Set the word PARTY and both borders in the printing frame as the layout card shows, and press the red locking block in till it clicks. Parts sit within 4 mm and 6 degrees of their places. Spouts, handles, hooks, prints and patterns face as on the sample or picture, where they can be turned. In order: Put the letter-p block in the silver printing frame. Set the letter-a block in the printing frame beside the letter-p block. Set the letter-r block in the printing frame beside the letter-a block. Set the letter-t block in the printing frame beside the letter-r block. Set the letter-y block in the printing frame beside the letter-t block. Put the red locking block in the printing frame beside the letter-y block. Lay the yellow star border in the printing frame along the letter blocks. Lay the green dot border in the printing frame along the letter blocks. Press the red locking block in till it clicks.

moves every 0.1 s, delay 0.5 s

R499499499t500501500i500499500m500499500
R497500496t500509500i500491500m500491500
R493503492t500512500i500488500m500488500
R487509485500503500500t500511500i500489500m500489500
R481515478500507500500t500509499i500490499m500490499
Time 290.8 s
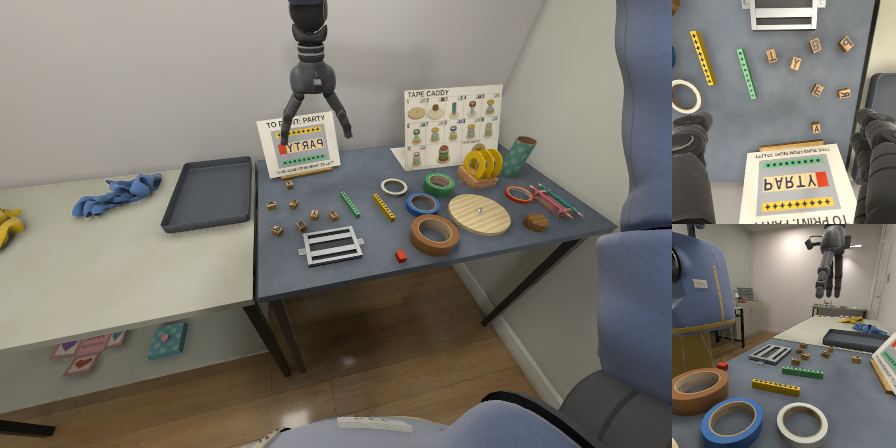C545 R485582416500600500401500485152t500408677i515590678m485590678e574471353

R474520471500514500500t500507500i500489500m500489500
R468525464500520500500t500506500i500489500m500489500e488517514
R465528461500523500500t500506500i500489500m500489500e484519515
R464530459500525500500t500507500i500489500m500489500e482523517
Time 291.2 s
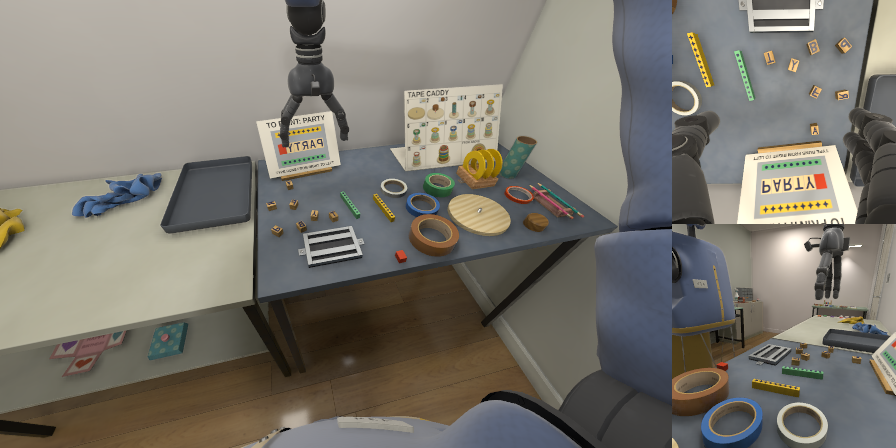C545 R483584413500600499401500487137t500419677i515579679m485579679e573472354

R466530460500524500500t500507500i500489500m500489500e481524517
R469529464500522501500t500508500i500489500m500489500e480524516
R474526470500519501500t500508500i500489500m500489500e483522514
R480523477500515501500t500509500i500488500m500488500e485520512
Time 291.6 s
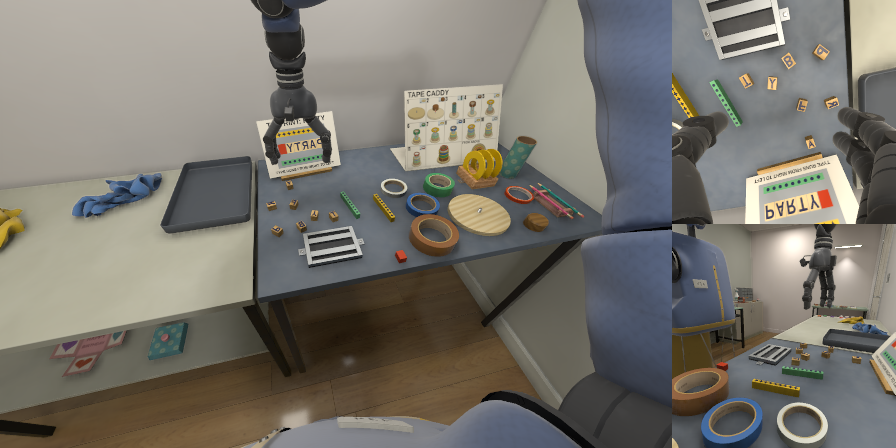C545 R470595399500600500401500514116t500427677i515566678m485566678e568478359

R487518485500509500500t500509500i500488500m500488500
R494514492t500509500i500488500m500488500
R498508497t500509500i500488500m500488500
R499503498t500510500i500488500m500488500
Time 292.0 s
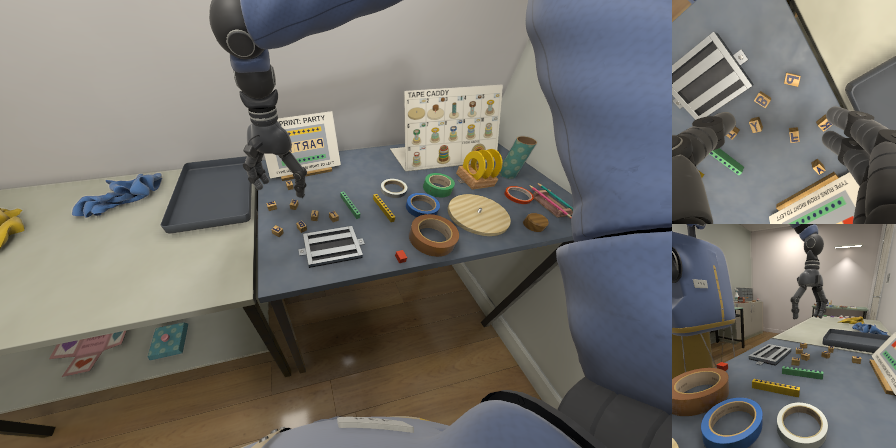C545 R458608384501600500411500546094t500436677i515553678m485553678e560487365

Rt500511500i500489500m500489500
Rt500512500i500494500m500494500
Rt500512500i500496500m500496500
Rt500513500
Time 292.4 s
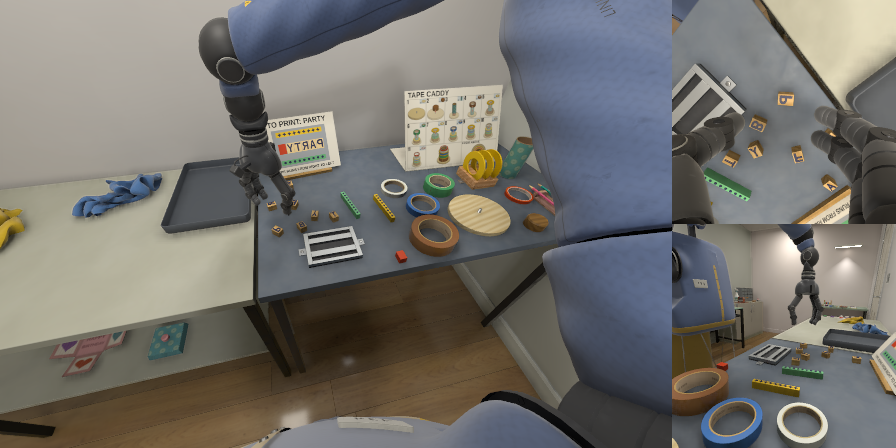C545 R454615380501600500415501553070t500447677i515540678m485540678e556492368

Rt500503499i500496499m500496499
R499498498t500510497i500491498m500491498
Rt500504499i500498499m500498499
Rt500503500i500502500m500502500
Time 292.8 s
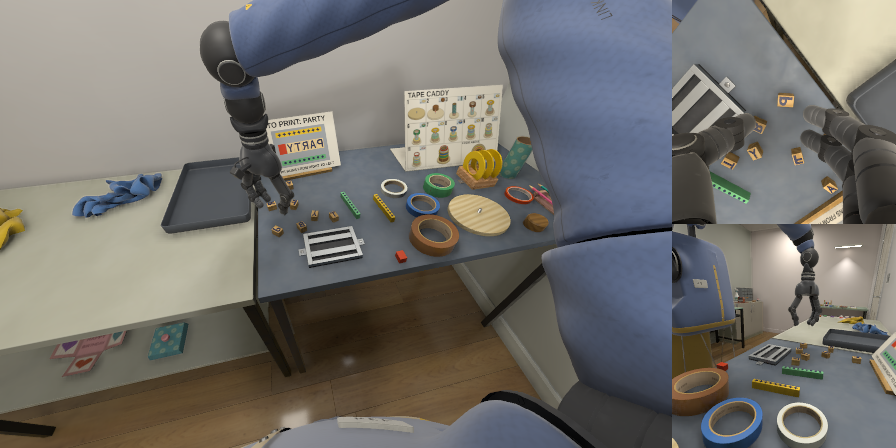C545 R454615380501600500415500552047t500460677i515530678m485530678e556492368

Ri500505501m500505501
Rt500499501
R499500499
R499505499
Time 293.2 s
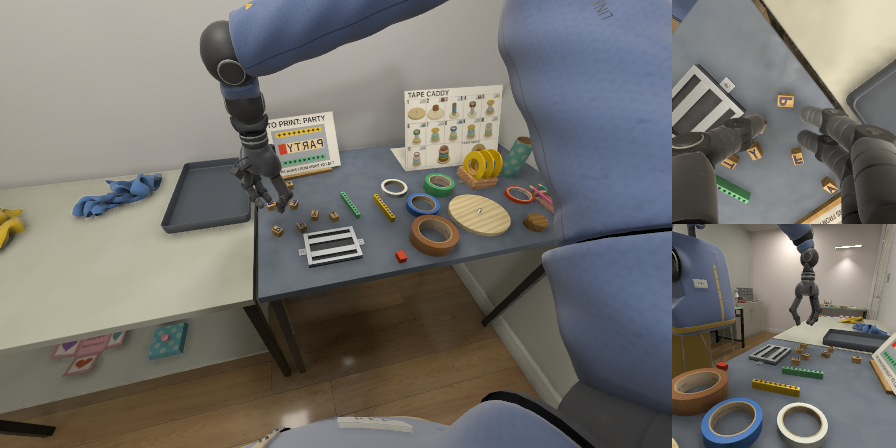C545 R454614380500600500415500552031t500470675i515524677m485524677e556492368

R499511499
R499520499
R499527499e497518508
R499528499500500501500e497518508
R498525499
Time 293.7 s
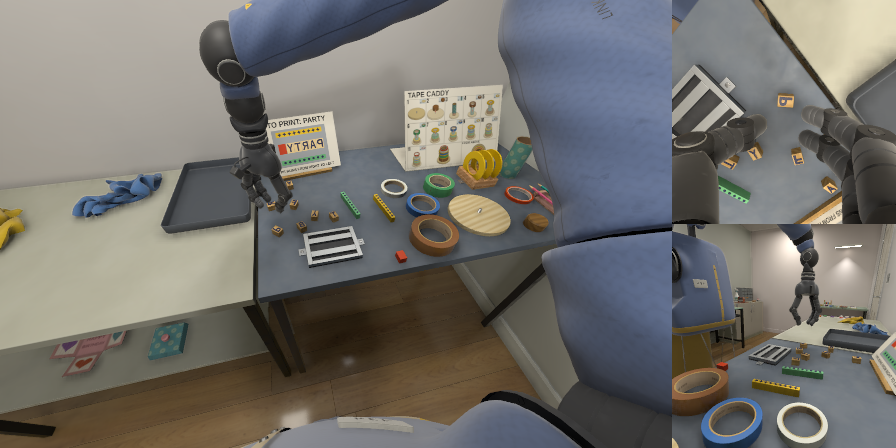C545 R454615380500600500415500552036t500470677i515528678m485528678e556492368

R499517499
R500512498
hold
R499500499
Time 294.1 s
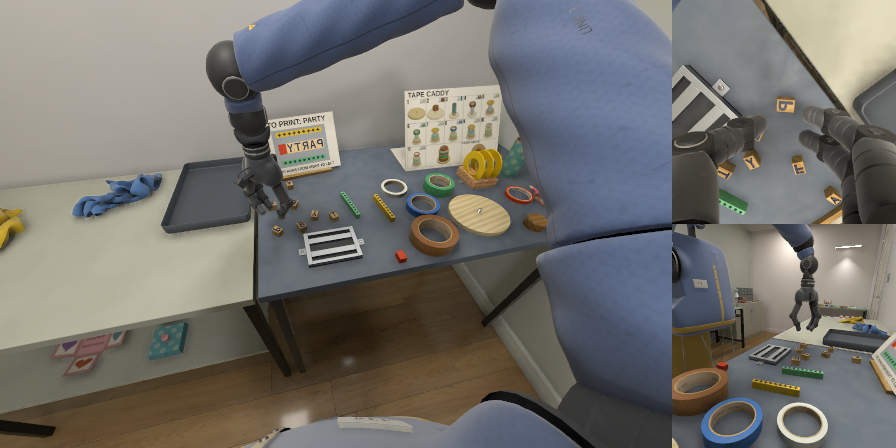C545 R454625380501600500415501552036t500470677i515528678m485528678e554498371

hold
hold
R499504499
R499509499
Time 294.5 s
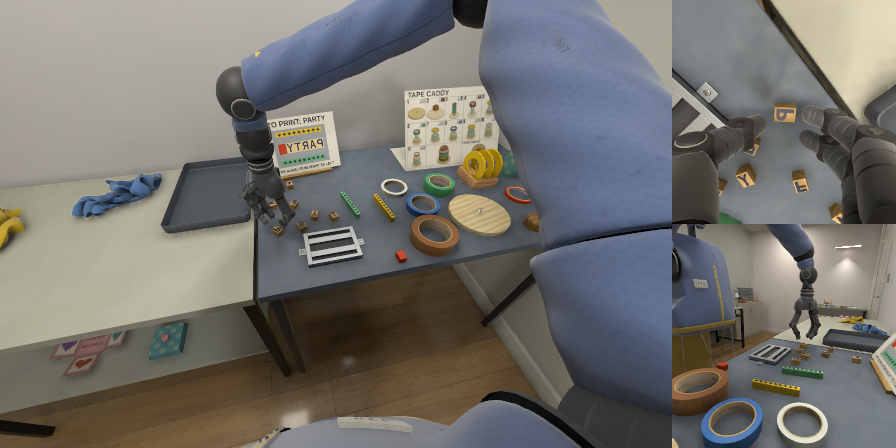C545 R454632380500600500415500552036t500470677i515528678m485528678e554503373

R499514500
R499517500
R499515499e495509503
R499509498e496504501
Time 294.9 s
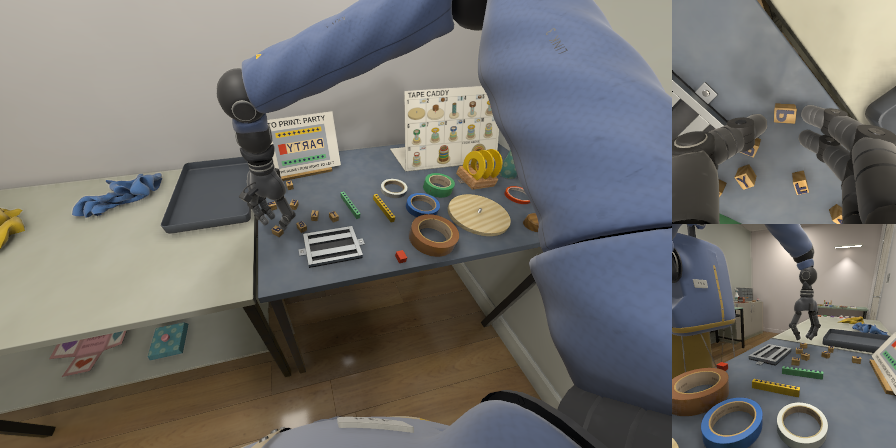C545 R454633380500600500415500552036t500470677i515528678m485528678e554503373

R499503498e498504501
R500500499e500503501
Re500503501
hold
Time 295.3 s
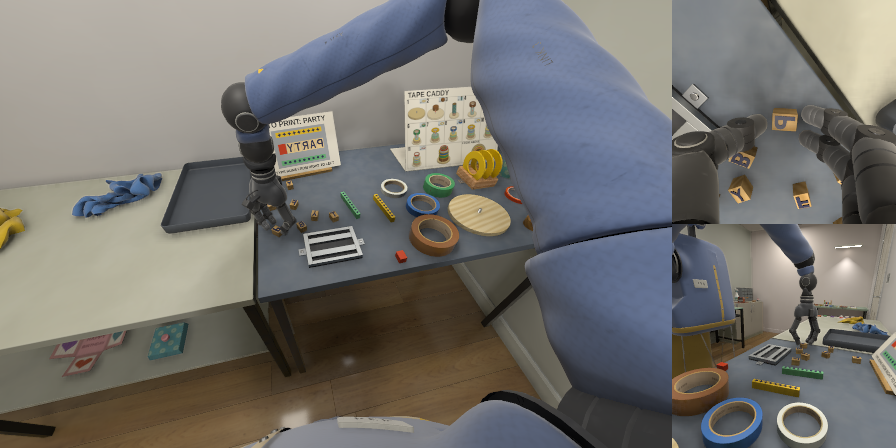C545 R454640380500600500415500552036t500470677i515528678m485528678e552507374

Rt500504500i500496500m500496500
Rt500505500i500495500m500495500
Rt500505500
Rt500505500i500495500m500495500
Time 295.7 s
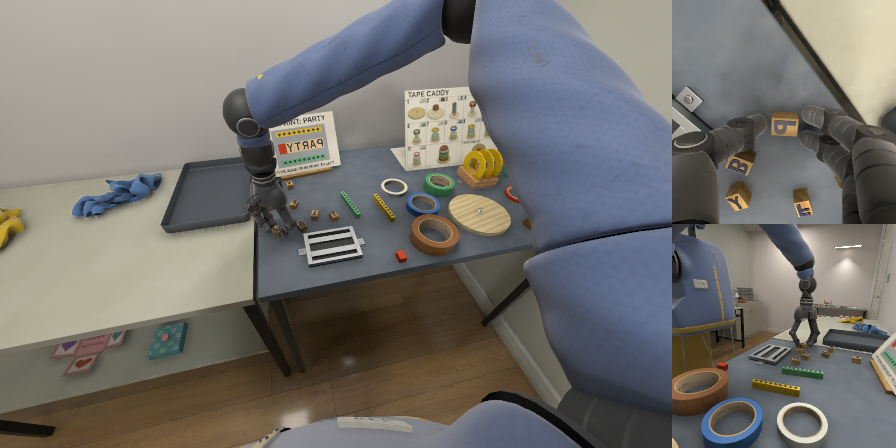C545 R454641380500600500415500552036t500470677i515528678m485528678e552507375

Rt500505500i500495500m500495500
Rt500501500i500499500m500499500
Rt500504498i500498499m500497499
Rt500508497i500495498m500495498
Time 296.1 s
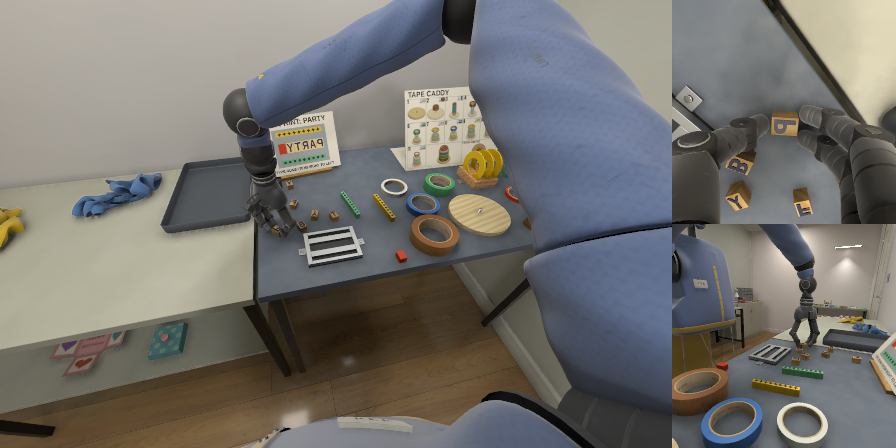C545 R454641380500600500415500552028t500474677i515525678m485525678e552507375

Rt500510496i500493497m500493497
hold
Rt500509497i500492498m500492498
Ri500493498
hold
R499498499
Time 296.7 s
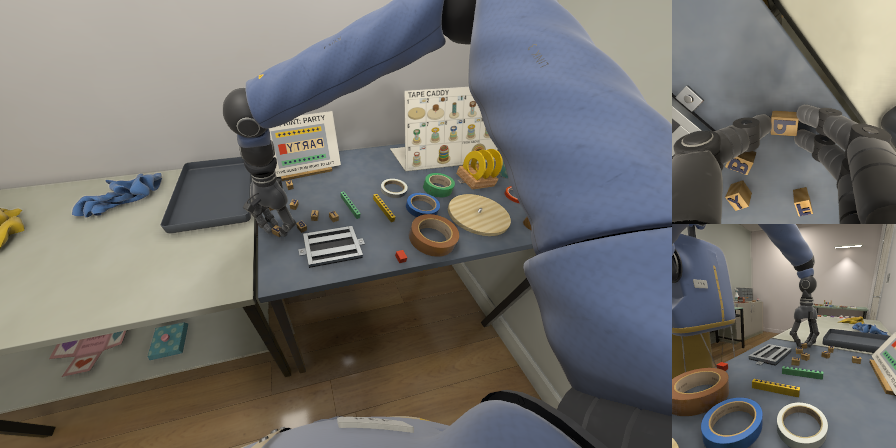C545 R454641380500600500415500552024t500476676i515523678m485523678e552507375

R499492499
R500485498500498499500
R505478498500490499500
R510474497500481500500
R516477495500474500500e518478491
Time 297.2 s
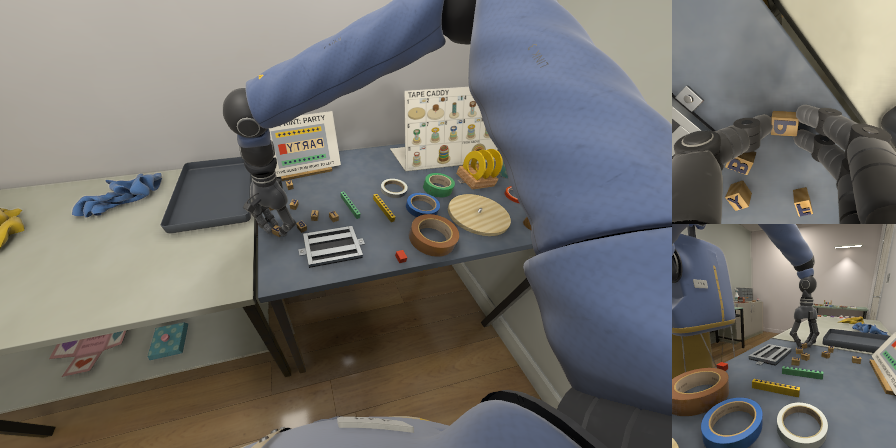C545 R454641380500600500415500552023t500476676i515523678m485522678e552507375

R521482495500470500500e519479490
R524488494500468500500e523483491
R526491494500467500500e524486492
R527493494500467500500e524487492
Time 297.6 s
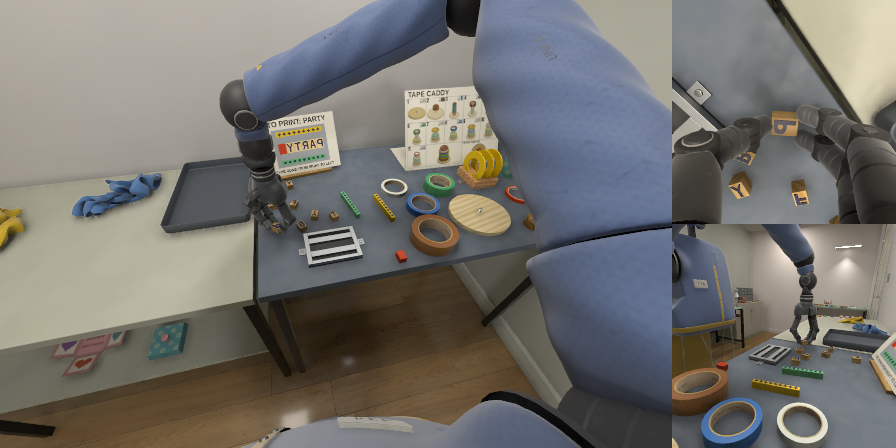C545 R456634380500600500410500543023t500476676i515523678m485522678e556501372

R526495494499467500500e523489492
R527496494499467500500e524491492
R527497494500468500500e523492492
R527498493500468500500e523492492
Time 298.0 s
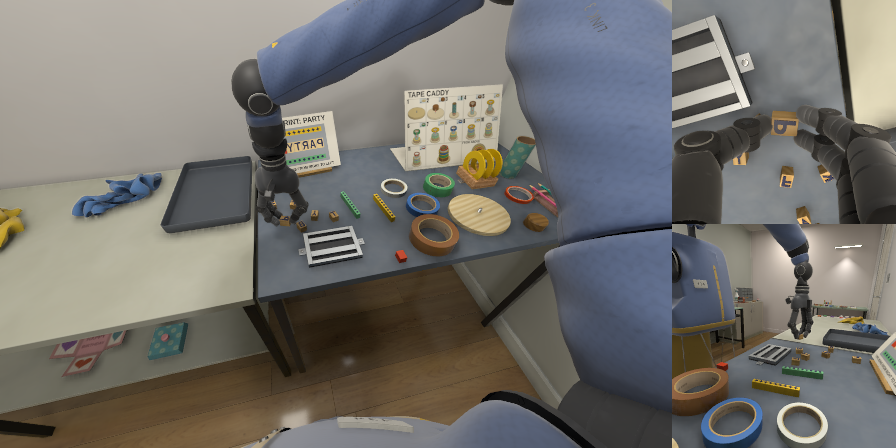C545 R465627378499600500400499499023t500476676i515523678m485522678e565492368

R527499493500467500500e522493492
R526499494500467500500e522494492
R527500494500468500500e521494491
R527501494499468500500
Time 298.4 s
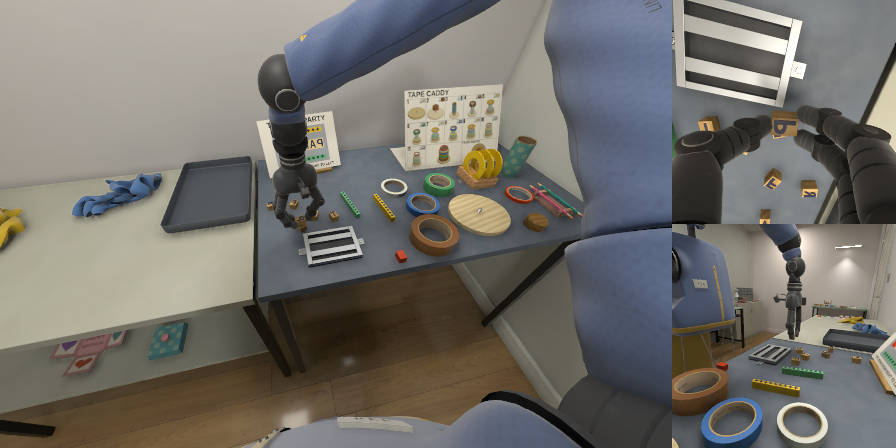C545 R477626376499600499412498452023t500476676i515523678m485522678e575487364

R527501494499467500500
R526502494500467499500e525507497
R526504493500468499500e528515500
R525508494499469500500e524513500
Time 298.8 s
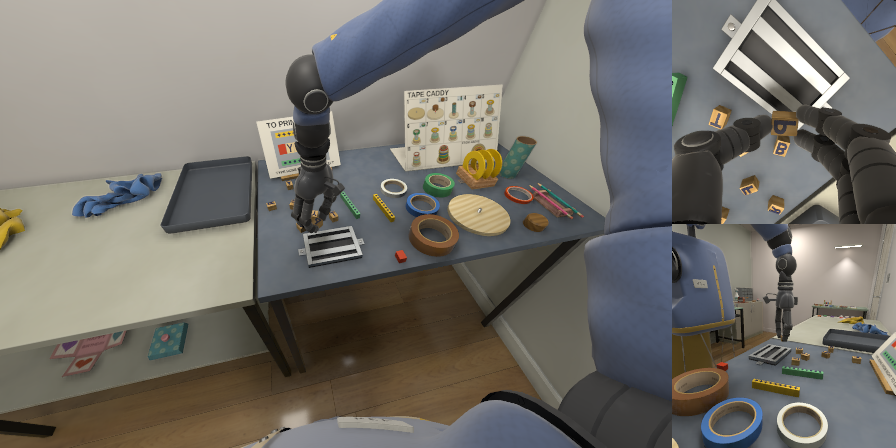C545 R489626374498600499445498416023t500476676i515523678m485522678e585484360

R522512495499473500500e522515502
R513513496500483499500e516521507
R505512497e510522508
Re505513505
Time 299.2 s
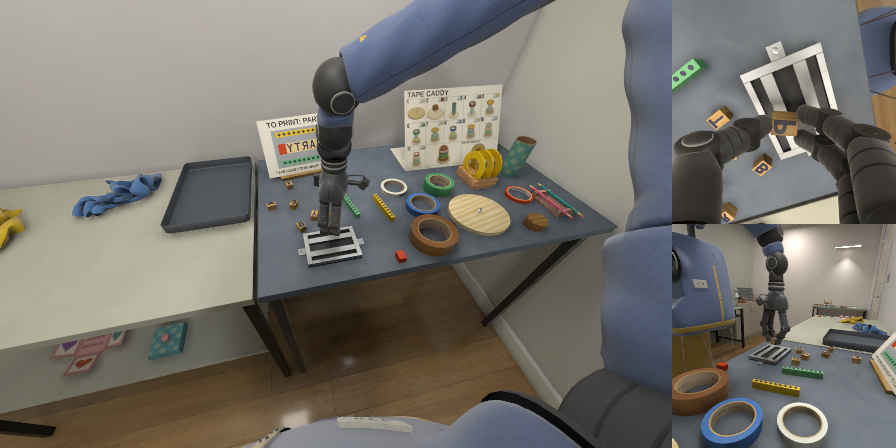C545 R501627372499600497491497400023t500476676i515523678m485522678e596486358

R499501499
hold
hold
hold
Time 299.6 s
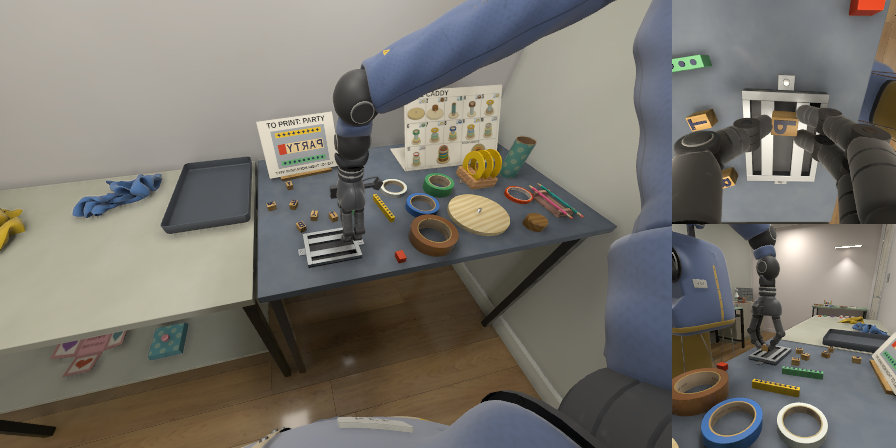C545 R508632370500600496524496403023t500476676i515523678m485522678e602493360

R499501499500500501500
R499503499
R499504498500500501500
R498504498
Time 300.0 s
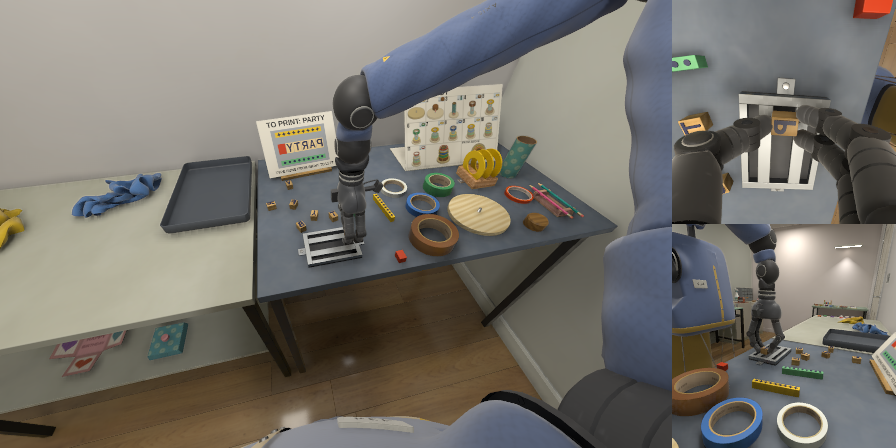C545 R509633370501600496523496403023t500476676i515523678m485522678e602494360

R498504499
R499503499
R500503499
hold
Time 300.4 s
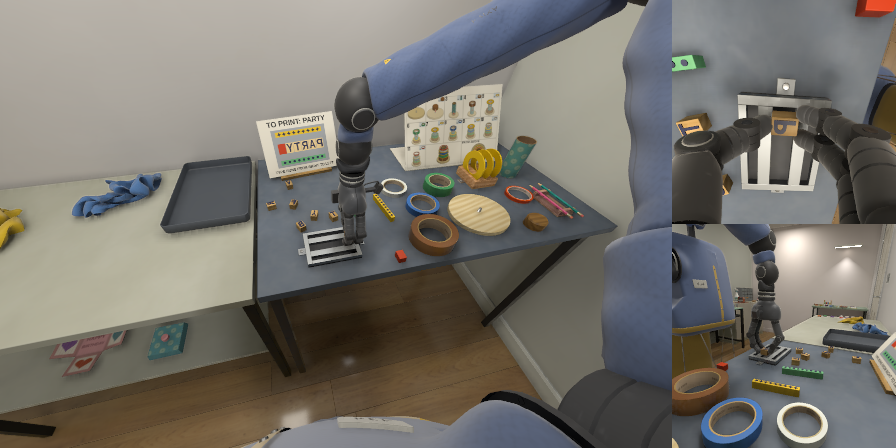C545 R509635370499600496523496403023t500476676i515523678m485522678e603495361

R499500499
R500499499
R501499499
R502499499
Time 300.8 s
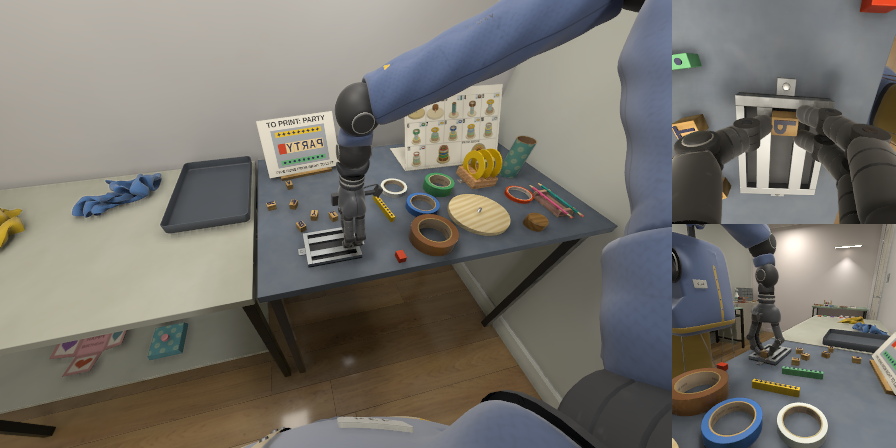C545 R509637370499600496523496403023t500476676i515523678m485522678e603497362

hold
hold
Rt500508498m500492497
R499499499t500504499i500497499m500496499
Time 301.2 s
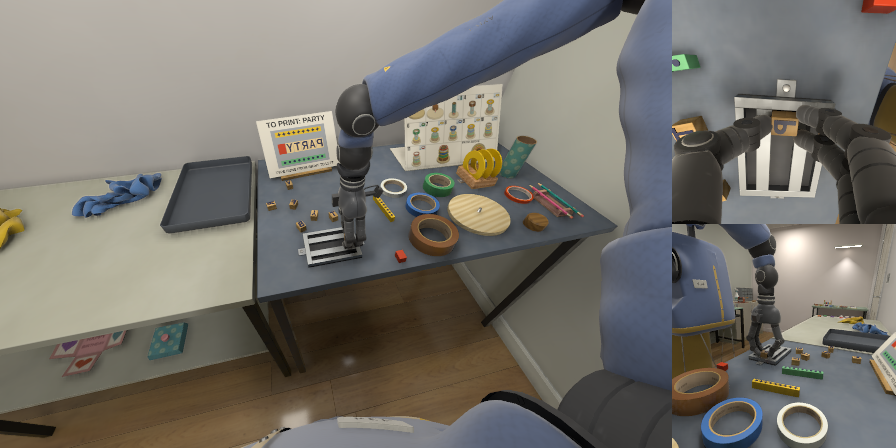C545 R509637370499600496523496403023t500476676i515523678m485522678e603497362

Rt500499500i500501500m500501500
Rt500499500i500502500m500502500
Rt500497500i500503500m500503500
Rt500496500i500504500m500504500
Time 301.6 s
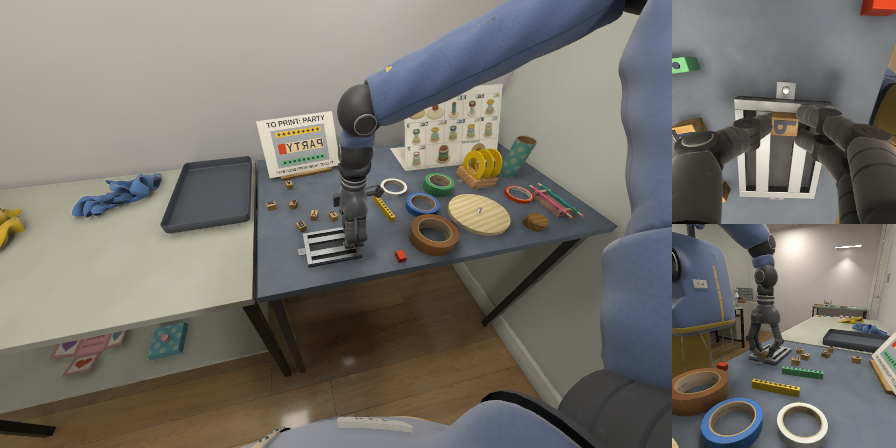C545 R510637370499600496523496403024t500476676i515522678m485522678e604497361

Rt500496500
Rt500496500
hold
Rt500498500
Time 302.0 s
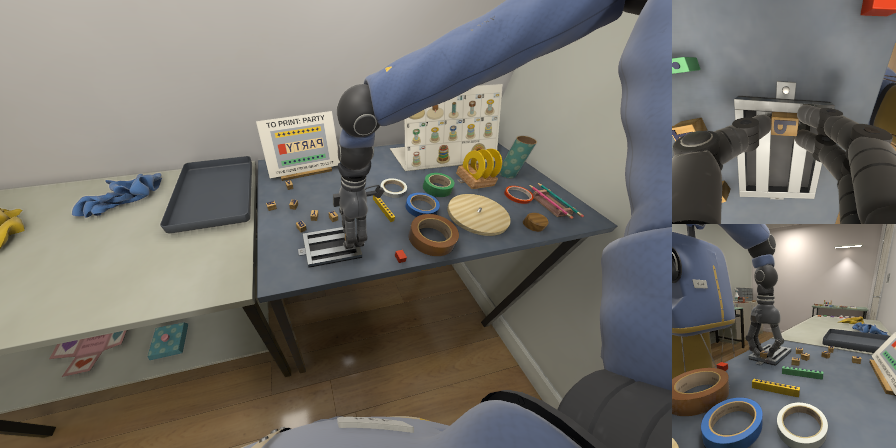C545 R510637370499600496523497403027t500475676i515525678m485525678e604497361

hold
hold
R499492499
R498485501500501500500
R493478507500508500500m500501500e501490495
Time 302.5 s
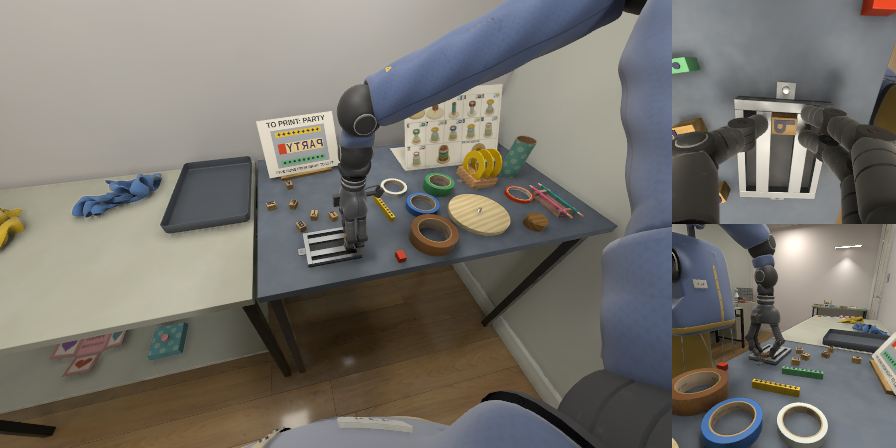C545 R510637370499600496523497403035t500470676i515528678m485528678e604497361

R488476513500516500500i500501500e496490497
R484480519500524500500e492495501
R481488522500530500500e489502505
R480492524501532500500
R480494524501532499500
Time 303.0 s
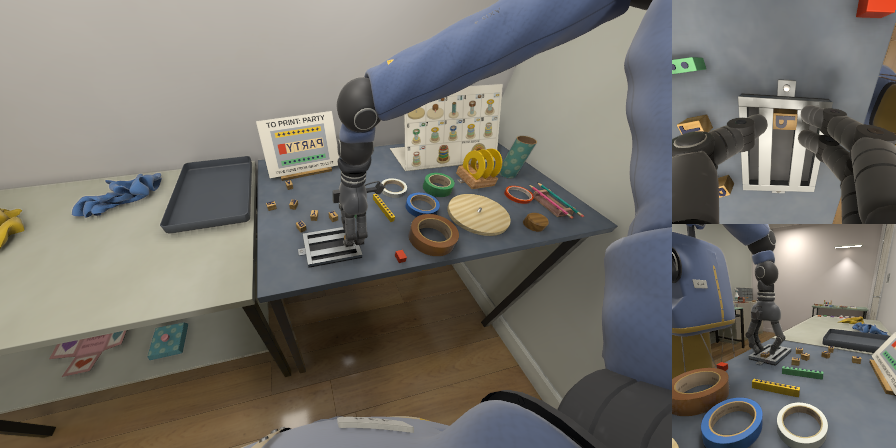C545 R508632371499600496519496402035t500470676i515528678m485528678e604494360

R479495524500532500500
R479497525500532500500e483509510
R480498525501533500500
R479498524501532499500
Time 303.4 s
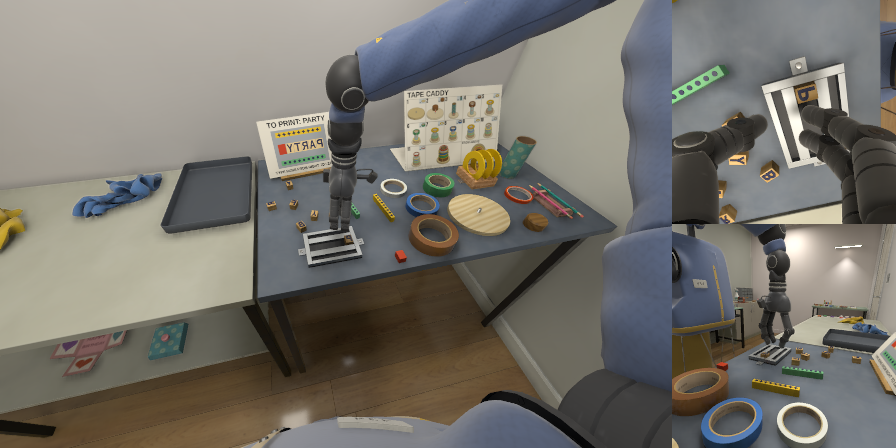C545 R501626381498600497478497403036t500470676i515529678m485529678e599493361

R479498524501532499500
R479499524501532500500e480512511
R479499525501532500500e480511510
R480499524501532500500e478513510
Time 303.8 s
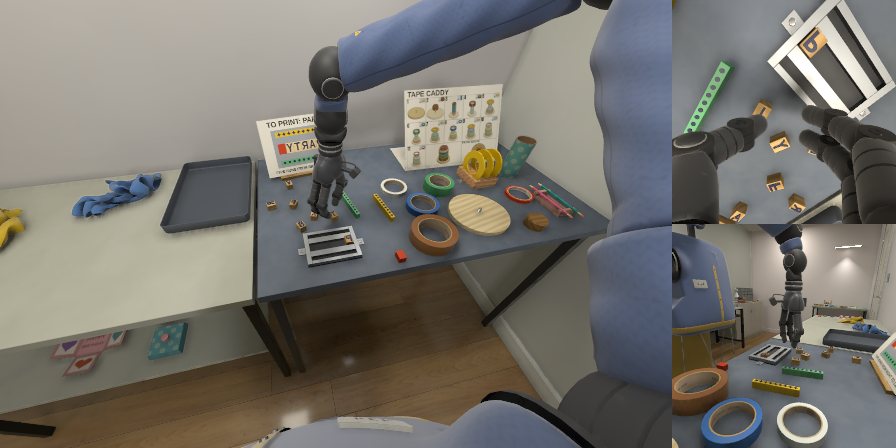C545 R492625392497600498435497424036t500470676i515529678m485529678e591497365

R479499524500532500500e478514510
R479499524500532500500e476515510
R479499525501532499500e475515509
R479499524501532499500e475514508
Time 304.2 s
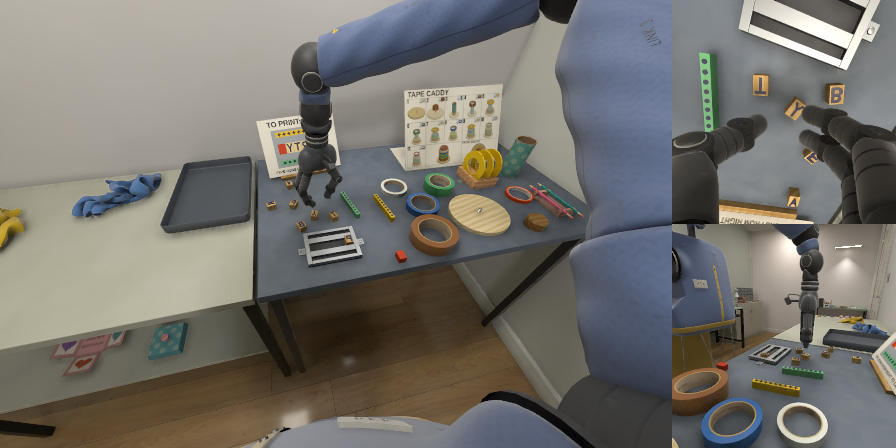C545 R484626403498600500407498463036t500470676i515529678m485529678e582501370

R479499524500532500500e474512507
R480498525500532500500e469502503
R480500524501532500500e468503503
R479500524501532500500e470512505
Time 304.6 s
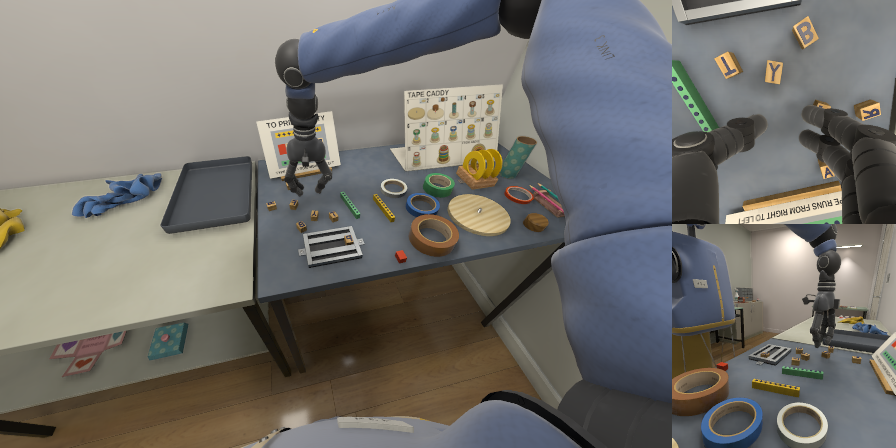C545 R475625414499600500401499511036t500470676i515529678m485529678e572506373

R479502524500532500500e468512504
R480504524500532500500e464508502
R480505523501529500500
R483509520501523500500
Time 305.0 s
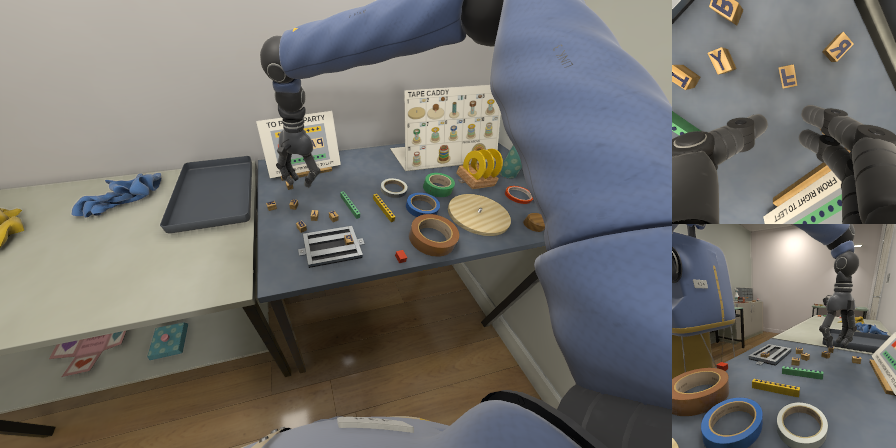C545 R466626425500600500417500556036t500470676i515529678m485529678e559508375

R489511512501513500500
R495511505501505500500
hold
R499501499
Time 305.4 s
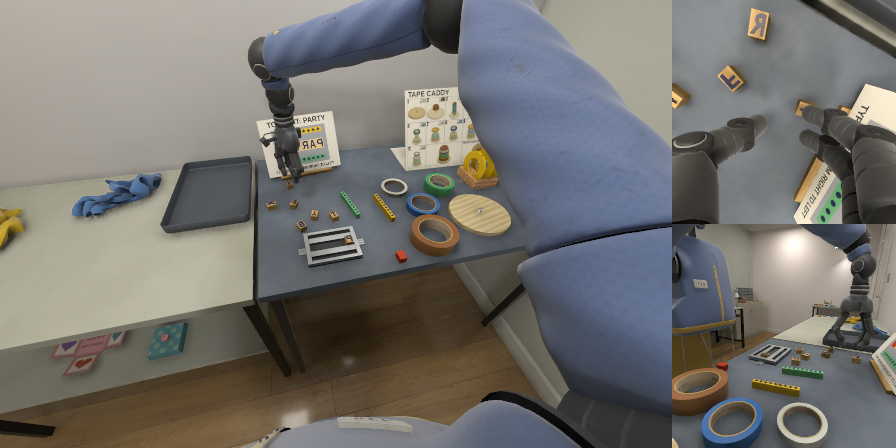C545 R458628436500600499452501588036t500470676i515529678m485529678e546513376

hold
hold
R499503499
R499508499
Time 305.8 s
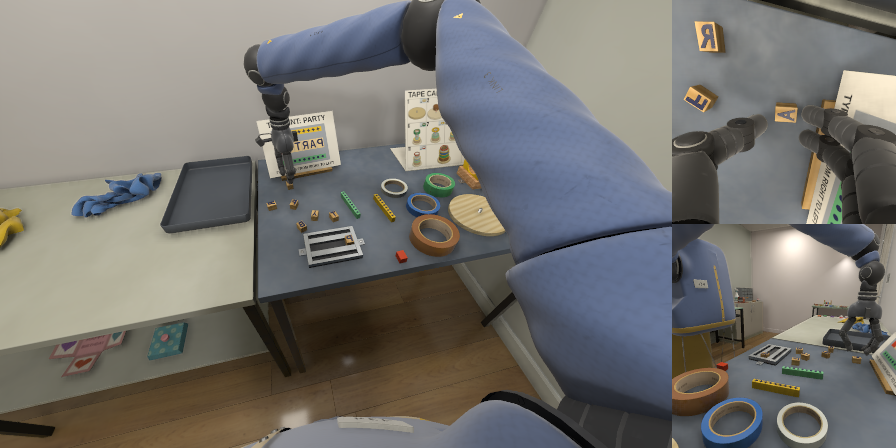C545 R455632440500600499463501593036t500470676i515529678m485529678e541518377

R498513499
R498515499
R499514499e493510502
R500510499
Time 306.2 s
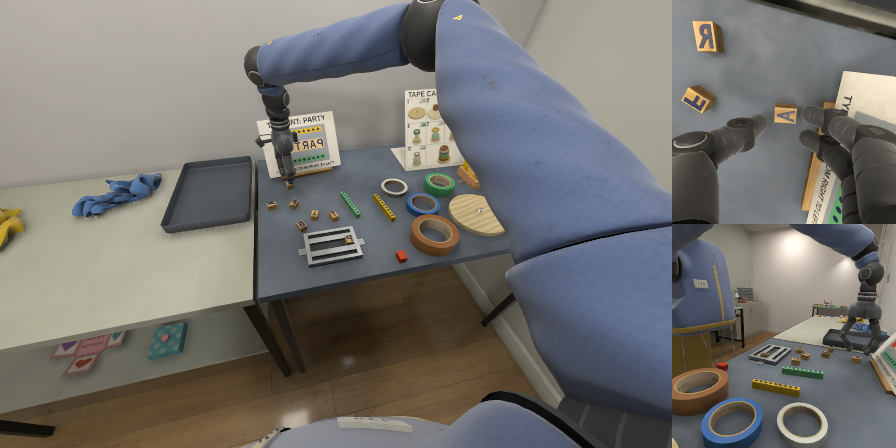C545 R455633440500600500463500593036t500470676i515529678m485529678e541518377

hold
R499500498
hold
hold
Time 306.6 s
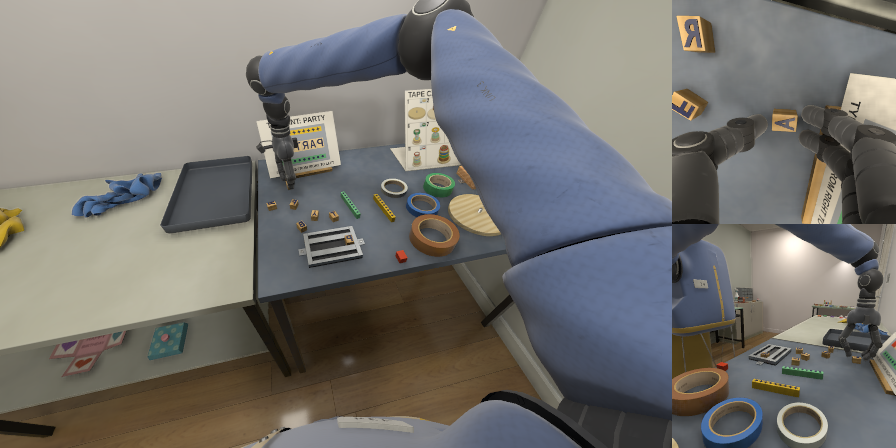C545 R455639440500600500463500593036t500470676i515529678m485529678e540522378

Rt500503501i500496500m500495500
Rt500509501i500495500m500494500
Rt500506500
Rt500506500i500495500m500494500
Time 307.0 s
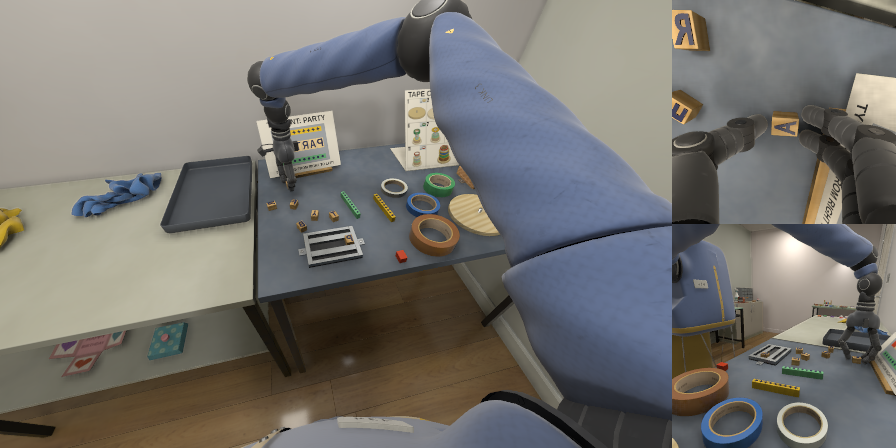C545 R455641440500600500463500593036t500470676i515529678m485529678e540522378

Rt500501500i500495500m500499500
Rt500503499i500499500m500498499
Rt500507498i500497499m500496498
Rt500510496i500495498m500493497
Rt500508497i500496498m500494498
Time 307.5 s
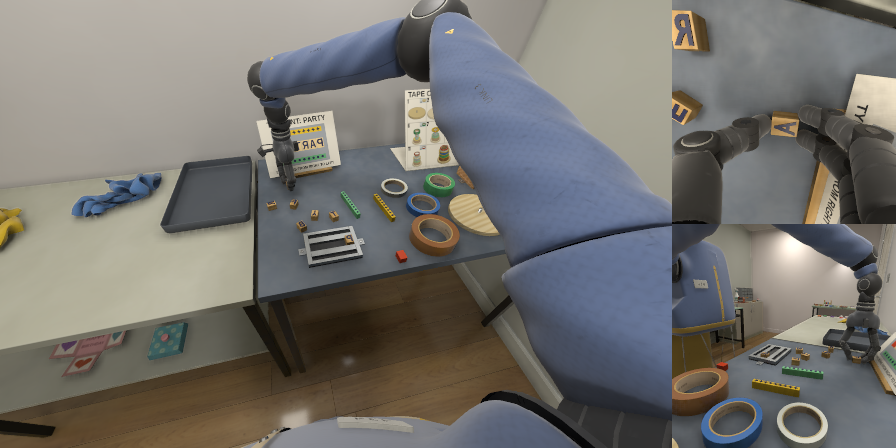C545 R455641440500600500463500593026t500476677i515525678m485524679e541522378

Ri500495498m500493498
hold
Rm500492498
hold
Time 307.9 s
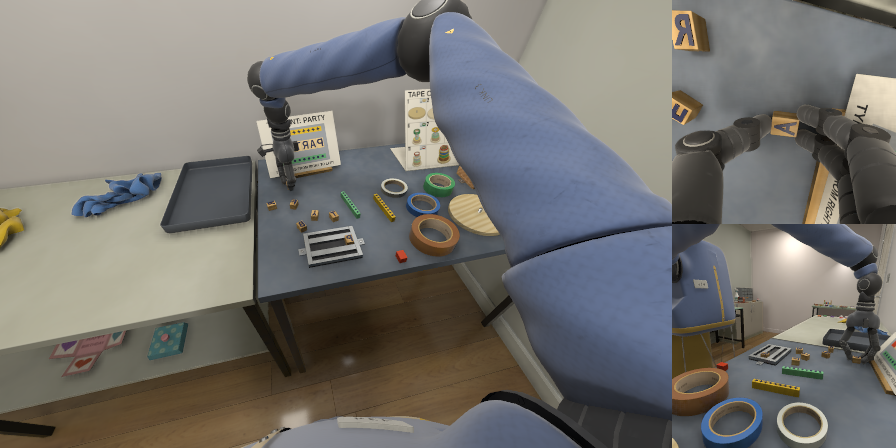C545 R455640440500600500463500593024t500477677i515523678m485523678e541522378

R499497499
R499492499t500506498i500499500
R500485498500498500500m500491498
R503477494500491500500
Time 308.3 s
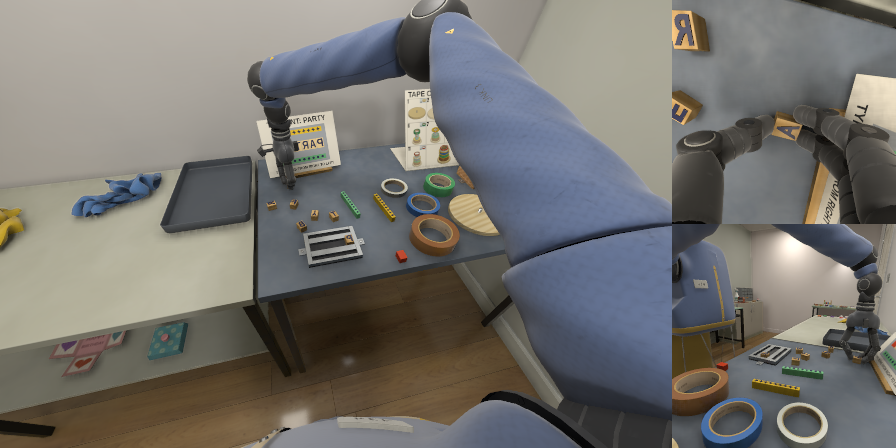C545 R455640440500600500463500593020t500479676i515519676m485524678e541522378

R506473489500484500500i500499500
R510476483500476500500t500507498m500490497e512476494
R514482478500471499500t500508498i500498500e516476493
R515487476500468500500e519478494
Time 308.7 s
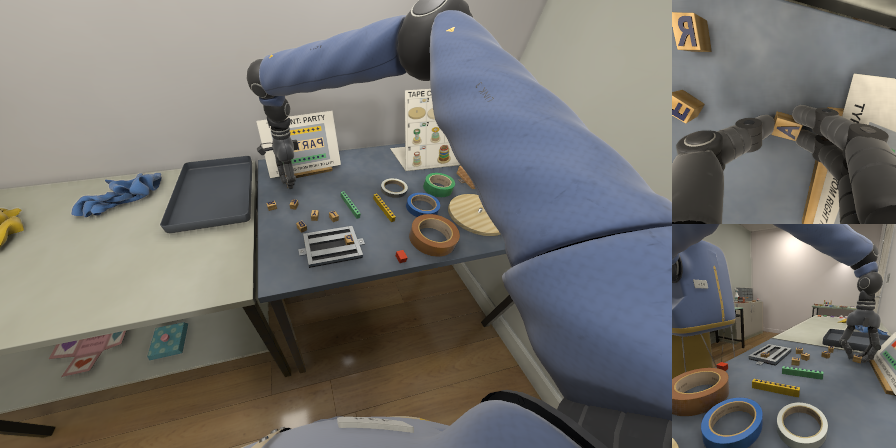C545 R455638440500600500462500592020t500479676i515518676m485524678e541521378

R516491475500468500500m500489497e520481494
R516494475500468500500e519483494
R516495474500468500500e518485494
R516496474499468500500e518485493
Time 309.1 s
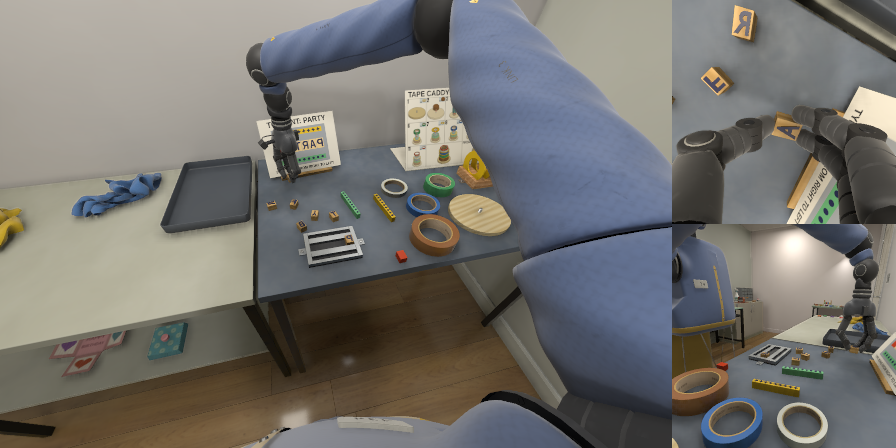C545 R459628434500600500434500575019t500479676i515517676m485524679e548510375

R516497473499468500500e517486493
R516498474500468500500e517486493
R516499474500468500500e516487493
R516499474499468500500e515488493
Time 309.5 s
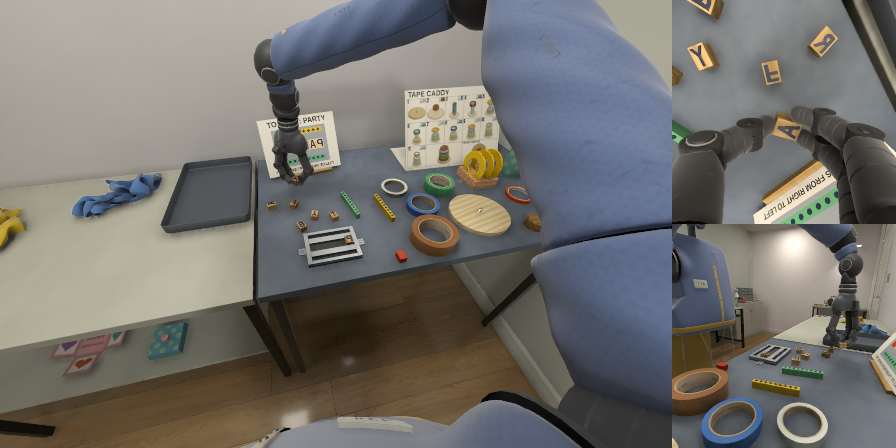C545 R466626423499600501406499535018t500480676i515516676m485524679e557501372

R516499474499468500500e514488492
R516498474499468500500e514487491
R516498474499468500500e515490493
R516498474500469500500m500488496e521502498
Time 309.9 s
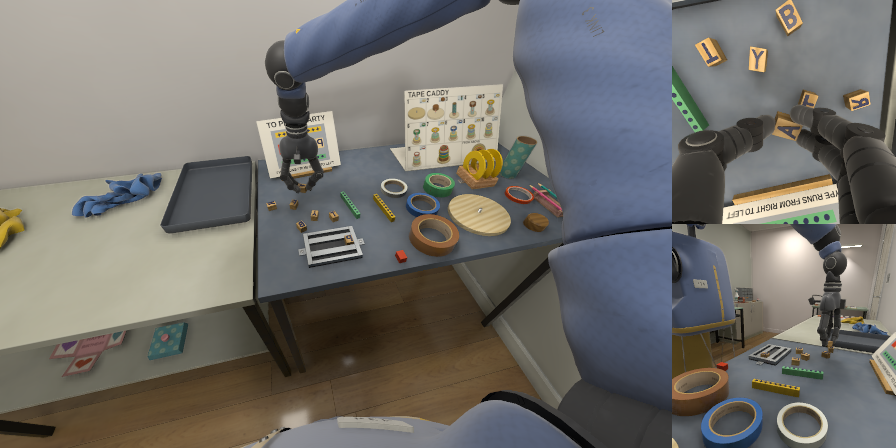C545 R473625412499600500401499487018t500480676i515516676m485524679e565493368

R516499474500468500500e522504499
R516500474499468500500e516497495
R516498474499468499500
R516499473499468499500
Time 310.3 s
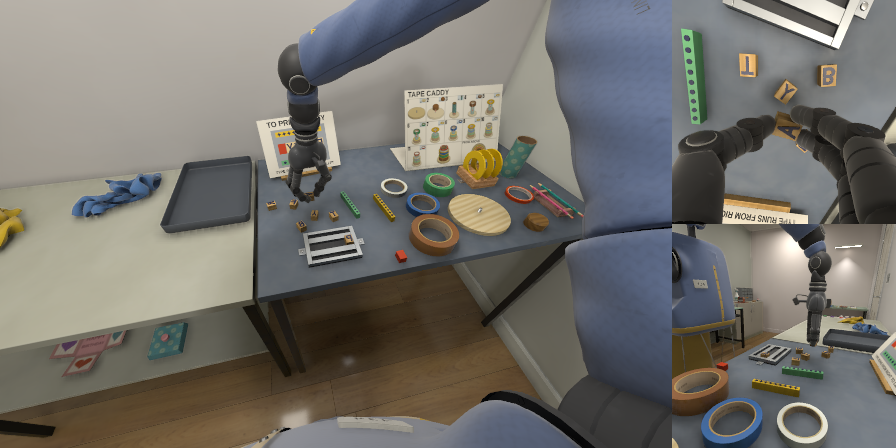C545 R481625402498600499418498443018t500480676i515516676m485524679e572487364

R515499474499468500500e521505499
R516500475499468500500e523509500
R517502475499468500500e516501496
R516504474500468499500e510495494
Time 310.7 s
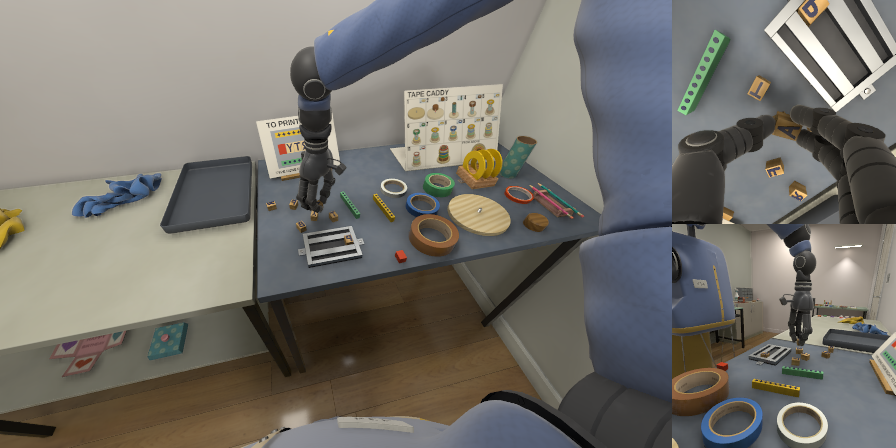C545 R488625391499600498454498411018t500480676i515516676m485524679e580485362

R514505474500469499500
R513510476499472500500e515513503
R512514481499477500500e517521508
R508515488499487500500e509518508
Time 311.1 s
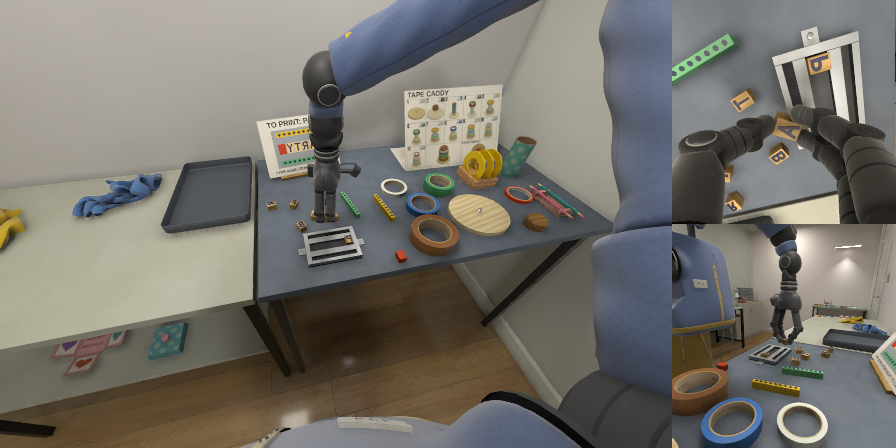C545 R495626380500600497501497400018t500480676i515516676m485524679e588485360

R502512495e501511506
R499506498500499499500e499507504
Re501504502
hold
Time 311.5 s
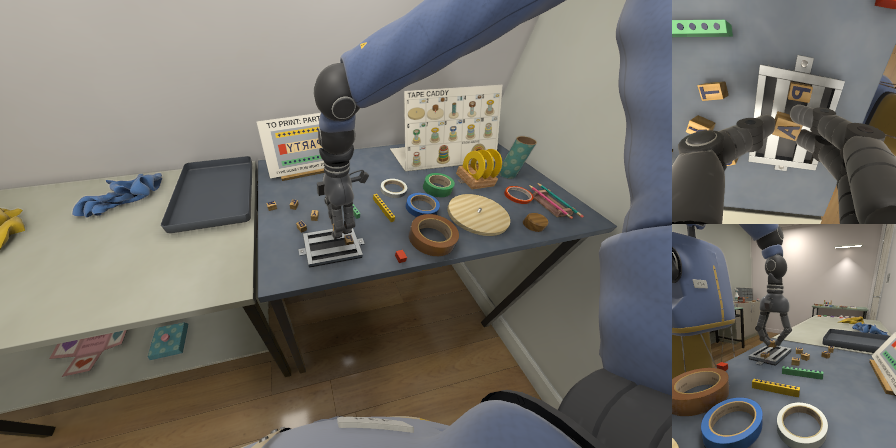C545 R502631371501600497541497409018t500480676i515516676m485524679e593488360

hold
hold
R499502499498498499500
R498504500496496498500
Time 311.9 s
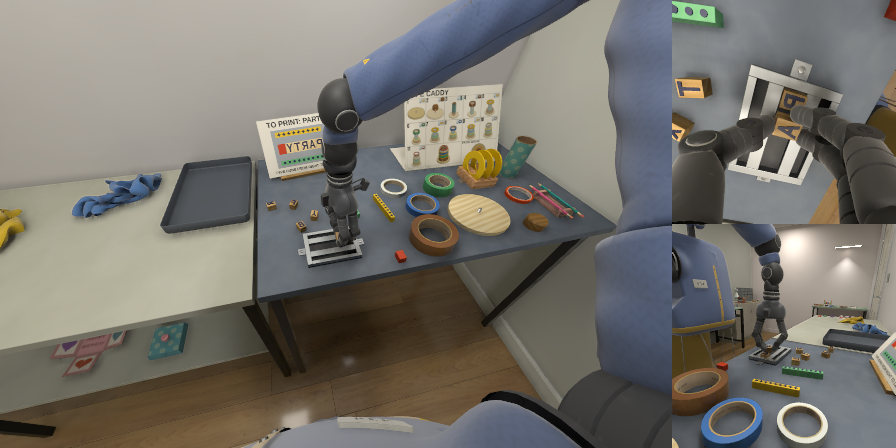C545 R503634369502600497545496411018t500480676i515516676m485524679e593490362

R498504500
R499503499
R500504498m500487496
R501504499
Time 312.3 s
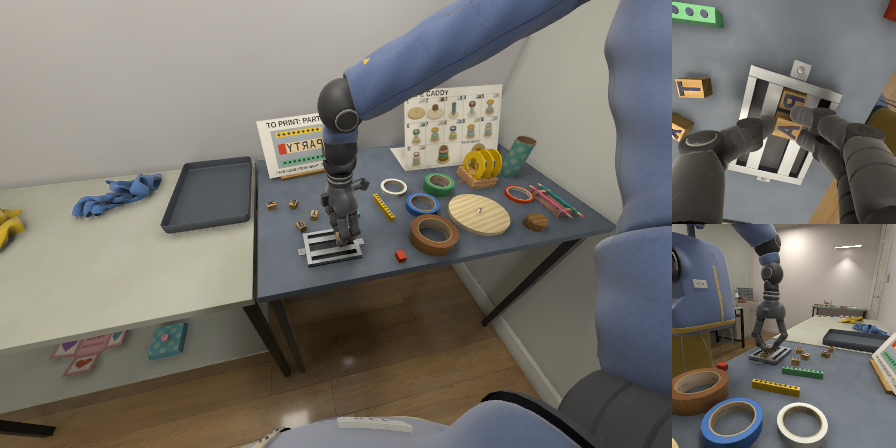C545 R503635370502600496546495411018t500480676i515516676m485524679e592491362

R499498500
R499498500
hold
hold
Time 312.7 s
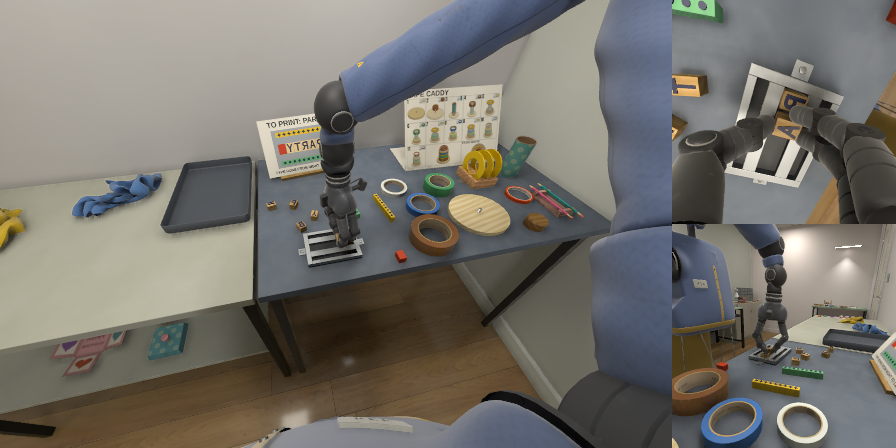C545 R503636370504600493548492413017t500479676i515514675m485524679e591492363

hold
hold
R499500498
hold
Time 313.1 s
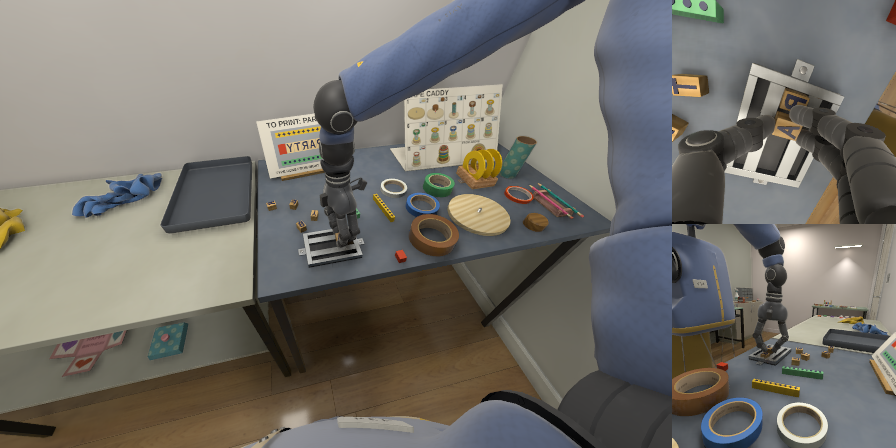C545 R503636370504600493548492413018t500479676i515515676m485524679e591491363

R499501498500499500500
hold
R499501499
R499502499
R499503499
R500504499
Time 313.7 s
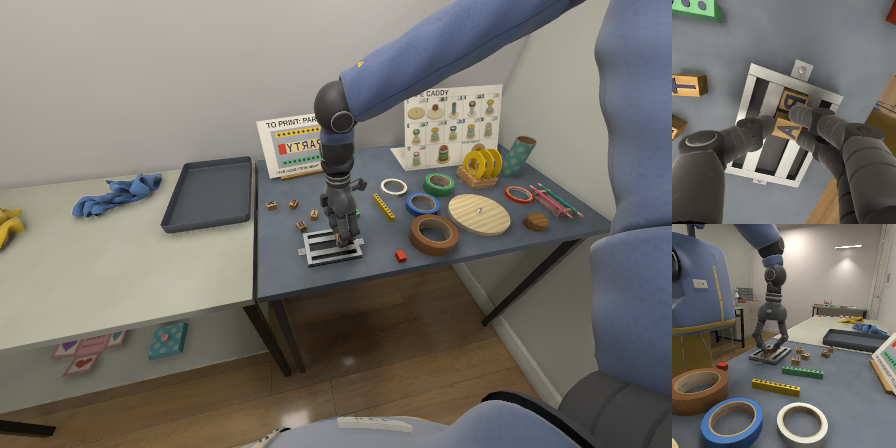C545 R502636369504600493549492413017t500479676i515514675m485524679e591492363

R499499499
hold
hold
hold
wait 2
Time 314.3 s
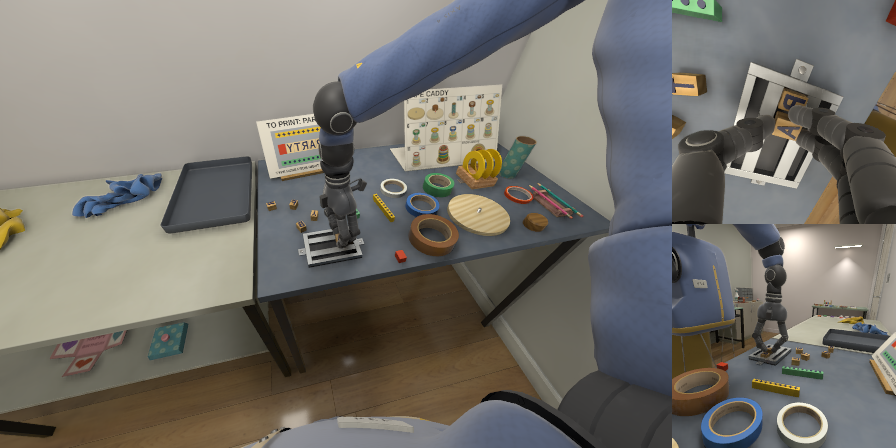C545 R503636370504600493549492413017t500479676i515514674m485524679e590492364

R498500499
R497501499
hold
R499501499m500486495
R500502499
R500503499
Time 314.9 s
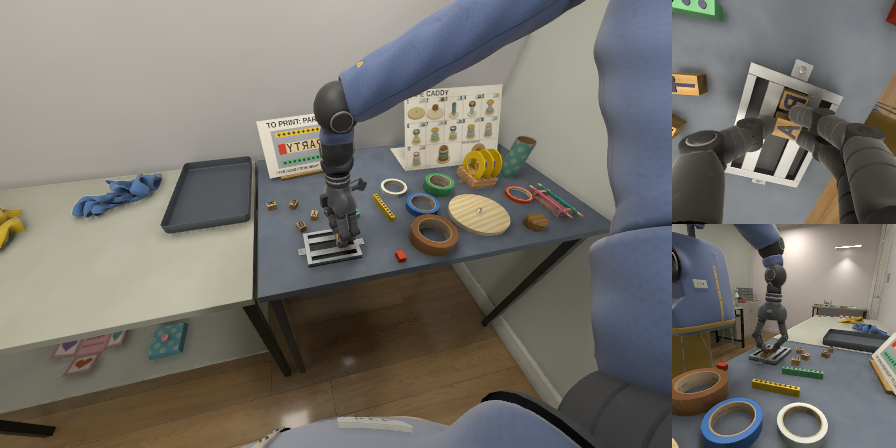C545 R502636369504600493549492413017t500479676i515514675m485524679e591492363

R500504499
R499499499500500500500
hold
hold
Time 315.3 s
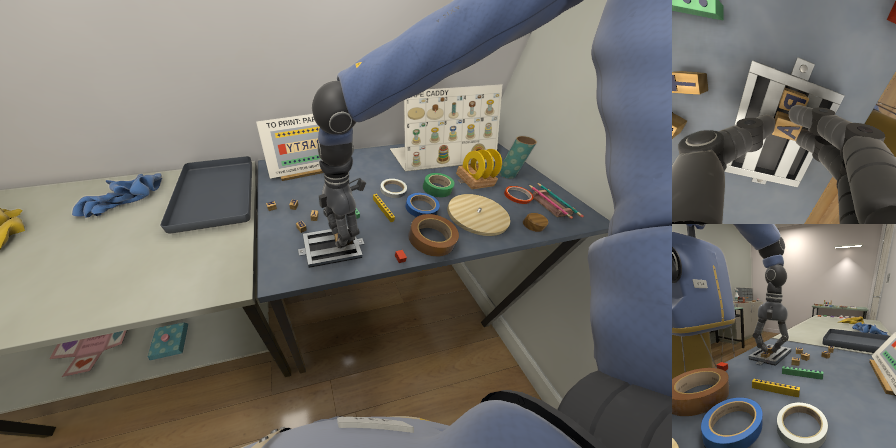C545 R502636370504600493549492413017t500479676i515514675m485524679e590492364

R499500499
hold
hold
hold
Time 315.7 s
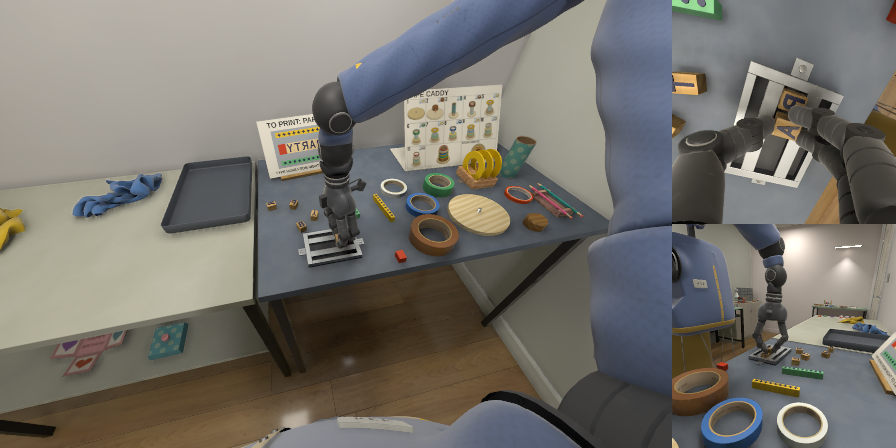C545 R502636370505600493549492413017t500479676i515515675m485523678e590492364

R498501498501501501500
R498501498502501502500
hold
R501501499
R501502499
R501503499
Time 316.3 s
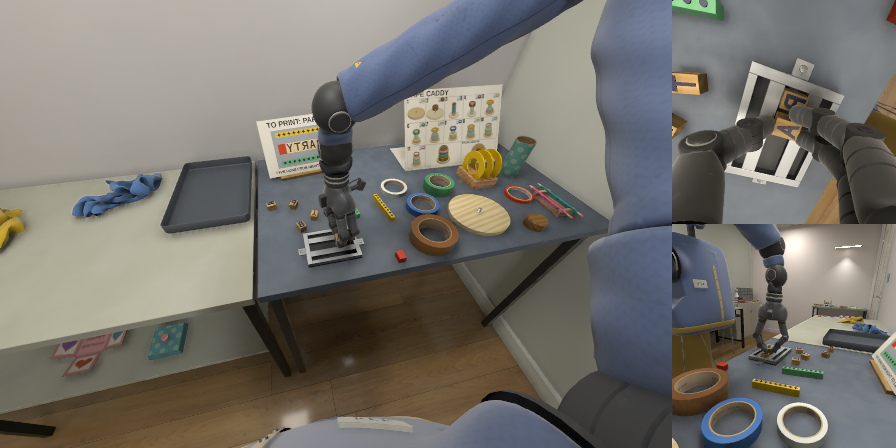C545 R502636370504600493549492413017t500479676i515515675m485523678e590492364

R500505500
R499499499500500500500i500504502
Rt500509496i500502502m500490497
hold
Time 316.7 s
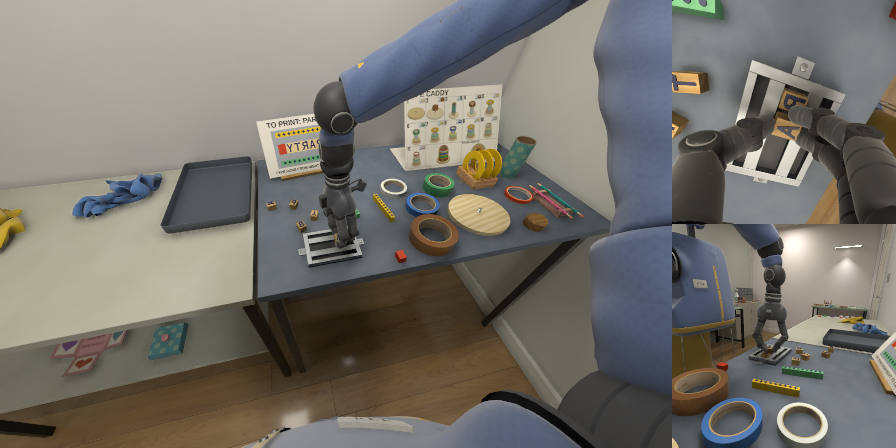C545 R502636369503600494548494413017t500479676i515514675m485523678e591492363

hold
hold
hold
R498499499
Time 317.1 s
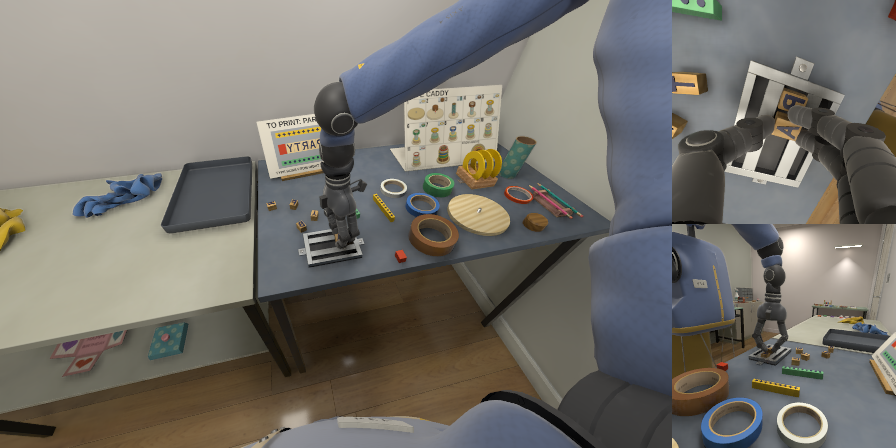C545 R502636369503600494548493412017t500479676i515514675m485523678e591492363

R497498499
R494496499500499500500t500507498i500500501
R490496498
R487497497499499500500i500498499
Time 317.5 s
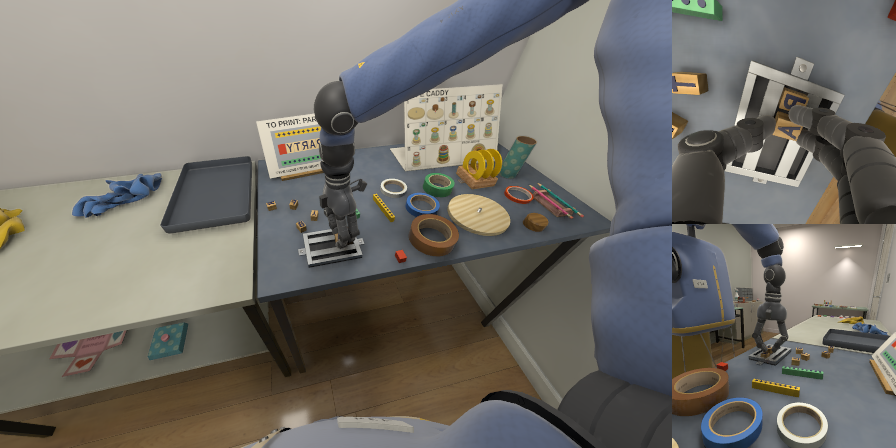C545 R502636369503600494548493413017t500480676i515514675m485524679e591492363

R488499497
R491500498499500500500
R495499498
hold
hold
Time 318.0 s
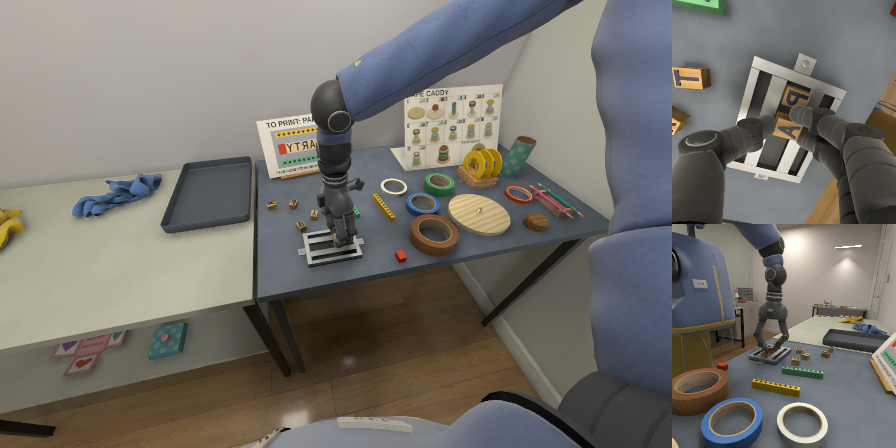C545 R499635369503600494549493413017t500480676i515515676m485524679e588492364

hold
hold
R500501499
R500502499
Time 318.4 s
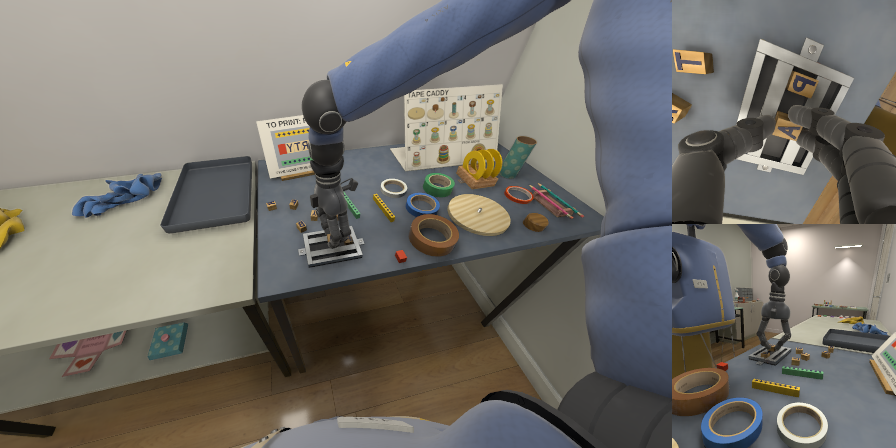C545 R496635368503600493549492413017t500480676i515514675m485524679e586492365

R500503499500500501500
R499503499
R500503498
R499502498
R499501499
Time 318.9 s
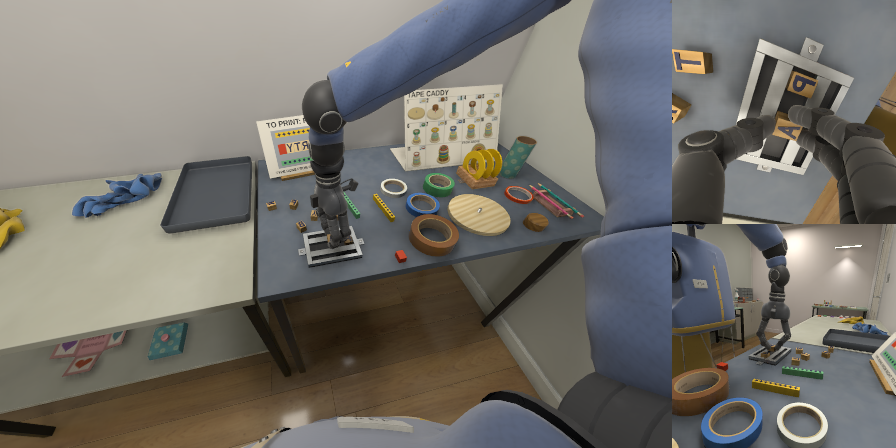C545 R497636368503600493549492413017t500480676i515514675m485524679e587493365

hold
hold
Rt500505499m500491498
Rt500502500m500497500
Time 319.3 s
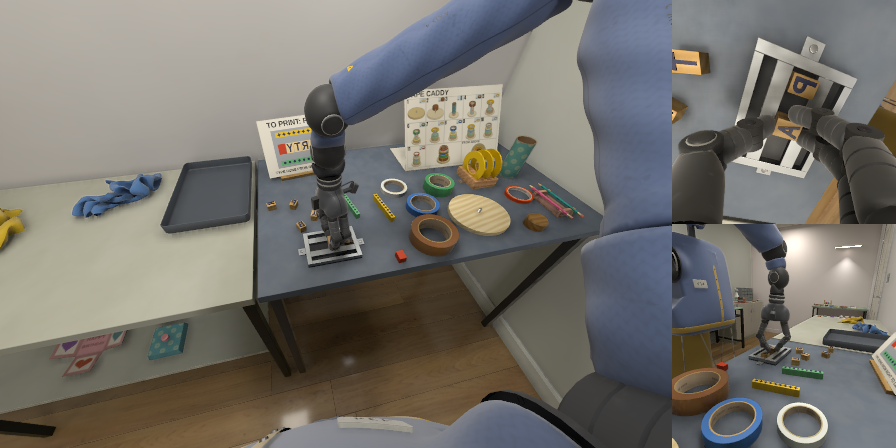C545 R497637368502600492549492413017t500480676i515514675m485524679e587494365

Rt500499500i500501500m500501500
Rt500497500i500502500m500502500
Rt500496500i500504500m500503499
Rt500495500i500505500m500503499
Rt500490501i500510502m500505499
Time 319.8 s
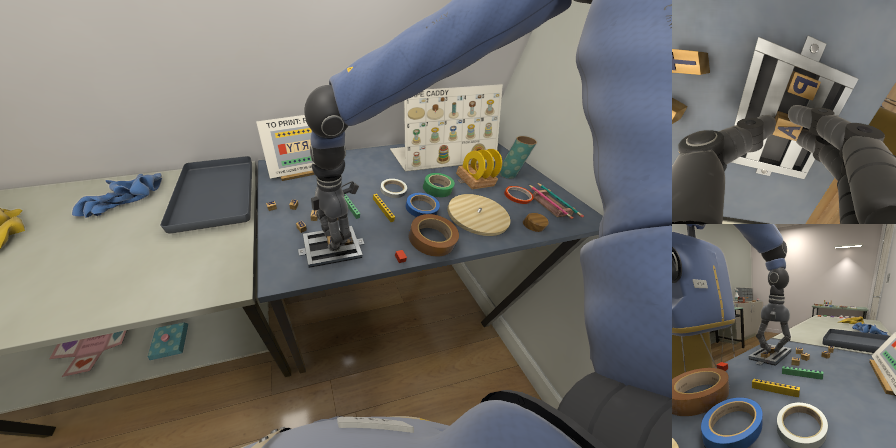C545 R497637368502600493549492413017t500480676i515514675m485525679e587494366

Rt500489501i500510503m500502500
Rt500490501i500509503m500499500
Rt500492501m500498500
hold
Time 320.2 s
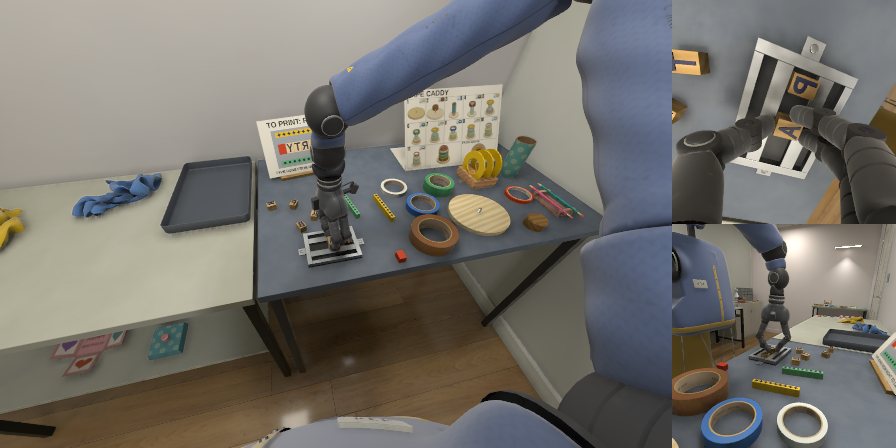C545 R497637368502600493549492413022t500478676i515517675m485528679e587494366

Rt500501500
Rt500504500i500501500
hold
hold
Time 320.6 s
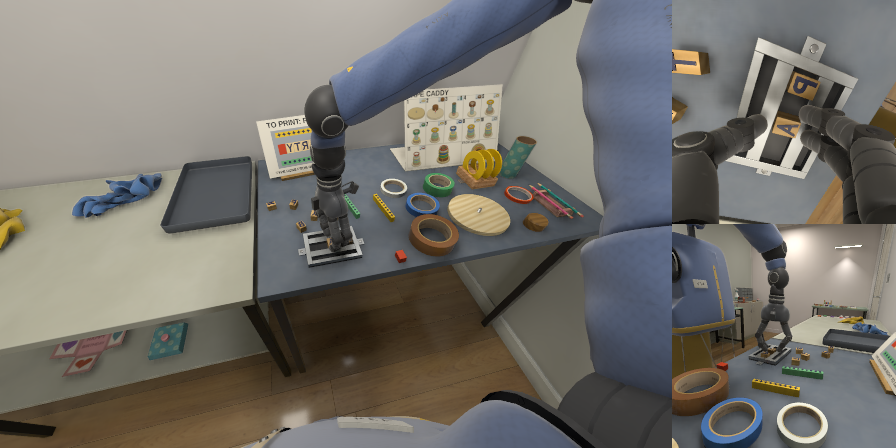C545 R497637368502600493549492413039t500467677i515527678m485529678e587494366

R499492499
R497485500e499490495
R490478506501493500500
R480475513501484500500
R470479522501476500500
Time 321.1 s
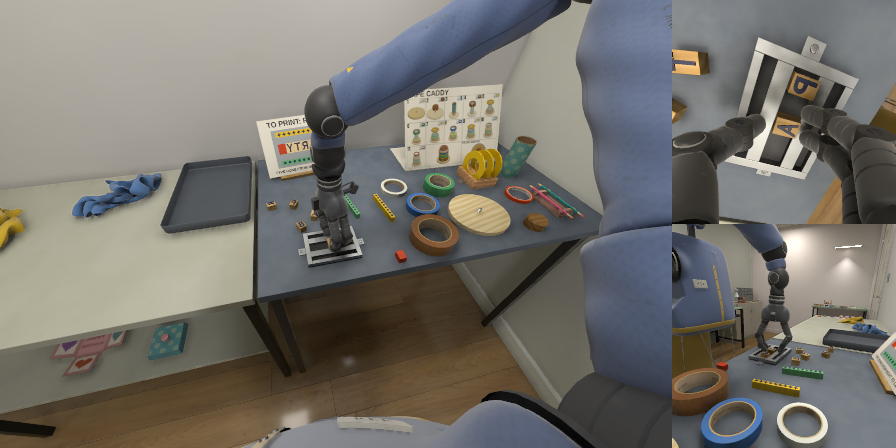C545 R497638368502600492549492413037t500469677i515528678m485529678e587494366

R463486527501471500500
R460492530502469500500e455491502
R459495530502468501500e455493501
R460497530502468502500e458497501
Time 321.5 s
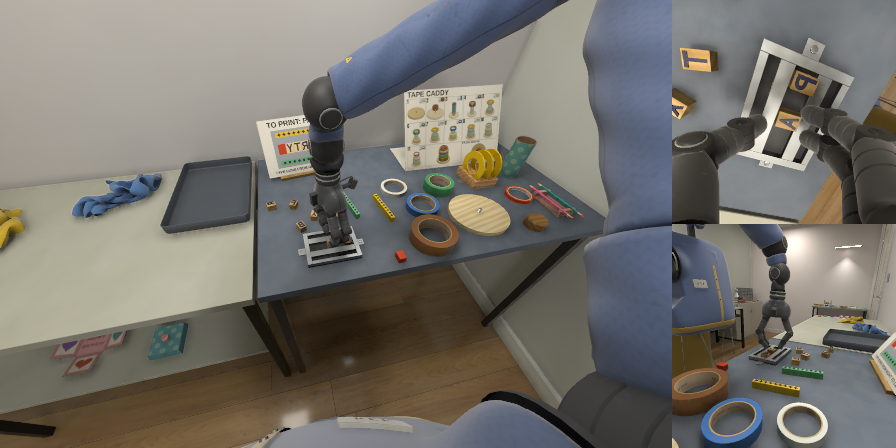C545 R494631370503600493555493417037t500470677i515528678m485529678e583488363

R460499530502468502500e459500501
R460499530501467502500e458501500
R460501530501467502500e458503500
R461502530501468502500e461507501
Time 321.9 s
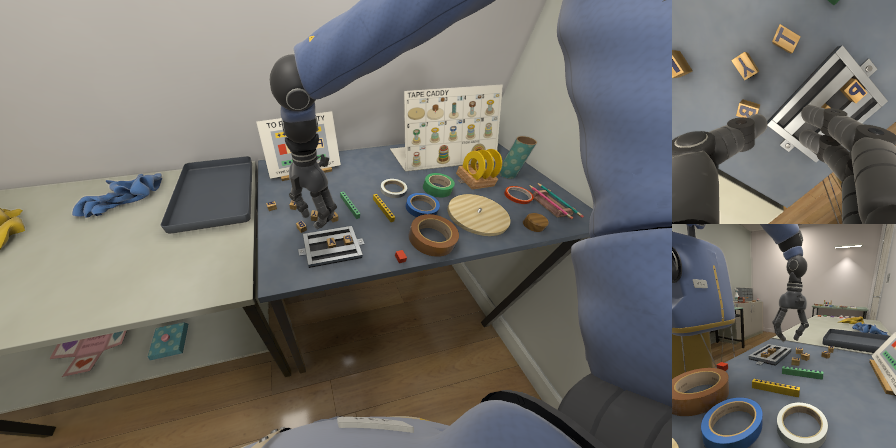C545 R479626383505600496585494448037t500470677i515528678m485529678e565484363

R462504529501470502500e469519507
R467507525501474502500e474522509
R475511519501480502500
R485511511501489501500
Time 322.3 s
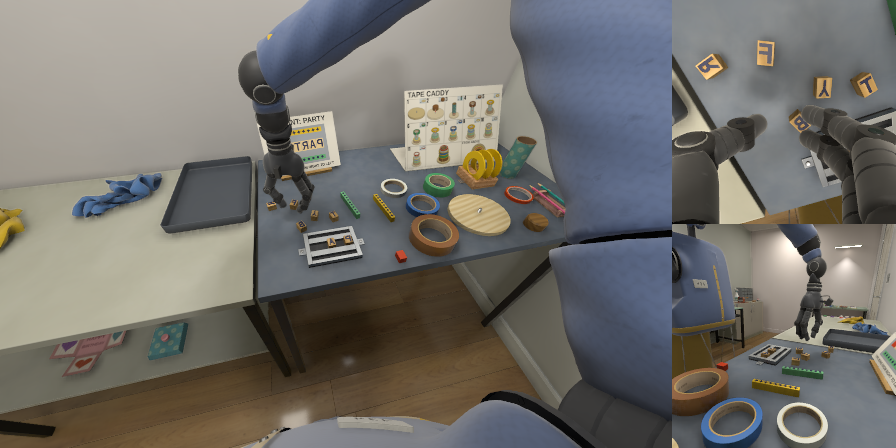C545 R461626396503600498600496494037t500470677i515528678m485529678e546483363

R493511503
R498506500501500501500
hold
hold
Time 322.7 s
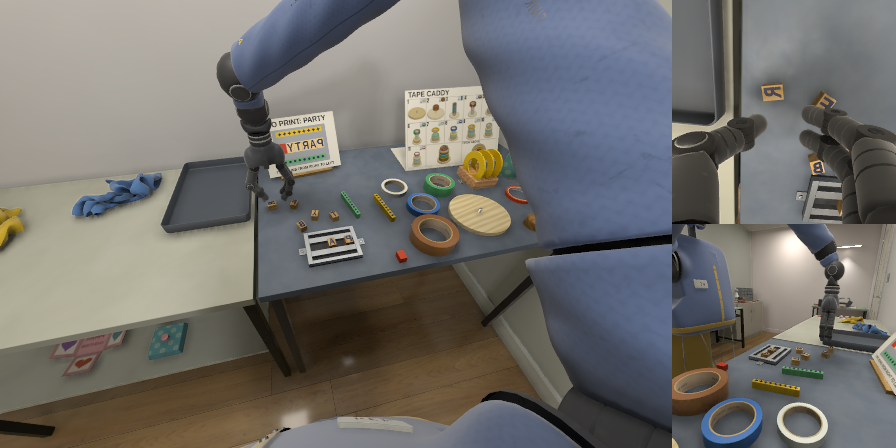C545 R447629408501600499594499535037t500470677i515528678m485529678e533490364

hold
R499503499
R498508499e501516508
R498513500500499500500e503524512
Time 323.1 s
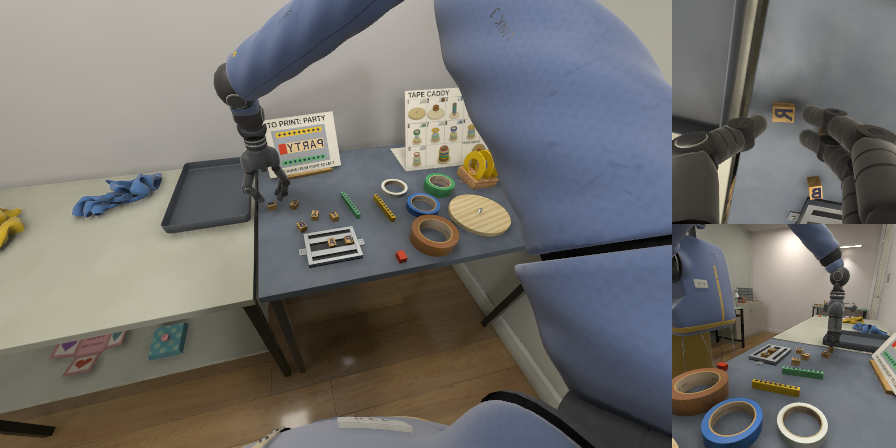C545 R444633410500600500591500541037t500470677i515528678m485529678e532492365

R499516500e502523511
R500513499
R499509498
hold
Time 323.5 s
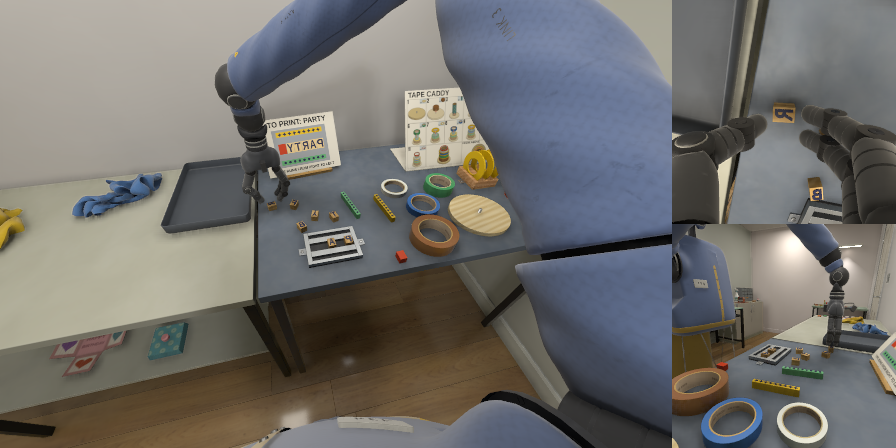C545 R444634410500600500591500541037t500470677i515528678m485529678e532494367

hold
hold
hold
Rt500505500i500495500m500494500
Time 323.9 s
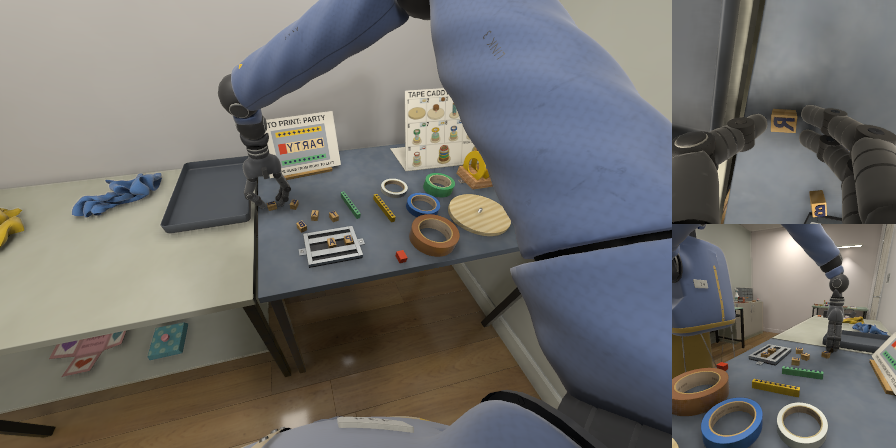C545 R444640410500600500591500542037t500470677i515528678m485529678e533500369

hold
R499499499t500505500i500495500m500494500
Rt500505500i500495500m500494500
Rt500501500i500499500m500499500
Rt500504499i500497499m500497499
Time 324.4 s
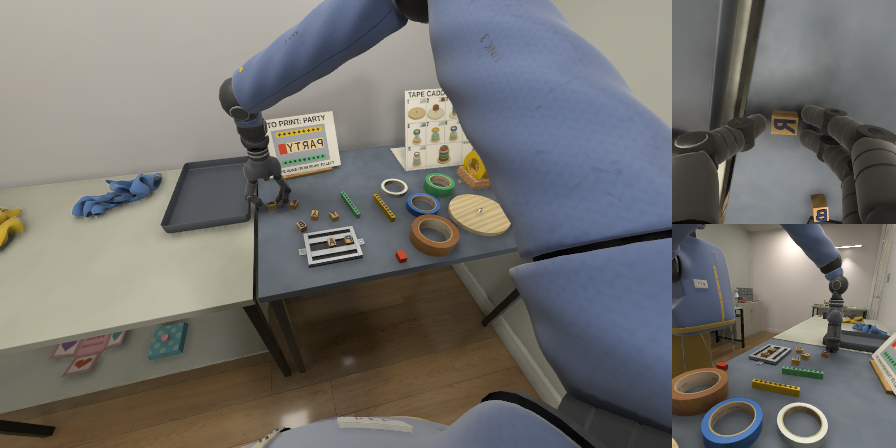C545 R444640410500600500591500542035t500470677i515528678m485528678e533500369

Rt500508497i500494498m500494498
Rt500510496i500493497m500492497
hold
Rt500510497i500492498m500492497
hold
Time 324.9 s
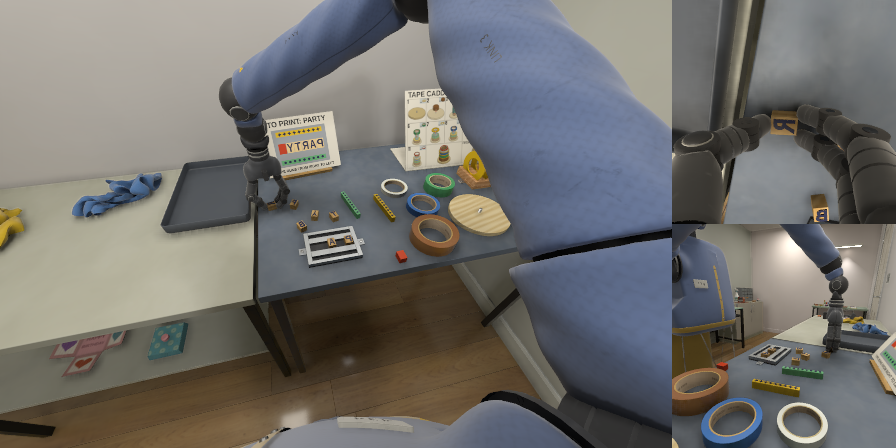C545 R443640410500600500591500542026t500475677i515523678m485523679e533500369

hold
R499492499
R500484498500501500500
R505475493500508500500
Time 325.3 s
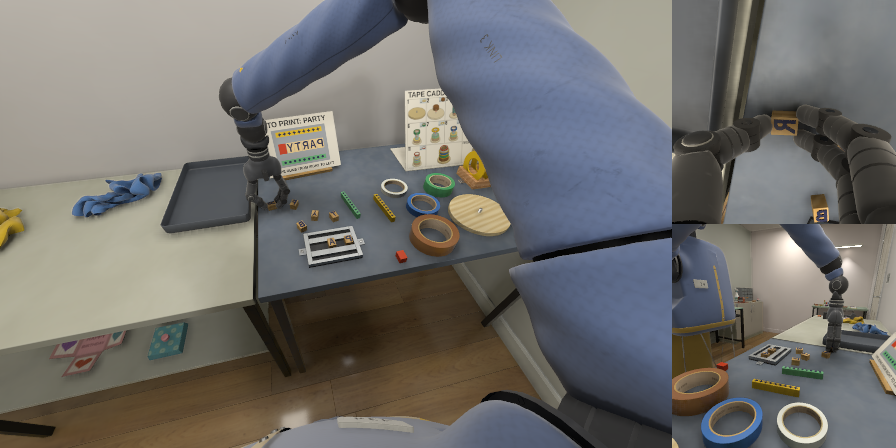C545 R443640410500600500591500542023t500476676i515523678m485522678e533500369

R512471487500517500500
R520475479500525499500
R525482474500530499500
R527488471499532500500
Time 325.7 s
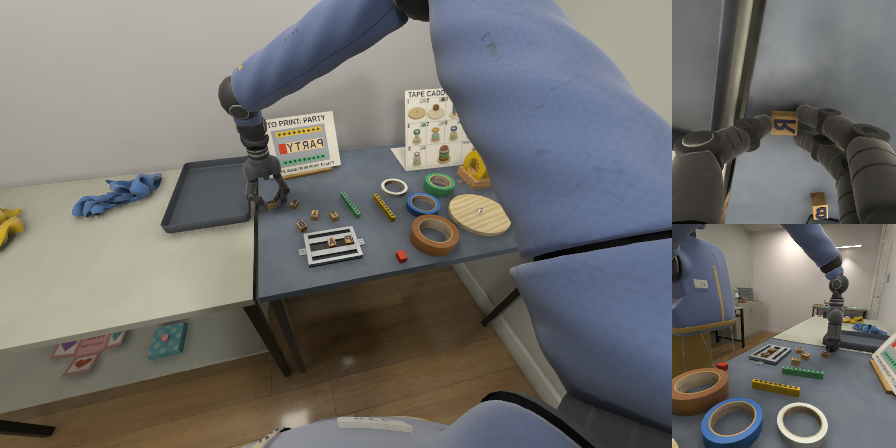C545 R444638410500600500591500541023t500476676i515522678m485522678e533499369

R528493470499533500500e536502503
R529496470499533499500
R529497469499532499500
R529499469499532499500
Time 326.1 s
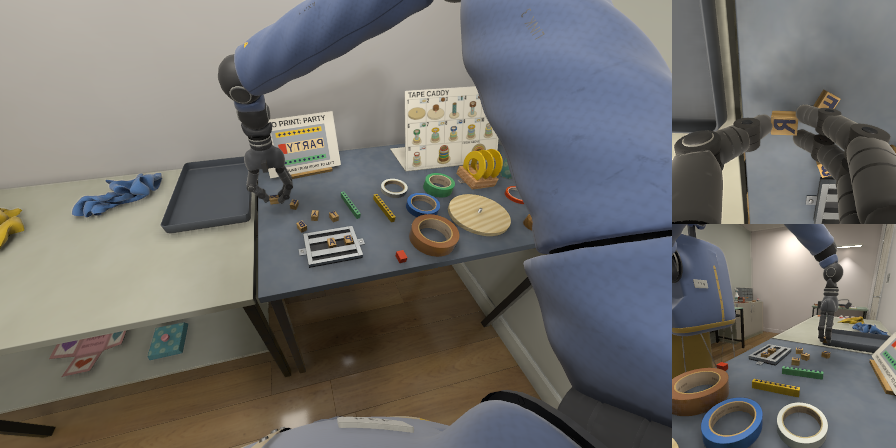C545 R452628403500600501600500508023t500476676i515522678m485522678e546494368

R529500469499533500500
R529501470498533500500e534509500
R529501470498532500500e533508498
R528503469499532499500e532510499
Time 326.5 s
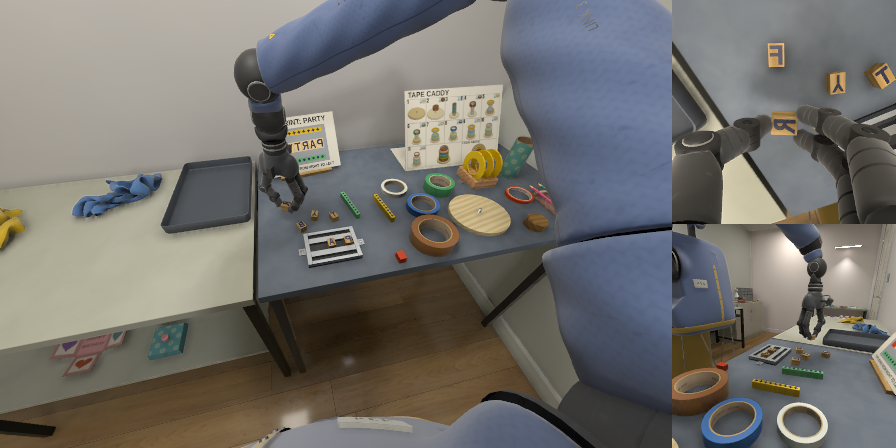C545 R464626390500600500592500460023t500476676i515522678m485522678e562495369

R528506470499532499500e531513500
R525511474499528500500e527514500
R520515479499523500500e521514501
R511514487499514500500
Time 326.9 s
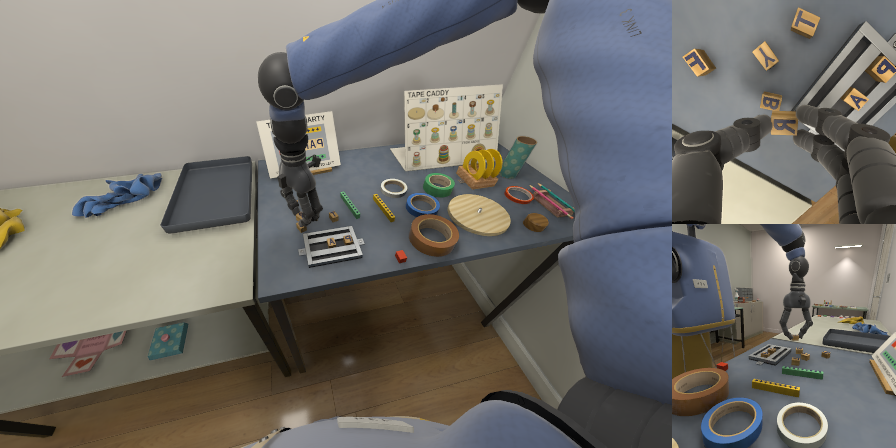C545 R477626377499600499562500422023t500476676i515522678m485522678e577498369

R503512494
R500507497499500499500
hold
hold
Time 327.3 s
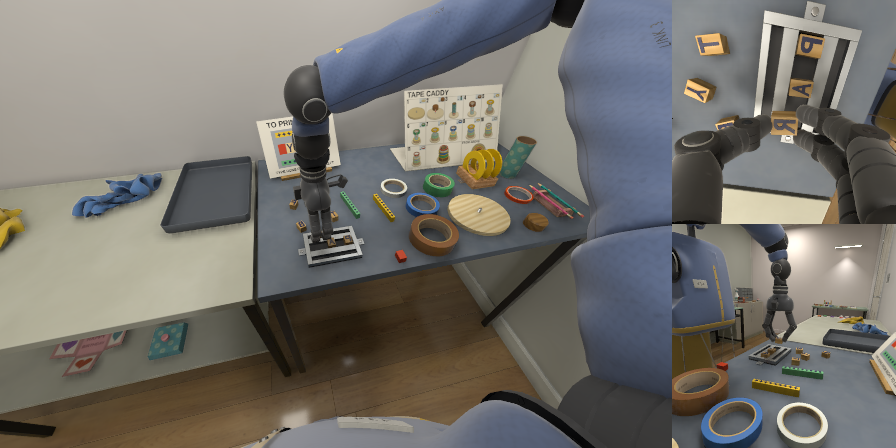C545 R488631367499600499525499403023t500476676i515522678m485522678e588502369

hold
R499499499
R499501500501501499500
R498503500501501498500
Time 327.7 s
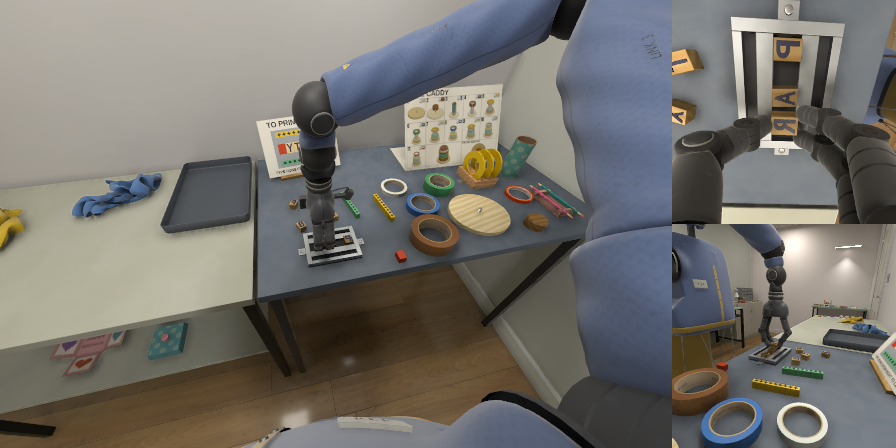C545 R489634365499600498521498402023t500476676i515522678m485522678e589505370

R498504499
R499503499
R500503499
R501503499
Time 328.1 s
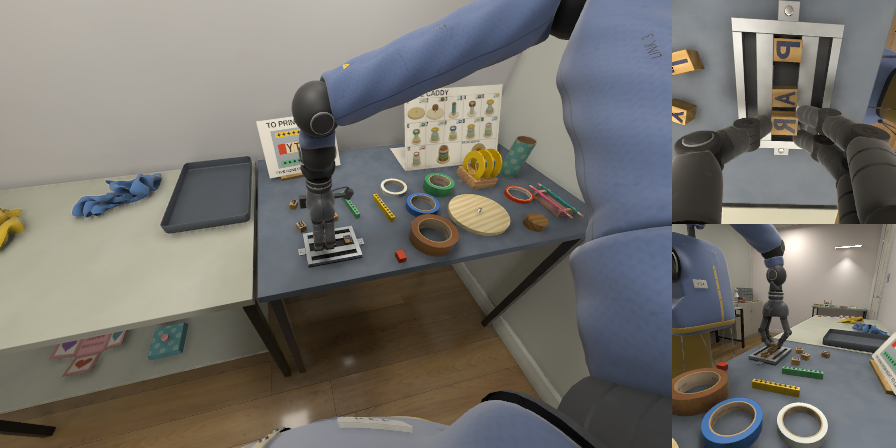C545 R489635365500600498520498402023t500476676i515522678m485522678e588505370

R502502500
R504500500
R505499500
R505499500
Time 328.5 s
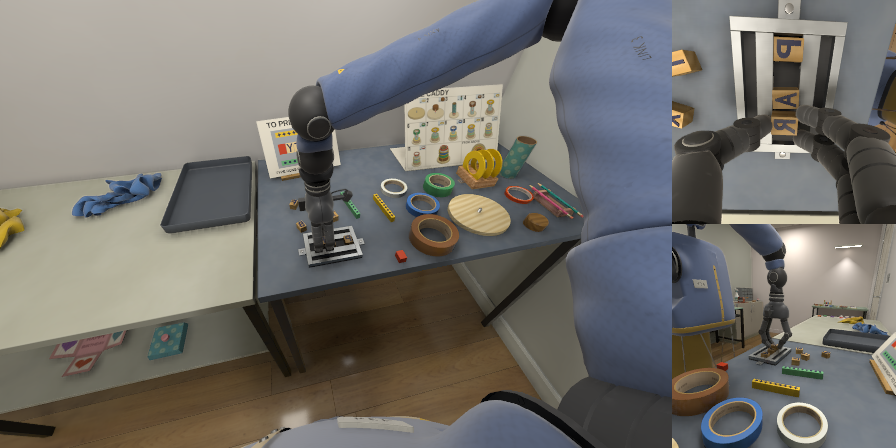C545 R489637365501600499520498402023t500476676i515522678m485522678e587506371

R505499500
R505499500
R505499500
R505499500
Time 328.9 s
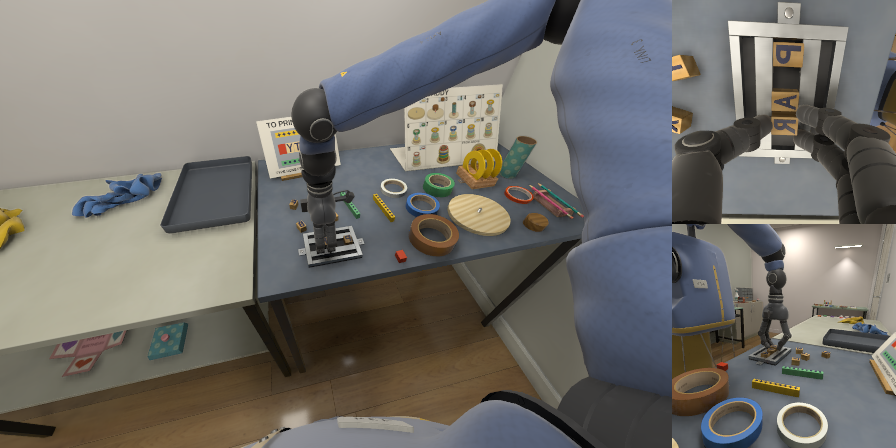C545 R491637366501600499520498402023t500476676i515523678m485522678e589507371

R505499500
R505499501
R504499501
R504499500
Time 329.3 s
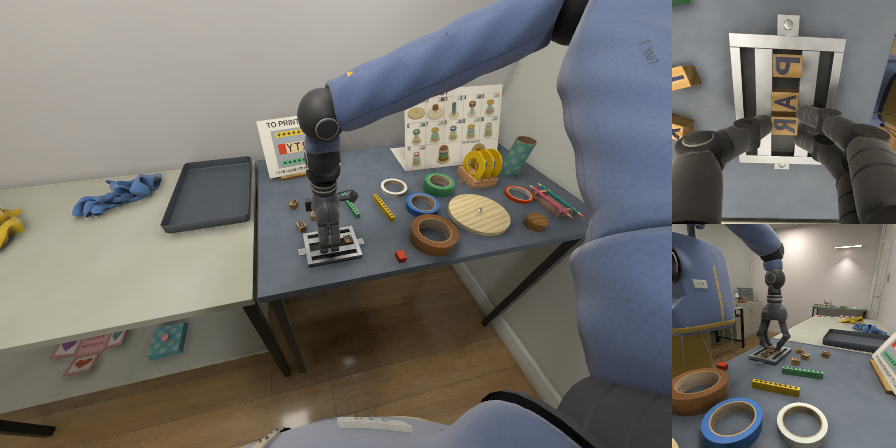C545 R494637366501600499520498402023t500476676i515523678m485522678e591507370

R505499500
R505499500
R505499501
R504499501
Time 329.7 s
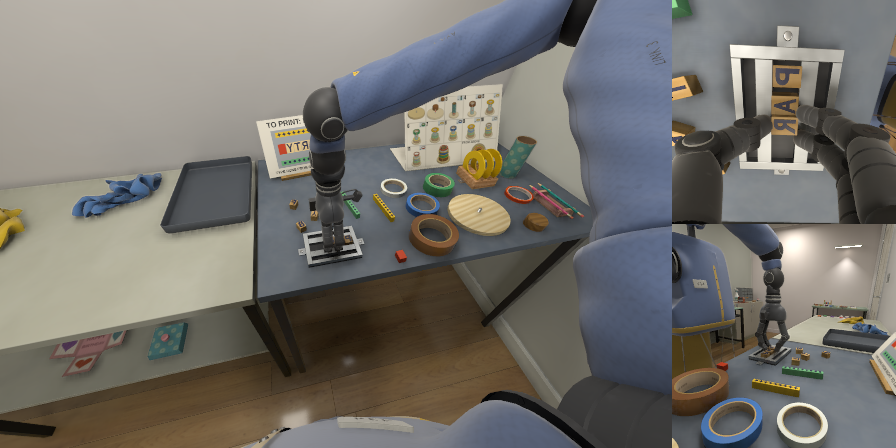C545 R496637367501600498520498402023t500477676i515523678m485522678e594507370

hold
Rt500509497i500491497m500492498
hold
hold
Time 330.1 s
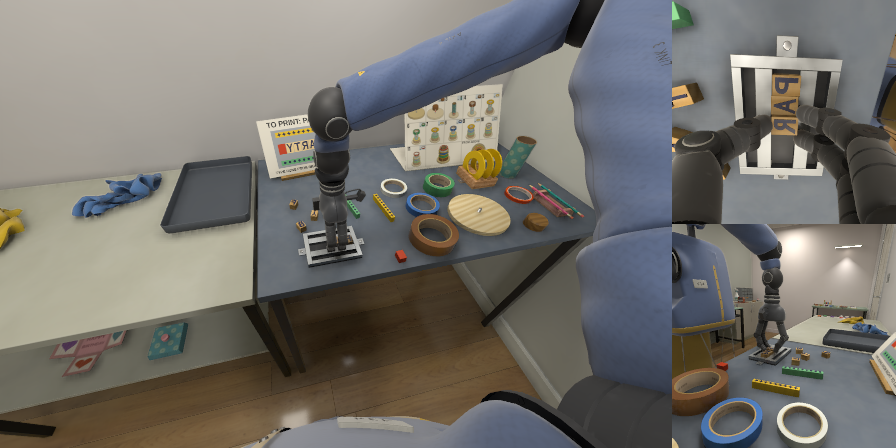C545 R498638367501600499520498402023t500477676i515523678m485522678e596508369

Rt500505498i500495498m500495498
Rt500501500i500499500m500499500
Rt500499500i500501500m500501500
Rt500497500i500502500m500503500
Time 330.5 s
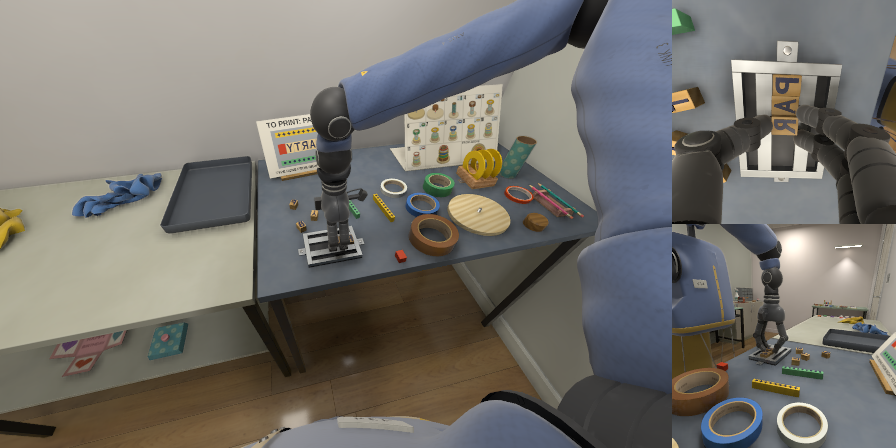C545 R499638368501600498520498402023t500477676i515523678m485522678e597508369

Rt500496500i500504500m500504500
Rt500495500i500505500m500505500
hold
Ri500502500
hold
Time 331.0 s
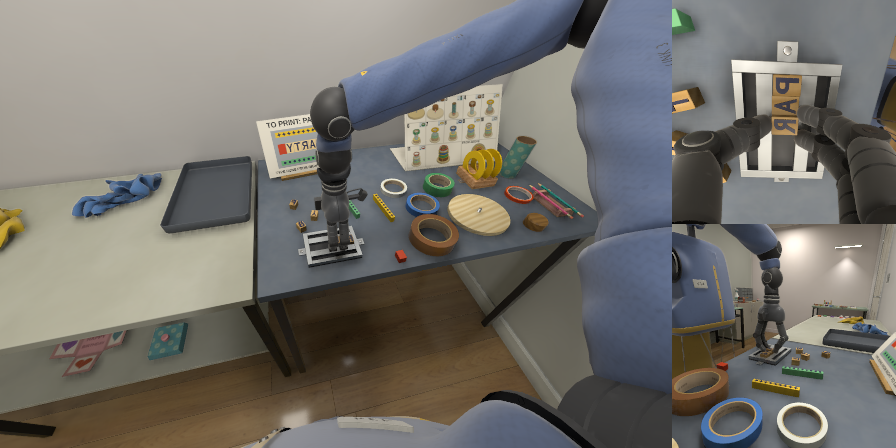C545 R499638368501600499520498402026t500475677i515524678m485523678e597508369

hold
hold
hold
R499493499e501495498
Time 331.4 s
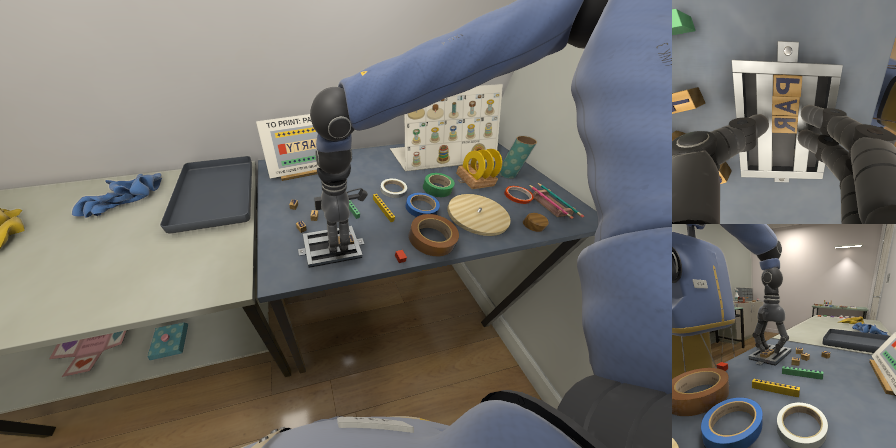C545 R499638368501600499520498402036t500470677i515529678m485528678e597508369

R499487501e502491496
R499482509501497500500
R498480519501494500500
R498481533500491500500
R497485543500488500500e497494498
R497491545501488500500e494496500
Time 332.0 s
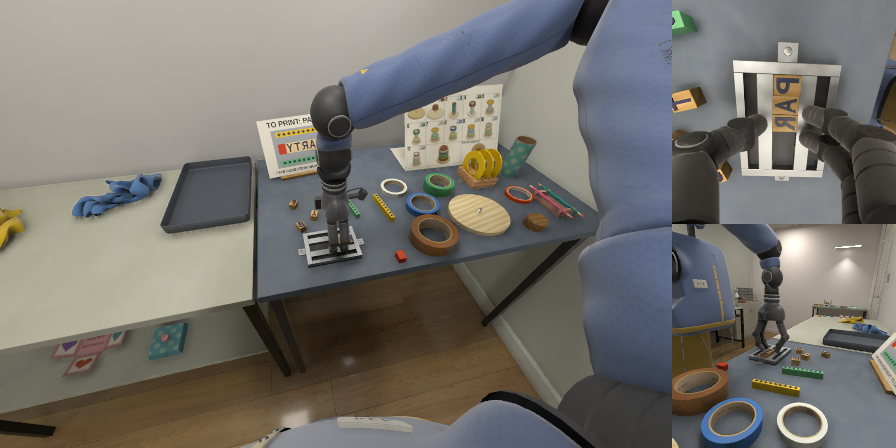C545 R499635368501600499520499402036t500470677i515529678m485529679e597505368

R496496541501488500500e493500502
R498503532501490500500e494505504
R498509523502493500500e495508505
R498511511502496500500e497509505
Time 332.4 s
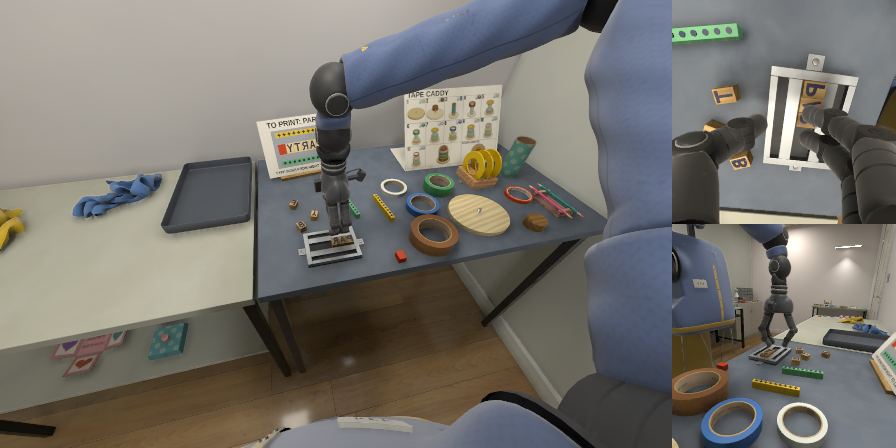C545 R498628382501600499533499406036t500470677i515529678m485529679e597501366

R499510503501499500500e499508504
R499505499
hold
R499499498
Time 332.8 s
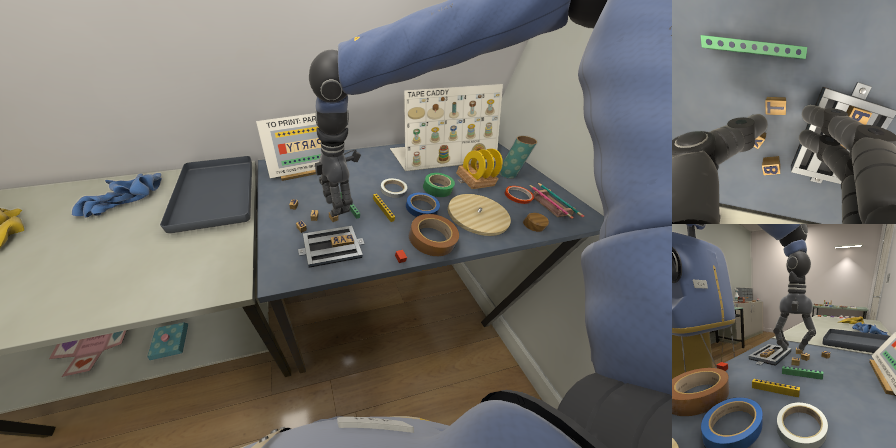C545 R497629396500600499546499411036t500470677i515529678m485529678e593502367

hold
hold
R499503499
R499508499
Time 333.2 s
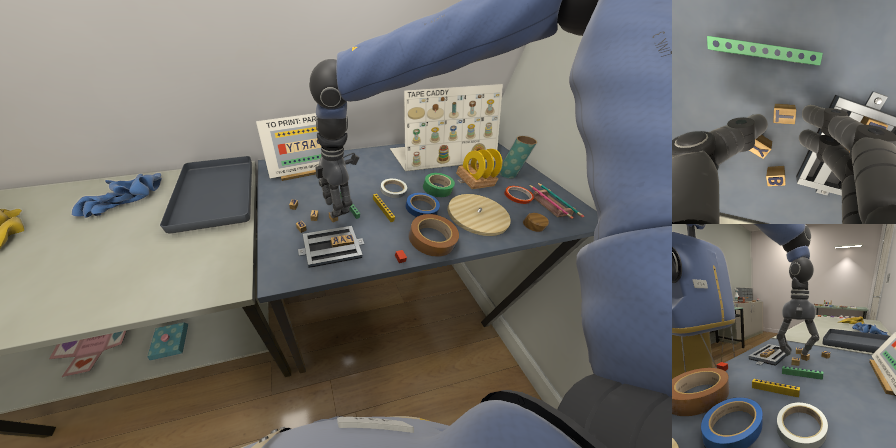C545 R497632397500600500547500412036t500470677i515529678m485529678e593504368

R499513499
R499515499
R499513499
R499509499
hold
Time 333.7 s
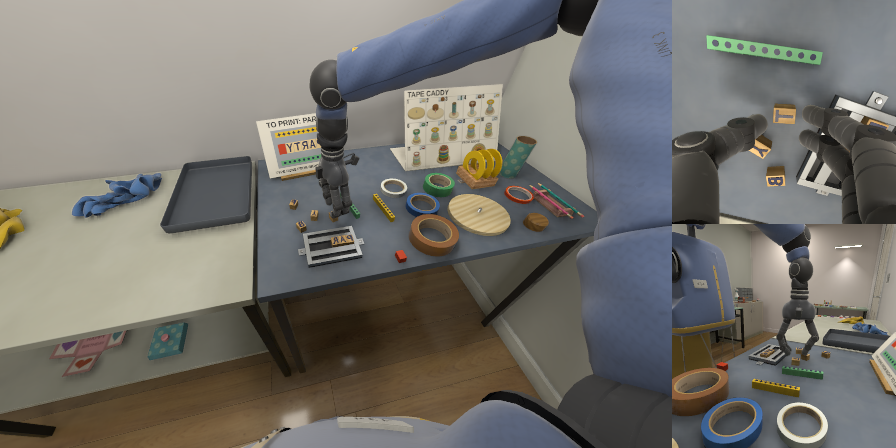C545 R497634397500600500547500412036t500470677i515529678m485529678e592505369

hold
hold
hold
Rt500504500i500495500m500495500
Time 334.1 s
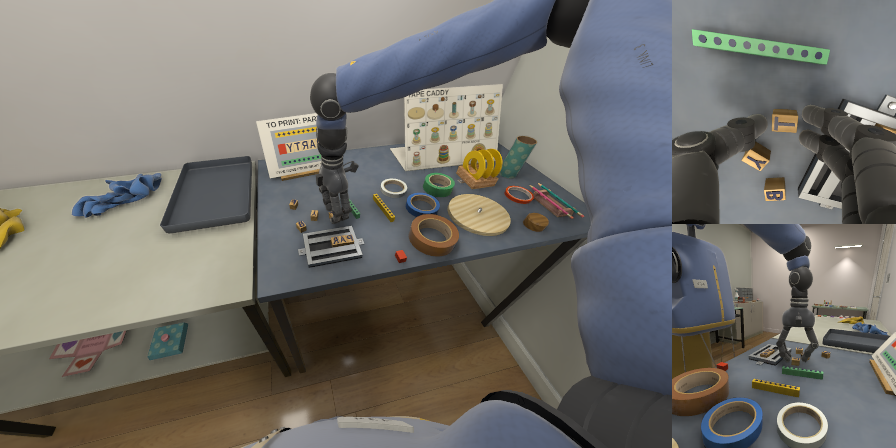C545 R497640397500600500547500412036t500470677i515529678m485529678e592509370

Rt500505500i500494500m500494500
Rt500505500
Rt500505500i500494500m500494500
Rt500505500i500495500
Rt500503499i500497499m500497499
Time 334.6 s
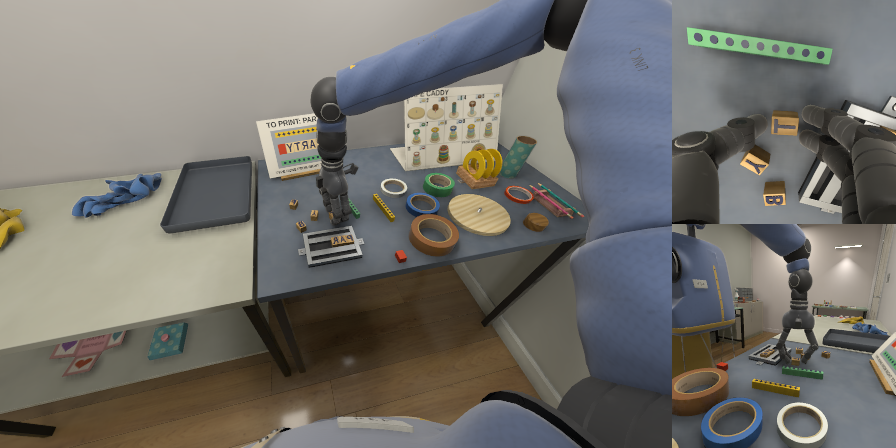C545 R497640397500600500547500412036t500470677i515529678m485529678e592509371

Rt500507497i500495497m500495497
Rt500510496i500492497m500492497
Ri500493497
Ri500492498
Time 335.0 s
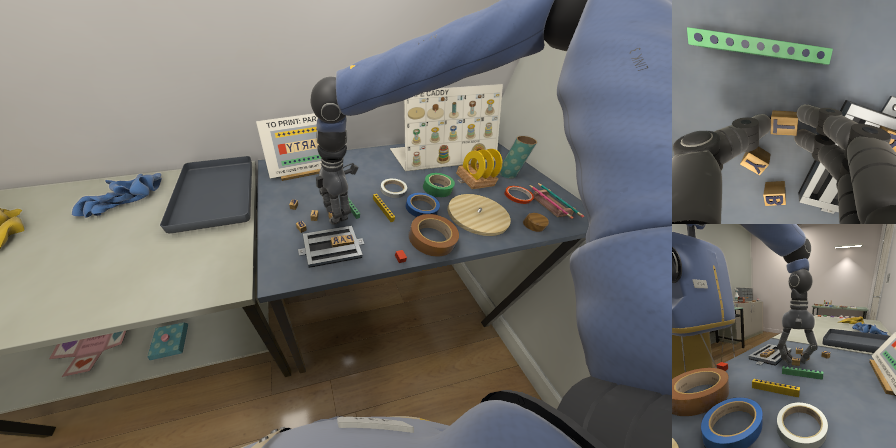C545 R497640397500600500547500412025t500475677i515523679m485523679e592509370

hold
hold
R499493499
R499486497
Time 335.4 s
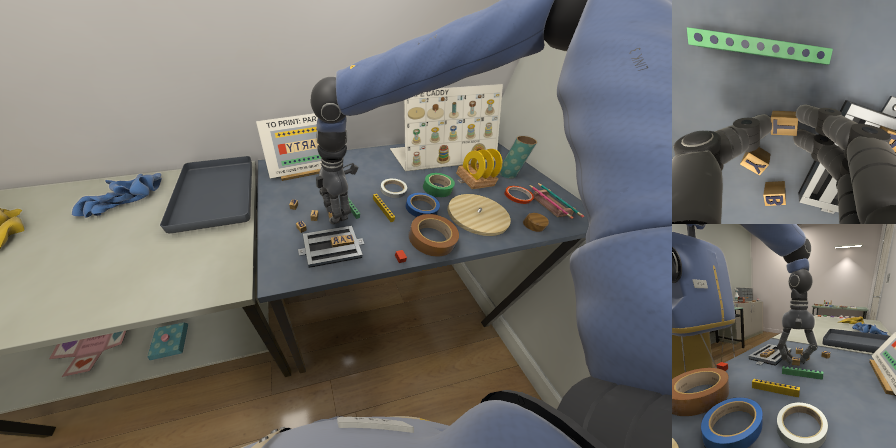C545 R497640397500600500547500412024t500476676i515522678m485522678e592509370

R498478489500502500500
R496474478500505500500e506486493
R493476463500509501500e505487493
R490481450500512501500e503489494
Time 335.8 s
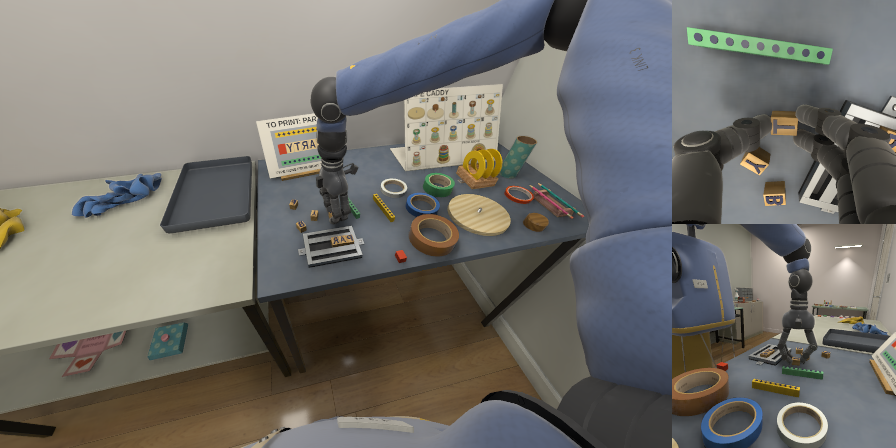C545 R497640397500600500547500412023t500476676i515522678m485522678e592508370

R490488448499513500500
R491496452499512500500
R493507463499509500500
R494515474499507500500
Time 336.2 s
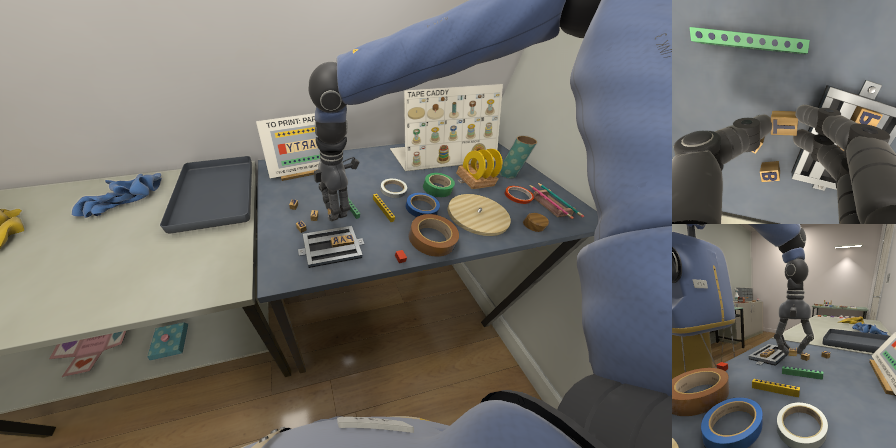C545 R496630388499600501540501409023t500476676i515522678m485522678e594503367

R497516486
R498512495
R499506498
hold
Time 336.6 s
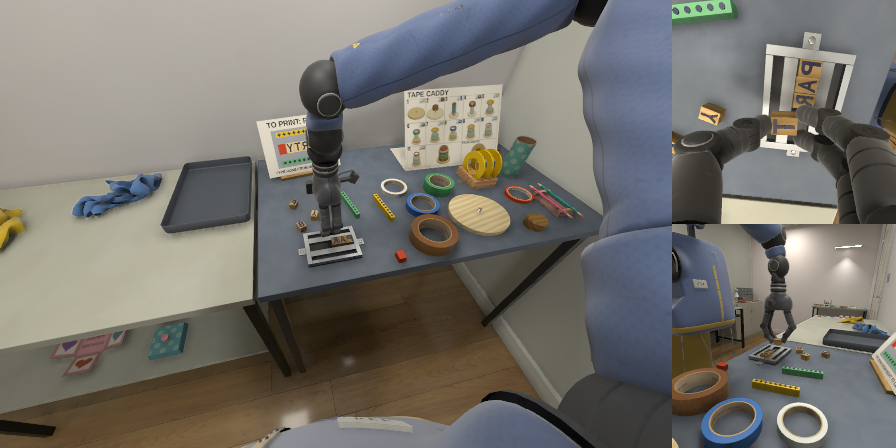C545 R492629369499600501524501403023t500476676i515522678m485522678e593502368

hold
hold
R499500500500501500500
R499502500
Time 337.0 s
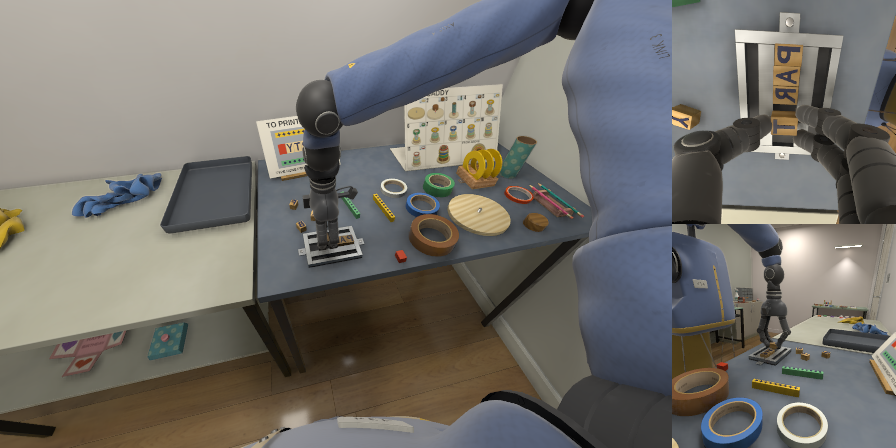C545 R492634366499600500521500402023t500476676i515522678m485522678e591505369

R499503499499501499500
R499503499
R500503499500500500500e501501500
R500504499
R501503499
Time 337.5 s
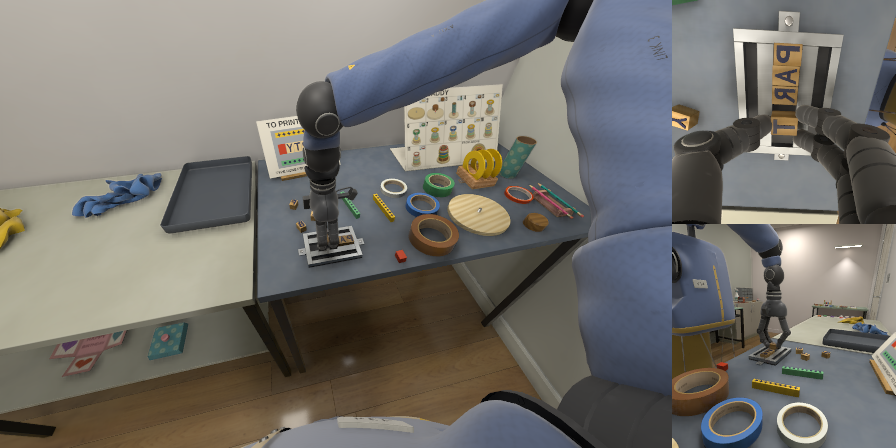C545 R492635366499600500520500402023t500476676i515522678m485522678e591506370

R503501499
R504499500
R503499500
R502499500
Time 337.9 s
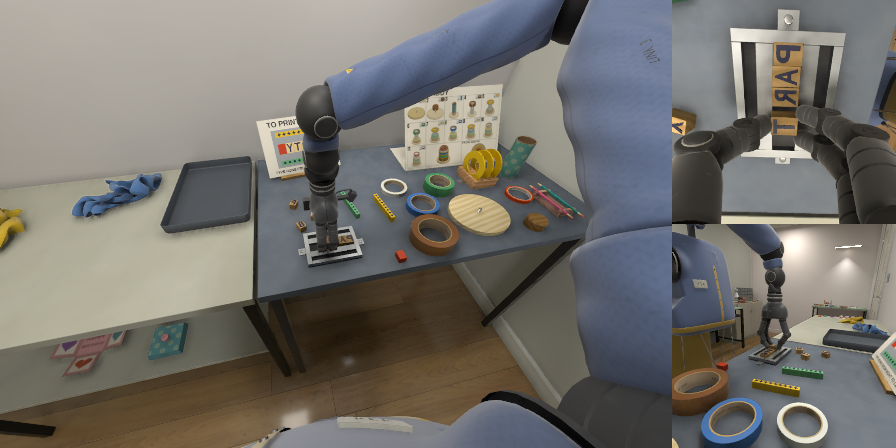C545 R492637366500600499520499402023t500476676i515522678m485522678e590506370

hold
hold
hold
Rt500505499i500496499m500496499
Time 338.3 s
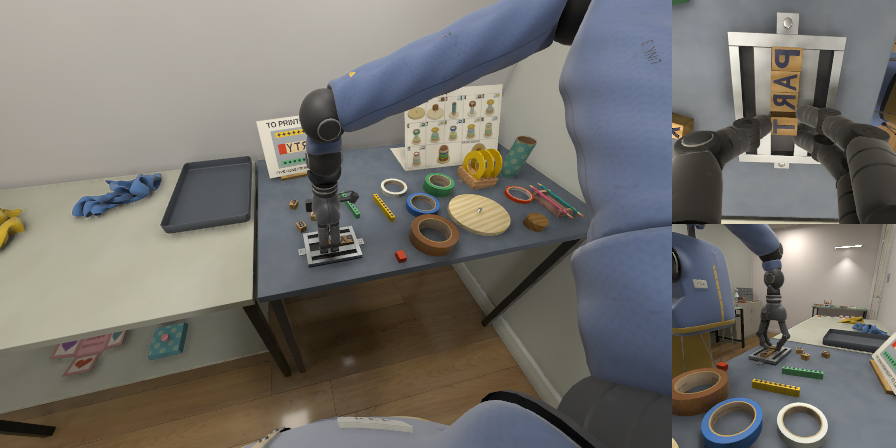C545 R493637366500600499520499402023t500476676i515522678m485522678e592507370

Rt500499500i500499500m500499500
Rt500498500i500502500m500502500
Rt500497500i500503500m500503500
Rt500497500i500504500m500504500
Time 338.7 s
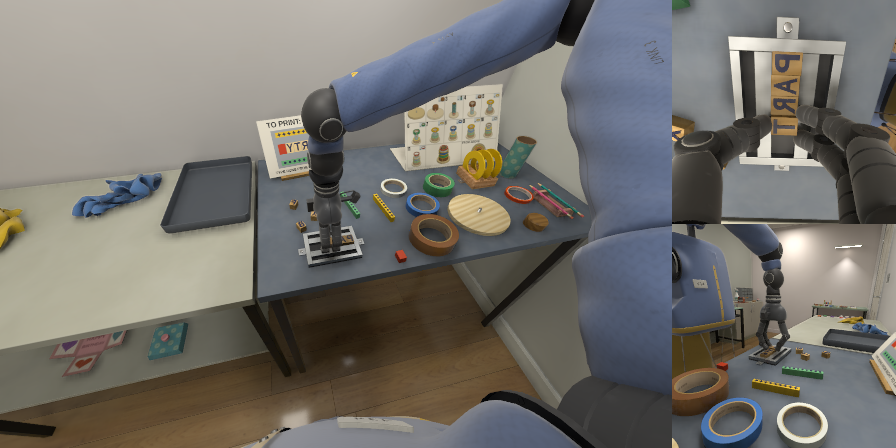C545 R494638366500600499520499402023t500476676i515522678m485522678e592507370

Rt500496500i500505500m500505500
hold
hold
hold
hold
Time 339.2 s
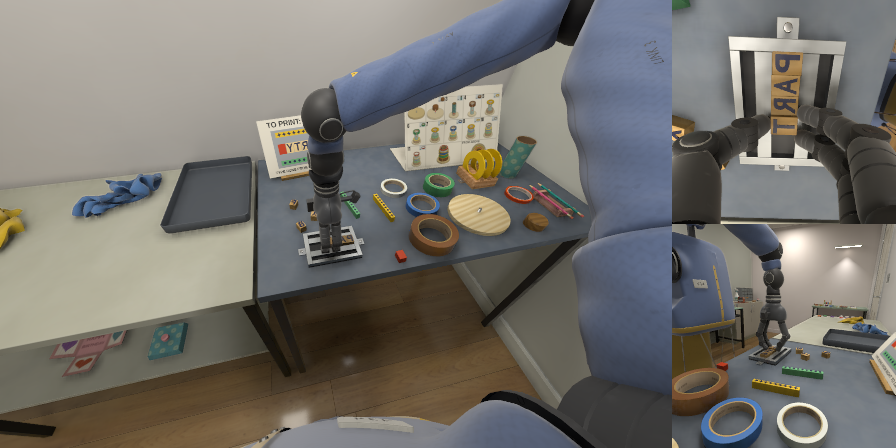C545 R494638366500600499520499402029t500473677i515525678m485524678e592507370

hold
hold
R499493499
R499486499500499500500
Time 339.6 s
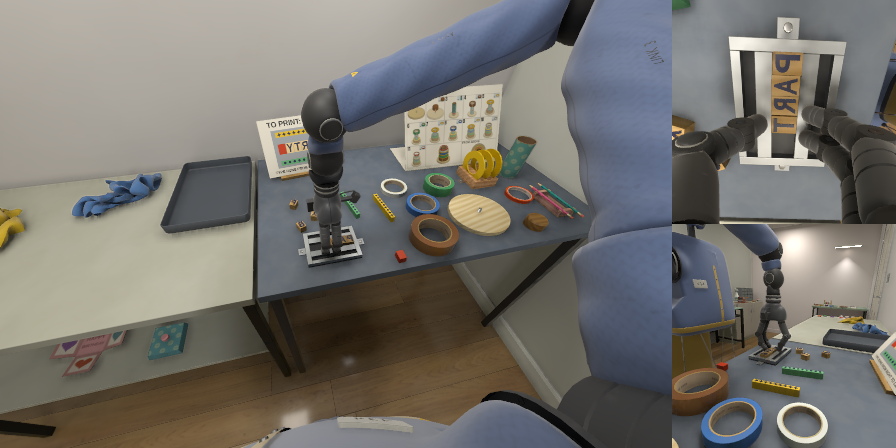C545 R494638366500600499520499402036t500470677i515529678m485529678e592507370

R498481501500491500500
R497481504500482500500
R496484507500475499500e498488496
R496488509500471499500e496488496
R495490511501469500500e496489496
R495492512501469500500
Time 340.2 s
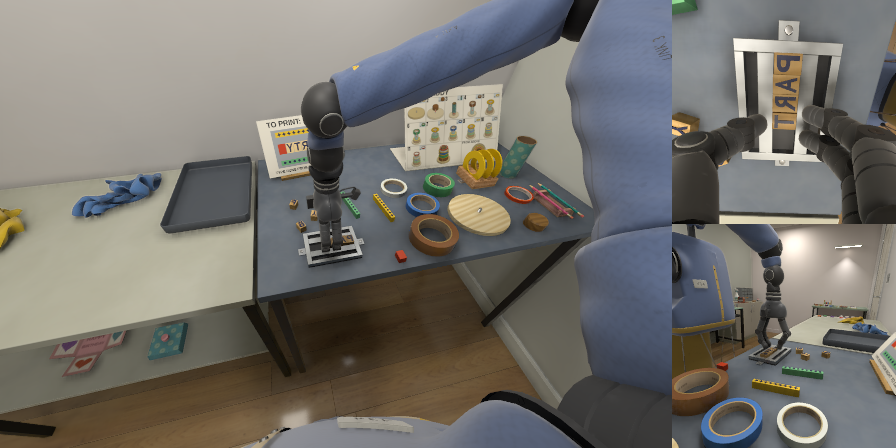C545 R494633367499600499525499403037t500470677i515529678m485529678e593504368

R495493512500468500500
R495495513500468500500
R494497513501469500500e492494499
R494497513501469499500
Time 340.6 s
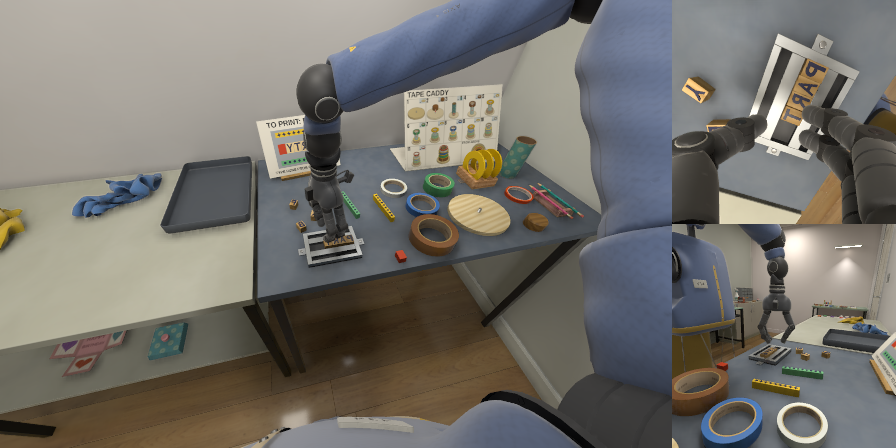C545 R492628371500600499562500422037t500470677i515529678m485529678e591499366

R494497513500468499500
R494498514500468500500
R494499514500469500500
R495499513501469500500e492494499
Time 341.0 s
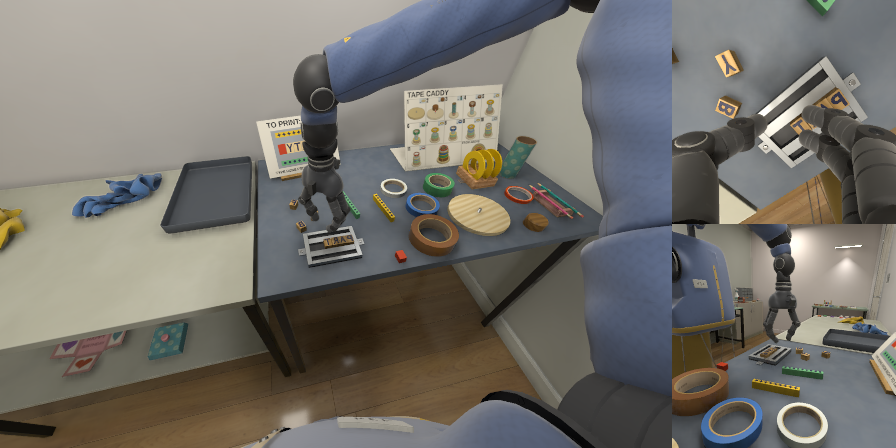C545 R490626377500600500591500458037t500470677i515529678m485529678e588496366

R495499513501468500500e491493498
R494499513500468500500e491495499
R494501513500469500500e491497500
R494501513500469500500e491497501
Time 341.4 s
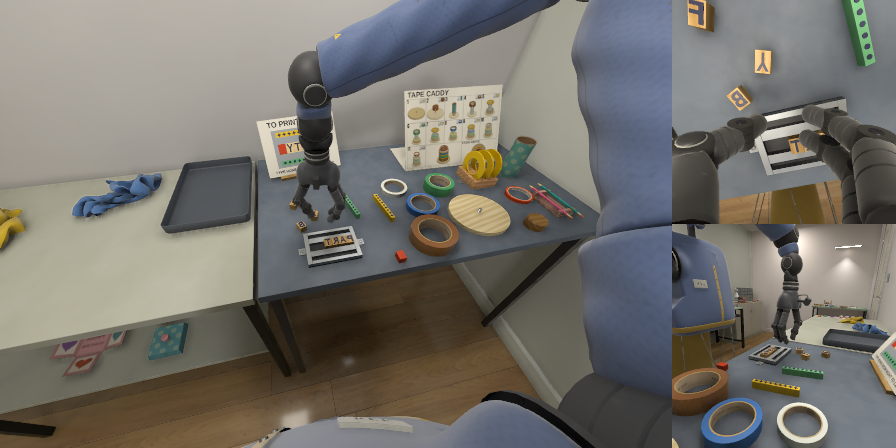C545 R488626383501600499600499505037t500470677i515529678m485529678e584494366

R495502513501468500500e490497501
R494503513501468500500e489497501
R495506512500469500500e489499501
R496508511500472500500
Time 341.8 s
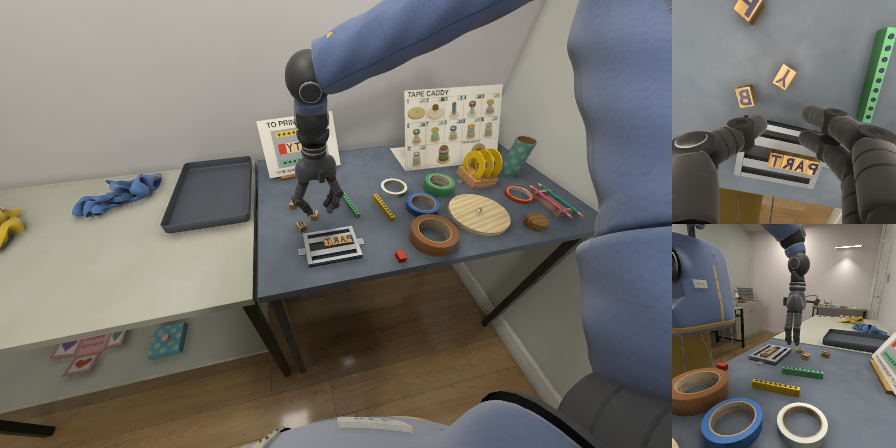C545 R486626390501600500587500550037t500470677i515529678m485529678e580490365

R497509507500482500500
R498510502
R499506500501499501500
R499501499
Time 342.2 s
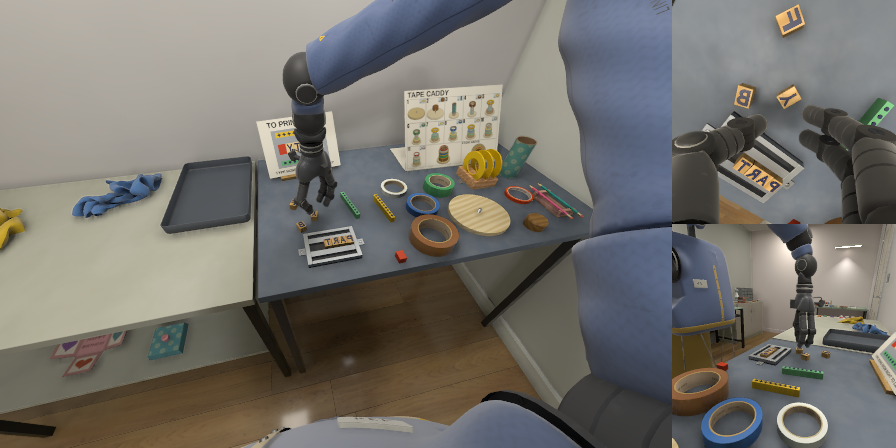C545 R484628396501600500554500584037t500470677i515529678m485529678e575488365

hold
hold
R499503499
R499508498500499499500
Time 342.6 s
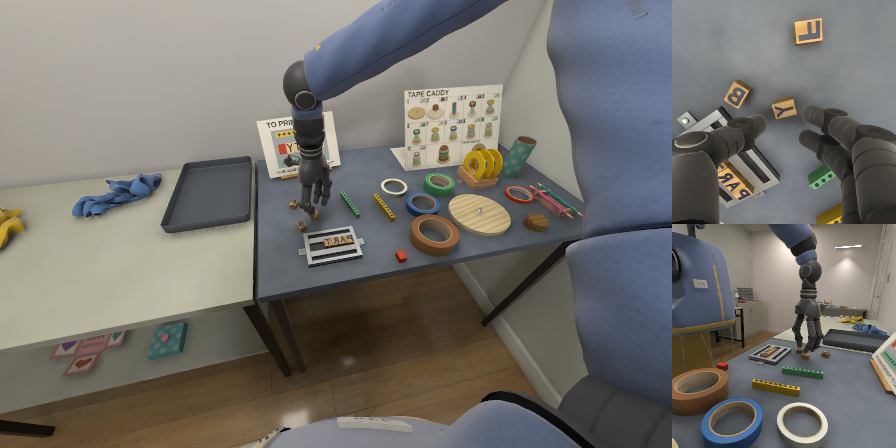C545 R483632398500600500540500592037t500470677i515529678m485529678e573490366

R500513498
R500515498
R500513499
R499509499
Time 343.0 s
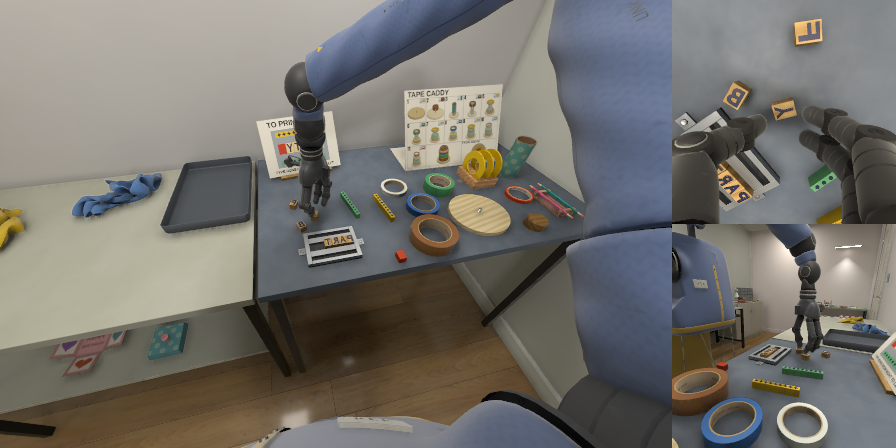C545 R483633398500600500540500592037t500470677i515529678m485529678e573490366

hold
hold
R499499499
hold
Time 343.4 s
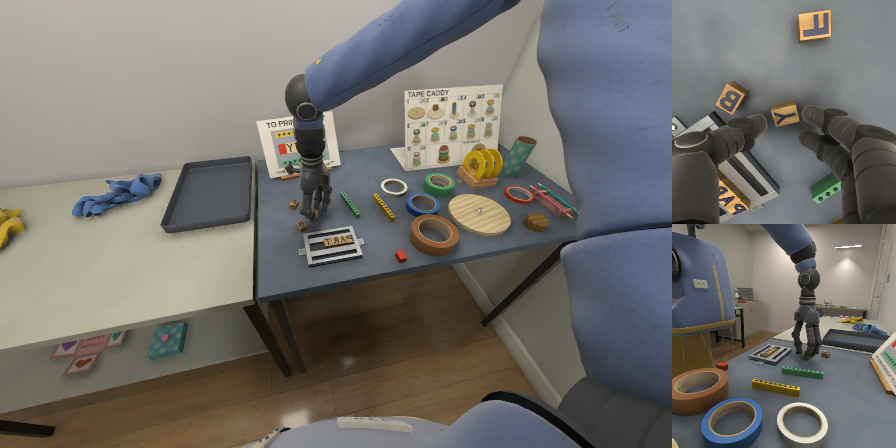C545 R483639397501600500539500592037t500470677i515529678m485529678e571494368

Rt500504500i500495500m500495500
Rt500512500i500488500m500488500
Rt500503499i500497499m500497499
Rt500502500i500497500m500497500
Rt500502499i500497499m500498499
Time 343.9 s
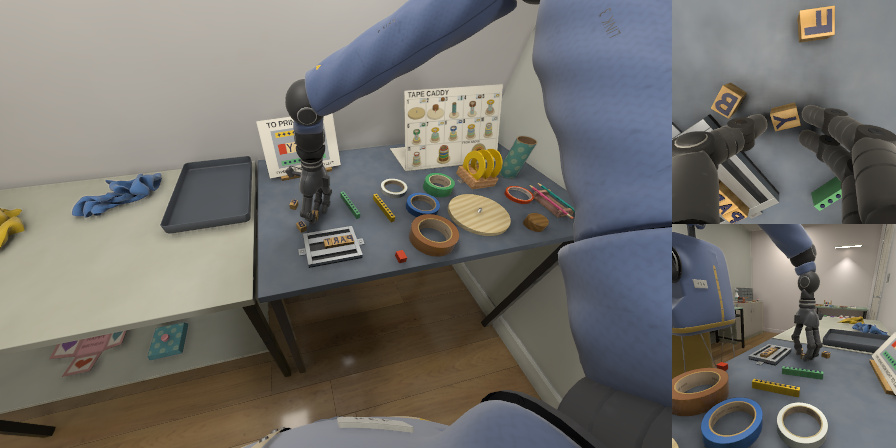C545 R483641397501600500539500592037t500470677i515529678m485529678e571495369

Rt500507499i500494499m500494499
Rt500510498i500491498m500492498
Rt500511497i500490497m500492498
Rt500509497
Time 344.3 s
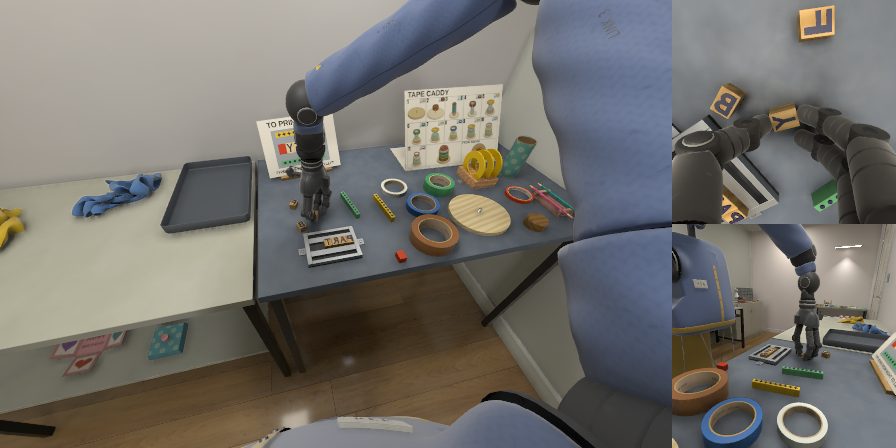C545 R483641397501600500539500592025t500476677i515524678m485522678e571495369

Ri500488496
hold
hold
R499492498
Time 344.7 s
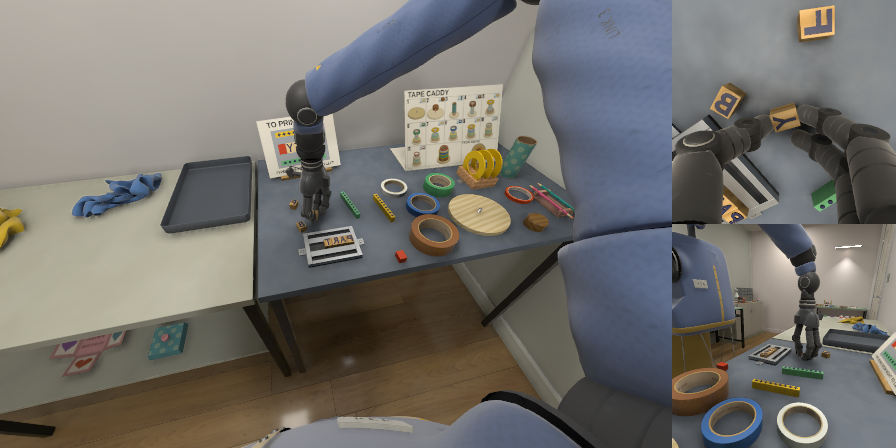C545 R483641397500600500539500592019t500478676i515523679m485516677e571495369

R499485497500502500500
R500482495500509500500
R500483492500518500500
R500486489500526500500e507500499
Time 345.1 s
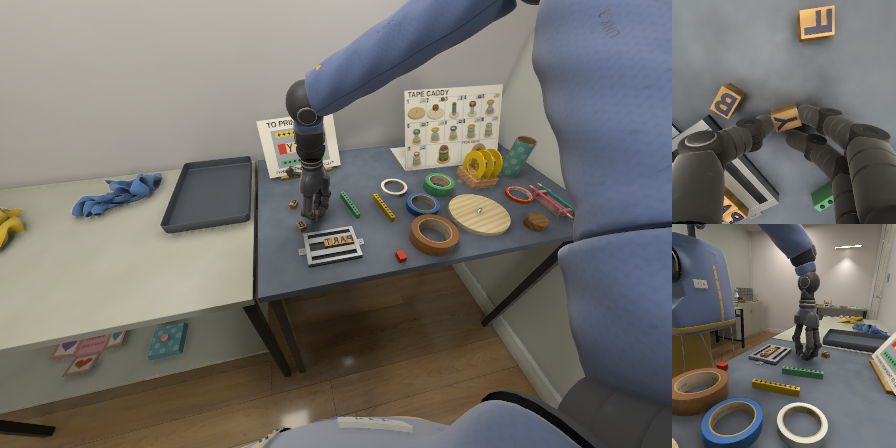C545 R483641397500600500539500592016t500479676i515523679m485513676e571495369

R499489488500531500500e506501500
R499491488500533500500
R499493487500532499500
R500494486500532499500
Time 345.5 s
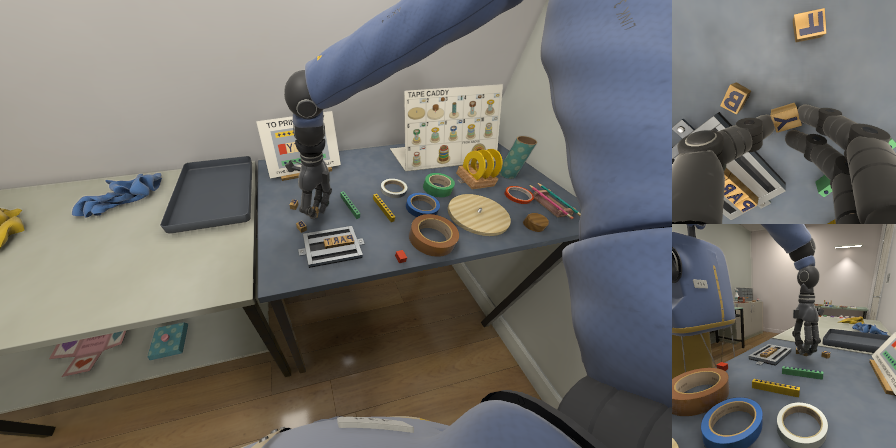C545 R483634396500600500551500586016t500479676i515523679m485513676e574493367

R499494486500533500500
R500494486500533500500e505506501
R500495485500533499500
R499495485500533499500
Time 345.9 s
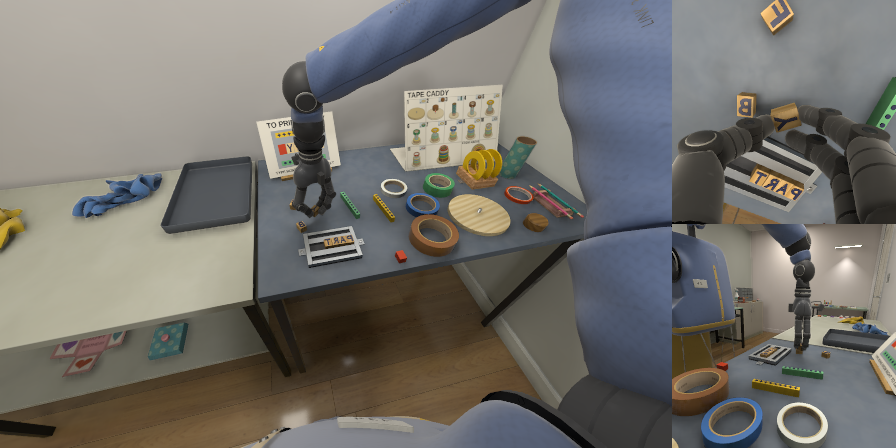C545 R484631391501600500585499553016t500479676i515523679m485513676e577493367

R499496485500532499500
R500497486500532499500
R500497486500533500500e504506502
R500497485499533500500
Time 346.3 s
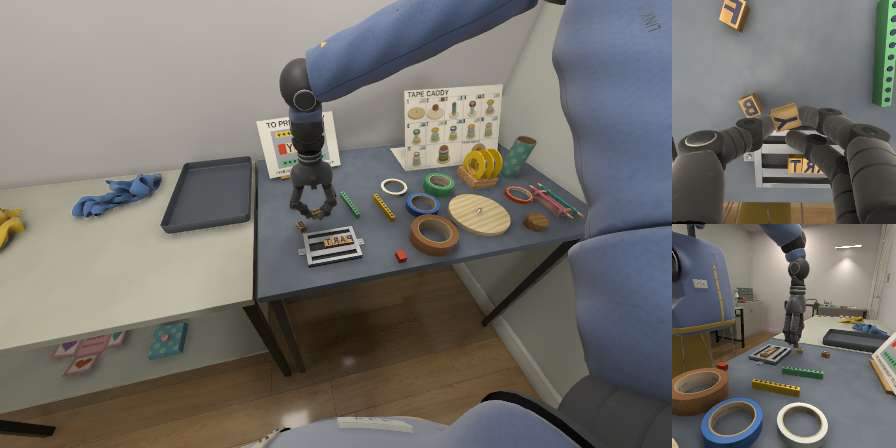C545 R484629385501600500600499506016t500479676i515523679m485512676e579495367

R499496485499532499500
R499498486499532499500
R500499485500533499500e505508503
R500500485500533499500e505507502
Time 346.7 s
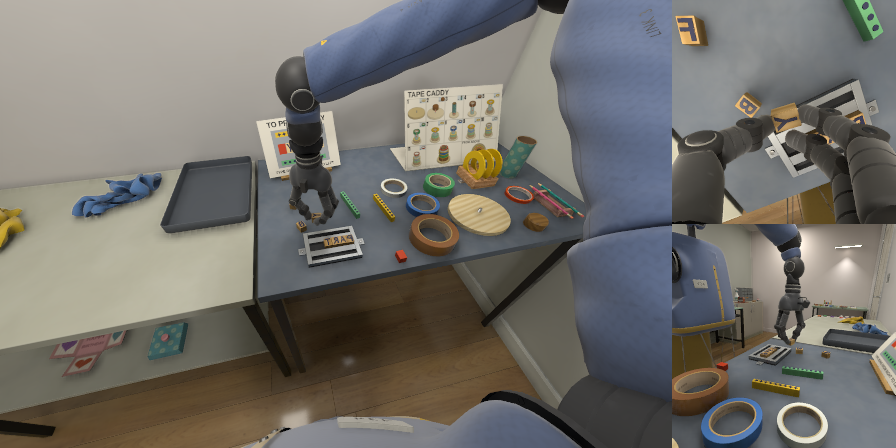C545 R484628379502600499591498458016t500479676i515523679m485512676e581498368

R500500486499533500500e506509502
R500502486499532500500
R500504487499532500500
R499508488499532499500
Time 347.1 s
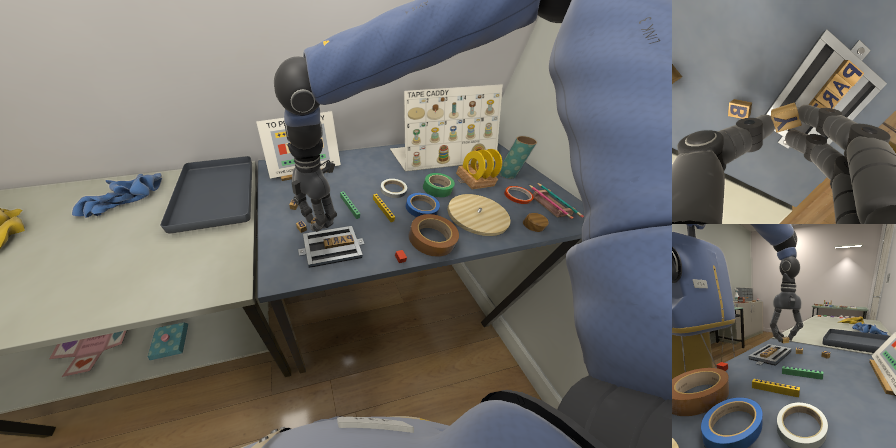C545 R484627373502600498561497421016t500479676i515523679m485512676e583501369

R499510491499530499500e503514505
R499512494500519500500
R500512497500508500500
R500506498
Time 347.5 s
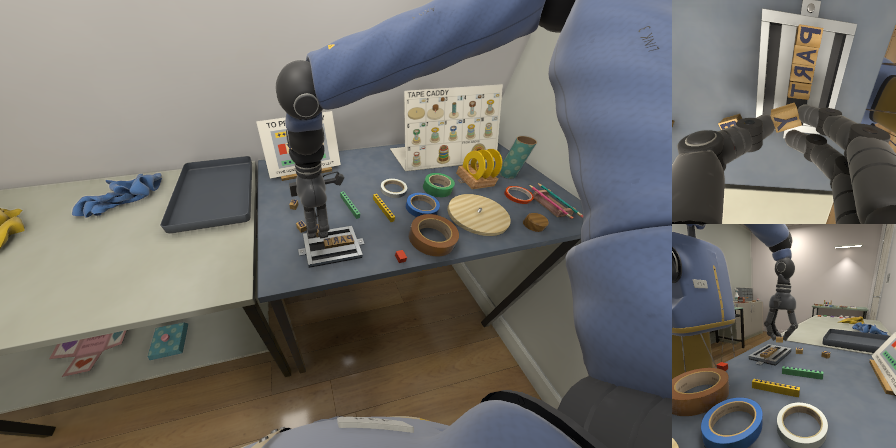C545 R485628368501600496516496401016t500479676i515523679m485512676e585504371

R499501499
hold
hold
hold
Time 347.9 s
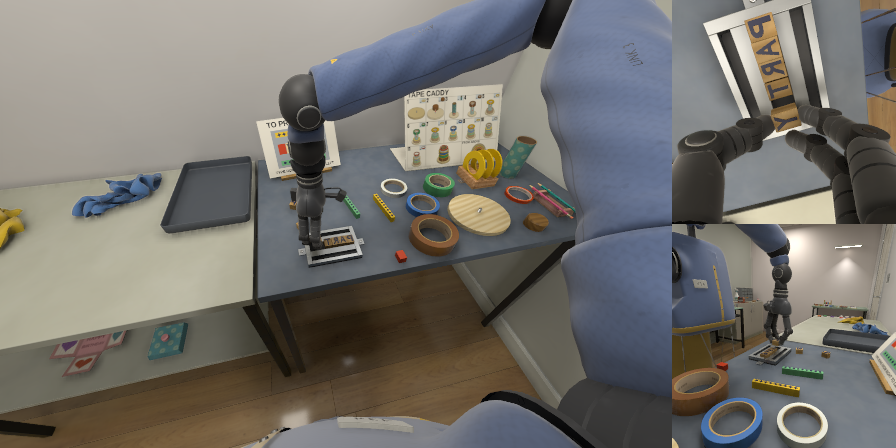C545 R485634365500600495487495401016t500479676i515523679m485512676e585509372

R499501499
R500503499
R500504499
R499504499
R499503499
R500503499
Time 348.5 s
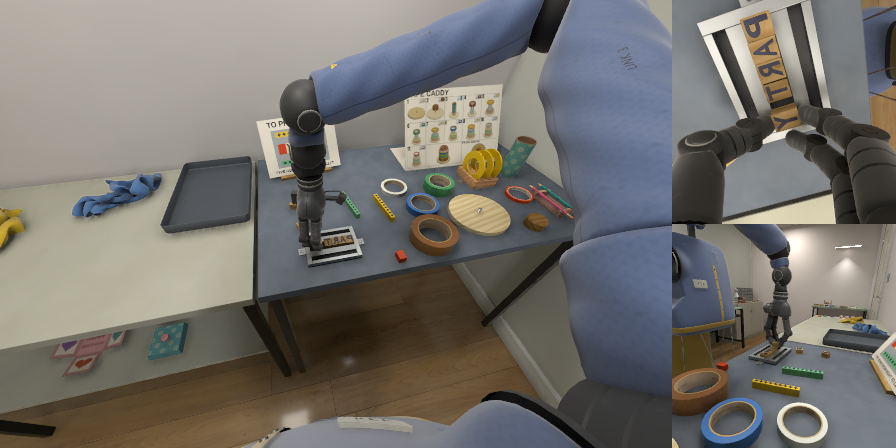C545 R485635365500600495487495401016t500479676i515523679m485512676e585510373

R502501499
R503500500
R504499500
R503499500i500487496
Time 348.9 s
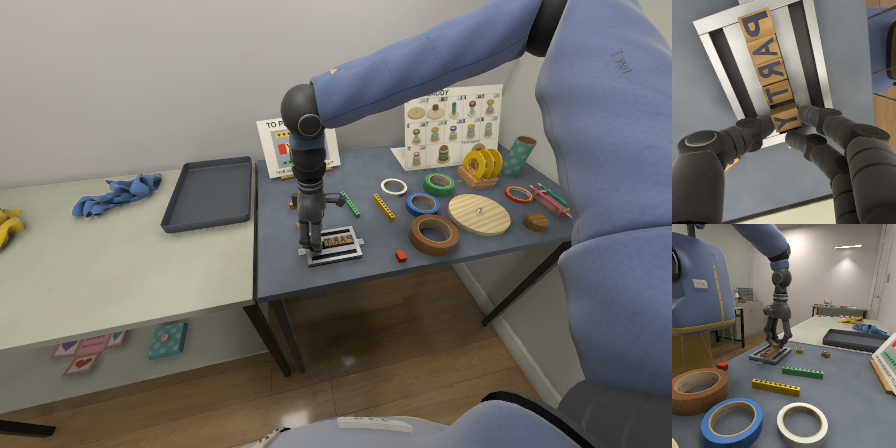C545 R485637365500600495487495401016t500479676i515523679m485512676e585512373

R502499499
R500499499
hold
hold
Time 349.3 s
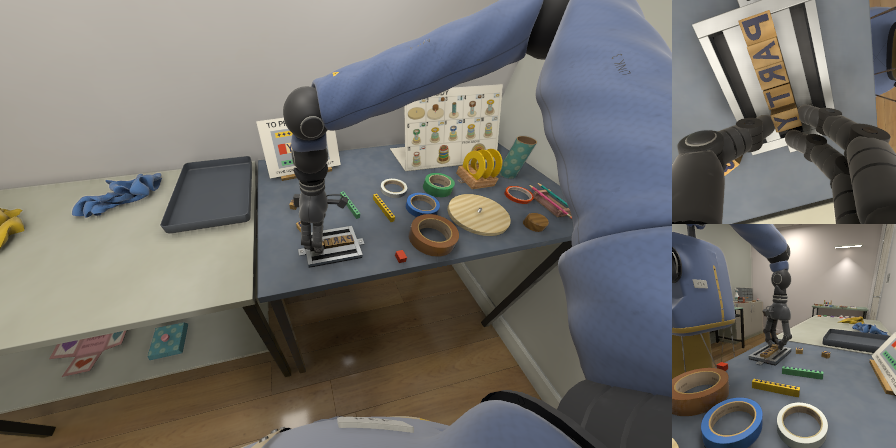C545 R486637366500600495487495401016t500479676i515523679m485512676e586512373

Rt500504499i500493498
Rt500500501i500499500
Rt500498500i500501500m500502500
Rt500497500i500503500m500503500
Rt500496499i500504499m500505500
Rt500492500i500507499m500512501
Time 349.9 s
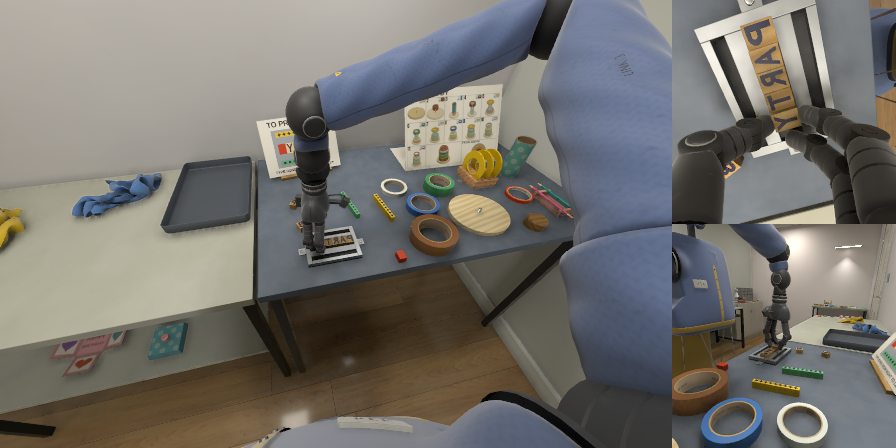C545 R487638366500600495487495401016t500479676i515523679m485512676e587512373

Rt500491500i500504499m500512501
Rt500491501i500501500m500510502
Rm500506501
Rt500496500
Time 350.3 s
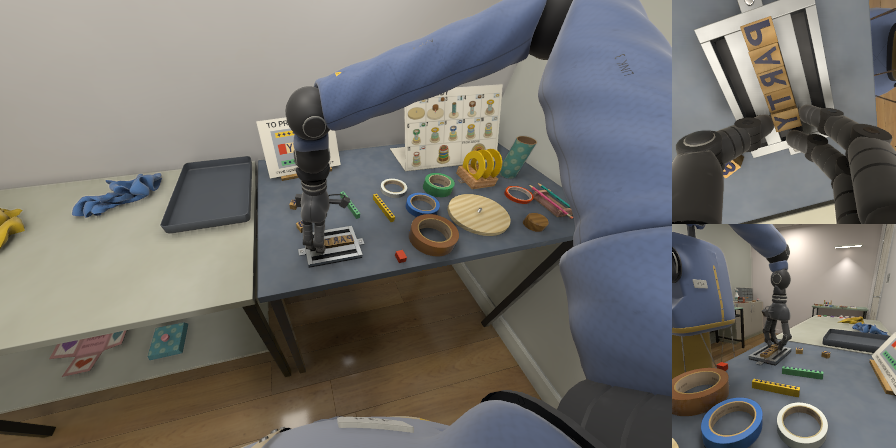C545 R487637366500600495487495401022t500477676i515526679m485515676e587512373

Rt500501500i500499500
Rt500503500
hold
hold
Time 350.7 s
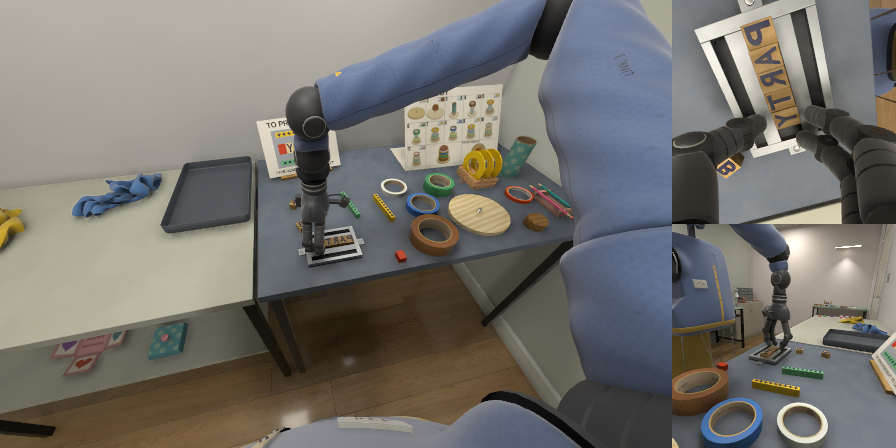C545 R487637366500600495487495401039t500467677i515530678m485527678e587512373

Rt500501500
R499495499
R500490499
R505483498
R513477496501498500500e517485490
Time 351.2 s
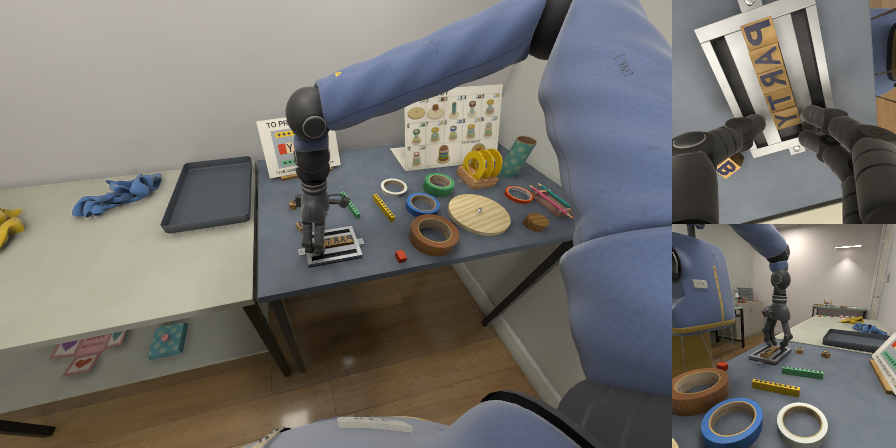C545 R487638366500600495487495401037t500469677i515529678m485528678e587512373

R527476494501494500500e530483485
R542481491501491500500e544489481
R553488490501489500500e554495477
R557493489501488500500e558501475
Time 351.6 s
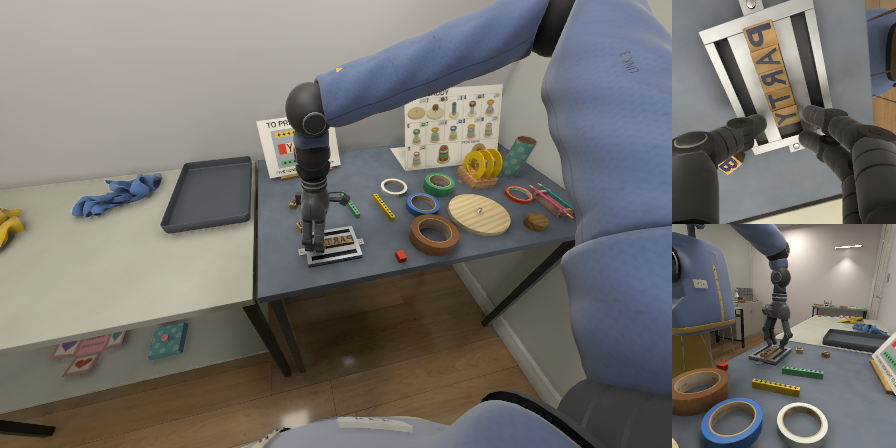C545 R488634366500600495487495401037t500469677i515529678m485528678e589510372

R559497489501488499500e558504473
R559499489501488499500e559508470
R555501490501489499500e558509468
R551503490501490499500e552512469
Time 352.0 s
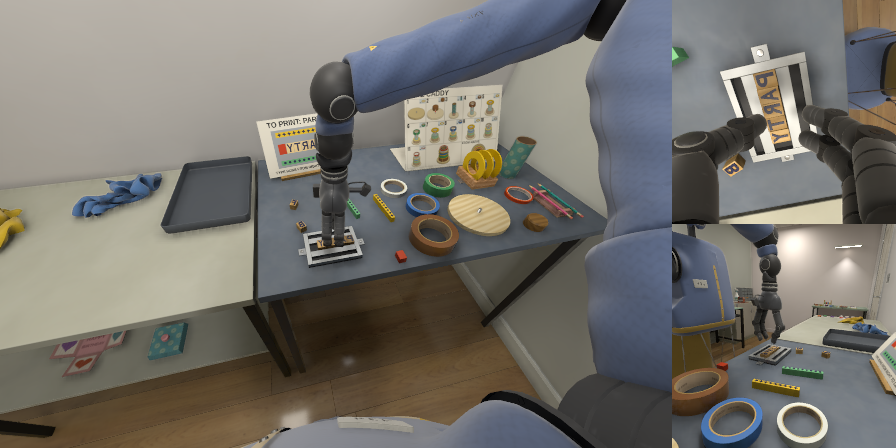C545 R505626363500600497499497400037t500469677i515529678m485528678e606504364

R542506491501492499500e543514473
R532509494501494499500e533515479
R520511496501496499500
R509511498500498499500
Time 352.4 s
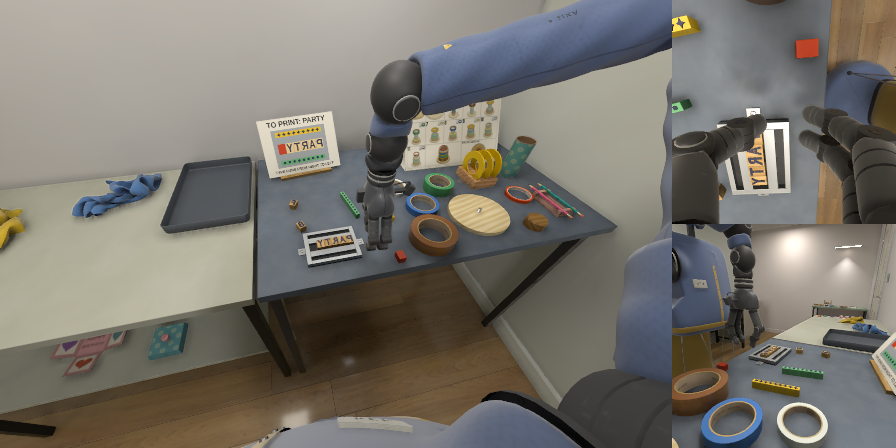C545 R529626359500600499516499401037t500469677i515529678m485528678e632507351

R502508498
hold
R499499499
hold
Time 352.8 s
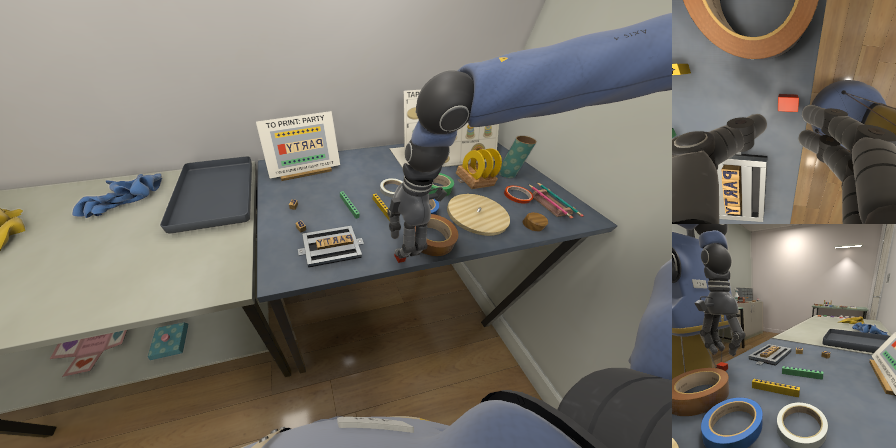C545 R544630357499600500526501403037t500469677i515529678m485528678e645512342

hold
R499503499
R499509499
R499514499500499500500
R499516499
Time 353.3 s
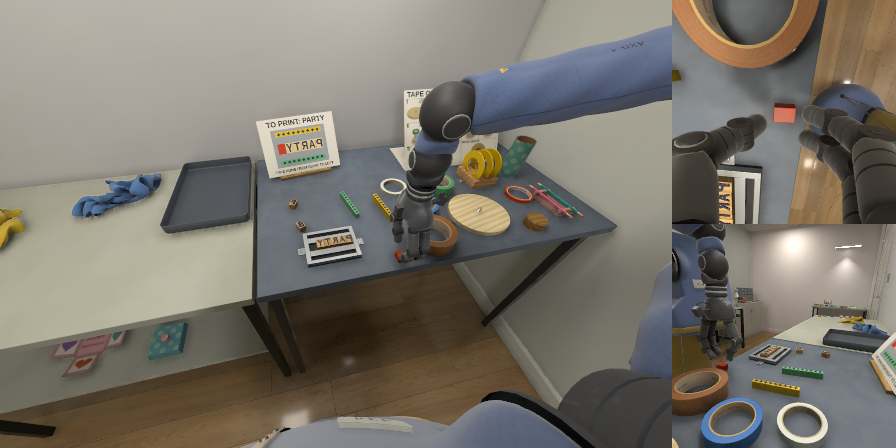C545 R545632357500600500527500404037t500469677i515529678m485528678e646514343

R499514499
R499510498e500506502
R499504498
hold
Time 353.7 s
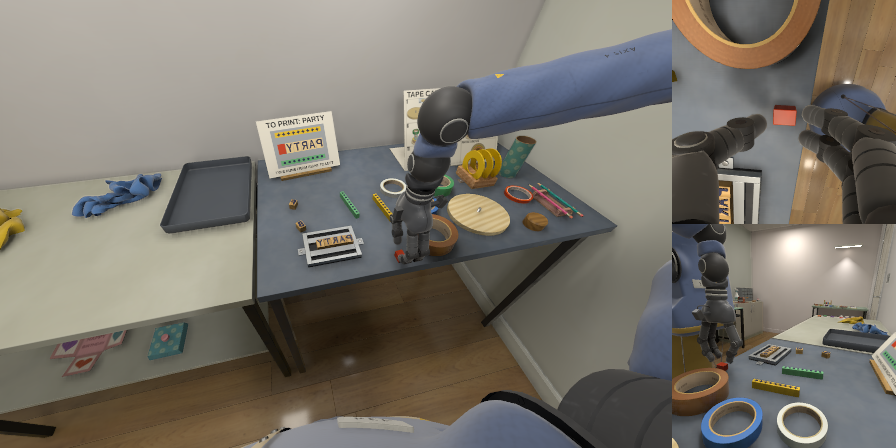C545 R545636357500600500527500404037t500469677i515529678m485528678e646516344

hold
hold
hold
R499498499
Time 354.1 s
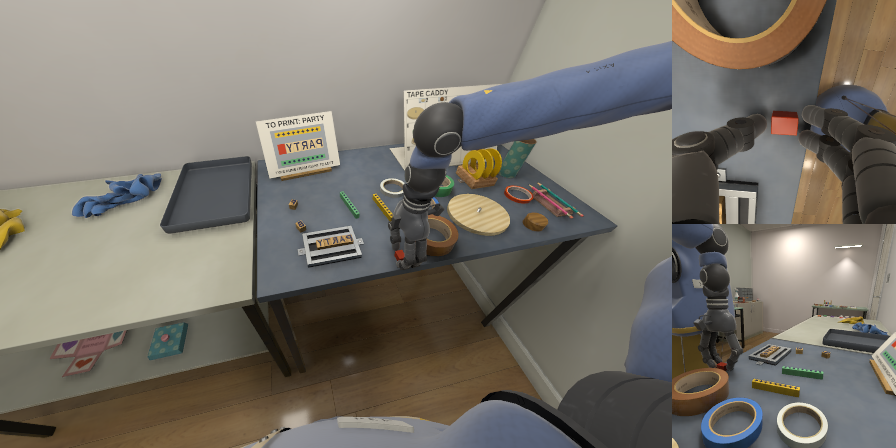C545 R545641356500600500527500404037t500469677i515529678m485528678e645518346

R499497499
hold
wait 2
Rt500505500i500494500m500496501
hold
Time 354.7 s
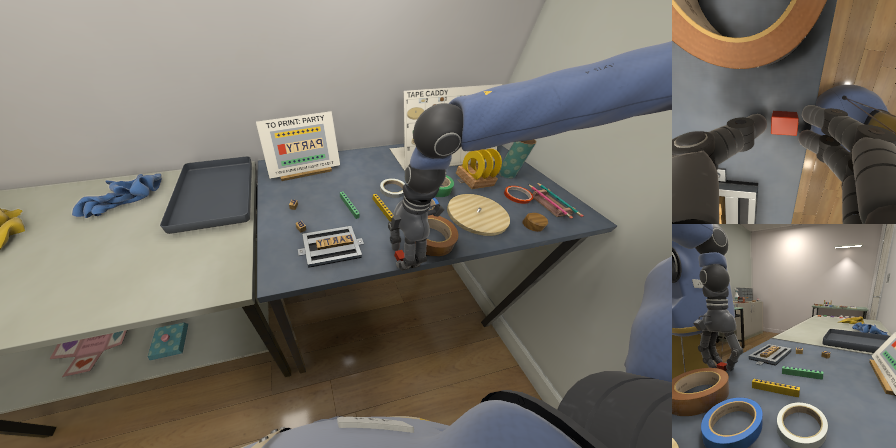C545 R545641356500600500527500404037t500469677i515529678m485528678e645518345

Rt500505500m500496500
Rt500505500i500494500m500494500
Rt500505500m500494500
Rt500502499i500498499m500498499
Rt500506498i500495498m500497498
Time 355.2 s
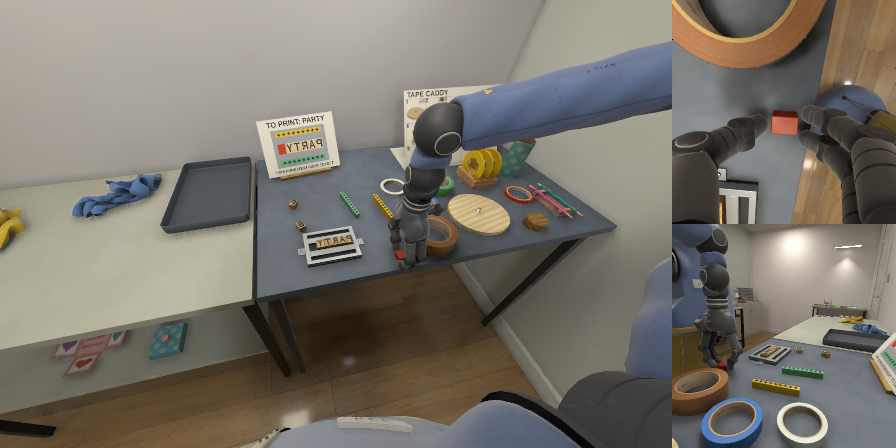C545 R545641357500600500527500404031t500472677i515525678m485526678e645518345

Rt500509496i500493497m500494497
hold
Rt500510496i500492497m500493498
Rt500509497
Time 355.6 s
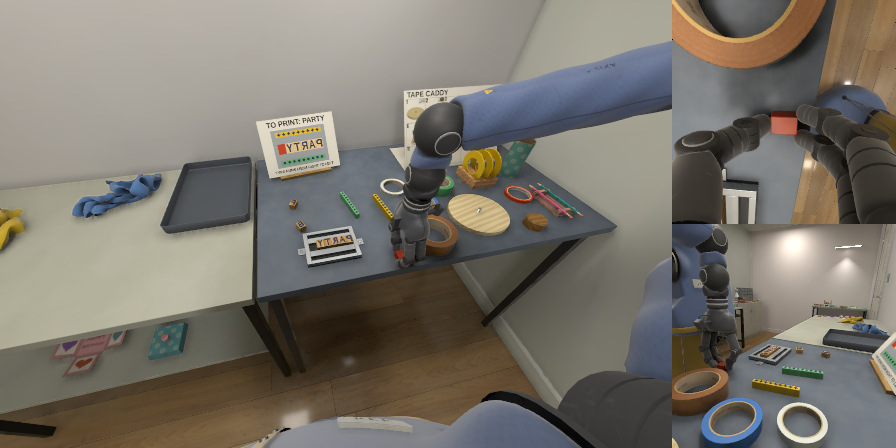C545 R545641357500600500527500404025t500475677i515523679m485522679e645518345

Rt500507498i500493498m500494499
Rt500506498i500494498m500495499
R500495499
R500488499
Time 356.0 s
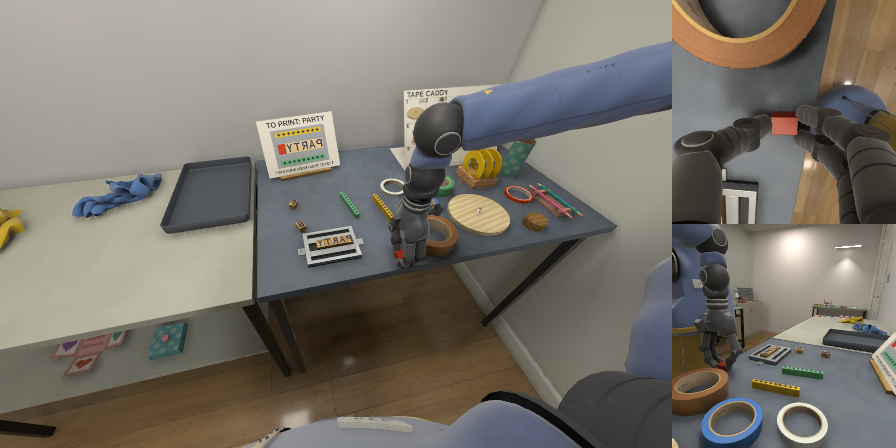C545 R545641357500600500527500404023t500476676i515523678m485522678e645518345

R494479499
R485471500
R470470503500501500500e477478510
R452476505500502500500e459476522
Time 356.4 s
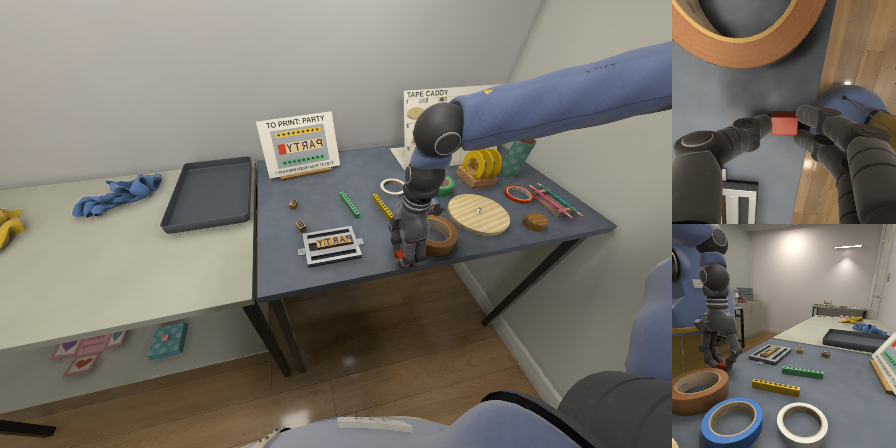C545 R545640356500600500527500404024t500476676i515523678m485522678e645518345

R439484506500503500500e445481531
R434491506500503500500e440488533
R434496506500503500500t500507498i500493498e439493532
R434499505500503501500t500508498i500492498m500494498e439497529
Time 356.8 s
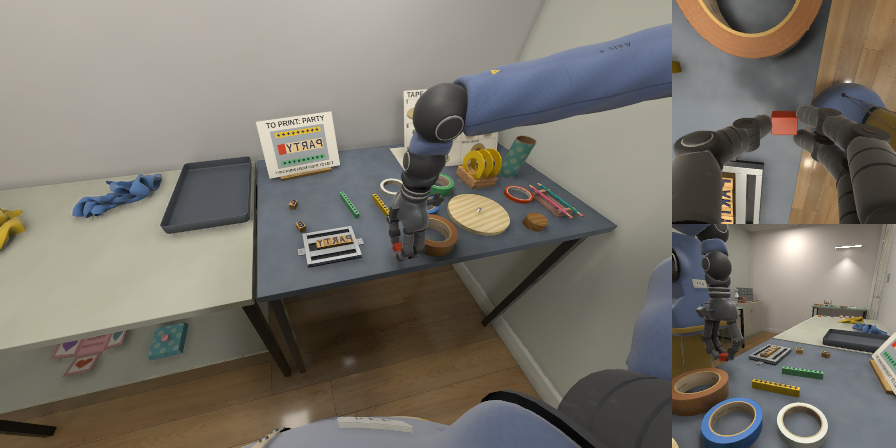C545 R539630357500600500527500404024t500476676i515523678m485522678e640511347

R437502505500503501500t500509497m500493498e442501525
R441505505500503501500e446505521
R450509505e455509517
R462513504500501501500e466512514
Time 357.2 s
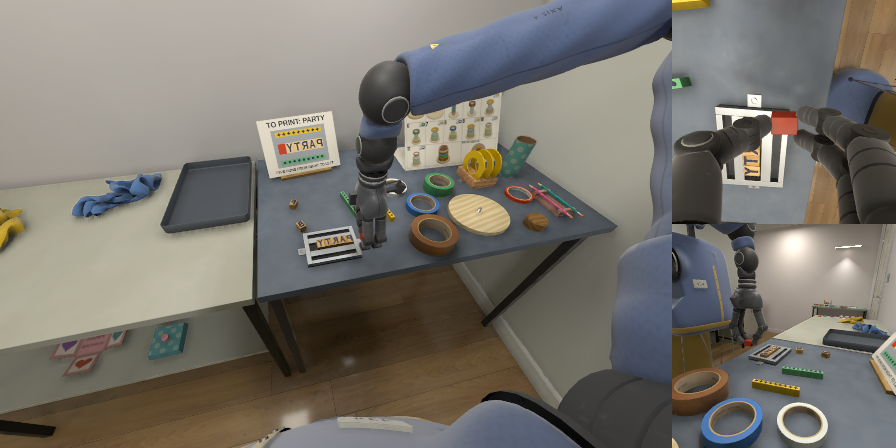C545 R512625360501600500522500403024t500476676i515522678m485522678e613503360

R476516502500501501500e479514511
R490515500
R498510499
Rt500508498i500493498m500495499
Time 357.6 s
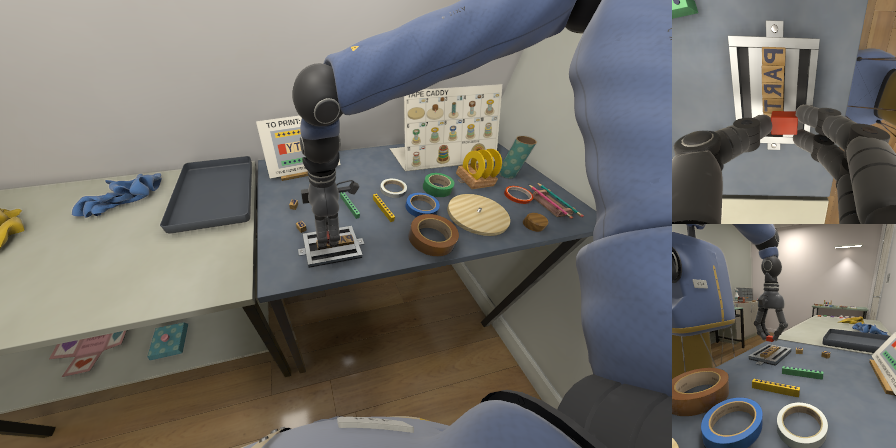C545 R487628363501600500519499402023t500476676i515522678m485522678e587503370

Rt500506498i500494498m500496499
R498499499
hold
hold
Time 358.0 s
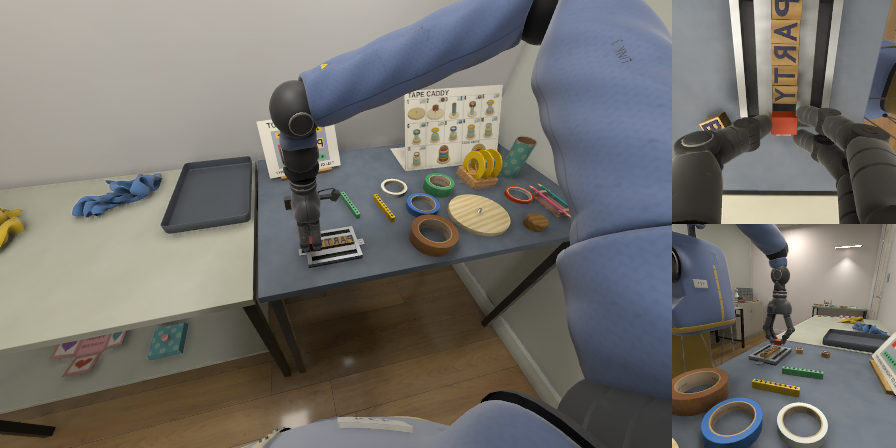C545 R481635363500600499518499402023t500476676i515522678m485522678e581508373

R500499499
R500501499500500501500
R500502499500501502500
R502502499
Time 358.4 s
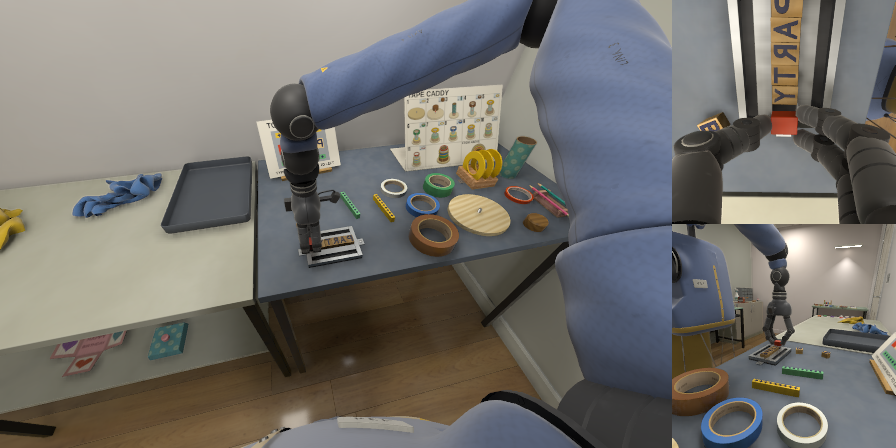C545 R481635363500600499518499402024t500476676i515522678m485522678e581508373

R504500500
R505500500
R503500500
R501502499
R499503499
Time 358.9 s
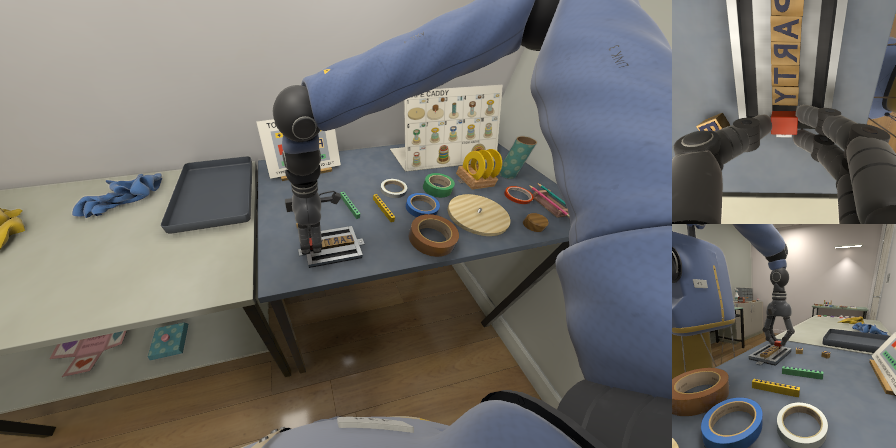C545 R481636363498600499517500401024t500476676i515522678m485522678e583510373

R499503499
R499502499
hold
hold
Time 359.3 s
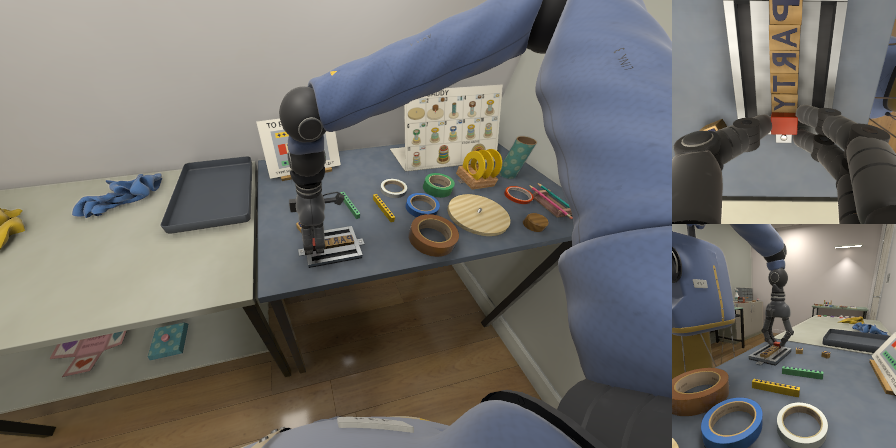C545 R483636364498600499517500401024t500476676i515522678m485522678e584510373

hold
Rt500503499i500497499m500498499
Rt500499500i500501500m500501500
Rt500498500i500502500m500502500
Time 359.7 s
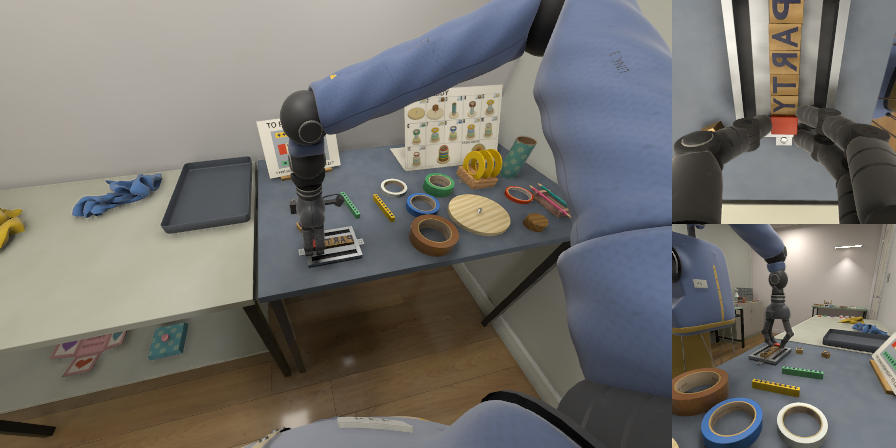C545 R483638364498600499517500401024t500476676i515522678m485522678e584511373

Rt500497500i500503500m500503500
Rt500496500i500504500m500504500
Ri500504500
Rt500498500i500504500
hold
Ri500502500m500501500
hold
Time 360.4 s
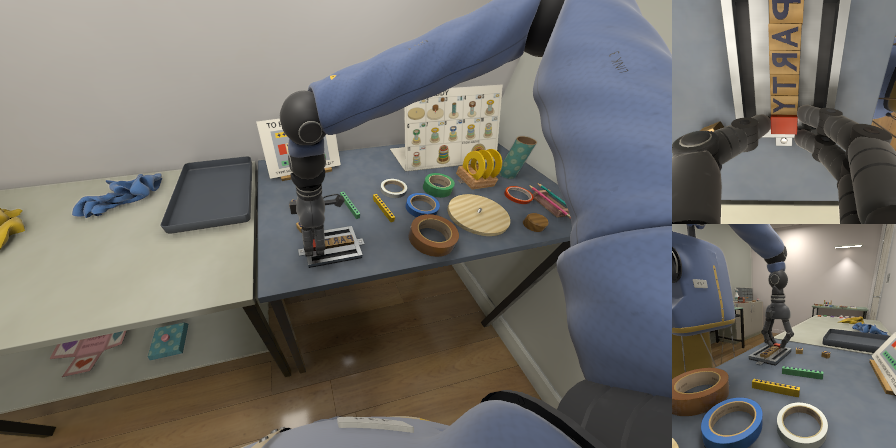C545 R483638364498600499517500401029t500473676i515524678m485524678e584511373

hold
R499493499t500495500i500506500m500506500
R500486500t500487500i500517500m500514500
R507478505501499500500t500479500i500522500m500522500
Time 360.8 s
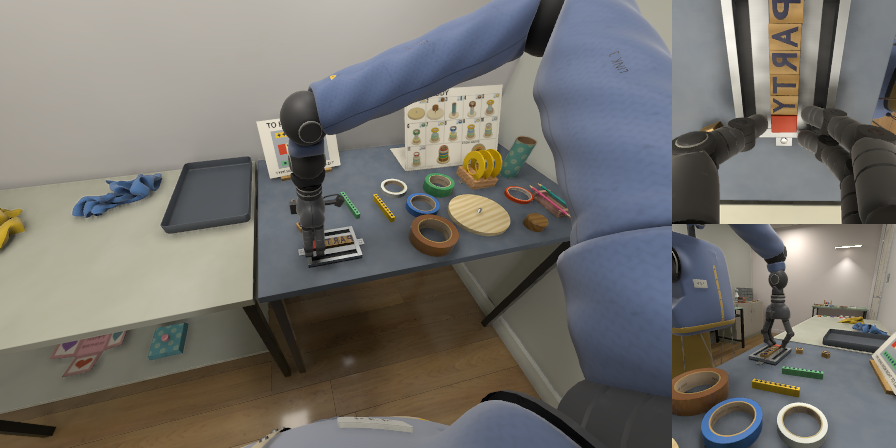C545 R483638364498600499517500401035t500471676i515528678m485527678e584511373

R516475512500497500500t500474500i500525500m500526500e522484488
R529477522500495499500t500472500i500526500m500528500
R540484530500494499500t500474500i500526500m500528500
R546491535500493499500t500479500i500522500m500525499
R548496537500493499500t500486500i500516499m500516499e543501484
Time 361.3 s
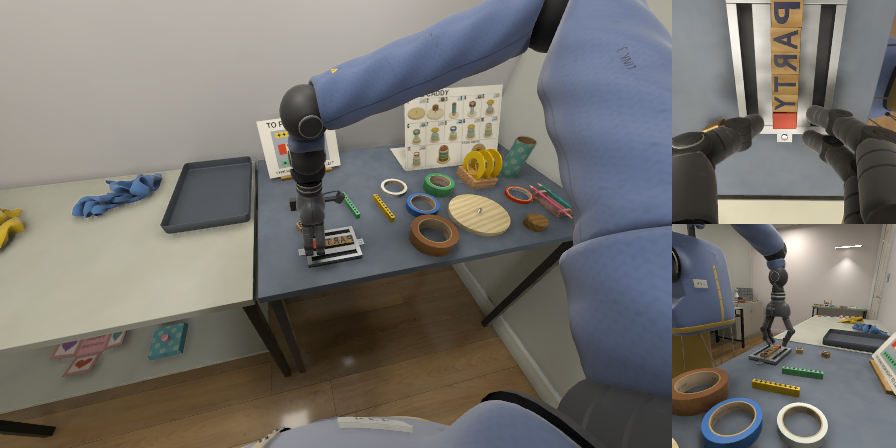C545 R484633365498600500518500402058t500460677i515541678m485539678e587508372

R547497538501493499500t500490499
R548497537501493499500t500493500i500504500
R548499537501493499500e532505486
R548500537501493499500t500499500e527504487
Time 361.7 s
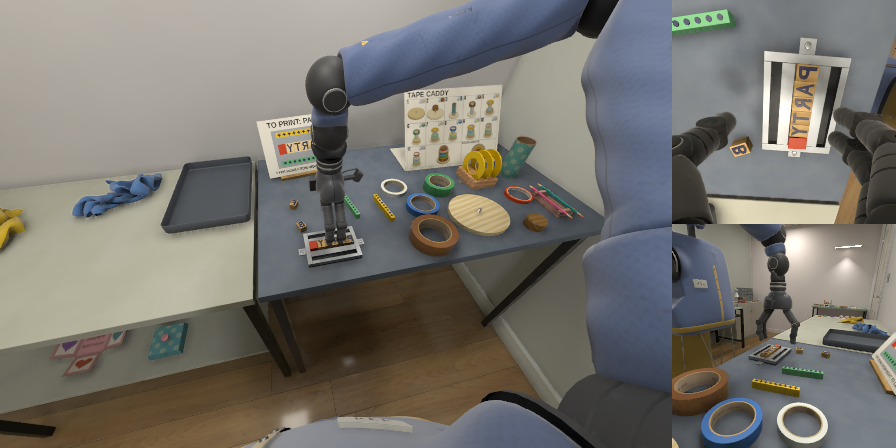C545 R500626377499600499526500404121t500428677i515572679m485572679e603505365

R544501534501494498500e521505490
R538504529502495498500e518507492
R530507523502496499500e513508495
R523510517501497499500
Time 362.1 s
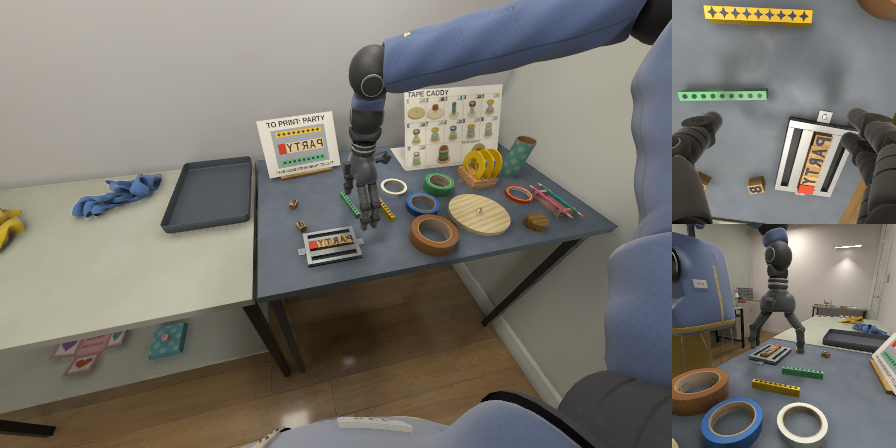C545 R521626394499600499537500407140t500417677i515581678m485579678e618506359

R512510509
R504510503
R500505500
hold
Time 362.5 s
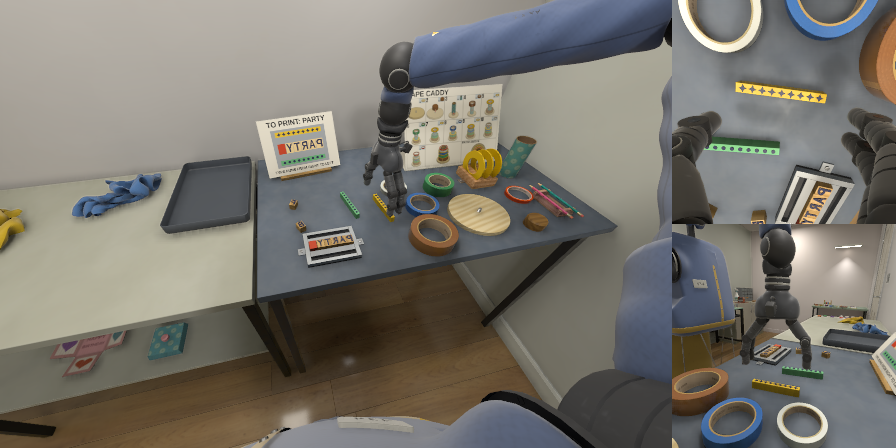C545 R538628407499600500544500410139t500418677i515580678m485579678e627508354

hold
hold
hold
R499503498500499500500
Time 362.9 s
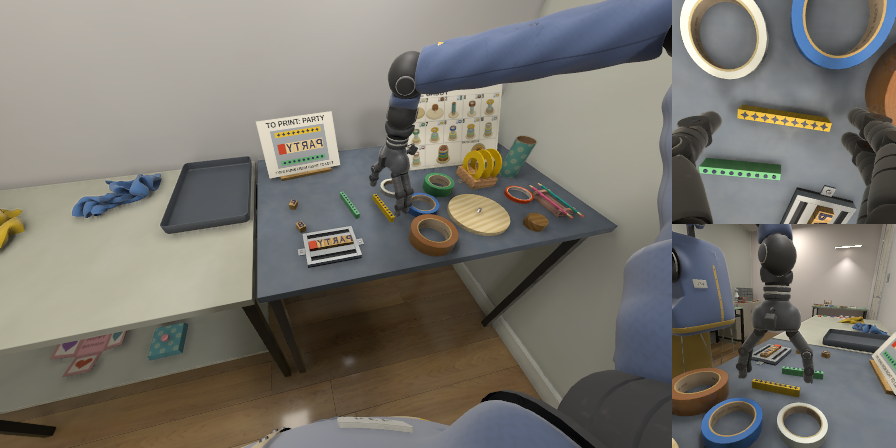C545 R541632410500600500545500411139t500418677i515580678m485579678e628510355

R498508498
R498513498500499500500
R498515499
R499513499
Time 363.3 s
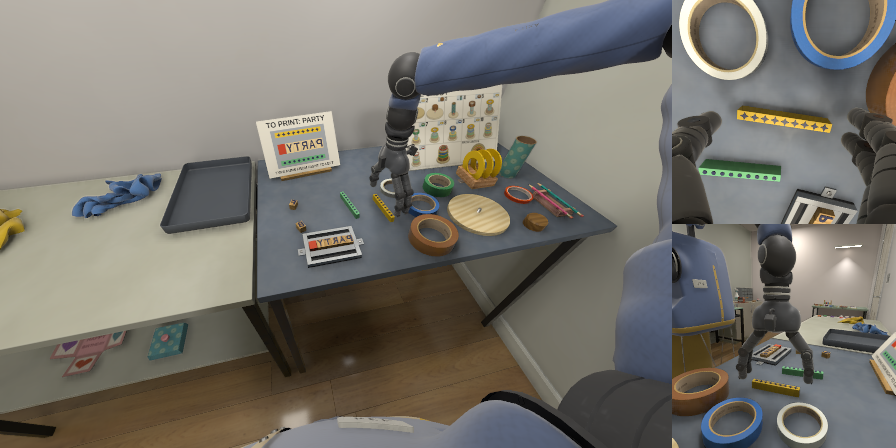C545 R541632410500600500545500411139t500418677i515580678m485579678e628510355

R499509499
R499504498
hold
hold
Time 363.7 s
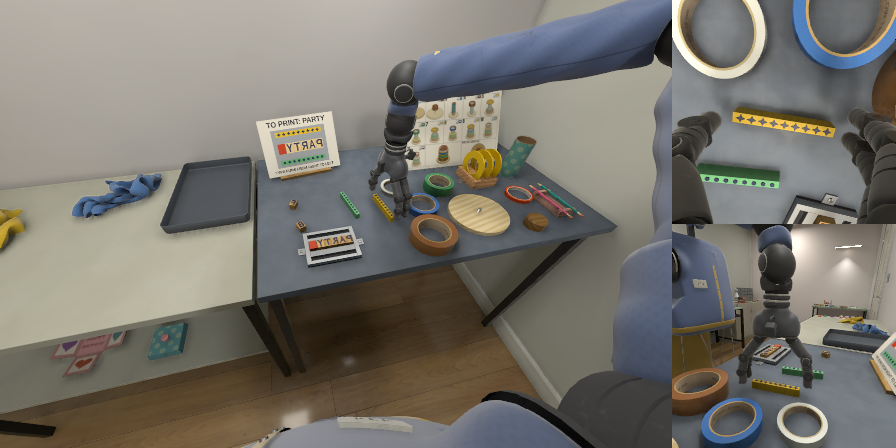C545 R541638410500600500547500412139t500418677i515580678m485579678e627513356

hold
Rt500505500i500497500m500496500
Rt500512500i500489500m500488500
Rt500512500i500489500m500488500
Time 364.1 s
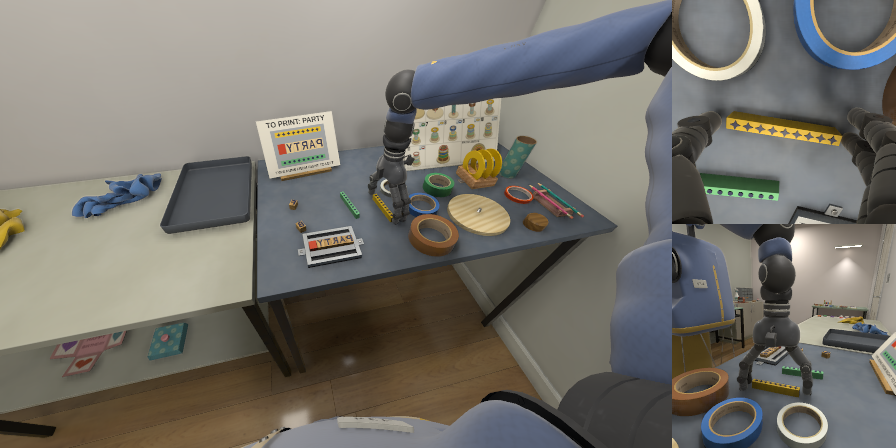C545 R541641410500600500547500412139t500418677i515580678m485579678e627515357

Ri500490500m500495500
Rt500498501i500502500m500498501
Rt500501502i500501501m500494502
Rt500505502i500499501m500489502
Rt500508502i500496501m500491502
Rt500511501i500493501m500490501
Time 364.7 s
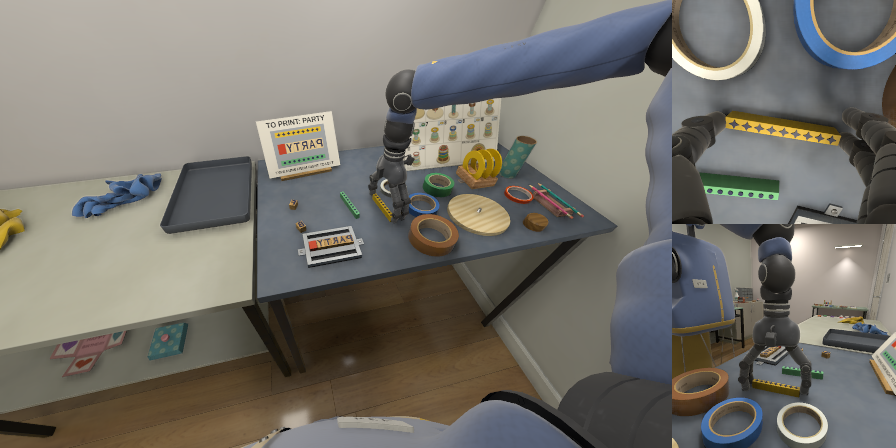C545 R541641410500600500547500412124t500426676i515571678m485574677e627515357

Rt500511501i500495500m500489501
R500499499i500496500
Rm500486501
Ri500499500
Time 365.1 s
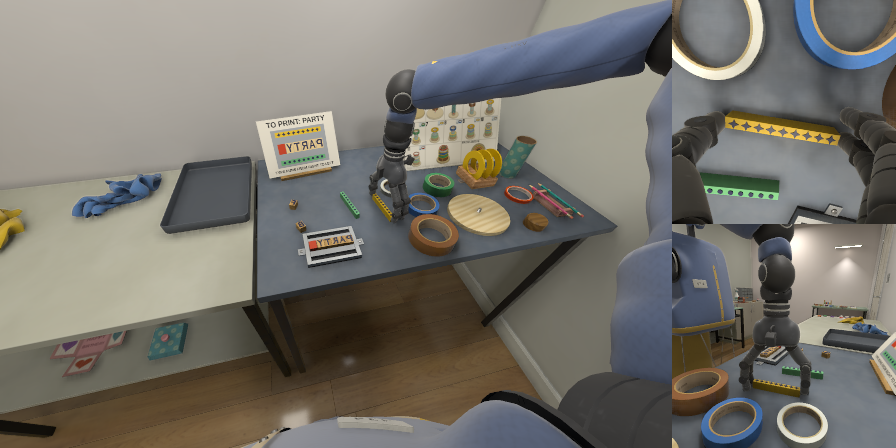C545 R541640410500600500547500412124t500425678i515570679m485573678e627515357

R499498499
R499492499
R498485498500499500500e500492497
R493476495500493500500e498486496
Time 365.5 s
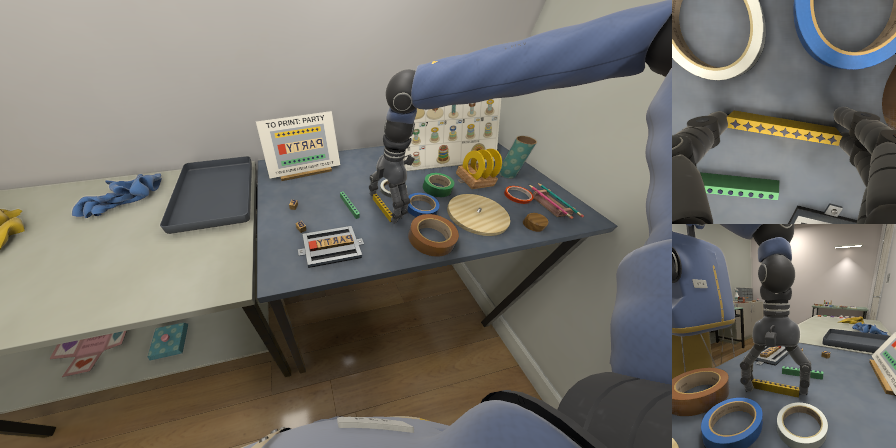C545 R541641410500600500547500412120t500427677i515564679m485574678e627515357

R486471490500485500500e493483497
R475473484500477499500
R467479478500472499500
R462487476500470499500
R461492475500469500500e476488508
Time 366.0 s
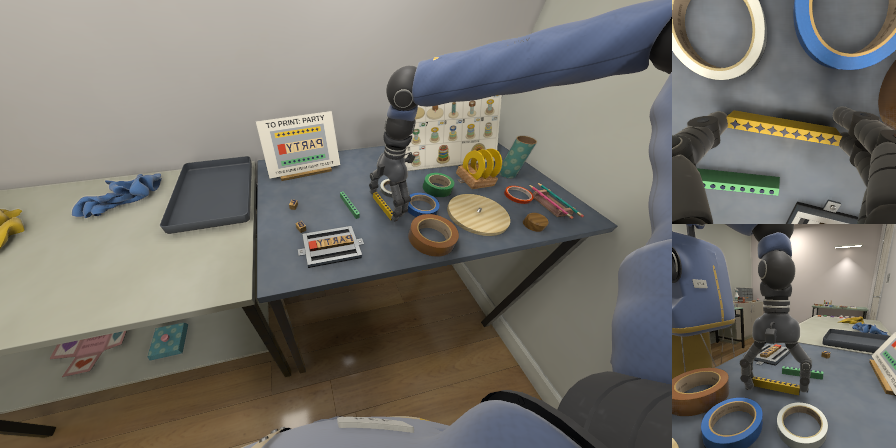C545 R541637409500600500548500412120t500427677i515564679m485574677e627511355

R461495474500469500500e474489509
R461497474499469500500e473492510
R460500474499469500500e472493510
R461502474500470500500
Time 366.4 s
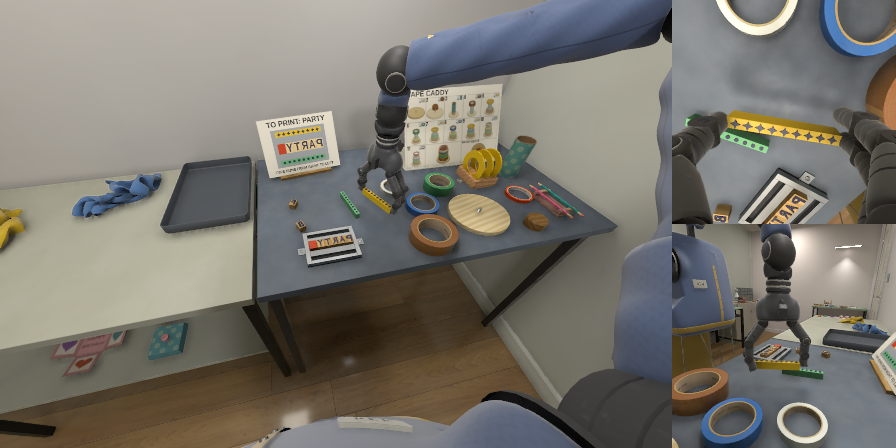C545 R530627403501600501576500435120t500427677i515564679m485574677e619503357

R462503474500470500500
R463506475500471500500
R469510480500475500500
R476513484500481500500
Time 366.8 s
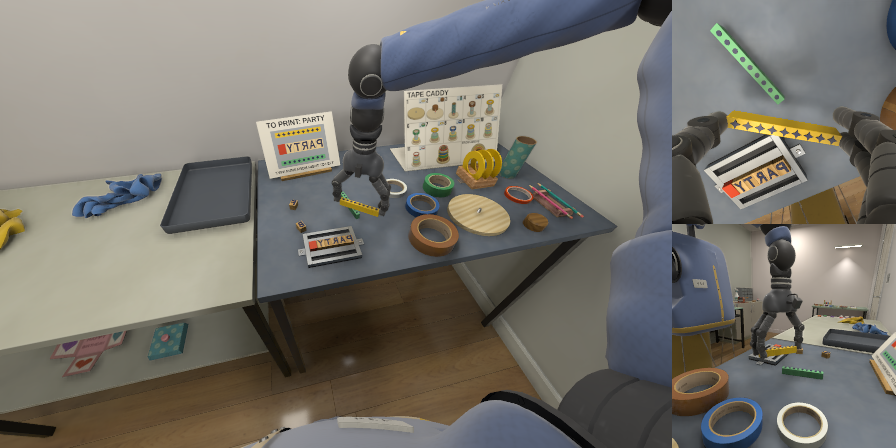C545 R513626392501600501597500476120t500427677i515564679m485574677e607498361

R486513490500490501500e488507507
R495511496500497501500e497507504
R500506499
hold
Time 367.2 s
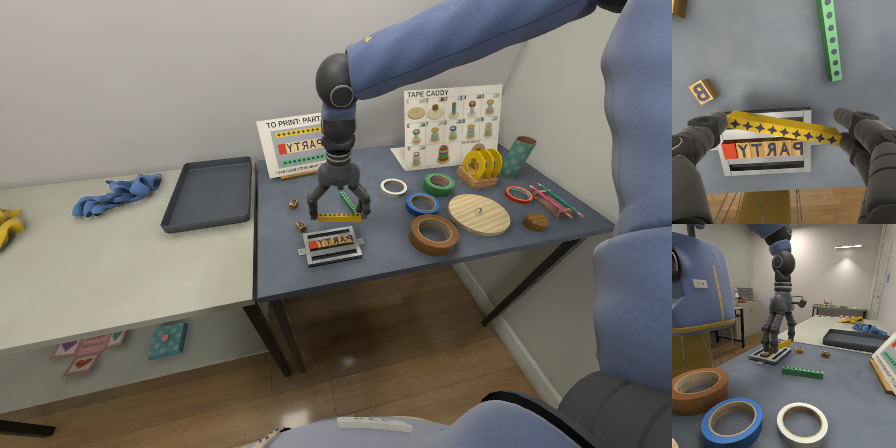C545 R498628381501600501598499520120t500427677i515564679m485574677e593497365

hold
hold
hold
hold
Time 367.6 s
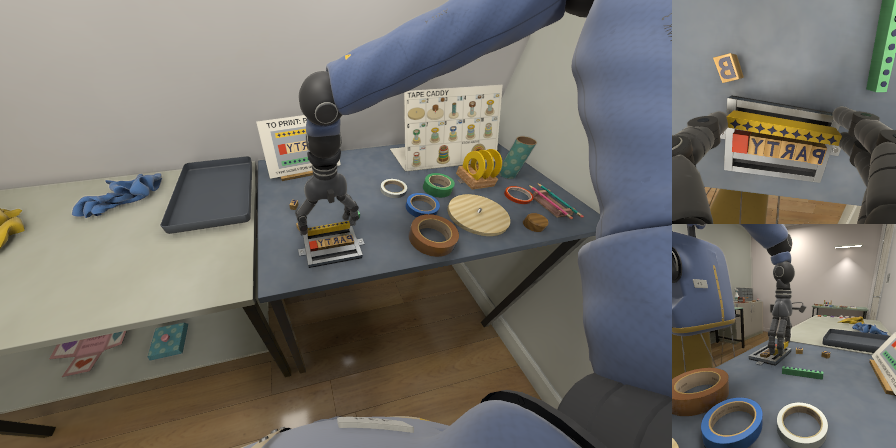C545 R493634378501600501594499534120t500427677i515564679m485574677e589499367

R499500499499500500500
R499502499499500501500
R500504499
R500504498500500501500
R499504498
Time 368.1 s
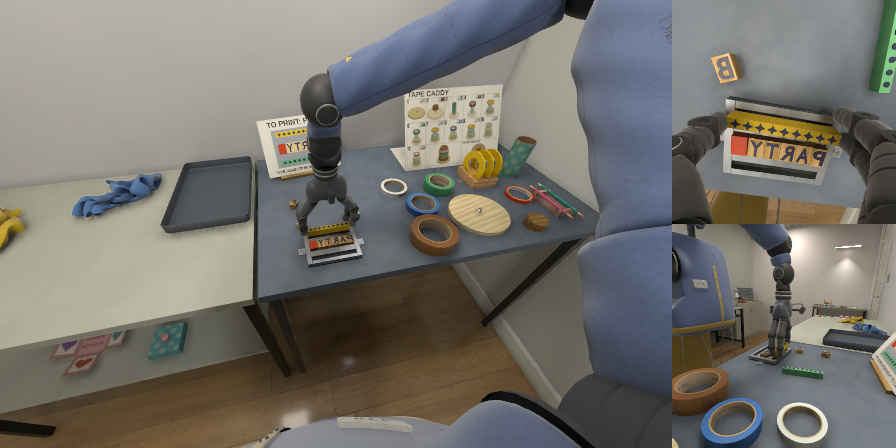C545 R493634378500600501594499533120t500427677i515564679m485574677e589499367

R499504499
R499504499
R499502499
hold
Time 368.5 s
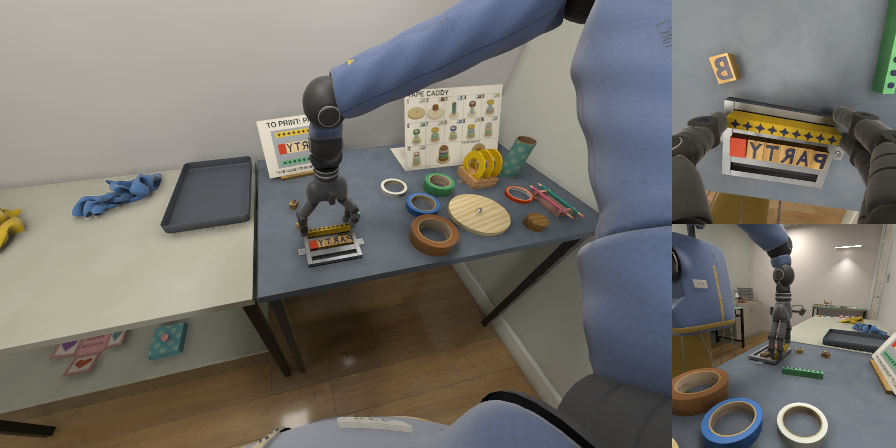C545 R493636378499600500594501533120t500427677i515564679m485574677e590501367

hold
Rt500506501m500489502
Rt500502500m500496501
Rt500499500i500501500m500501500
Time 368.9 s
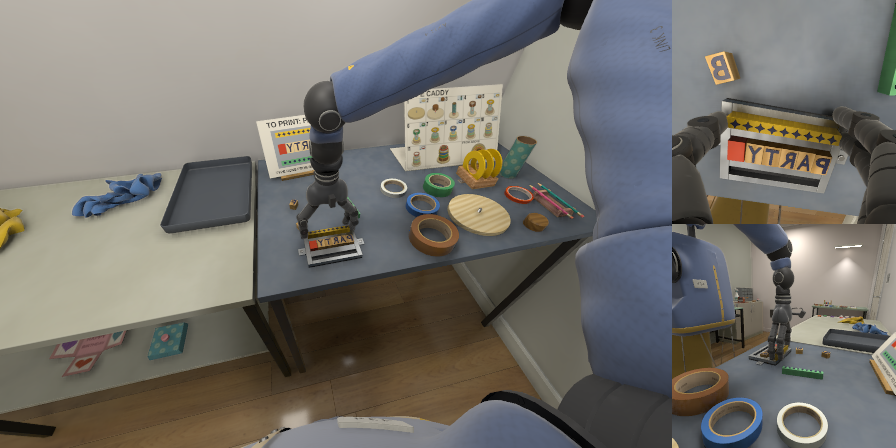C545 R493638378499600500594501533120t500427677i515564679m485574677e590502368

Rt500498500i500503500m500502500
Rt500497500i500504500m500503500
Rt500496500i500505500m500504500
Rt500494499i500512499m500506500
Ri500511499m500503500
Ri500509499
Rt500499500i500505499
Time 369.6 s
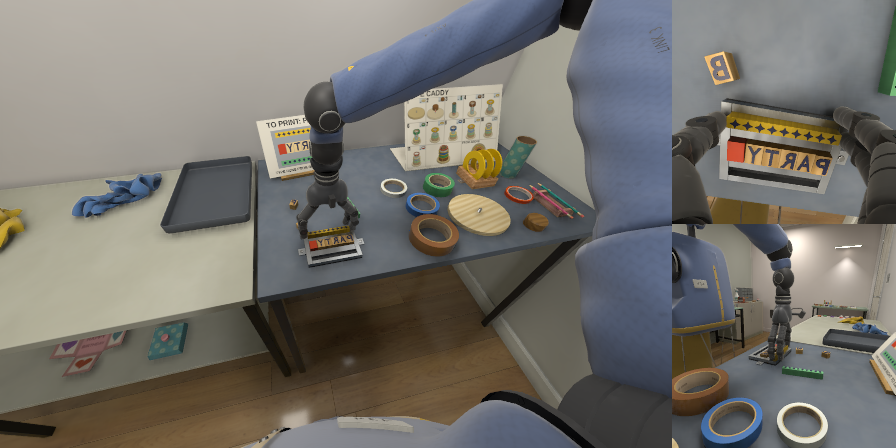C545 R493638378499600500594501533125t500424677i515566680m485576677e590502368

hold
hold
hold
hold
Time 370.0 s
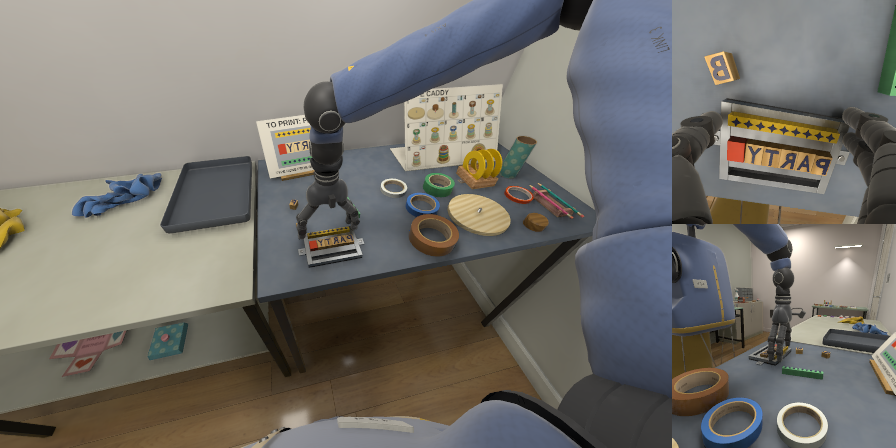C545 R493638378499600500594501533138t500419676i515577679m485581677e590502368

R499492499
R500485500500501500500
R504478506500510500500
R508475513500520499500
R511478521500527499500e512495494
R514486525499531500500e513500496
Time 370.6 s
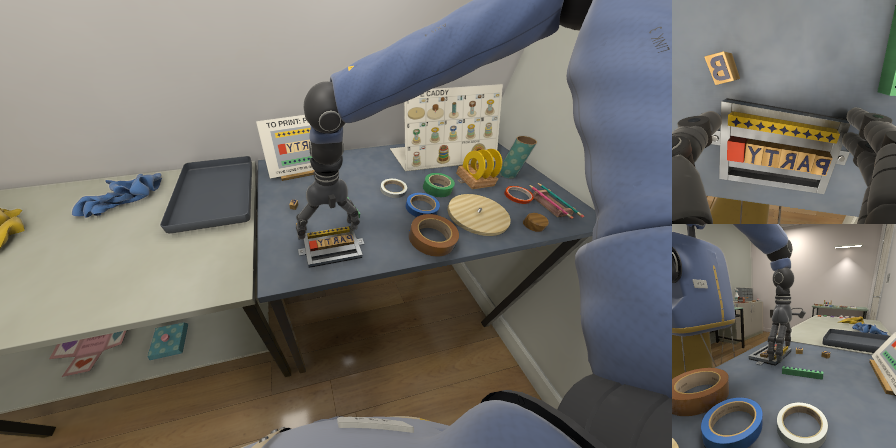C545 R493637378499600500594501533139t500418677i515580678m485581677e591501368

R515492528499532500500
R516495528500532499500
R516498528500533499500
R515499529501533500500
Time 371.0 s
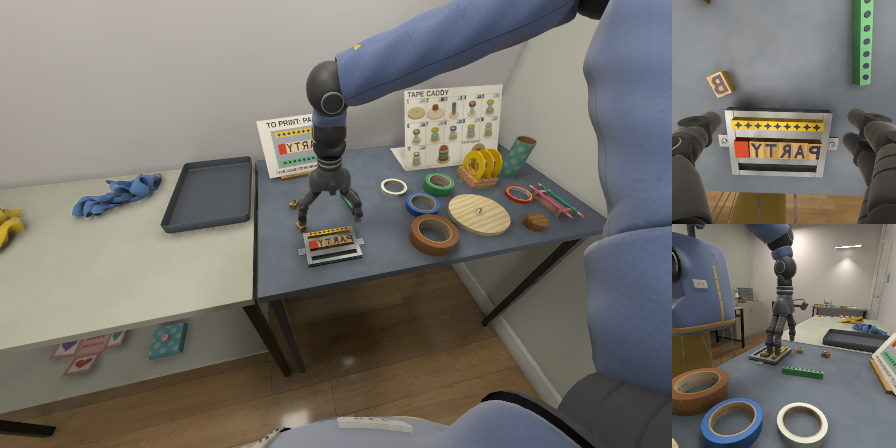C545 R496628384499600501600501508139t500418677i515580678m485581677e595498365

R516501529501532500500e508511501
R516503528500532499500e506511502
R515506526500531499500e504514504
R513510523500527499500e504515505
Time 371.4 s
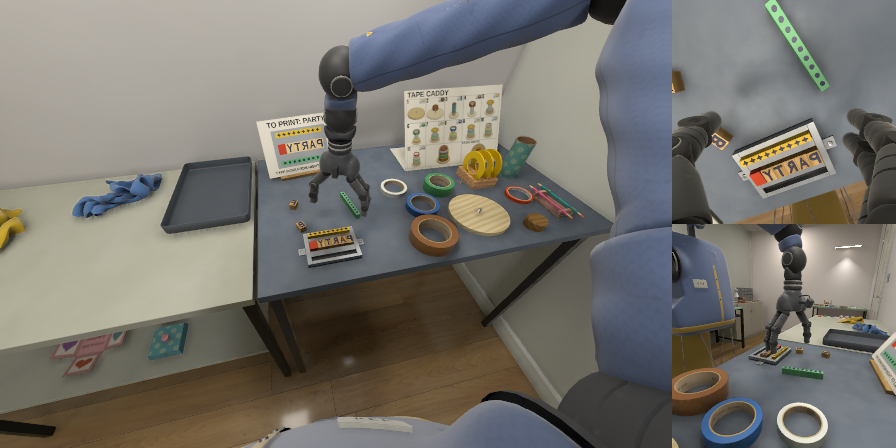C545 R503626396500600499592500460139t500418677i515580678m485581677e600501365

R507512514501516500500
R502511505501506500500
R500506500
hold
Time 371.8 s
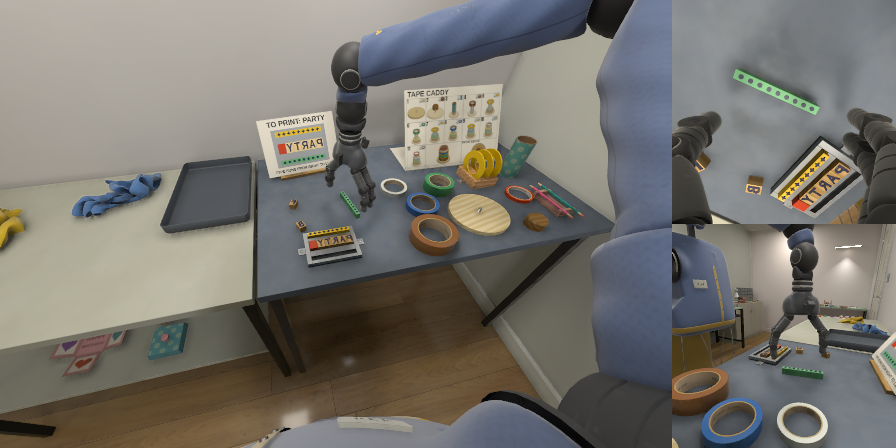C545 R510627409500600499562499422139t500418677i515580678m485581677e603506365

hold
hold
R499503500
R499508500
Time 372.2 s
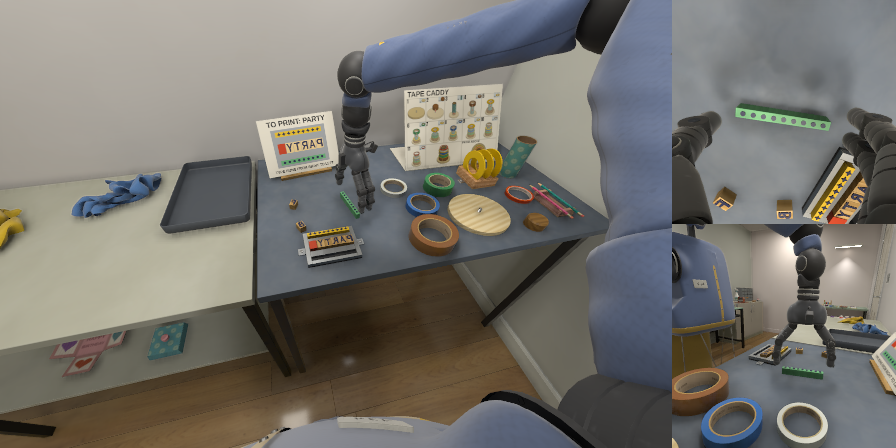C545 R512632413500600499550500413139t500418677i515580678m485581677e604510367

R499513499
R499515499
R500513499
R499508499501499500500
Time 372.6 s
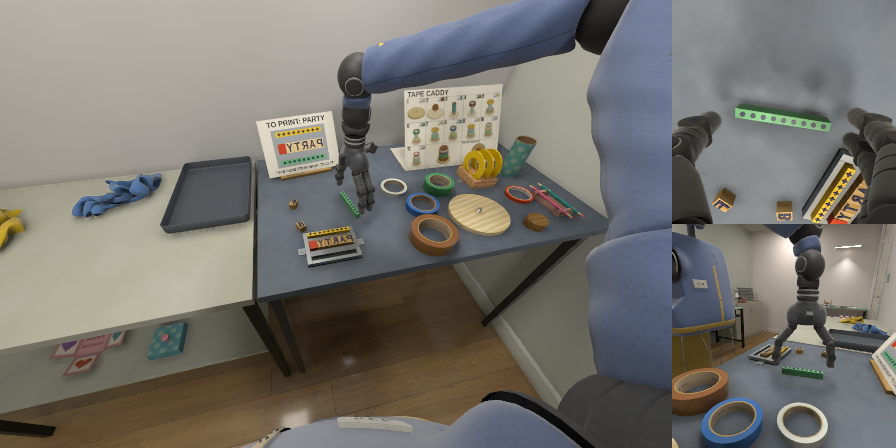C545 R512633413500600500550500413139t500418677i515580678m485581677e604510367

R499503498
R499500498500500500500
hold
hold
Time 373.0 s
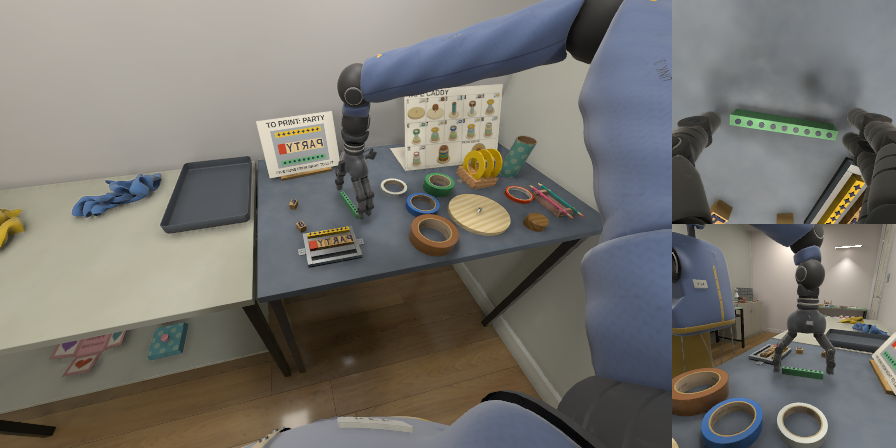C545 R513639414500600500550500413139t500418677i515580678m485581677e603514368

Rt500510500i500492500m500490501
Rt500513500i500488500m500486501
Ri500488500
Rt500499501i500501501m500499501
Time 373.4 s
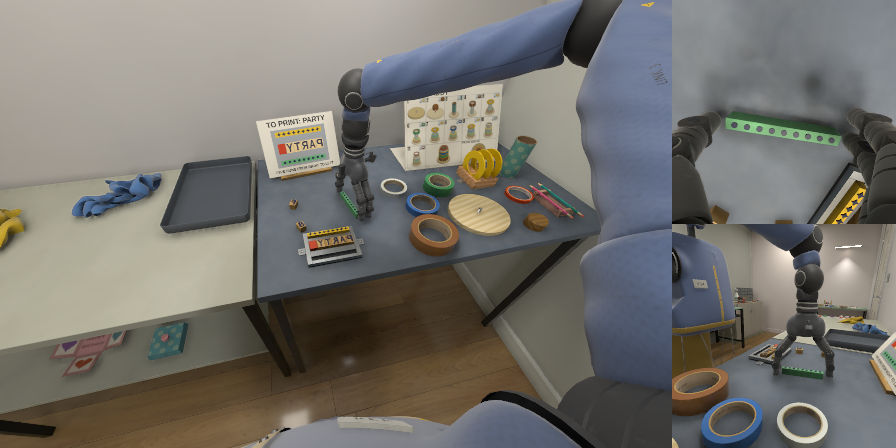C545 R512640413500600500551500414139t500418677i515580678m485581677e603514369

Rt500503502i500502501m500496502
Rt500507502i500499501m500493502
Ri500496501
R499499499t500510501i500494501m500490501
Ri500495500m500489501
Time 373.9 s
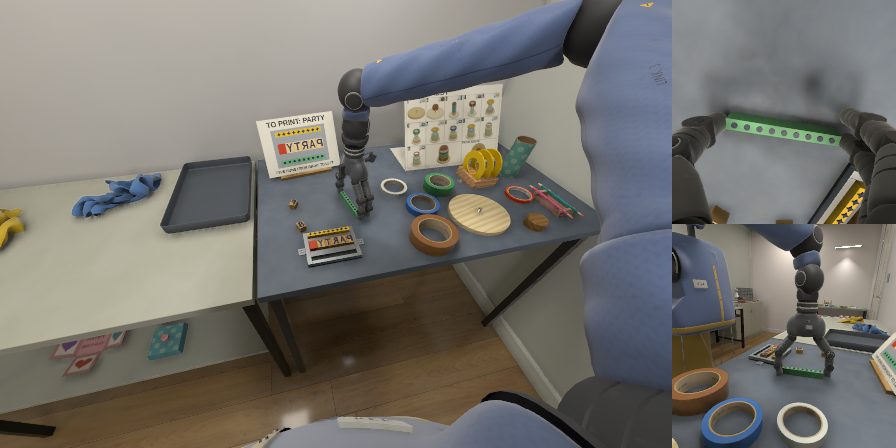C545 R512641413500600500551500414123t500426676i515569678m485574678e603514369

hold
Rt500509501m500488501
R499495499t500510501i500498500m500487501
R499489499m500486501
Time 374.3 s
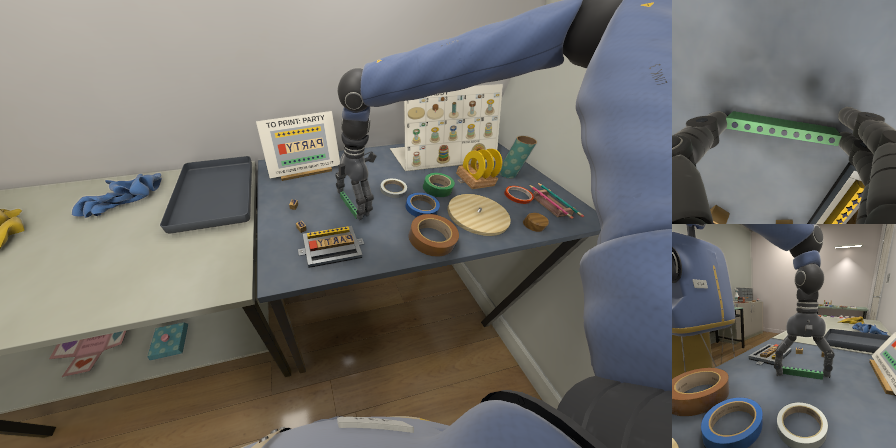C545 R512640413500600500551500414123t500427677i515569679m485574678e603514369

R498480495500504500500
R497473488500512500500e504488494
R496471479500521499500
R493477471500528499500
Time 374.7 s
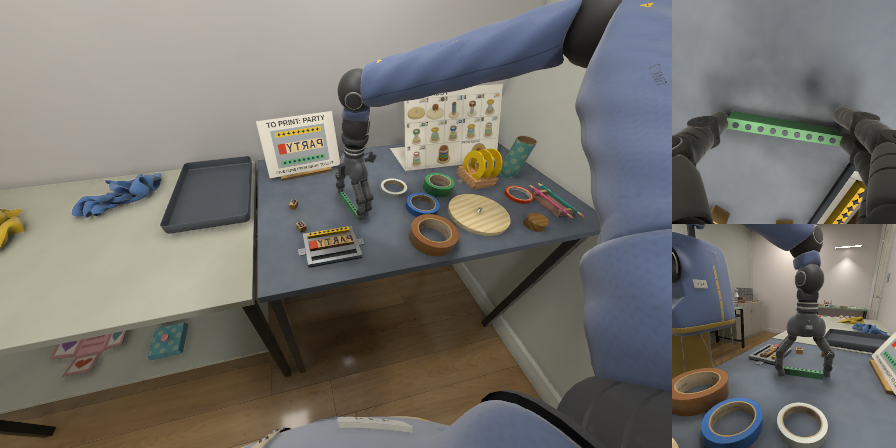C545 R512640413500600500551500414119t500428677i515565679m485575678e603514369

R491484466500531500500e503490495
R490490463499531500500e500484494
R489493461499532500500e500490496
R490496460499532500500e503501499
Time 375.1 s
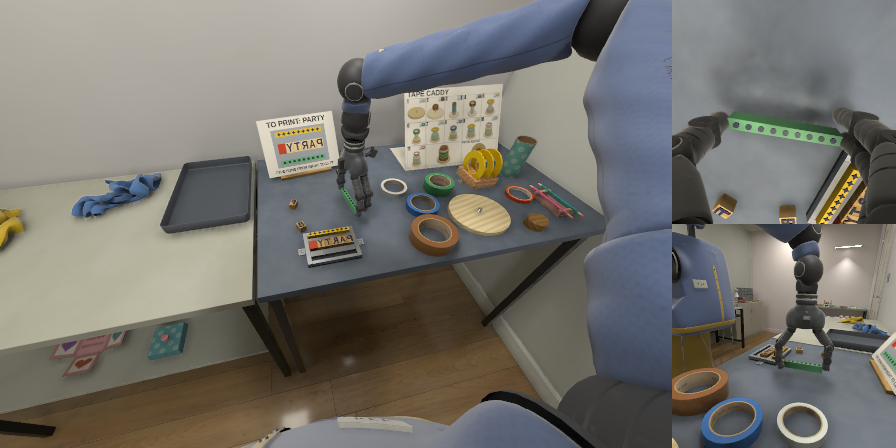C545 R512632410500600500540500408119t500428677i515564679m485575677e605509366

R491498460499532500500e504506501
R491499461499532500500e502506502
R490500461499532500500e500506503
R489501460499532501500e498502502
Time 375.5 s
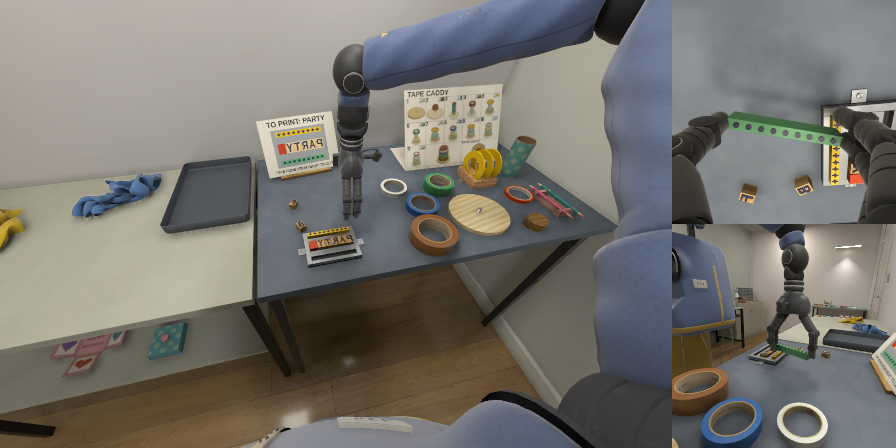C545 R508626396500600500495500400119t500428677i515564680m485575677e605504364

R489502461499532501500e493488498
R491504462499532500500e490489499
R491507464499530500500e492501504
R492512468499526501500e494511507
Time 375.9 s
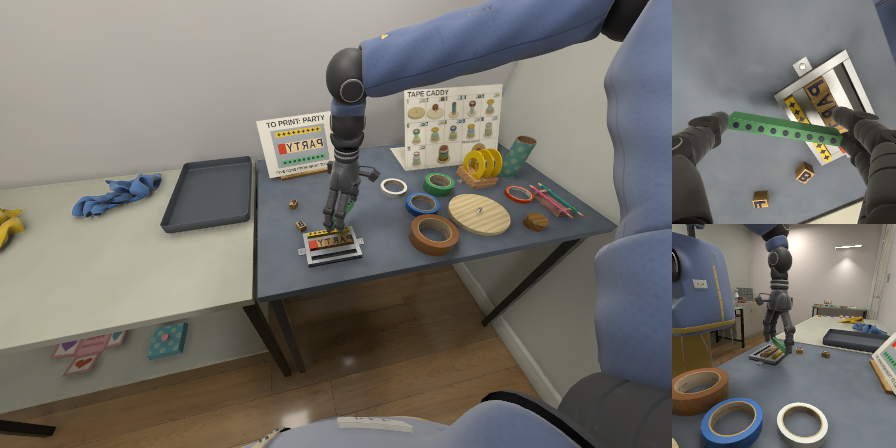C545 R505625379500600500449500414119t500428677i515564680m485575677e605505364

R494514478499518501500
R497514489499509500500
R499509496
R499504498
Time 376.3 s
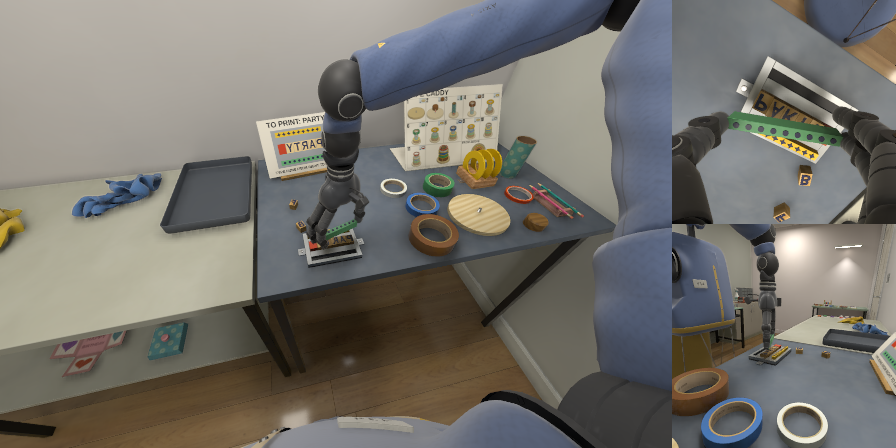C545 R501627363500600500415500447119t500428677i515564680m485575677e601502365

hold
hold
hold
R500500499
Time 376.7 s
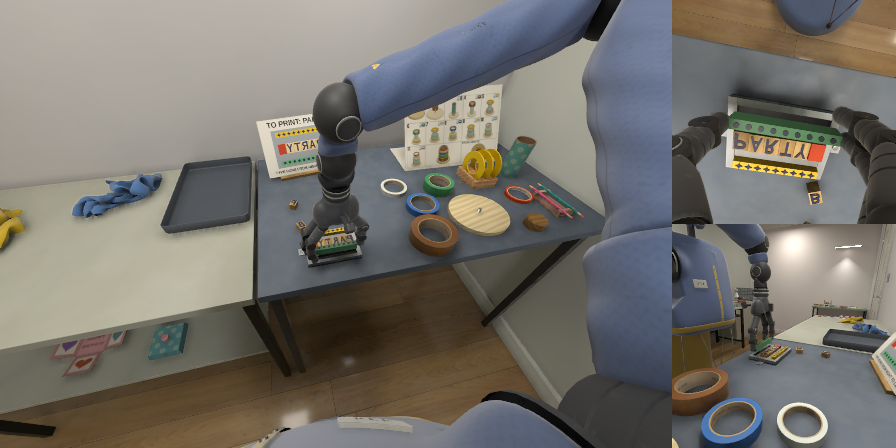C545 R499634355500600499405499468119t500428677i515564680m485575677e598506368

R500502500
R500503500500499499500
R500503499t500509500m500484502
R499504498
R499504498
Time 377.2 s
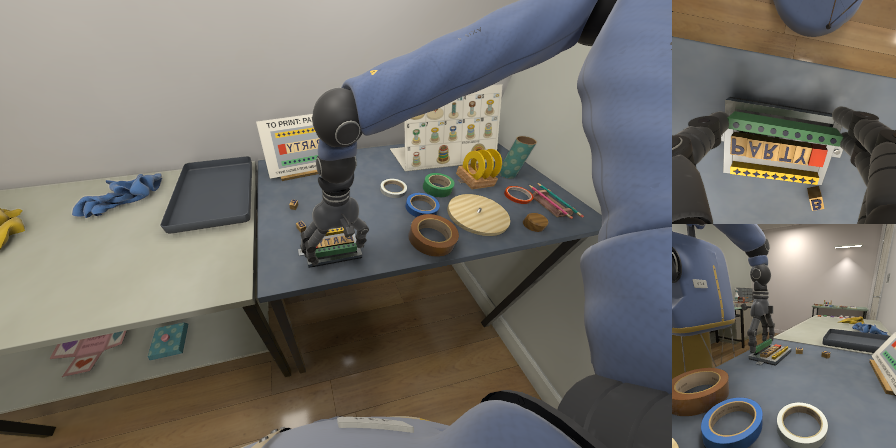C545 R499634355500600499405499467119t500428677i515564680m485575677e598507368

R499504499
hold
hold
hold
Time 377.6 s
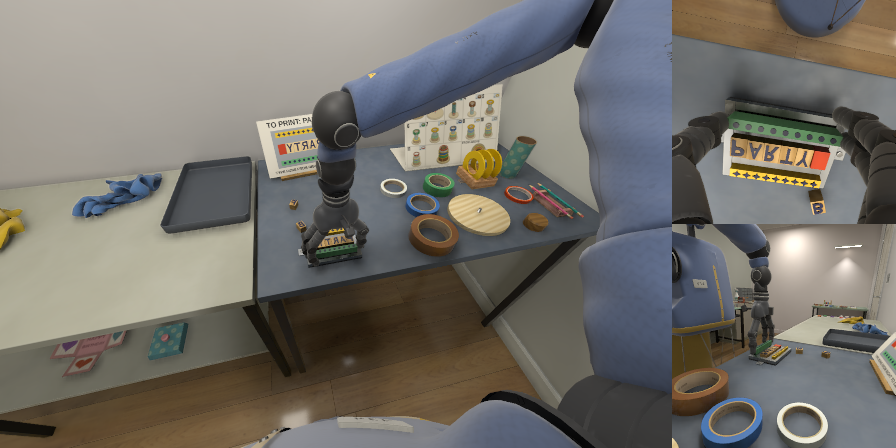C545 R500636355500600499406500467119t500428677i515564680m485575677e597508369

Rt500506501m500490502
Rt500501500m500498500
Rt500499500i500501500m500501500
Rt500498500i500503500m500502500
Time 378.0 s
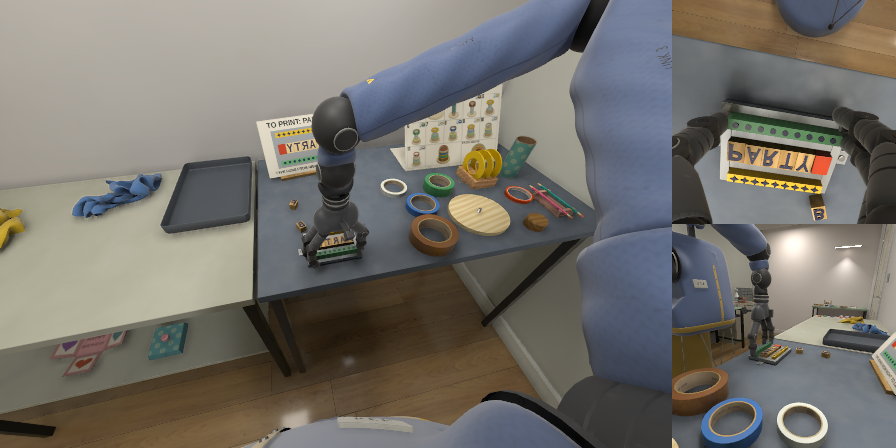C545 R500638355500600499406500467119t500428677i515564680m485575677e597509369

Rt500496500i500505500m500503500
Rt500494500i500508500m500505500
Rt500493500i500512499m500506500
Ri500511499m500502501
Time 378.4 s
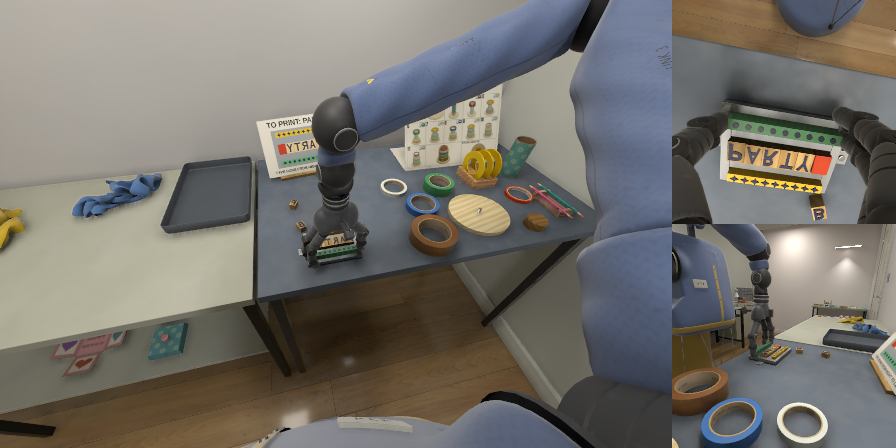C545 R500638355500600499406500467120t500427676i515564680m485576677e597509369

Ri500508499m500499501
hold
Ri500502499
hold
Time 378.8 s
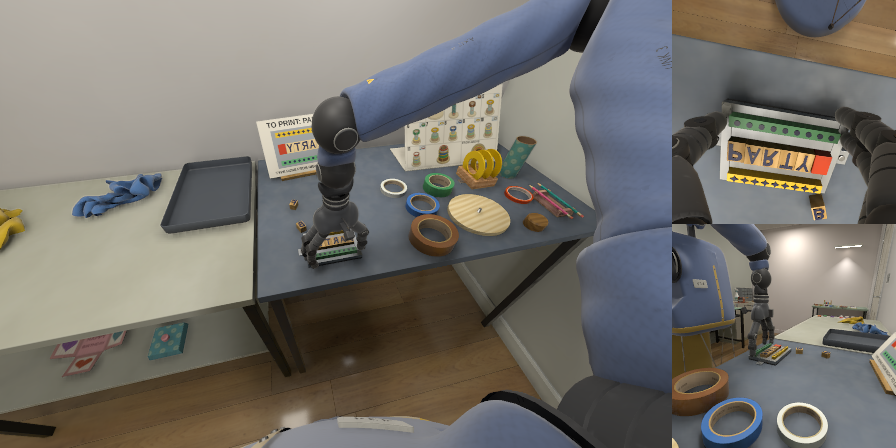C545 R500638355500600499406500467130t500422676i515570680m485580677e597509369

hold
hold
R499493499
R500486500501501500500
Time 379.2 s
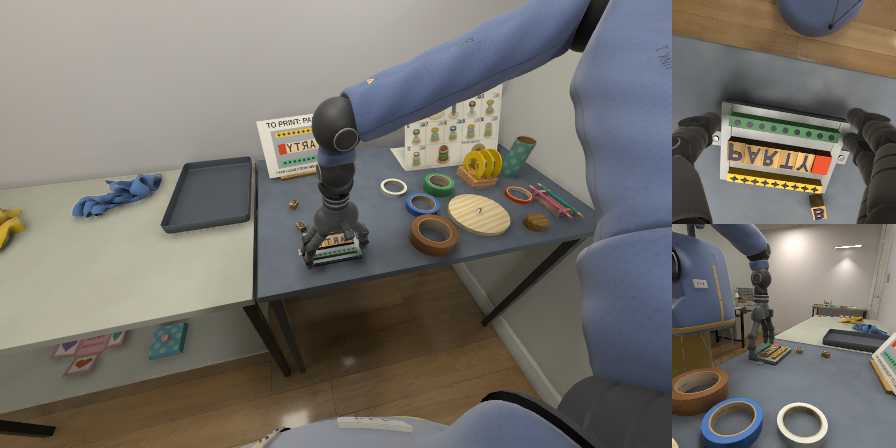C545 R500638355500600499406500467139t500418676i515579678m485581678e597509369

R502482508501503498500e503487494
R504482517502506496500e499486495
R505488524502507496500e497492497
R505496526502506496500e497497500
R504502520501504497500e498501501
R503505511
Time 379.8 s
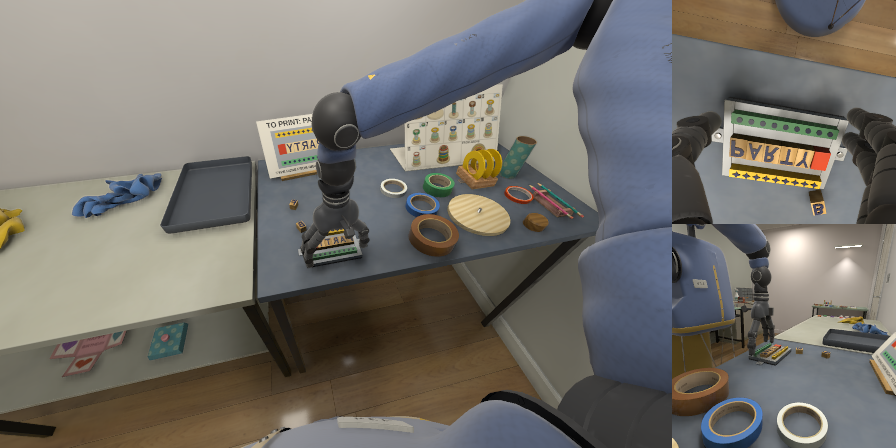C545 R500634356500600500405500468140t500418676i515580678m485581678e598506367

R501503504
hold
hold
hold
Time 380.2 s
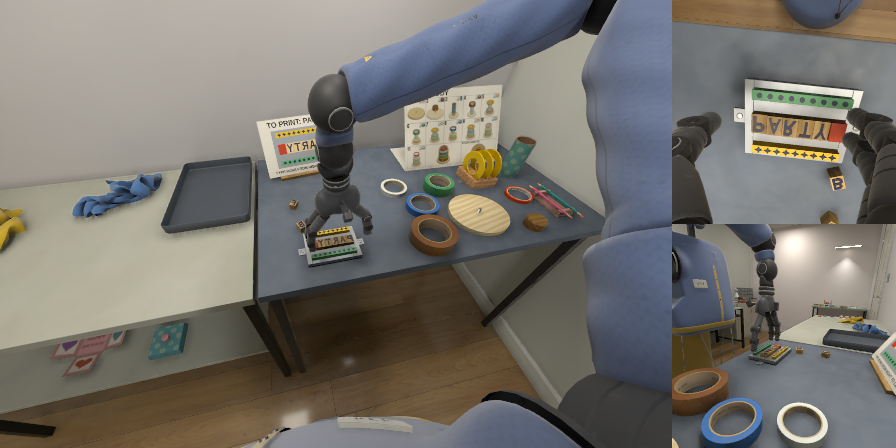C545 R502631367506600501403506476140t500418676i515580678m485581678e596503367

hold
R499501499
R499504499
R500506499
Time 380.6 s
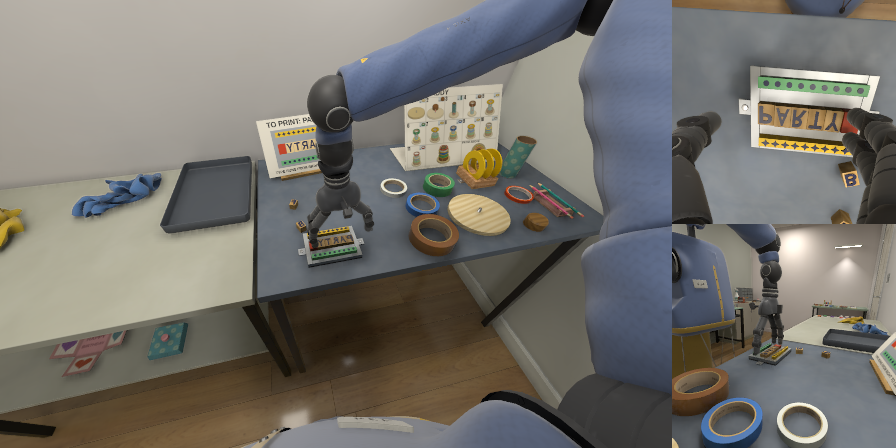C545 R503632368507600501403507477140t500418676i515580678m485581678e596503367

R501506499
R501506499
R502508499
R502509499i500498501m500497501
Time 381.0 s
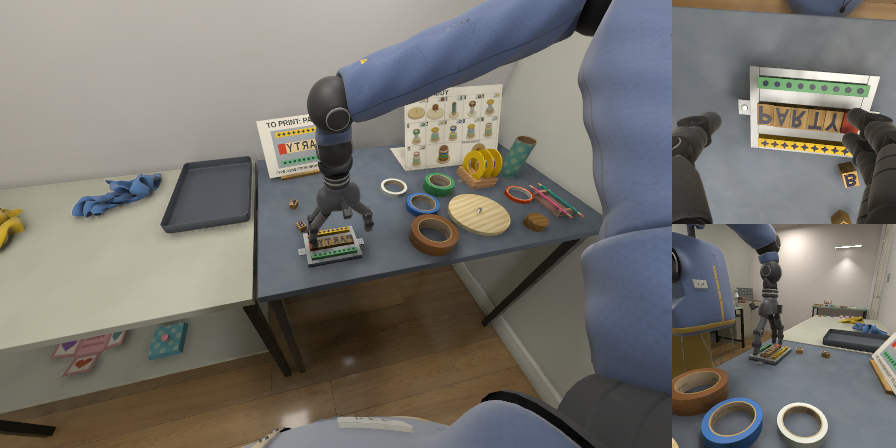C545 R503633369507600502403507477140t500418676i515580678m485581678e596504368

R501510499
R501511499i500497502m500496501
R501512499m500495501
Ri500496502m500494502
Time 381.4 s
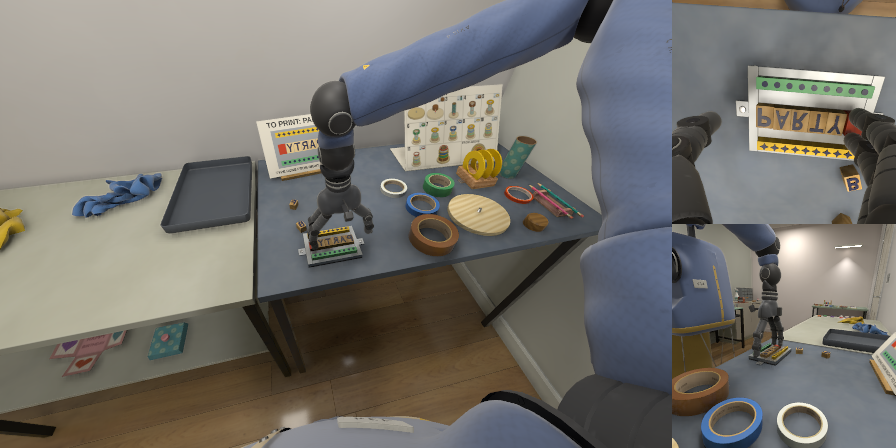C545 R504635369505600501403505477141t500418676i515582677m485582677e598506368

Ri500495502
R500510498i500494503m500493502
R500510498502501492500m500492502
R500509498i500493503m500491503
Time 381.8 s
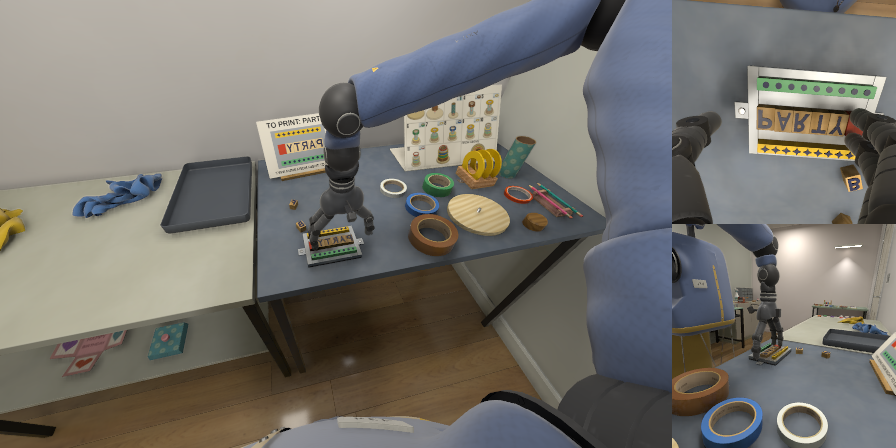C545 R504636369501600500403501477143t500418676i515583677m485583677e602509368

R499503498
R499494498i500492503m500491503
R498478498502501494500i500492503m500491503e483479498
R497464497501500497500e495473491
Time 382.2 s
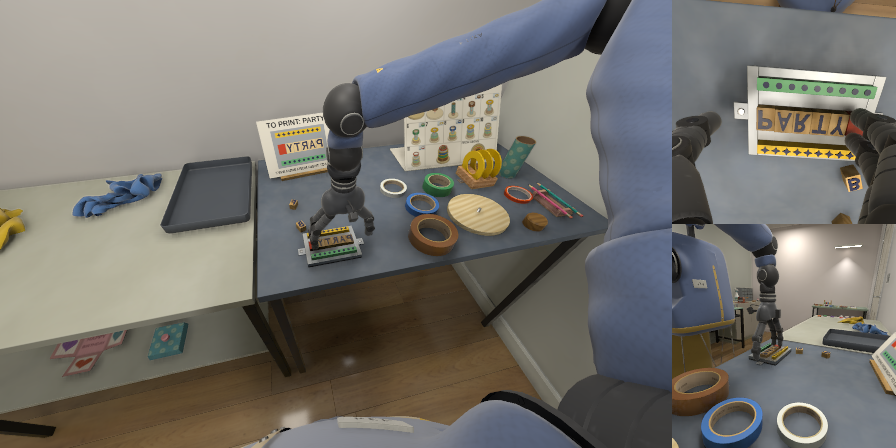C545 R504636369500600500403500477142t500418676i515583677m485583677e603509367

R497458496500500501500i500502499m500502499e508475486
R498462497500500503500i500504498m500505498
R499472499i500505498m500506498
R498482500
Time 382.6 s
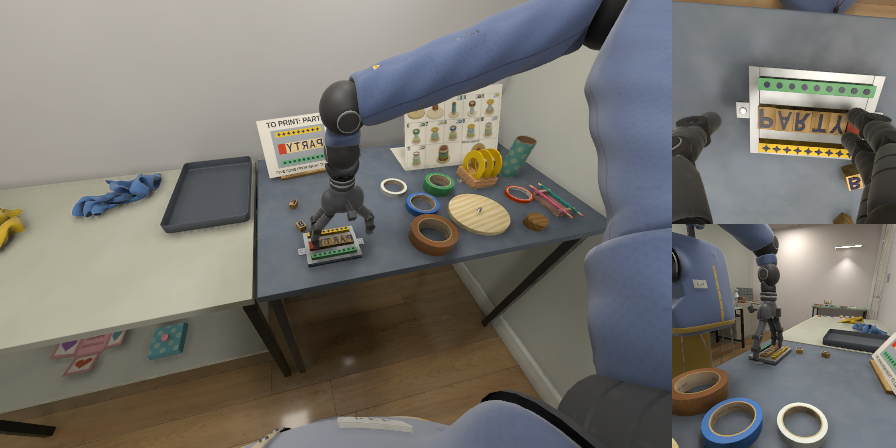C545 R504632369503600500403503478136t500418676i515577680m485576680e601505366

R498491500499500500500
hold
hold
hold
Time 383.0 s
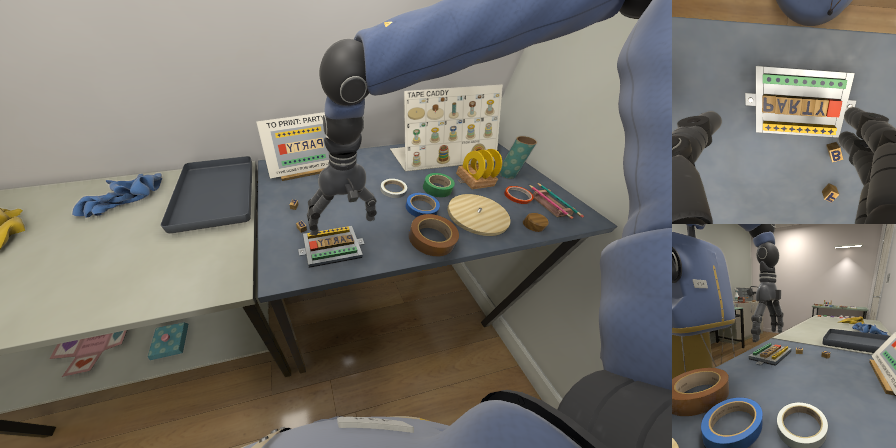C545 R503617369500600501403500477138t500418677i515579679m485578679e605497361

R499499498
hold
R498499498
hold
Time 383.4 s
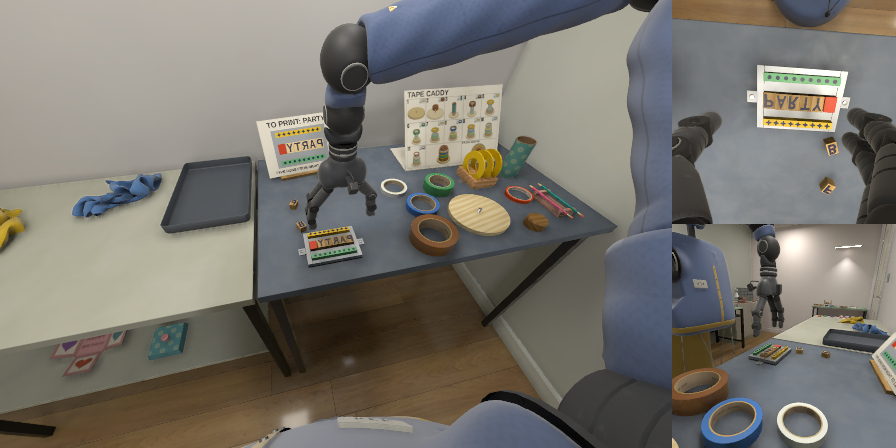C545 R503615369500600500403500477139t500418677i515580678m485580678e606496360

hold
hold
hold
hold
hold
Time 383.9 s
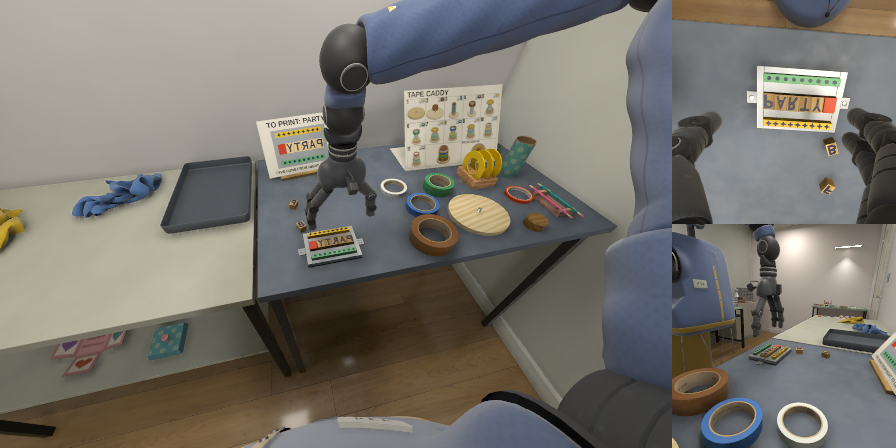C545 R503615368500600500403500477139t500418677i515580678m485580678e605496360

hold
hold
hold
hold
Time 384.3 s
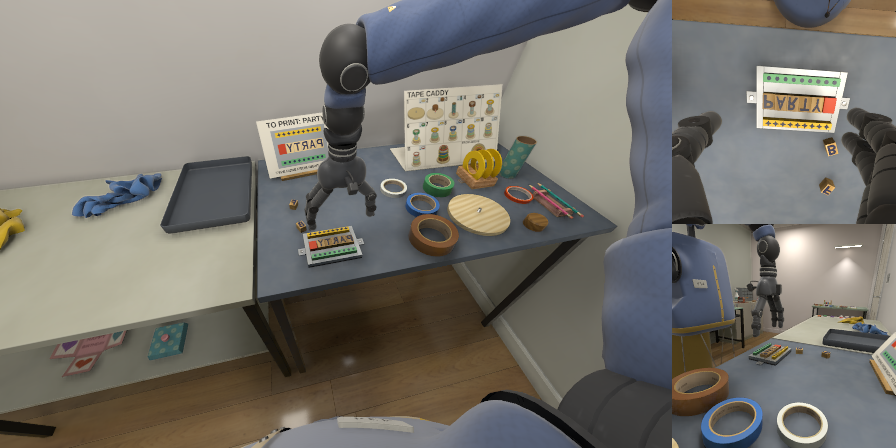C545 R503615368500600500403500477139t500418677i515580678m485580678e605496360

hold
hold
hold
hold
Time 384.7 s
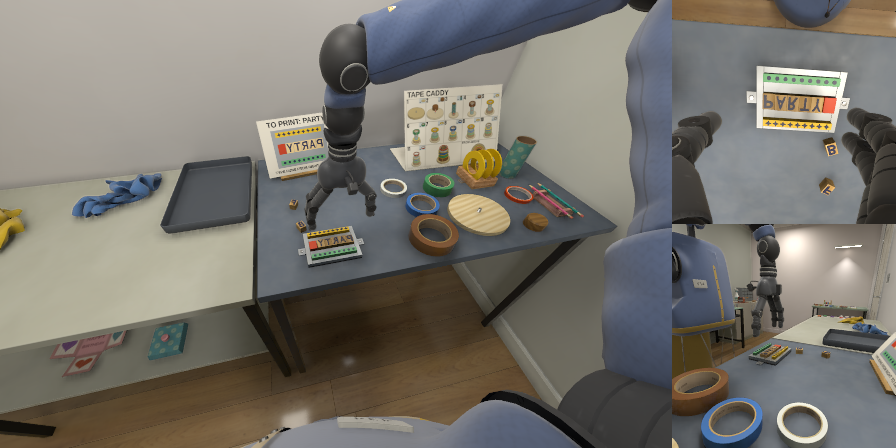C545 R503615368500600500403500477139t500418677i515580678m485580678e605496360

done
